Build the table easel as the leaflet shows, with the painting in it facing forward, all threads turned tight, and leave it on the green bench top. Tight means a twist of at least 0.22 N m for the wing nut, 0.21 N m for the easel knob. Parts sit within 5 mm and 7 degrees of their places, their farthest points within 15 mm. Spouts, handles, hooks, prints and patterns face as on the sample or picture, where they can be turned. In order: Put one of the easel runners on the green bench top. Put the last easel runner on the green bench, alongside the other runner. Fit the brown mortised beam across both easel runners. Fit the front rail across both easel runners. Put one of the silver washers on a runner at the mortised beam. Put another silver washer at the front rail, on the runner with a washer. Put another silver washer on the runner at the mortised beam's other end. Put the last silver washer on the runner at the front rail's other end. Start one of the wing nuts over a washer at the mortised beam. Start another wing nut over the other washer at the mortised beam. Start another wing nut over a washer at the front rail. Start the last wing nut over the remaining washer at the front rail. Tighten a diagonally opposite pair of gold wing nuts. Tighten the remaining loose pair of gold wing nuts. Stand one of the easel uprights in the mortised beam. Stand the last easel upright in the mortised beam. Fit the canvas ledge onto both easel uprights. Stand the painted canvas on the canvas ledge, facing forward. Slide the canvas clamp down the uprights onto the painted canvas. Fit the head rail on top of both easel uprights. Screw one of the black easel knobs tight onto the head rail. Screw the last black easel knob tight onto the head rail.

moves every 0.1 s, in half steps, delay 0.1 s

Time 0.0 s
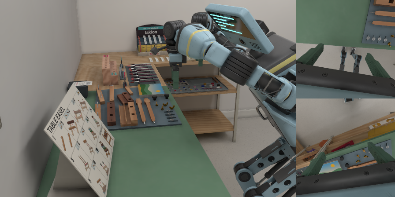C521 R565601651499600499497499400110e592573719 L525598555499600500502500600110e572567499

hold
R490496510 L508502486500496500500
R474490528 L523504466500488500500
R457482547 L539506441500480500500
R443474563 L551508423500476500500
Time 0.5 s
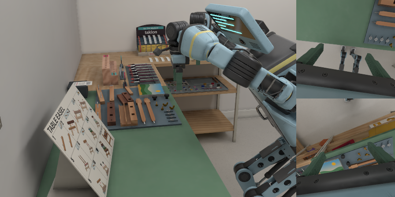C521 R560599657500600499497499400110e593575720 L530599548499600500494500600110e576568491

R435472571 L555510415500472500500e557516419
R433472573502500500500e506496502 L559510411500472498500e563518421
R433472575e510478496 L559510411500472498500e557534425
R433470573e510470490 L559510411500470498500e555546431
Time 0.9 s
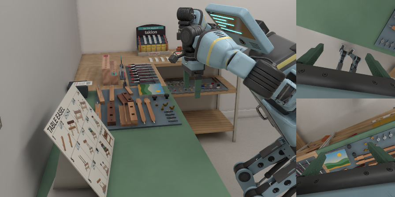C521 R546593672500600499497499400110e594574721 L543601529499600501473499596110e589574474

R441476563e506472488 L557510413498470498500e557548437
R457482547e502478488 L557510415498472498500e557550443
R474488528e500486490 L549508425500476500500e555538453
R490496512 L537506441500482500500e551522467
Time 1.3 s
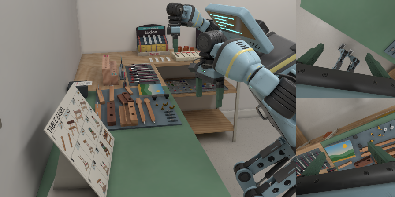C521 R536589683500600499497499400110e594570718 L555603512500600501454499589110e602584462

L522502468498490498500e532506484
R500500500 L508502488498496498500
hold
L500500500
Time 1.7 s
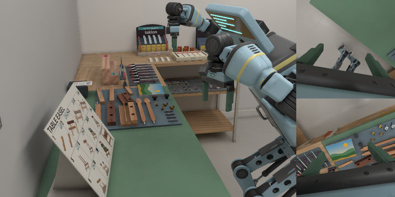C521 R536589683500600500497500400110e595570718 L557604507500600500449500586110e606585460

hold
hold
B501500500
B508498503
B520495508
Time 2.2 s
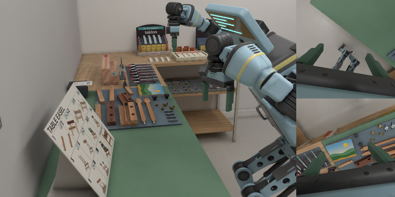C521 R536589683500600500497500400110e593570718 L557604507500600500449500586110e605585460

B533492513
B545490517
B553489520
B558488522
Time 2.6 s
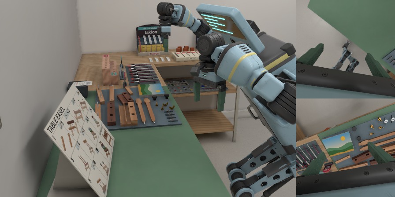C521 R516589682499600500501500400110e569570720 L546604507500600500446500584110e594585462

B560487523
B558487522
B553488520
B546490518
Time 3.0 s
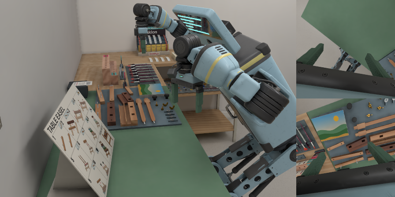C521 R485589678500600500508500400110e536570719 L526604506500600500440500580110e578585464

B535492514
B523495509
hold
hold
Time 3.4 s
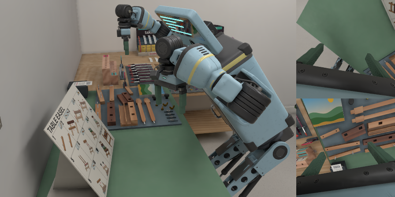C521 R468589675500600500512500401110e521570718 L515604504501600500437500578110e571585464

hold
hold
hold
hold
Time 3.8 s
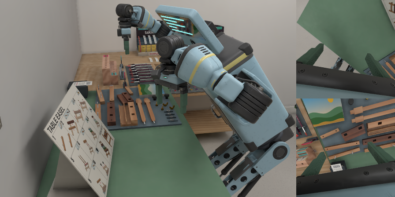C521 R469589675500600500512500401110e522570718 L517604504500600500437500578110e571585464

hold
hold
hold
R484518502500514500460
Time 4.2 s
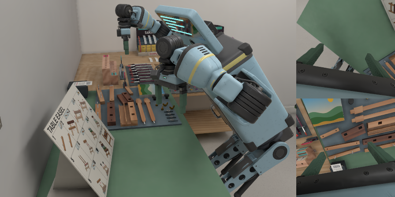C521 R469589675500600500512500401110e522570718 L516604504500600500437500578110e571585464

R468536504500532500460
R454556507500548500460
R444568509500558500460
R438574511500562500500
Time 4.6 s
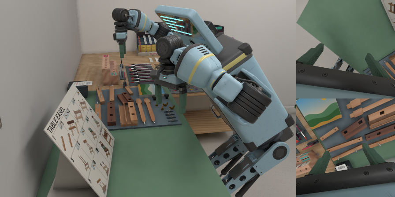C521 R461598676500600500484500401070e518573717 L516604504500600500437500578110e571585464

R436574509500564500500e478518484
R436574509502564502500
R436574509502564502500
R436576509500564502500
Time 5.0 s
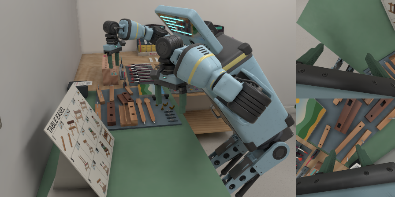C521 R447614678500600500440500420052e512578713 L516604504500600500437500578110e571585464

R436574511500564502500
R438572509500564502500
R442568507500560502500
R452554507502548502500
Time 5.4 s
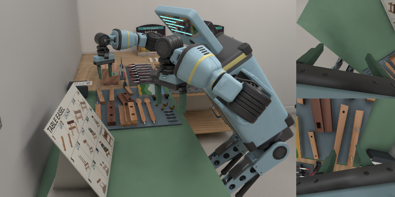C521 R434630680501600500410500457052e505585705 L516604504500600500437500578110e571585464

R466536505502532502500
R484518502500516502500
hold
hold
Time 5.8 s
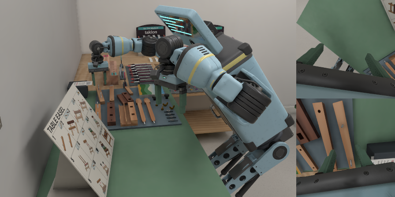C521 R428637680500600500403500477052e502588701 L516604504500600500437500578110e571585464

R500500500500500500500
hold
R500504500500500500490
R498522500
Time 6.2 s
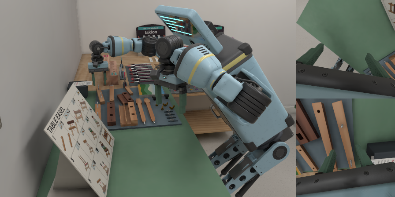C521 R428637680500600500403500477042e502588701 L516604504500600500437500578110e571585464

R496542500
R498554500498500500500e498518506
R498554500e496516504
R498550500
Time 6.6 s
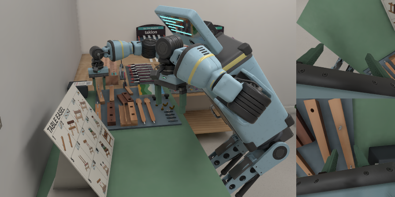C521 R427648681500600499403500477042e501592702 L516604504500600500437500578110e571585464

R500544498
R502536500
R500524500
hold
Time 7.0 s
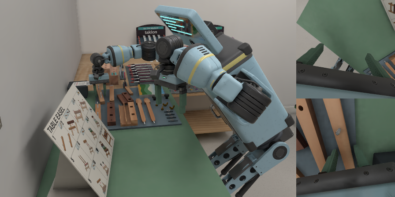C521 R427656680500600499403500477042e501595703 L516604504500600500437500578110e571585464

hold
R500500500500500500460
R500500500500500500460
R500500500500500500468
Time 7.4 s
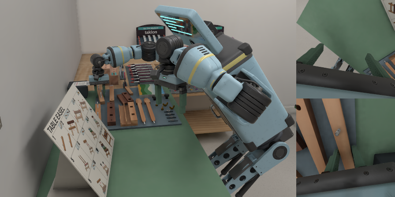C521 R427656680500600499403500477027e501596703 L516604504500600500437500578110e571585464

hold
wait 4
R500476500
R504452496500504500500
R528446476500522500500
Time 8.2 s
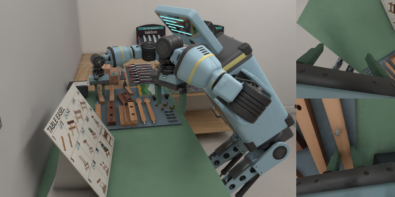C521 R427653680500600499403500478027e501593703 L516604504500600500437500578110e571585464

R553458453500542500500
R569474439500552500500
R577488433500558500500
R579494429500562498500e520472518
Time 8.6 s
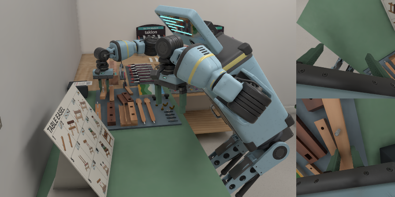C521 R439645670499600500400499509027e507587709 L516604504500600500437500578110e571585464

R579494429498562498500e516472510
R579492429498562500500e512470502
R581494431500562500500e508476498
R581492431500562498500e502488496
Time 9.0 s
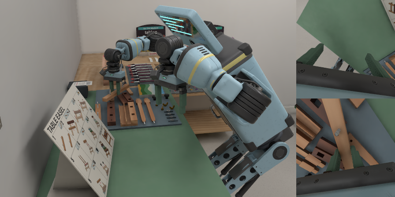C521 R456643655499600500415499553027e509581711 L516604504500600500437500578110e571585464

R579494429498562498500e496494490
R577492431500562500500
R577492431500562500500
R577492431500560498500e488490472
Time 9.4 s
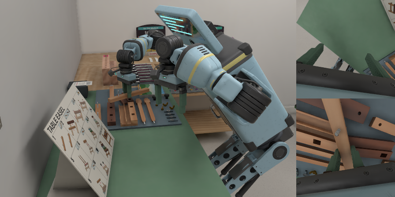C521 R473642640499600500448499585027e509577707 L516604504500600500437500578110e571585464

R573492433500558498500e486492468
R557496449500548500500
R539496463500534500500e492494478
R522498482498518498500
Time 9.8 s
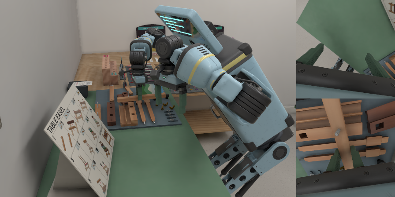C521 R487641627499600500484500599027e506576701 L516604504500600500437500578110e571585464

hold
R500498500500500500500
hold
hold
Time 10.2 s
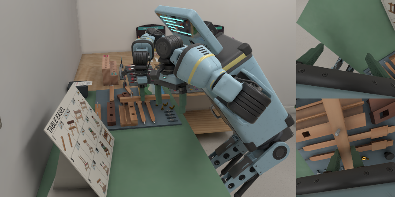C521 R489641626500600500489500599027e506576700 L516604504500600500437500578110e571585464

B500503500
B500507500
B500512500
B501517500
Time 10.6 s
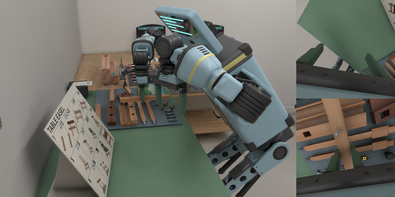C521 R489640624500600500489500599027e506576698 L516604503500600500437500578110e571585461

B501522500
B501525500
B501529500
B501532500
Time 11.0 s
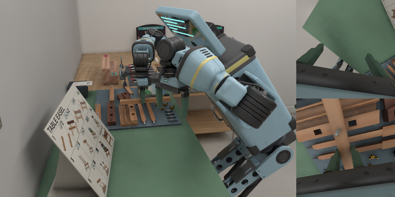C521 R490640614500600500489500599027e507576687 L517604493500600500437500578110e572585451

B501534501
B501535501
B501537500
B502537500
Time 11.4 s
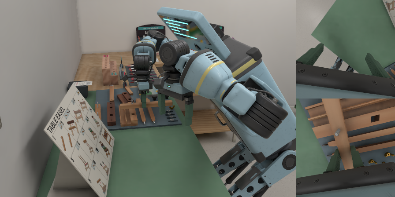C521 R491640599500600500488500599027e508576671 L519604477500600500437500578110e574585435

B502536500
B501535500
B501533500
B501531500
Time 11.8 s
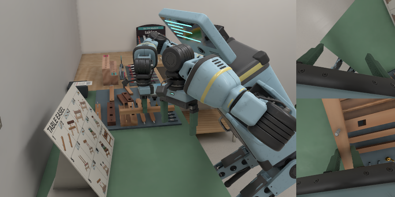C521 R492641583500600500488500599027e509576656 L520604461500600500437500578110e575585420

B501528500
B501524501
B501520501
B501515500
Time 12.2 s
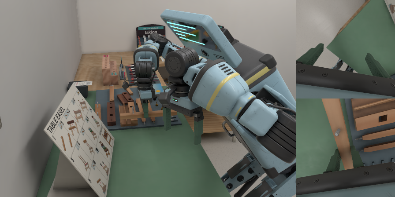C521 R493640571500600500488500599027e510576645 L521604449500600500437500578110e576585409

B500511500
B500506500
hold
hold
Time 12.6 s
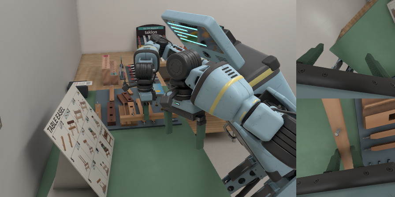C521 R494640567500600500488500599027e510576642 L521604445500600500437500578110e576585406

R500522500
R500542496
R500550494
R500550496
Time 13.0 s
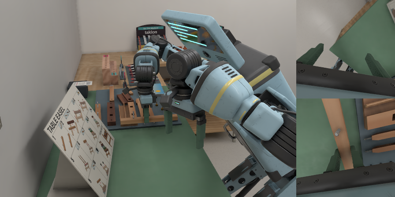C521 R493646567500600500488500599027e508579641 L521604446500600500437500578110e576585406

R500546500
R500538500
R500528500
R500518500
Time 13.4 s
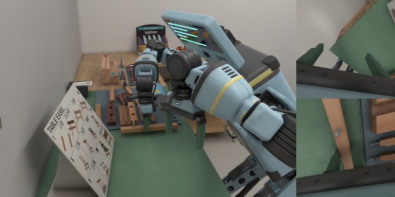C521 R493656566500600500488500599027e507584640 L521604446500600500437500578110e576585406

R500512500
R502510500
R500506500
hold
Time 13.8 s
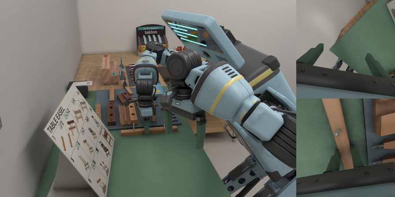C521 R493658566500600499489500599027e506584640 L521604446500600500437500578110e576585406

hold
R500504500500500500500
R500504500500500500516
R500502500
Re502492500
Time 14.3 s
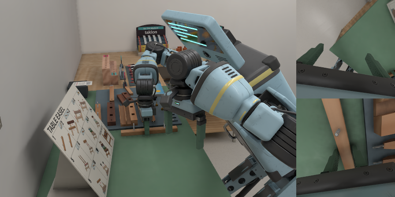C521 R493658566500600499489501599043e506585640 L521604446500600500437500578110e576585406

hold
R502496500
R500478500
R496454504500504500509
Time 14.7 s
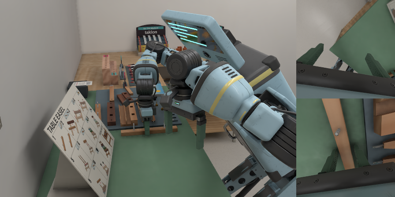C521 R493656566500600499488500599043e507583640 L521604446500600500437500578110e576585406

R478434516500516500500
R460426531500528500500
R445432541500540500500
R435444549500548500500
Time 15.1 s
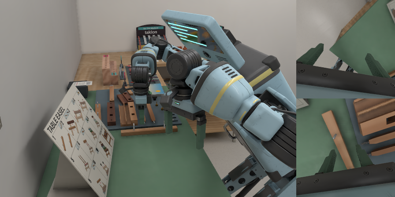C521 R486642572499600499508501600052e511578645 L521604446500600500437500578110e576585406

R429460555500552500500
R423472559500556500500e506508518
R421486561500558500500e500518514
R421496561502558500500e498514506
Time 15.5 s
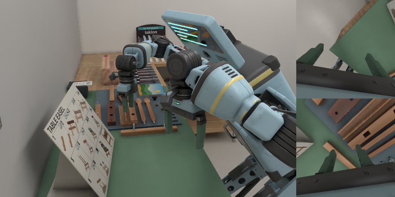C521 R469635585500600498548501588052e513579649 L521604446500600500437500578110e576585406

R419502561502560500500e496508498
R419504561502560502500
R421508563502558502500
R421508561500558502500
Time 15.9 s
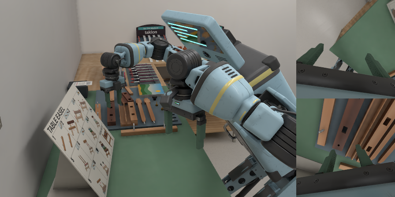C521 R452636598500600499581500558052e511581648 L521604446500600500437500578110e576585406

R421506561500558502500
R423502559502554500500
R439500545502544500500
R458498531500530502500
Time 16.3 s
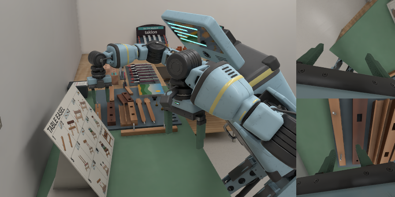C521 R436636610501600499598500522052e507585642 L521604446500600500437500578110e576585406

R478498516500516502500
hold
hold
hold
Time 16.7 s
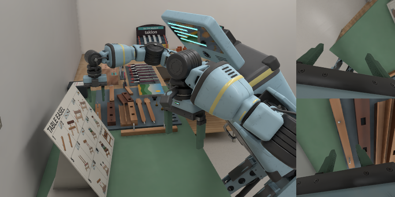C521 R434636612500600499599500515052e506585640 L521604446500600500437500578110e576585406

hold
hold
R498522498500500500490
R498546498
R500560498
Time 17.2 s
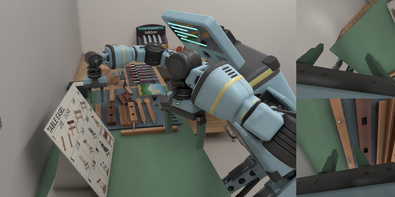C521 R433641612500600499599500515042e505587640 L521604446500600500437500578110e576585406

R500558498
R500552500
R500546500
R500536500
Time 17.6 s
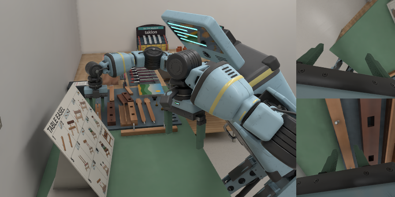C521 R433652612500600499599500515042e505592641 L521604446500600500437500578110e576585406

R500524500
R500512500
hold
hold
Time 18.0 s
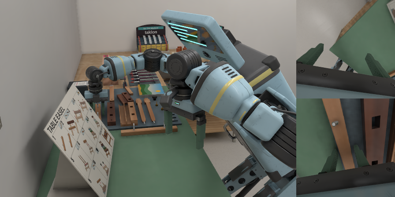C521 R433656612500600499599500515042e504594642 L521604446500600500437500578110e576585406

R500500500500498500460
R500500500500498500460
R500500500500500500468
hold
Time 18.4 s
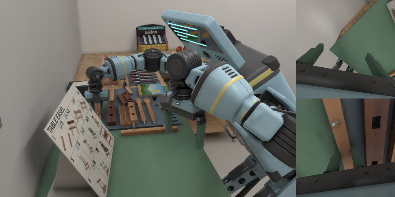C521 R433656612500600499599500515027e504594642 L521604446500600500437500578110e576585406

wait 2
R500474500e504482498
R502448498e502470494
R510424486500494500500
R524424472500484500500
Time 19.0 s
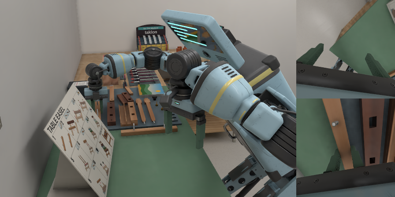C521 R434649612500600499599500516027e505589641 L521604446500600500437500578110e576585406

R543444449500470500500
R561476431500460500500
R569492423500456500500
R571494421500454500500
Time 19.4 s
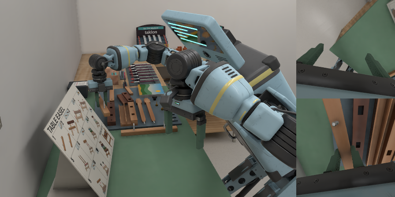C521 R444639600499600500592501539027e508583644 L521604446500600500437500578110e576585406

R569494421498454498500
R569496423498454498500e500484488
R569494421500454500500
R569494421500456500500
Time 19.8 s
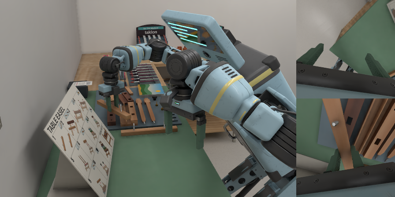C521 R459638583499600499573501568027e509580642 L521604446500600500437500578110e576585406

R569494421500454498500
R569494423500454498500
R569494423500456500500
R569494423498456500500e491484456
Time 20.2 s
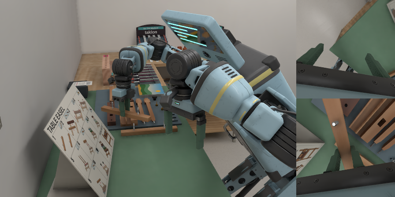C521 R475636565499600500545501589027e507578635 L521604446500600500437500578110e576585406

R569494423498454500500
R569494423500454500500
R567496423500454500500
R565496427500458500500
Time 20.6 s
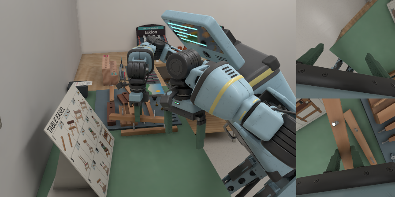C521 R490635549499600499512501599027e505575623 L521604446500600500437500578110e576585406

R551496441500466500500
R535496459500476500500
R518498480500488498500
R506498494
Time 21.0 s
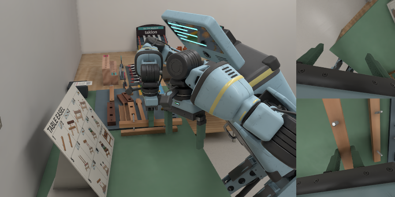C521 R500635537499600500489500599027e504574614 L521604446500600500437500578110e576585406

hold
hold
R502512480
R505528458
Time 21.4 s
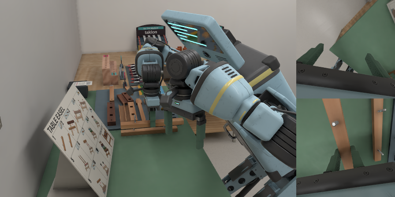C521 R500635537500600499489501599027e503575613 L521604446500600500437500578110e576585406

R507540442500500502500e495510442
R507544434
R509546432
R507546434500498500500
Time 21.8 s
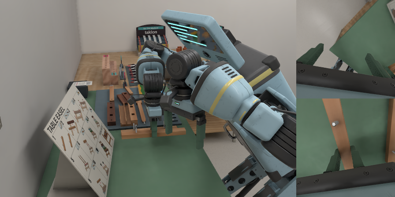C521 R502644524499600500489500599027e502579598 L521604446500600500437500578110e576585406

R505542448
R505540462
R504536480
R500532494
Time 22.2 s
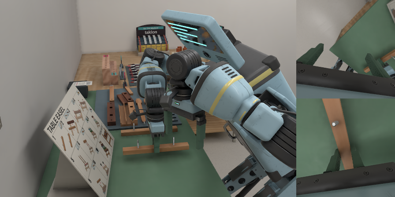C521 R503653513499600500488500599027e502584589 L521604446500600500437500578110e576585406

R500528500
R500520502
R500508500
R500504502500500502516
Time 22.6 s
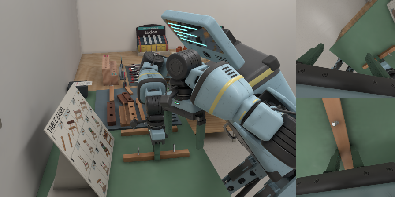C521 R503658513500600499488501599027e502587589 L521604446500600500437500578110e576585406

hold
R500502500
R500500500500500500500
R500496500
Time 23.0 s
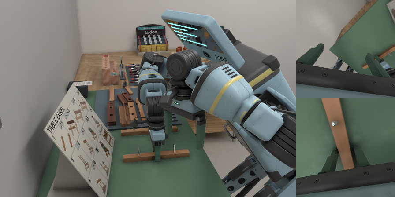C521 R503658513499600499488500599043e502587589 L521604446500600500437500578110e576585406

R500474500
R498448502500498500500
R488432518500490500500
R479430538500482500517
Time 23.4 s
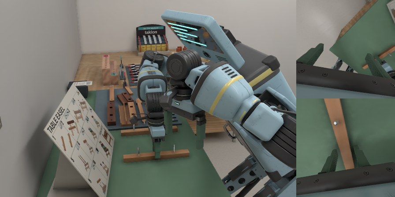C521 R503651514499600499487501599043e503582591 L521604446500600500437500578110e576585406

R465452565500470500500
R453478583500458500500
R449492591502454498500e493506588
R447494591502454498500e497508582
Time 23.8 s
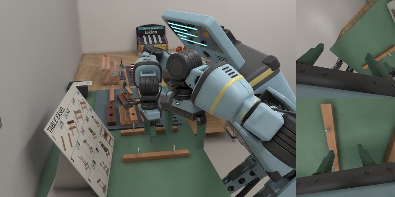C521 R494642528499600499462501593060e501581608 L521604446500600500437500578110e576585406

R447492591502454500500e501512584
R449492591500454500500e505512580
R449494593500454500500
R447492593500452500500
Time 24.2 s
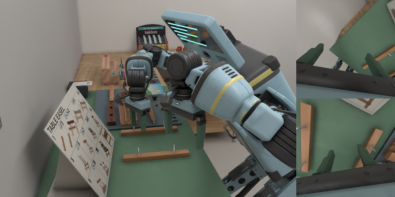C521 R483640548499600499433500574060e502584626 L521604446500600500437500578110e576585406

R449492591502452500500
R447492589502454500500
R447494591500454500500
R447494593500454500500
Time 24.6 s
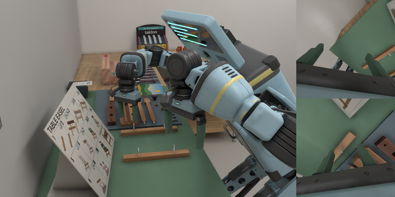C521 R471639569499600499411500546060e505588640 L521604446500600500437500578110e576585406

R447492591502454500500e519508544
R449492589502454500500e519504538
R447492589500454500500e519506536
R449494587500456500500
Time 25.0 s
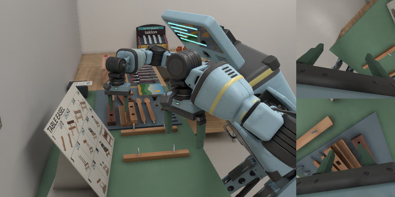C521 R460637589500600499401500514060e509590649 L521604446500600500437500578110e576585406

R461496571502464500500
R473496548502474500500
R486496524500486500500
hold
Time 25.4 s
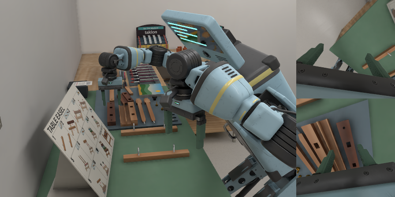C521 R452636602500600499401500490060e511591652 L521604446500600500437500578110e576585406

hold
hold
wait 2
R498500498
R498500496
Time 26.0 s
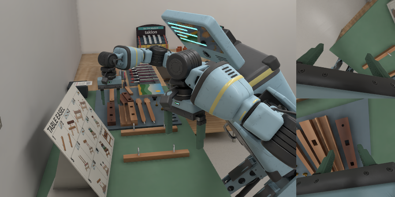C521 R452636602500600499401500489060e510591652 L521604446500600500437500578110e576585406

R500500498
hold
hold
hold
B500496500
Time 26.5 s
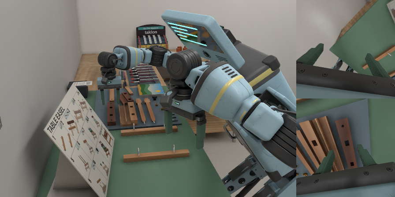C521 R452636602500600499401500489060e510591652 L521604446500600500437500578110e576585406

B500488500
B501479500
B501473500
B501472501
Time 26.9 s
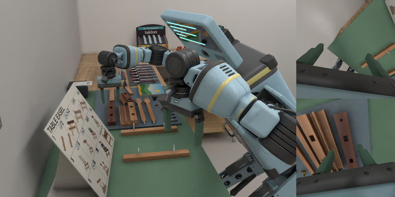C521 R451636610500600499401500489060e509591660 L520604453500600500437500578110e575585414

B501474501
B501480500
B500488500
hold
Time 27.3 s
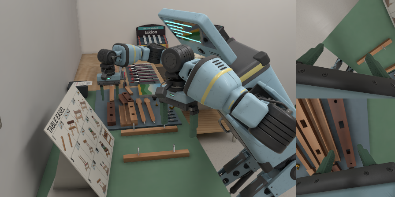C521 R449636619500600499401500489060e508591669 L519604463500600500437500578110e574585423

hold
hold
hold
hold
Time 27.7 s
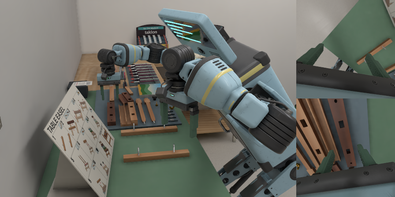C521 R449636618500600499401500489060e508591668 L519604462500600500437500578110e574585422

hold
hold
R500524502500500500490
R498548506
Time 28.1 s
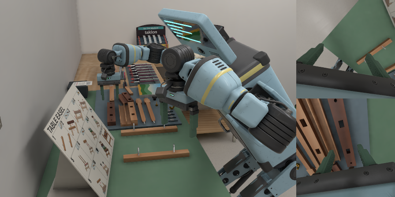C521 R449638618500600499401500489059e508592669 L519604462500600500437500578110e574585422

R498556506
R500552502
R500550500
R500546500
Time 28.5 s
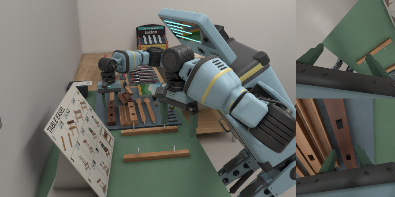C521 R449649619500600499401500489050e507597670 L519604462500600500437500578110e574585422

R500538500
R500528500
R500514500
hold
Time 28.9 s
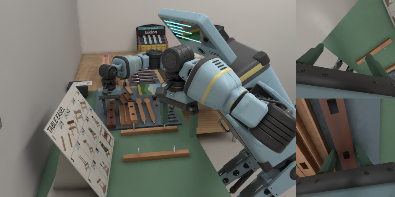C521 R449656619500600499401500489050e507600670 L519604462500600500437500578110e574585422

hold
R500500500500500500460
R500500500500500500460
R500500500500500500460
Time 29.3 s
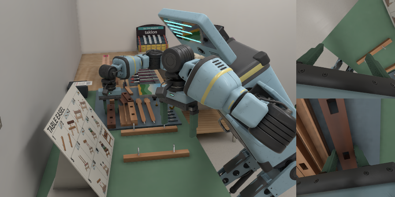C521 R449656619500600499401500489039e507600670 L519604462500600500437500578110e574585422

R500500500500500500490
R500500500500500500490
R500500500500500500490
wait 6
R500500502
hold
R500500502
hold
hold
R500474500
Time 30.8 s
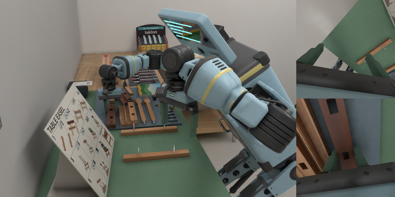C521 R449656619500600499401500489039e507600670 L519604462500600500437500578110e574585422

R502444498
R508424480e502460490
R517424460
R531448434
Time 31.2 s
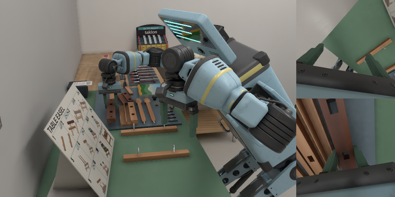C521 R450644617500600499401500489039e507593668 L519604462500600500437500578110e574585422

R543480411
R549498403
R549498403
R549498403e479486448
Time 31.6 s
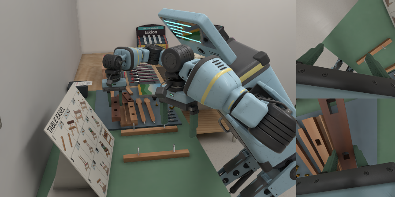C521 R460639598500600500401500489039e503591660 L519604462500600500437500578110e574585422

R548498401e481486446
R546496401e481486438
R547498403
R547498403
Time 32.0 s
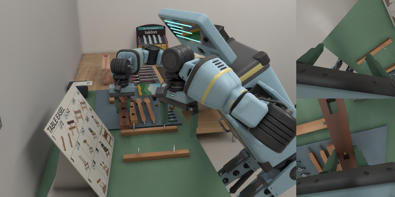C521 R470639577500600500401500489039e499588646 L519604462500600500437500578110e574585422

R549498403
R547496403500498502500
R546498401e497484416
R547498403
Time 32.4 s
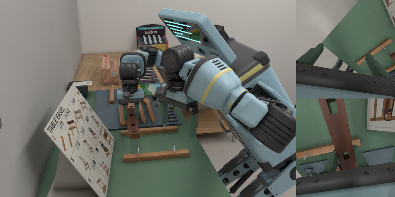C521 R481638555499600500401499488039e497586628 L519604462500600500437500578110e574585422

R545498409
R535496425
R525498448
R514498474
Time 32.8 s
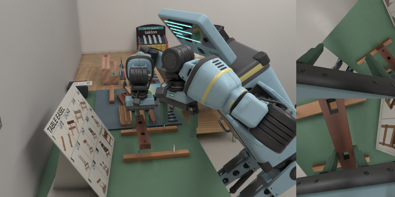C521 R490638537499600500401499488039e498585613 L519604462500600500437500578110e574585422

hold
R500498500
R500500500
R498500502
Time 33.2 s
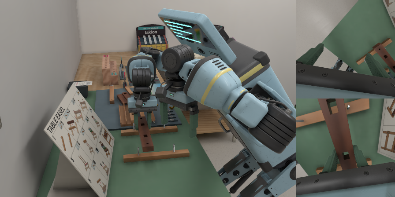C521 R491638535499600500401499488039e498585612 L519604462500600500437500578110e574585422

R484504516498500500500
R470508532498500498500
R463512539
R465514537498500498500
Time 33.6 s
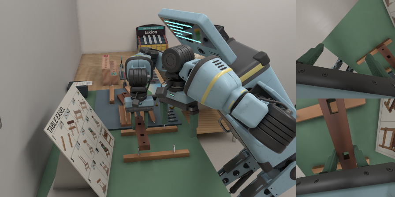C521 R485640541500600499401500488039e497587618 L519604462500600500437500578110e574585422

R478518522
R490522510
R498520502
R500516500
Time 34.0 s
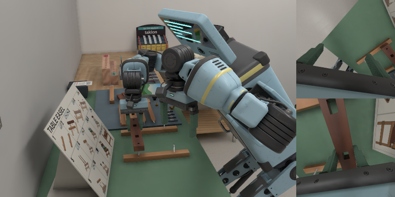C521 R482644544501600498401501488039e496589621 L519604462500600500437500578110e574585422

R500514500
R500516500
R500518500
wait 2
R500502500
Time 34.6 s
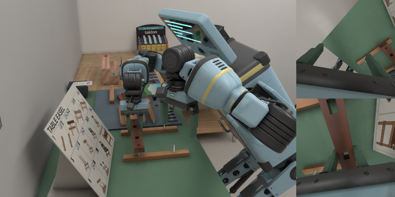C521 R482644544500600498401500488039e496590621 L519604462500600500437500578110e574585422

R500488500
R504472498
R510462492
R524474476
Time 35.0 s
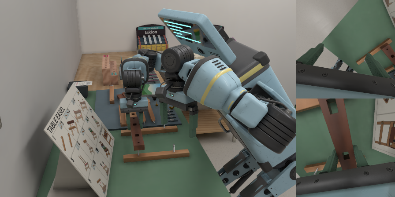C521 R483640543501600498401500488039e497587620 L519604462500600500437500578110e574585422

R533488461
R535494459e507486464
R530496468
R518498484
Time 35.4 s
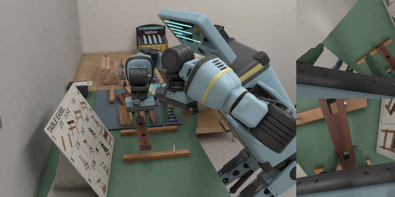C521 R490638535501600499401500488039e498585613 L519604462500600500437500578110e574585422

hold
R500500500
hold
R498500502
R484504516
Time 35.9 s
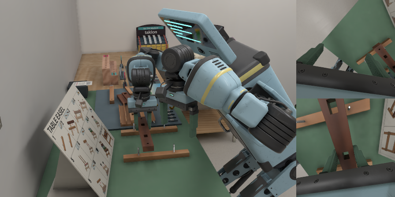C521 R491638535501600498401501488039e498585613 L519604462500600500437500578110e574585422

R468508532
R463512539
R465514537
R476518524
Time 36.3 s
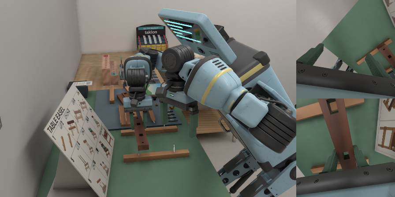C521 R484640542501600498401501488039e497587619 L519604462500600500437500578110e574585422

R490520510
R498520502
R500516500
R500514500
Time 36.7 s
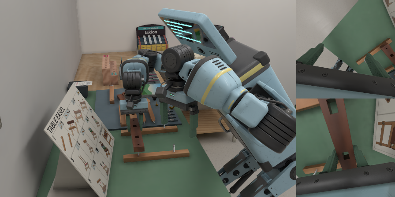C521 R482644544501600498401501488039e496589620 L519604462500600500437500578110e574585422

R500516500
R500518500
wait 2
R500502500
R500486500
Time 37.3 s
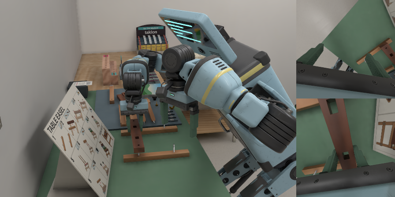C521 R482644544500600498401500488039e496589620 L519604462500600500437500578110e574585422

R504470498
R510462492
R524476476
R533490461
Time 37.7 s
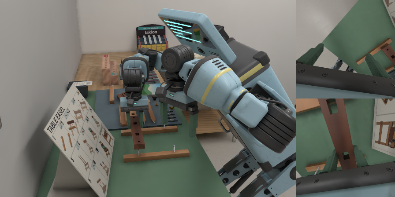C521 R484639543501600498401500488039e497587619 L519604462500600500437500578110e574585422

R535496459
R530496470
R518498484
hold
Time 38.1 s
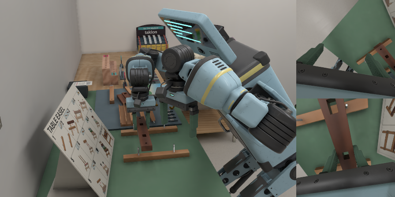C521 R491638535501600498401500488039e498586613 L519604462500600500437500578110e574585422

hold
hold
R484504516
R468508532
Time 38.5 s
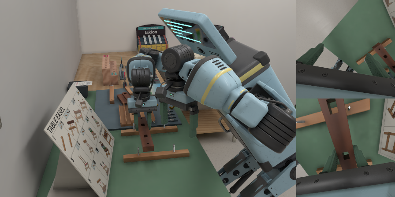C521 R490638536501600498401500488039e498586614 L519604462500600500437500578110e574585422

R463512541e495506538
R465514539e497502534
R476516522
R490520508
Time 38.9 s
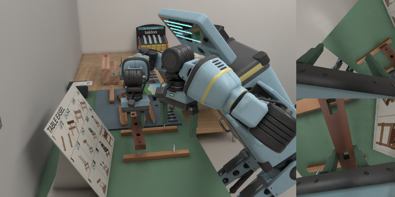C521 R483641543501600498401501488039e497587620 L519604462500600500437500578110e574585422

R498520502
R500516500
R500514500
R500516500
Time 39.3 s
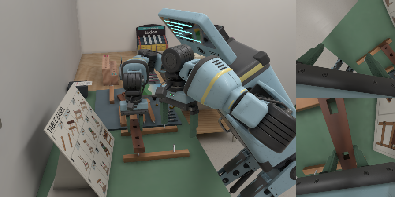C521 R482644544500600498401500488039e496589620 L519604462500600500437500578110e574585422

R500518500
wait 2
R500502500
R500486500
R502470498
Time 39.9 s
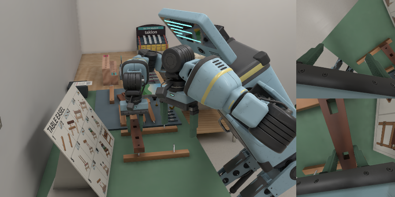C521 R482644544501600498401501488039e496589620 L519604462500600500437500578110e574585422

R510464492
R524476478
R535488463
R537494459
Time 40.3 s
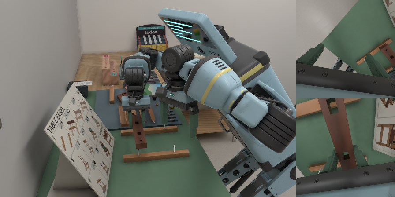C521 R487638539501600498401500488039e497586616 L519604462500600500437500578110e574585422

R530496468
R516498482
hold
hold
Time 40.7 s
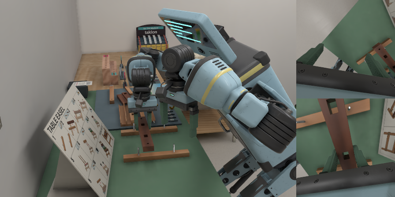C521 R491638535501600498401500488039e498585612 L519604462500600500437500578110e574585422

hold
R484504516
R469510534
R463514543
R465514539
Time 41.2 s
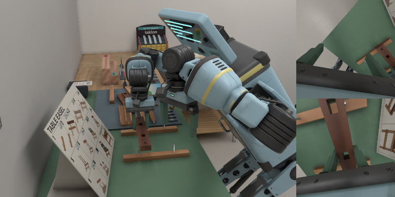C521 R487639539501600498401501488039e497587618 L519604462500600500437500578110e574585422

R476516522
R490520508
R498520502
R500518500
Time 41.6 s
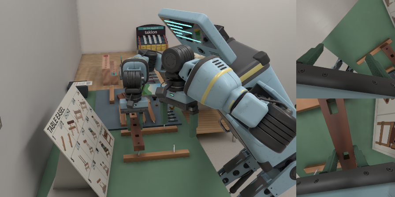C521 R482643544501600498401501488039e496590620 L519604462500600500437500578110e574585422

R500514500
R500516500
R500518500
hold
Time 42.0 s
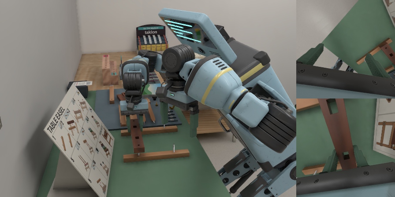C521 R482644544500600498401500488039e496590620 L519604462500600500437500578110e574585422

hold
R500502500
R500488500
R502470498
R508462494e508472496
R524474478
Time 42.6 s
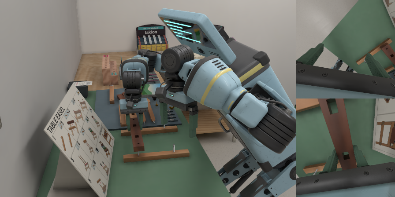C521 R483640543501600498401500488039e497587620 L519604462500600500437500578110e574585422

R535488461
R535496459
R530498468
R516498482
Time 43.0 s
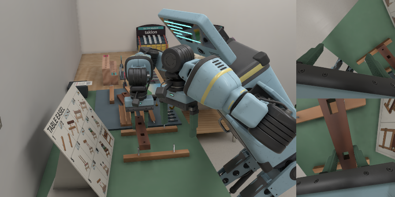C521 R489638536501600499401501488039e498585613 L519604462500600500437500578110e574585422

R506498494
hold
hold
R488502518
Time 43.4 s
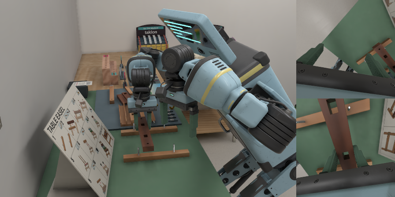C521 R491638535501600498401501488039e498585613 L519604462500600500437500578110e574585422

R477506536
R469508548
R467508553
R473510544
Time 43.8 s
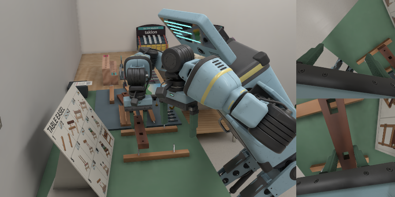C521 R485639544501600498401500488039e497587621 L519604462500600500437500578110e574585422

R479514534
R486516520
R496520508
R500518500
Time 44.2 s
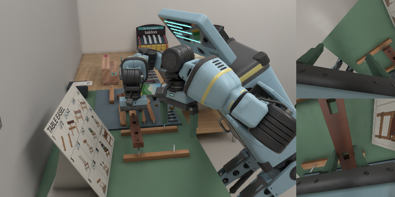C521 R481643549501600498401500488039e496589626 L519604462500600500437500578110e574585422

R500514498498500500500
R500512500
R500512500
hold
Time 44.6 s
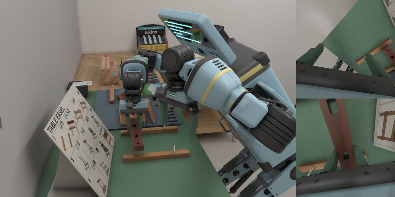C521 R481646549500600498401500488039e496591626 L519604462500600500437500578110e574585422

hold
hold
R502508500
R502518500
R500522502
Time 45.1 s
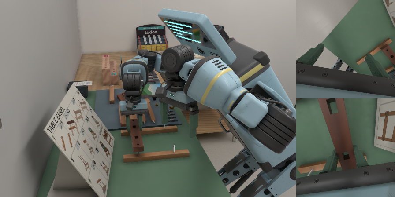C521 R482648549500600498401500488039e495592626 L519604462500600500437500578110e574585422

R500522502
R500520500
R500516498
R500510500
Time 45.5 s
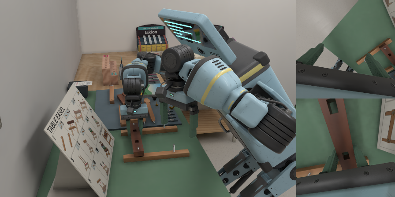C521 R482653549500600498401500488039e495594626 L519604462500600500437500578110e574585422

R500504500500500500516
hold
hold
hold
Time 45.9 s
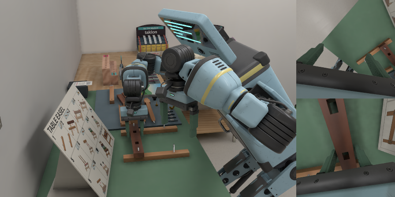C521 R481653549500600498401500488055e495594626 L519604462500600500437500578110e574585422

R500496500
R500474500
R498448504
R494432522e510456520
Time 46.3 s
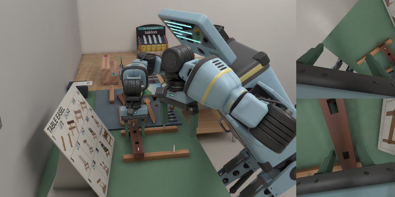C521 R481650549501600498401500488055e495592627 L519604462500600500437500578110e574585422

R487432546502500500495e511462538
R479454574e511480564
R475484594
R472498604
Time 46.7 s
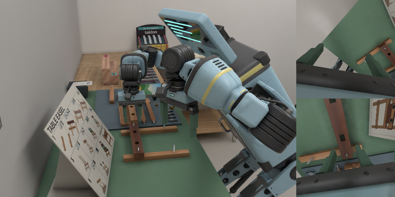C521 R478638561500600498401500488050e498587640 L519604462500600500437500578110e574585422

R472498604
R472498602500502500500
R472498602e527506576
R472498604e531504572
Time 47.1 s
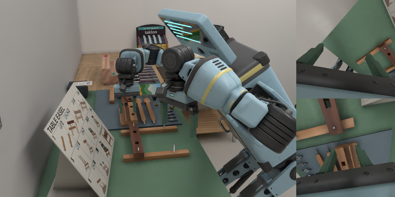C521 R472638584500600498401500489050e503589658 L519604462500600500437500578110e574585422

R472498604e533506567
R472500602
R472498602
R472498602
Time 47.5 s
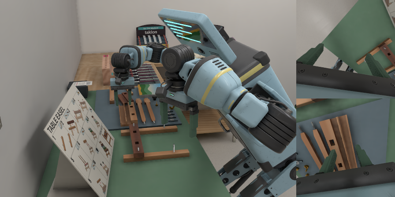C521 R465637607500600498401500489050e510591672 L519604462500600500437500578110e574585422

R472498602
R472498602
R472498604502500500500e529504534
R472498602e528500530
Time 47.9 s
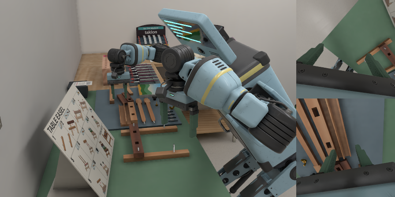C521 R459637630500600498401500489050e517594682 L519604462500600500437500578110e574585422

R472498602
R470498604
R470498604502502500500
R472498602
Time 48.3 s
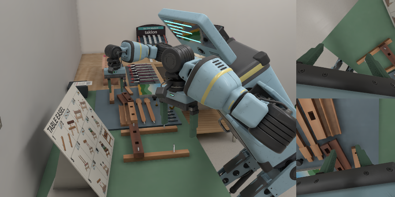C521 R452636652500600498401500489050e521595686 L519604462500600500437500578110e574585422

R472496602
R470496602
R472498598
R477498580
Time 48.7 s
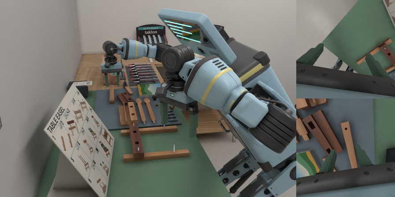C521 R446636675501600498401500490050e521596686 L519604462500600500437500578110e574585422

R485498556
R490498528
hold
hold
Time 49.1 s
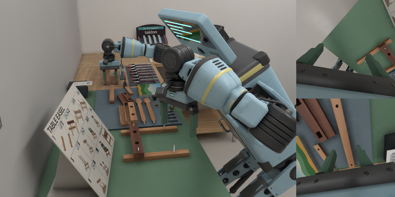C521 R443636685501600498401500490050e519596684 L519604462500600500437500578110e574585422

hold
R500524500502500500490e504502504
R500548500
R500558500500500502500
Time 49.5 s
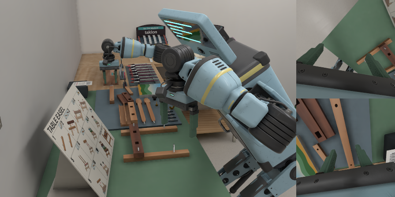C521 R443639685501600500401500490040e519597685 L519604462500600500437500578110e574585422

R500560502
R500554502
R500546500
R500536500
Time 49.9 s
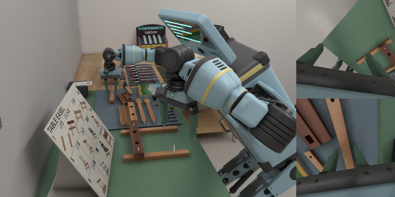C521 R443651685500600500401500490040e521602686 L519604462500600500437500578110e574585422

R500526500
R500514500
hold
hold
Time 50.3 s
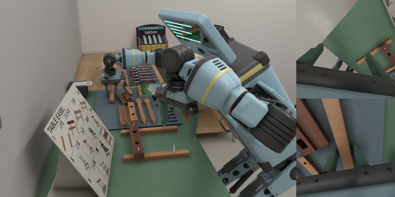C521 R443656685500600500401500490040e521603687 L519604462500600500437500578110e574585422

R500498500500500500460
hold
R500500500
hold
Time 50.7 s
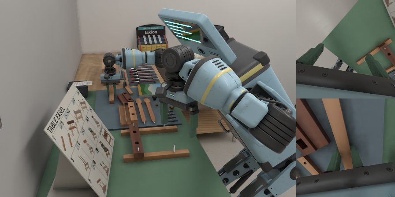C521 R443656685500600500401500490025e521603687 L519604462500600500437500578110e574585422

hold
hold
R500474498
R502450492
R509446462
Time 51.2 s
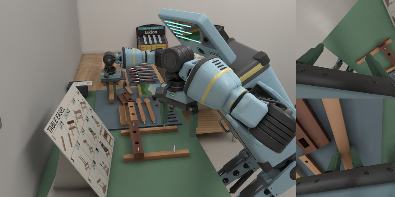C521 R443651685500600499401499490024e521601687 L519604462500600500437500578110e574585422

R519460428
R527476406e510486506
R528488398e504488502
R528494396e498490496
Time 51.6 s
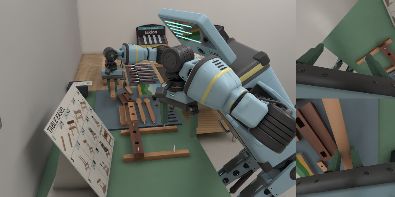C521 R448645666499600500401499490024e522598688 L519604462500600500437500578110e574585422

R528494396498498500500
R528494396
R528492396
R528494396
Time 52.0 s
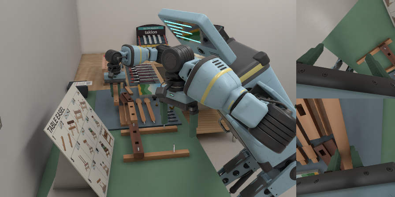C521 R455643643499600500401499489024e520597685 L519604462500600500437500578110e574585422

R528494396
R526494398e469486464
R526492398e469482460
R526492398e467482455
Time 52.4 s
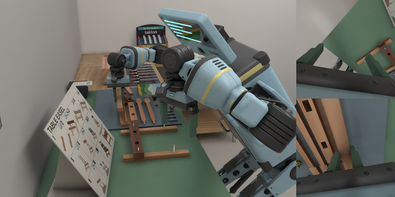C521 R461642621499600500401499489024e513594677 L519604462500600500437500578110e574584422

R528494396
R528492398
R528494398
R526494398
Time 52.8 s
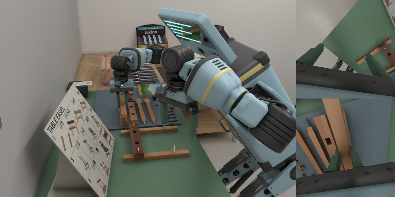C521 R467641598499600500401499489024e506592665 L519604462500600500437500578110e574585422

R526492396e469482426
R526492398e473482424
R526492402e477484424
R521494422
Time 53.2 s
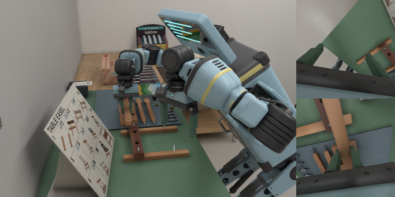C521 R473639576500600500401500489024e500588648 L519604462500600500437500578110e574585422

R513496446
R508498472
hold
R500500500500498500500
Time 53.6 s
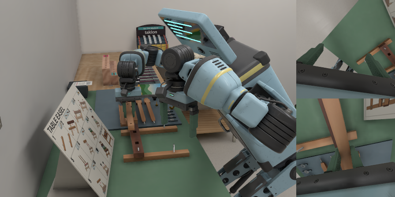C521 R475639568500600499401500489024e498588642 L519604462500600500437500578110e574585422

hold
hold
hold
B497504500
B493510500
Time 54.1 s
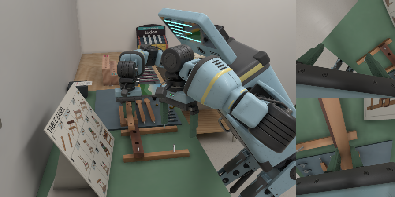C521 R475639568500600500401500488024e499588642 L519604462500600500437500578110e575585422

B488516500
B483522500
B479527500
B476531500
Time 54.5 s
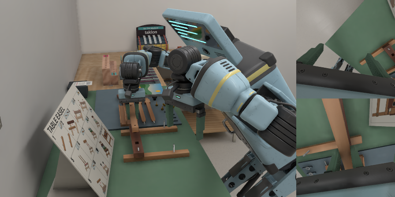C521 R482639561500600500401500488024e506588634 L526604455500600500437500578110e582585414

B475534500
B474535500
B475533500
B476531500
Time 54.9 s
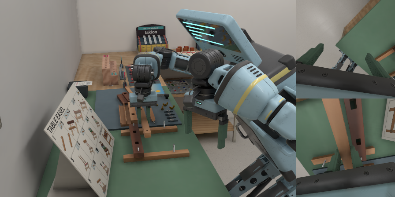C521 R495639548500600500401500488024e519588620 L539604442500600500437500578110e595585400

B479528500
B482524499
B486518500
B491511500
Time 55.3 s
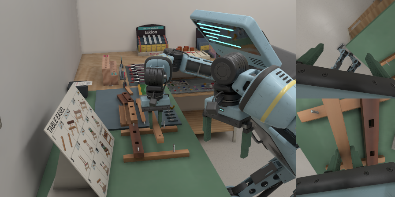C521 R505639537500600500401499488024e529588611 L549604431500600500437500578110e605585391

hold
hold
hold
hold
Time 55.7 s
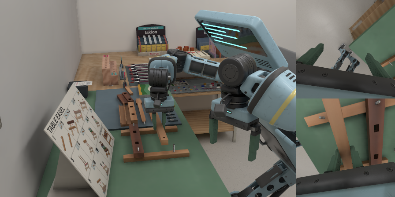C521 R507639536500600500401500488024e530588610 L550604430500600500437500578110e605585390

hold
hold
hold
R520502512
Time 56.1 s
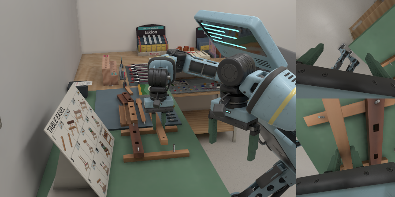C521 R507639536500600500401500488024e530588610 L550604430500600500437500578110e605585390

R540506523
R546508527
R542510525500500498500
R526516516
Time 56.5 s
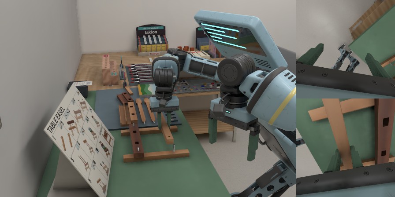C521 R514640540499600499401499488024e531588617 L550604430500600500437500578110e605585390

R510522506500502498500
R502520500
R500516500
R502514500
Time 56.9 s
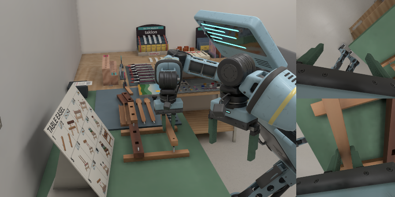C521 R517644542500600500401500489024e531590618 L550604430500600500437500578110e605585390

R502514500
hold
R500506500
R500504500
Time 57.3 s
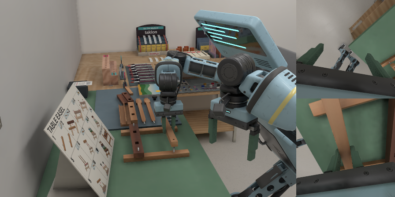C521 R517646542500600498401500489025e531591619 L550604430500600500437500578110e605585390

hold
hold
R498482500
R498466500
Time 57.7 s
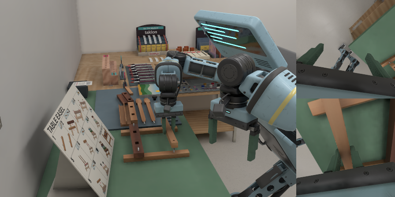C521 R517646542500600500401500489024e531591618 L550604430500600500437500578110e605585390

R502460496
R508466490500500502500
R516478480e502478488
R524488474
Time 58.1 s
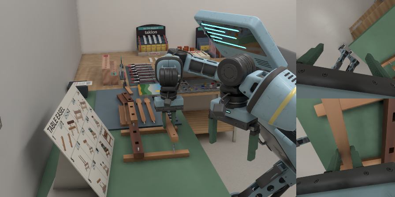C521 R518639540499600499401499489024e531587616 L550604430500600500437500578110e605585390

R518496484
hold
R500500500
hold
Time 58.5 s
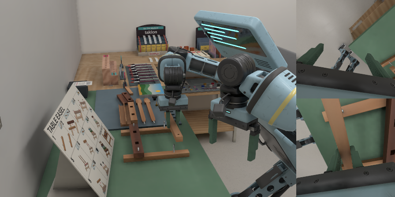C521 R521638538499600500401499489024e531586614 L550604430500600500437500578110e605585390

R498502502
R486508514502500500500
R476516526504500498500
R480522524504500498500
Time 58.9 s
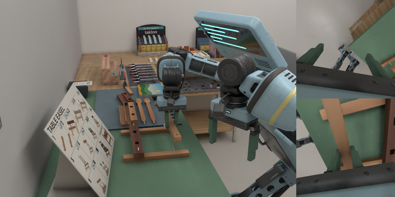C521 R518640540500600501401500489024e531587616 L550604430500600500437500578110e605585390

R490526512
R498522504502500502500
R500518500
R500516500
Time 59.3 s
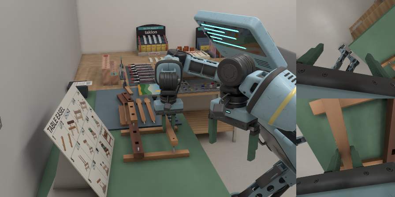C521 R517645542499600502401500489024e531590617 L550604430500600500437500578110e605585390

R500514500
R500508500
hold
hold
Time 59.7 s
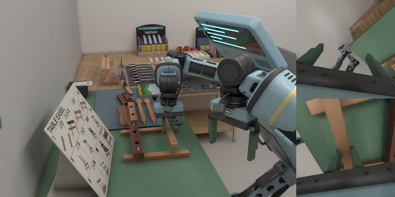C521 R517647542500600502401500489024e531591617 L550604430500600500437500578110e605585390

hold
R500508500
R500516500
R500522500
R500522500
R500520500
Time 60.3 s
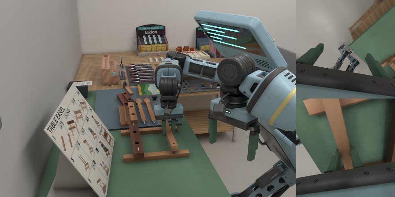C521 R517650542499600502401500489024e530593617 L550604430500600500437500578110e605585390

R500516500
R500510500
R500504500500500500516
hold
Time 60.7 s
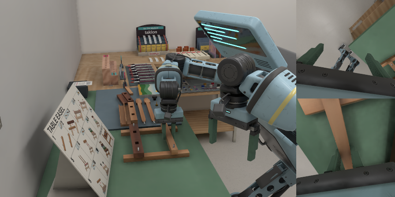C521 R517653542499600503401500489024e530594616 L550604430500600500437500578110e605585390

hold
hold
R500496500
R500476500
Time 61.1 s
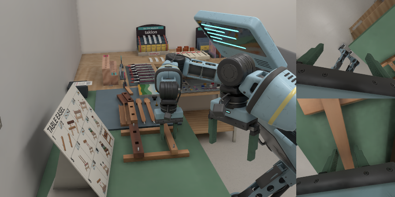C521 R517653542499600503401500489041e530594616 L550604430500600500437500578110e605585390

R500454502500502500500e506474502
R502436516500512500500e514460518
R505430536498528500494
R509456560498548500500
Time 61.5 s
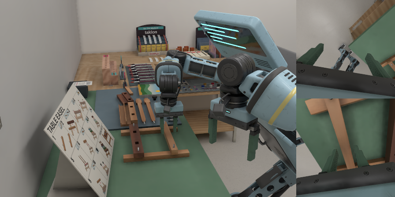C521 R517642544499600502400499496041e533587620 L550604430500600500437500578110e605585390

R511488580500562500500
R511502590500568500500
R513502592498570502500
R513502590498572502500e555502581
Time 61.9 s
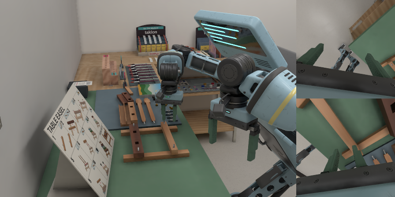C521 R519639562500600501409499541035e541588638 L550604430500600500437500578110e605585390

R513502590500572500500
R513504590500570498500
R511504590498570500500
R511502588500570500500
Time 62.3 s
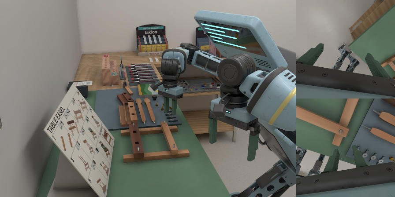C521 R522640582500600500443500582035e555590654 L550604430500600500437500578110e605585390

R513502584500566498500
R509502566500552500500
R507502546500536500500
R502500522500518500500
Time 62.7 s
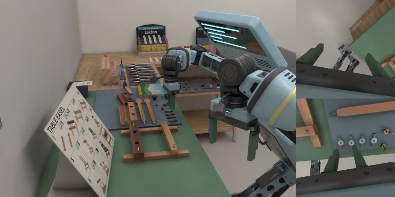C521 R524640598500600499484501599035e566595664 L550604430500600500437500578110e605585390

R500500506
hold
hold
R500516502502500500490
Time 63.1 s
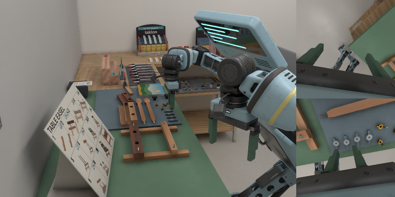C521 R524640600500600499489501599035e567595664 L550604430500600500437500578110e605585390

R498530504e502502502
R498534504
R500528502
R502528500
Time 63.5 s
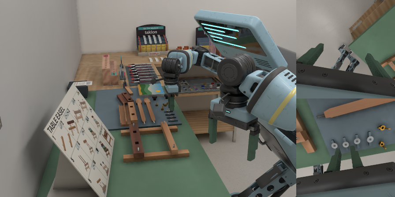C521 R524646601500600500489500599025e567597665 L550604430500600500437500578110e605584390

R500526500
R500526500
R500526500
R502524500
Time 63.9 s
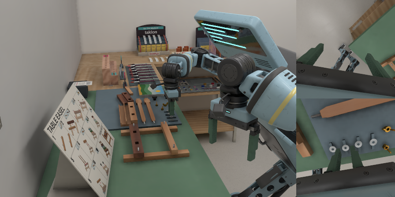C521 R524652601500600500489500599025e567599665 L550604430500600500437500578110e605585390

R502522500
R500514500
hold
hold
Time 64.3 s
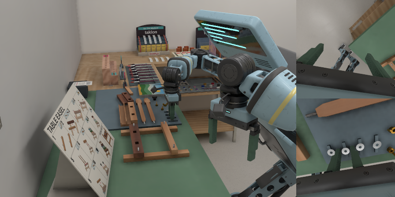C521 R524656601500600500489500599025e567600665 L550604430500600500437500578110e605585390

R500498500500500500489
hold
hold
hold
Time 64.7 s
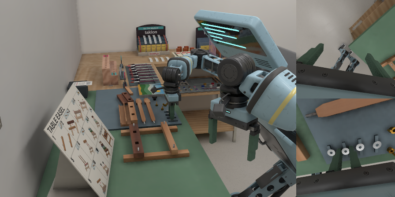C521 R524656601500600500489500599018e567600665 L550604430500600500437500578110e605585390

R500500500500500500494
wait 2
R500478500
R494454496
R472448480
R449454461e449462461
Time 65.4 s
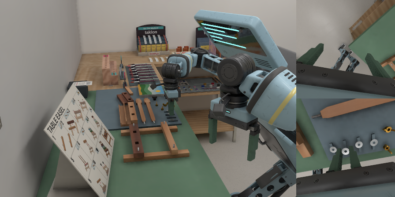C521 R522648599499600500489500599018e565597663 L551604430500600500437500578110e605584390

R431468447
R423480441
R421486439
R421488439500500502500
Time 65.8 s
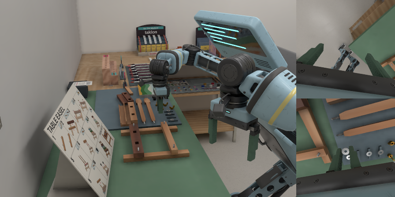C521 R506642586500600500489500599018e550591650 L550604430500600500437500578110e605585390

R419486439
R419486439
R421486439e451488419
R425488443502500502500e457484415
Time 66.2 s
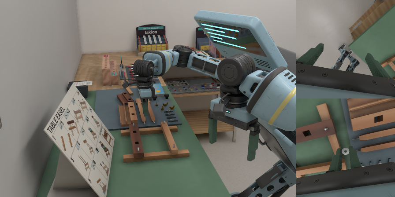C521 R489639573500600499489501599018e538588633 L550604430500600500437500578110e605585390

R439490455
R458494471
R478498486
hold
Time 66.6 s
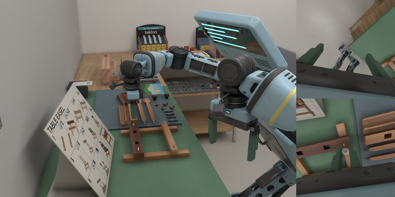C521 R480638565500600500489500599018e533587621 L550604430500600500437500578110e605585390

hold
hold
hold
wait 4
R500516500498500500500
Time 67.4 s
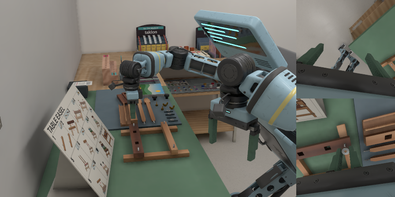C521 R480638565500600500489500599018e533587621 L550604430500600500437500578110e605585390

R502532498
R502536498
R502528498
R500522500
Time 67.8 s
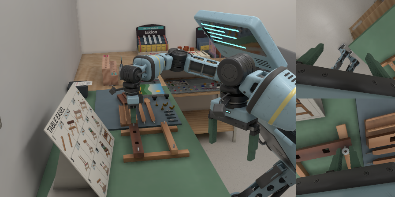C521 R480644565500600499489501599018e533590622 L550604430500600500437500578110e605585390

R500518500
R500516500
R500514500
R500508500
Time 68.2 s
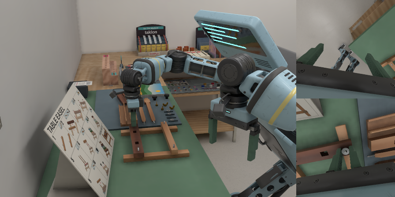C521 R480648565500600499489501599018e532592622 L550604430500600500437500578110e605585390

hold
hold
R500500500500500500512
hold
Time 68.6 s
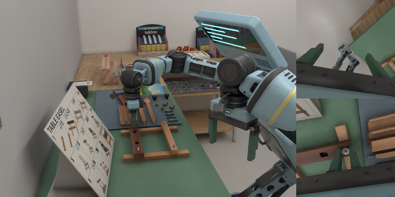C521 R480648565500600499489501599027e532592622 L550604430500600500437500578110e605585390

hold
hold
R500498500
R500478500
R502456502500500500507
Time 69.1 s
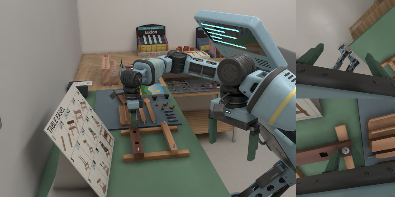C521 R480648565500600499489501599030e532591622 L550604430500600500437500578110e605585390

R524456524
R551472551
R567486571
R573496575498500498500
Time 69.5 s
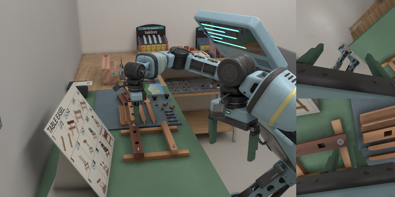C521 R487640573499600499489500599037e539589634 L550604430500600500437500578110e605585390

R575502573e559504585
R575502573e563506579
R575502575e569512577
R573502575
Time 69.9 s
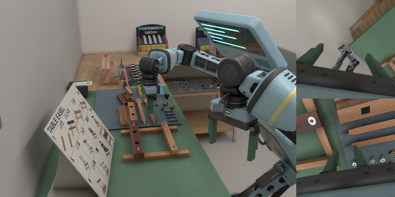C521 R503640589499600499489501599037e553590652 L550604430500600500437500578110e605585390

R573502575
R571500571
R559500559500500498500
R543502543
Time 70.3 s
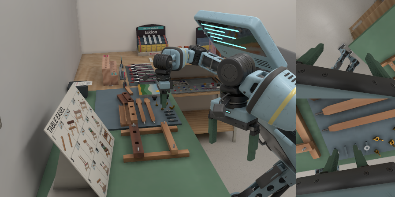C521 R518640605499600499489501599037e569596665 L550604430500600500437500578110e605585390

R524502524
hold
hold
hold
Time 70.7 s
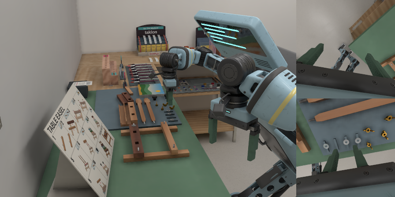C521 R523640609500600499489501599037e573598668 L550604430500600500437500578110e605585390

R500516502500500500490
R498534504502500500500
R498542502
R500540500
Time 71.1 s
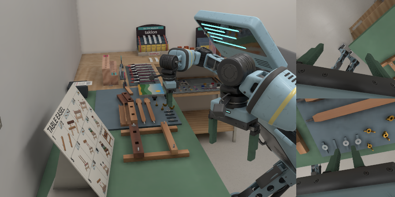C521 R522645610500600500489500599027e572599668 L550604430500600500437500578110e605585390

R500540500
R500538500
R500530500e504500502
R502522500
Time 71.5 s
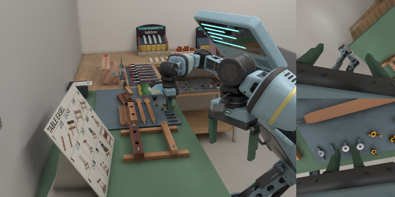C521 R522654610500600500489500599027e573601668 L550604430500600500437500578110e605585390

R500510500
hold
R500500500
R500500498500500500486
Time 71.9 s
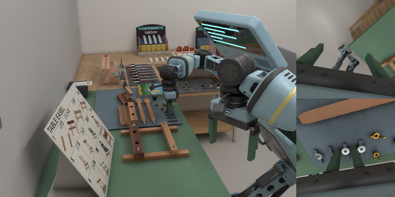C521 R522656610500600500489500599027e573601668 L550604430500600500437500578110e605585390

hold
R500500500
hold
hold
R500500500500500500495
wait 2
R500478500
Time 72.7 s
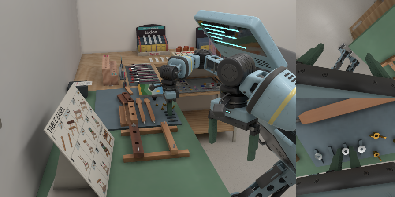C521 R522656610500600500489500599018e573601668 L550604430500600500437500578110e605585390

R498458496
R494448474
R487448448
R483462428
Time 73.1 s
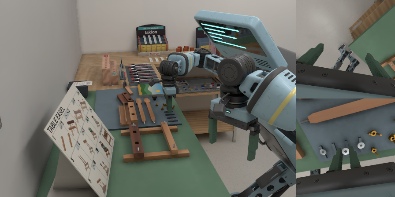C521 R522647606500600500489500599018e568597665 L550604430500600500437500578110e605585390

R481476416
R479482410e433466445
R479482410e437462439
R479482412500500502500
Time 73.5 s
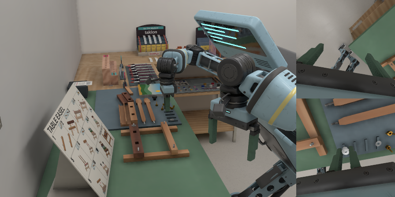C521 R517641587500600500489500599018e553589653 L550604430500600500437500578110e605584390

R481484418
R485488434
R489492456
R496496478
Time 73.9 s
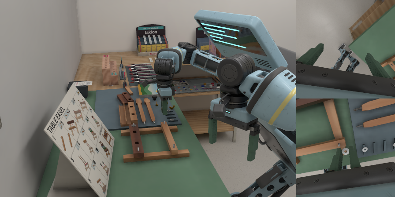C521 R514638571500600500489500599018e544586641 L550604430500600500437500578110e605584390

R500498494
hold
hold
R500518498
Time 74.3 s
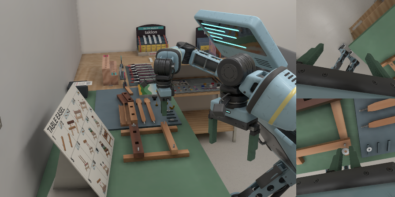C521 R514637569499600500489500599018e544586641 L550604430500600500437500578110e605584390

R502534496498500500500
R502536498
R500528500
R500522500e500500500
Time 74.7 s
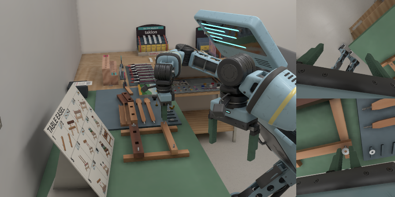C521 R514644569500600499489501599018e543589641 L550604430500600500437500578110e606584390

R500518500e500500500
R500514500
R500514500
R500508500
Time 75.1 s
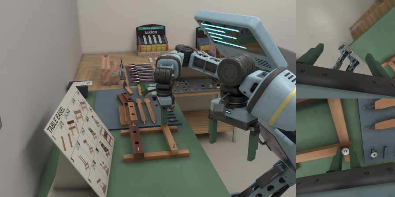C521 R514648569499600499489501599018e543590641 L550604430500600500437500578110e605585390

hold
hold
R500500500500500500512
hold
hold
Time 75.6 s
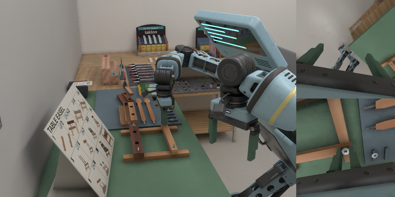C521 R514648569499600499489501599026e543590641 L550604430500600500437500578110e605585390

hold
R500488500
R500466500
R508456518500500500513
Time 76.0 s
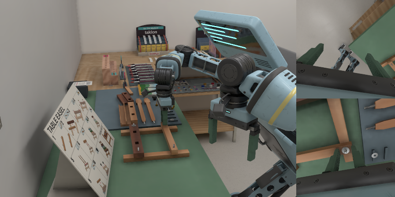C521 R514646569499600499489501599030e543588641 L550604430500600500437500578110e605585390

R523464548
R535480571
R541494583
R537500575
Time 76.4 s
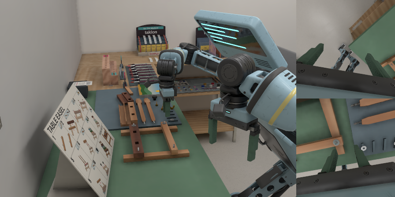C521 R519640580499600499489501599043e554590653 L550604430500600500437500578110e605585390

R527502556
R517502534
Re512498508
hold
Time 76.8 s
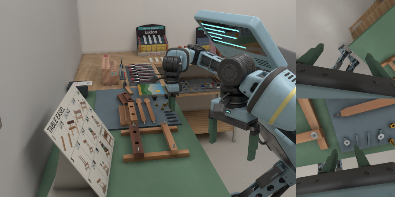C521 R524640591499600499489501599043e561592660 L550604430500600500437500578110e605585390

hold
R500500500
R500508502502500500490
R500524500
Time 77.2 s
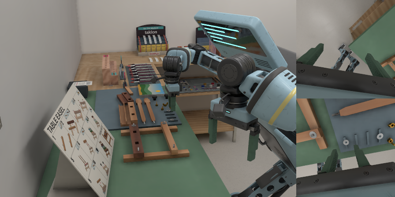C521 R524640591499600499489501599043e561592659 L550604430500600500437500578110e605585390

R500538500
R500542500
R500542500
R500540500
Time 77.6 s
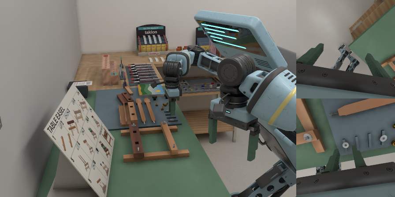C521 R524648591499600500489500599033e560595660 L550604430500600500437500578110e605585390

R500534500
R500526500
R500516500
R502508500
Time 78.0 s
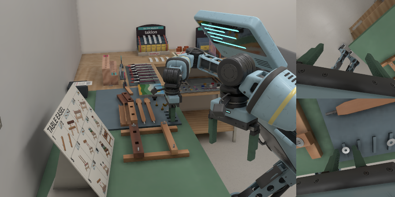C521 R524655591499600500489500599033e560598660 L550604430500600500437500578110e605585390

hold
R500500500
R500498500500500498481
hold
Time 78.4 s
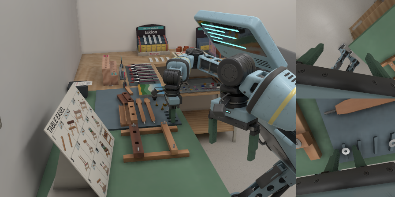C521 R524656591499600500489500599033e560598660 L550604430500600500437500578110e605585390

hold
hold
hold
R498500500500500500495
hold
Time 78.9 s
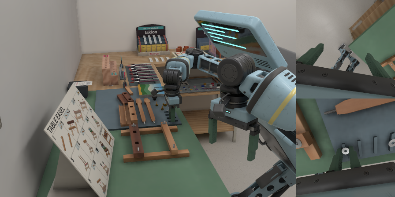C521 R524655591500600500489500599018e560598660 L550604430500600500437500578110e605585390

hold
hold
R500476500e504486502
R500450498e502474496
R492430486
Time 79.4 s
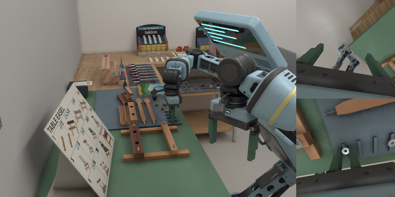C521 R524652591500600500489500599018e560595660 L550604430500600500437500578110e605585390

R484426468500500500500
R471448442
R459478419
R453496409e431476419
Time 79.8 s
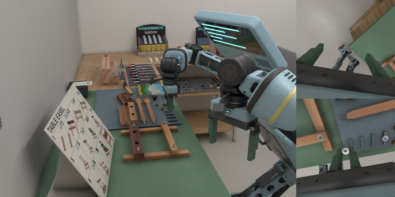C521 R520639582500600500489500599018e550588649 L550604430500600500437500578110e605585390

R453500407500500502500e439476417
R455500407
R455500409
R453500409
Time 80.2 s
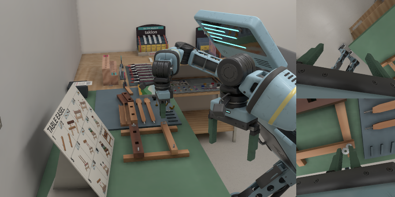C521 R510639561500600500488500599018e538585630 L550604430500600500437500578110e605584390

R453498409
R455498407500500502500
R455498407e474496400
R453498407e480498396
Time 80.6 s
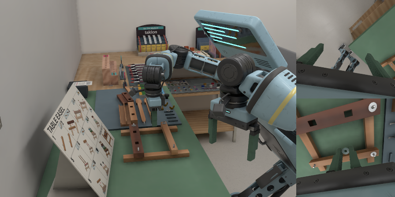C521 R500638541500600500488500599018e530584609 L550604430500600500437500578110e605585390

R451498409
R453498409
R455498413
R465498431500500504500
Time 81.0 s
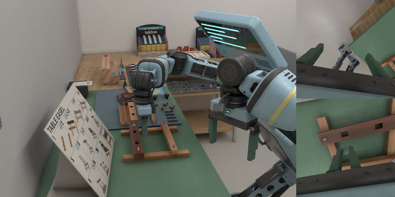C521 R490638521501600500488500599018e529587584 L550604430500600500437500578110e605585390

R475498452
R486498478
R494500494
hold
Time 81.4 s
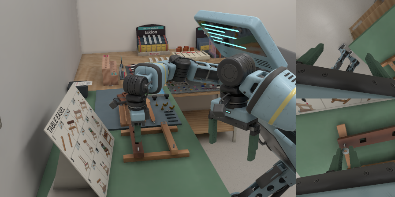C521 R486638512499600500489500599018e530588575 L550604430500600500437500578110e605585390

hold
R502518500500500498500
R504534498
R504536498498500498500
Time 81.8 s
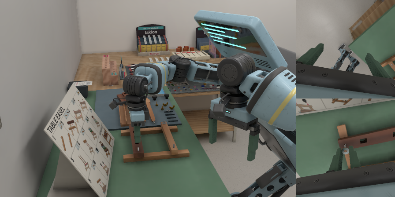C521 R486640512500600500489500599018e529590575 L550604430500600500437500578110e605585390

R502526498
R502520500
R500518500
R500516500
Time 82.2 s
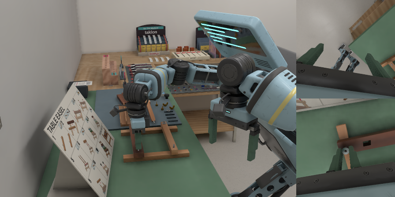C521 R487646511501600499489501599018e529592576 L550604430500600500437500578110e605585390

R500514500
hold
hold
R500500500
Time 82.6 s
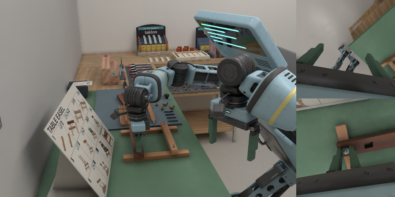C521 R486648511501600499489501599018e528593576 L550604430500600500437500578110e605585390

hold
R500500500500500500512
hold
hold
hold
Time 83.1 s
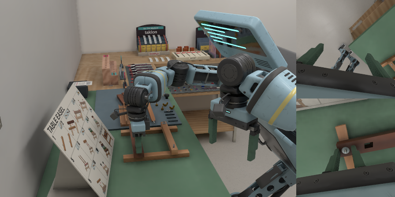C521 R486648511501600499489501599030e528593576 L550604430500600500437500578110e605585390

R500496500
R500476500
R502458506500500500513
R513458536500498500500
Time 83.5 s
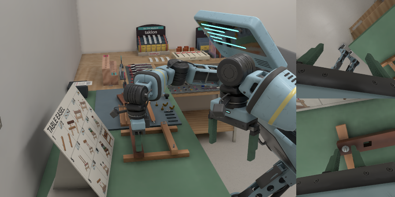C521 R487644512500600499489501599031e529591577 L550604430500600500437500578110e605585390

R523472570500496500500
R529486590500496498500
R533498595500496498500e504482606
R535502595500494498500
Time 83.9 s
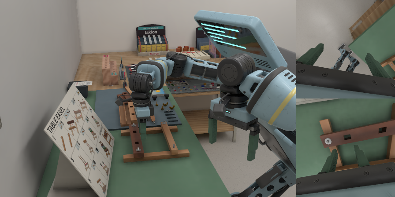C521 R492640529500600499486501599043e528586598 L550604430500600500437500578110e605585390

R535500595500494498500
R536502597500494498500
R533500595500494500500
R533500595
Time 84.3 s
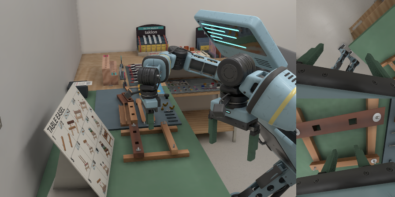C521 R499640550500600498481501598043e533586620 L550604430500600500437500578110e606584390

R533500595500496498500
R533502595500494498500
R533502593500494498500e551506583
R533500593502494498500
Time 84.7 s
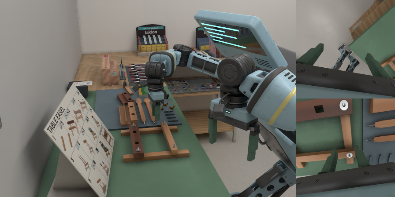C521 R507640571500600498477502597043e543588640 L550604430500600500437500578110e605585390

R533498593502494500500
R531500596500494500500
R531500596
R533500593500494498500
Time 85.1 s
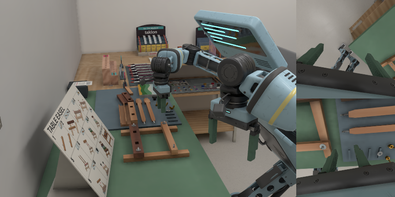C521 R513640592500600498474502596043e557592656 L550604430500600500437500578110e605585390

R533500591
R531500592500494500500
R529502588500494500500
R523502570
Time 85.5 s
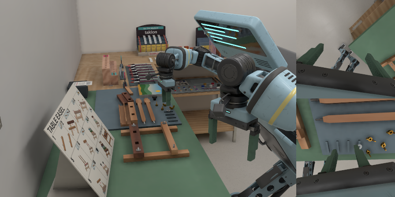C521 R520640612500600498469502595043e573599668 L550604430500600500437500578110e605585390

R517500548502498500500
R508500524
R502500508
hold
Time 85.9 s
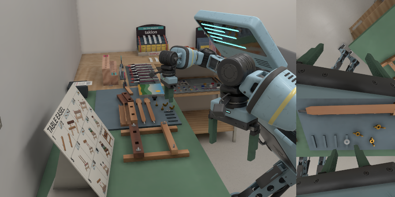C521 R523640619500600499468501595043e579601671 L550604430500600500437500578110e605585390

hold
R498516502500500500490
R496534506
R498542506
R500542502
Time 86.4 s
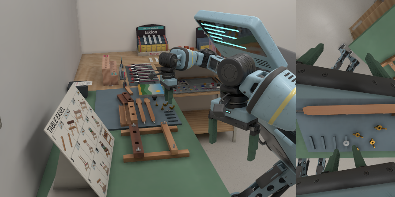C521 R522645620500600499468501595033e579602671 L550604430500600500437500578110e605585390

R502540500
R500538500e504502500
R500530500e502500498
R500522500
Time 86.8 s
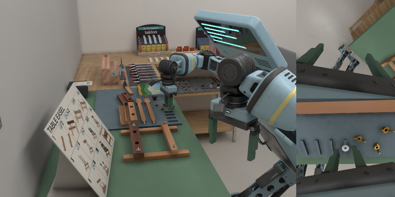C521 R522653620500600499468501595033e580603671 L550604430500600500437500578110e606584390

R500512500
hold
R500500500
R500500500502500500480
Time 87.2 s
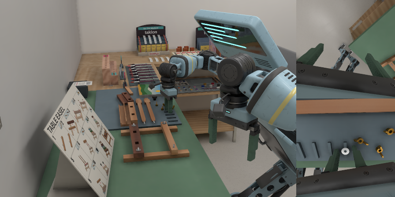C521 R522656620500600499468501595033e580604671 L550604430500600500437500578110e606584390

hold
hold
hold
hold
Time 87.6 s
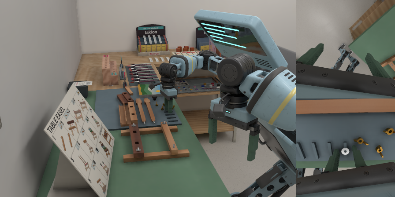C521 R522656620500600500468500595022e580604671 L550604430500600500437500578110e606584390

hold
hold
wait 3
R500476500
R500452494
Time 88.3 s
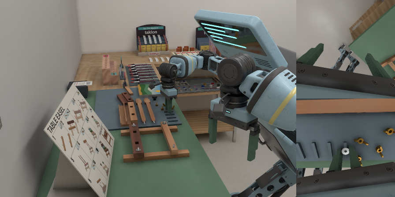C521 R522654620500600500468500595018e580603671 L550604430500600500437500578110e606584390

R497448464
R497458432
R497474412500500500500e439462467
R498486402
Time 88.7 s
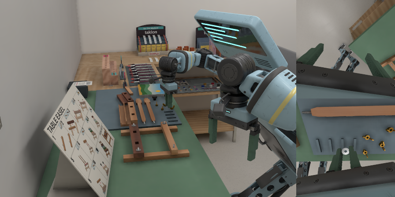C521 R522645607500600500468500595018e570598667 L550604430500600500437500578110e605585390

R498492398
R498494396
R496492398
R496492400e433470431
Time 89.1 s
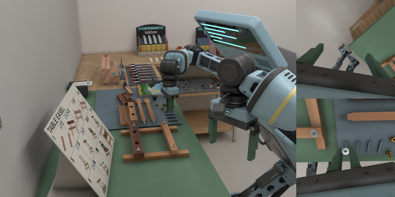C521 R521643585500600500468500595018e555591654 L550604430500600500437500578110e605585390

R496492398e437470427
R496492398e439474417
R496494398500500500500e445476417
R496492400
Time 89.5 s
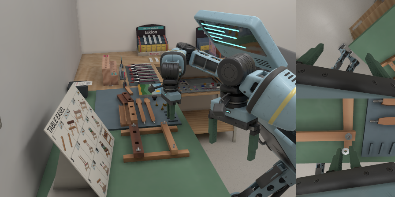C521 R521641562500600500468500595018e541585637 L550604430500600500437500578110e605584390

R496492398
R496492398500500502500
R496492398
R496492398e476486402
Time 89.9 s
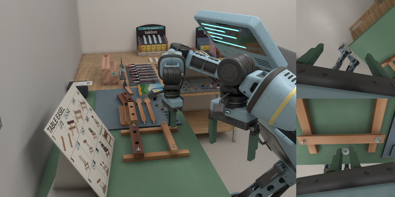C521 R520639540500600500468500595018e533582616 L550604430500600500437500578110e605584390

R496494398e482488400
R497492404e489494410
R497494424e495494424
R497496448e497500446
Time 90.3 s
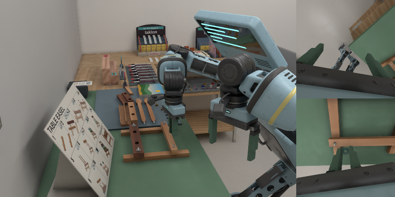C521 R520638519500600500468500595018e530580596 L550604430500600500437500578110e605585390

R498498474e500500474
R500500492e500500494
hold
hold
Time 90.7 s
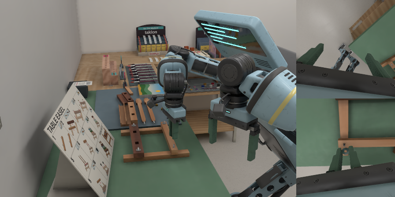C521 R520637516500600500468500595018e530580592 L550604430500600500437500578110e605584390

R502518498
R504534494
R504536494
R502526498
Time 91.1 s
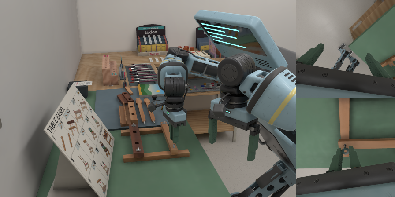C521 R521643515500600500468500595018e529583591 L550604430500600500437500578110e605584390

R500520500498500500500
R500518500
R500516500
R500514500
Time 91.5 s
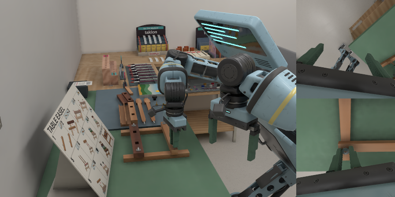C521 R521647515500600499468501595018e529585592 L550604430500600500437500578110e605584390

hold
hold
hold
R500500500500500500512
hold
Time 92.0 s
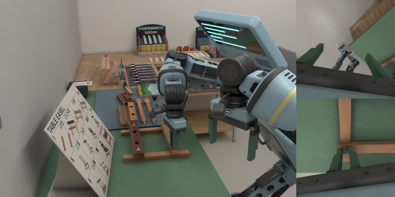C521 R521648515500600499468501595017e528586592 L550604430500600500437500578110e605584390

hold
hold
R500486500
R500462502
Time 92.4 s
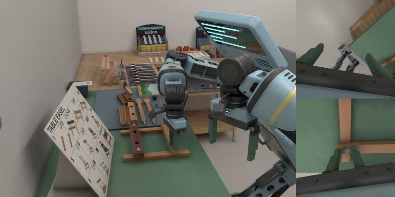C521 R521648515500600499468501595029e528585592 L550604430500600500437500578110e605584390

R498454524500494500508
R497468562500484500500
R495486594500478498500
R496496604500474498500
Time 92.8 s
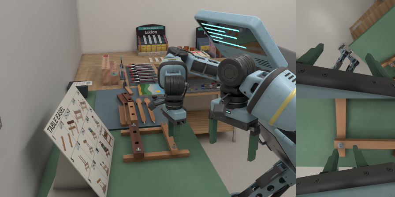C521 R520640524500600499461501592037e530583604 L550604430500600500437500578110e606585390

R498502604500474500500e522504600
R498504604500474500500
R498504606502474498500
R498504606502472498500
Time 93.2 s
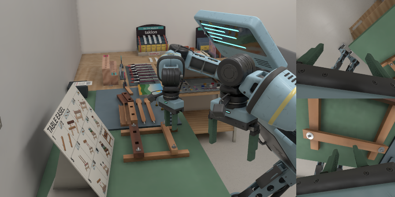C521 R519640547500600499444501583037e535585626 L550604430500600500437500578110e605585390

R496504604500472500500
R496504604500474500500
R496504604500474500500e555520581
R496504604500474500500e561518577
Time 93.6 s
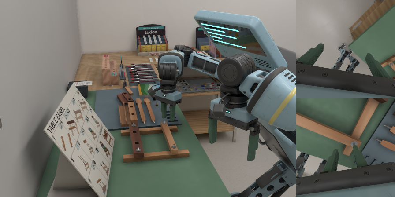C521 R518641570500600499428501570037e546591645 L550604430500600500437500578110e605585390

R496504604500474500500e563518569
R496504604502474500500
R496504606502472500500
R496504604500472500500
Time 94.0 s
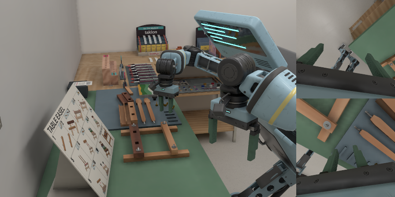C521 R517642593500600499416500554037e560596660 L550604430500600500437500578110e605585390

R496504604500474500500
R496504604500474500500
R494504604500474500500
R494504604500474500500
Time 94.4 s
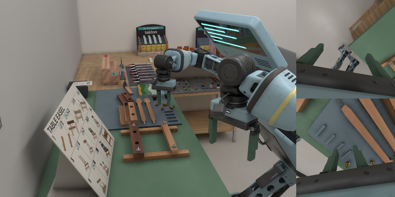C521 R516643616500600499407500536037e574601669 L550604430500600500437500578110e605585390

R495504590502476500500
R497504568502482500500
R499502542500488500500
R498500518
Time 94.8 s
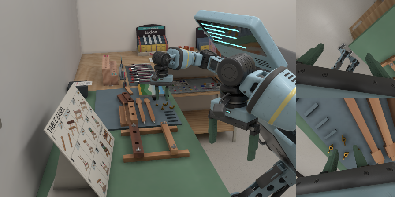C521 R515644634500600499402501521037e581604672 L550604430500600500437500578110e605585390

hold
hold
hold
hold
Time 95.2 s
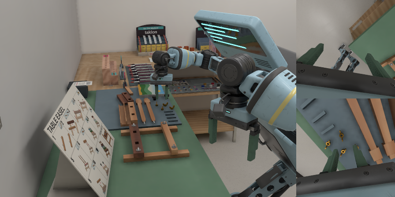C521 R515644635500600499402500520037e582604672 L550604430500600500437500578110e605585390

hold
R500500498
hold
R498500498
hold
R500500500
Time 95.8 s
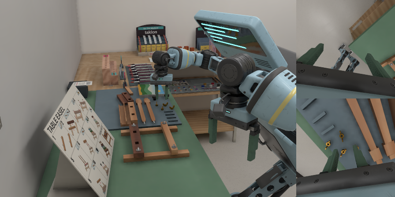C521 R515644635500600499402500520037e581604672 L550604430500600500437500578110e605585390

R502498500 L500498500
R500488500e500498500 L502488500e502488500
R500472500500500502500e496496498 L502472500e504472502
R500460500e494494498 L500460500e502462502
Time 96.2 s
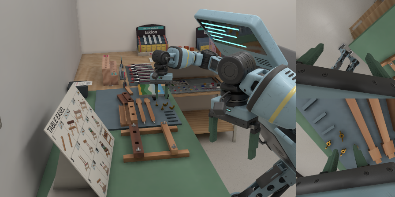C521 R515641635499600499402500520037e581603672 L551601430500600500437500578110e606582390

R500458500e492490496 L500458500e502460502
R498466500e492492494 L498466500e504462502
R500484500e490508494 L498484500e502478500
R500496500e494514496 L498496500
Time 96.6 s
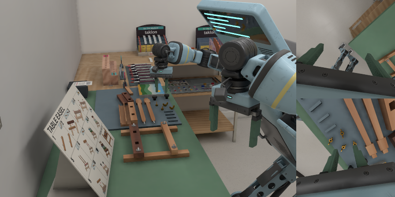C521 R515634635499600499402500520037e579603671 L550593430500600500437500578110e606574391

hold
R500500500502500500500
R500498500
hold
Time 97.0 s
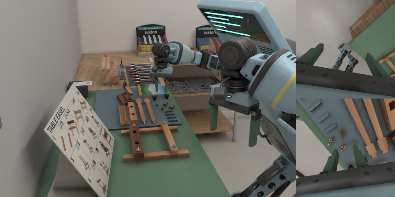C521 R515634635500600499402500520037e579604671 L550594430500600500437500578110e606574391

B500503500
B501509500
B501517500
B501520500
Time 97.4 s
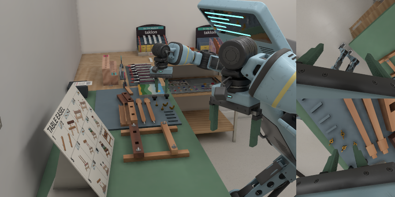C521 R515634632500600499402500520037e579604667 L550593427500600500437500578110e606574387

B501517500
B501509500
hold
hold
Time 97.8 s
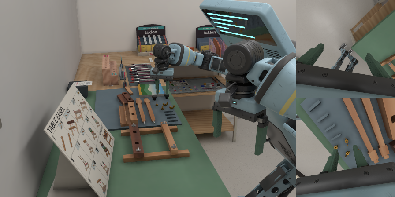C521 R515634626500600500402500520037e579604662 L551594421500600500437500578110e606574382

hold
hold
R500500498
hold
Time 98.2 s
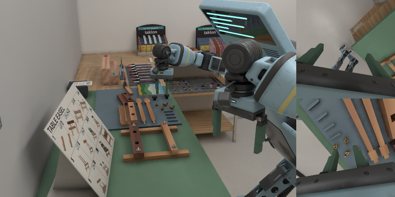C521 R515634627500600499402500520037e579604662 L551594421500600500437500578110e606574382

hold
hold
R500524502500500500490
R500550504
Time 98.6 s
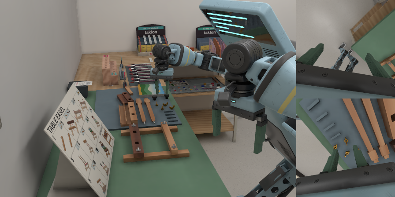C521 R515636627500600499402500520037e580604662 L551594421500600500437500578110e606574382

R500564506
R500566504
R500560504
R500550502
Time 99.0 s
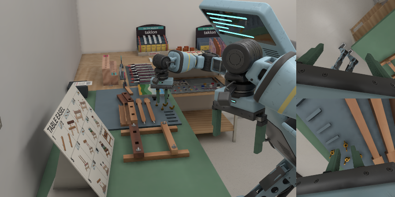C521 R515650628500600500402500520027e583605663 L551594422500600500437500578110e606574382

R500540500
R502528498
R502514500
R500504500
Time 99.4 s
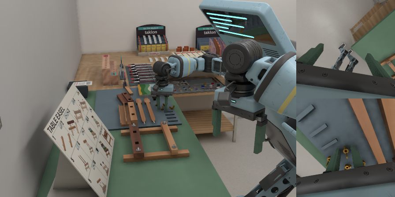C521 R515656628500600500402500520027e583606664 L551594422500600500437500578110e606574382

hold
R500500500500500500472
hold
hold
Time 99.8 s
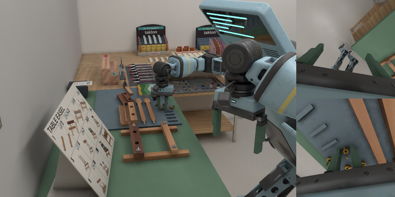C521 R515656628500600500402500520013e583606664 L551594421500600500437500578110e606574382

hold
hold
hold
R498472500
R496448494500496500500
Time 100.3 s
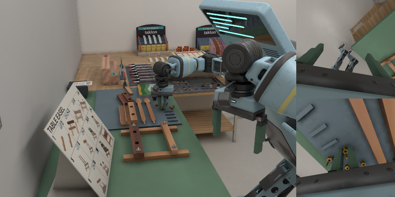C521 R515654628500600500402500520012e583606664 L551594422500600500437500578110e606574382

R482446470500472500500
R467458445502446500500
R457470429502432500500
R457482425500426500500e425520457
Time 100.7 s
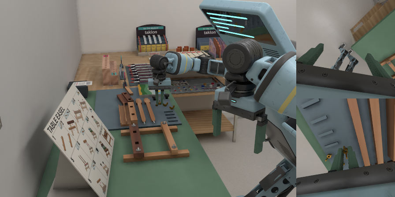C521 R509644618500600500401500486012e572610658 L551594422500600500437500578110e606574382

R455488423500422500500e427504455
R455488423500424500500e429490453
R455488423500424500500e435480453
R457488423500424500500e441472453
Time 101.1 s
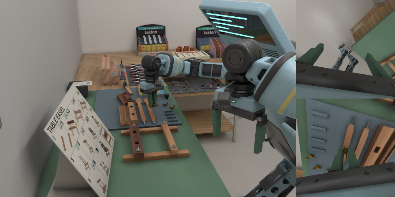C521 R499642601500600500425500434012e556609648 L551594421500600500437500578110e606574382

R457488423500424502500e441476447
R455488425500424500500e445480443
R455488425500424500500e447476439
R455486423500424500500e449474435
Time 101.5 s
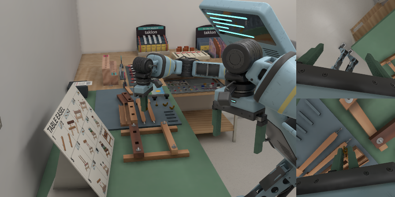C521 R490639584500600500473500404012e544603635 L551593422500600500437500578110e606574382

R457488425500424500500e453486431
R457486427500426502500e459490431
R465490443500442502500
R475494458500458500500
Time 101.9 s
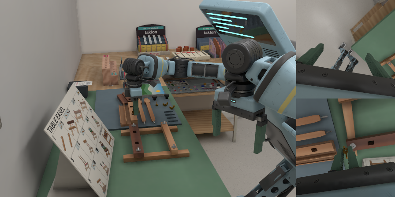C521 R481636568500600500525500403012e535600620 L551594421500600500437500578110e606574382

R488496480500478500500
R498498494
hold
R500500500500500500500
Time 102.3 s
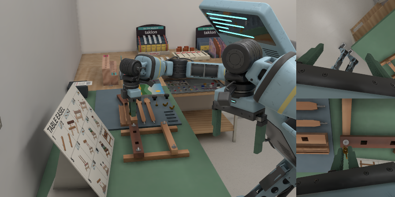C521 R480636566500600500534500406012e534600617 L551594422500600500437500578110e606574382

hold
R500504500
R502520500
R502536500498500498500
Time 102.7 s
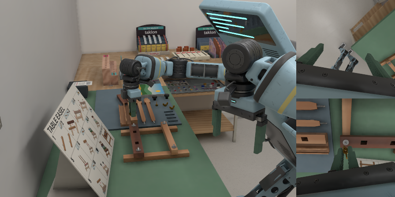C521 R480638566500600500534500406012e534600618 L551594421500600500437500578110e606574382

R500536498
R500530500498500500500
R500522500
R500518500
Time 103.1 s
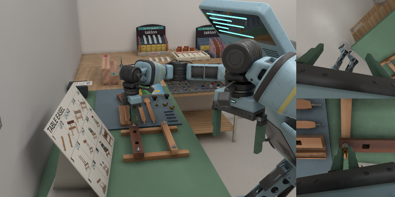C521 R480644565500600499534499406012e534604618 L551594421500600500437500578110e606574382

R500516500
R500516500
R500514500
hold
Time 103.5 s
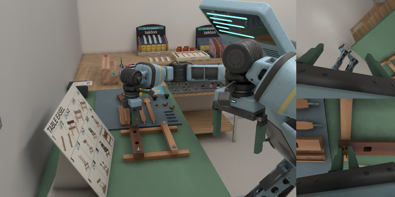C521 R480647565500600499534499406012e534605619 L551594421500600500437500578110e606574382

hold
R498504500500542500500
R498504500500586500500
R498504500500604500500
R500504500500604500500
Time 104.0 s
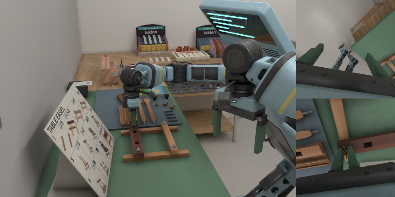C521 R480647565500600499495499400012e534606618 L551594422500600500437500578110e606574382

R500504500500604500500
R498504500500604500500
R498504500500604500500
R498504498500604500500
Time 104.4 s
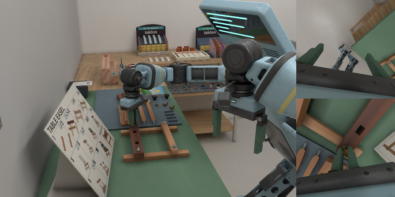C521 R480647565500600499427500432012e534607618 L551594421500600500437500578110e606574382

R500504498500606500500
R500504498500604500500
R500504500498604500500
R500504498500604500500
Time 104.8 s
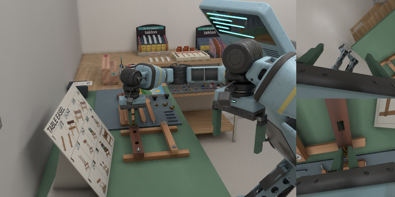C521 R480647566500600499400500503012e534608618 L551594422500600500437500578110e606574382

R498504498500604500500
R498504498500604500500
R500502500500604500500
R500502500500604500500e500502500
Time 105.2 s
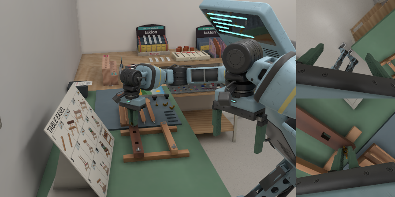C521 R480647565500600499431501572012e534610617 L551594422500600500437500578110e606574382

R500502500500606500500
R500502500500604500500e500488504
R500502500500604500500
R500502500500606500500
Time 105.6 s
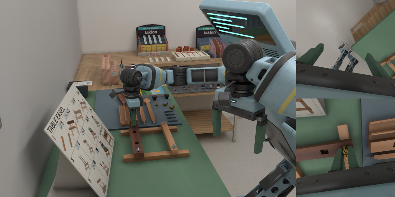C521 R480647565500600499501501600012e534609618 L551594421500600500437500578110e606574382

R500502500500604500500
R500502500500602500500
R500502500500602500500
R500502500500604500500e500498500
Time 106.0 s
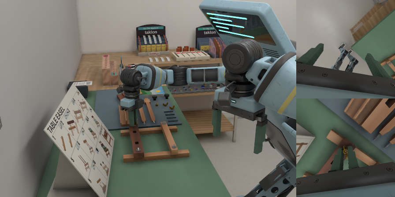C521 R480647565500600499571501571012e534610617 L551594421500600500437500578110e606574382

R500502500500604500500e500482506
R500502500500604500500
R500502500500604500500
R500502500500596500500
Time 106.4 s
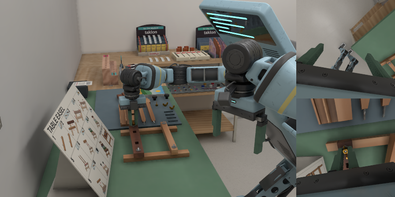C521 R480647565500600499600500501012e534609617 L551594421500600500437500578110e606574382

R500502500498560500500
R500502500500522500537
hold
hold
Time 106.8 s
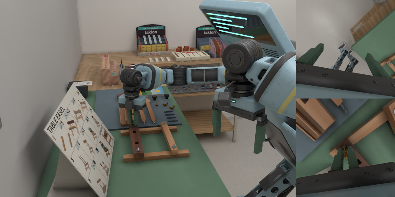C521 R480647565500600500593500464025e534609617 L551594422500600500437500578110e606574382

hold
hold
hold
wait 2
R500476500
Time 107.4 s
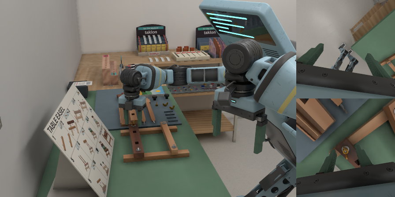C521 R480647565500600499594500465049e534609617 L551594422500600500437500578110e606574382

R504454504500494500488
R518456524500472500500e510468530
R535474547500448500500e525470558
R545488561498434498500e537486569
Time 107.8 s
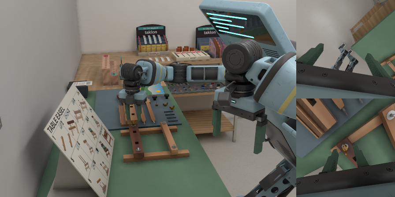C521 R482640569500600500598500478037e537604623 L551594421500600500437500578110e606575382

R549498561498430498500e541498567
R549502561500428500500
R549504561500428500500
R549502561500428498500
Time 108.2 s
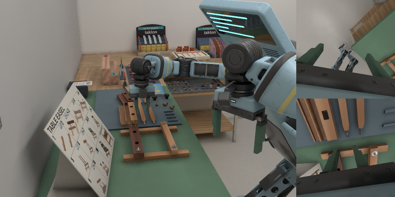C521 R492639582500600499595501531037e546604638 L551594421500600500437500578110e606574382

R549502563500428498500
R547502561500428500500
R547502561500428500500
R547502561500428500500
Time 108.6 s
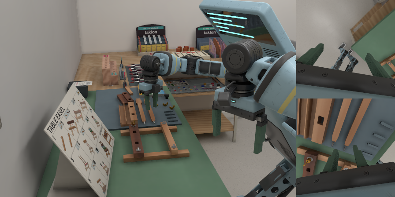C521 R503640596500600499565501576037e558604650 L551594422500600500437500578110e606574382

R549502561500428500500
R549502561500428498500
R547502561500428498500
R547502561500428500500
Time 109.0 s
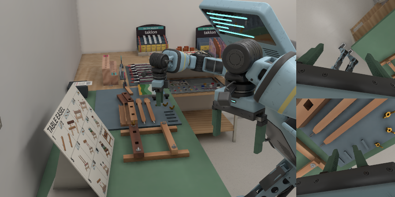C521 R513640610500600499517501599037e573602659 L551594422500600500437500578110e606574382

R547502561498430500500
R547502561498430500500
R545502557500432500500
R535502545500446500500
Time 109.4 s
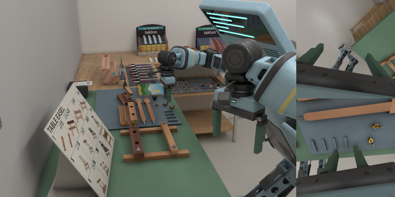C521 R524640623500600499465501594037e589599666 L551594422500600500437500578110e606574382

R524500532500462500500
R512500516500480500500
hold
hold
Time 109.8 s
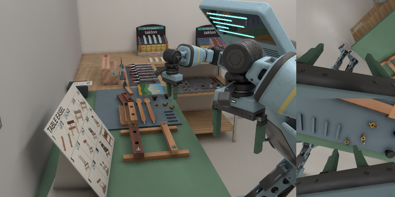C521 R528640629500600499443501582037e595597667 L551594422500600500437500578110e606574382

R498518502500500500490
R498536504
R498544504502500500500
R500544502
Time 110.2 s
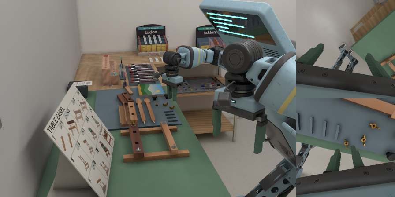C521 R528646630500600499443500582027e595598667 L551594422500600500437500578110e606574382

R500540500
R500536500
R500528500
R500520500
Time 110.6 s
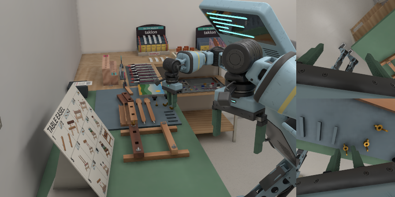C521 R528654630500600500443500582027e595598667 L551594422500600500437500578110e606574382

R500510500
hold
hold
R500500500500500502472
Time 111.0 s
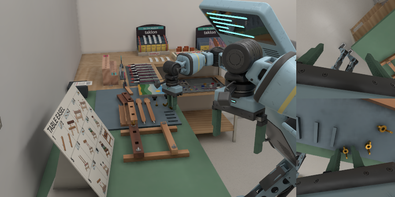C521 R528656630500600500443500582027e595598667 L551594422500600500437500578110e606574382

hold
hold
hold
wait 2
R500476500
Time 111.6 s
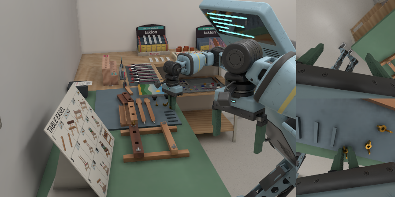C521 R528656630499600500443499582012e595598667 L551594422500600500437500578110e606574382

R496452494500494500500
R488448468500474498500
R477458438500452498500
R469474416500436500500
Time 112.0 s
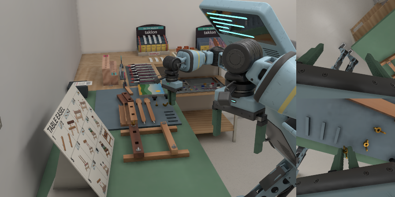C521 R526647625500600500433500574012e589600666 L551594422500600500437500578110e606574382

R465486409500430500500e412520469
R465490405500428500500e405516459
R465490405500426500500e409512455
R465494405500426500500e413514449
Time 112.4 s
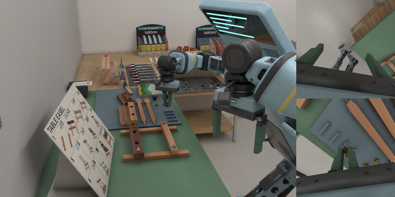C521 R518644605500600500405500530012e569604657 L551594422500600500437500578110e606575382

R465492407500428502500
R465492407500428502500
R467492405500426500500
R467492405500426500500e429492429
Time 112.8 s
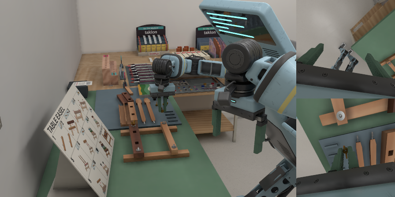C521 R511642584499600500403499475012e552606644 L551594422500600500437500578110e606574382

R465492407500428500500e435478427
R465492407500428500500e439482421
R465492407500428500500e447490421
R465492407500426500500e453474419
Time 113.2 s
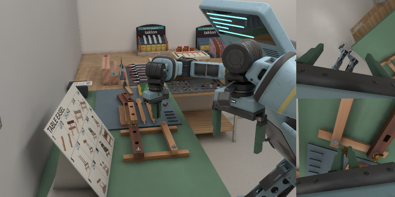C521 R504640563500600500431500427012e538603626 L551594422500600500437500578110e606574382

R465492407500426500500e459470417
R465490407500428502500e463480411
R465492405498428502500e469488408
R465492405500426500500
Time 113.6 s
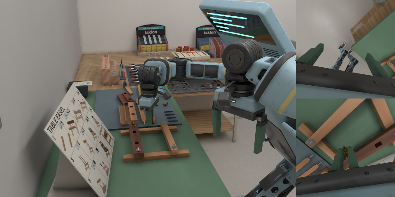C521 R496638542500600500479500402012e530598607 L551594422500600500437500578110e606574382

R465490407500426500500
R465490407500428502500
R467492413500430502500
R473494428500444500500
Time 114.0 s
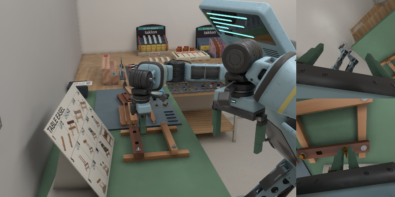C521 R489636522500600500534500406012e527595584 L551594421500600500437500578110e606574382

R479494450500460500500
R490498476500480502500
hold
R500500500
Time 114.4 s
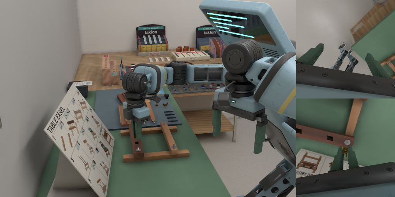C521 R485636512499600500556501417012e528594576 L551594421500600500437500578110e606574382

hold
R500502500
R502518496498500498500
R504536494
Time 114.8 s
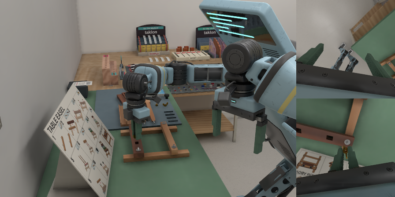C521 R485637512500600500556500417012e528594576 L551594421500600500437500578110e606574382

R502540494498498498500
R500530496
R502522500500500498500
R502518500
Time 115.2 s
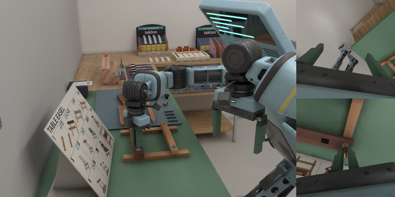C521 R486644511501600499556499417012e528598576 L551594421500600500437500578110e606574382

R500516500
R500514500
R500508500
hold
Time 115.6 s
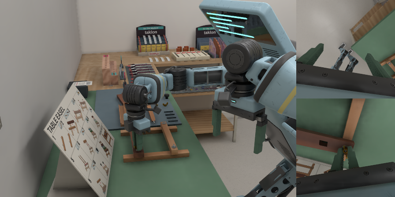C521 R486647511501600499556499417012e528600576 L551594422500600500437500578110e606574382

hold
R500504500500544500500
R500504500500586500500
R500504500500602500500
R500504500500604500500
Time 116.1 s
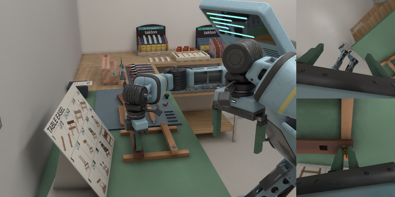C521 R486647511501600499519499402012e528600576 L551594422500600500437500578110e606574382

R500504500500606500500
R500504500500606500500
R500504500500606500500
R500504498500604500500
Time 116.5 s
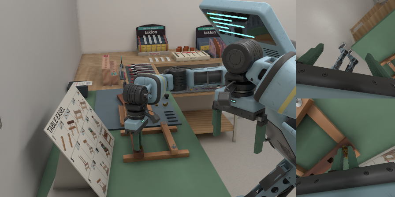C521 R486647512501600499444500417012e528601576 L551594422500600500437500578110e606574382

R500504498500604500500
R500504498500606500500
R498504498500604500500
R498504498500604500500
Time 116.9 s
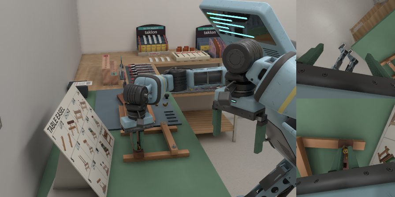C521 R486647512501600499402500480012e528601576 L551594422500600500437500578110e606574382

R500504500500606500500
R500504500500606500500
R500504500500604498500
R500504500500604498500
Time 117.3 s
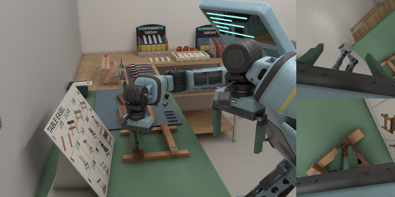C521 R486647512500600499416501554012e528602576 L551594422500600500437500578110e606574382

R498504500500606500500
R498502500500606500500
R498502500500606500500
R498502500500604500500
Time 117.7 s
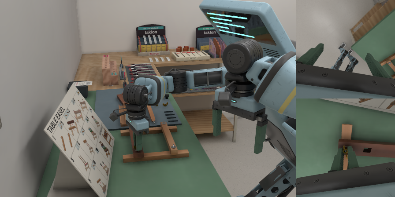C521 R486647511501600499479501598012e528603575 L551594421500600500437500578110e606574382

R500502500500602500500
R500502500500604500500
R500502500500604500500
R500502500500604500500
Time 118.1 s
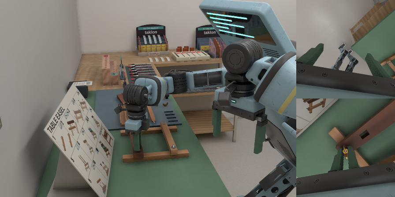C521 R486647511501600499554501584012e528604575 L551594421500600500437500578110e606574382

R500502500500604500500
R500502500500604500500
R500502500500604500500
R500502502500596500500
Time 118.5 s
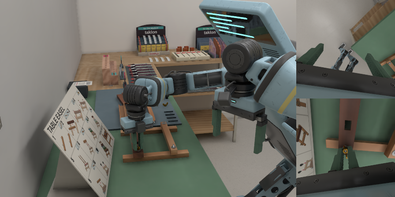C521 R486647511501600499597500522012e528605575 L551594421500600500437500578110e606574382

R500502502500560500500
R500502502500522500537
hold
R500500500
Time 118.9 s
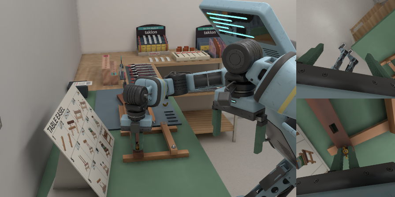C521 R486647512501600499599499486028e528606575 L551594421500600500437500578110e606574382

hold
hold
hold
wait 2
R500474502
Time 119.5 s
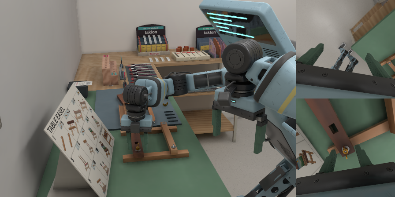C521 R486647511501600499599499486049e528606575 L551594422500600500437500578110e606574382

R502450508500494500488
R507456542500468500500
R515478580500442498500e495486588
R518494602500430498500e502480614
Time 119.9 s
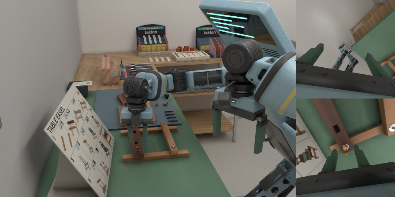C521 R487639517500600499600500502037e527602584 L551594421500600500437500578110e606574382

R520500606500426498500e510478616
R522502606500424498500e518496610
R520502604500424498500e524506600
R520502604500424498500
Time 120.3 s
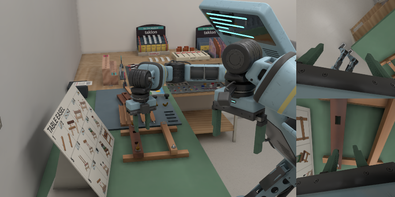C521 R491639540501600499584500555037e530600608 L551594421500600500437500578110e606574382

R520502604500422500500
R520502604500422500500
R520502604500424498500
R520502604500424498500
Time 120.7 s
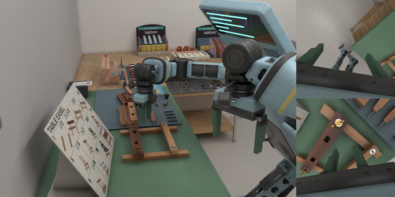C521 R495639563500600499540501592037e539601628 L551594422500600500437500578110e606574382

R518502604498424500500
R518502602498424500500
R520502604500424500500
R520502602500424500500
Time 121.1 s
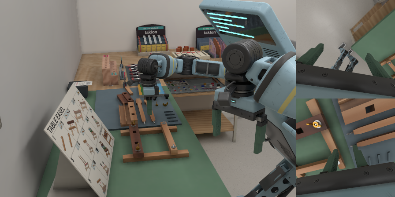C521 R499640586501600499484502599037e551602644 L551594422500600500437500578110e606574382

R518502602500424500500
R518502604500422500500
R518502604500422500500
R518502604500424500500
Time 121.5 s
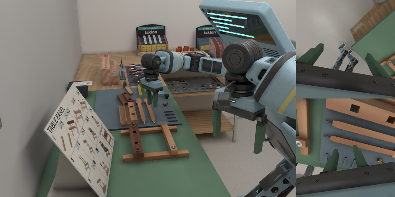C521 R503640609501600499432501574037e565601655 L551594421500600500437500578110e606574382

R518502602500424500500
R518502602500424500500
R518500598500426500500
R515500580500440500500
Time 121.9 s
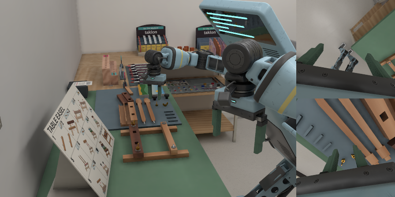C521 R507641631501600499403501526037e577600662 L551594422500600500437500578110e606574382

R511502556500458500500
R504502530500478500500
R500500510500492500500
hold
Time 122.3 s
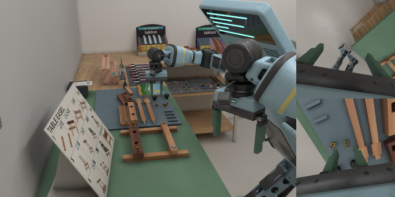C521 R509641642501600499400501500037e581600663 L551594422500600500437500578110e606574382

hold
R500518500502502500490
R498536502
R498544502
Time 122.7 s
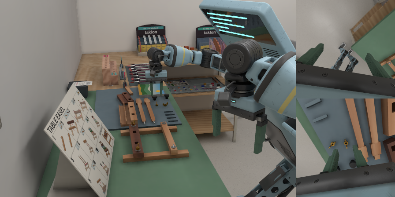C521 R508643642501600500400501500027e581601663 L551594421500600500437500578110e606574382

R498542502500500502500
R500540502
R502536500
R502528500
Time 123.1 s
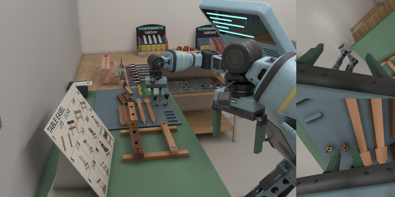C521 R508652642500600500400500500027e582602663 L551594422500600500437500578110e606574382

R500520500
hold
hold
R500500500500500500472
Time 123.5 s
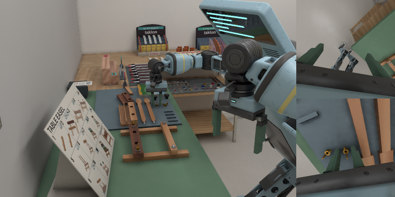C521 R508656642500600500400500500027e582602664 L551594422500600500437500578110e606574382

hold
hold
hold
hold
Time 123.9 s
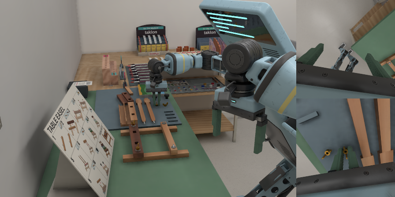C521 R508656642500600500400500500012e582602664 L551594421500600500437500578110e606574382

hold
R498476500
R500452494500498500500
R503448464500480500500e490488498
R505458432500458500500e478488492
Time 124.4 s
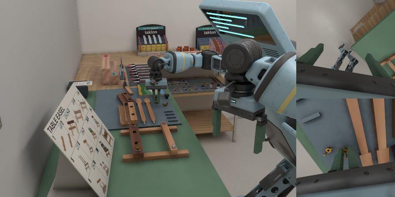C521 R508649641500600500400500498012e582601663 L551594422500600500437500578110e606574382

R507472410500446500500
R508486400500440498500
R510492398500438498500
R508492398500438500500
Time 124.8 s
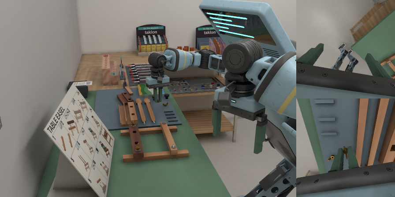C521 R510644621500600500410500457012e574601660 L551594421500600500437500578110e606574382

R508492398498440500500
R508492398498440500500
R508492398500438500500e441498463
R508492398500438500500
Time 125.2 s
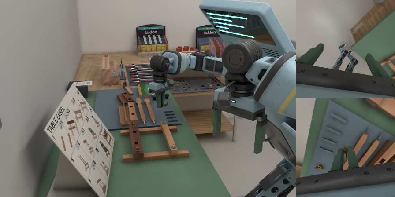C521 R512642599499600500438500421012e562602653 L551594422500600500437500578110e606575382

R508492398500438498500
R508492400500440498500
R508492398498440500500
R508492398498440500500
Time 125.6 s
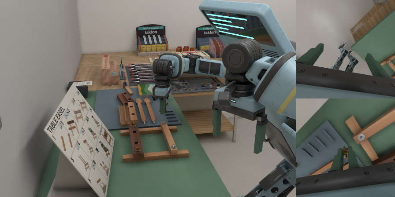C521 R514641576500600501481501402012e548602640 L551594422500600500437500578110e606575383

R508492400500438500500e443494425
R508492398500438500500e447488421
R508492398500440500500e453474423
R508492400500440500500e457474417
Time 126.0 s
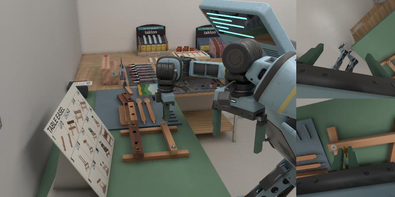C521 R516639554500600500528500404012e537599623 L551594422500600500437500578110e606574382

R508492400498438500500e463482415
R508492398498438500500
R508492400500440500500
R507492404500442500500
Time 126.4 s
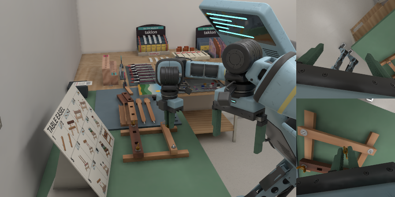C521 R518637531500600500568500427012e529597603 L551594422500600500437500578110e606574382

R505494424500454500500
R503496446498468500500
R502498472498484502500
hold
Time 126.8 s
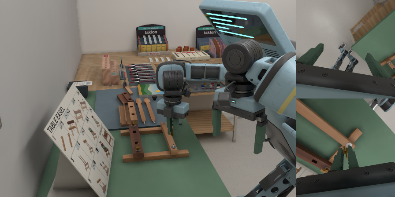C521 R519636516500600500587500451012e528596591 L551594421500600500437500578110e606574382

R500500502500498500500
R500500502
hold
R500502500
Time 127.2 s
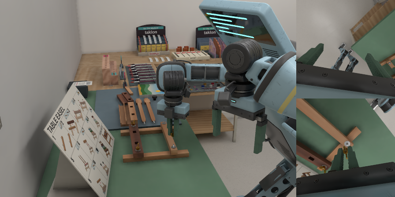C521 R519636516500600500588500452012e528596591 L551594422500600500437500578110e606574382

R502518496
R502534492498502500500
R502536494
R502530498
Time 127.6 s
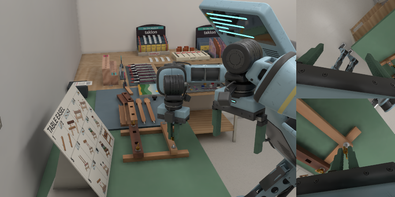C521 R519641515500600499587500451012e527599591 L551594421500600500437500578110e606575382

R502524500
R500518500
R498516500
R500514500
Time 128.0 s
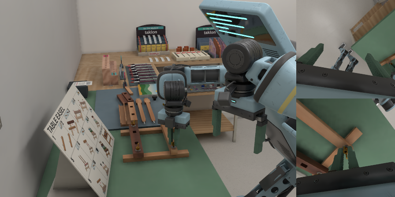C521 R520646515500600499587500451012e528602592 L551594421500600500437500578110e606574382

R500508500
R500504500500498498500
hold
hold
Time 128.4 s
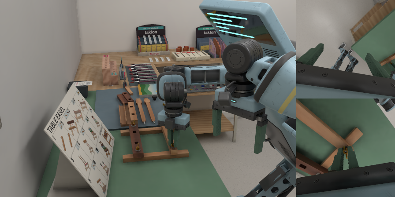C521 R520646515500600499588500452012e528602592 L551594422500600500437500578110e606574382

R500504500500544500500
R500504500500588500500
R500504500500604498500
R500504500500604498500e500498500
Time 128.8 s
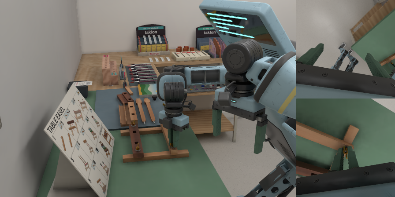C521 R520646515500600499553499415012e528602591 L551594421500600500437500578110e606575382

R500504500500604500500
R500504500500604500500
R500504500500604500500
R500504502500606500500
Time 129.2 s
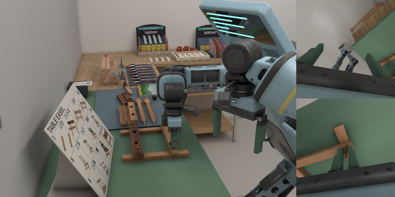C521 R520646515500600499479499402012e528602591 L551594421500600500437500578110e606574382

R500504502500606500500
R500504502500606498500
R500504502500604498500
R500504502500604500500
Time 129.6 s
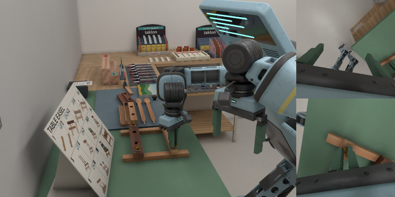C521 R520646515500600499416499445012e528603592 L551594421500600500437500578110e606574382

R500504502502604500500
R500504502502606498500
R500504502500606500500e500498500
R500504502500604500500
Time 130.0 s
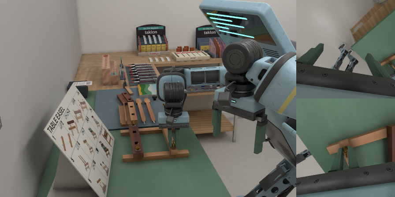C521 R519647515500600499402500519012e528603591 L551594421500600500437500578110e606574382

R500504502500606498500
R502504502502604498500
R502504502502604498500
R502504500500606498500
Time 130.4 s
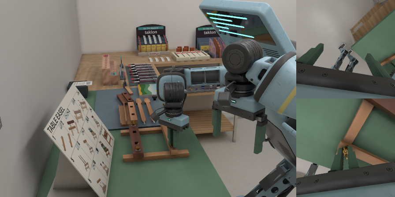C521 R519647515500600499443501582012e528604591 L551594421500600500437500578110e606574382

R502504500500606500500
R502504500500604500500
R502504500500604498500
R502504500500606498500e500500500
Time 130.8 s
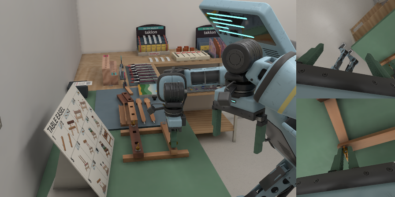C521 R519647515500600499518501598012e528605591 L551594422500600500437500578110e606574382

R502504500500604498500
R502504500500604498500
R502504500500606498500
R502502498500598500500
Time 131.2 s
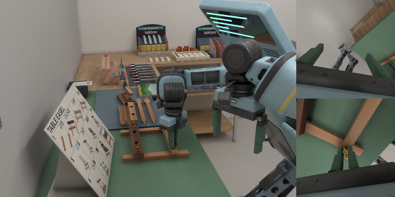C521 R519647515500600499582500557012e528605591 L551594422500600500437500578110e606574382

R502502498500562500500
R500502498500522498537
R500502500
hold
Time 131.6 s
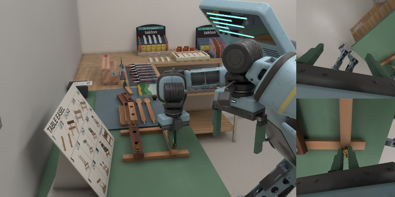C521 R520647515501600500594500534026e528606591 L551594422500600500437500578110e606574382

hold
R500500500
hold
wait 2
R500474502e498474502
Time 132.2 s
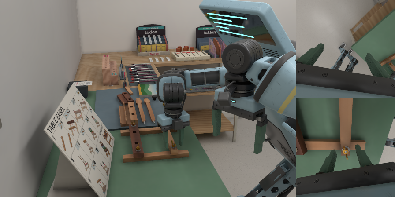C521 R519647515501600499594500534049e528606591 L551594421500600500437500578110e606574382

R500450510500496500488e498446512
R501456546500482502500e505456548
R501476584500468500500
R502492606500460498500
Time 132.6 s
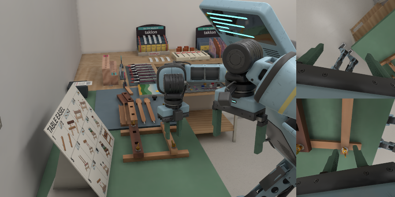C521 R520639525500600499589501545037e529598600 L551594421500600500437500578110e606574382

R502500610500456498500
R502500608500454500500
R504500608500456500500
R504502608500456500500
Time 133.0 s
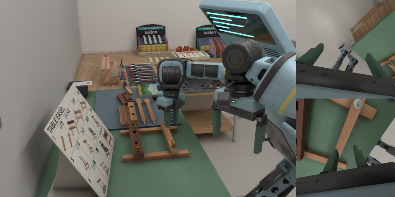C521 R520639549500600499569501572037e536600623 L551594421500600500437500578110e606574382

R502502608500456500500
R502502610500456500500
R502502610500456500500
R502502608502456498500
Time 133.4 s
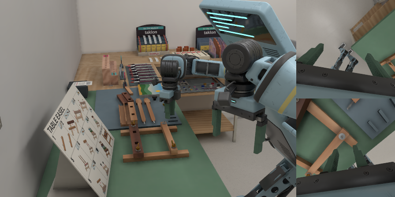C521 R520639573500600498542501591037e550601643 L551594422500600500437500578110e606574382

R502502608502456500500
R500502608500456500500
R500502608500456500500
R500500608500454500500
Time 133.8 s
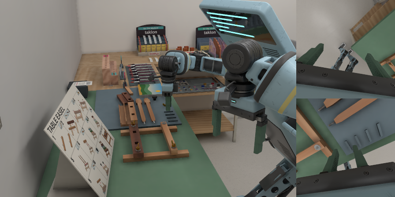C521 R520639597500600499510501599037e567601656 L551594422500600500437500578110e606574382

R502502608500454500500
R502502608500456500500
R502502608500456500500
R502500608500456500500
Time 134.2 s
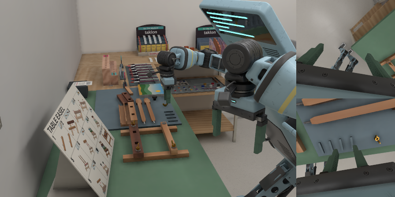C521 R520640621501600499477501597037e583599664 L551594422500600500437500578110e606574382

R500500602500458502500
R499502582502466502500
R501502560502474500500
R500500530500486500500
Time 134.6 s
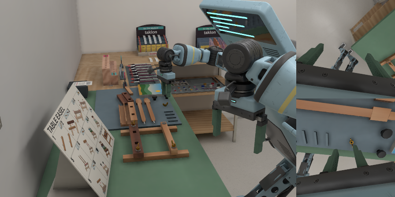C521 R521640639500600499453501588037e592598666 L551594422500600500437500578110e606574382

R500500510
hold
hold
R498518502502500500490
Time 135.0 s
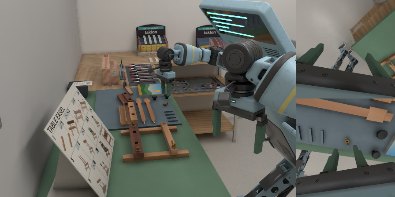C521 R521640640500600499451501587037e592597667 L551594421500600500437500578110e606574382

R496538504
R496546504
R498544504502500502500
R498542502
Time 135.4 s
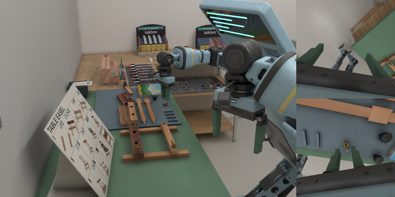C521 R520649641500600500451500587027e593598667 L551594422500600500437500578110e606574382

R500536500500500500500
R500528500
R500520500
R500512500
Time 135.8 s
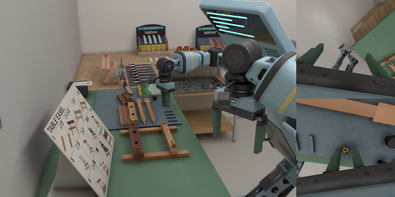C521 R520655641500600500451500587027e593599667 L551594422500600500437500578110e606574382

hold
hold
R500498500500500500472
hold
R500500500
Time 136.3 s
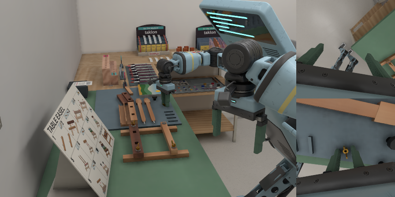C521 R520656641500600500451499587019e593599667 L551594422500600500437500578110e606574382

hold
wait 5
R502502502
hold
hold
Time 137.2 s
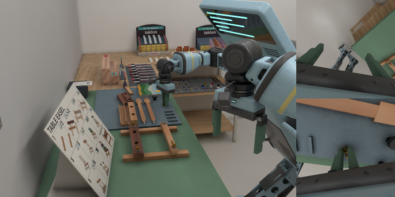C521 R520656641500600500451499587012e593599667 L551594421500600500437500578110e606574382

R500502500
R500498500
R500478500
R498454496500496500500
R496450480500474500500
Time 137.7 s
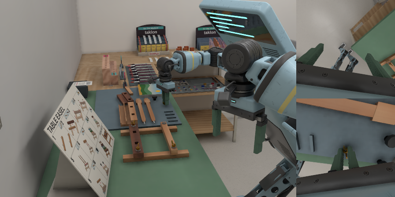C521 R520651641500600500450499587012e593598667 L551594422500600500437500578110e606574382

R495458462500450500500
R495474452500436500500
R493486448500430500500
R493492448500428500500
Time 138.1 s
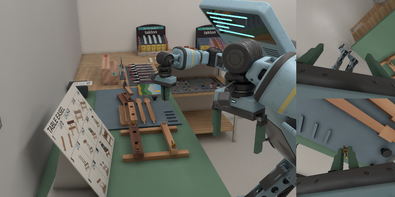C521 R519645632499600501418499557012e588599665 L551594421500600500437500578110e606574382

R495492446500428500500
R495492446500428498500
R493492446500428498500
R493492446498430500500e468502488
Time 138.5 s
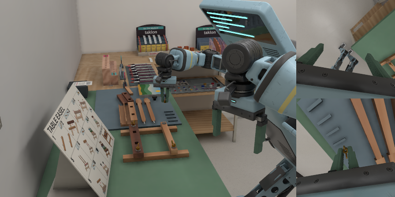C521 R518643620500600501400500505012e580602663 L551594422500600500437500578110e606574382

R495492448498430500500
R495492448500428500500
R495494446500428500500
R493494446500428500500
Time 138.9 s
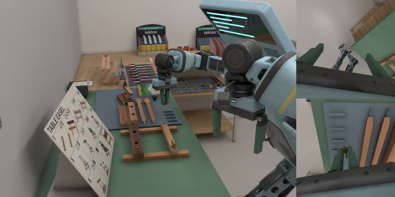C521 R517641608499600500412499453012e572603659 L551594422500600500437500578110e606574382

R493492446500428500500
R495492448500428500500
R495492448500428500500
R495492448500428500500e460500471
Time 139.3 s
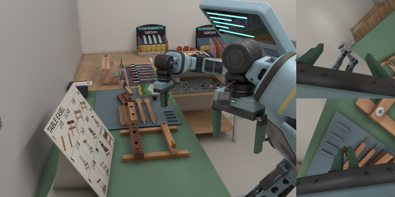C521 R515640596499600500449500414012e564604654 L551594422500600500437500578110e606574382

R493492446500428500500e460498471
R493492446500428500500e460500469
R495494446500428500500e459502465
R495492448500430500500e463490467
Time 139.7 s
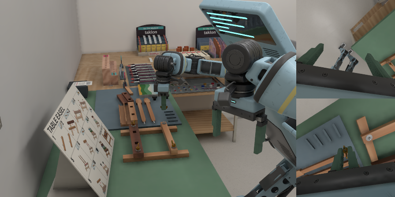C521 R514638584499600500502500400012e555604647 L551594421500600500437500578110e606574382

R495492448500430500500e466482469
R493492448500428500500e463486463
R495494450500432500500e467494465
R495496460500446500500e476488472
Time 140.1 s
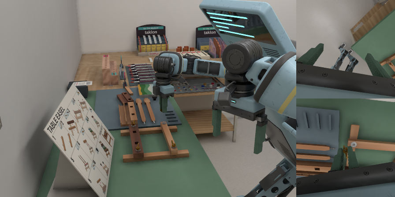C521 R513636573499600500552500415012e548602639 L551594421500600500437500578110e606574382

R498496474500462500500e484480480
R500496488500480500500e494482492
R500500496e500494500
hold
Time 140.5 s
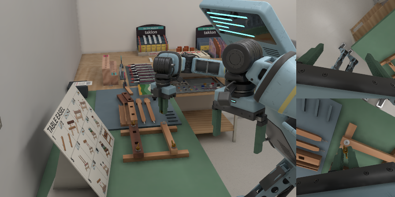C521 R513636569499600500567501426012e546599637 L551594422500600500437500578110e607574382

hold
R502518498
R502536496500500498500
R502538498
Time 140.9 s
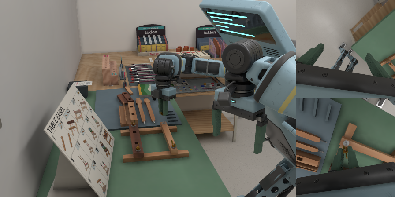C521 R513640569500600500567500425012e546601637 L551594421500600500437500578110e607574382

R500530500
R500522500
R500518500
R502516500
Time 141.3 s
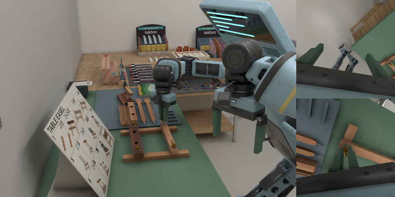C521 R513645569500600500567500425012e546603637 L551594422500600500437500578110e607574382

R500516500498500500500
hold
hold
hold
R500506500500544500500 L488506514500482500460e484502504
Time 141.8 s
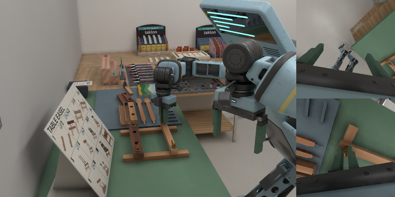C521 R513646569500600499567500425012e546604638 L551594421500600500437500578110e607574382

R500506500500586500500 L478514530500464500460e470502508
R500506500500602500500 L467522545500446500460e462492515
R500506500500604500500 L461524555500434500460e458482521
R500506500500604500500 L459526559500428500472e456478525
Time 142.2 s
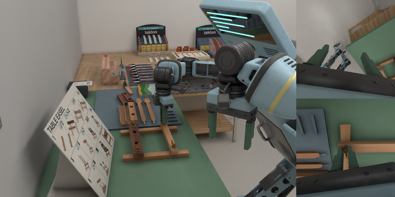C521 R513646569499600500513500401012e546604638 L546597429500600500416500555070e599572385

R500506500500604500500 L457528561500426502500e456478527
R500506498500604500500 L457528561500426502500e454480529
R500506498500606500500 L457526559500426502500e453480533
R500506498498606500500 L457526559500426502500e455480535
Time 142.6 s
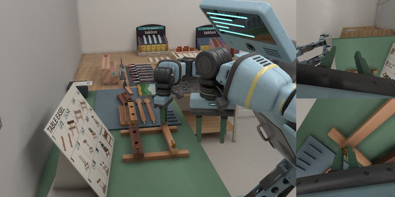C521 R513646569499600500440500420012e546604638 L536603442500600500400500502049e588568392

R500506498498604500500 L457526559500426500500e455478539
R500506498500604498500 L459528559500428500500e455480541
R498506498500604498500 L457528559500426502500e455486543
R498504498500606500500 L457528559500426502500e447504543
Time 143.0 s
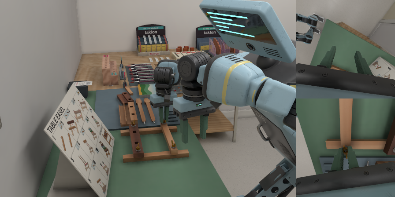C521 R513647569500600500401500486012e546605638 L527609455500600500414500449049e578563401

R498504498500606500500 L457526559500426502500
R498504498500606500500e502498504 L457526561502426502500
R500504500500604500500 L459526559500426500500
R500504500500604500500 L459526559500426500500
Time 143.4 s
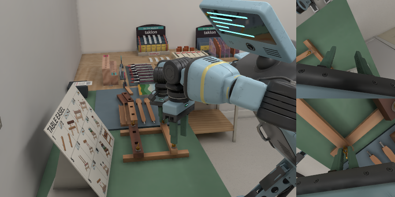C521 R513647569500600500420500559012e546605638 L518614468500600500454500411049e567563412

R500504500500604500500 L457528559500426502500
R500504500500606500500 L457528561500426502500
R498504500500604500500e500498500 L459526561500428500500e467494565
R498504502500604500500 L459526561500428500500
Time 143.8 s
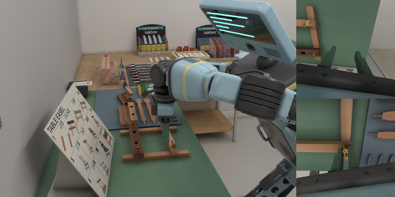C521 R513647569500600499484501599012e546605638 L508620481500600500508500400049e559563425

R498504502500606500500 L457526559500426502500
R500504502502604500500 L457528559500426502500
R500504502502604500500e500498500 L457528559500426502500
R500504502500606498500 L459526561500428502500
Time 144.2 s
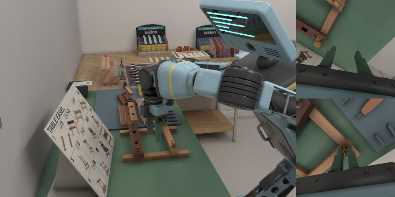C521 R513647569499600499558501582012e546605638 L499626493500600500560500420049e552564441

R500504502500606498500 L459526561500428500500
R500504502502604498500 L459526559500428500500
R500504502502596498500 L461526555500430502500
R500504502500562500500 L469520544500444502500
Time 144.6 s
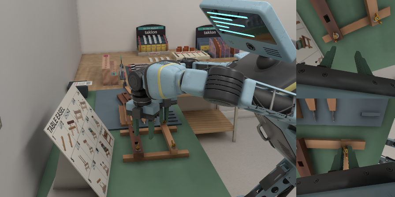C521 R513647569500600499598500518012e546606637 L490631506500600500593500462049e547570458

L478514532500462500500
L488506516502480500500
L496504506
L498500500500500502500
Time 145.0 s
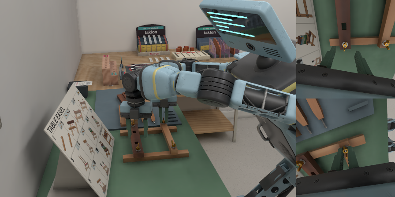C521 R513647569499600499600501500012e546606638 L486634512500600501599500487049e546573465

hold
L500502500
L500516498500500500500
L500532496500498500500
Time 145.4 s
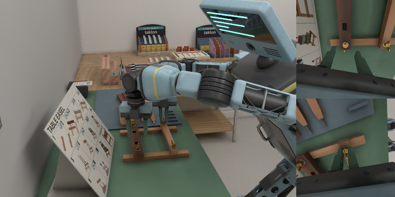C521 R513647569499600499600501500012e546606638 L486634512499600500599501486049e546573464

L500536494
L498532496
L498528498
L500526500
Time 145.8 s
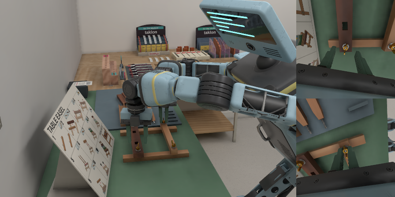C521 R513647569499600499600501500012e546606638 L485642511499600500599501487049e545577463

L500522502
L500520500
L500512500
hold
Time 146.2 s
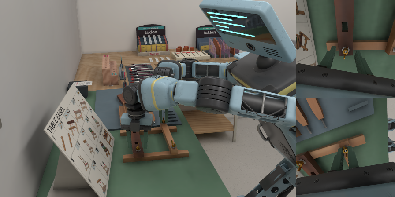C521 R513647569499600499600501500012e546606638 L486646511499600500599501487049e545578463

hold
L500500500500500500460
L500500500500500500460
L500500500500500500460
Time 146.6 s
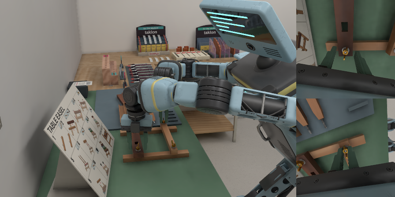C521 R513647569499600499600501500012e546606638 L486647511499600500599501487032e545578463

L498500502500500500467
hold
hold
L500500500500522500500
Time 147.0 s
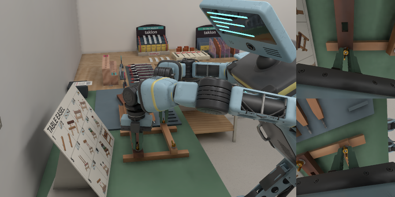C521 R513647569499600499600501500012e546606638 L485647511499600500599501487012e545579463

L500500500500564500500
L500500500500592500500
L500500500500602500500e500504496
Re500492502 L500500500500602500500
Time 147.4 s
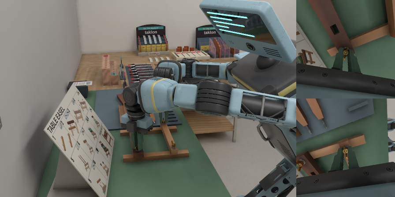C521 R513647569499600499600501500012e546606638 L485647511499600501575501434012e544580462

L500500500500602500500
L500500500500602500500
L500500500500604502500
L500500500500604502500
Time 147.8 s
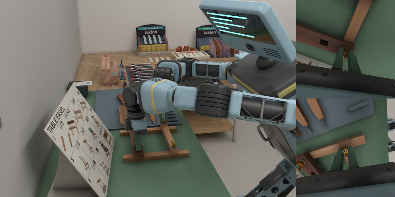C521 R513647569499600499600501500012e546605638 L486647511499600500507501400012e544582461

L500500500500602500500
L500500500500602500500
L498500500500602500500
L498500500498602500500
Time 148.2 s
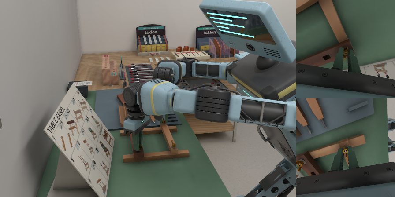C521 R513647569499600499600501500012e546605638 L486647511499600501436500423012e543585460

L500500502498602500500
L500500502500602500500e500502498
L500500500500604500500
L500500500500604502500
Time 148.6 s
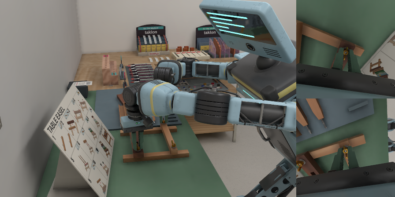C521 R513647569499600499600501500012e546605638 L485647511499600500401499490012e543586460

L500500500500602500500
L500500500500602500500
L500500500500602500500
L500500500500602500500
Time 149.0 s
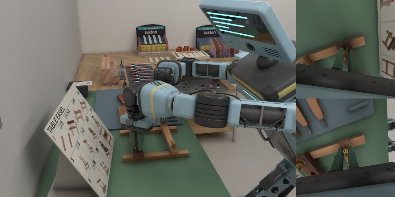C521 R513647569499600499600501500012e546605638 L486647511499600500422499562012e543588459

L498500500500602500500
L498500500500604500500
L500500502500602502500
L500500500500602502500e500498496
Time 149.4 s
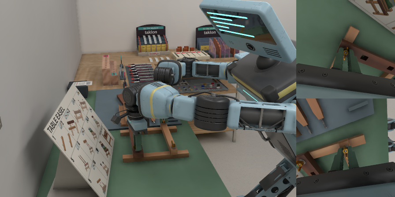C521 R513647569499600499600501500012e546605638 L485647511499600501486499599012e543589459

L500500500500604500500
L500500500498580500500
L500500500500538500500
R500504502502500498537 L500500500500510500537
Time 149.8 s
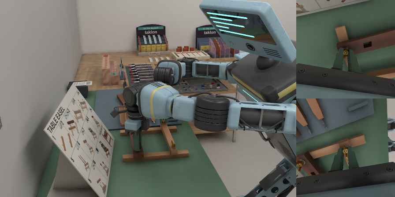C521 R513647569499600499600501500012e546605638 L486647511499600501541500591012e543590459

hold
R500502502500500500500
hold
hold
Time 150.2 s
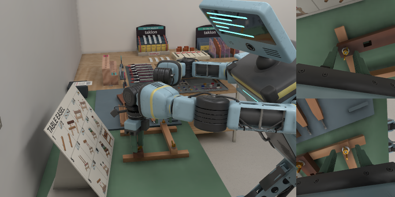C521 R513647569500600500600500500049e546605638 L486647511499600500541500591049e543590459

hold
R500500500500478500500 L500500500500476500500
R500498500500436500500 L500500500500434500500
R500498500500406500500 L500500500500406500500
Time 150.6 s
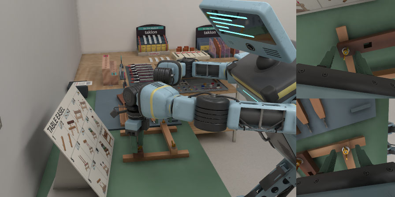C521 R513647569500600500598500521049e546605638 L486647511499600500520500598049e543589459

R500500498500396500500 L500500500500398500500
R500500498500394500500 L500500500502396500500
R500500500500394500500 L500500500502394500500e500490500
R500498500498396500500e500494500 L500500500500394500500
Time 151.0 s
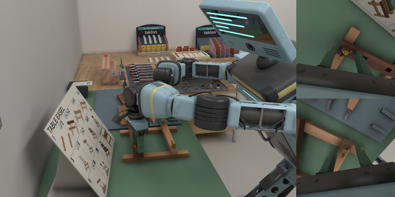C521 R513647569500600500554500584049e546606637 L485647511499600501445499584049e543588459

R500498500498396500500 L500500502500396500500
R500498500500396502500 L500500500500396500500
R500502500500396500500 L500502500502396500500
R500500500500396500500 L500500500502396500500
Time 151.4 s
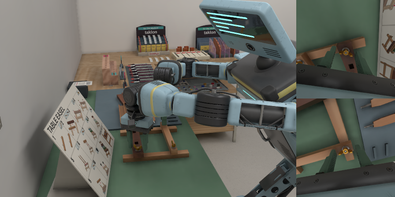C521 R513647569500600500479500598049e546605638 L485647511499600500402499520049e543586459

R500500500500396500500e502494504 L500500500500396500500
R500498500500396500500 L500500500500396500500
R500498500500396500500 L500500500500396500500
R500500500500396500500 L500502500500396500500
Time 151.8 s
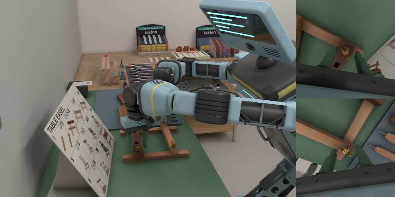C521 R513647569500600500416500554049e546605638 L486647511499600500416499445049e543585460

R500500500500396500500 L500500500502396500500
R500500500500418500500 L500498500502420500500
R500500500500460500500 L500500500500460500500
hold
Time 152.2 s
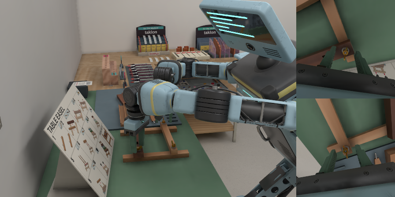C521 R513647569500600500400500501049e546605637 L485647511499600500459500409049e543584460

L500500500
hold
R500500500500500500460 L500500500500500500460
R500500500500500500460 L500500500500500500460
R500500500500500500460 L500500500500500500460
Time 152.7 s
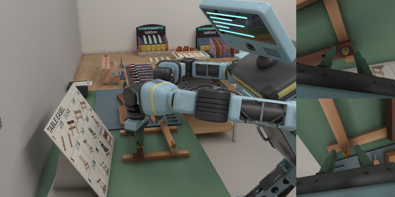C521 R513647569500600500400500500038e546605637 L485647511499600500459500409038e543584460

R500500500500500500469 L500500500500500500469
hold
hold
R500500500500524500500e502490504 L500500500500524500500e502496504
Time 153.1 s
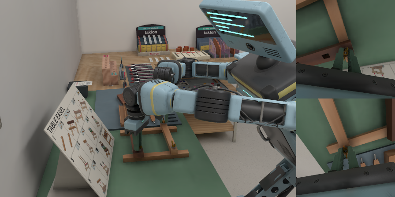C521 R513647569500600500400500500012e546605637 L485647511499600500459500409012e543584460

R500500500500566500500 L500500500500566500500
R500500500500594500500 L500500500500596500500
R500500500500602500500 L500500500500606500500
R500500500500604500500 L500500500500606500500
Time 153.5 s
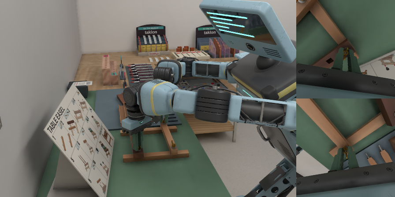C521 R513647569500600500413500549012e546604638 L485647511499600501419499441012e543585460

R500500500500604500500 L500500500498606500500
R500500500500604500500 L500500500498606500500
R500500500500604500500e500496500 L500500500500606500500
R500500500500606500500 L500500500500606500500
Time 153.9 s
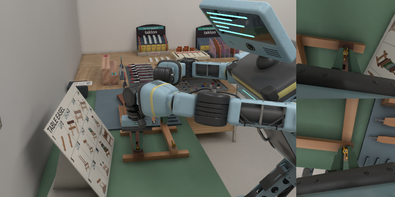C521 R513647569500600499473501596012e546605638 L485647511499600500401499517012e543587460

R500500500500606500500 L500500500500606502500
R500500500500604500500 L500500500500606502500
R500500500502604500500e500496502 L500500500500606500500
R500500500502604500500 L500500500500606500500
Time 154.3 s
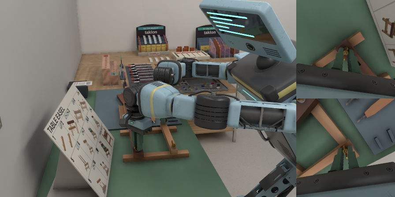C521 R513647569500600499550501587012e546605638 L485647511499600501444499583012e543589459

R500500502500604500500 L500500500500606500500e500500500
R500500502500604500500 L500500500500606500500
R500500500500604500500 L500500500498606500500
R500500500500582500500 L500500500498582500500
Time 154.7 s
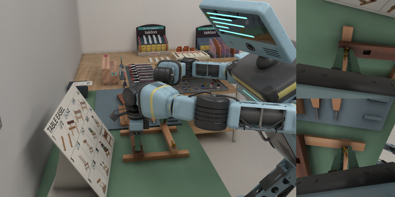C521 R513647569500600499596501527012e546605638 L485647511499600501519500598012e543590459

R500500500500540500500 L500500500500540500500
R500500500500510500537 L500500500500512500537
hold
hold
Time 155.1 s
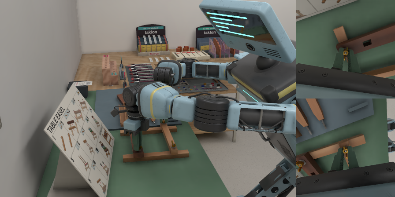C521 R513647569499600499600501499025e546606638 L485647511499600500546500589025e543590459

hold
hold
hold
R500500500500476500500 L500500500500476500500
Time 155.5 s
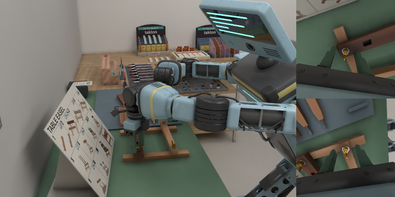C521 R513647569500600499600500500049e546606638 L485647511499600500546500589049e543590459

R500500500500434500500e500494500 L500500500500434500500
R500500500500406500500 L500500500500406500500
R500500500500398500500 L500500500500398500500
R500502500500396500500 L500502500500396500500
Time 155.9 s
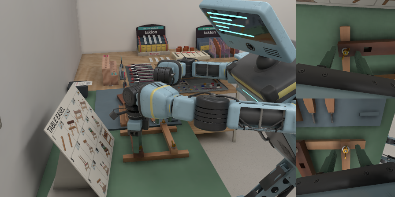C521 R513647569500600499587501549049e546605638 L485647511499600500496500600049e543589459

R500500500500396500500 L500500500500394500500
R500500500500396500500e500494500 L500500500502394500500e500488496
R500500500500396500500 L500500500502396502500
R500500500500396500500 L500500500500396500500
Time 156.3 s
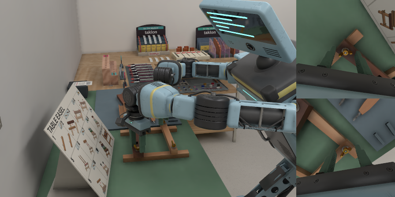C521 R513647569500600499527501596049e546605638 L485647511499600501426499567049e543587459

R500500500500396500500 L500500500500396498500
R500500500500396500500 L500500500500396500500
R500500500500396500500e500492502 L500500500500396500500
R500500500500394500500 L500500500500396500500
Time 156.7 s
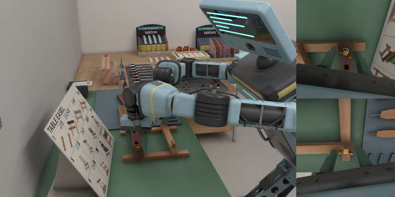C521 R513647569500600500451500587049e546604638 L486647511499600500400499496049e543586460

R500500500500396500500 L500500500500396500500e502490500
R500500500498396500500 L500500500500396500500
R500500500498396500500 L500500500500396500500
R500500500500420500500 L500500500500418500500
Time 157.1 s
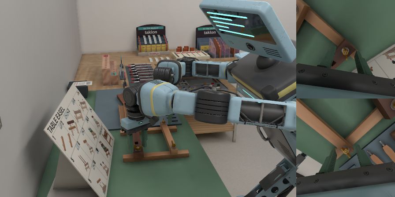C521 R513647569500600499404500527049e546604638 L485647511499600500432500427049e543585460

R500500500500460500500 L500498500500460500500
R500500500
hold
hold
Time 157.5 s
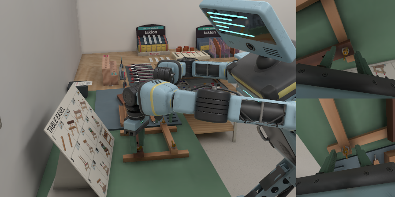C521 R513647569500600499400500500049e546604638 L485647511499600500455500411049e543585460

R500500500500500500460 L500500500500500500460
R500500500500500500460 L500500500500500500460
R500500500500500500460 L500500500500500500460
R500500500500500500464 L500500500500500500466
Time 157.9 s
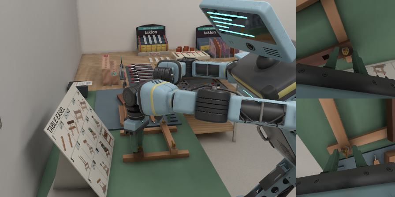C521 R513647569500600499400500500021e546604638 L485647511499600500455500411020e543585460

hold
hold
hold
hold
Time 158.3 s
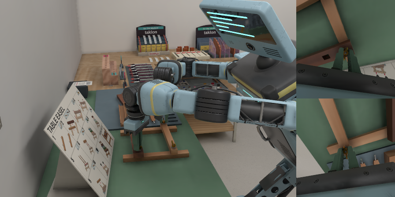C521 R513647569500600499400500500013e546604638 L485647511499600500455500411012e543585461

hold
hold
R500500500500524500500 L500500500500524500500
R500500500500566500500 L500500500500566500500
R500500500500594500500 L500500500500594500500e498502496
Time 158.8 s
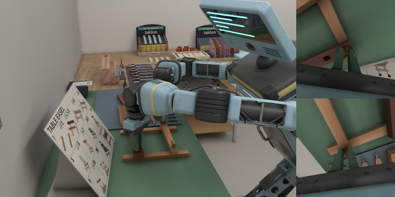C521 R513647569500600499403500522012e546605638 L485647511499600500436499423012e543585460

R500500500502604500500 L500500500500604500500
R502500500502604500500 L500500500500604500500
R502500500500604500500e500496502 L500500500500604500500
R500500500500606500500 L500500500500604500500
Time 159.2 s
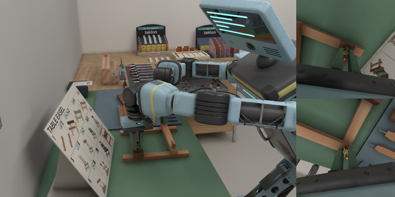C521 R513647569500600500446500584012e546605638 L485647511499600500400499490012e543587460

R500500500500606500500 L500500500500604500500
R500500500500604500500 L500500500500604500500
R500500500500604500500 L500500500500606500500
R500500500500606500500e500496500 L500500500500606500500e500500498
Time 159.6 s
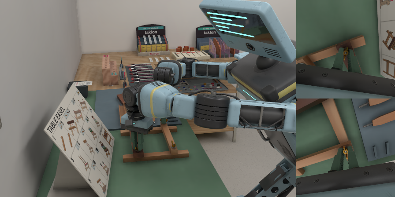C521 R513647569500600499522501598012e546605638 L485647511499600500423499564012e543588459

R500500500500606498500 L500500500500604500500
R500500500500606498500 L500500500500604500500
R500500500500604500500 L500500500500604502500
R500500500500604500500 L500500500500604502500
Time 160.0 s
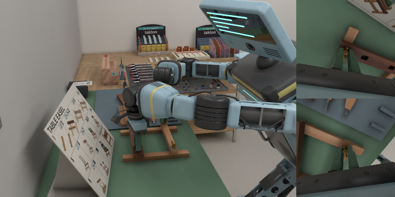C521 R513647569500600499585501553012e546605638 L485647511499600500490500600012e543589459

R500500500500606500500e500498500 L500500500500606500500
R500500500502582500500 L500500500500582500500
R500500500500540500500 L500500500500540500500
R500500500500510500537 L500500500500510500537
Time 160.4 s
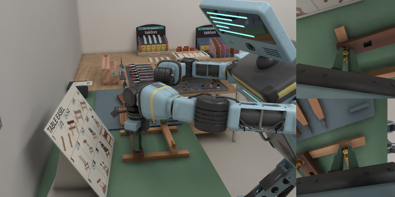C521 R513647569500600499600500499012e546605638 L485647511499600501545500589012e543590458

hold
hold
hold
hold
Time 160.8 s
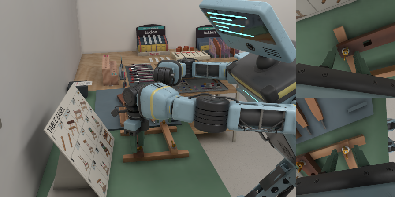C521 R513647569500600500600500499049e546605638 L485647511499600501546500589049e543590458

hold
R500500500500476500500 L500500500500476500500
R500500500500434500500 L500500500500434500500
R500500500500406500500 L500500500500406500500
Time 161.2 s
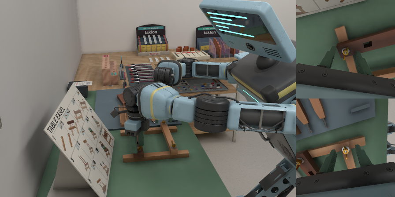C521 R513647569500600500598500521049e546605638 L485647511499600501524500597049e543590458

R500500500500398500500e500496500 L500500500500398500500
R500500500500396500500 L500500500500396500500
R498500500500394500500 L500500500502394500500e500488502
R500502500500394500500 L500500500502394500500
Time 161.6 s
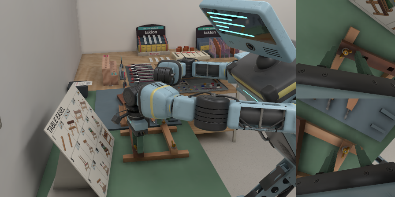C521 R513647569500600500555500584049e546605638 L486647511499600500449499586049e543588459

R500500500500396500500 L500500500500396500500
R500500500500396500500 L500502500500396498500
R500500500500396500500e500496502 L500500500502396500500
R500500500500396500500 L500500500502396500500
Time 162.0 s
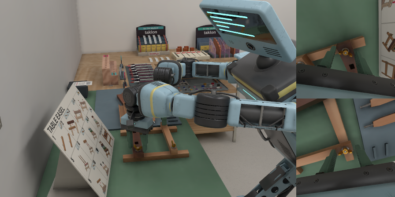C521 R513647569500600500479500598049e546605638 L485647511499600500403499525049e543587459

R500500500500396500500 L500500500500396500500
R500500500498396500500 L500498500500396500500e500486506
R500500500498394500500 L500500502500394500500
R500500500500396500500 L500500500500396500500
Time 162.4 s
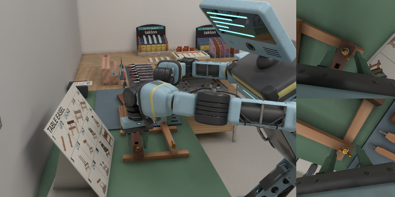C521 R513647569500600499416500554049e547605638 L485647511499600500414499449049e543585460

R500502500500396500500 L500502500500396500500
R500500500500418500500e500494502 L500500500502418500500
R500500500500460500500 L500500500502460500500
L500500498500490500500
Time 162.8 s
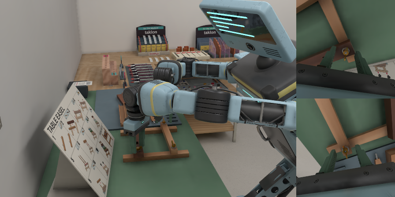C521 R513647569500600499400500501049e546604638 L485647511499600501455500411049e543585460

L500498500
hold
hold
R500500500500500500460 L500500500500500500460
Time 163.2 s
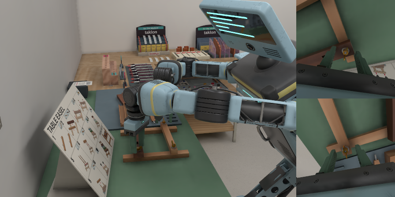C521 R513647569500600499400500501049e546604638 L485647511499600500455500411049e543585460

R500500500500500500460 L500500500500500500460
R500500500500500500460 L500500500500500500460
L500500500500500500466
hold
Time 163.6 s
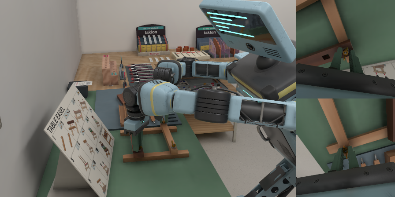C521 R513647569500600499400500501012e546604638 L485647511499600500455500411013e543584460

hold
R500500500500508500500 L500500500500508500500
R500500500500544500500 L500502500500544500500
R500500500500582500500 L500502500500582500500
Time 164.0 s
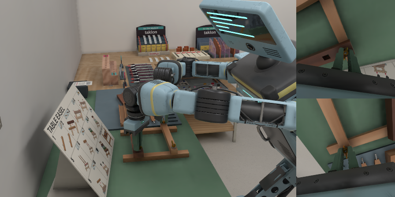C521 R513647569500600499401500515012e546605638 L485647511499600500443500418012e543585460

R500500500500600500500 L500502500500602500500
R500500500500604500500 L500502500500604500500e498500500
R500500500500606500500 L500502500500604500500
R500500500500604500500e500496500 L500502500498604500500
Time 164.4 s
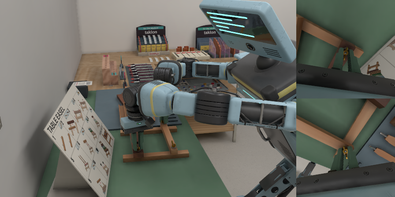C521 R513647569500600499439501579012e547605638 L485647511499600501402499480012e543586460

R500500500502604500500 L500502500500606502500
R500500500502604500500 L500502500500606502500
R500500500500604500500 L500502500500604500500
R500500500500606500500e500500500 L500502500498604500500
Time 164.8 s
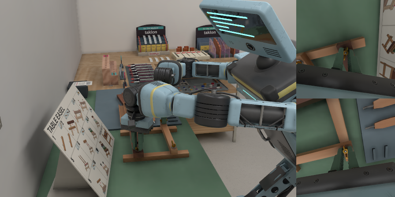C521 R513647569499600499513501599012e546605638 L485647511499600501417499556012e543588459

R500500500500604498500 L500502500500604500500
R500500500500604498500 L500502500500606500500
R500500500500604500500e500498500 L500502500500604500500
R500500500500604500500 L500502500498604500500
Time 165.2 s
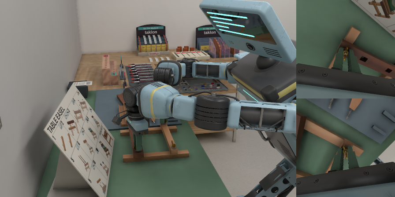C521 R513647569500600499579501561012e546605638 L485647511499600501481499598012e543589459

R500500500500606498500 L500502500498604500500
R500500500500598498500 L500502500500598500500
R500500500500562500500 L500502500500562500500
R500500500502522500537 L500502500500522500537
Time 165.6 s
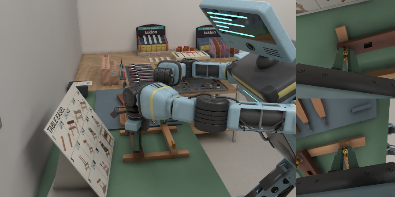C521 R513647569500600499600500501012e546606638 L485647511499600501544500590012e543590459

hold
hold
hold
hold
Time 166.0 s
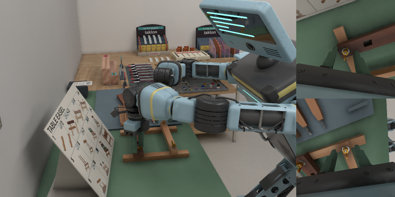C521 R513647569500600500600500499049e546606637 L486648511499600501546500589049e543591459

hold
R500500500500492500500 L500498500500492500500
R500500500498456500500e502492504 L500498500500456500500
R500500500498418500500 L500500500500418500500
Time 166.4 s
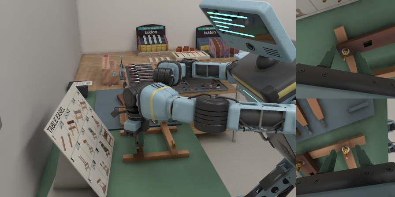C521 R513647569500600499599500513049e546605638 L485647511499600500533500594049e543590459

R500498500500398500500 L500500500500400500500
R500500502500396500500 L500500500500396500500e500488504
R500500500500396500500 L500500500500394500500
R500500500500396500500 L500498500500396500500
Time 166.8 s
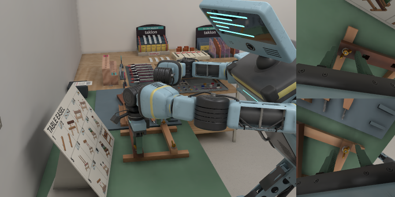C521 R513647569500600499562500578049e546605638 L485647511499600500458500591049e543588459

R500500500500396500500 L500500500502396500500
R500500500500396500500e500494502 L500500500502396500500
R500500500500396500500 L500500500500396500500
R500500500500394500500 L500500500500396500500
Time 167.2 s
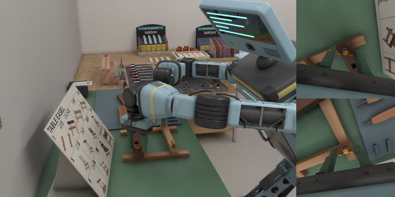C521 R513647569500600500489500599049e546605638 L486647511499600500406499535049e543588459

R500500500498394500500 L500500500500396500500
R500500500498396500500 L500500500500396500500e500488506
R500500500500396500500 L500498500500394500500
R500500500500396500500 L500500500502396500500
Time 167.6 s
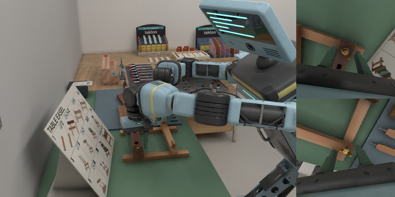C521 R513647569500600500422500562049e546605638 L485647511499600500409499458049e543586460

R500500500500396500500e502494504 L500502500502396500500
R500500500500404500500 L500500500500402500500
R500500500500440500500 L500498500500440500500
R500500500500478500500 L500500500500478500500
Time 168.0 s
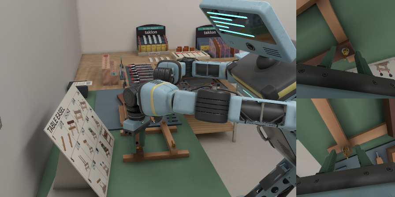C521 R513647569500600500400500502049e546604638 L486647511499600501453500412049e543584460

hold
hold
R500500500498500500460 L500500500500502500460
R500500500498500500460 L500500500500502500460
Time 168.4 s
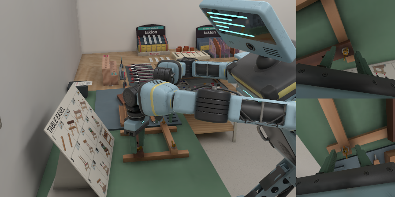C521 R513647569500600499400500500049e546605638 L485647511499600501455500411043e543584460

R500500500500500500460 L500500500500500500460
R500500500502500500466 L500500500500500500472
hold
hold
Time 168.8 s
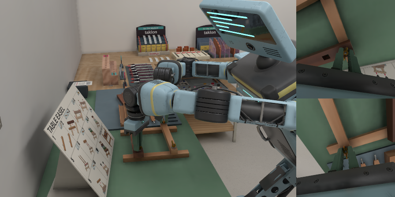C521 R513647569500600500400500500012e546604638 L485647511499600501454500411013e543584460

hold
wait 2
R500500502
R500500502500508500500 L500500498500506500500
R500500502500544500500 L500500498500544500500
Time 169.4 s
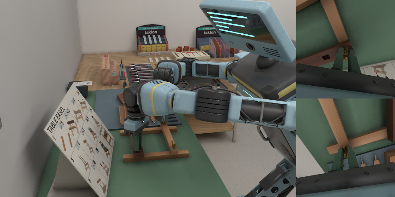C521 R513647569500600500400500501012e546605638 L485647511499600501454500411012e543584460

R500500502500584500500 L498500498498584500500
R500500502500602500500 L498500500498600500500
R502500500500602500500e500498500 L500500500500602500500
R502500500500604500500 L500500500500604500500
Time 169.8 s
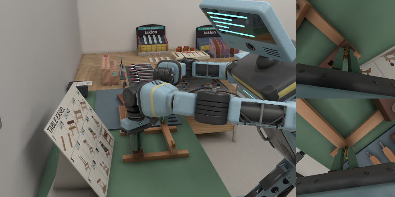C521 R513647569500600499419500558012e547605638 L485647511499600500412499453012e543586460

R500500500500606500500 L500500500500606500500
R500500500500604500500e500498500 L500500500500604502500
R500500500500604500500 L500500500500606502500
R500500500500604500500 L500500500500604500500
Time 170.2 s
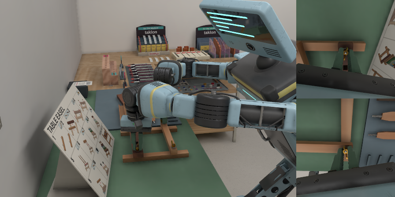C521 R513647569500600499483501599012e547605638 L485647511499600501404499529012e543588459

R500500500500604500500 L500500500500604500500e500500500
R500500500500604500500e500500500 L500500500500604500500
R500500500500604498500 L500500500498606500500
R500500500500606498500 L500500500498606502500
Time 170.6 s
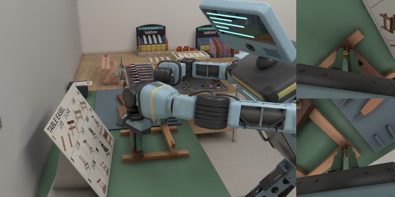C521 R513647569500600499558501582012e547605638 L485647511499600501453499588012e543588459

R500500500500606500500e500500500 L502500500500604500500
R500500500502604500500 L502500500500604500500
R500500500500596500500 L500500500500598500500
R500500500500560500500 L500500500500562500500
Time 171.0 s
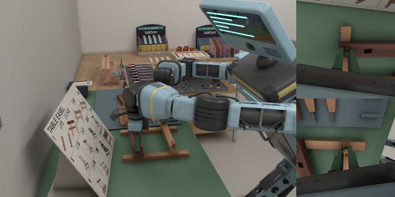C521 R513647569500600500598500518012e547606638 L485647511499600501529500596012e543590459

R500500500500522500500
hold
hold
hold
R500500500500500500537 L500500500500500500537
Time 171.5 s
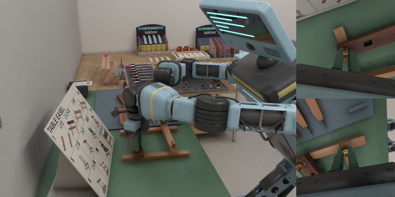C521 R513647569500600499600500500012e547606638 L485647511499600501546500589012e543590459

hold
hold
hold
hold
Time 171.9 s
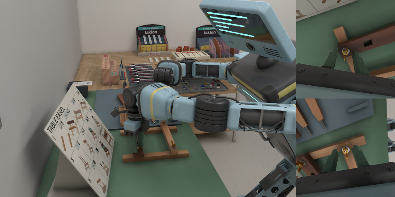C521 R513647569500600499600500500049e547606638 L485647511499600501546500589049e543590459

hold
R500500498500494500500 L500500500500492500500
R500500498500456500500e498494498 L500500500500456500500
R500500500500416500500 L500500500500418500500
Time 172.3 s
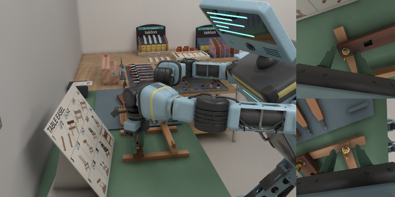C521 R513647569500600499600500506049e546606638 L485647511499600501540500592049e543590459

R500500502500400500500 L500500500500400500500
R500500502500396500500 L500500500500396500500
R500500500500396500500e498494498 L500500500500396500500
R500500498500396500500 L500500500500396500500
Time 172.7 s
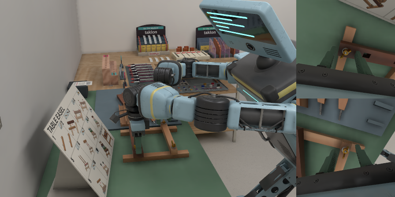C521 R513647569500600499569500572049e546605638 L485648511499600500467500594049e543589459

R500500500500396500500 L500500500502396500500e500488502
R500500500500396500500 L498500500502396500500
R500500500500396500500 L500500500500396500500
R500502500500396500500 L500502500500396500500
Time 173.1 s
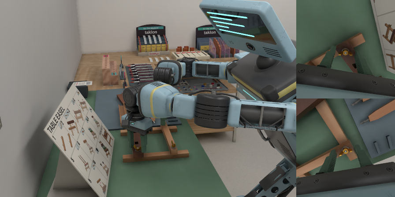C521 R513647569500600500498500600049e546605638 L485648511499600500410499544049e543587459

R500500500498396500500 L500500502500396500500
R500500500498394500500 L500500502502394500500
R500500500500396500500e500494502 L500500500502396500500
R500500500500396500500 L500500498500396500500
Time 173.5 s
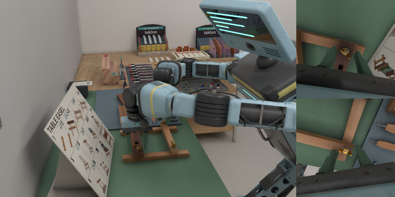C521 R513647569500600499428501569049e546605638 L485648511499600501406499467049e543587459

R500498500500396500500 L500500500500396500500e500488506
R500500502500404500500 L500500502500404500500
R500502500500440500500 L500500500500440500500
R500502500500478500500 L500502500500478500500
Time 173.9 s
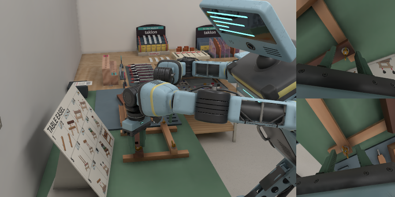C521 R513647569500600500400500504049e547604638 L485648511499600500451500413049e543585460

L500500498
hold
R500500500500502500460 L500498500500502500460
R500500500500502500460 L500500500500502500460
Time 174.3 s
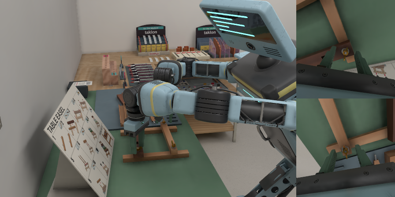C521 R513647569500600500400500500049e547604638 L485648511499600500455500411049e543585460

R500500500500500500460 L500500500500500500460
R500500500500500500466 L500500500500500500469
hold
hold
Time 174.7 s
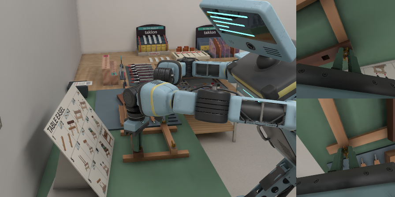C521 R513647569500600500400500501013e547604638 L485648511499600500454500411013e543585460

hold
L500500500
R500500500500506500500 L500500500500506500500
R500500500500544500500 L500500500500540500500
R500500500500584500500 L500500500500576500500
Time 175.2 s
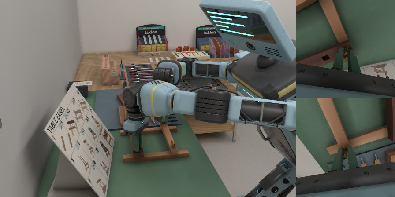C521 R513647569500600500401500514012e547605638 L485648511499600500444500417012e543585460

R500500500500602500500 L500500500500594500500
R500500500500604500500e500496502 L500500500500596500500
R500500500500604500500 L500500500500598500500
R500500500500604500500 L500500500500590500500
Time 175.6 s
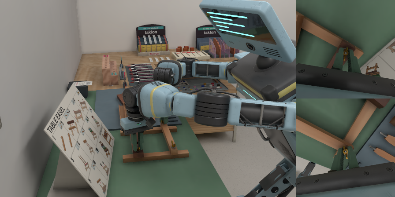C521 R513647569500600500439500579012e547605638 L485648511499600501403499475012e543587459

R500500500500606500500 L500500500500558500500
R500500500500606500500
R500500500500604500500e500496500
R500500500500604500500
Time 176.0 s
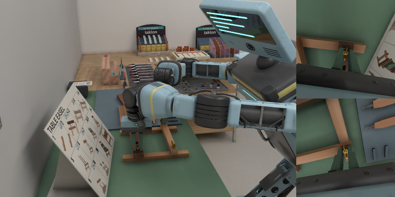C521 R513647569500600499513501599012e547605638 L485648511499600501400499500012e543588459

R500500500500604500500
R500500502500604500500
R500500502500606500500
R500500502500606500500e500496500
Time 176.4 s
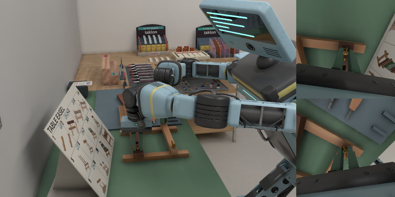C521 R513647569500600499579501561012e547606638 L485648511499600501400499500012e543588459

R500500500502604498500
R500500500500598498500
R500500500500562500500
R500500500500522500500
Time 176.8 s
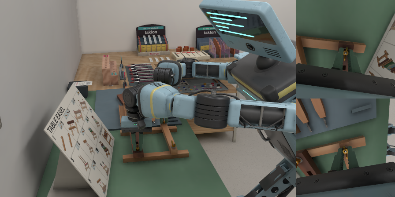C521 R513647569500600499600500500012e547606638 L485648511499600501400499499012e543588459

hold
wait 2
R500500500500500500537
hold
hold
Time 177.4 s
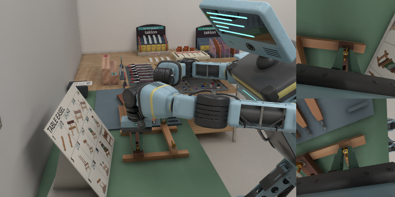C521 R513647569500600499600500499023e547606638 L485648511499600501400499500012e543588459

hold
hold
hold
R500500500500492500500
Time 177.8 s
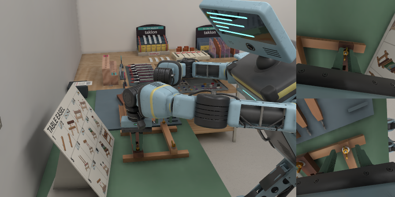C521 R513647569500600499600500499049e547606638 L485648511499600501400499500012e543588459

R500500500500456500500
R500500500500418500500
R500500500500400500500e500492502
R500500500500396500500 Le502492500
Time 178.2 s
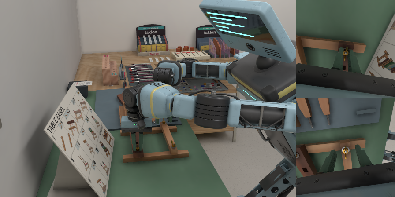C521 R513647569500600499592500540049e546605638 L485648511499600501400499500012e543588459

R500498500500396500500
R500500500500396500500
R500500500500396500500
R500500500500396500500
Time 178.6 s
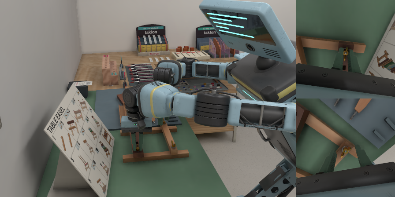C521 R513647569500600500537500593049e546605638 L485648511499600501400499499012e543587459

R500500500498396500500
R500500500498396500500e502494502
R500500500500396500500
R500500500500396502500
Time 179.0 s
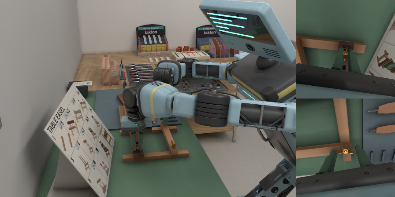C521 R513647569500600499461501592049e546605638 L485648511499600501400499500012e543587459

R500500500500394500500
R500500502500394500500
R500500500500396500500e502496504
R500500500500404500500
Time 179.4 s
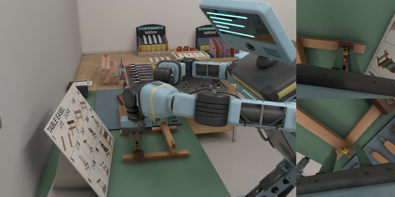C521 R513647569500600500407500537049e547605638 L485648511499600501400499500012e543587459

R500500500500440500500
hold
hold
R500500500500500500500
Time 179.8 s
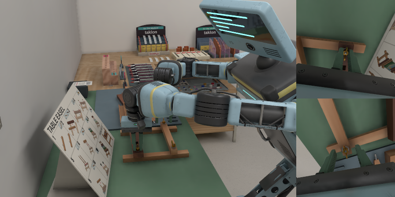C521 R513647569500600500400500501049e547605638 L485648511499600501400499500012e543587459

hold
R500500500500500500460
R500500500500500500460
R500500500500500500460
R500500500500500500467
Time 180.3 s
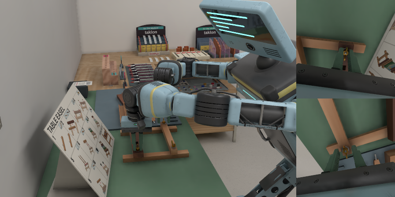C521 R513647569500600500400500501018e547605638 L485648511499600501400499500012e543587459

hold
hold
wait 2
R502500500500508500500 L500500498500508500500
R502500500500542500500 L498500498500540500500
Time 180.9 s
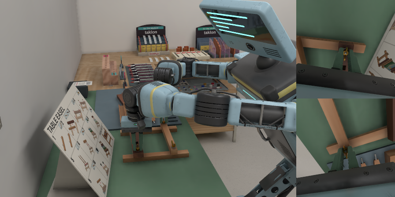C521 R513647569500600500400500502012e547605638 L485648511499600501400499500012e543587459

R500500502500580500500 L498500498498576502500
R500500502500598500500e500496500 L500500500498592502500
R500500502500602500500 L500500502500594500500
R500500500500602500500 L500500500500596500500
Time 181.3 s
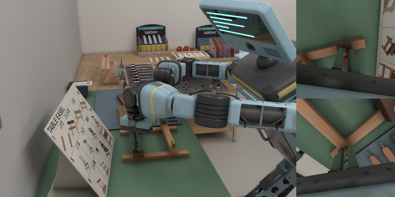C521 R513647569500600500418500557012e547605638 L485648511499600500415499552012e543588459

R500500500500602500500 L500500498500590500500
R500500500500602500500 L502500498498558500500
R500500502500602500500e500496500
R500500502500602500500 L502500498498508498500
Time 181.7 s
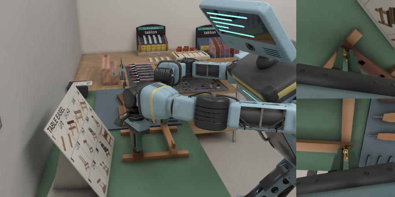C521 R513647569500600499480501598012e547605638 L485648511498600501450498587012e543589458

R500500502500602500500
R500500502500600500500
R500500500502602500500
R500500500502602500500e500494502
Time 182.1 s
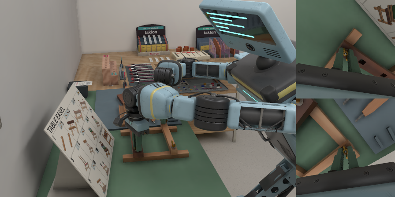C521 R513647569500600499553501585012e547606638 L485648511499600501451499587012e543589459

R500500502500594500500
R500500502500558500500
R500500502500522500500
hold
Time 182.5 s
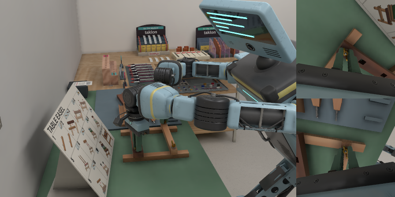C521 R513647569500600499589501545012e547605638 L485648511499600501451499587012e543589459

hold
hold
R500500502500500500537
hold
hold
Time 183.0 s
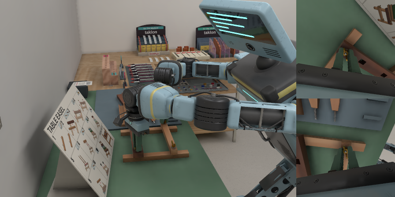C521 R513647569500600499590501544019e547605638 L485648511499600501452499587012e543589459

hold
hold
hold
R500500498500492500500
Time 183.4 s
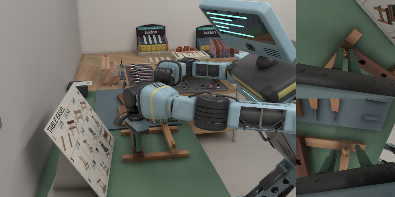C521 R513647569500600499590501544049e547605638 L485648511499600501452499587012e543589459

R500500498500456500500
R500500500500416500500
R500500500500398500500
R500500500500396500500
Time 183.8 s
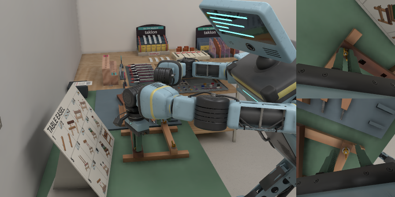C521 R513647569500600499564501577049e547606638 L485648511499600501452499587012e543589459

R500500500500396500500e500494500
R500500500500396500500
R500500500500396500500
R500500500500396500500
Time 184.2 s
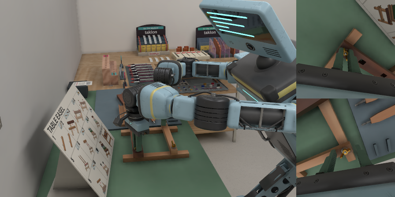C521 R513647569500600500491500600049e547605638 L485648511499600501451499587012e543589459

R500500500498396500500
R500500500498396500500e500496500
R500500500500396500500
R500500500500396502500
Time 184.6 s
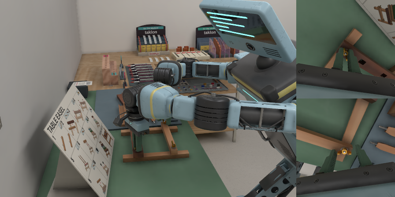C521 R513647569500600499423501564049e547605638 L485648511499600501452499587012e543589459

R500500500500396500500
R500500500500396500500
R500500500500396500500e502494504
R500500500500402500500
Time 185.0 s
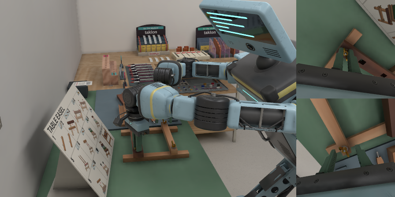C521 R513648569500600500400500492049e547605638 L485648511499600501452499587012e543589459

R500500500500438500500
hold
hold
R500500500500500500500
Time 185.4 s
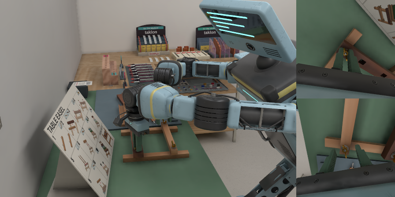C521 R513648569500600500410500456049e547605638 L485648511499600501452499587012e543589459

hold
R502500500
R504498498
R504498496
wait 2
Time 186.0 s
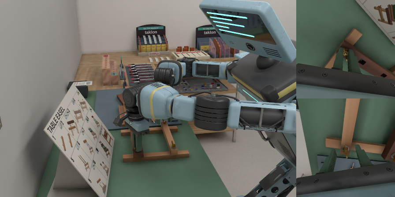C521 R514647569500600500410500456049e547605638 L485648511499600501452499587012e543589459

R502500500500500500460
R502500500500500500460
R500500500500500500460
R500500500500500500469
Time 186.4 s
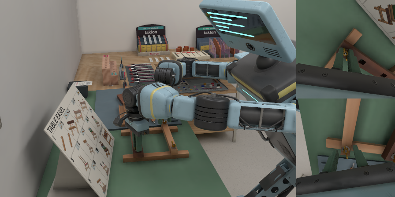C521 R514647569500600500410500456024e547605638 L485648511499600501452499587012e543589459

hold
R500500500
hold
hold
R500500500500508500500 L500500498500506500500
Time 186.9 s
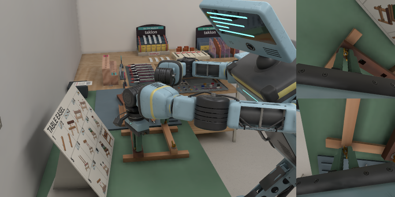C521 R514647569500600500410500456012e547605638 L485648511499600501452499588012e543589459

R500500500500542500500 L500500498500530500500
R500500502500578500500 L500500498500558500500
R500500502500596500500 L500500498498572500500
R500500502500602500500e500496500 L500500498498570500500
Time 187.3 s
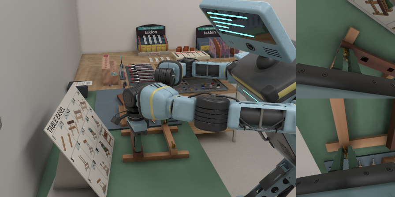C521 R514647569500600499400500502013e547605638 L485648511499600501481499598012e543590459

R498500502500602500500 L502500498498548500500
R498500500500594500500
R496500502500560500500
R496500502
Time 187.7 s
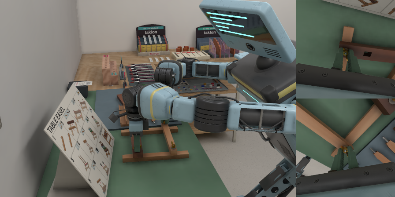C521 R514647569501600499420501560012e547605638 L485648511499600501499499600013e543590459

R496500502502506502500
hold
hold
R496500502502492502500 L502500500500486500500
R496500502502484502537 L502500500500468500536
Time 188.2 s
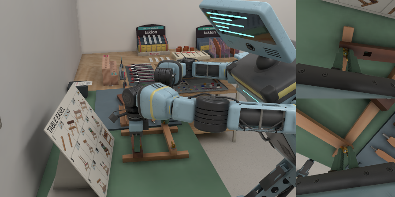C521 R514647569501600499420501561012e547605638 L485648510499600501498499600013e543590459

R498500502500486502500 L502500500500476500500
L500500500500492500500
R500500500
hold
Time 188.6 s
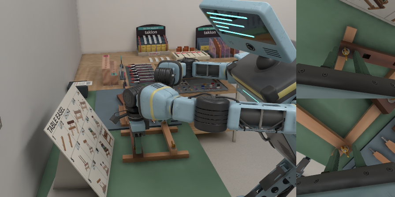C521 R514647569500600499416500555047e547605638 L485648510499600501484499599049e543590458

hold
R500496500 L500496500
R500478500 L500476500
R494458500500498500500 L504456500500494500500
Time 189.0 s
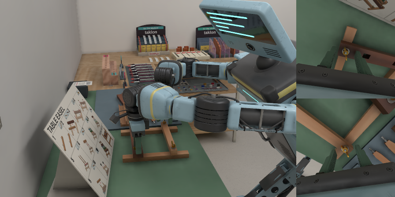C521 R514645569500600499416500554049e547604638 L485646511499600501484499599049e543589458

R466454497500494500500 L520454502500470500500
R436462493500490500500e474476468 L536466501500446500500e504464474
R414474489500488500500 L544480501500434500500
R406482489502486502500 L548490503500428498500
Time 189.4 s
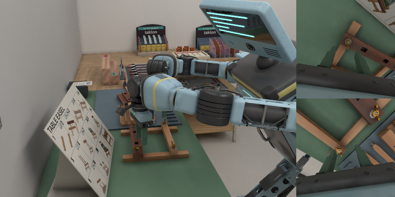C521 R502637568500600499413501549049e542600632 L492638511498600500452499588049e544582453

R404488491502486502500 L550494505500426498500
R408490491500488502500 L548492503500428500500
R428492493500490502500 L548492501500428500500
R450494495500492502500 L550492503500426500500e510472482
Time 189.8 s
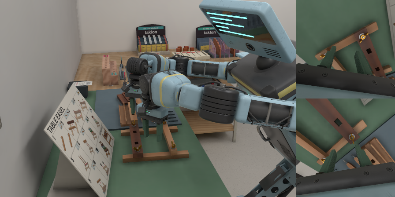C521 R483635566500600499409501541049e535598620 L503637512499600500413499550049e546577448

R474498498 L550494503500426498500e512470484
L548492503500428498500
L548492501500428500500
L546492501500432500500
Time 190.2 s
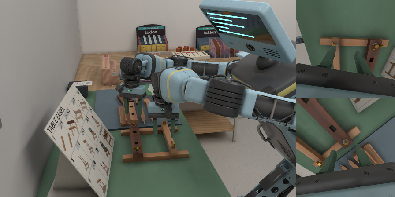C521 R480634566500600499408500539049e534597618 L513635512499600500400499497049e548571445

L536494503502446500500
L526496502500460500500
L514498502500478500500
L504500500
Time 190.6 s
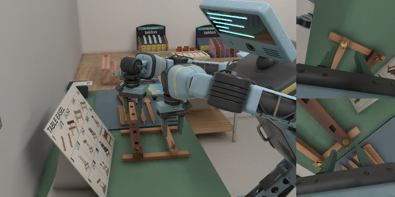C521 R480634566500600499408500539049e534597618 L519634513499600500406499467049e550568443

hold
hold
R498520500500498500500 L500518502500500498500
R498542500500496500500 L502534504
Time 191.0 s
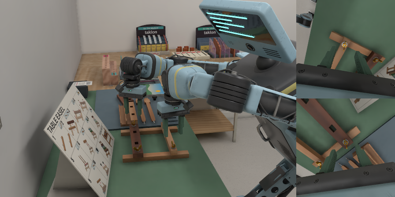C521 R480636565499600499408500539049e534598618 L519635513499600500406499466049e549569443

R500546500500496498500 L500538504
R500536498 L500532502
R500530498 L502528502e496508504
R500528500 L500526500e496508504
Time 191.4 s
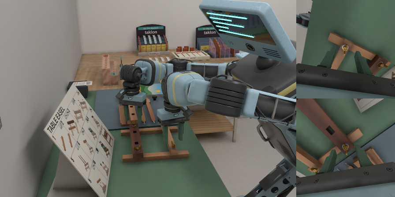C521 R480645565500600499407501537049e534602619 L520643513500600500406500466049e548572444

R500516500 L500522500e496510502
L500520500e498506500
R500500500 L500512500e498504502
hold
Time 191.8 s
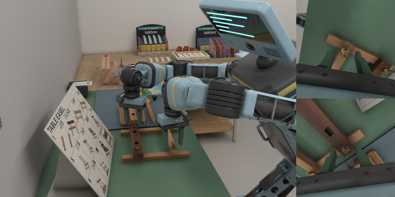C521 R480647565500600499407500537049e535603619 L519647513500600500406500466049e547574444

hold
R500500500500500500460 L500500500500500500460
R500500500500500500460 L500500500500500500460
R500498500500500500460 L500500500500500500460
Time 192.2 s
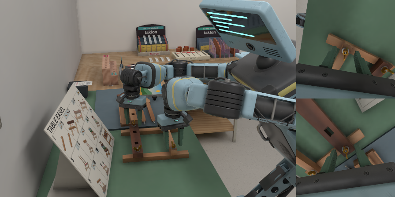C521 R480647565500600499407501537032e535603619 L520647513500600500406500466031e547574444

R500500500500500500468 L500500500500500500469
R500500500
hold
R500500500500506500500 L500500500500508500500
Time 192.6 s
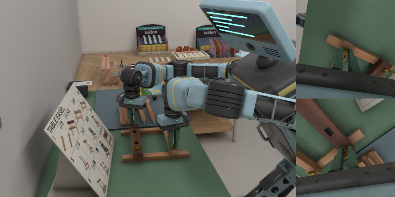C521 R480647565500600499407501537012e535603619 L520647513500600500406500466012e547574444

R500500500500544500500 L500500500500544500500
R500500500500582500500 L500500500500586500500
R500500500500600500500 L500500500500604500500
R500500500500602500500 L500500500500608498500e498514494
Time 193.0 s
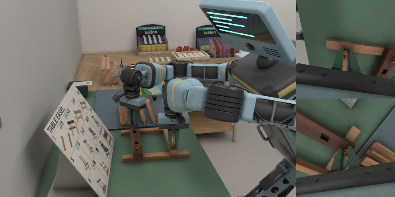C521 R480647565500600499437501577012e535604619 L519647513499600500402500519012e547577443

R500500500500604500500 L500500500500610498500
R498500500500604500500e500498500 L500500500500608500500
R498500500500604500500 L500500500500608500500
R500500500500604500500 L500500500500608498500
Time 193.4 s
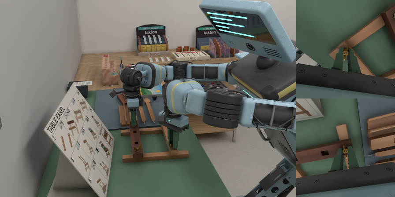C521 R480647565500600499509501600012e535604619 L519647513499600500446500584012e546580442

R500500500500604500500 L500500500500608498500e498512498
R500500500500604500500 L500500500500610500500
R500500500500604500500 L500500500500610500500
R500500500500602500500 L500500500500608498500
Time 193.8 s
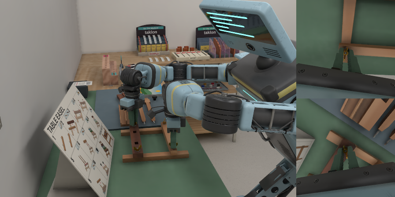C521 R480647565500600499577501564012e535605618 L519647514500600500525500597012e546584442

R500500500500604500500 L500500500500608500500e500508500
R500500502500604500500 L500500500500602500500
R500500502500604500500e500500500 L500500500500564500500
R500500500500596500500 L500500500500522500500
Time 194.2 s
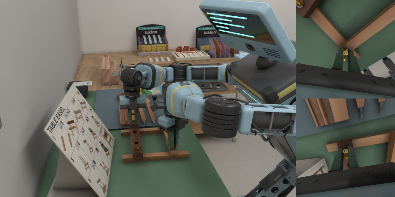C521 R480647565500600499600500492012e535606618 L519647514500600500580501560012e545586442

R500500500500560500500
R500500500500522500537 L502500500500500500537
hold
hold
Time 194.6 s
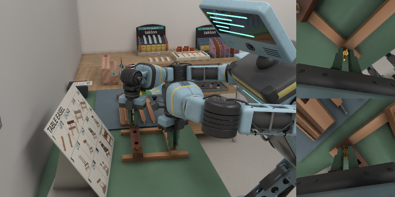C521 R480647565500600499594500465026e535606618 L520647514500600500581501559029e545585442

hold
hold
hold
R500500500500492500500 L500500500500494500500
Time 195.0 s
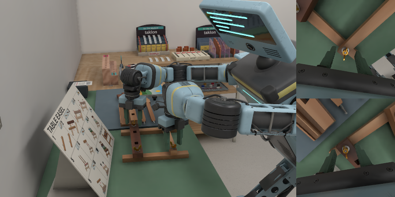C521 R480647565500600499594500466049e535606618 L520647514500600500581501559049e545585442

R500500500500456500500 L500500500500458500500
R500500500500418500500 L500500500500418500500
R500500500500400500500 L500500500500398500500e502486502
R500500500500396500500 L500500500500396500500
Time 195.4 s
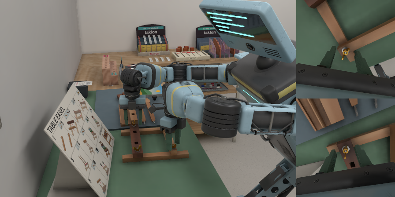C521 R480647565500600499599500516049e535606618 L520647513500600500542500591049e546584442

R500500500500396500500 L500500500500396500500
R500500500500396500500 L500500500500396500500
R500500500500396500500 L500500500500396500500e502482506
R500500500500396500500 L500500500500396500500
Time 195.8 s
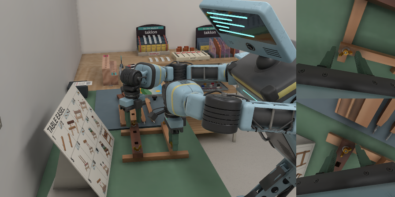C521 R480647565500600499559500581049e535605618 L520647514500600500466500594049e546581442

R500500500500394502500 L500498500500394500500
R500500500500396502500 L500500500500396500500
R500500500500396500500 L500500500500396500500e504482504
R500500500500396500500 L500500500500396500500
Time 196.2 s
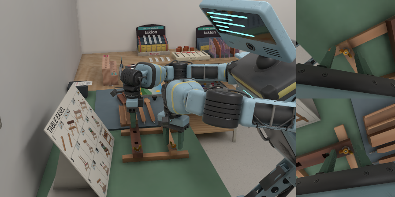C521 R480647565500600499484501599049e535604619 L520647514500600500409500541049e547578443

R500500500500396500500 L500500500500396500500
R500498500500396500500 L500500500498396500500
R500500500500396500500 L500500500498396500500e504480508
R500500500500402500500 L500500500500402500500
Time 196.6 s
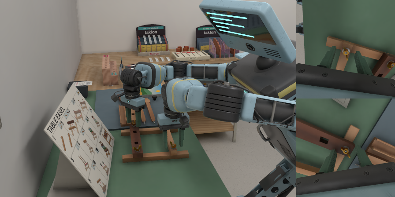C521 R480647565500600499419501558049e535604619 L520647513500600500406500465049e547575444

R500500500500440500500 L500498500500440502500
R500500500500478500500
L500500500500498500500
hold
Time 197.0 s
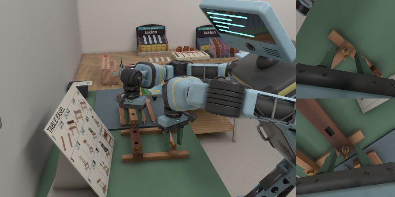C521 R480647565500600499406500534049e535603619 L520647513500600500419500441049e548573445

R500500500500502500460 L500500500500500500460
R500500500500502500460 L500500500500500500460
R500500500500500500460 L500500500500500500460
hold
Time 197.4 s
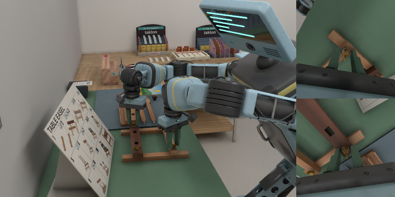C521 R480647565500600499406500534013e535603619 L519647513500600500419500441013e548573445

hold
hold
R500500500500508500500 L500500500500508500500
R500500500500544500500 L500500500500544500500
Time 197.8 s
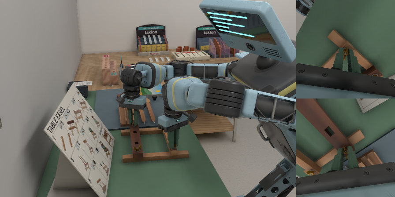C521 R480647565500600499407500536012e535603619 L520647513500600500418500443012e548573445

R500500500500582500500e500496500 L500500500500582500500e498512496
R500500500500600500500 L500500500500600500500
R500500500500604500500 L500500500500604500500
R500500500500604500500 L500500500500602500500
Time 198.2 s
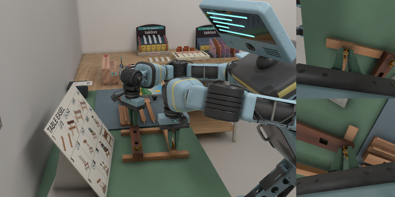C521 R480647565500600499451501587012e535603619 L519647513500600500400500508012e547577443

R500500500500604500500 L500500500500602500500e498514494
R500500500500606500500 L500500500500604498500
R500502500500606500500 L500500500500604498500
R500502500500606500500 L500500500500606500500e498510498
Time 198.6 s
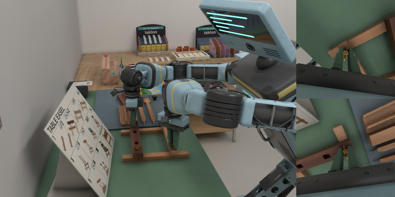C521 R480647565500600499527501596012e535605619 L519647513500600500435500576012e546581442

R500502500500604500500 L500500500500604500500
R500502500500604500500 L500500500500604498500
R500502498500606500500 L500500500500604498500
R500502498498604500500e500502500 L500500500500604500500e500510498
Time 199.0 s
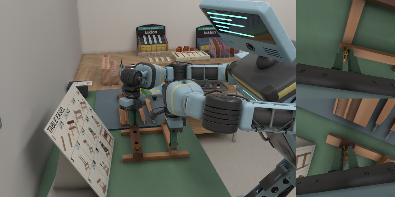C521 R480647565500600500588500548012e535606618 L519647514500600500507500600012e546583442

R500502498498604500500 L500500500500604500500
R500502500500606500500 L500500500500604498500
R500500500500598500500 L500500500500596498500
R500500500500562500500 L500500500502562500500
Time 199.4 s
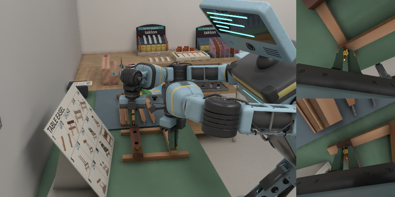C521 R480647565500600499597500474012e535607618 L519647514500600499574500567012e545586442

R500500498500522500537 L500500500502522500537
hold
hold
hold
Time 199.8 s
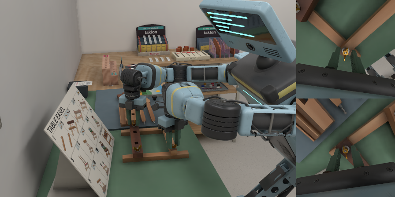C521 R480647565500600499594500465042e535607618 L519647513500600500580500560042e545587441

hold
hold
R500500502500492500500 L500500500500492500500
R500500502500456500500 L500500500498456500500e500490502
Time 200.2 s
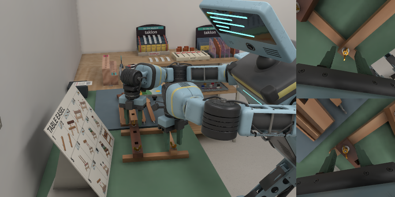C521 R480647565500600499594500467049e535607618 L519647514500600500579500562049e545587441

R500500500500418500500 L500500500498418500500
R500500500500400500500 L500500500500400500500e502482504
R500500500500396500500 L502502500500396500500
R500500500500396500500 L500500500500396500500
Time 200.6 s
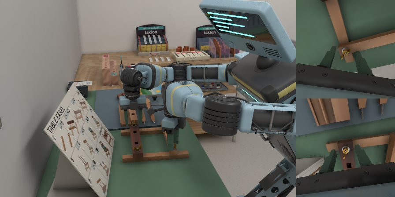C521 R480647565500600499594500534049e535606618 L519647513500600500522500598049e546583442

R500500500500396500500 L500500500500396500500
R500500500500396500500 L500500500500396500500
R500500500500394500500 L500500500500396500500e502482506
R500500500500394500500 L500500500500396500500
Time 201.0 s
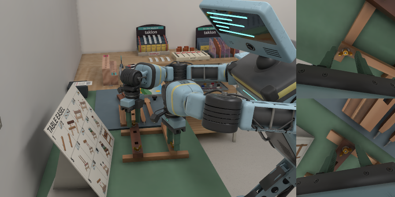C521 R480647565500600499542501591049e535605618 L519648513500600500447500584049e546581442

R500498500500396500500 L500498500500396502500
R500500500500396500500 L502502500498396500500
R500500500498396500500 L500500500500396500500e504480506
R500500500498396500500 L498500500500394500500
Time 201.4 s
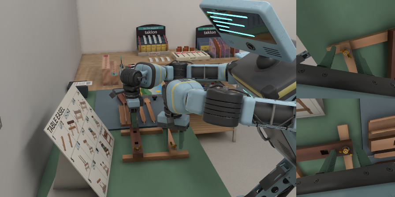C521 R480647565501600499465501594049e535604619 L519648514500600500402500522049e547577443

R500500500500396502500e502490506 L500500500500396500500
R500500500500396502500 L500500500500396500500
R500500500500402500500 L502500500498402500500
R500500500500440500500 L500498500500440500500
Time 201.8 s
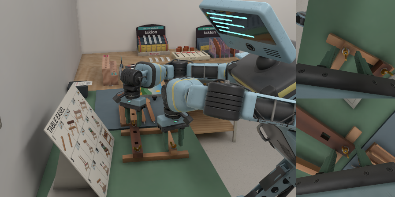C521 R480647565500600499410501544049e535603619 L520647513500600500414500448049e547574445

R500500500500478500500 L500500500500478500500
hold
hold
R500500500500500500460 L500500500500502500460
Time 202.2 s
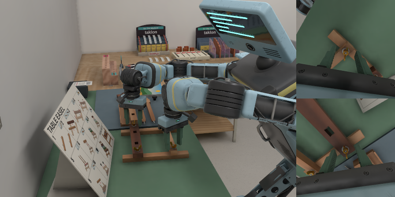C521 R480647565500600499406500535049e535603619 L520647513500600500420500440049e547574445

R500500500500500500460 L500500500500500500460
R500500500500500500460 L500500500500500500460
L500500500500500500466
hold
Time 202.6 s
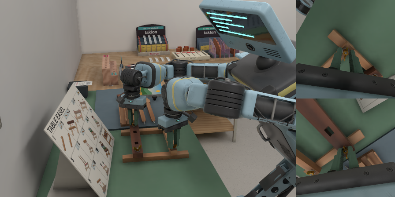C521 R480647565500600499406500535013e535603619 L519647513500600500420500440013e547574445

hold
R500500500500508500500 L500500500500508500500
R500500500500544500500 L500500500500544500500e500502498
R500500500500584500500 L500500500500582500500
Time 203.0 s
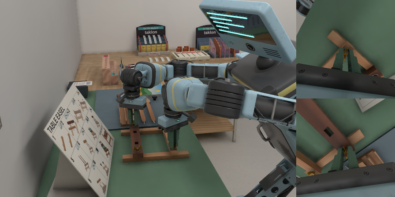C521 R480647565500600499412500547012e535603619 L519647513500600500412500452012e547574445

R500500500500602500500 L500500500500602500500
R500500500500604500500 L500500500502604500500
R500500500500604500500 L500500500502604500500e496516496
R500500500500604500500 L500500500500604500500
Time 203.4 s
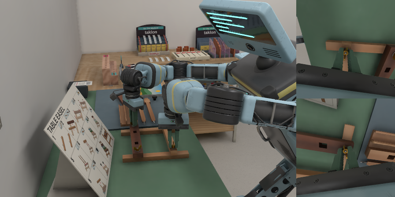C521 R480647565500600499470501595012e535604619 L519647513500600500403500526012e547578443

R498500500500604500500 L500500500500604500500
R498500500500604500500 L500500500500604498500
R500500500500604500500 L500500500500606498500e498514496
R500500500500604500500 L500500500500606500500
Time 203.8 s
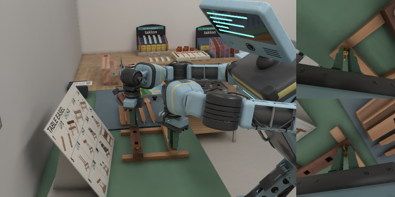C521 R480647565500600499546501589012e535605619 L519647513500600500450500587012e546582442

R500500500500606500500 L500500500500604500500
R500500500498604500500e500498502 L500500500500604500500e498508498
R500500500498604500500 L500500500500604500500
R500500500500604500500 L500500500500604500500
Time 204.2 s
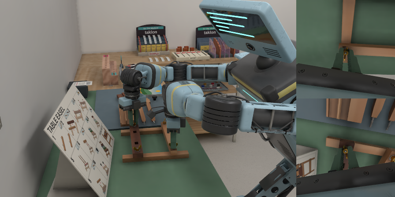C521 R480647565500600499595500530012e535605619 L519648513500600500526500596012e546584442

R500500500500604500500 L500500500500604498500
R500500500500598500500 L500500500500598498500
R500500500500562500500 L500500500500562500500e500502498
R500500500500522500537 L500500500500522500537
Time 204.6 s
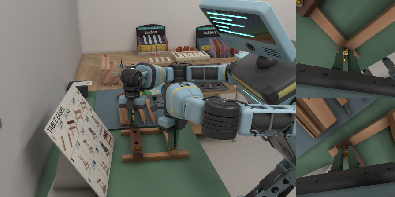C521 R480647565500600499594500467012e535606618 L519648513500600500579500561012e545586442

hold
hold
hold
hold
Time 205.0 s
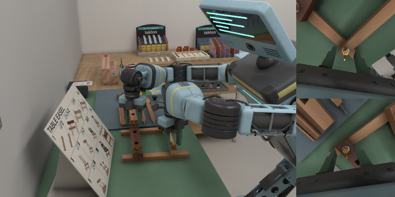C521 R480647565500600499594500465049e535607618 L519648513500600499580500560049e545586442

hold
R500500500500492500500 L500500500500494500500
R500500500500456500500 L500500500500456500500
R500500500500418500500 L500500500500416500500
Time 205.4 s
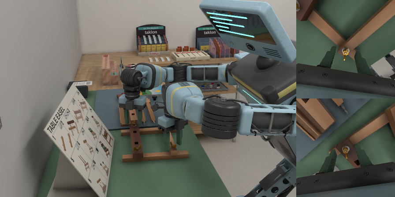C521 R480647565500600499598500478049e535606618 L519648513500600500571500570049e545586442

R500500500500400500500 L500500500500400500500e502488500
R500500500500396500500 L500500500500396500500
R500500500500396500500 L500500502500396500500
R500500502500394500500 L500502500500396500500e502484504
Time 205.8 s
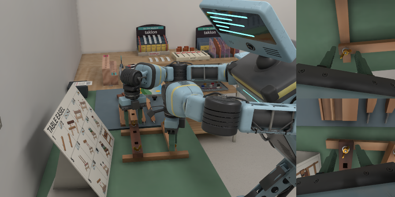C521 R480647565500600499585500552049e535605618 L519648514500600500503500600049e546584442

R500500500500396500500 L500500500500396502500
R500500500500396500500 L502498500500394502500
R500500498500394502500 L500500500500394500500
R500500500500396502500 L500500500500396500500
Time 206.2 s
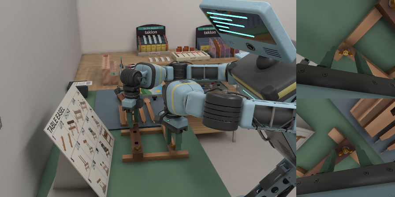C521 R480647565500600499523501597049e535605619 L519648513500600500431500572049e546581442

R500500500500396500500 L500500500500396500500e504480504
R500500500500396500500 L500500500500396500500
R500500500500396500500 L500500500500396500500
R500500500500394500500 L500500500500396500500
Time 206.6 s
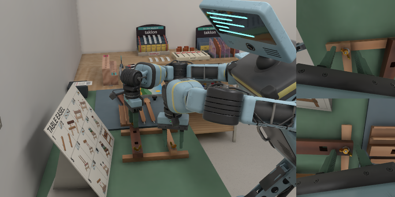C521 R480647565500600499448501585049e535604619 L520648513500600500400500502049e547577443

R500500500500396500500 L500498500500396500500e504478510
R500500500500404500500 L500500500500404500500
R500498500500438500500 L500500500500440500500
R500500500 L500500500500478500500
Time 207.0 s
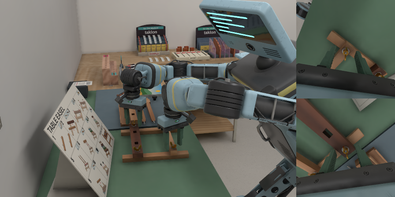C521 R480647565500600499407501536049e535604619 L519648513500600500419500442049e548574444

L500500500
hold
R500500500500500500460 L500500500500500500460
R500500500500500500460 L500500500500500500460
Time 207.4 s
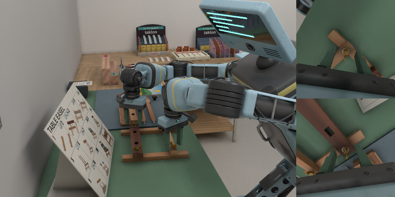C521 R480647565500600499406501535044e535604619 L519648514500600500420500440049e548573445

R500500500500500500460 L500500500500500500460
R500500500500500500470 L500500500500500500466
hold
hold
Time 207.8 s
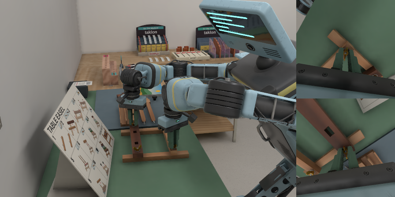C521 R480647565500600499406501534012e535604619 L519648513500600500420500440012e548573445

R500500500500508500500 L500500500500508500500
R500500500500544500500e500496500 L500500500500544500500
R500500500500582500500 L500500500500582500500
R500500500500600500500 L500500500500600500500
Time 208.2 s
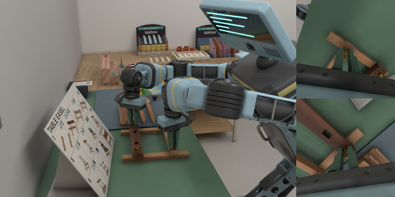C521 R480647565500600499422501562012e535603619 L519648513500600500405500469012e547575444

R500500500500604500500 L500500500500604500500
R500500500500604500500 L500500500500604500500e498514494
R500500500500606500500 L500500500500604500500
R500500500500606500500e500498500 L500500500500606500500
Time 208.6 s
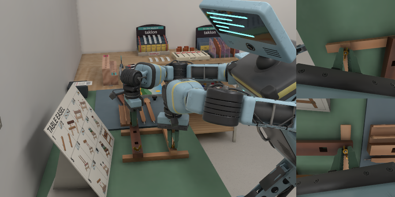C521 R480647565500600499488501599012e535605619 L519648513500600500410500544012e546579443

R500500500500604500500 L500500500500606498500
R500500500500604500500 L500500500500604498500
R500500500500604500500 L500500500500604500500
R500500500500606500500 L500500500500604500500e498510500
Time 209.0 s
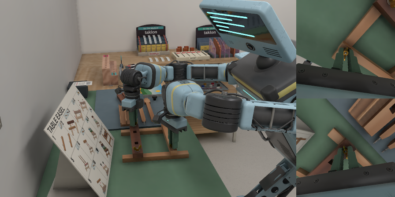C521 R480647565500600499562501579012e535605619 L519648513500600500468500595012e546583442

R500500500500606500500 L500500500500604500500
R500500500500604500500 L500500500500604500500
R500500500500604500500 L500500500500606500500
R500500500498604500500 L500500502500604498500e498508500
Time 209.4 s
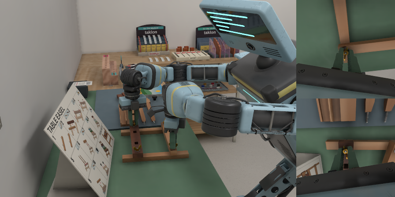C521 R480647565500600499599500512012e535606618 L519648513500600500544501590012e545585441

R500500500498598500500 L500500502500598498500
R500500500500562500500 L500500502502562500500
R500500498500522500537 L500500500502522500537
hold
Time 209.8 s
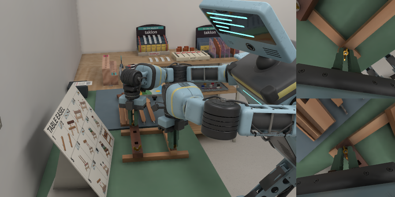C521 R480647565500600499594500465016e535607618 L519648513500600500580500560013e545587441

hold
hold
hold
hold
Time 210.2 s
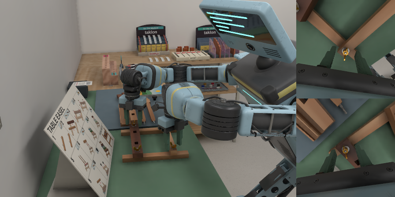C521 R480647565500600499594500465049e535607618 L519648513500600500580500560049e545587441

R500500500500492500500 L500500500500492500500
R500500500500456500500e500490502 L500500500500456500500
R500500500500418500500 L500500500498418500500
R500500502500400500500 L500500500498400500500e502484504
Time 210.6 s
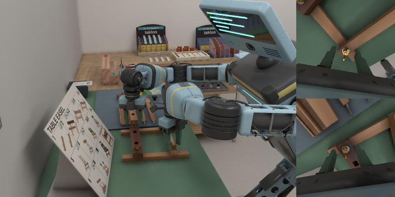C521 R480647565500600499600500497049e535606618 L519648513500600500557500582049e545586442

R500500502500396500500 L500500500500396500500
R500500500500396500500 L502500502500394500500
R500500500500396500500 L500500500500396500500
R500500500500396500500 L500500500500396500500e502484504
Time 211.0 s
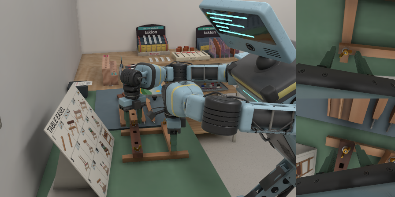C521 R480647565500600499573500568049e535605619 L519648514500600500483500598049e546583442

R500500500500396502500 L500500500500396500500
R500500500500396502500 L500500500500396500500
R500502500500396500500 L500500500500396500500
R500500500500394500500 L500498500498396500500e504478506
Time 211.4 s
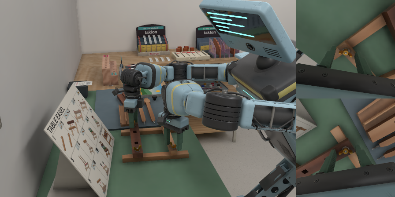C521 R480647565500600499504501600049e535605619 L519648514500600500418500558049e546580442

R500500500500394500500 L500500500498396500500
R500500500500396500500 L500498500500396502500
R500500500500396500500 L502500500500396500500
R500500500500396500500 L500500500500396500500e504480508
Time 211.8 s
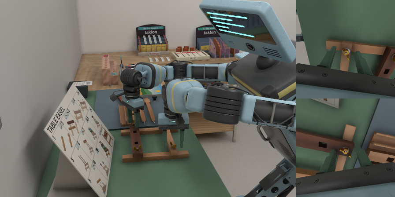C521 R480647565500600499432501573049e535604619 L520648513500600500401500483049e547577444

R500500500500402500500 L500500500500402500500
R500500500500440500500 L500500500500438500500
R500500500500478500500
hold
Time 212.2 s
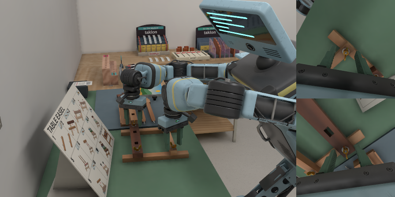C521 R480647565500600499406501535049e535604619 L519648514500600500420500440049e547574444

R500500500
R500500500500502500460 L500500500500500500460
R500500500500500500460 L500500500500500500460
R500500500500500500460 L500500500500500500460
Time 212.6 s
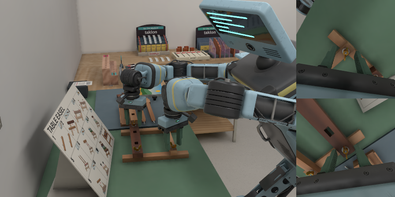C521 R480647565500600499406501535031e535604619 L519648514500600500420500440033e547574444

R500500500500500500469 L500500500500500500467
hold
hold
R500500500500508500500 L500500500500508500500
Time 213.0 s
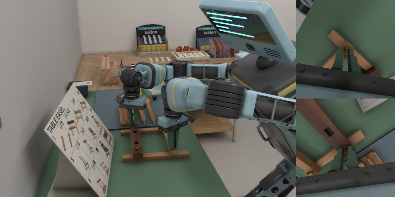C521 R480647565500600499406501535012e535604619 L519648514500600500420500440012e547574444

R500500500500544500500 L500500500500544500500
R500500500500582500500e500498500 L500500500500582500500
R500500500500600500500 L500500500500600500500
R500500500500604500500 L500500500500604500500
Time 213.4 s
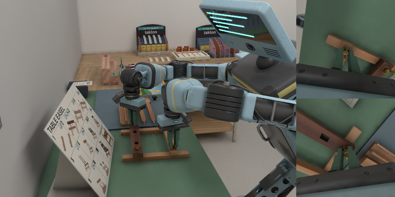C521 R480647565500600499435501576012e535604619 L519648514500600500401500488012e547577444

R500500500500604500500 L500500500500604500500e498512496
R500500500500606500500 L500500500500606500500
R500500500500606500500 L500500500500604500500
R500500498500604500500 L500500500500604500500
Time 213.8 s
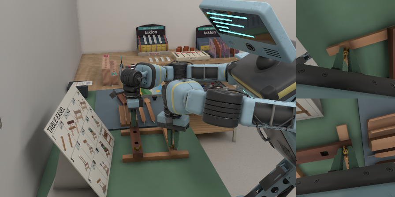C521 R480647565500600499509501600012e535605619 L519648514500600500421500561012e546580443

R500500498500604500500e500498500 L500500500500604500500e498512496
R500500500500606500500 L500500500502604498500
R500500500500606500500 L500500500500604498500
R500500500500606500500 L500500500500606500500e498510500
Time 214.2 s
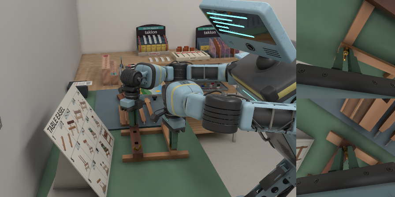C521 R480648565500600499577501564012e535605619 L519648513500600500487500599012e546584442

R500500500500604500500 L502500500500604500500
R500500500500604500500 L500500500500604500500
R500500500500604500500 L500500500500604500500
R500500500500598500500 L500500500500598500500e498506500
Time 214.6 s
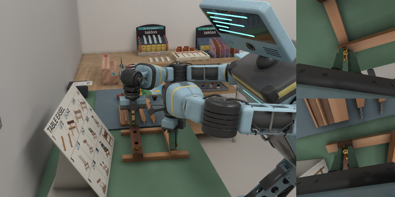C521 R480648565500600499600500491012e535606618 L519648513500600500561501579012e545586441

R500500500500562500500 L500500500500562500500
R500500500500522500537 L500500500500522500537
hold
hold
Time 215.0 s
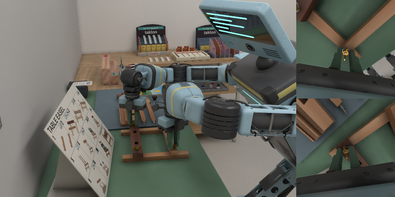C521 R480648565500600499593500465032e535607618 L519648513499600500580501560034e545586441

hold
hold
hold
R500500500500494500500 L500500500500494500500
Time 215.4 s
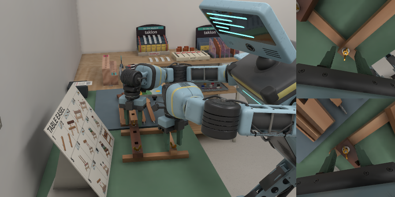C521 R480648565500600499594500465049e535607618 L519648513500600500580501560049e545586441

R500500500500456500500 L500500500500458500500
R500500500500418500500 L500500500500418500500
R500500500500400500500 L500500500500398500500e502488500
R500500500500396500500 L500500500500396500500
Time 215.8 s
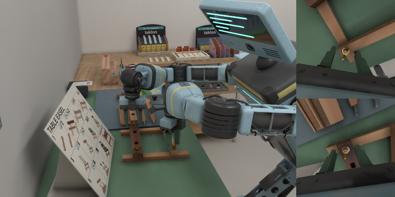C521 R480648565500600499599500515049e535606618 L519648513500600500541500591049e545585442

R500498500500394500500 L500500502500396500500
R500500500500396500500 L502500500500396500500e502484504
R500500500500396500500 L500500500500394500500
R500500500500396500500 L500500500500394500500
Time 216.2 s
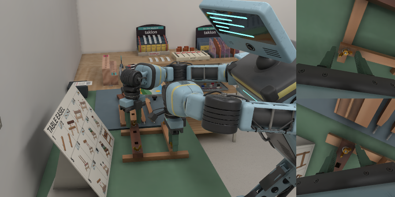C521 R480648565500600499559501580049e535606619 L520648514500600500464500593049e546582442

R500498500500394500500 L500500500500396500500
R500500500500394500500 L500498500500396500500
R500500500500396500500e500492502 L500500500500396500500e502478504
R500500500500396500500 L500500500500396500500
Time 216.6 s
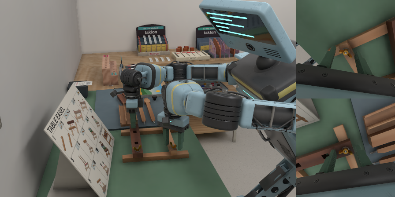C521 R480648565500600499485501599049e535604619 L520648514500600500409500541049e546579443

R500500500500396500500 L500500500500396502500
R500500500500396500500 L500502500498396500500
R500498500498396500500 L500500500500396500500
R500500500498402500500 L500498500500402500500e504480508
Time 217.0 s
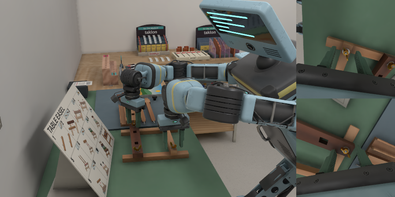C521 R480647565500600499419501559049e535604619 L519648514500600500407500464049e547576444

R500500500500440500500 L500500498500440500500
R500500500500478500500 L500500500500478500500
hold
hold
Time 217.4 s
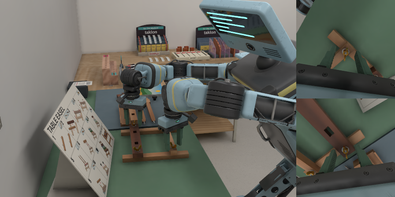C521 R480647565500600499406501535049e535603619 L519648513500600500420500440049e547574444

R500500500500500500460 L500500500500502500460
R500500500500500500460 L500500500500500500460
R500500500500500500460 L500500500500500500460
R500500500500502500470 L500500500500500500472
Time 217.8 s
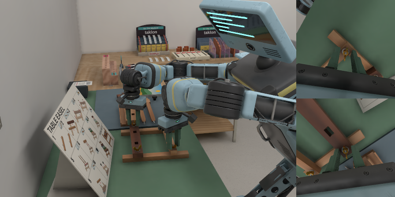C521 R480647565500600499406501535015e535604619 L519648513500600500420500440014e547574444

hold
hold
R500500500500506500500 L500500500500508500500
R500500500500542500500 L500500500500544500500
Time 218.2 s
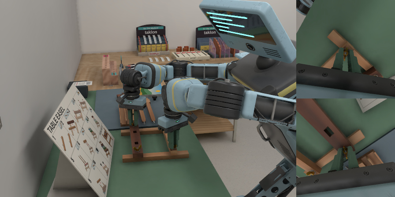C521 R480647565500600499407501537012e535604619 L519648513500600500419500442012e547574444

R500500500500582500500 L500500500500582500500
R500500500500600500500e500500500 L500500500500600500500
R500500500500606500500 L500500500500604500500
R500500500500606500500 L500500500500606500500
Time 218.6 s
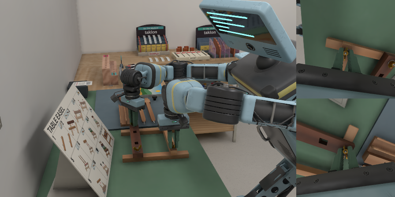C521 R480647565500600499452501588012e535604619 L519648513500600500400500507012e546578443

R500500500500604500500 L500500500500606500500e498512496
R500500500500604500500 L500500500502604500500
R500500500500604500500 L500500500500604498500
R500500500500604498500 L500500500500604500500
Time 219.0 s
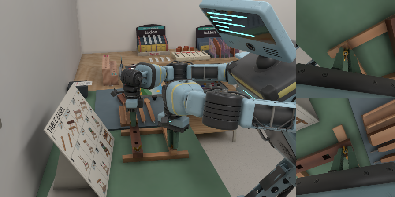C521 R480647565500600499528501596012e535605619 L519648513500600500435500576012e546582442

R500500500500604498500e498498498 L500500500500604500500e498508498
R500500500500606500500 L502500500500606500500
R500500500500606500500 L502500500500606498500
R500500500500604500500 L500500500500604498500
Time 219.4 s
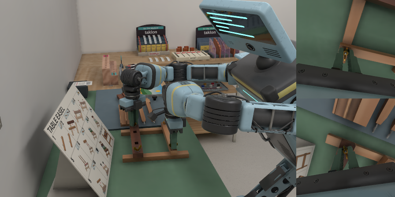C521 R480648565500600499588500548012e535605619 L519648513500600500507500600012e545584442

R498500500500604500500 L500500500500604500500e496510498
R498500500500606500500 L500500500500606500500
R500500500500598500500 L500500500500598500500
R500500500500560500500 L500500500500560500500
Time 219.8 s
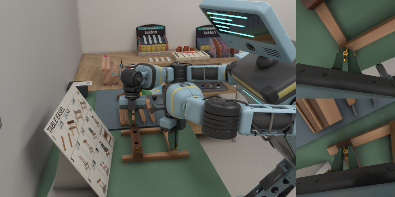C521 R480648565500600499597500474012e535607618 L519648513500600500575501567012e545587441

R500500500500522500500 L500500500500522500500
hold
hold
hold
R500500500500500500537 L500500500500500500537
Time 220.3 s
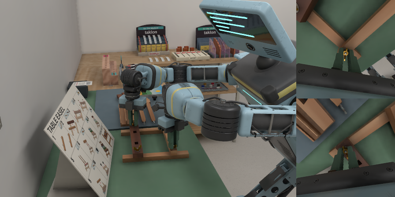C521 R480648565500600499594500465012e535607618 L519648513500600500581501559012e545587441

hold
hold
hold
hold
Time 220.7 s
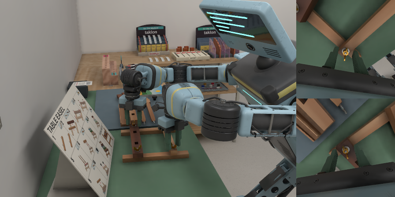C521 R480648565500600499594500465049e535607618 L519648513500600500581501559049e545587441

hold
R500500500500492500500 L500500500500492500500
R500500500500456500500 L500500500500456500500e500490504
R500500500500418500500 L500500500500418500500
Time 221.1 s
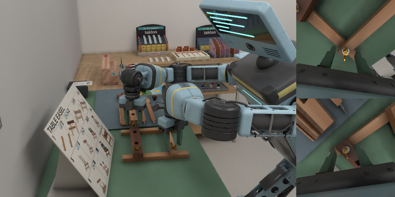C521 R480648565500600499596500471049e535607618 L519648513500600500577501564049e545586441

R500500500500400500500 L500500500500400500500
R500500500500396500500 L500500500500396500500e502486502
R500500500500396500500 L500500500500394500500
R500500502500396500500 L500500500500396500500
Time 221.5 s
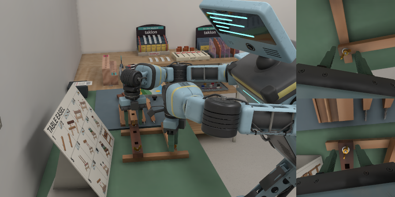C521 R480648565500600499590500543049e535606619 L519648513500600500513500599049e546584442

R500500500500396500500 L500500500500396500500
R500500500500394502500 L500500500500396500500e502486502
R500500500500396502500 L500500500500396500500
R500500500500396500500 L500500500500396500500
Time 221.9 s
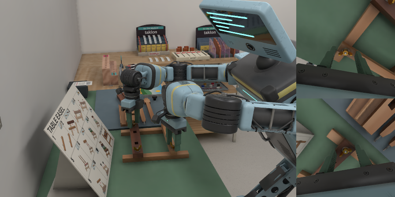C521 R480648565500600499533501594049e535605619 L519648513500600500439500579049e546581442

R500500500500396500500 L500500500500396500500e504480504
R500500500500396500500 L500500500500396500500
R500500500500394500500e502490504 L500498500498394500500
R500500500500394500500 L500500500498394500500
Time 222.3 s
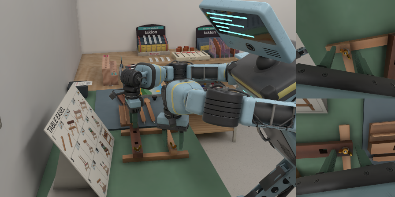C521 R480648565500600499457501590049e535604619 L519648514500600500401500513049e547578444

R500500500500396500500 L500500500500396502500
R500500500500404500500 L500500500500404502500
R500500498500440500500 L500500500500440500500
R500500500500478500500 L500500500500478500500
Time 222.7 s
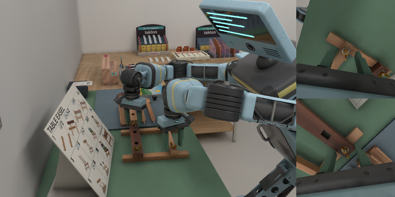C521 R480648565500600499408501539049e535603619 L519648513500600500417500444049e547575444

L500500500
R500500500
R500500500500500500460 L500500500500500500460
R500500500500500500460 L500500500500500500460
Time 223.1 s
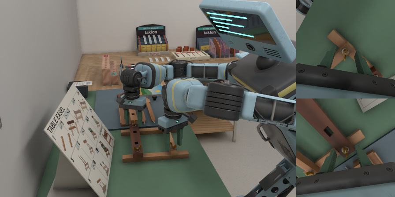C521 R480648565500600499406501535049e535603619 L519648513500600500420500441049e547575444

R500500500500500500460 L500500500500500500460
R500500500500500500472 L500500500500500500467
hold
hold
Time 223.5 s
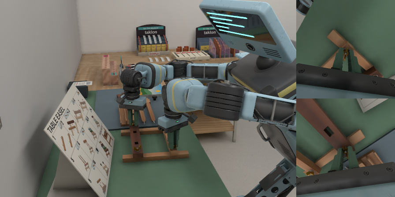C521 R480648565500600499406501535012e535603619 L519648513500600500420500440013e547575444

R500500500500506500500 L500500500500508500500
R500500500500538500500 L500500500500540500500
R500500500500570500500 L500500500500574500500e498508498
R500500500500584500500 L500500500500590500500
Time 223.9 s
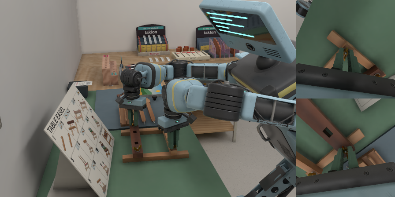C521 R480648565500600499415501552012e535603619 L519648513500600500409500458013e547576444

R500500500500588500500 L500500500500594498500
R500500500500588500500 L500500500500596498500
R500500500500582500500 L500500500500590500500
R498500500500554500500 L502500502502556500500
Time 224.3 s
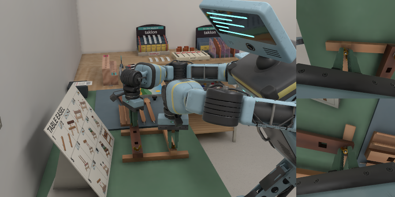C521 R480648565500600499462501592012e535604619 L519648513500600499403500526012e546580443

R498500500500522500500 L502500502502522500500
hold
hold
R498500498500488500500
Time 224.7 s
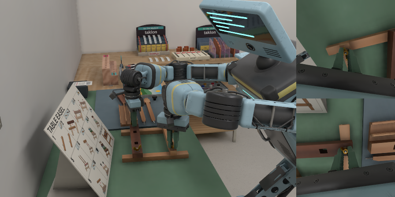C521 R480648565501600499476501597012e535604619 L519648513499600500409500541012e546580443

R498500498500476502500 L502500502500508498500
R498500500500480502500 L502500502500536498500e500498502
R500500500500490500500 L502500502500562500500
L502500502500550500500
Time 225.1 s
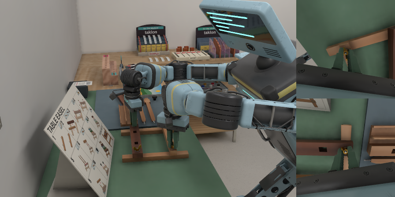C521 R480648565500600499466501594012e535604619 L519648513500600500417500555012e546580443

hold
hold
hold
L502500500500488500500
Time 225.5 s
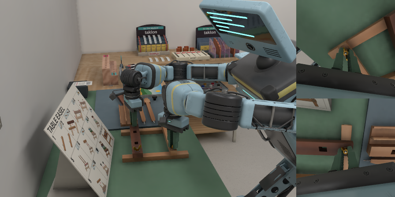C521 R480648565500600499465501594012e535604619 L519648513500600500425500566012e546581443

R500500500500498500537 L502500500500476500537
R500500500 L500500500500480500500
hold
hold
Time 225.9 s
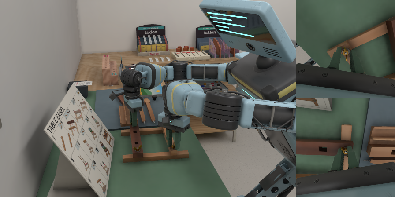C521 R480648565500600499465501594012e535604619 L520648514500600500418500557037e546581443

L500500500500498500500
hold
hold
hold
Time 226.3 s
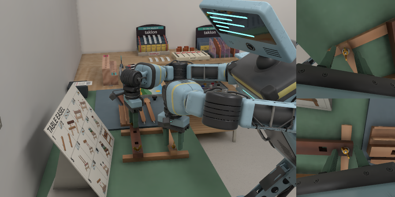C521 R480648565500600499465501594049e535604619 L520648514500600500417500556049e546580443

R500496500 L500496500
R500478500 L500476498
R500458506502498500492 L502454494
R509456536508482500500 L510446468500494500500
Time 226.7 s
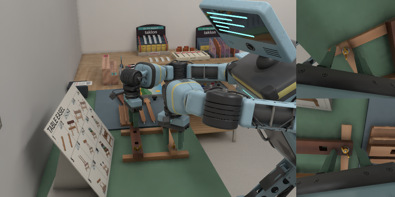C521 R480644566500600499464501593049e535602619 L520645513500600500417500556049e547578442

R517468570514466500500 L521450436500488500500e527466438
R519482592518458498500e527476554 L527456418500484500500e535468421
R522492600520454496500e533468555 L529464412500484500500e543476415
R522496602522452496500e537474555 L531468408500484498500
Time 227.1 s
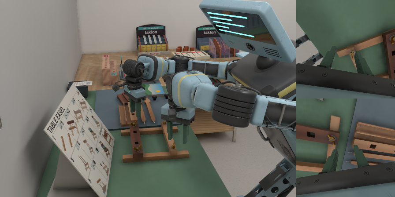C521 R483638581499599510442491581041e540596629 L524634499499600500413499549049e554572426

R522496602522452494500e537482551 L531468406500482498500
R522496600522454492500e537488547 L531468410498482500500
R524498600522454490500e537498545 L531472410498484500500
R522494600522454488500e539496543 L529468408498484500500
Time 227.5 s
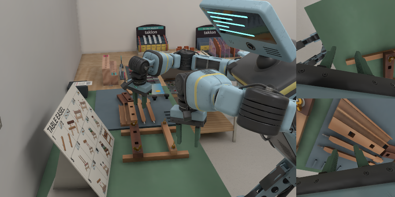C521 R488638603497597526417484553041e548594640 L531627479499600500407499537049e567569408

R522494600522456486500 L531468408500484498500
R520492600522456486500 L529466410500484500500
R522496600524456484500 L529468410498482500500
R522496598524456482500 L531468410498482498500e573506449
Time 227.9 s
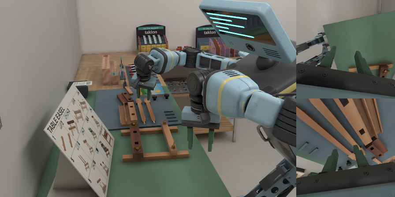C521 R492636625496591540403487520041e558594650 L538620459499600500403499525049e583572394

R519494592522460482500 L531468410498484498500
R515496574518468484500 L529468410498484500500
R511498552512478488500 L529470408500482500500
R504498524506488494500 L529470410500482500500
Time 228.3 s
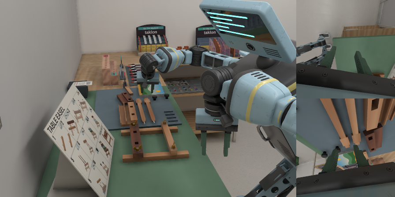C521 R496636643494585552400498492041e566594655 L545613439499600499401500512049e599576384

R502500506 L529470414498484500500
R500500500 L523476432498488500500
L515484452498492498500
L506490476
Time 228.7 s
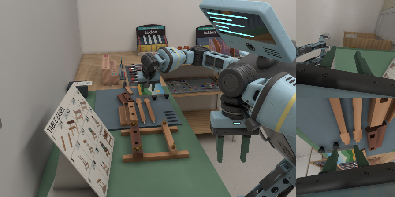C521 R497635645494584553401500488041e566594656 L551608423499600500400499502049e609580380

L500496494500498500500
L500500500
hold
R500504500500500500490
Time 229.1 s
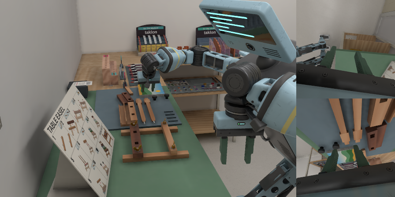C521 R497635645494584553401500488041e566594656 L551607421500600499400500500049e610581380

R498524502500502500500
R498546504
R498554504502502502500
R500552502
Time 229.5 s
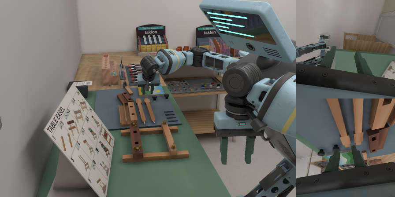C521 R496642646494584554401500490031e566596655 L551607421500600499400500500049e610581380

R500548500
R500546500
R500538500
R500528500
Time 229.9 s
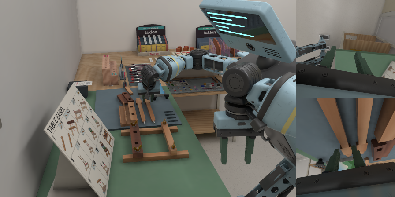C521 R496652646494584554400499490031e566599655 L551607421500600499400500500049e609581380

R500514500
hold
hold
R500500498498500500469
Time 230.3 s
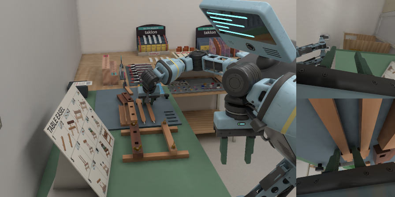C521 R496655646494584554401499490031e565600655 L551607421500600499400500500049e609581380

hold
hold
hold
hold
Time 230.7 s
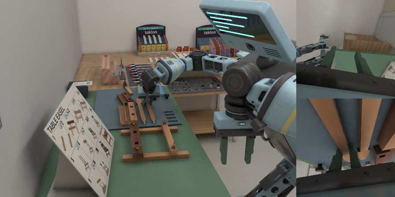C521 R496655646494584554401499490018e566600655 L551607421500600499400500500049e609581380

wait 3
R500474500
R500448494500500502500e502478502
R497436466494508514500
R495436436486518524500
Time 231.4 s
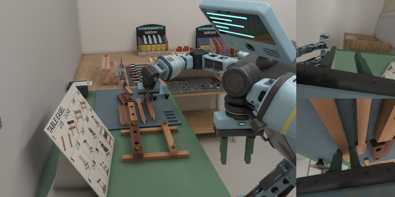C521 R496646643491585552400494492018e566596655 L551607421500600499400500500049e609581380

R491444412480524532500
R490456402479526536500
R492464396477528538500
R492468396473528538500
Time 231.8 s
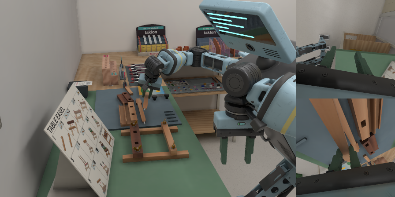C521 R494636622477588542406469514018e562594653 L551607421500600499400500500049e609581380

R490470392471528538500
R490472392469530536500e472490478
R490474392469530536500
R490476394467528537500
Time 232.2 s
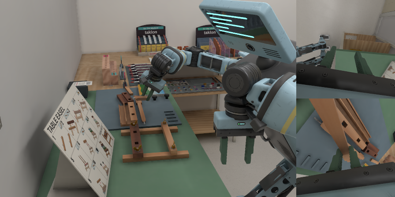C521 R492629599460587529424451543018e555593647 L551607421500600499400500500049e609581380

R492480394465528535500
R492482392463528533500
R490482392462526531500
R490482392460526531500e457506449
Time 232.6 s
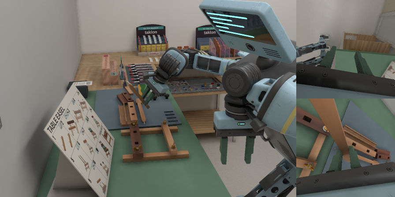C521 R491625575444581516448450570018e547594639 L551607421500600499400500500049e609581380

R492486392458526531500e459506447
R492488392458524529500e459512443
R492492392456524527500e459520437
R492496394456522527500e461528429
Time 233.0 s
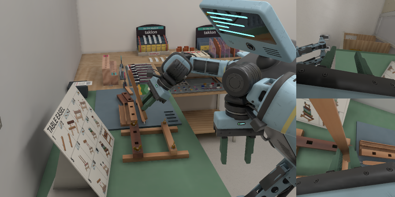C521 R489622552429570504473468591018e538597625 L551607421500600499400500500049e609581380

R492498394454520525500e465530425
R494500400456518523500e471532426
R497502418464514519500e479530438
R497502442474510514500e487522456
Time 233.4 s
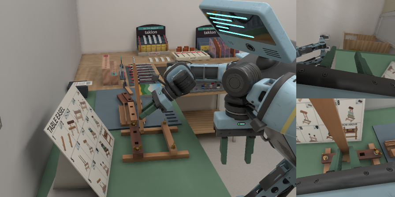C521 R488622531418557495489494599018e531604610 L551607421500600499400500500049e609581380

R498502472486506508500
hold
hold
hold
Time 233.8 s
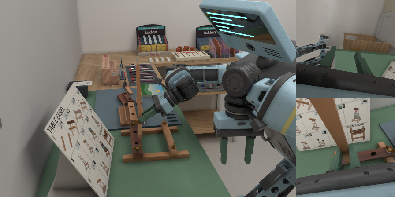C521 R487623527416554493492500600018e531605607 L551607421500600499400500500049e609581380

R486508498
R474516496498500498500
R480518496
R490514498
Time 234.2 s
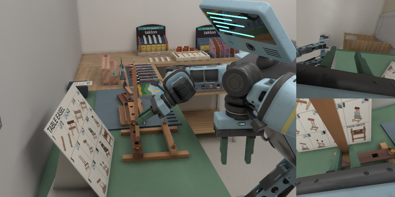C521 R484625527417555493492501600018e531607607 L551607421500600499400500500049e609581380

R496514500
R500512500
R500512500
R500512500
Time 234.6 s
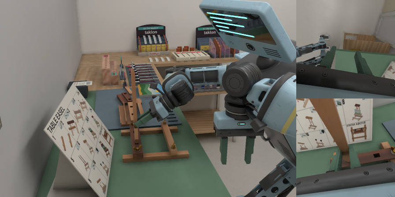C521 R483628526417555493492501600018e531608607 L551607421500600499400500500049e609581380

R500512500
R500514500
R500512500
hold
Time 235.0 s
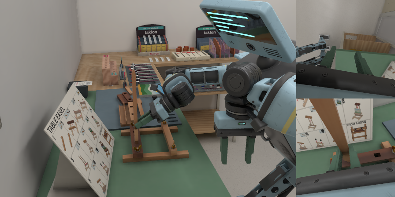C521 R483629526416554493492501600018e531609607 L551607421500600499400500500049e610581380

hold
hold
R500518500
R500524500
R500530500
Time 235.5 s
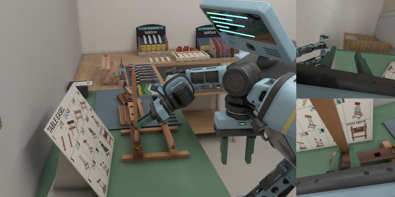C521 R483630526415553493492501600018e531610607 L551607421500600499400500500049e609581380

R498534500
R498538500
R498538500
hold
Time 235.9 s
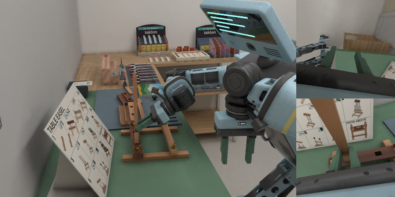C521 R484633526415552493492501600018e531612607 L551607421500600499400500500049e609581380

hold
R498524500
hold
hold
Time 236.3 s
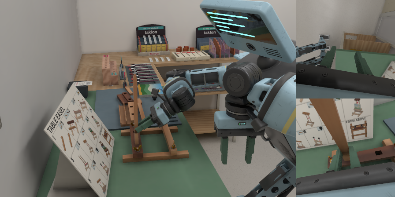C521 R484633526415552493492501600018e531612607 L552607421500600499400500500049e609581380

R498524500
R498528500
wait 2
R498522500
R498516500
R498510500
R498504500
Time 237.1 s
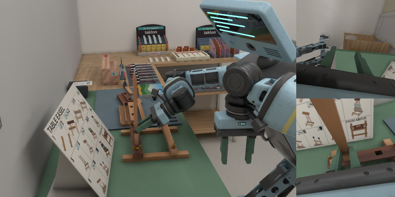C521 R483633526415553493492501600018e531612607 L551607421500600499400500500049e609581380

hold
R500504500500498498520
hold
hold
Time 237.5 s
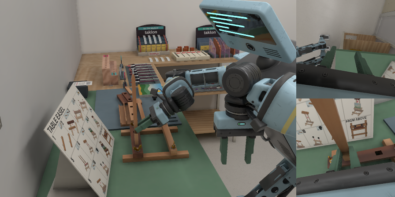C521 R483634526416554492492501600030e532612607 L551607421500600499400500500049e609581380

hold
R504498502
R526492504e500492502
R546486511504500498497e500486506
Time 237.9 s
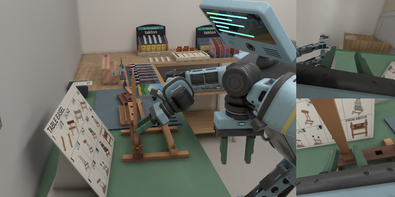C521 R484634527416554492492501600038e532611608 L551607421500600499400500500049e609581380

R547488539518496492500e504476528
R533494573532490484500
R511500596542484479500
R498504604548482477500
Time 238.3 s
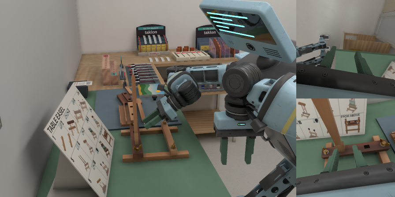C521 R493631538421562497485485598035e534605618 L551607421500600499400500500049e610581380

R492508604548480473500
R490508602546480471500
R490506604544478471500e537466559
R492506606544476471500
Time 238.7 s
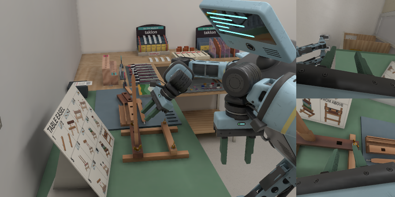C521 R491633560434575510465458584035e542598632 L551607421500600499400500500049e610581380

R492504606542476471500
R492506604542476469500
R490504604539474467500
R492504604539474465500
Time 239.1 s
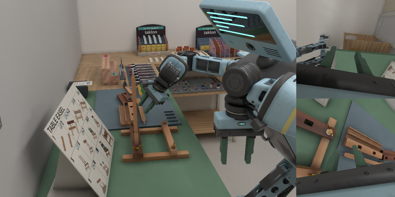C521 R489634583449583524441446560035e549595641 L551607421500600499400500500049e610581380

R492502606537474465500
R492502604535474463500e522484522
R492502606533474461500
R492500604533472461500
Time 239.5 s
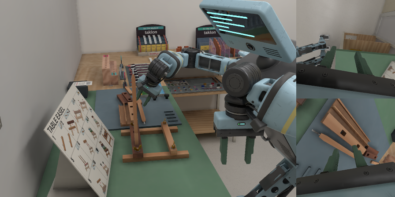C521 R487634606466586538418453531035e554592646 L551607421500600499400500500049e610581380

R494502604531472460500
R492500604529474460500
R492498604527474458500
R492500600527474460500
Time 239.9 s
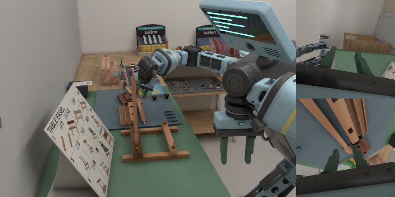C521 R485635629483583552403477505035e556591648 L551607421500600499400500500049e610581380

R493500580522480468500
R495498556516486476500
R498498528508492486500
hold
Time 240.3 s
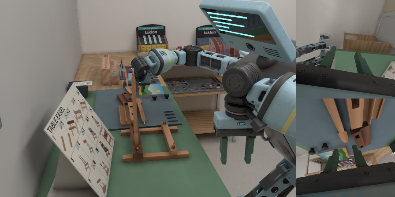C521 R484635645494578562400500490035e556591647 L551607421500600499400500500049e610581380

R500500500
hold
R500504500500500500490
R500524498
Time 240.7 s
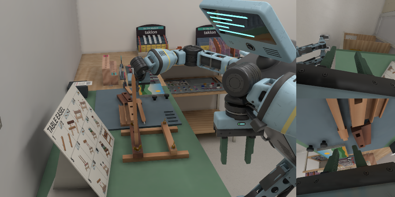C521 R484635645494578562401500489032e556591647 L551607421500600499400500500049e610581380

R502542498500500502500e500506502
R502544498
R502534498
R502530498
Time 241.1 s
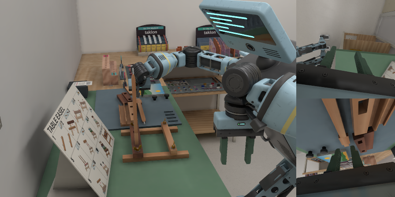C521 R484643645493578562401500490025e556593647 L551607421500600499400500500049e609581380

R500528500
R500526500
R500526500
R500526500
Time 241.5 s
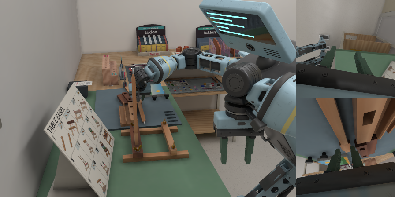C521 R484649645493578562401500490025e555595647 L551607421500600499400500500049e609581380

R500526500
R500524500
R500520500
R500512500
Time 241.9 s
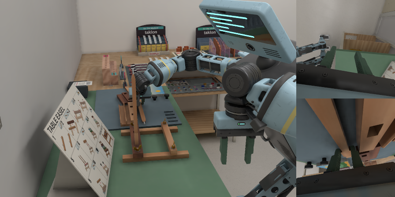C521 R484654645493578562401500490025e555597647 L551607421500600499400500500049e609581380

hold
hold
R500500498500500500474
hold
R500500500
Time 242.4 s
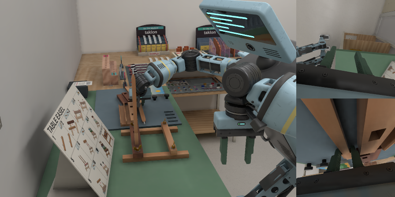C521 R484655645493578562401500490019e555597647 L551607421500600499400500500049e609581380

hold
hold
hold
R500474500
R500446498500500502500
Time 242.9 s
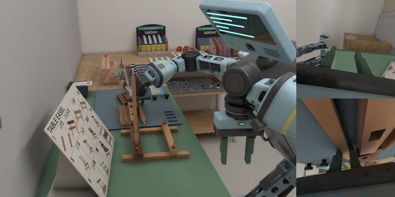C521 R484653645493578562401500490018e555597647 L551607421500600499400500500049e609581380

R502426484494506510500
R504422470486514518500
R505448452480520528500
R507478438475526536500
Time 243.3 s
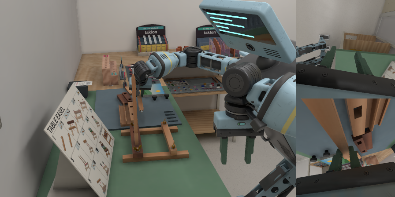C521 R485638638488582556401486499018e557593649 L551607421500600499400500500049e609581380

R507494432471528540500
R507496432471528540500e514498512
R509496426471528538500
R509492420469528538500
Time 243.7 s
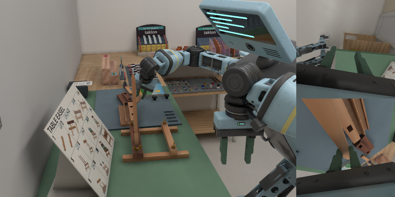C521 R487637623472586542412459525018e560593651 L551607421500600499400500500049e609581380

R511492416465530537500
R511492414465530535500
R511490408463528535500
R512488402463528533500
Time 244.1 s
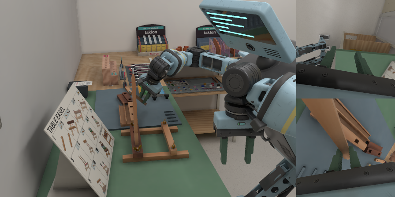C521 R489635604456586527434449555018e559595651 L551607421500600499400500500049e609581380

R514488396460528531500e478502482
R514488392458528529500e472500476
R514486392460526527500e463500467
R516486392460524525500
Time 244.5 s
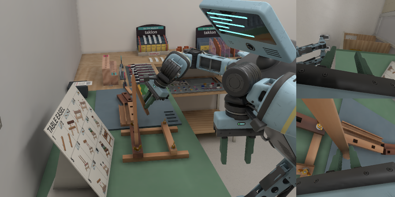C521 R492632581442580513458457580018e553595645 L551607421500600499400500500049e610580380

R516486392462522523500
R516486392464522521500
R516486392466520519500e445508429
R516486392468516516500e447508423
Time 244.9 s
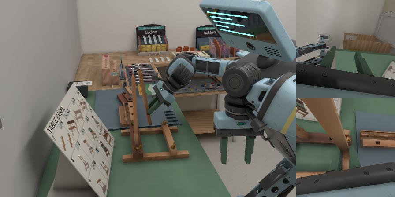C521 R496629557431572502478476595018e542598632 L551607421500600499400500500049e610581380

R516486392470512514500e451510417
R518484392474512512500e453510409
R518486394478510508500e458500401
R518488394484508506500e464472401
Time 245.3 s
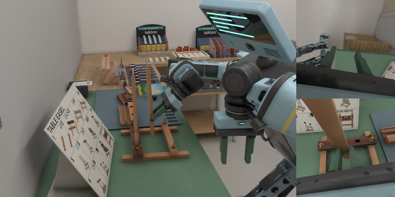C521 R500626533425565495488494599018e532599612 L551607421500600499400500500049e609581380

R518488398490504506500e474448398
R518488402492502504500e484444402
R515490420e495452416
R511494444498500500500e499470440
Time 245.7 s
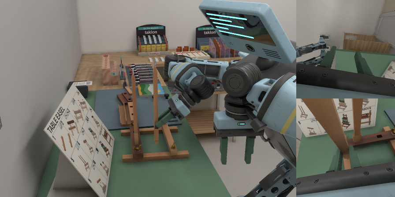C521 R504624512422563493491500600018e528588591 L551607421500600499400500500049e609581380

R506496472
hold
hold
hold
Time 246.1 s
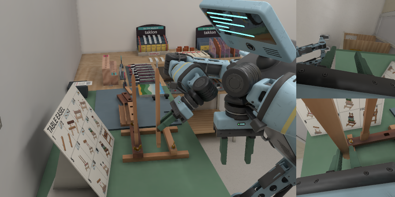C521 R505623509423563492491500600018e528587587 L551607421500600499400500500049e610581380

hold
B501497500
B503491500
B505485500
B507480500
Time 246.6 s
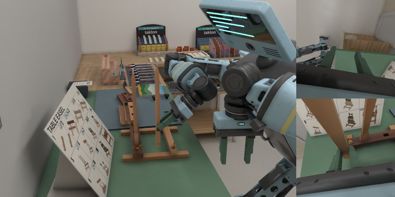C521 R504623511422563493491500600018e527587591 L550607423500600500400500500049e608581383

B508475500
B509471500
B510468500
B511466500
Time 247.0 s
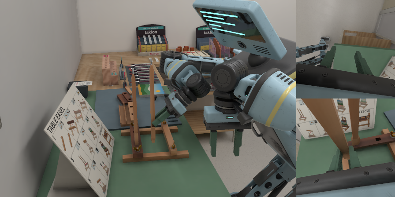C521 R499623522423563492491500600018e521587602 L545607434500600499400500500049e603581395

B512464500
B512465500
B511466500
B510469500
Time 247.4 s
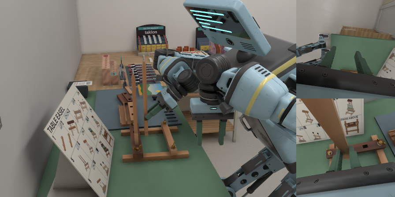C521 R492623537423563492491500600018e514587617 L538607449500600499400500500049e596581409

B509472500
B508476500
R500500498 B506481500
B505486500
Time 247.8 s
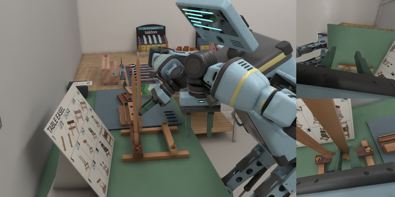C521 R487623548423563492491501600018e510587627 L533607460500600499400500500049e591581420

B503492500
hold
hold
R502498498500502502500
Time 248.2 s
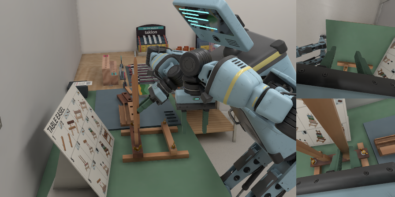C521 R485623551423563492490500600018e509587629 L531607463500600499400500500049e590581422

hold
R498500502500500500500
hold
R500500500
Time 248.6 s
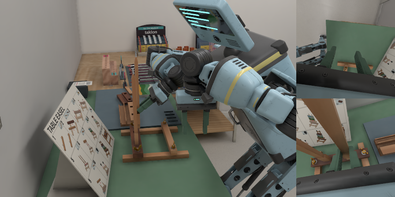C521 R485623550422562493491500600018e509587629 L532607463500600499400500500049e590581422

hold
hold
R486506500
R476514498500500498500
R480516498
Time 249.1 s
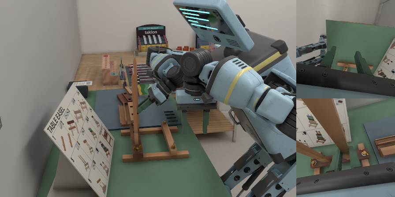C521 R483625550423563493491500600018e509588630 L532607463500600499400500500049e590581422

R490514500
R496512500
R500510500
R502510500
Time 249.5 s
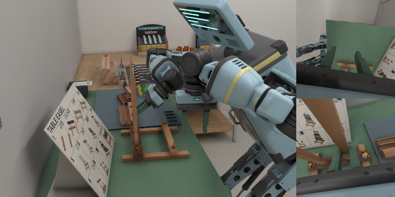C521 R481628550423563493491500600018e508589630 L532607463500600499400500500049e590581422

R500512500
R500512500
R500512500
hold
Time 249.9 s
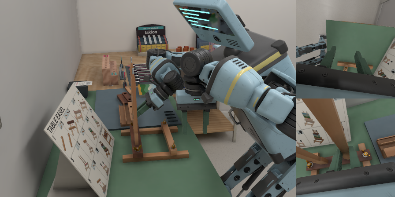C521 R481629550422562493491501600018e508591630 L532607463500600499400500500049e590581422

R500510500500500498500
hold
hold
R500514500500500498500
R500522500
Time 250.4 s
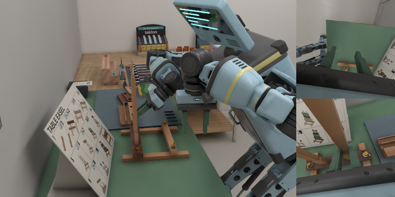C521 R482630550422562493492501600018e508591630 L532607463500600499400500500049e590581422

R500528500
R498532500
R498534500
R498532500
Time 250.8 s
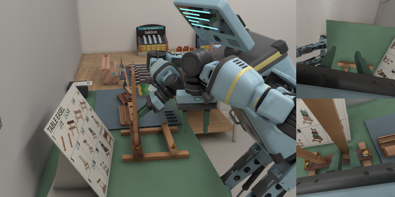C521 R482632550422562493492501600018e508593629 L532607463500600499400500500049e590581422

R498526500
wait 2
R498520500
R498524500
hold
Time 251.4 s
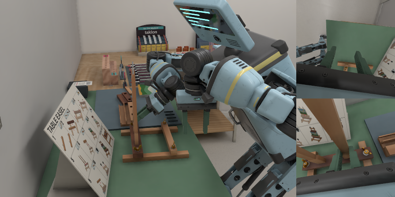C521 R482634550421561493492501600018e508594629 L532607463500600499400500500049e590581422

hold
R498514500
R498506500
R498504500
R500504500500500496520
R500504500500500498500
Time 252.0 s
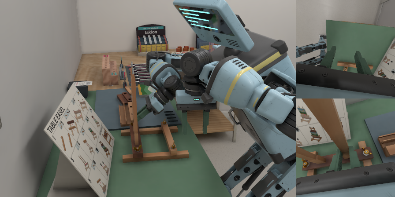C521 R481634550422563493491501600019e508594630 L532607463500600499400500500049e590581422

hold
hold
R504498500
R524492502e500490498
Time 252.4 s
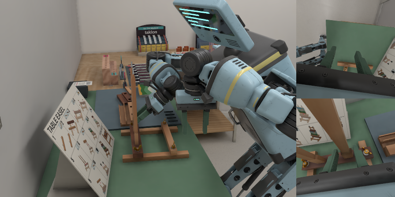C521 R481634550423563493492501600038e508594630 L532607463500600499400500500049e590581422

R544486507502498498509e502480496
R538486527514488492500e502480524
R517492550528476484500e507472552
R491500562534468477500e511474572
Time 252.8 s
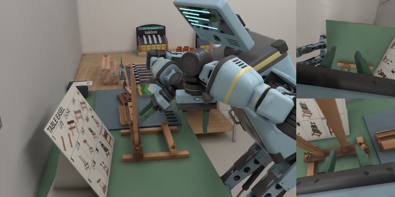C521 R489632554426567493485494599047e509589635 L532607463500600499400500500049e590580422

R475502562534462475500
R469506564534460473500
R467502565532460476500
R467504565530458476500
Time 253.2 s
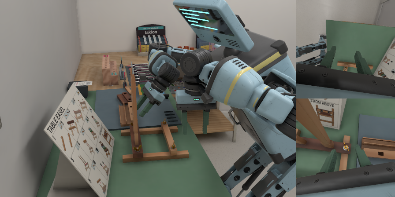C521 R483632568442581493455476586047e512586651 L532607463500600499400500500049e590581422

R467504565530456474500
R467502563526454476500
R467502563524454476500
R467502565522452476500
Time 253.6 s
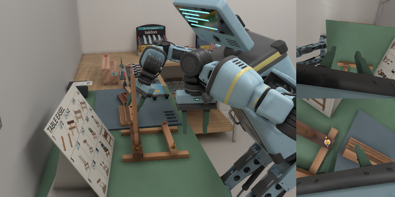C521 R476633582460592494426472560047e516585661 L532607463500600499400500500049e590581422

R467502565520450474500
R469502564518450474500
R469502564516450474500
R467500565512450474500
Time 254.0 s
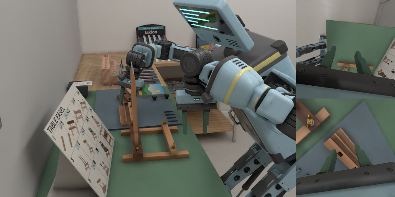C521 R469633596481598496405483525047e518586665 L532607463500600499400500500049e590581422

R469500560510452476500
R477500550508462482500
R485500534504472486500
R492500518502484492500
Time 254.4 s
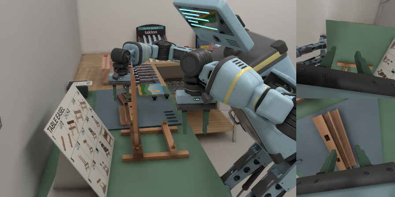C521 R463633608498600499400498494047e517587664 L532607463500600499400500500049e590581422

R496500506
hold
hold
hold
hold
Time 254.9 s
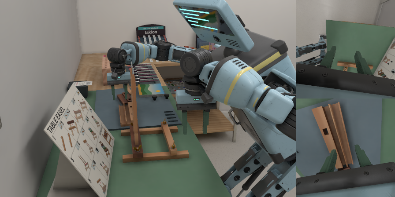C521 R462633610500600499401500489047e517587664 L532607463500600499400500500049e590581422

R500500498
hold
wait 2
R504522500500500500490
R506546502e502510508
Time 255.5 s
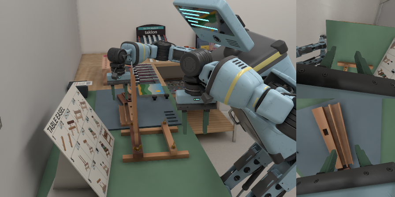C521 R462633609500600499401500489047e517588664 L532607463500600499400500500049e590581422

R506558504e506518514
R506556504
R506554502
R502544500
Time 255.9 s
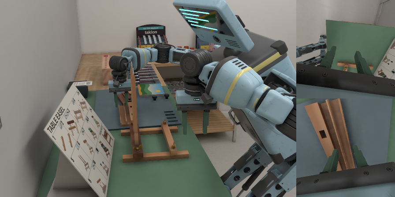C521 R464646610500600499401500489037e518592666 L532607463500600499400500500049e590581422

R502538500
R500526500
R500514500
hold
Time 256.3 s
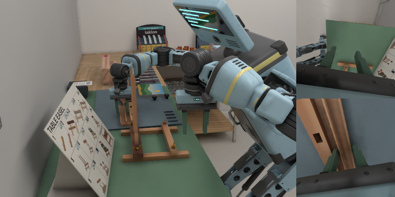C521 R464653610500600499401500489037e517595666 L532607463500600499400500500049e590581422

hold
R500498500500500500462
hold
hold
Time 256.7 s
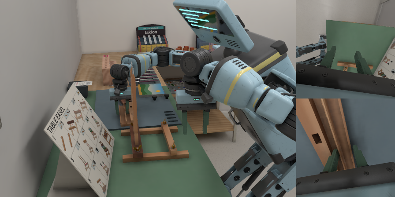C521 R464653610500600499401500489031e517595666 L532607463500600499400500500049e590581422

hold
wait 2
R500474500
R500448500
R500438500
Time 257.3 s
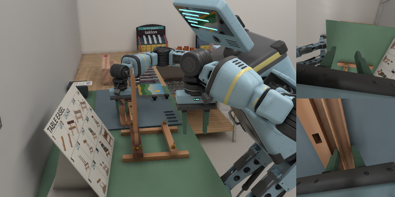C521 R464649610500600499401500489031e518593666 L532607463500600499400500500049e590581422

R500446500
R500468500
R500488500
hold
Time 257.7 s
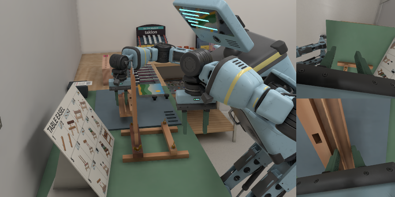C521 R464640610500600499401500489031e518590666 L532607463500600499400500500049e590581422

hold
R500498498
R500490498e500496498 L500492500e496502498
R500476500e502492498 L500478500e490500498
R498462500500500502500e502484498 L500466500e490492498
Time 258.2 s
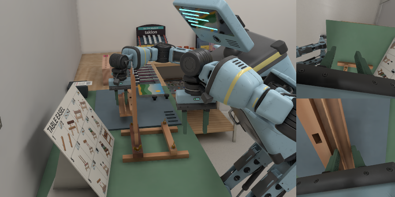C521 R464639610500600499401500489031e518589665 L532606463500600499400500500049e589581422

R500454500e502476496 L502456500500500502500e488484502
R500446500e502472496 L502448500e488478502
R500450500e502470494 L500452500e490472502
R500456500500500500500e504468496 L500458500e498464502
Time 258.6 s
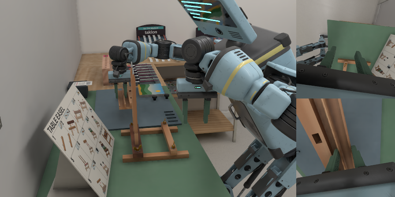C521 R464628610499600499401499489031e518583664 L532595463499600499400499500049e586576422

R500460500e504468496 L500464500e502462502
R500464500e504468496 L502466500e502462502
R500462498e506468496 L502464500e502464502
R500466498e506470496 L500466500e502466500
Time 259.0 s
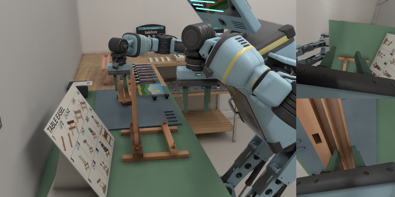C521 R464620610499600499401499489031e519576663 L532587463499600499400499500049e587568423

R500464500500500500500e508468496 L500466500e502464502
R500460500e508462494 L500464502e504462502
R500460500e508462494 L500462502500500502500e504462502
R502468500500500500500e508468494 L502468500e504470502
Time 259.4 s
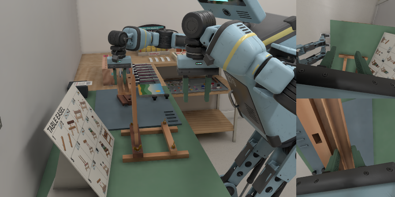C521 R464611610499600499401499489031e521568662 L532579463498600499400498500049e588560423

R502468500e510468492 L500468498e504470504
R500466500e512462488 L500468500e504464506
R500476500e514462484 L498474500500500498500e508462506
R500492500502500498500e510476484 L498488500e506470506
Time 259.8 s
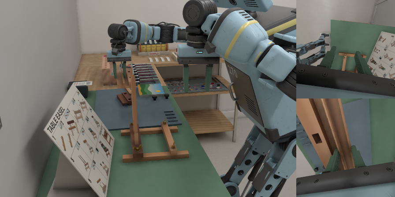C521 R464604610499600499401498489031e523561659 L532572463498600499400498500049e589552424

R500504500502500496500e504496488 L498502500500500498500
R502510500 L498508498
hold
R500490500 L502494500500500500500
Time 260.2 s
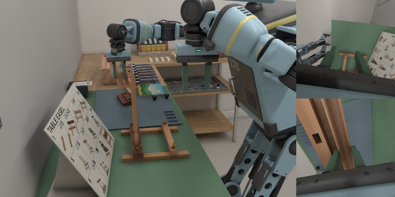C521 R464606610501600500401501489031e523561658 L531572463500600499400500500049e589551425

hold
R502494498498504500500
R512488486498520500500 L500498500
R524478474500538500500
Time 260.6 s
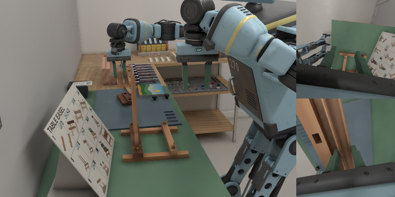C521 R464605609500600499400500492031e524561658 L532572463500600499400500500049e589551425

R533468463502556500500
R541464455500570500500
R543464451500576500500
R543464451500576498500
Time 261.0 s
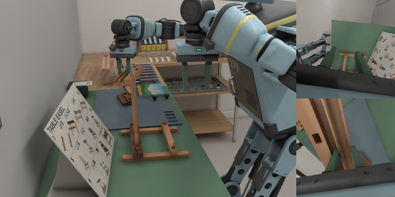C521 R472598601500600499407500537031e523558657 L532572463500600499400500500049e589551425

R543464451500574498500
R543464451500576500500e498466486
R545464451500576500500e500458486
R545462451500576500500e498464482
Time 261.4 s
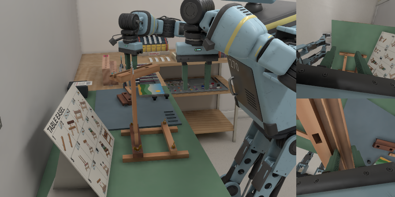C521 R481591590500600499441500581031e522552653 L532571463500600499400500500049e589551425

R543464451498576498500
R543464451498576498500e498470476
R543462453500576500500e502452474
R543464453500576500500e504452474
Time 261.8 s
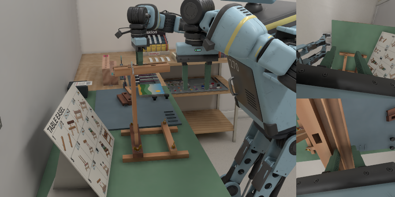C521 R491583580500600499495501600031e522544648 L532571463500600499400500500049e589551425

R543466451500578500500e502462470
R543462451500578500500
R541466453500576500500
R541462451498576500500
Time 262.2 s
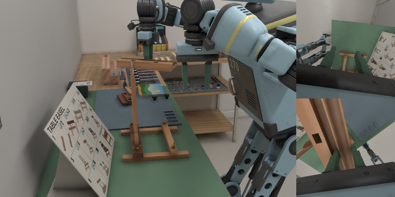C521 R501576569500600499550500586031e523536641 L532572463500600499400500500049e589551425

R543464451498576500500
R543464451498576500500
R541464453500574500500e517448462
R539466455500572498500e527432464
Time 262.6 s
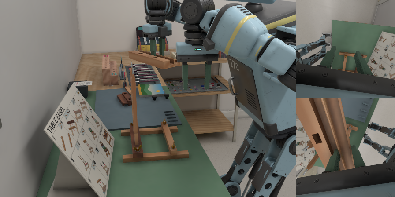C521 R510568559500600499589501546031e525527632 L532571463500600499400500500049e589551425

R531472464500558500500e528440472
R522482476498540500500e526454482 Le502498500
R510490490498520500500
hold
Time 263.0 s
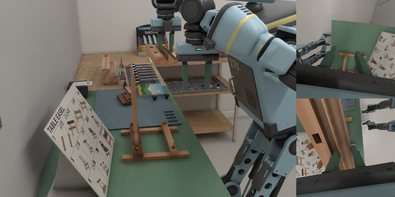C521 R517563552500600499600500510031e530518628 L532572463500600499400500500049e589551425

R500496500
hold
R500498500500500502500
R500498500
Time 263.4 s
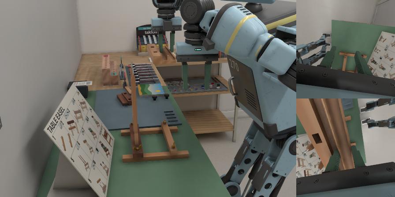C521 R517563552500600498600500509031e530517628 L532571463500600499400500500049e589551425

R488498492
R468500480
R452502471
R441502465
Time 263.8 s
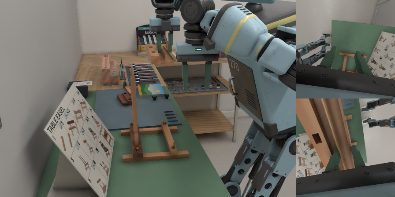C521 R512563549500600498600500509031e529519623 L532571463500600499400500500049e589551425

R437502463502500502500
R437500461
R447506467
R462514477
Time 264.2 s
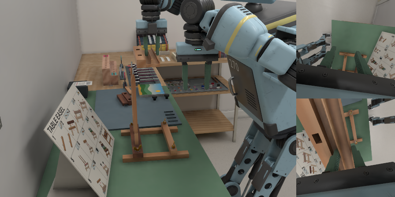C521 R499564541500600499600500509031e529523610 L532571463500600499400500500049e589551425

R476522486
R492528494
R498530500
R500526502
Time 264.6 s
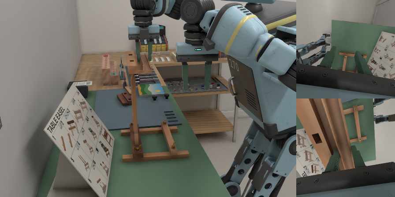C521 R495570538500600499600500509031e528526607 L532571463500600499400500500049e589551425

R500524502
R500522500
R502520500
R502518500
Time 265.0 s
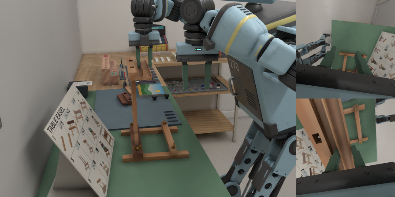C521 R495575538500600499600500509031e527528609 L532571463500600499400500500049e589551425

R500520500
R498522500
R498520500
R500516500
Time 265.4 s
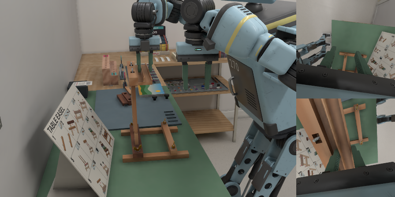C521 R495580538500600499600500508031e526530609 L532571463500600499400500500049e589551425

R500512500
hold
hold
R500502500
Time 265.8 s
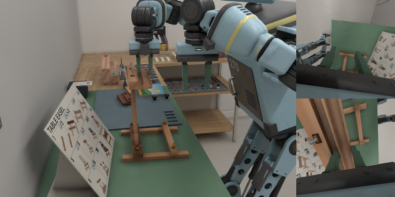C521 R495582538500600499600500508031e525531609 L532571463500600499400500500049e589551425

R500518500
R500538500
R500552500
R500556500
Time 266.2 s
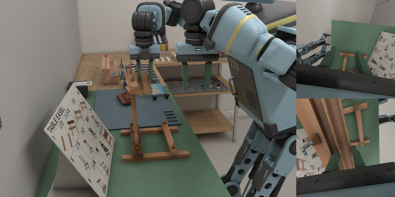C521 R495589538500600499600500508031e524534610 L532571463500600499400500500049e589551425

R500560500
R498568502
R496588500
R492612500504500496500
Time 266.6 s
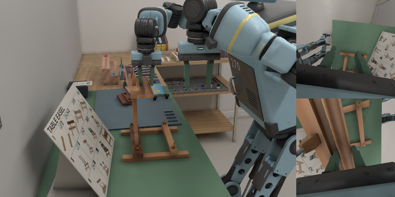C521 R496593539497600497600503508031e524536612 L533571463499600499400499500049e589550425

R486506494500500498500 L486506494
hold
hold
hold
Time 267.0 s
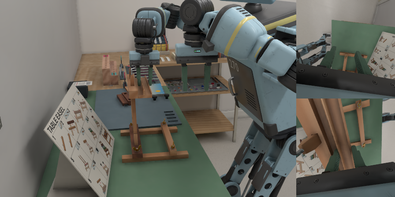C521 R494592538499600497600501509031e523536612 L531572463500600500400500500049e589551424

R500508498
R498506498
R498504500
R500502500
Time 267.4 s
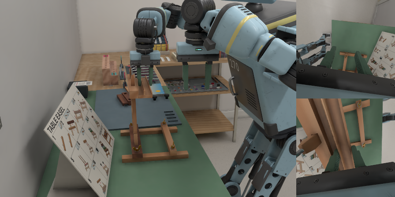C521 R494592538498600497600502509031e523536612 L532572463500600499400500500049e589551425

hold
R500498500502498500500
R500496500504498498500
R500494500506498496500
R500496500504498496500
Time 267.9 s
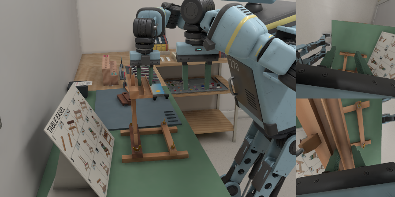C521 R495592538499600499600501509031e524536610 L532572463500600499400500500049e589551425

R500506500502498498500
R500516500
R500522500
R500520500
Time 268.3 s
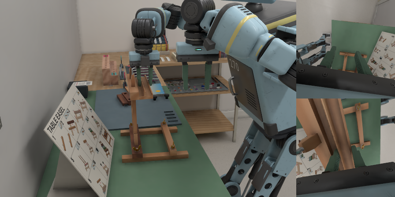C521 R495594538500600500599500510031e523537610 L532571463500600499400500500049e589551425

R500512500
L500500500
hold
hold
R500500500
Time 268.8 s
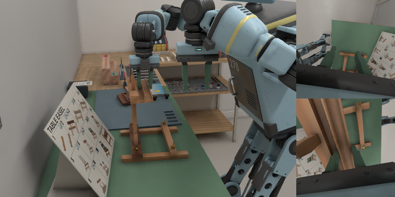C521 R494596538501600500599499510031e523538610 L532571463500600499400500500049e589551425

hold
hold
R500502502
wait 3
R500514500
R500530500
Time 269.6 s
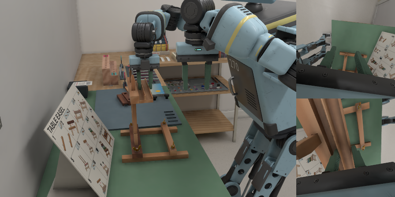C521 R494596538501600500599499510031e523539610 L532571463500600499400500500049e589551425

R500540500
R502542500
R500540500
R500538500
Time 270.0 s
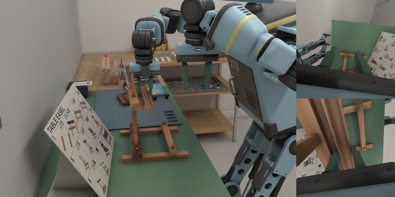C521 R494605538501600500599499510031e522543610 L532572463500600499400500500049e589551425

R500540500
R502540500500500498500
R502540500
R500540500
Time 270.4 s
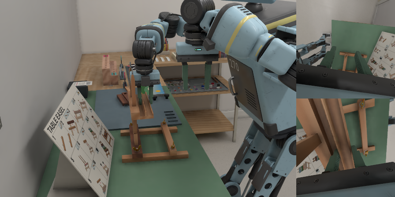C521 R494614538501600500599499510031e521548610 L532571463500600499400500500049e589551425

R500542500
R500540500
R502542500
R502540500
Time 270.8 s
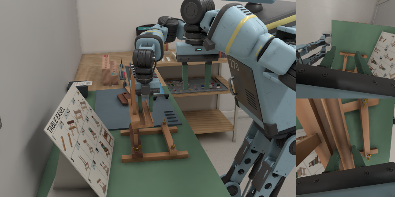C521 R494623538502600500599498510031e521553609 L532572463500600499400500500049e589551425

R502534500
R502528500
R502522500
R502520500500500502500
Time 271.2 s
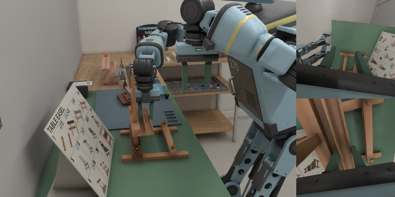C521 R494630538501600500599499510031e521556608 L532572463500600499400500500049e589551425

R502518500
R502516500
R502510500498500500500
hold
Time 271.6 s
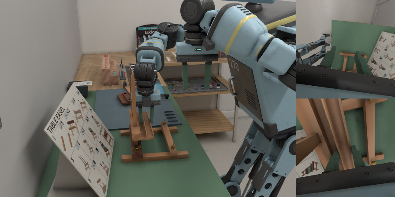C521 R494633538499600500600501510031e521557608 L532571463500600499400500500049e589551425

hold
R500506500
R500508500500500498510
R500508500500500498507
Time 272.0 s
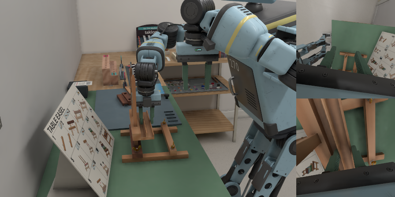C521 R495633538499600500600501509035e521557608 L532572463500600499400500500049e589551425

hold
hold
R500504502
R500486502
R506468504500498498500
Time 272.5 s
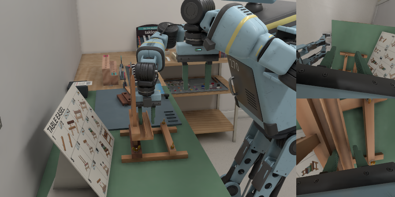C521 R495633538499600500600501510038e520557608 L532572463500600499400500500049e589551425

R532454508500494500500
R558458517500484500522
R548474531498460500500
R525494546496438500500 L500502504500498500511
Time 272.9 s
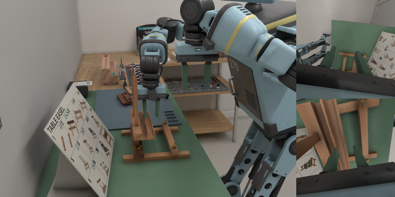C521 R503625541499600499598501519038e520550616 L532571463500600500400500500049e589551425

R513504554494428500500 L496512526502492500500e498490502
R511506554494426500500 L497524550504482500500e490488506
R511504554496426502500 L497534576506472500500e476494510
R511506552496426504500 L497544592508468498500e460502517
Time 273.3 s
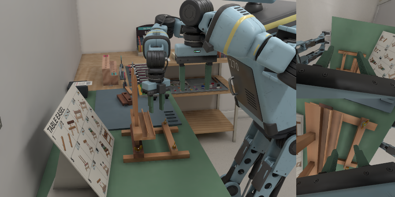C521 R505625552499600495574504567056e519550630 L531575470500600501400500490060e587549426

R511506552494426504500 L496548600508466498500e452504521
R509504552494426504500 L494546600508464500500e450502525
R511504554496426506500 L496546600508464498500
R511504552496426508500 L496546600508464498500
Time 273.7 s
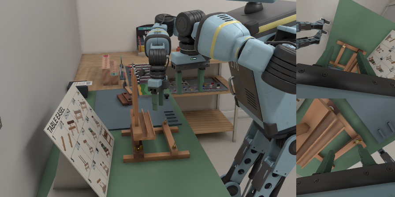C521 R507626564499600490527510596060e520551644 L530585492500600507406502465060e575550431

R511504552494426508500e515500560 L496546600508464498500
R511506552494426508500 L496546600510464496500
R511504552494426508500 L496546600510464496500
R511504550494426508500 L496546598508464496500
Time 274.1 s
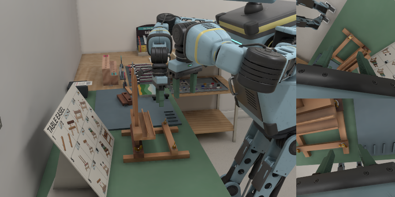C521 R510627575499599486471513595060e524552658 L529595514500599513419508441060e562553440

R511504550494426510500 L496546598508464496500
R511504552496426512500e529502556 L496546600508464494500
R511504552496426512500e531500554 L496546600508464494500
R511504552494426512500e533502555 L496544600510464494500
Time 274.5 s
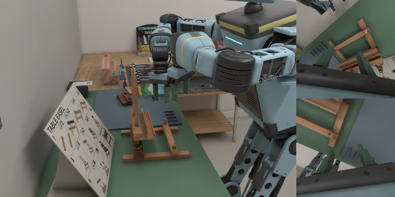C521 R512628587499598482425511565060e530553670 L528605535500598518438514423060e549557454

R513508552494426512500 L496548600510464494500
R511504552494428514500 L496544598508464494500
R509502552494428516500 L496544600508464492500
R511504552492428516500 L496546600510464492500
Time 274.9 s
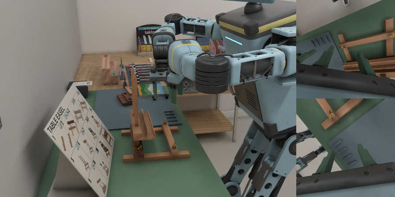C521 R514629598500598478401503515060e538555682 L526615557499597524462522410060e540564471

R511504550492426518500e547504547 L496546600510464492500
R511504550494426518500 L496546598508466492500
R511504552494428518500 L495544596508466492500
R511506552494428518500 L495544594508466490500
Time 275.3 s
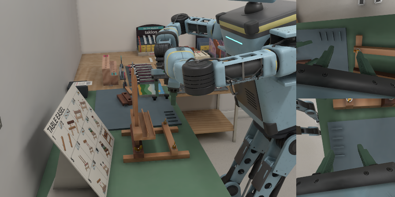C521 R516630609500596474408490461060e549557693 L525626579498595530488530405060e536573489

R511504552494428520500 L495534576508474492500
R511504552492428520500 L497524554506482496500
R511502550492428522500 L498512526502490498500
R509504550494428522500 L500504508
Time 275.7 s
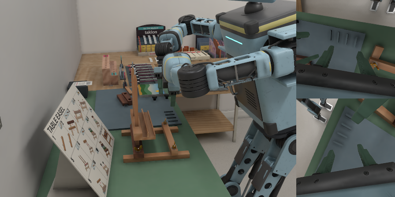C521 R518631621501595469443475422060e561560701 L524632594498594534507534406060e535578499

R509504550494428522500
R509504548492432522500
R509504540494446518500
R506504528496462512500
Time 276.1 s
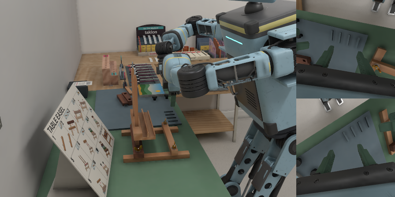C521 R520632632502594465493466406060e571561706 L524632594498594534507534406060e535578499

R502502514498480506500
hold
hold
hold
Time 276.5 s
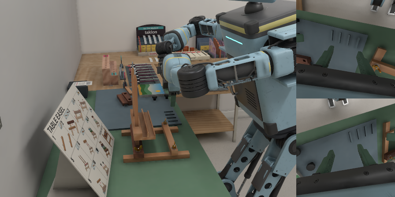C521 R521632635503594465507465407060e573561706 L524632594498594534507534406060e535578499

hold
B500499500
B500497500
B501493500
B501489500
B502485500
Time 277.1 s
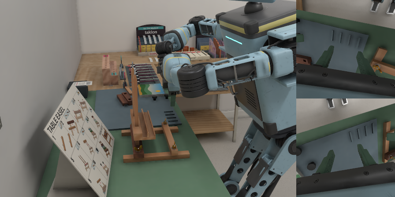C521 R521632636503594465507465407060e572561709 L524632596498594534507534406060e535578502

R500500502 B502482500
B503479500
B503476500
B503473500
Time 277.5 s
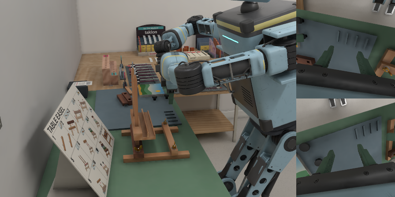C521 R519632645503594465507465407060e570561718 L522632604498594534507534406060e532578511

B503470499
B504468499
B504467500
B505465500
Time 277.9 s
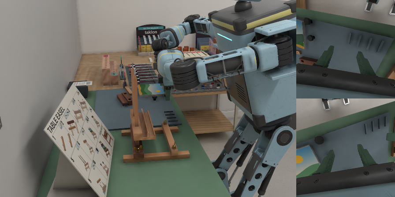C521 R516632658503594465506465407060e567561731 L519632618498594534507534406060e529578524

B505463500
B505462500
B504462500
B504462500
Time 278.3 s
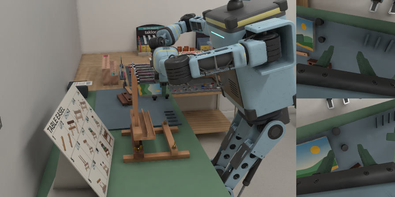C521 R511632674503594465506465407060e563561747 L515632633498594534507534406060e525578541

B505462500
B505462500
B505463500
B504464500
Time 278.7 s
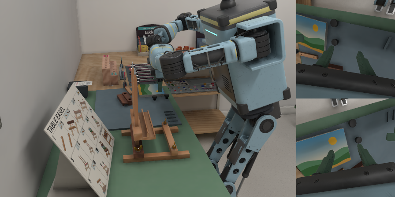C521 R507632690503594465506465407060e559561764 L511632650498594534507534406060e521578557

B504465499
B504467499
B504469500
B504472500
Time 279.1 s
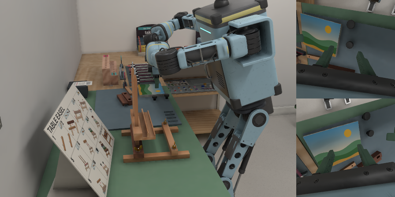C521 R504632705503594465506465407060e556561778 L507632665498594534507534406060e518578571

B503475500
B503477500
B502481500
B502484500
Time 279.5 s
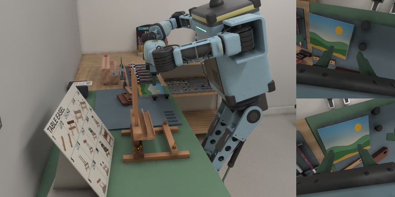C521 R501632716503594465506465407060e553561788 L505632675498594534507534406060e515578581

B501487500
B501491500
B501495500
hold
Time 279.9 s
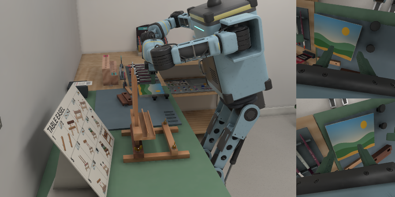C521 R500632721503593465506464407060e552561792 L504632680498594534507534406060e514578585

hold
hold
hold
hold
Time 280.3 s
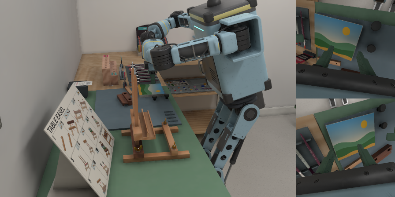C521 R500632720503594465506465407060e552561792 L503632680498594534507534406060e514578585

hold
hold
R498518500 L498518502
R496538500502500502500 L496538504
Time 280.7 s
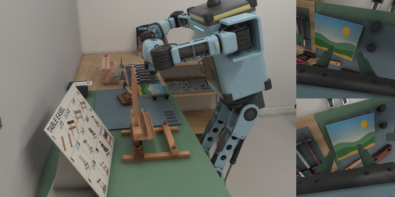C521 R500633720503594465506465407060e552562792 L503634680498594534507534406060e514578585

R494550502 L494550506
R494550502502500502500 L492550506500498502500
R496544500 L496546504
R498536500 L498536502
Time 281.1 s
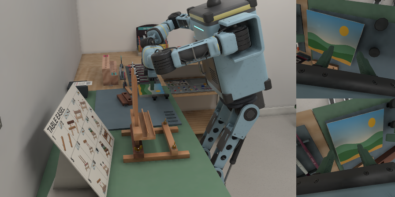C521 R499644721502594466507466406060e548564790 L502644681497594534507534406060e516584587

R500530500 L500530500
R500530500 L500528500
R500528500 L500528500
R500524500 L500526502
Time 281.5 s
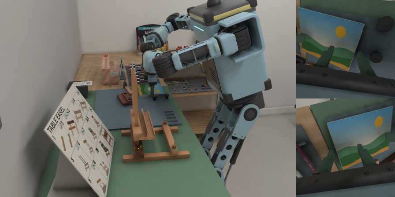C521 R499650720502594466507466406060e546566789 L502651681497594534507534406060e517588588

R500514496 L500516506
R500506490 L500506510
R502500488 L498500510
R502498490 L500498510
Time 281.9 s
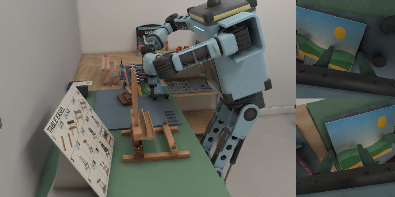C521 R499652719502594466507466406060e545566788 L502653683497594534507534406060e517589590

R500500492 L500498508
R500500490 L500498510
hold
hold
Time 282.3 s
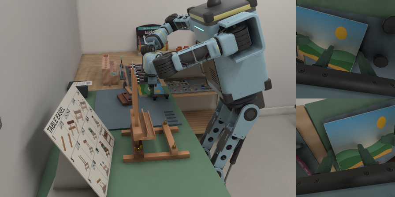C521 R499652719502595468507468406061e544566788 L502653683497595532508532406061e517589591

R500480492 L500480508
R500460492 L500460508
R502446490 L500444508
R502444486498502500500 L500442504504504500500
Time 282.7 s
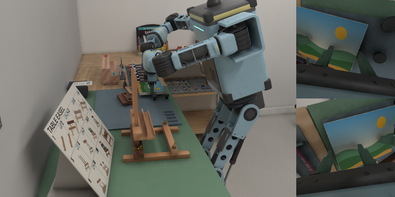C521 R499646719502595468507468406061e546565789 L501647683497595532508532406061e516585590

R504454472496510500500e502484502 L492452490504512500500
R505470456496520500500 L484468474504520500500
R507484440496528500500 L475482458506528498500
R507492428496532500500 L469492450506534498500
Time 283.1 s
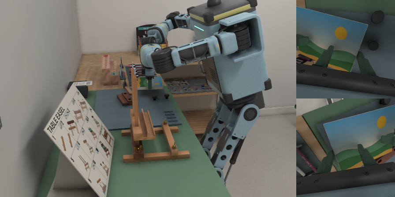C521 R500639712497595468493468405061e544563789 L498640677502595532495532405061e515581584

R507496422496534500500 L467496447504536500500
R507498422496536502500 L469496446504538500500
R507498420494536502500 L471496448504538500500
R505496418494536502500e435508453 L471498450504536500500
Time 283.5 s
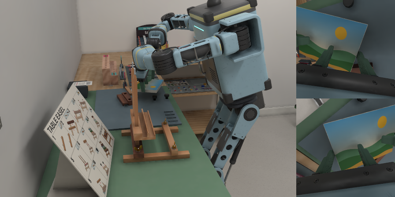C521 R501639697488595470469468411061e534565782 L491639663511595531470532410061e516581576

R505496418496536502500 L471498452504536500500
R503498416496536502500 L471498452504538498500
R501498416496536502500 L473498454504538498500
R499496414496536502500 L475498454504538498500
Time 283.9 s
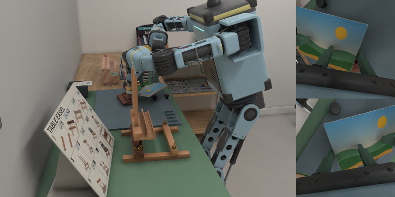C521 R503639680480594474446467423061e519568769 L484639651519594527447533422061e516580573

R499496414496536502500e437524411 L477498454504538498500
R497498412496538502500e440522403 L477498456504538498500
R495496412496538502500 L479498456504538500500
R495498412496536502500 L481498458502538498500
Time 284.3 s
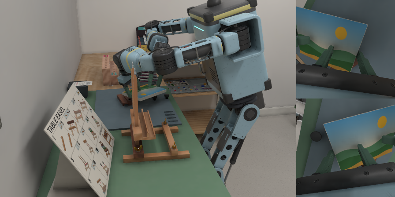C521 R504639662474594480426467441061e506574748 L478639640525594521427533440061e516579573

R491496412498536504500 L481500458502536498500
R489496412498538504500 L481500458502538498500
R489498412498538504500 L483500458502538498500
R487498412498538504500 L485500458502538498500
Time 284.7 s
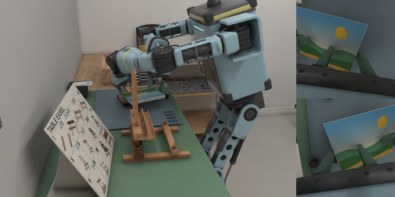C521 R504639644470595488413467463061e501579725 L473639630530594513414533461061e515577574

R487498412498536504500e496510394 L487500458502538498500
R485498414498536504500 L489500460502536496500
R485504424498532504500 L491508464500532496500
R485514438498526504500 L496518470500528498500
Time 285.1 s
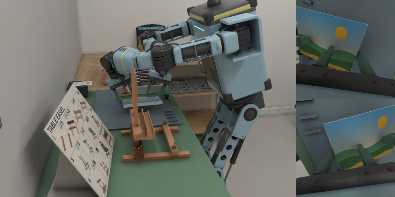C521 R503639626468595496406468486061e501582703 L469639621533594505407533485061e515576577

R485532462498518504500 L500534484500518498500
R488546482 L502548492
R490546496 L506550500
R492538500 L506540502
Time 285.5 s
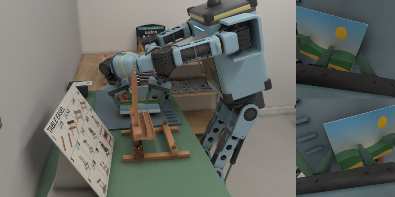C521 R502648621468595498406468494061e504587697 L468648618533594503406533492061e515580579

R492526502 L506528502
R492518502 L506520500
R494510502 L504512500
R496504502 L502506502
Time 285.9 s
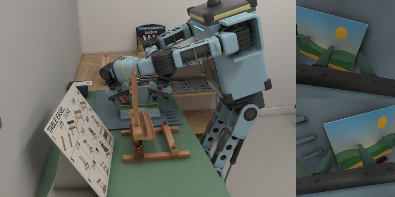C521 R502652621467594498406467494061e505589697 L468652618533594503406533492061e516582581

R498500500 L498502502
R500500502 L498500500
R504500502 L496498498
R506500500 L494498500
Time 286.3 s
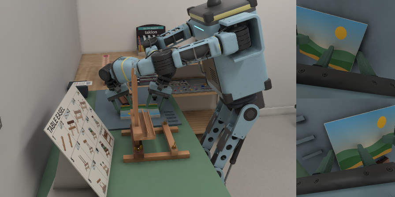C521 R502652621466594498406466494060e505589697 L467653618534594503406534492060e515582583

R506500500 L492500500
R506500500 L494500500
R504500500 L496500500
R502500500
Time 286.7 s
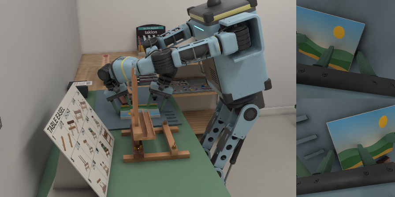C521 R504652621466594498406466494060e505590697 L466652619534594503406534492060e515582586

hold
hold
R500474500
R498450506500502500516
R490444530504502494500
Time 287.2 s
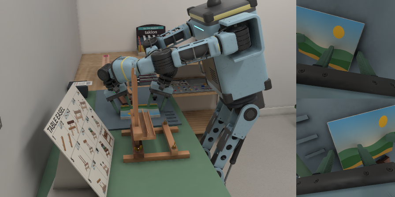C521 R504648621466594498406466494060e504587697 L466652619534594503406534492060e515582586

R481452560510502486500
R473466584512504480500
R473482596514506476500
R480490602514506476500
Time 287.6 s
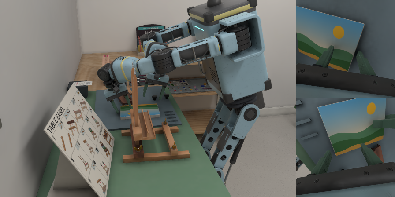C521 R499640635477597505403477495076e501582711 L466652619534594503406534492060e515582586

R484490604514504478500
R486488604514504478500
R484488604516504478500 L500496500
R476488602516506476500 L500476500
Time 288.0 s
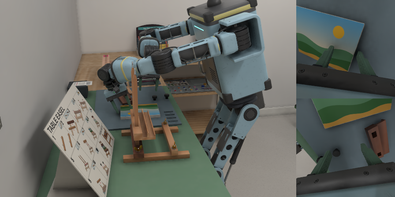C521 R496637658494599515400495497076e501579729 L466652619534594503406534492060e515582586

R469488596516506476500 L500456500502500500516
R465490583514504480500 L510454504506498506500
R461492567512504482500e500468524 L524462512510496512500
R453490557512504482500e494464508 L534468515512496516500
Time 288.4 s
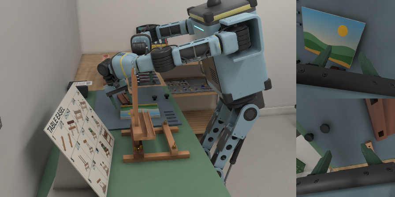C521 R489635678511596525401512500076e503574739 L468644620531595505405531492076e515578574

R433488545514504482500e488462482 L542478521516494520500
R419490535514504482500e483464458 L546492527520492524500
R412488519512502486500e481464436 L546494531520492524500
R412490507510502488500e483480422 L547494533520492524500
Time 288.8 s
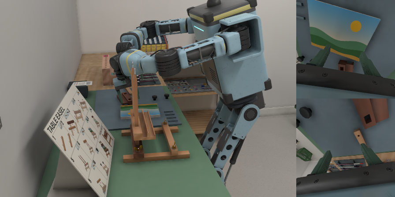C521 R474632687526591533403525505076e500566731 L476640625514597518402516490076e521578556

R426492501508502492500e489496424 L547492541522492524500
R444496501506502494500 L547494549522492524500
R466496501504500498500 L545488559522492526500
L545490567524492526500
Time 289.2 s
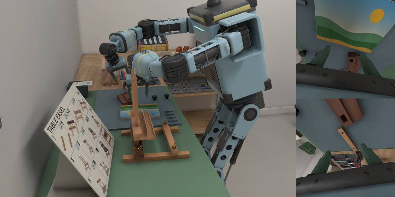C521 R460631687533587537406532508076e498566717 L486639634494594534401499485076e526582548

L543486575524492524500e508522500
L541486583524492524500e502530516
L535484591524492524500e497540534
L529486596522492522500
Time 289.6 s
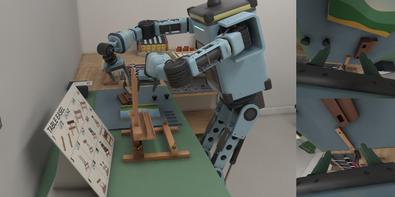C521 R459631687532587537405532507076e498567717 L496636651475584549404484478076e527589551

L518484600518494518500
L508486600514496514500
L498488600510496510500
L489490596506498506500e481512590
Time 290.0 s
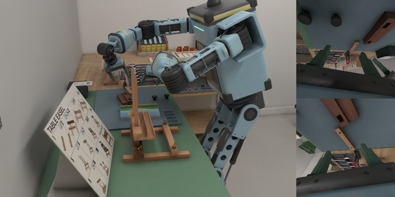C521 R459631687532587537405532507076e498566717 L499633673463573558407476472076e524597567

L487492580504498504500e483500576
L489494556
L494498528
L496498508
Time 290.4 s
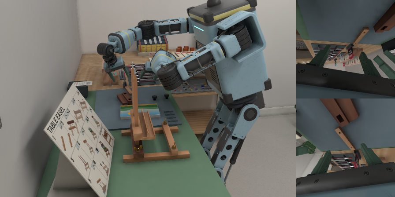C521 R459631687532587537405532507076e498567717 L496631689461571559408474470076e521597580

hold
L500500500
hold
B500502500
B500505500
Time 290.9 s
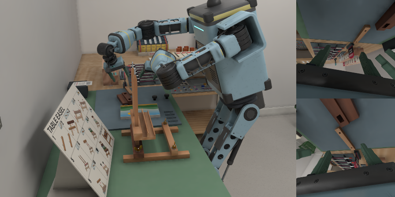C521 R459631687532587537405532507076e498567716 L496631689461571559408474470076e521597580

B500510500
B500514500
B500518500
B500522500
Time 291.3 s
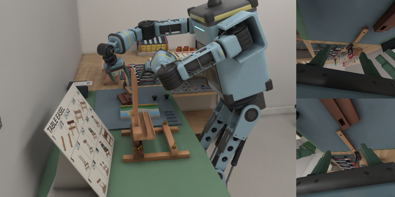C521 R460631682532587537405532507076e499567711 L497631684461571559408474470076e522597574

B500525500
B501528500
B501531500
B500534500
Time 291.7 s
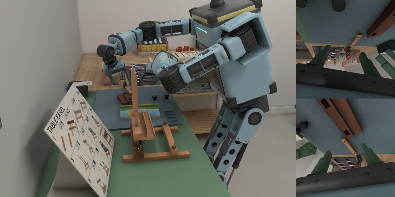C521 R461631671532587537405532507076e500567699 L498631673461571559408474470076e523597562

B500535500
B500536500
B501537500
B501538500
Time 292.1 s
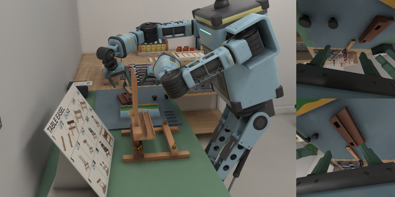C521 R463631656532587537405532507076e501567683 L500631657461571559408474470076e525597546

B500538500
B500537500
B500535500
B500534500
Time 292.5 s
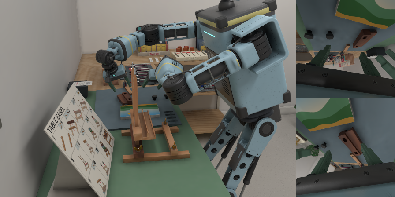C521 R464631639532587537405532507076e503567667 L501631641461571559408474470076e527597530

B501532500
B501529500
B500526500
B500523500
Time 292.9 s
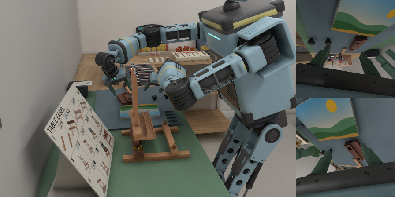C521 R465631625532587537405532507076e505567654 L502631627461571559408474470076e528597517

B500519500
B500515500
B500511500
B500507500
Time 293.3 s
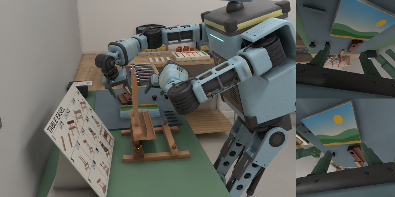C521 R466631618532587537405532507076e505567647 L503631620461571559408474470076e529597510

hold
hold
hold
R502520502 L498520502
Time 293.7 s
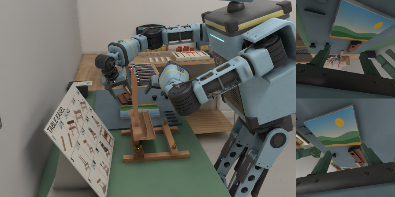C521 R467631617532587537405532507076e505567646 L504631619461571559408474470076e529597510

R506538502 L498540500
R508552504498500498500 L498552502
R504552504 L496552502498502500500
R504548504 L498548502
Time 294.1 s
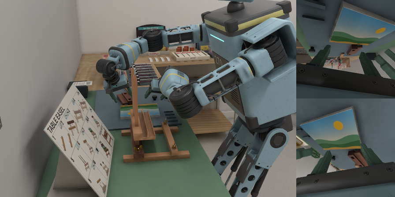C521 R468639618533587536406532507076e506572646 L503640619461571559408474470076e532602510

R502538500498498500500 L498538502
R502532500 L500534500
R500532500500500500500 L500532500
R500530500 L500530500
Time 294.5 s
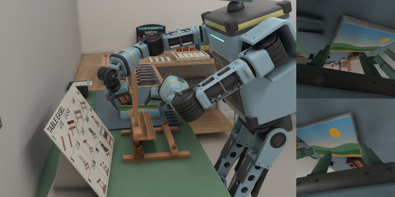C521 R468648618533587536406533506076e507576644 L503648619461571558408474471076e534606511

R500524500 L500524500
R506514500 L496516498
R512506500 L490506498
R512500502 L488500500e494490500
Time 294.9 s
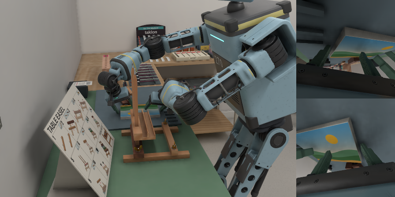C521 R469652618533587536406533507076e507578644 L502653619461571559408474471076e535607511

R508500502 L490500500
R506500500 L492500500
R508500500 L492500498
L490500498
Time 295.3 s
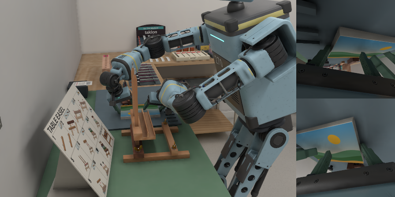C521 R470652618532588536405532506077e507578646 L501653619462571559408475471077e534606511

hold
hold
R506484500 L492480496
R506464500 L492460496
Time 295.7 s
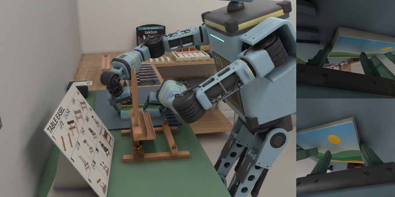C521 R470652618531588536405531506077e507577647 L501653619463572559407475472077e533605511

R508448498 L492446496
R510444496500504496500 L496444492500502502500
R516448492500514496500 L502446478500510502500
R524454486500522496500 L509454462500518502500e483458450
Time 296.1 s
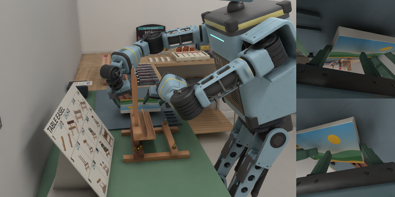C521 R471641618532588535405531508077e506571651 L502642618464572560407475474077e531600508

R534464479500528496500 L515460450500524502500e489452434
R540468475500532496500e500480516 L519466440500530502500e495450426
R546470471500536496500e500472516 L523468436500534504500e499446422
R548472469500538496500 L523472436500534502500
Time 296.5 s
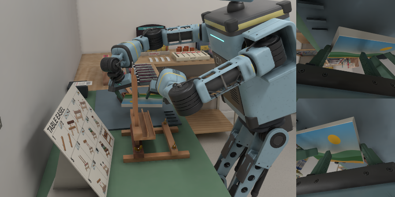C521 R477633613539588528409531528077e506566654 L507634607478572566403475494077e529589493

R548470469500538496500 L521470436500536502500
R550470469500538496500 L519468438500536502500
R550472469500538496500 L519468440500534502500
R551470467498538496500 L519468440502534502500
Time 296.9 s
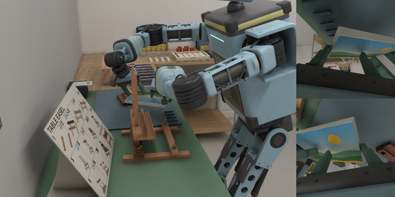C521 R486627607545588517420531552077e507564660 L513628594496572569405476520077e532578479

R553470465498538494500 L517468442502536502500
R553470465498538496500 L517468444502536502500
R553470463498538496500 L517468446502534502500
R555470463498538496500 L517470446502534502500
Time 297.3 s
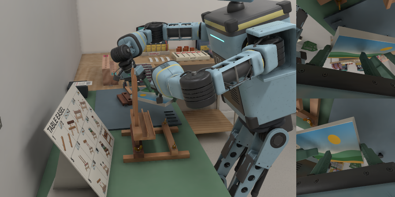C521 R496620601548588504437531572077e508561666 L519621581516572568414476545077e537576470

R557470461498538496500 L517470446502536502500
R555470459496538496500 L515468448502536502500
R553468455496536498500 L513468450500534504500
R553468451494536502500 L511470448500534506500
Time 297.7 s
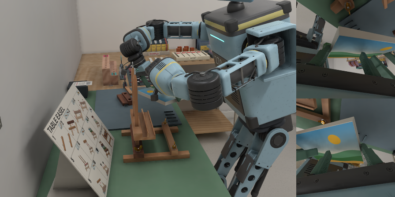C521 R506614594547588490459531586077e510559671 L523615568533572561430475567077e540574466

R549468447492534508500 L509470444498532512500
R541472443490532514500 L505472444498528518500e514470478
R529474442490526518500 L499476448496524522500
R519478444490520520500 L495480454496518524500
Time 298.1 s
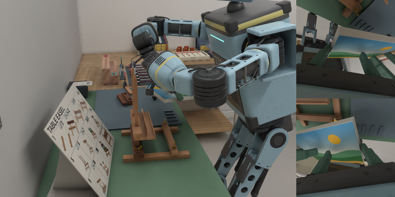C521 R515608584535591478477531592077e510554672 L525609555540577550450472582077e543568461

R511482448490514522500 L491482458496512526500
R505486450490510524500 L489486462496510526500
R501488452490508524500 L489488464496508528500
R495490452488506526500 L487490466498504530500
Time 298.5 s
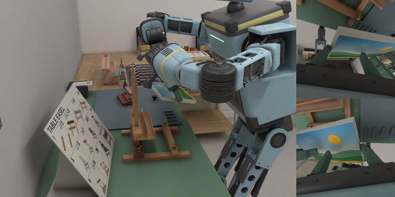C521 R517605575515595472481531593078e509548667 L524606545530586542464469588078e548564455

R493492454490504526500 L486492468498502530500
R493492456490502528500 L486492470498502528500
R491492456490502528500 L486492472498502528500
R491492456490502528500 L486494472498502530500
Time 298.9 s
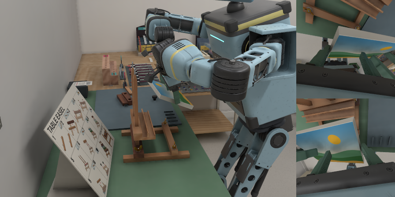C521 R515604567495594467477531592077e508543660 L521605537512591539473466590077e555562450

R491492456490502528500 L486494472498502530500
R491494456490502528500 L486494470498502530500e540488477
R491494456492502528500 L486492470498504530500
R491494456492500528500 L486492472498504530500
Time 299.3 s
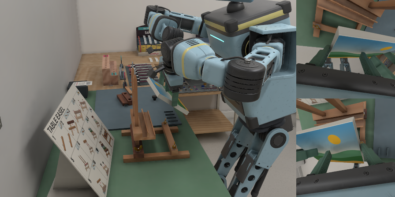C521 R513602559474590464473529592077e508540651 L518604529493593535482465592077e564560445

R491496456492500526500 L488496472498502528500
R491494456490500528500e501490450 L486494472498502528500
R491494456490500528500 L486494472498504530500
R491494456492500528500 L488494472498504530500
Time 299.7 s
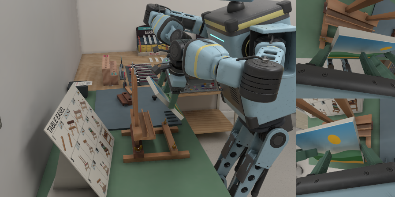C521 R510602551456581462469526591078e508538641 L515603522474591531491465593078e573560440

R491496456492500528500 L488494472498504530500
R491496456490500528500 L486494470498504530500
R491496454490500528500e507502444 L486496472498504528500
R491496456492500528500 L488494472498504528500
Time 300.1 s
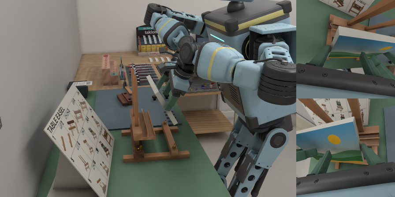C521 R508601544439569460466523591077e509538629 L512602514456585529499468595077e584561437

R489494456492498528500 L488494472498506530500
R491496456492498528500 L488496472498506530500
R491496456492500528500 L488496472498504530500
R491498456492500528500e517508442 L488496474498504528500
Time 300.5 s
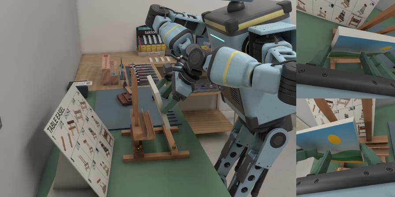C521 R506601536426553459463518591077e512540618 L509601506440575527508472596077e597561435

R491496460494498526500 L488496476498506526500
R493496464494498522500 L490496482498506522500
R496498472494498516500 L494496490498504516500
R498498480496498512500 L496498498500504512500
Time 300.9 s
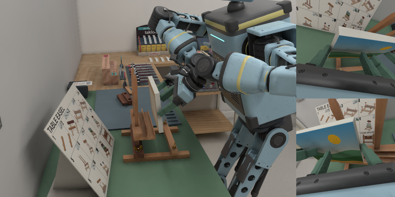C521 R504600529417539459462514591077e515542609 L507600499428565525514477596077e605561435

R500498486 L498498504
hold
hold
R502498492
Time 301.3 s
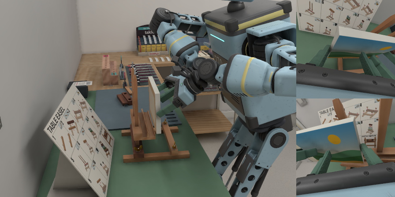C521 R503600528416535459462514591077e515542608 L506600498426562525514478597077e606560435

hold
B496496500
B489489500
B481482500
B475475500
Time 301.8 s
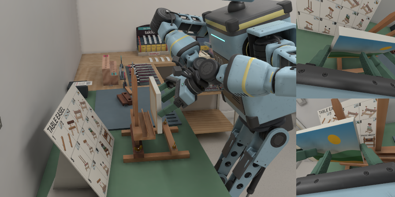C521 R506601532416536459462513591077e519542612 L510601502426562525514478596077e610560439

B470470500
L502498512 B468468500
B469469500
B471471500
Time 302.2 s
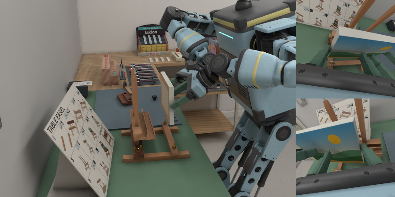C521 R519600548416535459462514591077e531542627 L522600518426562525514478597077e621560454

B475475500
B480481500
B488488500
hold
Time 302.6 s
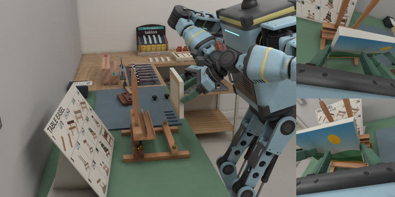C521 R527600558416535459461514591077e539542637 L530600528426562525514478597077e629560464

hold
hold
hold
hold
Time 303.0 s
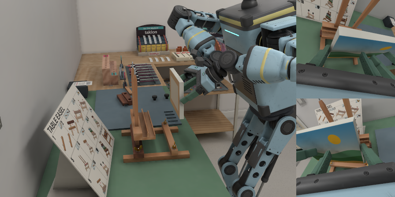C521 R526600557416535459462513591077e538542637 L529600527426562525514478596077e629560464

hold
hold
hold
hold
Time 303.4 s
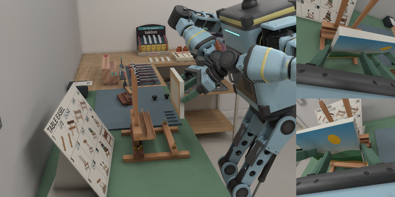C521 R526600557416535459462514591077e538542637 L530600527426562525514478597077e629560464

hold
R486500490 L482502508
R464504489 L462504507
R448506487 L448506505
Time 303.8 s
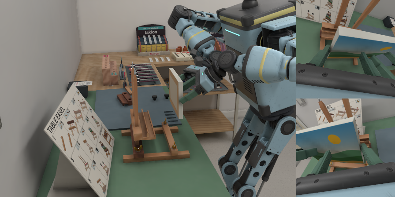C521 R523601557416535459462513591077e538543638 L526601527426562525515478597077e626561464

R442506487e492504514 L442508505
R440506485e494504512 L438508503502502502500
R440506485498496502500e494508510 L438506503
R440506487e494510510 L438506503
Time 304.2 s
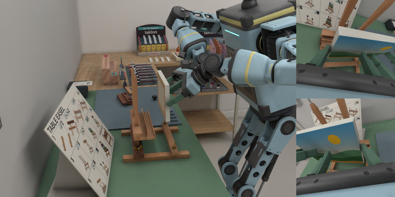C521 R509602555415535459461513591077e536544641 L513602525425562525514478597077e615564465

R440510487e494512508 L438508505
R440506485e496512506 L438506503
R444506485e496514504 L440508503
R454504487e498512502 L450506505502504502500
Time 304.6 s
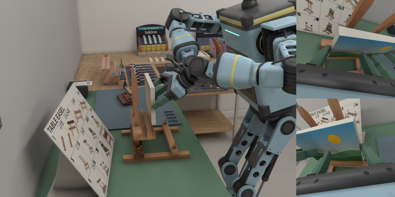C521 R496604554415534459461513591077e535546643 L499604523425562525514478597077e604565467

R466504491e498510500 L464504509
R482500490 L480500508
hold
hold
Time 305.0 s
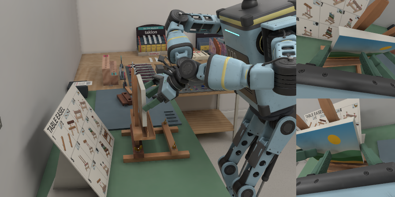C521 R491605553416534459461513591077e535548643 L495605523425562525515478597077e601566468

hold
L500498512
R504502492 L500502512
R504510492 L502510510
R504518492 L502518510
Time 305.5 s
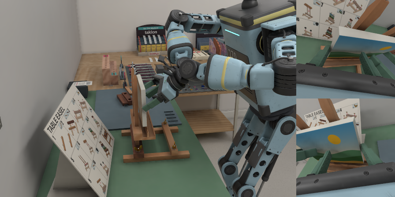C521 R491606553415534459461513591077e535548643 L495606523425562525515478597077e601566468

R504520492 L502520510
R504520492 L500520510
R504520492 L500520510
R504518492 L500520512
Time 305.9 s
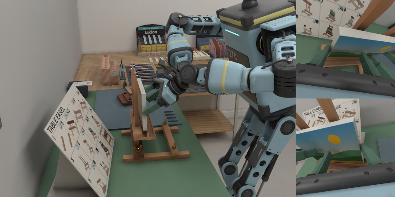C521 R491611553415534459461513591077e535552642 L495610523425561525515478597077e601568468

R504516492 L500518512
R504512492 L502514512
R504506492
L502502510502502500500
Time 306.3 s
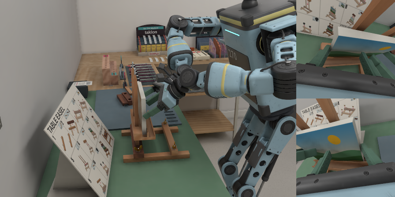C521 R491613553415534459462513591077e535554642 L495613523425561525515479597077e601569469

L500502510
hold
L500500510
R504500494 L502500508
R502500496 L502500506
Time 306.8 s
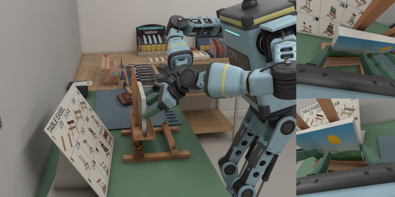C521 R491613553415534459461513591077e535554642 L495613523425561525514479597077e601569469

R502500498 L500500504
R502500500e500494502 L500500500
R500498504e500492502 L500500498
R498498506 L502500494
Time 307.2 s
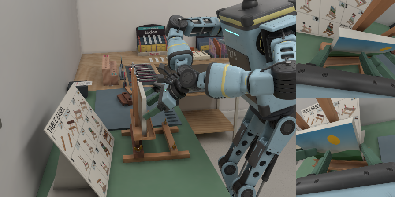C521 R491613554416534458460514591076e534553642 L495613523425561526515478596076e601569468

R498500510 L502500490
R500500514 L502500488
R504494528 L508494476
R507488548498500500509 L517488460
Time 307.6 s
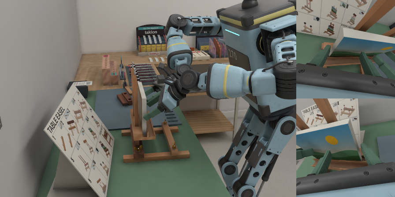C521 R491613556416534458460514591076e533552646 L495613520425561526516478596076e603568468

R507490574496502492500e485472564 L533480451502496490500
R505496596494508482500e483470584 L547474455504488478500
R500506606490512472500e486480600 L554474471506484468500
R496516608485516466500e492490608 L554480487507480464500
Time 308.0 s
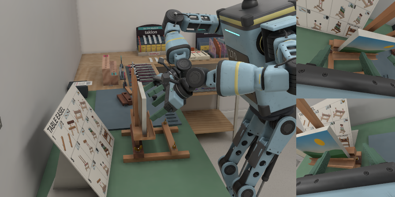C521 R492612574418540459465521591085e530547663 L504609511431568523507474596076e611564465

R492518608485518464500e500492610 L550478495505478462500
R494522608485518462500e506492608 L552480495505478462500
R496522608485520462500e514492604 L554482495503476462500
R496518608487522464500e522492600 L554478495501474462500
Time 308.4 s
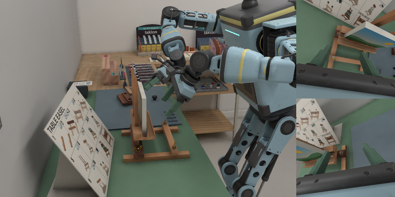C521 R491616597426557464485538591085e531546687 L515604509449584518484471594076e612561465

R494514606489522466500e527490594 L552474495501474464500
R494520606491524466500e529510594 L552480495499474464500
R494518606491524466500 L552480495497474464500
R496518608491526466500 L552476497495474464500
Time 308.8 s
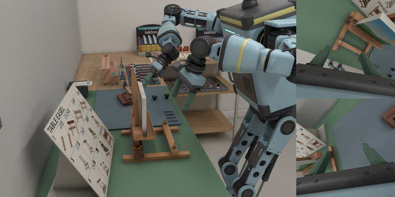C521 R489620621437572470511546588085e537546708 L527599508470595510459478588076e609559466

R494516610491526466500 L552474495493472466500
R494518608494528468500 L552476495494472468500
R494518606496528470500 L542482495494478474500
R496516606498530468500 L530486496496484480500e488486504
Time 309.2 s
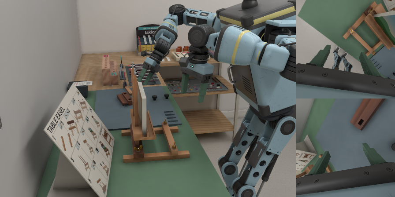C521 R488624645451584477540545580085e546547723 L538594507493600503438493578076e606556467

R496516608498530470500 L516492498498490488500
R496516608500530470500
R496516608502532470500
R494516608502532472500 L500500500
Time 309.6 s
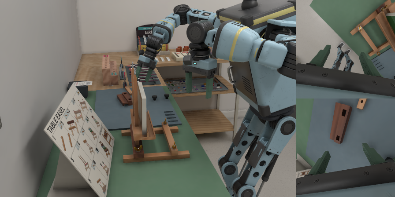C521 R487627669468593485566534567085e553548731 L541593507500600501434499575076e605555467

R494516608504532472500
R496514610506534472500
R496514606506534474500
R496514606506532476500
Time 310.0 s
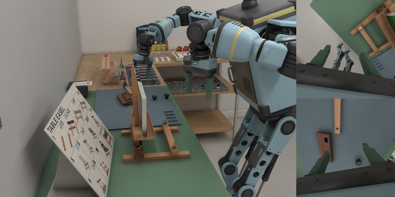C521 R486630692485599493586516549085e556551734 L541593507500600501434499575076e605555467

R495512588506526480500
R497508564506520484500
R499502534504512492500
R500500512
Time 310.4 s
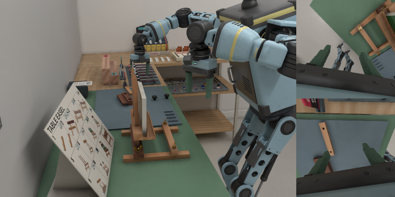C521 R485633709498600497595502533085e555553734 L541593507500600501434499575076e605555467

R500500502502500500500
hold
hold
B502502500
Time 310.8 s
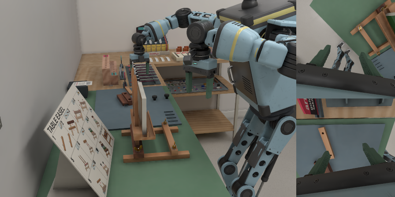C521 R485633710499600498595502532085e555553734 L541593507500600501434499575076e605555467

B505507500
B508514500
B511520500
B515525500
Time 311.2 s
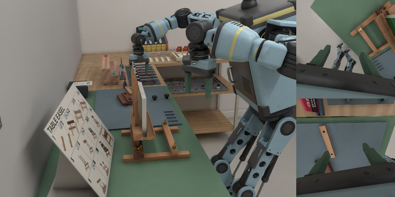C521 R483633706499600498595502532085e553553728 L539593503500600501434499575076e602555461

B518529500
B519531500
B521534500
B521535500
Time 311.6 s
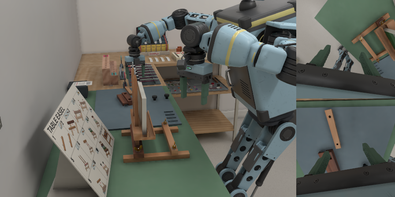C521 R476633692499600498595502532085e546553713 L533593489500600501434499575076e596555447

R500500498 B521535500
B521534500
B519531500
B517528500
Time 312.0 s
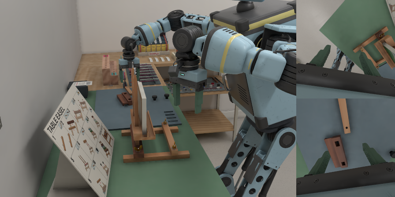C521 R469633676499600498595502532085e539553698 L525593473500600502434499575076e589555431

B515524500
B512519500
B508514500
B505508500
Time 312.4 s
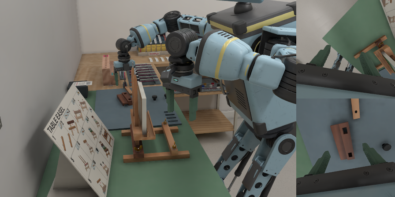C521 R464633665499600498595502532085e534553688 L520593462500600502434499575076e584555422

L502498504
hold
hold
hold
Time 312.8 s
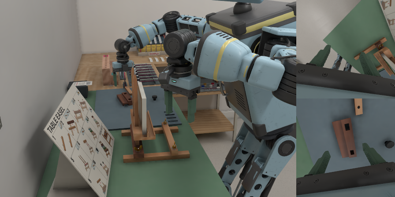C521 R464633664499600498595502532085e534553688 L520593461500600501434499575076e584555421

hold
hold
hold
hold
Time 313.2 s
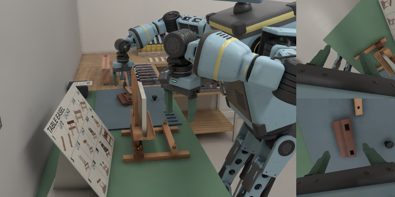C521 R464633664499600498595502532085e534553688 L520593461500600501434499575076e584555421

R500520502500500500490
R498540504502502500500
R496554504
R496558504502502500500
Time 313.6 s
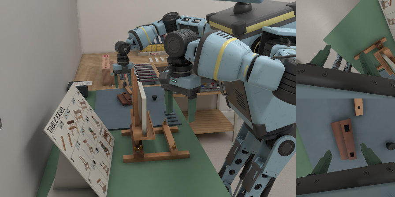C521 R463638665499600499595502531075e532556686 L520593461500600501434499575076e584555421

R498554504
R500544502
R500538500
R500538500
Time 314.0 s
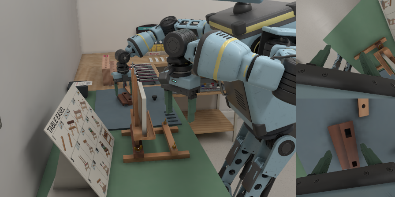C521 R463650665499600499595501531075e530561684 L520593461500600501434499575076e584555421

R500532500
R500522500
R500510500
hold
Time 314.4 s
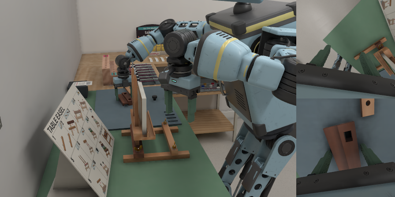C521 R463656665499600499595501531075e529564683 L520593461500600501434499575076e584555421

hold
R500500500500500500460
R500500500500500500460
R500500500500500500460
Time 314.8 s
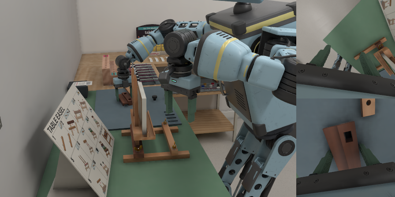C521 R463656665499600499595501531061e529564683 L520593461500600501434499575076e584555421

R500500502500500500490
R500500502500500500490
R500500500500500500490
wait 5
R500474500
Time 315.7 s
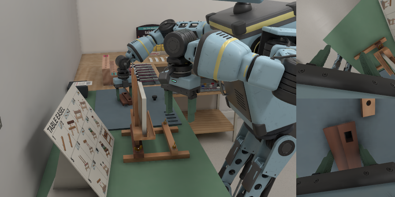C521 R463656665499600499595501531061e529564683 L520593461500600501434499575076e584555421

R502446494500498500500
R510428470500482500500e512458512
R521426444500464498500e510456508
R527428426500450498500e508460506
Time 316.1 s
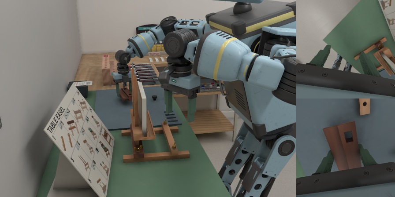C521 R464644661498600500592502540061e531556685 L520593461500600501434499575076e584555421

R531436418500446500500e502468500
R531438416500444500500
R529436416500444500500
R531440416500446498500
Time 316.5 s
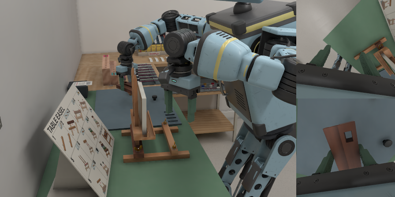C521 R471629643498600500568501573061e532549685 L520593461500600501434499575076e584555421

R529434416500446498500
R529434418500446498500
R529434418500446500500e486464474
R529436418500446500500e481462466
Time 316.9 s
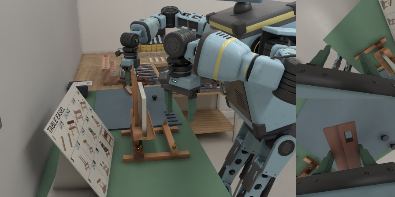C521 R478616625499600500533500594061e529542680 L520593461500600501434499575076e584555421

R529436418500446500500e479464460
R529436418500446498500e479466458
R529436416500446498500e479466454
R529438418500444498500e479468450
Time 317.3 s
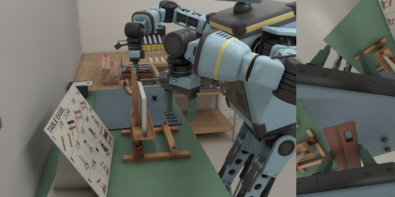C521 R484601607499600500492500600061e524535670 L520593461500600501434499575076e584555421

R527436416498444500500
R529440416500446500500
R529440416500444500500
R529442414500444500500
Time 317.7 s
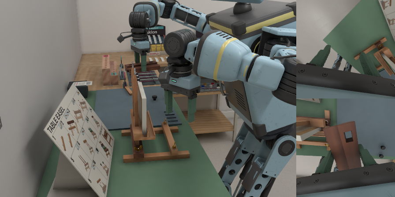C521 R491588588499600500451500587061e520528658 L520593461500600501434499575076e584555421

R531444412500442500500
R531446410500442500500e489472424
R533450407500440500500e493472420
R533456405500438500500
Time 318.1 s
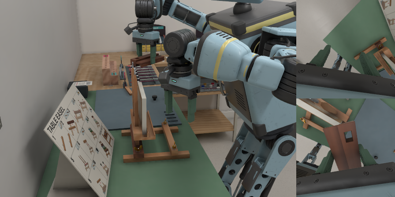C521 R498576569499600500419499558061e517522641 L520593461500600501434499575076e584555421

R533462403500438500500
R533470403500438500500
R533474405500438500500
R527482422500448500500
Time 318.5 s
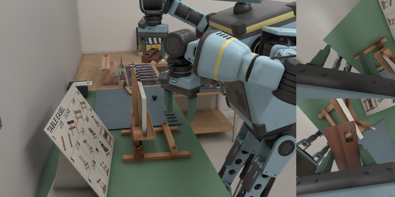C521 R506568548499600500401499514061e517521621 L520593461500600501434499575076e584555421

R519488446500464500500
R510496472498482500500
R504498492498494500500
hold
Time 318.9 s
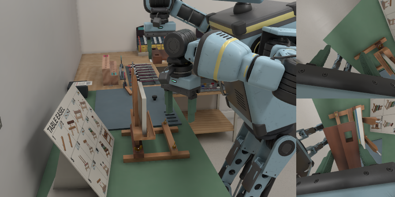C521 R509566538499600499400499491061e517522614 L520593461500600501434499575076e584555421

hold
R474500498
R448502495500500500500
R432504493500498498500
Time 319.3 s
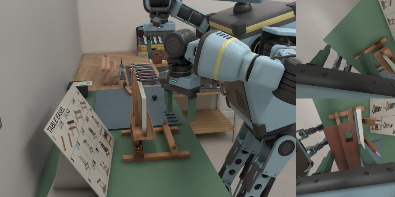C521 R506566538500600499400500491061e517523613 L520593461500600501434499575076e584555421

R428504493
R432506495500498500500
R444510495500498500500
R466520497
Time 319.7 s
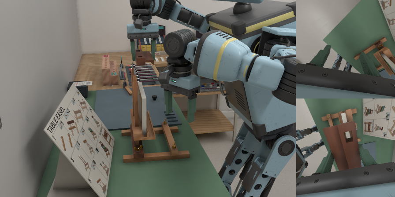C521 R491567536501600499401501489061e516527607 L520593461500600501434499575076e584555421

R486530498
R498532500
R500530500e498504508
R500526500e498504506
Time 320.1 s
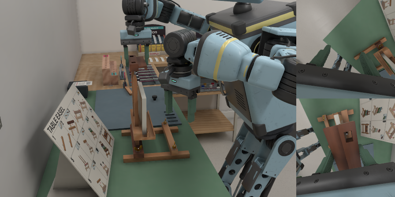C521 R488574536501600499401501489061e515530608 L520593461500600501434499575076e584555421

R502522500
R502524500
R500522500
R500520500498498502500
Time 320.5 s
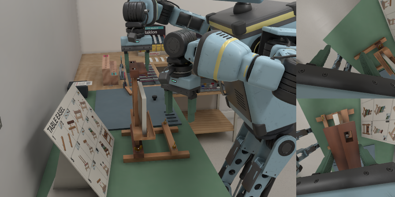C521 R488579536501600499401501489061e514532608 L520593461500600501434499575076e584555421

R500522500
R498522502
R498518502
R500510500
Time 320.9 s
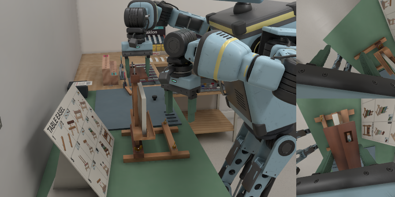C521 R488584536500600498401500489061e513534610 L520593461500600501434499575076e584555421

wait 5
R500498500
hold
hold
hold
R500514500
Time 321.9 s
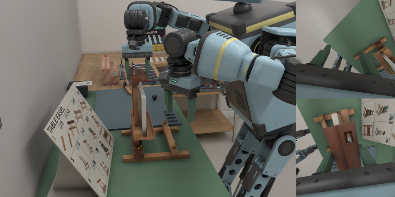C521 R488584536500600498401500489061e513534609 L520593461500600501434499575076e584555421

R500532500
R500542500
R500538500
R500530500
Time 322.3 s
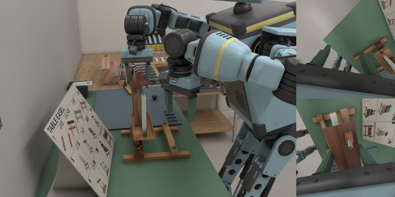C521 R488591535500600498401500489061e512538610 L520593461500600501434499575076e584555421

R500524500
R500518500
R498518500500500498500
R498516500
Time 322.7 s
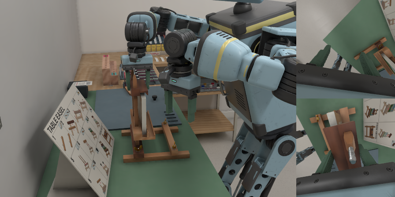C521 R488596535500600498401500489061e511540610 L520593461500600501434499575076e584555421

R500514500
R500508500
R500504500500500500500
hold
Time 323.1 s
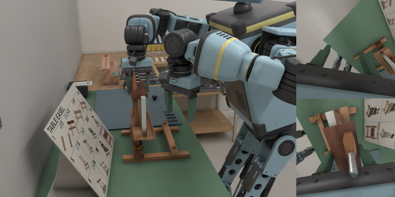C521 R488598536501600499401501489061e511541609 L520593461500600501434499575076e584555421

hold
R500504500500500500512
hold
hold
hold
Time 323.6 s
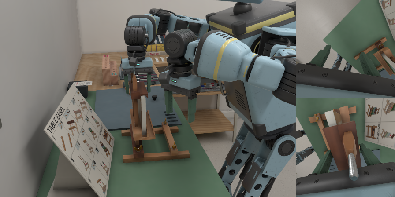C521 R488599536501600499401501489073e511542609 L520593461500600501434499575076e584555421

R500486500
R500462500
R514446516500500500472
R541450541
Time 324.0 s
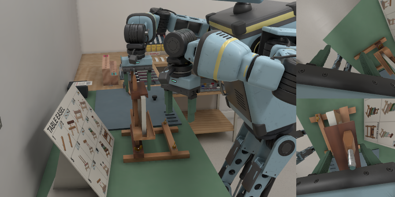C521 R488593536501600499401501489073e512538611 L520593461500600501434499575076e584555421

R561458563
R569464571500498498500
R571470575e509468582
R571474575500498498500
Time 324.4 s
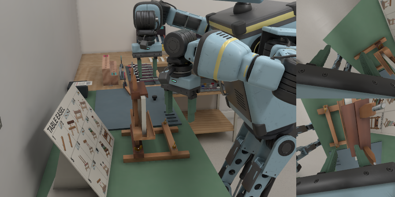C521 R501585549501600499401500488045e512531629 L520593461500600501434499575076e584555421

R567476579500498498500
R561480585500498498500
R551488593500498498500
R540496599502496498500
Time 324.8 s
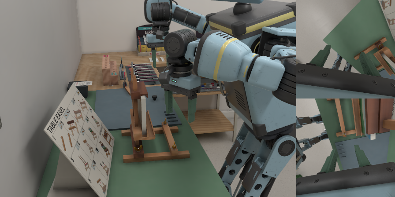C521 R514580567500600498401500486045e516528648 L520593461500600502434499575076e584555421

R524506600e534508597
R510514602500496498500
R498522602
R486530600502498498500
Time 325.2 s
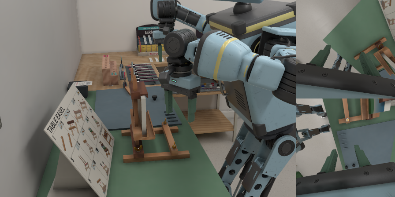C521 R518581589501600498401500484045e524533670 L520593461500600502434499575076e584555421

R477534596502496500500
R471536592500496500500
R467536593500496500500e555536567
R465538591
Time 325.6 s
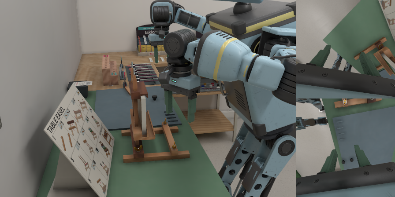C521 R513589610501600498402501481045e535542687 L520593461500600501434499575076e584555421

R463540589500498500500
R459542587500496500500
R455542585
R453544585502498500500
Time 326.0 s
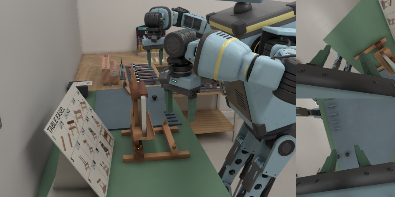C521 R504598630501600498402501479045e546550696 L520593461500600501434499575076e584555421

R453544583502498500500
R451544581
R451544581500496502500
R451544581e510508506
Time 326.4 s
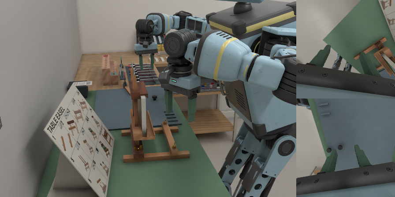C521 R493608648502600499403501478045e551555700 L520593461500600501434499575076e584555421

R451544581
R451542583500498502500
R455544585500496500500
R457542587502496500500
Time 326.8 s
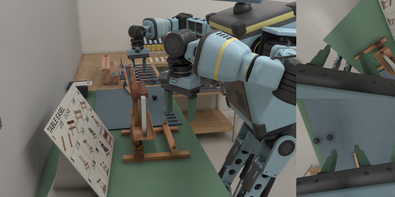C521 R483617666501600498403501475045e551557700 L520593461500600501434499575076e584555421

R457542587
R459540589502496502500
R461540589
R463538589500498500500e472508482
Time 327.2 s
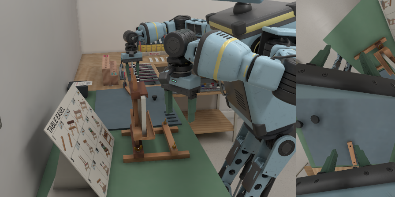C521 R474626686501600499404501473045e548560698 L520593461500600501434499575076e584555421

R469532578500498500500e470506480
R475522558
R485514536502498502500
hold
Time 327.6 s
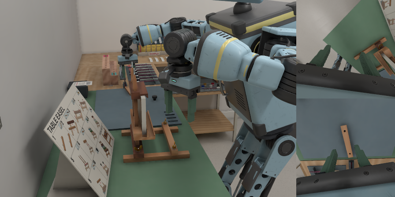C521 R468633701501600499404501472045e542562695 L520593461500600501434499575076e584555421

R498500502
hold
hold
R500524500500500500490
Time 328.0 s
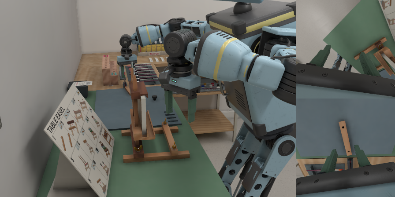C521 R468633702501600499404501471045e542562695 L520593461500600501434499575076e584555421

R498550502500502500500
R498568502500502502500
R498570502
R500564500
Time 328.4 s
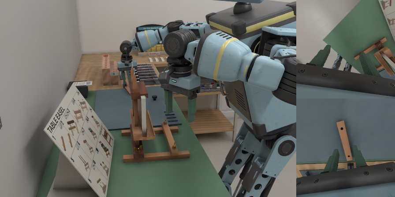C521 R467646702500600499404500472035e540567693 L520593461500600501434499575076e584555421

R500552500
R500540500
R500528500
R500514500
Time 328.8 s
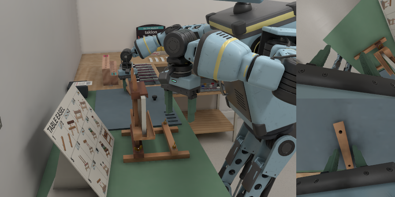C521 R467656702500600499404500472035e538572690 L520593461500600501434499575076e584555421

hold
hold
R500498500500502500465
hold
R500500500
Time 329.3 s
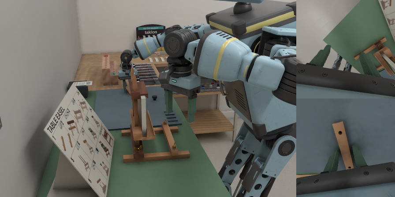C521 R467656702500600499404500473025e538572690 L520593461500600501434499575076e584555421

hold
hold
hold
R500474500
R500446494
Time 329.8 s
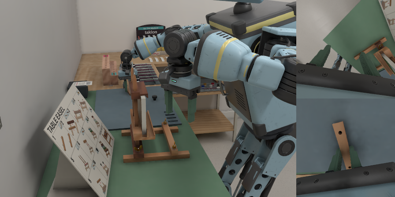C521 R467656702500600499404500473020e538571691 L520593461500600501434499575076e584555421

R505432466
R513436434500502500500
R517442414
R519450406500502500500e514472512
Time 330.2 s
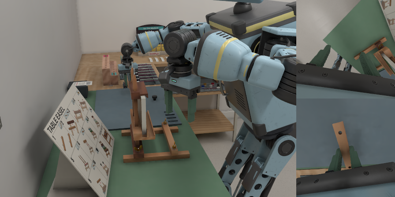C521 R469641692499600500404499474020e544564696 L520593461500600501434499575076e584555421

R518452402500504500500e506474506
R518454402
R518454402498502498500
R516452402498504500500
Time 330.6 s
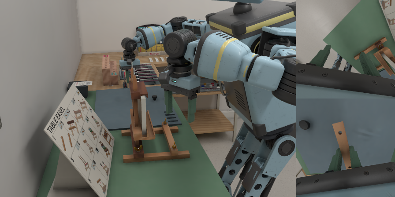C521 R473631671499600500403499475020e544560696 L520593461500600501434499575076e584555421

R517454404
R519454404500502498500
R518452402500504498500e472476478
R516452402
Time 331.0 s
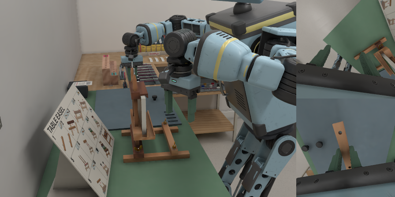C521 R477621650499600500403499478020e540556693 L520593461500600501434499575076e584555421

R517452404498502500500
R517454404498504500500
R519454404
R516452402500502500500e457470453
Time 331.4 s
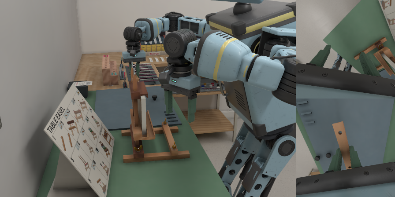C521 R481610629499600499402499480020e532551685 L520593461500600501434499575076e584555421

R517452404500502500500e459466449
R517452404500504500500e459468443
R517454404e461472441
R517454404500502500500e461470433
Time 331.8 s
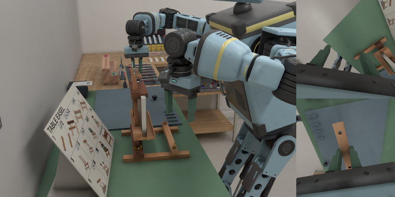C521 R485600607499600500402499483020e523544673 L520593461500600501434499575076e584555421

R517454404500504500500e465468429
R516452402e469466424
R517452404500502500500
R517452404500504500500
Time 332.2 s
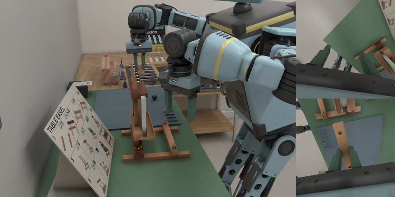C521 R489589586500600500401500484020e516537656 L520593461500600501434499575076e584555421

R517452404
R517454404500502502500
R517454404500502502500
R517454404500504500500e501468406
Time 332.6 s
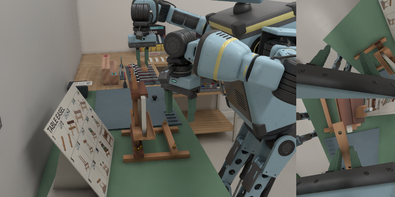C521 R493579565499600500401499487020e513531636 L520593461500600501434499575076e584555421

R517452404498504500500e507468404
R515456408e513472412
R513464426500502502500e513482424
R509474448e511488442
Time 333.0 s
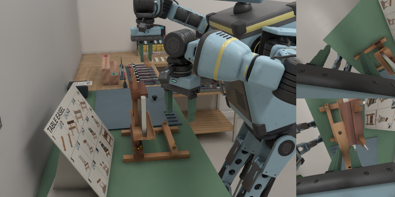C521 R497569545500600500401500489020e515525617 L520593461500600501434499575076e584555421

R504486472
hold
R500500502498500500500
hold
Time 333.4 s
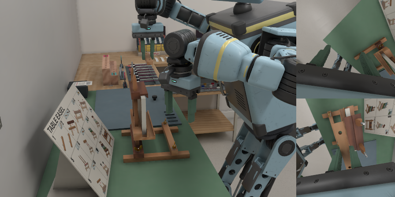C521 R498567539499600500401499489020e516524614 L520593461500600501434499575076e584555421

R500500500
R496500498
R478500496
R456502495500500498500
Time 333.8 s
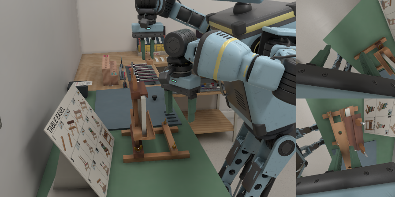C521 R497567539499600500401499489020e516525613 L520593461500600501434499575076e584555421

R442502493
R440502493
R458508495498500500500
R480516496
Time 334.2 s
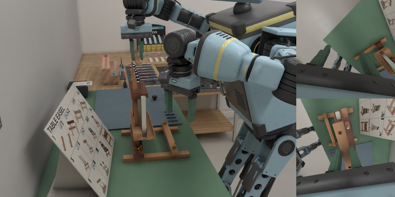C521 R485567538501600499401501489020e516528607 L520593461500600501434499575076e584555421

R492518500
R498516500
R500516500
R500514500
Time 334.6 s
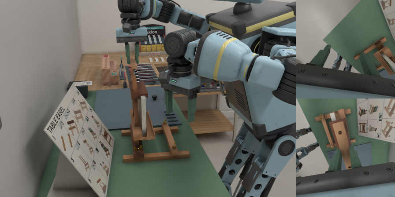C521 R484571538501600499401500489020e515530607 L520593461500600501434499575076e584555421

R500512500
hold
hold
hold
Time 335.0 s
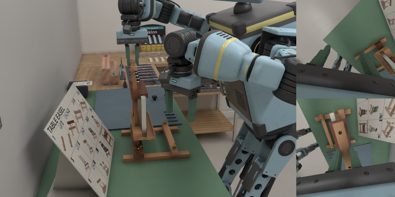C521 R484572537500600498401500489020e515530608 L520593461500600501434499575076e584555421

R500514500
R502520500
R500524502
R500526500
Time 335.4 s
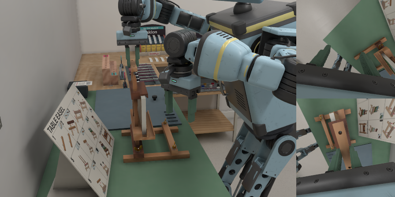C521 R484574537500600498401500489021e514531608 L520593461500600501434499575076e584555421

R500526500
R500526500
R500530500
R500534500
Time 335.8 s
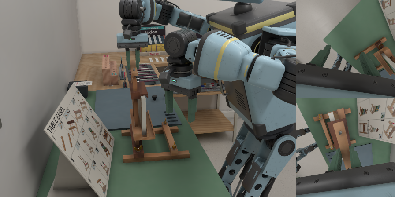C521 R484576537500600498401500489020e514532609 L520593461500600501434499575076e584555421

R498534502
hold
hold
hold
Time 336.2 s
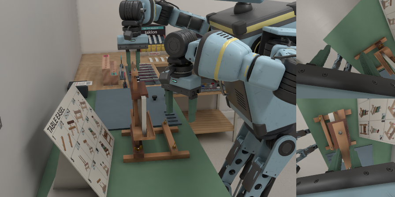C521 R484577537500600497401500490020e514533609 L520593461500600501434499575076e584555421

R498520502
R498514502
R498508502
R498504502
hold
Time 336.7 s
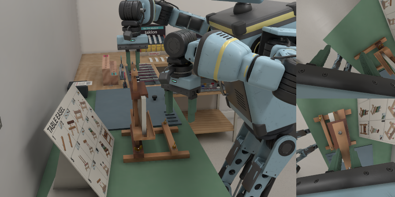C521 R484577537501600497401500490020e514533609 L520593461500600501434499575076e584555421

R500504502504498500516
hold
hold
R500500500
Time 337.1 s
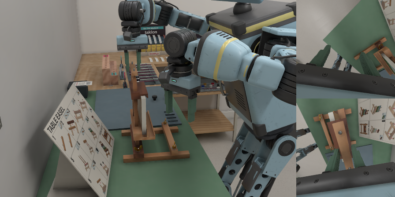C521 R484577538501600499401501489036e514533609 L520593461500600501434499575076e584555421

R500496500
R500476500
R500452502
R506438520
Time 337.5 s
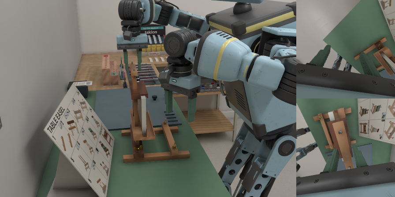C521 R484573538501600499401500489036e515530608 L520593461500600501434499575076e584555421

R515440544500500500516
R521468570
R527502590e494490602
R530526598500500498500e496502612
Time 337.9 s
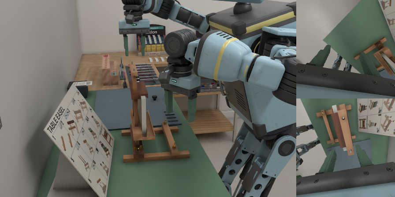C521 R487564549500600499401500489052e515526623 L520593461500600502434499575076e584555421

R531532596
R531540592
R529544590
R529548588
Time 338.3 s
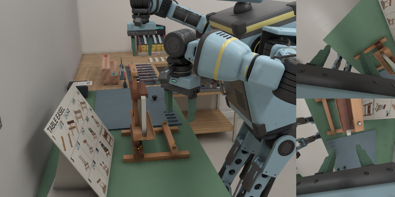C521 R494571569500600499401499489052e515529646 L520593461500600502434499575076e584555421

R529552588500500498500
R527554586
R527554584e531530586
R527554584e535532579
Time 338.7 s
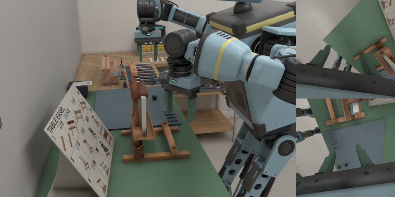C521 R499582588500600498401500489052e521536666 L520593461500600501434499575076e584555421

R527556584500498498500e541532577
R527556582e545536573
R527556582e551540573
R525558582e557538569
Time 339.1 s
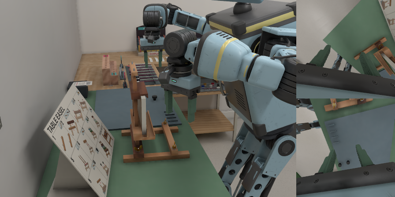C521 R505595607500600499401500488052e531544683 L520593461500600501434499575076e584555421

R525558580
R527558580
R527560580500500498500
R525560580
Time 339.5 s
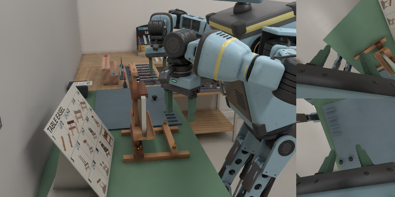C521 R511608625500600499401500488052e545553697 L520593461500600501434499575076e584555421

R525558580
R527558580
R525556580
R525558580
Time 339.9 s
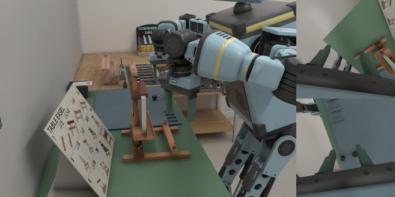C521 R516621642501600499401501488052e563560706 L520593461500600501434499575076e584555421

R525556582
R525554582
R525552578500498500500
R519542562
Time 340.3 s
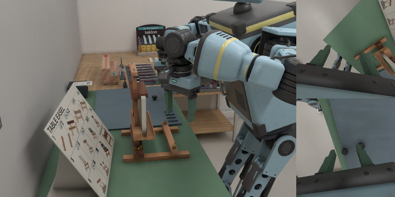C521 R521633660501600499401501488052e580562710 L520593461500600501434499575076e584555421

R513530542
R506514522
hold
hold
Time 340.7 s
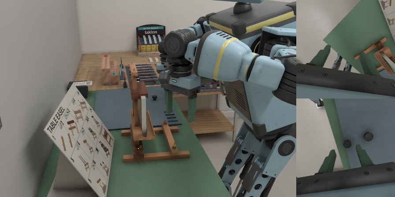C521 R524638669501600499401501487052e585562710 L520593461500600501434499575076e584555421

hold
R496520502500502502490
R492538504502502504500
R494546506
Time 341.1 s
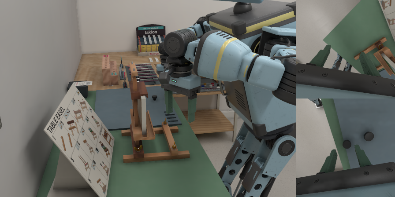C521 R523642669500600500401500488042e584562710 L520593461500600501434499575076e584555421

R496546504
R498544502
R500538500
R502528502
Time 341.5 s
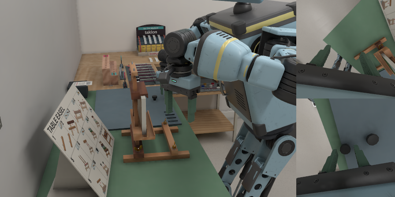C521 R522652670500600500401500488042e579563709 L520593461500600501434499575076e584555421

R500520500
R500512500
R500504500
hold
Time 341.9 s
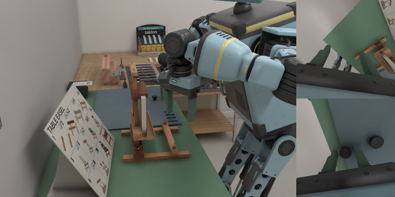C521 R523655670499600500401500488042e578563709 L520593461500600501434499575076e584555421

R500498500502500500460
R500500500502500500460
R500500500500500500460
R500500500498500500471
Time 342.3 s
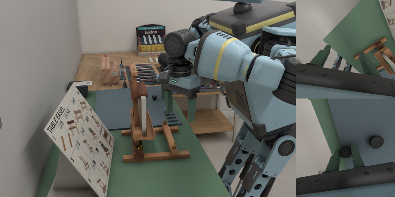C521 R523655670499600501401500488027e578563709 L520593461500600501434499575076e584555421

hold
hold
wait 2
R500474500
R498446494502498500500
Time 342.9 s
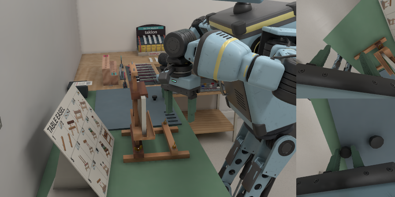C521 R523654670500600500401500488027e579563709 L520593461500600501434499575076e584555421

R490430470502486500500
R481428444500470500500
R473432424500460500500
R471438416500456500500
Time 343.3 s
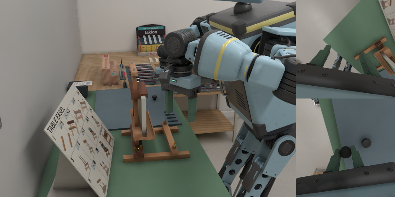C521 R520639661499600501404499473027e575562709 L520593461500600501434499575076e584555421

R471442414500456498500e418488481
R473442414500456498500e412476473
R471440416502456500500e411472467
R473444416500454500500
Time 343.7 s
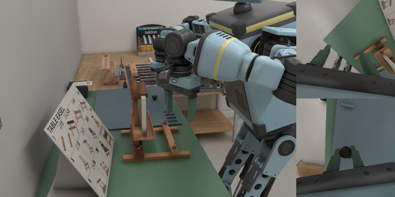C521 R514626642499600501418500443027e556558703 L520593461500600501434499575076e584555421

R471442414500454500500
R469442414500456500500
R471442414500456498500
R471442414500456498500
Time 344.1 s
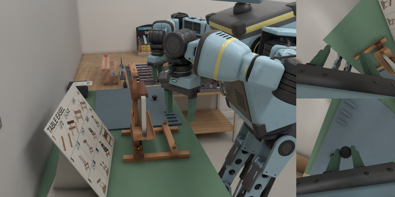C521 R507613623499600501442500418027e538552691 L520593461500600501434499575076e584555421

R469442414500456500500e433460429
R471442414500456500500
R471442416500456500500
R471442414500456500500
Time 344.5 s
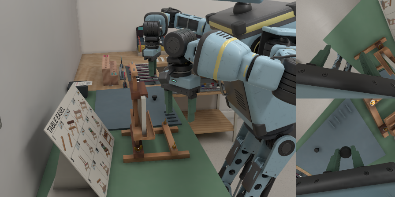C521 R501600604499600502473501404027e524544675 L520593461500600501434499575076e584555421

R469440414500456500500
R469442414500456500500e463468415
R471442414500454500500e469468412
R471440412500454500500e475470412
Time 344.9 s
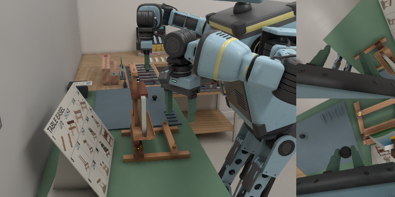C521 R495587585500600502506502400027e516537656 L520593461500600501434499575076e584555421

R471442414500456500500e479474406
R469442414500456502500e485476406
R469442414500456502500e493474404
R471442412500456500500
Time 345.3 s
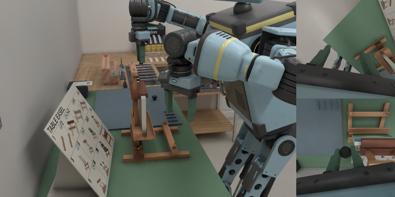C521 R489574566499600501540502408027e512532635 L520593461500600501434499575076e584555421

R471440412500456500500
R471446418500458500500
R477452434500464502500
R483466454500474502500
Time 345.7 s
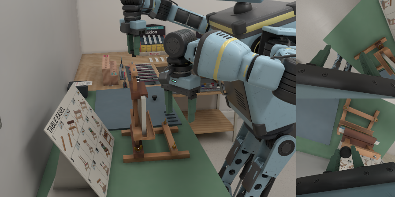C521 R483561548500600501567501426027e515527613 L520593461500600501434499575076e584555421

R490482476
hold
hold
R498502502500500500500
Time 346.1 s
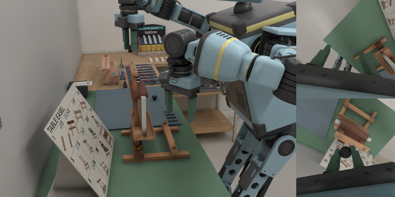C521 R482558543499600501573501431027e516527608 L520593461500600501434499575076e584555421

hold
R500500500
hold
B500505500
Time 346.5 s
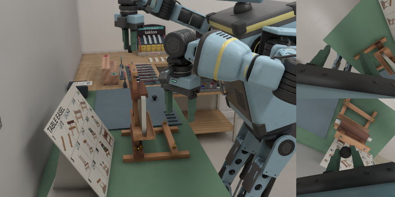C521 R482558544499600501573502431027e516527608 L520593461500600501434499575076e584555421

B500513500
B500521500
B500526500
B500528500
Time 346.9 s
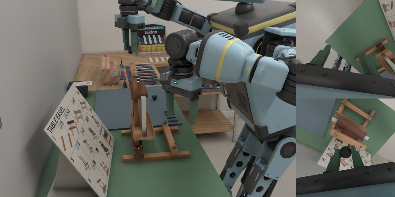C521 R483558536499600501573501431027e517527600 L521593453500600501434499575076e585555413

B500526500
B500521500
B500513500
hold
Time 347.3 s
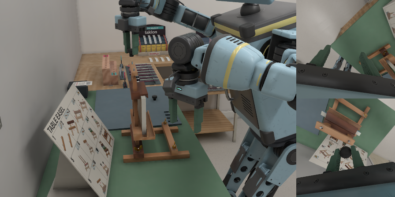C521 R484558526499600502573502431027e518527591 L522593443500600502434499575076e586555404

hold
hold
hold
hold
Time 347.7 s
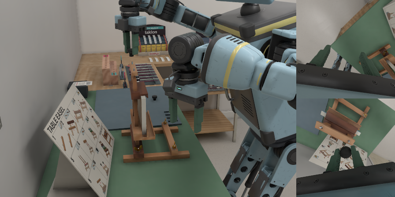C521 R484558527499600501573501431027e518527591 L522593445500600501434499575076e586555404

hold
hold
hold
R506522496498500498500
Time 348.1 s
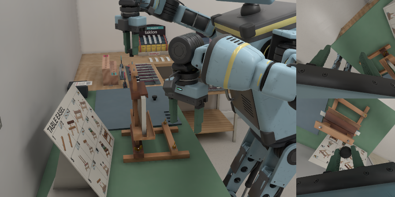C521 R484558527499600501573501431027e518527591 L522593444500600501434499575076e586555404

R510544492496500498500
R506546494496500498500
R502534498
R502524500
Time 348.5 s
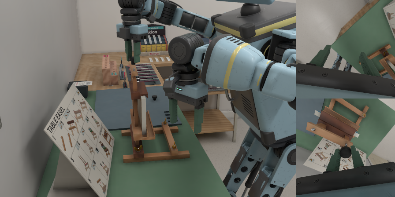C521 R485567525500600499573499431027e516531594 L522593444500600501434499575076e586555404

R502520500
R500518500
R498516500
hold
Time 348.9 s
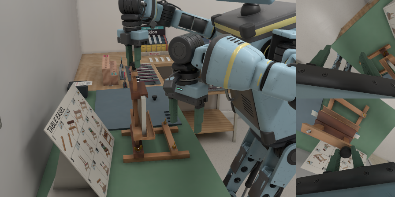C521 R485570525500600499573499431027e515533595 L522593444500600501434499575076e586555404

hold
R500506500500542500500
R500506500500586498500
R500506500500604498500
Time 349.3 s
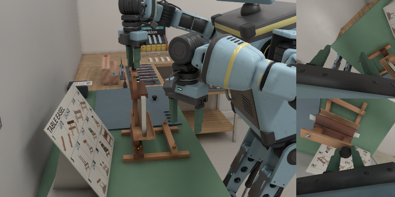C521 R485570525500600499548499412027e515533595 L522593444500600501434499575076e586555404

R500506500500606500500
R500506500500606500500e506484504
R500506500500606498500
R500506500500606498500
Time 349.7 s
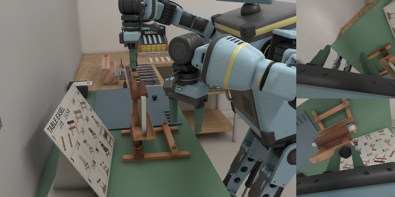C521 R485570525500600499473499404027e516530595 L522593444500600501434499575076e586555404

R498506500500606500500
R498506500500606500500
R500506502500606500500
R500506502500606500500
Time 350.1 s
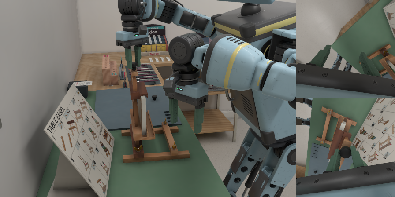C521 R485570525500600499412500452027e517527595 L522593444500600501434499575076e586555404

R498504500500606500500
R498504500500606500500
R498504500500606500500e508484500
R500504502500606500500
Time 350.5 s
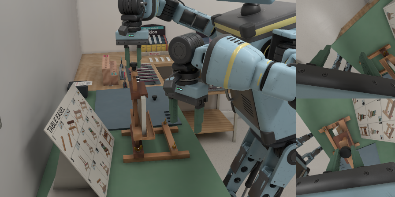C521 R485570525500600498404501528027e518525595 L522593444500600501434499575076e586555404

R500504502500604500500
R498504502500604498500
R498504500502606498500e512482492
R500504500502606500500
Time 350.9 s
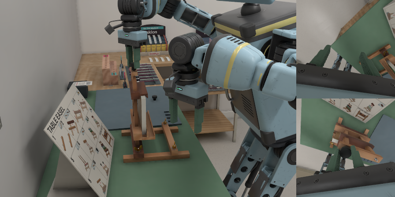C521 R485571525501600499451502587027e520521594 L522593444500600501434499575076e586555404

R500504500502606500500
R500504502500606500500
R500504502500604500500
R500504502502606498500
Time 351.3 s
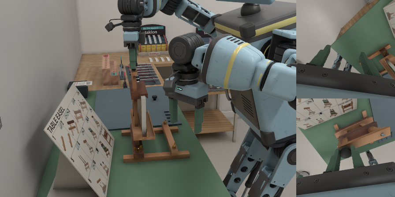C521 R485571525500600498527502596027e522517594 L522593444500600501434499575076e586555404

R498504502502606498500e516480486
R498504502502606500500
R500504502502606500500
R500504502502606500500
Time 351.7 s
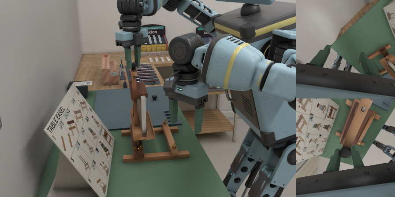C521 R485571525500600499587500549027e526513591 L522593444500600501434499575076e586555404

R500504502500598500500
R500504502500562500500
R498504502502528500500
R498504502502526500500
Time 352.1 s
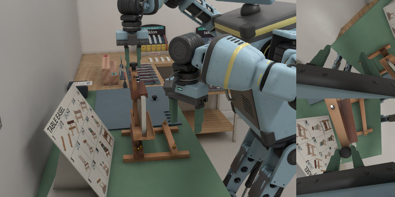C521 R485571525500600499600500503027e528511590 L522593444500600501434499575076e586555404

R498504502500538500500
R500504502500530500500
R500504502502512500516
hold
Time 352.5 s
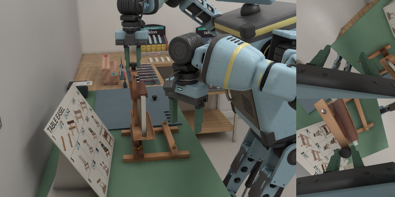C521 R485571525500600499599499484029e528510589 L522593444500600501434499575076e586555404

hold
hold
R500500500500492500500
R500500498500454500500
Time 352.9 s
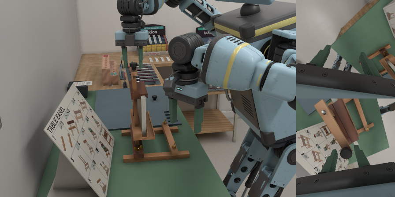C521 R485571525500600499599499486043e528510589 L522593444500600501434499575076e586555404

R500500498500414500500
R500500500500394500500
R500500500500390500500
R500500500500392500500
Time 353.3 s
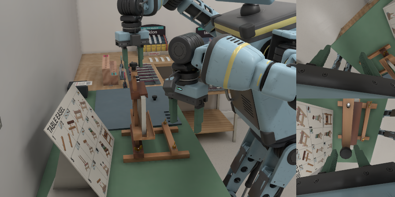C521 R485571525500600499583500555043e525514592 L522593444500600501434499575076e586555404

R500502498500392500500e488516506
R500502498500392500500
R500500500500392500500
R500502500500390500500
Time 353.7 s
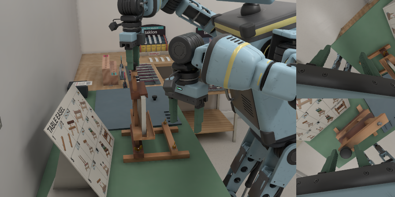C521 R485571525500600499517501598043e522518593 L522593444500600501434499575076e586555404

R500500500500390500500
R502500500500392500500
R500500498500392500500e492514502
R500502498500390500500
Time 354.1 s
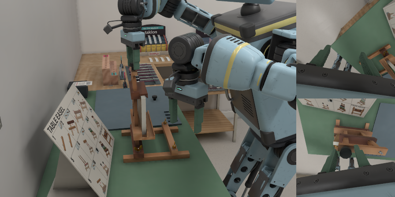C521 R485571525500600499440501580043e520522594 L522593444500600501434499575076e586555404

R500500498500392500500
R500498500500392500500
R500502500500390500500
R500500500500390500500e494512500
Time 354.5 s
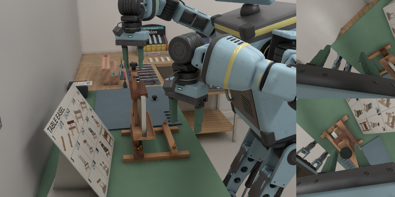C521 R485571525500600499401500510043e518526595 L522593444500600501434499575076e586555404

R500500500500392500500
R500500500500392500500
R502504500500390498500
R500500500500390500500
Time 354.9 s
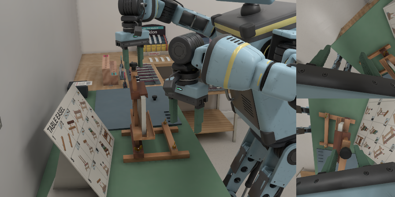C521 R485571525501600499425500434043e516529595 L522593444500600501434499575076e586555404

R500500500500392500500
R500500500500392500500e498506498
R500500498500390500500
R500500498500390500500
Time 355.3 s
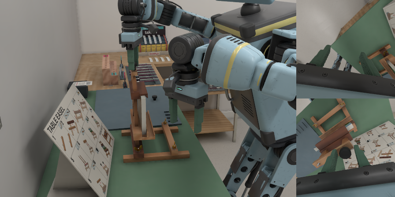C521 R485571525501600499496499400043e516531595 L522593444500600501434499575076e586555404

R500502500500398500500
R500498500500436502500
R500500500500478500500
hold
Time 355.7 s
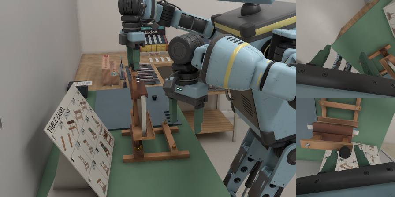C521 R485571525500600499544499410043e515533595 L522593444500600501434499575076e586555404

hold
R500498502
R500498504
hold
hold
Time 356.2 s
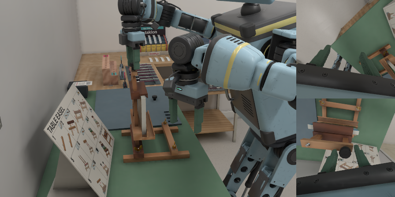C521 R485571526501600499544499410043e515533595 L522593444500600501434499575076e586555404

R500500500500500500460
R500500500500500500460
R500500500500500500465
hold
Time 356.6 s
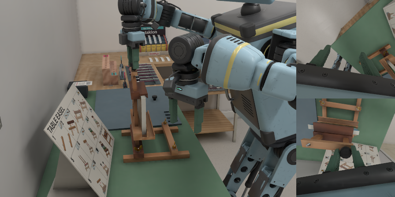C521 R485571526501600499544499410028e515533595 L522593444500600501434499575076e586555404

R500500500500506500500
R500500500500544500500
R500500500500584500500
R500500500500600500500
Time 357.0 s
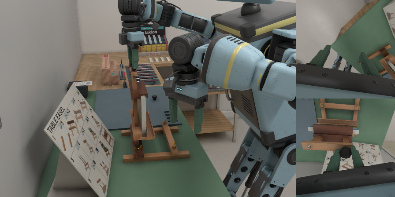C521 R485571526501600499522499402027e515532595 L522593444500600501434499575076e586555404

R500500502500604500500e506482504
R500500502500606500500
R500500502500606500500
R498500500500604500500
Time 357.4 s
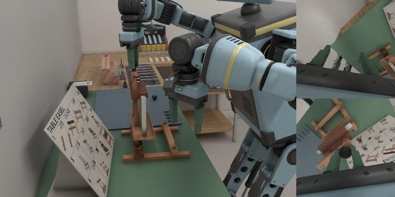C521 R485571526501600498447499415027e516529596 L522593444500600501434499575076e586555404

R498500500502604500500
R500500502502606500500
R500500502500606500500
R500502502500604500500e508482502
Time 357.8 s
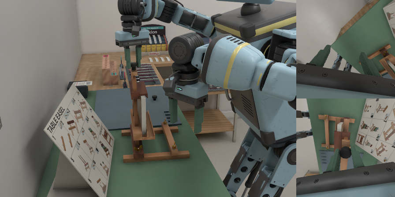C521 R485571526501600499402500478027e517527596 L522593444500600501434499575076e586555404

R498502502500604500500
R500502502500604500500
R498502502502606500500
R498502502502606500500
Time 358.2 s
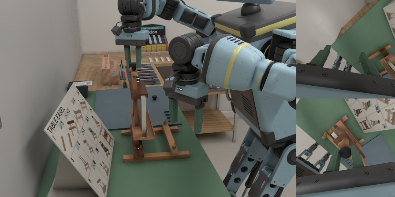C521 R485571526501600498416501553027e519523595 L522593444500600501434499575076e586555404

R498502502502606500500
R500502502502604500500e512478494
R500502502502604500500
R500502502502604500500
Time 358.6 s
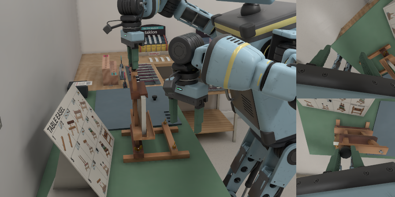C521 R485571526501600498479502598027e521519595 L522593444500600501434499575076e586555404

R498502502502606500500
R498502502502606500500
R498502502502604500500
R500502502502604500500
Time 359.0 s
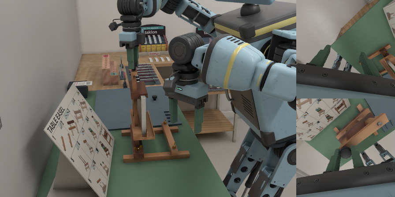C521 R485571526501600498555501584027e523516594 L522593444500600501434499575076e586555404

R500502502502606500500
R500502502502606498500e518480488
R498502502502598498500
R500502502502562500500
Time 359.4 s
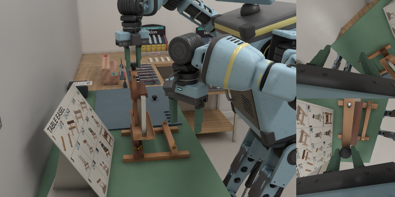C521 R485571526500600498598500521027e527512591 L522593444500600501434499575076e586555404

R500502502502522500516
hold
hold
hold
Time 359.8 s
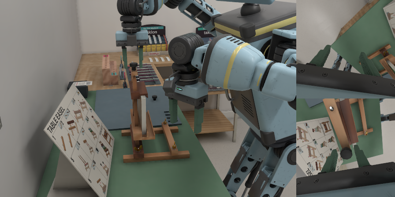C521 R485571526501600499600499502043e527511591 L522593444500600501434499575076e586555404

R500498498500492500500
R500500498500454500500
R500500500500412500500
R500500500500394500500
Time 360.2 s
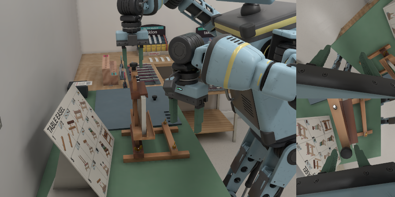C521 R485571526500600499597500526043e526513591 L522593444500600501434499575076e586555404

R500500500498392500500
R500502500500392500500
R500500500500390500500e488516504
R500500498500390500500
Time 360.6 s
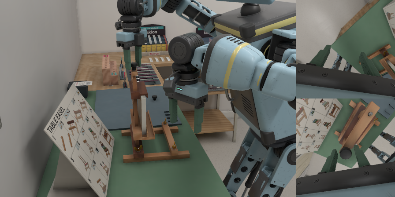C521 R485571526500600499548501588043e523517594 L522593444500600501434499575076e586555404

R500500500500392500500
R500500500500392500500
R500500500500392500500
R500502498500390500500
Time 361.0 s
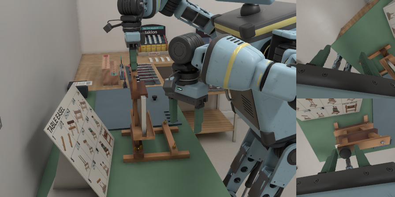C521 R485571526501600499469501595043e520521595 L522593444500600501434499575076e586555404

R500500500500390500500e492514502
R502500500500392500500
R502500500498392500500
R500502500500392500500
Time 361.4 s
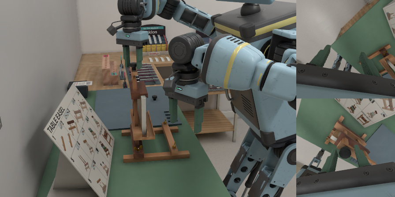C521 R485571526500600499409501542043e518525596 L522593444500600501434499575076e586555404

R500500500500392500500
R500500498500392500500e496510500
R500500498500390500500
R500500500500390500500
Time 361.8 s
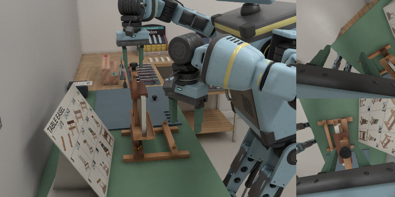C521 R485571526500600499407500462043e517528596 L522593444500600501434499575076e586555404

R500500500500390500500
R500500500500392500500
R500500498500392500500
R500500498500392500500
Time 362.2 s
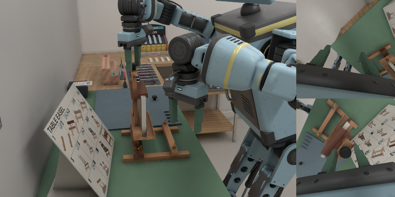C521 R485571526501600499465499406043e515531596 L522593444500600501434499575076e586555404

R502502500500392500500e498506500
R500500500500390500500
R500500500500398500500
R500502500500436500500
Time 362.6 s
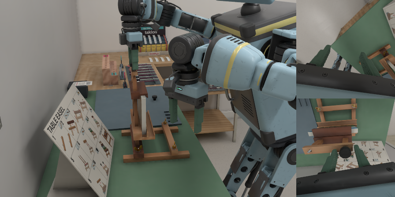C521 R485571526501600499544499410043e515533595 L522593444500600501434499575076e586555404

R500500500
hold
hold
R500500500500500500460
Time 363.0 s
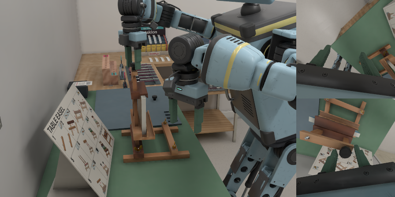C521 R485571526501600499559499420043e515533595 L522593444500600501434499575076e586555404

R500500500500500500460
R500500500500500500465
hold
R500500500500524500500
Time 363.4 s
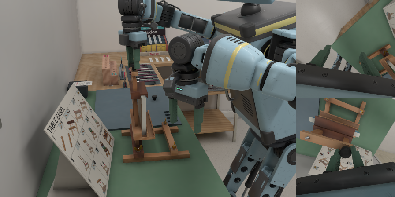C521 R485571526501600499560499420027e515533595 L522593444500600501434499575076e586555404

R500500500500568500500
R500500500500598500500
R500500500500608500500
R500500500500608500500
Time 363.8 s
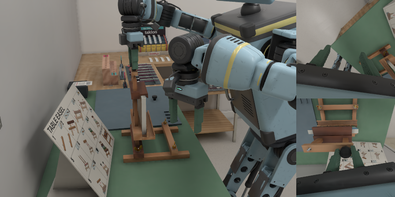C521 R485571526501600499510499401027e515532596 L522593444500600501434499575076e586555404

R500500500500608500500e506482502
R498500500502610500500
R498500502502610500500
R500500502500608500500
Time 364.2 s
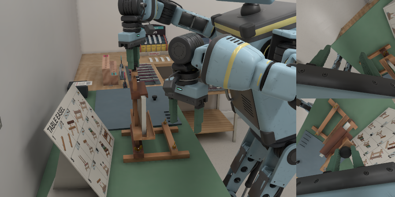C521 R485571526501600499434499425027e516529596 L522593444500600501434499575076e586555404

R500500502500608500500
R500502500500610500500
R500502500502610500500e508484496
R500502500502608500500
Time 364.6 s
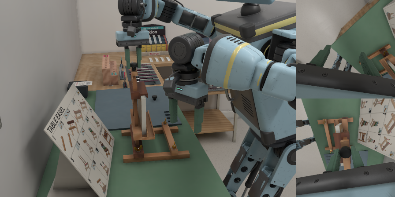C521 R485571526501600498400500496027e517526596 L522593444500600501434499575076e586555404

R498502502500608500500
R498502502500610500500
R498502502500610500500e510480498
R498502500502610500500
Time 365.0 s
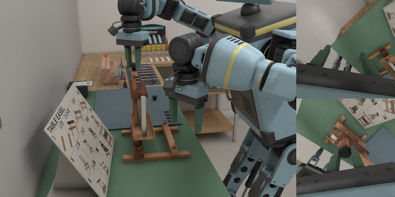C521 R485571526501600498429502570027e519523595 L522593444500600501434499575076e586555404

R498502502502608500500
R500502502502608500500
R500502502502608500500
R498502502502608500500e514478492
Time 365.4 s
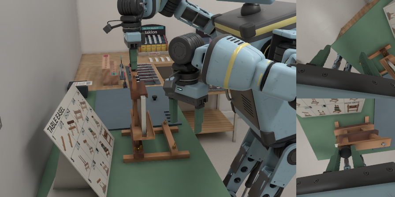C521 R485571526501600498503502600027e521519595 L522593444500600501434499575076e586555404

R498502502502610500500
R500502502502610500500
R500502502502608500500
R500502502502608500500
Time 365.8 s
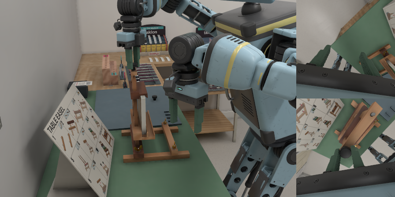C521 R485571526500600498575501566027e524515593 L522593444500600501434499575076e586554404

R498502502502610500500
R498502502502584500500
R498502502502540500500
R500502502500510500516
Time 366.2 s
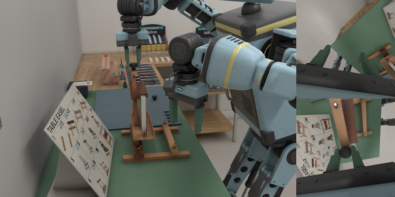C521 R485571526500600499600500505027e526512591 L522593444500600501434499575076e586554404

hold
hold
R498498500500500500500
R500498498500476500500
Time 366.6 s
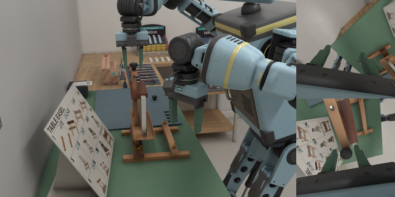C521 R485572526501600499600500503043e526512591 L522593444500600501434499575076e586554404

R502500498500432500500e494508502
R500500500500402500500
R500500500500392500500
R500496498500390500500
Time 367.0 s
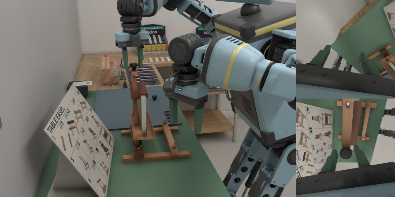C521 R485572526501600499585500553043e524515593 L522593444500600501434499575076e586555404

R500502500500390500500
R500502500500392500500
R500500500500392500500
R500500500500392500500e494510504
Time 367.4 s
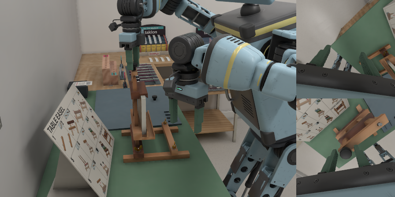C521 R485571526501600499518501598043e521520594 L522593444500600501434499575076e586555404

R500500500498390500500
R502500498498390500500
R500502500500390500500
R500500500500392500500
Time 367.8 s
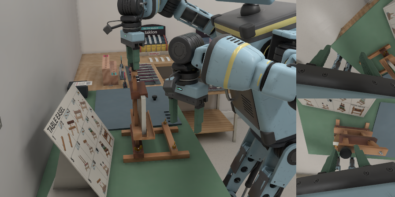C521 R485571526501600499440501580043e519523595 L522593444500600501434499575076e586555404

R500500500500392500500
R500500498500392500500
R500500498500392500500
R500500498500392500500e498510504
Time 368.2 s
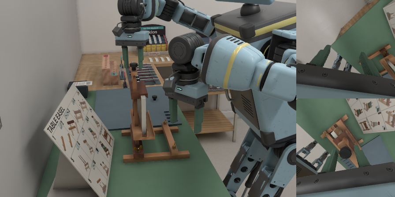C521 R485571526501600499401501512043e517527595 L522593444500600501434499575076e586555404

R500500500500390500500
R502500500500390500500
R500502500500390500500
R500500500500392500500
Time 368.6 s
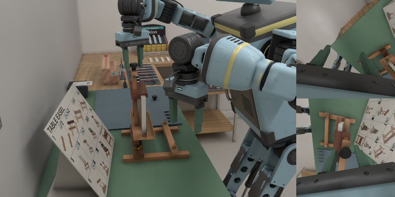C521 R485571526501600499424500435043e516530596 L522593444500600501434499575076e586555404

R500500500500392500500
R500498500500392500500
R500500500500392500500
R500500498500390500500e498508498
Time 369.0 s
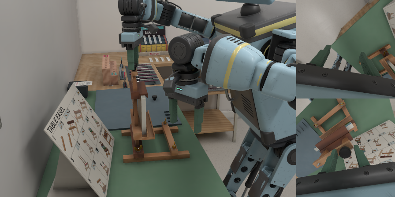C521 R485571526501600499495499400043e515533596 L522593444500600501434499575076e586555404

R500500498500390500500
R500500500500416500500
R500502500500460500500
R500500500
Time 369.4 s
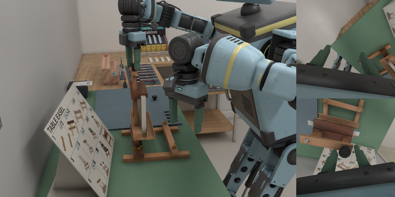C521 R485571526501600499559499419043e515534595 L522593444500600501434499575076e586555404

hold
hold
R500500500500500500460
R500500500500500500460
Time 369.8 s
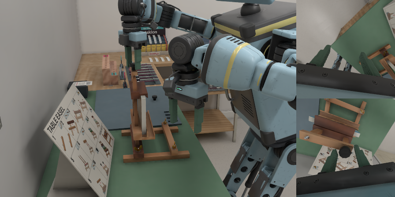C521 R485571526501600499560499420041e515534595 L522593444500600501434499575076e586555404

R500500500500500500466
hold
R500500500500524500500
R500500500500568500500
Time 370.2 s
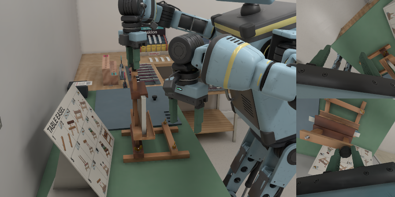C521 R485571526501600499558499419027e515534595 L522593444500600501434499575076e586555404

R500500500500598500500
R500500500500608500500e506484502
R500500500500610500500
R500500502500608500500
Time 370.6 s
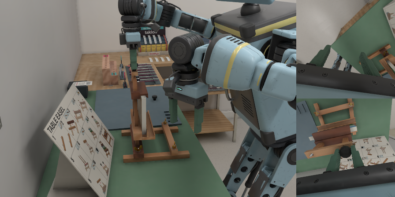C521 R485571526500600499490499400027e516531596 L522593444500600501434499575076e586555404

R500500500500608500500
R500500500500610500500
R498500500500610500500
R498500500500608500500e508482502
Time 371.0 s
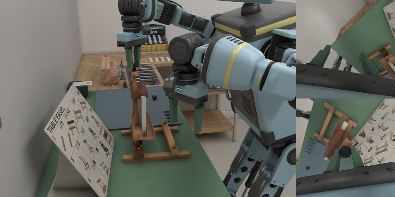C521 R485571526501600499421500439027e516529596 L522593444500600501434499575076e586555404

R500500500500608500500
R500500502502610500500
R500500502502610500500
R498500500500608500500
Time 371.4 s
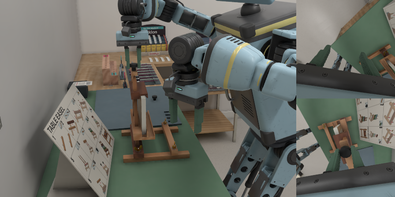C521 R485571526501600499401501516027e518526596 L522593444500600501434499575076e586555404

R498500500500608500500
R498502502500610500500e510480500
R500502502502610500500
R500502502502610500500
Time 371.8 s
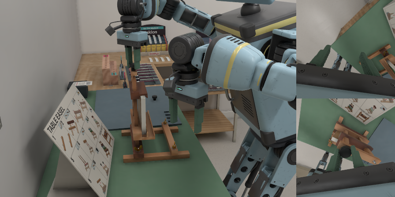C521 R485571526501600498445502583027e520522595 L522593444500600501434499575076e586555404

R498502502502608500500
R498502502502608500500
R498502502502610500500
R500502502502610500500e516476490 Le500500500
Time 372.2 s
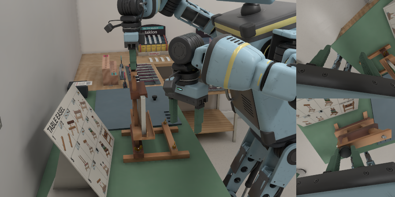C521 R485571526501600498523502597027e521519594 L522593444500600501434499575076e586555404

R500502502502610500500
R500502502502610500500
R498502504502608500500
R498502504502608498500
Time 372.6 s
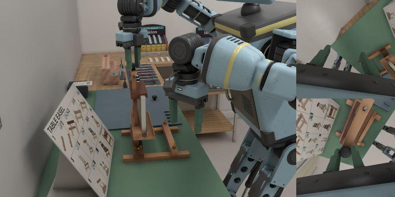C521 R485571525500600498587501550027e525514593 L522593444500600501434499575076e586555404

R500502502502584498500
R500502502502540500500
R500502502502512500516
hold
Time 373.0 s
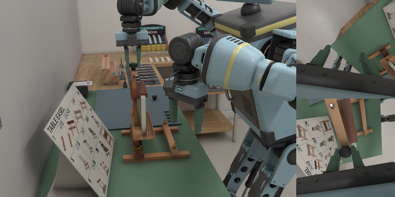C521 R485571526500600499600500503027e526512591 L522593444500600501434499575076e586555404

hold
R500498500500498500500
R500498498500476500500
R500500498500436500500
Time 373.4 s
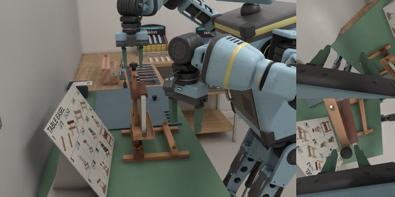C521 R485571526501600499600500505043e526513591 L522593444500600501434499575076e586555404

R502500500500408500500
R500500500498400500500
R500500498498398500500
R500502500500398500500e490514504
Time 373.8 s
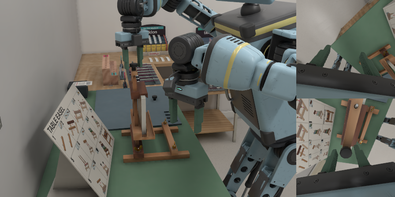C521 R485571526501600499575500566043e523517594 L522593444500600501434499575076e586555404

R500500500500398500500
R500500500500400500500
R500500498500400500500
R502500498500398500500
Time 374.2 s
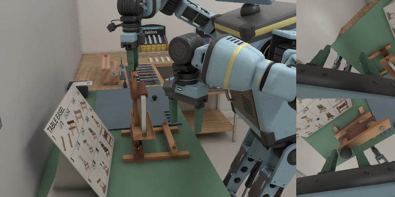C521 R485571526501600499509501600043e521520594 L522593444500600501434499575076e586555404

R502500498500398500500
R500500500500398500500
R500502500498398500500e492512502
R500500500498400500500
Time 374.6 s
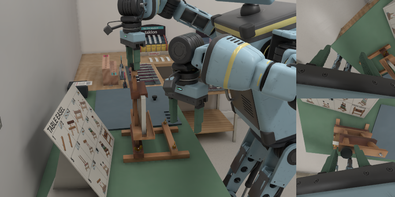C521 R485571526501600499437501578043e519524595 L522593444500600501434499575076e586555404

R500500500500400500500
R500502500500398500500
R500500498500398500500
R500500500500400502500
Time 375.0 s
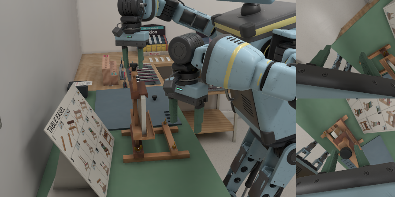C521 R485571526501600499401501513043e517527595 L522593444500600501434499575076e586555404

R500502500500398500500
R500500500500398500500
R500500498500398500500e498506500
R500500500500400500500
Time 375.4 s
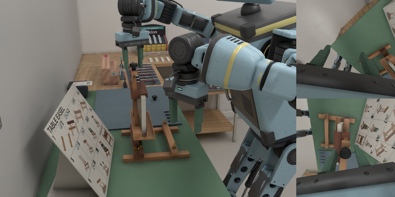C521 R485572526500600499419500441043e516530596 L522593444500600501434499575076e586555404

R502500500500400500500
R500498500500398500500
R500500500500398500500
R500502500500400500500
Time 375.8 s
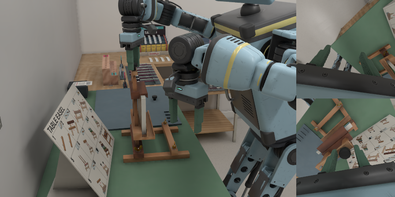C521 R485571526500600499482499402043e515532596 L522593444500600501434499575076e586555404

R500500500500422500500
R500500500500462500500
R500500498500490500500
hold
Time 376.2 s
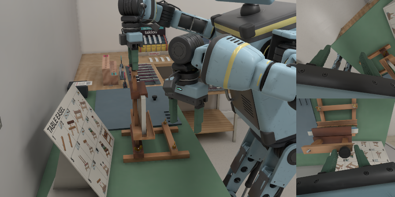C521 R485571526501600499527499404043e515533596 L522593444500600501434499575076e586555404

R500500500
R500500502
R500500504
R500500504
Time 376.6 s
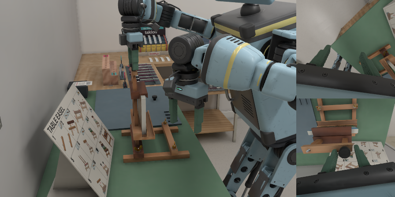C521 R485571526501600499527499404043e515533596 L522593444500600501434499575076e586555404

hold
hold
R500500500500500500460
R500500500500500500460
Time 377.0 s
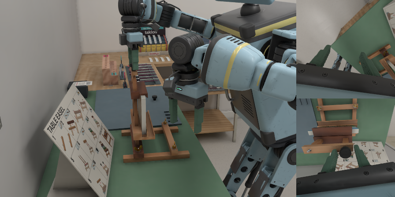C521 R485571526501600499527499404035e515533596 L522593444500600501434499575076e586555404

R500500500500500500465
hold
R500500500500506500500
R500500500500542500500
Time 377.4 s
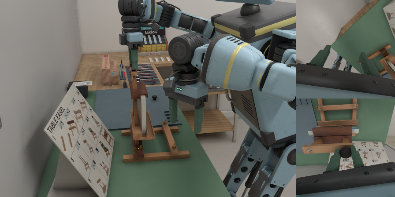C521 R485571526501600499526499403027e515533596 L522593444500600501434499575076e586555404

R500500500500580500500e506484502
R500500500500598500500
R500500502500600500500
R500500502500600500500
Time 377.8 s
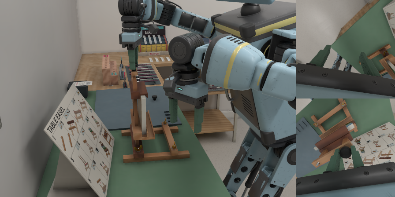C521 R485571526501600499461499408027e516531596 L522593444500600501434499575076e586555404

R500500502500602500500
R498500500500602500500
R498500500502602500500
R500500502502600500500
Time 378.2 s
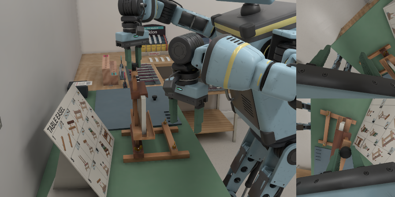C521 R485571526501600499408500461027e516529596 L522593444500600501434499575076e586555404

R500500502500600500500
R498500502500602500500e508480498
R498500502502604500500
R500500502502602500500
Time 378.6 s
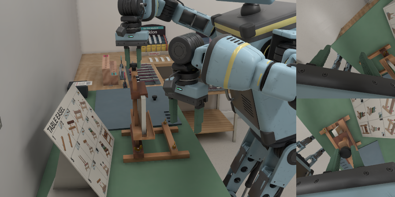C521 R485571526501600498406502535027e518525596 L522593444500600501434499575076e586555404

R500500504502600500500
R500502504502602500500
R500502504502596500500
R500502504502560500500
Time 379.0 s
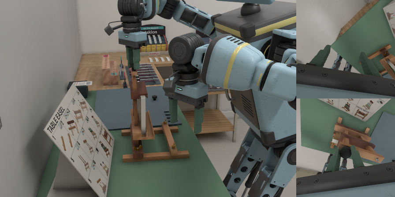C521 R485571526501600498453502588027e519522596 L522593444500600501434499575076e586555404

R498502504502524500500
hold
hold
R500502502502540500500
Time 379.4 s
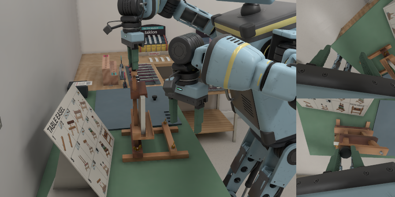C521 R485571526501600498462502592027e519522596 L522593444500600501434499575076e586555404

R500502502502572500500
R500502504502556500500
hold
hold
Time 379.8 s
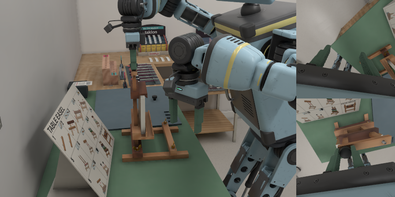C521 R485571526501600499495501600027e520521596 L522593444500600501434499575076e586555404

hold
R500502502500500500500
R500502502500498500516
hold
R500502502500498500500
hold
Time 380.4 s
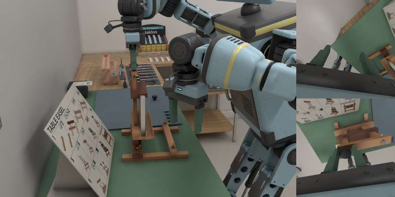C521 R485572527501600499494501600043e520521596 L522593444500600501434499575076e586555404

R500494498
R500474498
R502456506500498500508e512478500
R507460540500494500500e511474536
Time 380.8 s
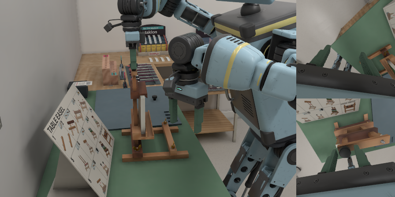C521 R485568527501600498494502600050e521519596 L522593444500600501434499575076e586555404

R513476576500490500500e505476580
R516496598500486498500e502486598
R518504602500486500500
R520514600500486500500
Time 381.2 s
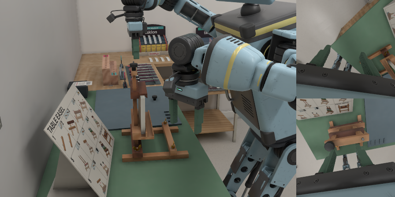C521 R488564543500600499486502599051e523515616 L522593444500600501434499575076e586555404

R520524598502486498500
R518530598502486498500
R515532596500486498500
R515538596500486498500
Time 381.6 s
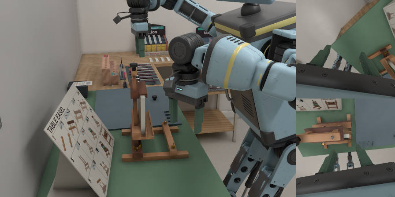C521 R491569565500600499475501597051e525519637 L522593444500600502434499575076e586555404

R517540594500486500500e527526584
R517542592500486500500e531528580
R517542590500486500500e535534579
R515548590500488498500e539538577
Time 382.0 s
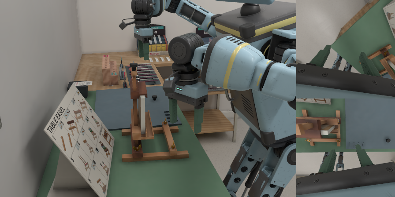C521 R495578585500600499465501594051e532525656 L522593444500600502434499575076e586555404

R515550588500488498500
R515550586500488500500
R515550586500488500500
R515554586500486500500
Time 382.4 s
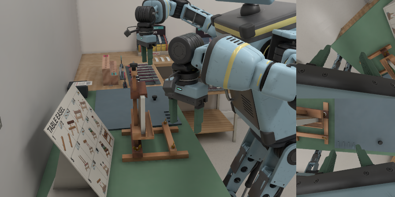C521 R498589605500600498457502590051e542535671 L522593444500600501434499575076e586555404

R515556586502486500500
R515558582502488500500
R515560582500490500500
R513562580500488500500e557540537
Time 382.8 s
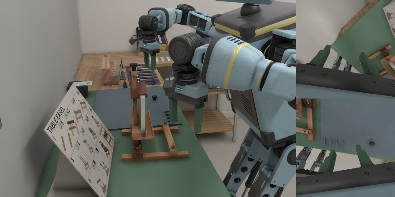C521 R501602623500600499448501585051e554547682 L522593444500600501434499575076e586555404

R513564578500488500500
R513564576500490500500
R513568576500490500500
R511568574500488500500
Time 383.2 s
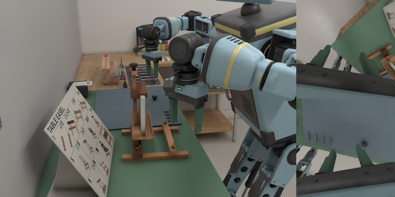C521 R503616641501600499441501581051e566555689 L522593444500600501434499575076e586555404

R511570572500490500500
R513572568500490502500
R511570566500490502500
R509556554500492500500
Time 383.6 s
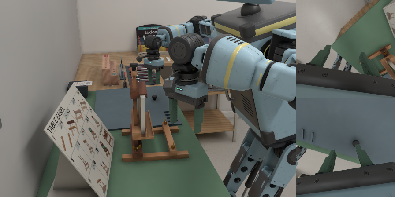C521 R506632656500600499435501576051e574561691 L522593444500600501434499575076e586555404

R507538536
R502520518502498500500
R500506506
hold
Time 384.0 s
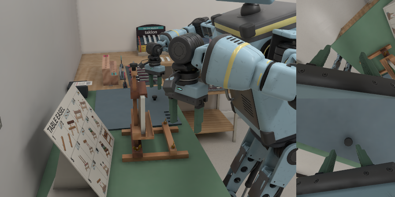C521 R507639663501600499432501573051e575562691 L522593444500600501434499575076e586555404

hold
R496518502500502502490
R492536506
R492544506502500502500
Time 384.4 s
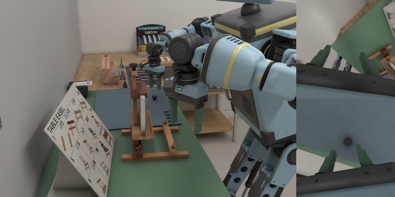C521 R506641664500600499433500574043e574562691 L522593444500600501434499575076e586555404

R494544504502500502500
R498540502
R500536502
R500528500
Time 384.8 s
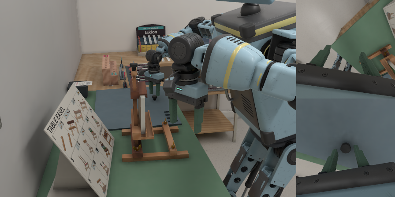C521 R505651665499600500433499574041e570562690 L522593444500600501434499575076e586555404

R500520500
R500512500e498508498
hold
hold
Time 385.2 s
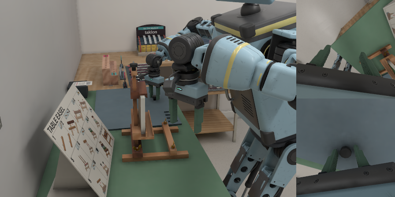C521 R505655665499600500433499574041e569563690 L522593444500600501434499575076e586555404

hold
hold
R500500500500500500460
R500500500500500500460
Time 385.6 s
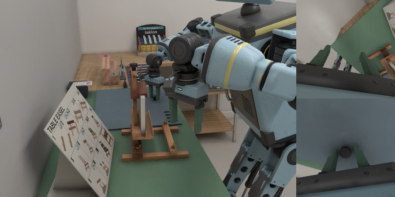C521 R505654665499600500433499574038e569563690 L522593444500600501434499575076e586555404

R500500500500500500462
hold
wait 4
R500474498
R498446494500496500500
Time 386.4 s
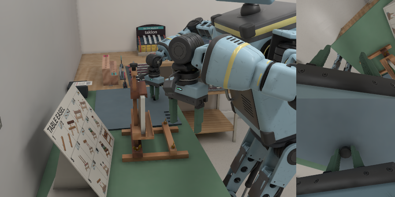C521 R505654665499600500433499574027e570563690 L522593444500600501434499575076e586555404

R494430472500478500500
R489426448500458500500
R485428430500444498500
R483434420500436498500
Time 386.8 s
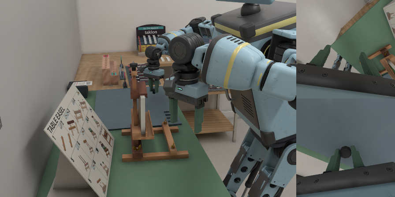C521 R504638657499600500418499558027e569561690 L522593444500600501434499575076e586555404

R483438416500432500500
R483438416500432500500
R483438416500434500500e442472475
R483438418500434500500
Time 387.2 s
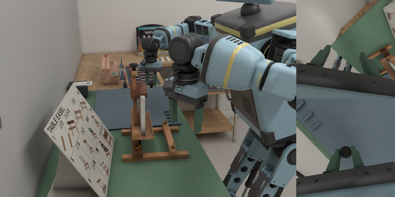C521 R500625638499600500401499510027e558556686 L522593444500600501434499575076e586555404

R483436418500432498500
R483438418500434498500
R481436416500434500500
R481438416500434500500
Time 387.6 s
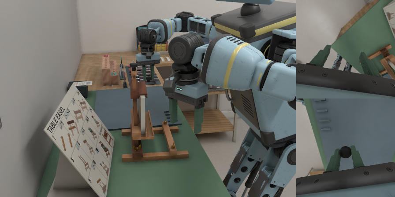C521 R496611620499600500408500460027e545550677 L522593444500600501434499575076e586555404

R481438418500432500500e443458447
R481438418500432500500
R483438418500434500500
R483438416500434500500
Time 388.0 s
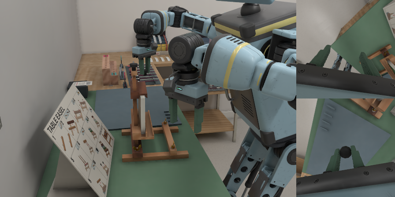C521 R493597602499600500440500420027e533542665 L522593444500600501434499575076e586555404

R481436416500432500500
R481436416502432500500
R481438416502432500500e461468423
R481438416500432500500e467466421
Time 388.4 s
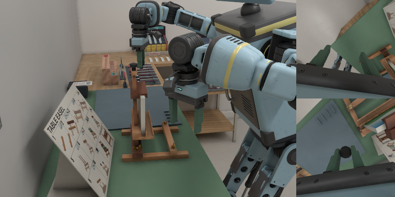C521 R489583583499600501487501401027e523535649 L522593444500600501434499575076e586555404

R481436416500434500500e471472418
R483436418500434500500e475472414
R481436418500434500500e481474412
R483442420500436500500e485478412
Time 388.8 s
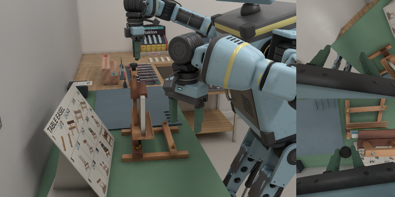C521 R485569565499600501536501407027e518529630 L522593444500600501434499575076e586555404

R487452436500448500500e491480424
R489470456500462500500e495488446
R494482478500480502500
hold
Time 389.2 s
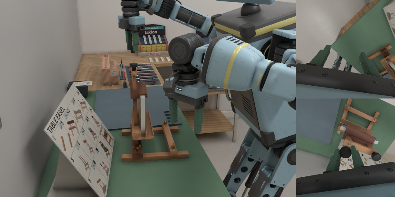C521 R483560552500600500566501425027e517526618 L522593444500600501434499575076e586555404

hold
hold
hold
hold
R502518494498500498500
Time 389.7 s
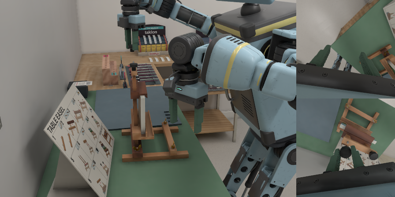C521 R483559552499600501567501426027e517525618 L522593444500600501434499575076e586555404

R504536490
R504538492498500498500
R502528498
R502522500
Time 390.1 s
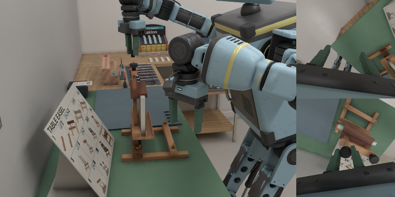C521 R483566551500600499567499426027e516529619 L522593444500600501434499575076e586555404

R502520500
R500516500
R498514500
R500508500
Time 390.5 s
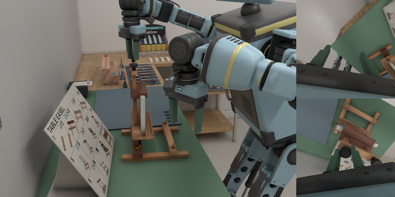C521 R484570551500600499567499426027e515531620 L522593444500600501434499575076e586555404

hold
hold
hold
R500502500500542498500
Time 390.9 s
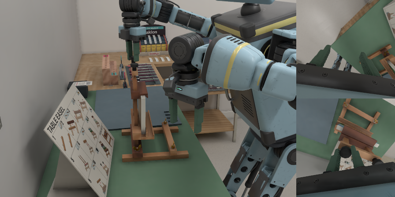C521 R484570551500600499567500426027e515531620 L522593444500600501434499575076e586555404

R500502500500586498500
R500502500500602498500e508482502
R500502500500602500500
R500502500500604500500
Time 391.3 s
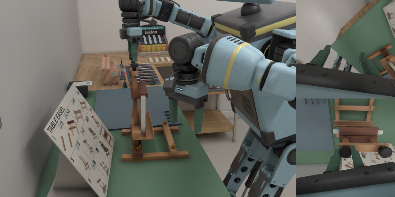C521 R484570551500600499513499401027e516528620 L522593444500600501434499575076e586555404

R500502500500604500500
R500502502502604498500e508480496
R500502502502604498500
R500502502502602498500
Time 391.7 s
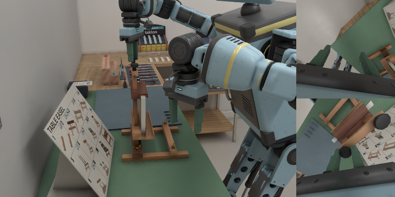C521 R483570551500600498439498421027e518524620 L522593444500600501434499575076e586555404

R500502502502602498500
R500502502502604498500
R502502502504604498500e510474490
R502500500502602496500
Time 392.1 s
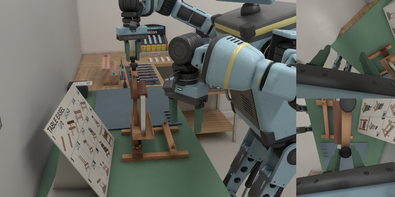C521 R483570551499600498401499485027e520520620 L522593444500600501434499575076e586555404

R502500500502604496500
R500500502500604498500
R502500502500604498500e512478492
R502500502500602498500
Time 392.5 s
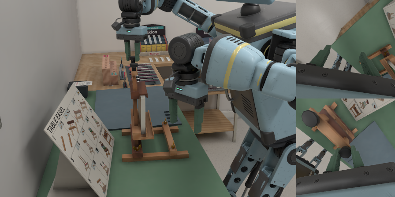C521 R483570551500600499419500559027e522516618 L522593444500600501434499575076e586555404

R500500500500602498500
R498500500500604500500
R500500502500604500500e516474488
R500500502500602500500
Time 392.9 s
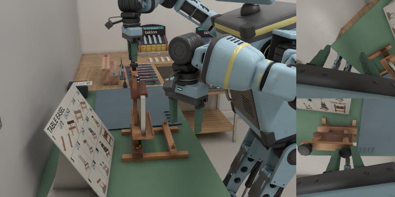C521 R484570550500600499483501599027e525511616 L522593444500600501434499575076e586555404

R500500502502604500500
R500500502502604500500
R500500504502602498500
R500500504504602498500e510486484
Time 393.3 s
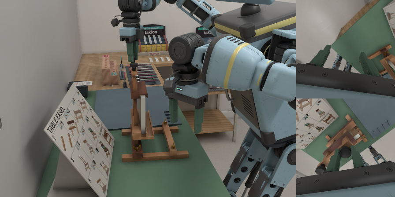C521 R484571550500600498557502582027e528506614 L522593444500600501434499575076e586555404

R500500502504604498500e502496488
R502500502502602498500e500498492
R502500502502596498500
R502500502502562498500
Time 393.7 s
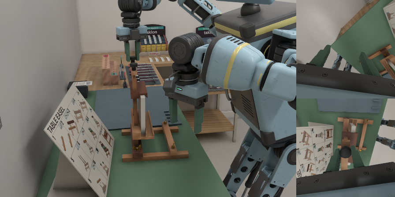C521 R483571550499600498598501520027e530504612 L522593444500600501434499575076e586555404

R500500502502528496500
R500500502500536496500e492508502
R502500500500556498500
R502500500500542498500
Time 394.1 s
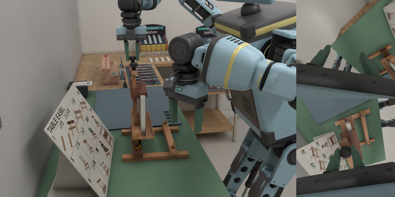C521 R483571551500600499599500485027e530504612 L522593444500600501434499575076e586555404

R502500500500516498516
hold
hold
hold
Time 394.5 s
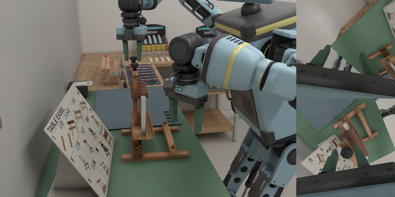C521 R484571551500600499596500472043e531504611 L522593444500600501434499575076e586555404

R500500500500492500500
R500500500500454500500
R500500500500412500500
R500500500500394500500
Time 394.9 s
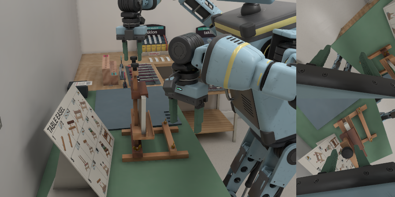C521 R484571551500600499600500496043e529506613 L522593444500600501434499575076e586555404

R500500498500392500500
R500500498500392500500
R500500500500390500500
R500500500500392500500
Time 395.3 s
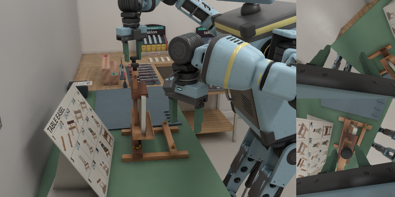C521 R483570551500600499572500570043e524512617 L522593444500600501434499575076e586555404

R500502500500392500500
R500502500500392500500
R500500498500390500500e490520508
R500500498500390500500
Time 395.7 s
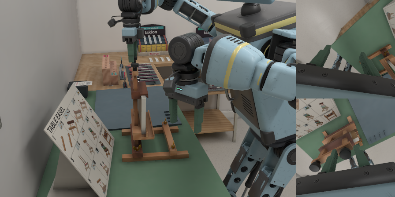C521 R483571551500600499498501600043e521517618 L522593444500600501434499575076e586555404

R500500500500392500500
R500500500498392500500
R500500500500392500500e492518506
R500500498500390500500
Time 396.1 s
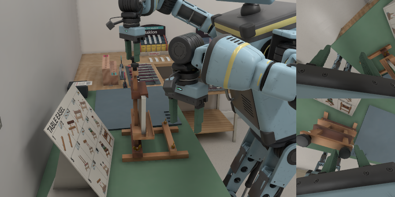C521 R483570551500600499426501567043e519522620 L522593444500600501434499575076e586555404

R502500498500390500500
R500500500500390500500
R500500500500392500500e494514502
R500500500500392500500
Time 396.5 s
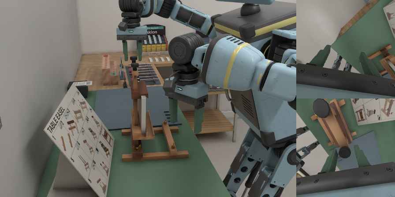C521 R483570551500600499400500491043e517526620 L522593444500600501434499575076e586555404

R500500500500392500500
R500500500500390500500
R500500498500390500500e494516498
R500500500500392500500
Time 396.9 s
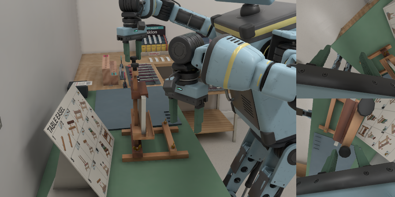C521 R484570551500600499439499421043e515530620 L522593444500600501434499575076e586555404

R500500500500392500500
R500504500502390500500e496512498
R500500498500398500500
R500498500500438500500
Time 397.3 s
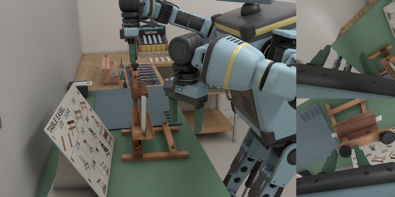C521 R483571551500600499515499401043e514533620 L522593444500600501434499575076e586555404

R500502500500478500500
R500500500
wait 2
R502500500
R504502500
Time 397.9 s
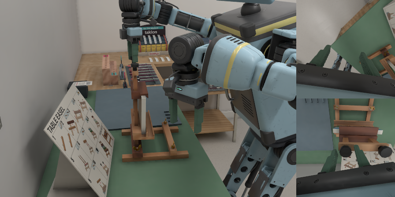C521 R483571551500600499532499405043e514533620 L522593444500600501434499575076e586555404

R504502500
hold
hold
R500500500500500500460
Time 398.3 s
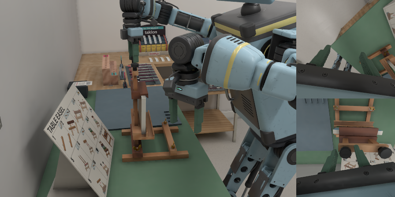C521 R484571551500600499532499405043e514533620 L522593444500600501434499575076e586555404

R500500500500500500460
R500500500500500500463
hold
R500500500500506500500
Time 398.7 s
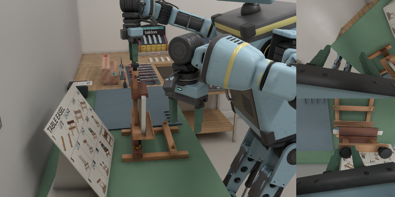C521 R484571551500600499532499405027e514533620 L522593444500600501434499575076e586555404

R500500500500542500500
R500500500500580500500
R500500500502598500500
R500500500502602498500e508480500
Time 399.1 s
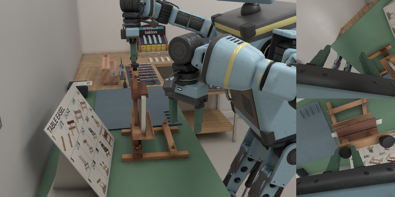C521 R484571550500600498484498401027e515532620 L522593444500600501434499575076e586555404

R500500502502604498500
R500500502502604498500
R502500502504602498500
R502500502504602498500
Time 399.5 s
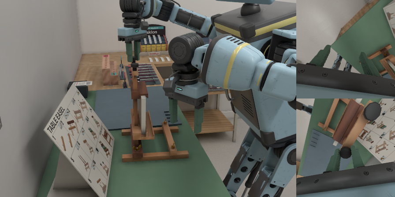C521 R484571550499600498419498441027e516528621 L522593444500600501434499575076e586555404

R502500502502604498500e508478494
R502500502502602498500
R502500502500602496500
R500500502500602496500
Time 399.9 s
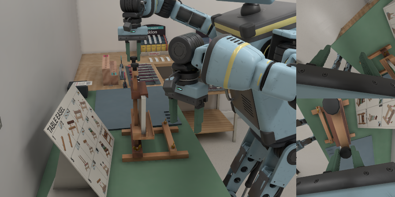C521 R484571551499600499401499514027e518524620 L522593444500600501434499575076e586555404

R500500502500602498500
R502500500500604498500e510476492
R502500500500604498500
R500502500500602498500
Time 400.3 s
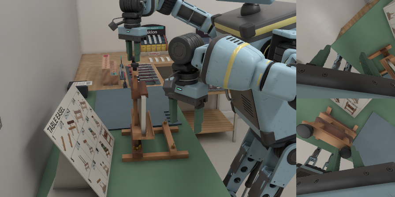C521 R484571551500600499439500579027e520520619 L522593444500600501434499575076e586555404

R500502502500602498500
R500502502500602500500
R500502502502604500500e514476492
R500502502502604500500
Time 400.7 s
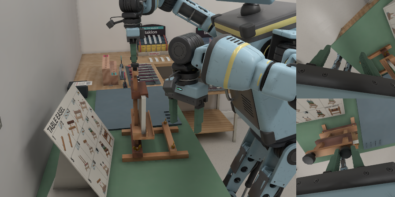C521 R484571550500600498512502599027e522516619 L522593444500600501434499575076e586555404

R500502502502602500500
R500502502504600498500
R500502502504602498500
R500502504504604498500e518472480
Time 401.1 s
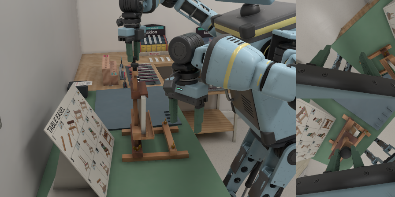C521 R484571550499600498577502563027e525511617 L522593444500600501434499575076e586555404

R502500504502602498500
R502500502502596496500
R502500502502560496500
R502500502502522498516
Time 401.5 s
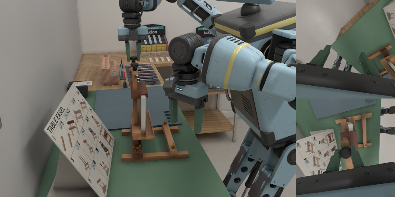C521 R484571550499600499600501505027e528506614 L522593444500600501434499575076e586555404

hold
hold
hold
R498500498500492498500
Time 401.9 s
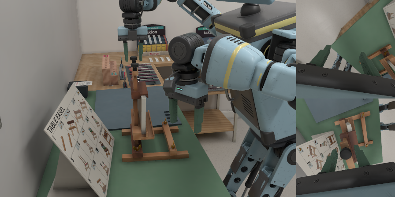C521 R484571551500600499600500503043e528506614 L522593444500600501434499575076e586555404

R498500498500454498500
R500500500500414500500
R500500500500394500500
R500500500500390500500
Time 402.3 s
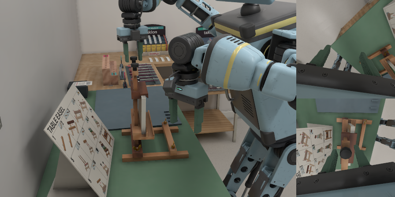C521 R484571551500600499584500554043e525511616 L522593444500600501434499575076e586555404

R500502500498390500500e486522514
R500502500500392500500
R500500498500392500500
R500500498500390500500
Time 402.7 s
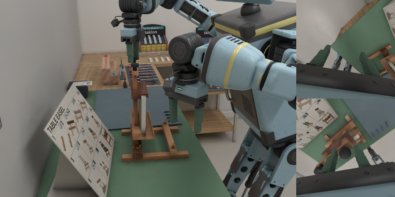C521 R484571551500600499518501598043e522516618 L522593444500600501434499575076e586555404

R500500500500392500500
R500500500500392500500e490518506
R500500500500392500500
R500500498500390500500
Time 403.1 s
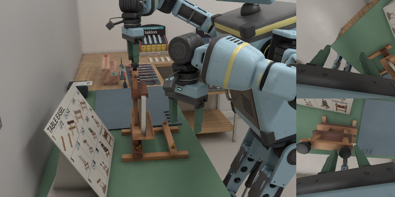C521 R484571551500600499441500581043e520520619 L522593444500600501434499575076e586555404

R500502500500390498500
R500500500500392498500
R500500500500392500500e494512500
R502500498498392500500
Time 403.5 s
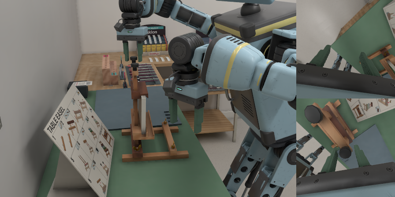C521 R484571551500600500401500511043e517525620 L522593444500600501434499575076e586555404

R502500498498392500500
R500502500500390500500
R498500500500392500500
R500500500500392500500
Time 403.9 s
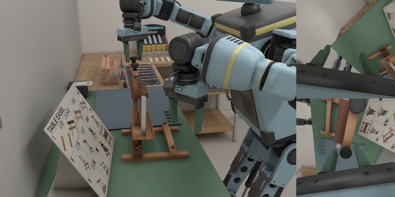C521 R484571551500600499424500435043e516529620 L522593444500600501434499575076e586555404

R500500500500392500500e496510500
R500500500500390500500
R500500500500392500500
R500500500500392500500
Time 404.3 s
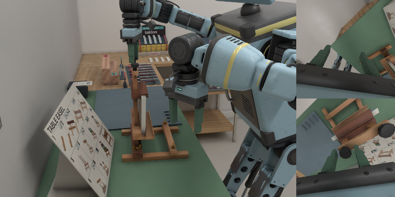C521 R484571551500600499495499400043e514532620 L522593444500600501434499575076e586555404

R500500500500390500500
R500500500500398500500e498508500
R500500498500436500500
R500500498500478500500
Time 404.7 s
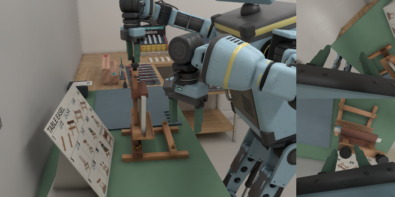C521 R484571551500600499559499419043e514535620 L522593444500600501434499575076e586555404

hold
R500500500
R500498500500500500460
R500500500500500500460
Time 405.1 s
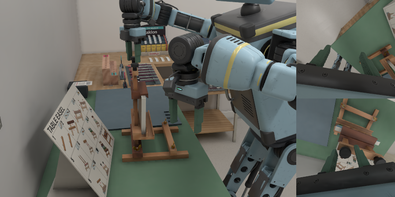C521 R484571551501600499560499420041e514535620 L522593444500600501434499575076e586555404

R500500500500500500460
hold
R500500500500508500500
R500500500500546500500
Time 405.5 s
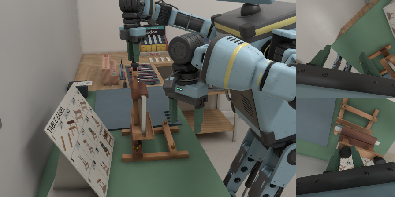C521 R484571551501600499558499419027e514535620 L522593444500600501434499575076e586555404

R500500500500586500500
R500502502502604500500
R500502502502610500500
R500502502502610500500e506480498
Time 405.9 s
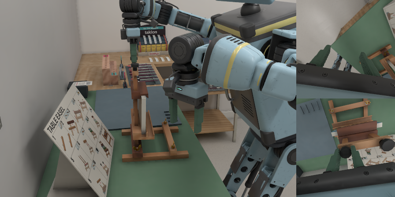C521 R484571550500600498490498400027e514533621 L522593444500600501434499575076e586555404

R500502502502608500500
R502502502504610498500
R502502502504610498500
R500502502504610498500e508480494
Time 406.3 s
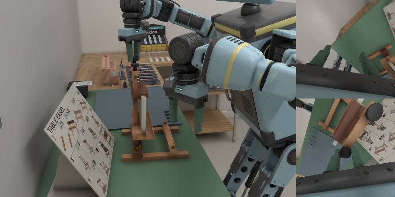C521 R484571550499600498421498439027e516529621 L522593444500600501434499575076e586555404

R502502502502608496500
R502502502502608496500
R502502500500608496500
R500502500500610498500e508480496
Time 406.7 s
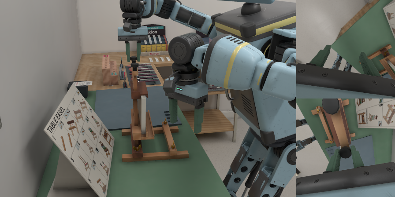C521 R484571551499600499401499515027e517525620 L522593444500600501434499575076e586555404

R502502500500610498500
R502502500500610498500
R500502500500608498500e510478494
R500502502500608498500
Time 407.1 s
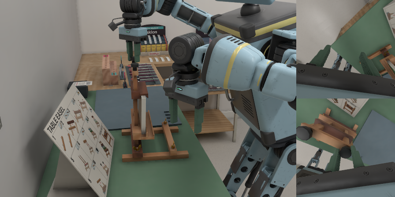C521 R484571550500600499444501583027e520521620 L522593444500600501434499575076e586555404

R500502502500610498500
R500502502500610500500
R500502502502608500500e516472490
R498502502502610498500
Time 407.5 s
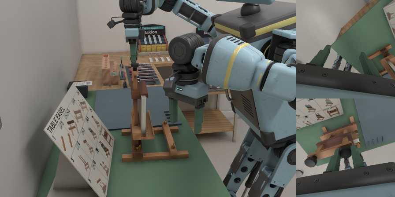C521 R484571550500600498522502597027e522516619 L522593444500600501434499575076e586555404

R498502502502610498500
R500502504504608498500
R502502504504608498500
R502502504504610498500
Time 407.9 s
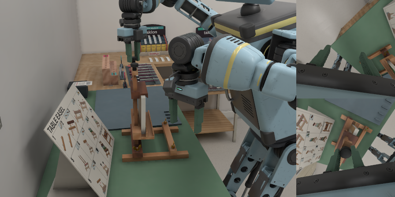C521 R484571550499600498587502550027e525511617 L522593444500600501434499575076e586555404

R502502502504602496500
R502502502502562496500
R500500502502522498516
hold
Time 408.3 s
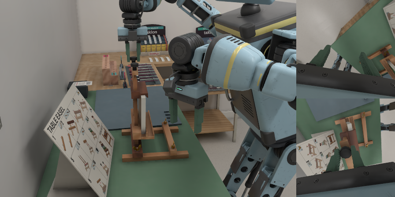C521 R484571551499600499600501504034e528507615 L522593444500600501434499575076e586555404

R500500500500500498500
hold
R500500500500492498500
R500500500500454498500e496506502
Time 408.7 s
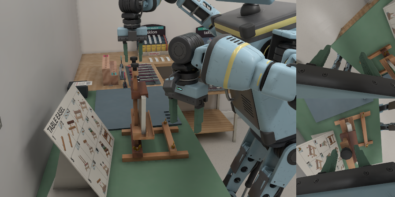C521 R484571551500600499600500506043e527508615 L522593444500600501434499575076e586555404

R500500500500414500500
R500500498500396500500
R500500498500392500500
R500502500500390500500
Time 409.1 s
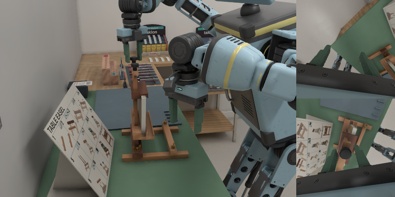C521 R484571551500600499571500570043e524512617 L522593444500600501434499575076e586555404

R500500500498392500500
R500500500498392500500
R500500498500392500500e490520508
R500500498500390500500
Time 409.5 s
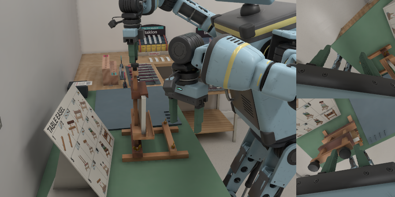C521 R484571551500600499498501600043e521518619 L522593444500600501434499575076e586555404

R500500498500390500500
R500502500500392500500
R500500500500392500500e492516502
R500500500500392500500
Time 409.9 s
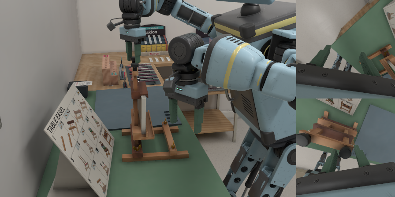C521 R484571551500600499425501567043e519522620 L522593444500600501434499575076e586555404

R502500500500390500500
R500502500500390500500
R500500500500392500500
R500500500500392500500e494514502
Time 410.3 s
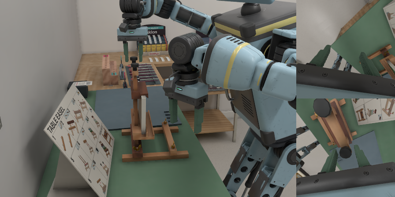C521 R484571551500600499400500491043e517527620 L522593444500600501434499575076e586555404

R500500500500392500500
R500500498500390498500
R500500498500390498500
R500500500500392500500e496512500
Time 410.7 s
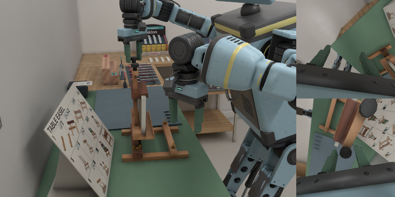C521 R484571551501600499439500421043e515531620 L522593444500600501434499575076e586555404

R500500500500392500500
R500500500500392500500
R500504500500392500500
R500500500500392500500
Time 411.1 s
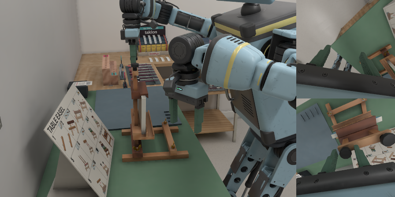C521 R484571551500600499515499401043e514534620 L522593444500600501434499575076e586555404

R500500500500398500500e498506500
R500498498500436500500
R500498500500476500500
R500500500
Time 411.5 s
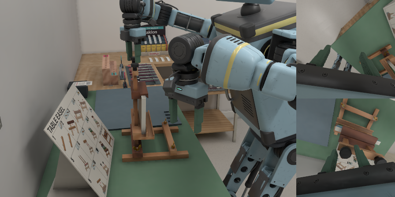C521 R484571551500600499561499420043e514535620 L522593444500600501434499575076e586555404

hold
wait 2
R500500500500500500460
R500500500500500500460
R500500500500500500460
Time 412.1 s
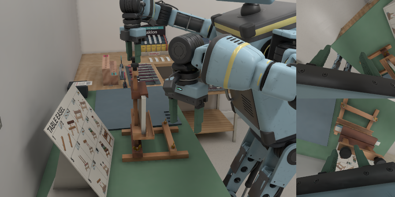C521 R484571551500600499561499420029e514535620 L522593444500600501434499575076e586555404

R500500500500500500471
hold
hold
R500500500500526500500
R500500500500568500500
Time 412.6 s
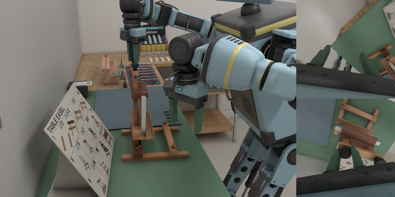C521 R484571551500600499554499416027e514535620 L522593444500600501434499575076e586555404

R500500500500598500500
R500500500500608500500
R500500500502608500500e506484500
R500500502502608498500
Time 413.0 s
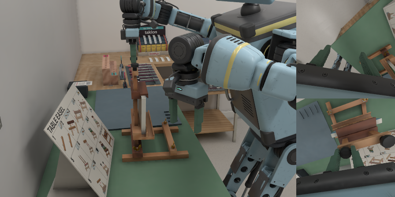C521 R484571550500600498481498402027e514533621 L522593444500600501434499575076e586555404

R502500502502610498500
R502500502502610498500e508476496
R502500502504608498500
R502500502504608496500
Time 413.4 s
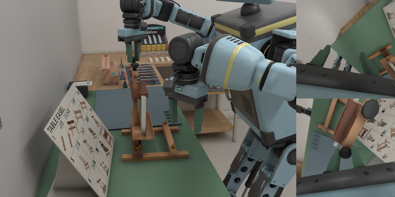C521 R484571550499600498415498447027e516528621 L522593444500600501434499575076e586555404

R500500502502610496500
R502500502502610498500
R502500502502610498500
R502502500500610498500e510478496
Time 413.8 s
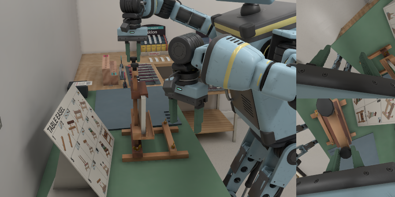C521 R484571551499600499403499526027e517525620 L522593444500600501434499575076e586555404

R500502500500610498500
R500502502500608498500
R500502502500608498500
R500502502500610498500e510478496
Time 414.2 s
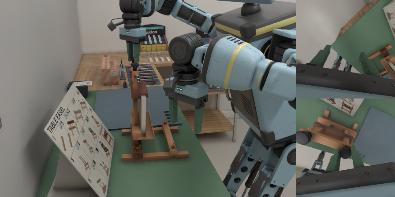C521 R484571551500600499453501588027e519521620 L522593444500600501434499575076e586555404

R500502502500610500500
R500502502500608500500
R500502502502608500500
R500502502502608500500e516472488
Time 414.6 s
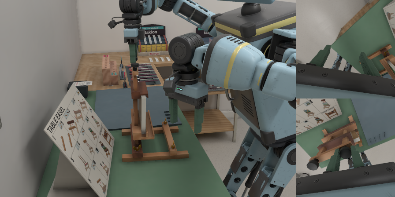C521 R484571550500600498532502595027e522516619 L522593444500600501434499575076e586555404

R500502502502610498500
R500502502504610498500
R500502504504608498500
R500502504504608498500
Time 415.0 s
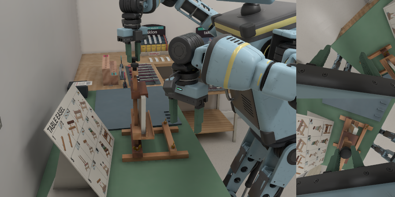C521 R484572550499600498591502541027e526510617 L522593444500600501434499575076e586555404

R502502502502586496500
R502500502502542496500
R502500502502510498516
hold
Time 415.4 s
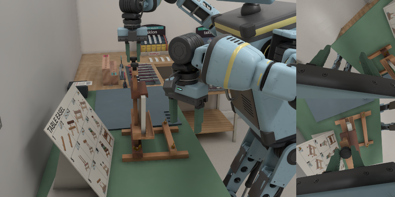C521 R484572551499600499600501503028e527508615 L522593444500600501434499575076e586555404

hold
hold
R500500498500476498500
R500500498500432498500
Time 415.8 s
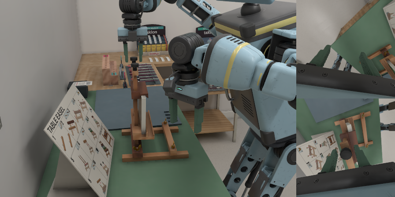C521 R484572551500600500599500510043e527509615 L522593444500600501434499575076e586555404

R498500500498402500500e486520512
R500500500498392500500
R502500500500390500500
R500500498500392500500
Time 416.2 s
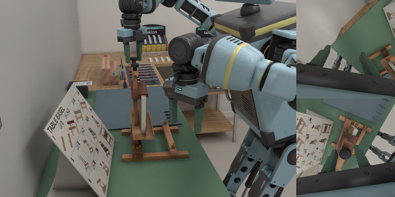C521 R484572551500600499563501577043e523514618 L522593444500600501434499575076e586555404

R498500498500392500500
R500500500500390500500e488520506
R500500500500392500500
R500500498498392500500
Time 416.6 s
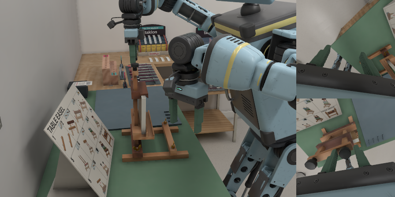C521 R484571551500600499487501599043e521518619 L522592444500600501434499575076e586554404

R500504500500392500500
R500500500500390500500
R500500500500392500500e492516502
R500500500500392500500
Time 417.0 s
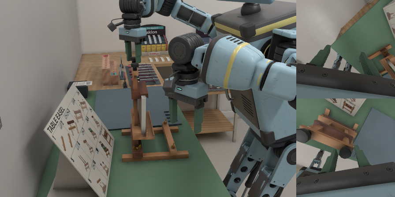C521 R484572551500600499419501559043e518523620 L522593444500600501434499575076e586555404

R500500500500390500500
R500498498500392500500
R500500500500392500500e494514500
R500500500500392500500
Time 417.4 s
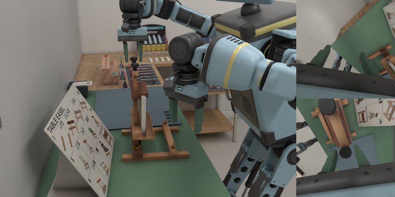C521 R484571551500600499402500481043e516527620 L522593444500600501434499575076e586555404

R500500500500392500500
R500502498500390498500
R500500498500390498500
R500500500500392500500e496510500
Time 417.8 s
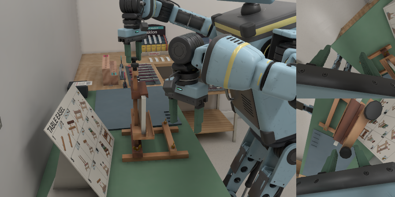C521 R484571551500600499447500415043e515532620 L522593444500600501434499575076e586555404

R502500500500392500500
R502498500500390500500
R500498500500390500500
R500500500500392500500
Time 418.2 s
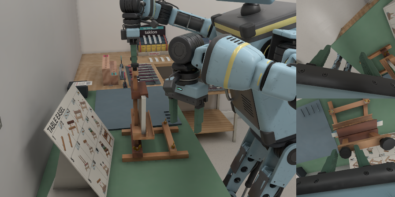C521 R484571551500600499526499403043e514534620 L522593444500600501434499575076e586555404

R500502498500416500500
R500500500500458500500
R500500500
hold
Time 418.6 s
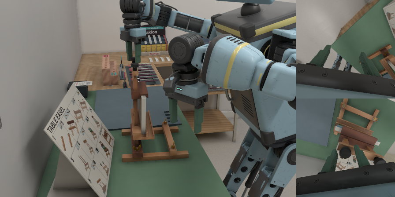C521 R484571551500600499560499420043e513536620 L522593444500600501434499575076e586555404

hold
R500500500500500500460
R500500500500500500460
R500500500500500500460
R500500500500500500471
hold
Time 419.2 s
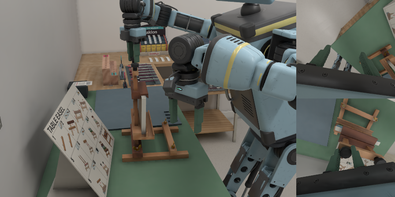C521 R484571551500600499561499420027e513536620 L522593444500600501434499575076e586555404

hold
R500500500500524500500e504490504
R500500500500564500500
R500500500500590500500
R500500500500600500500
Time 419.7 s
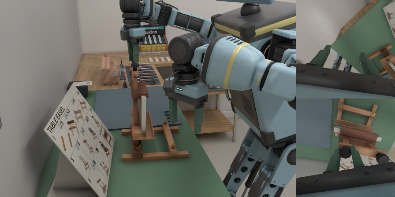C521 R484571551500600499533499406027e514534620 L522593444500600501434499575076e586555404

R500500502502602500500
R500500502502602498500e506482498
R500500502502600498500
R500500502504600498500
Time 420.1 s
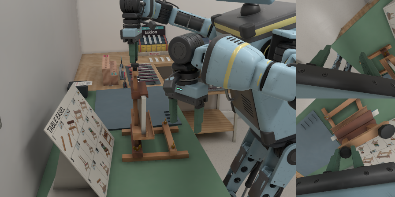C521 R484571550500600498459498409027e515531621 L522593444500600501434499575076e586555404

R500500502504600498500
R502500502504602498500
R502500502502602498500e508478496
R502500502502602498500
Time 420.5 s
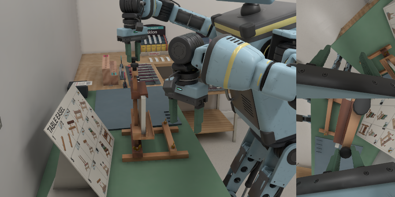C521 R484571550499600498408499462027e516528621 L522593444500600501434499575076e586555404

R502500502502600498500
R502500500500600496500
R502500500500602496500
R502500502500602496500e508480494
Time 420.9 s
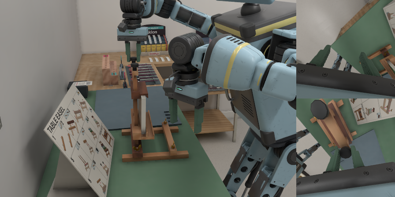C521 R484571551499600499406500535027e518524620 L522593444500600501434499575076e586555404

R502500500500602498500
R500500500500602498500
R500500500500580500500
R498500500500542500500
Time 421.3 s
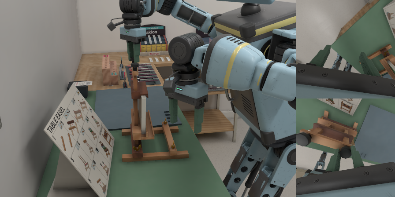C521 R484571551500600499454501589027e519521620 L522593444500600501434499575076e586555404

hold
hold
hold
R500500502500500500500
R500500502500498500508
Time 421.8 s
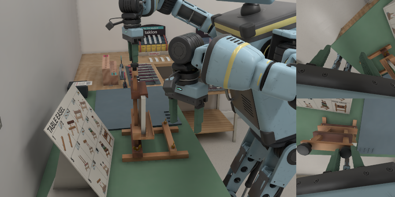C521 R484571551501600499462501593027e519521620 L522593444500600501434499575076e586555404

R496502500
R490502500
R486504500
R486504500
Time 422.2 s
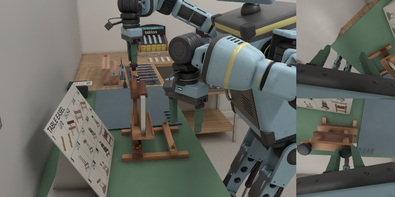C521 R482571550501600498462502592028e519521619 L522593444500600501434499575076e586555404

R486506500
R488506500
R492506500
hold
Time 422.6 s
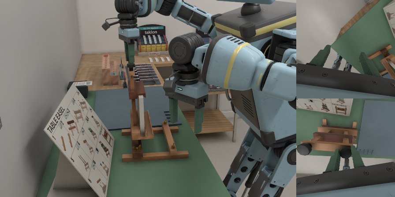C521 R480571550501600498462502592028e519522618 L522593444500600501434499575076e586555404

R502506502
R506506502
R508506502
R508506502
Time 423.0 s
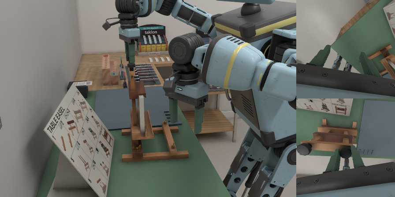C521 R481571550500600499462501592028e519522618 L522593444500600501434499575076e586555404

R506506500
R502506500500498500515
hold
hold
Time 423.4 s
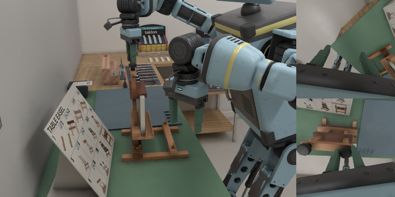C521 R482572550500600499461501592043e519522619 L522593444500600501434499575076e586555404

hold
R502496500
R502480500
R500460502
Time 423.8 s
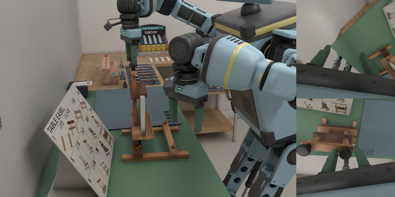C521 R482571551500600499461501592043e519521619 L522593444500600501434499575076e586555404

R504442512
R512434526e522466516
R523442546
R529460560
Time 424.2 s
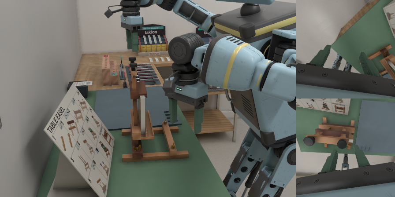C521 R485558556500600499461501592043e523515623 L522593444500600501434499575076e586555404

R525472554
R517482536
R508492516
hold
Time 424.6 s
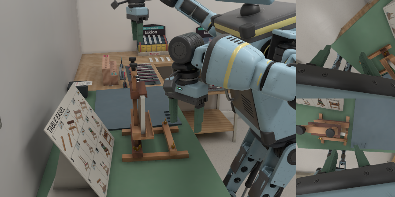C521 R489553565500600498461501592043e526513631 L522593444500600501434499575076e586555404

R500500500
hold
R500500500
hold
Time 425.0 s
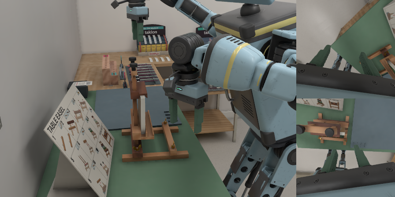C521 R489553565500600499461501592043e526513631 L522593444500600501434499575076e586555404

hold
hold
hold
hold
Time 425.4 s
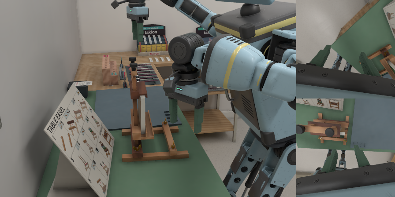C521 R489553565500600499461501592043e526513631 L522593444500600501434499575076e586555404

done
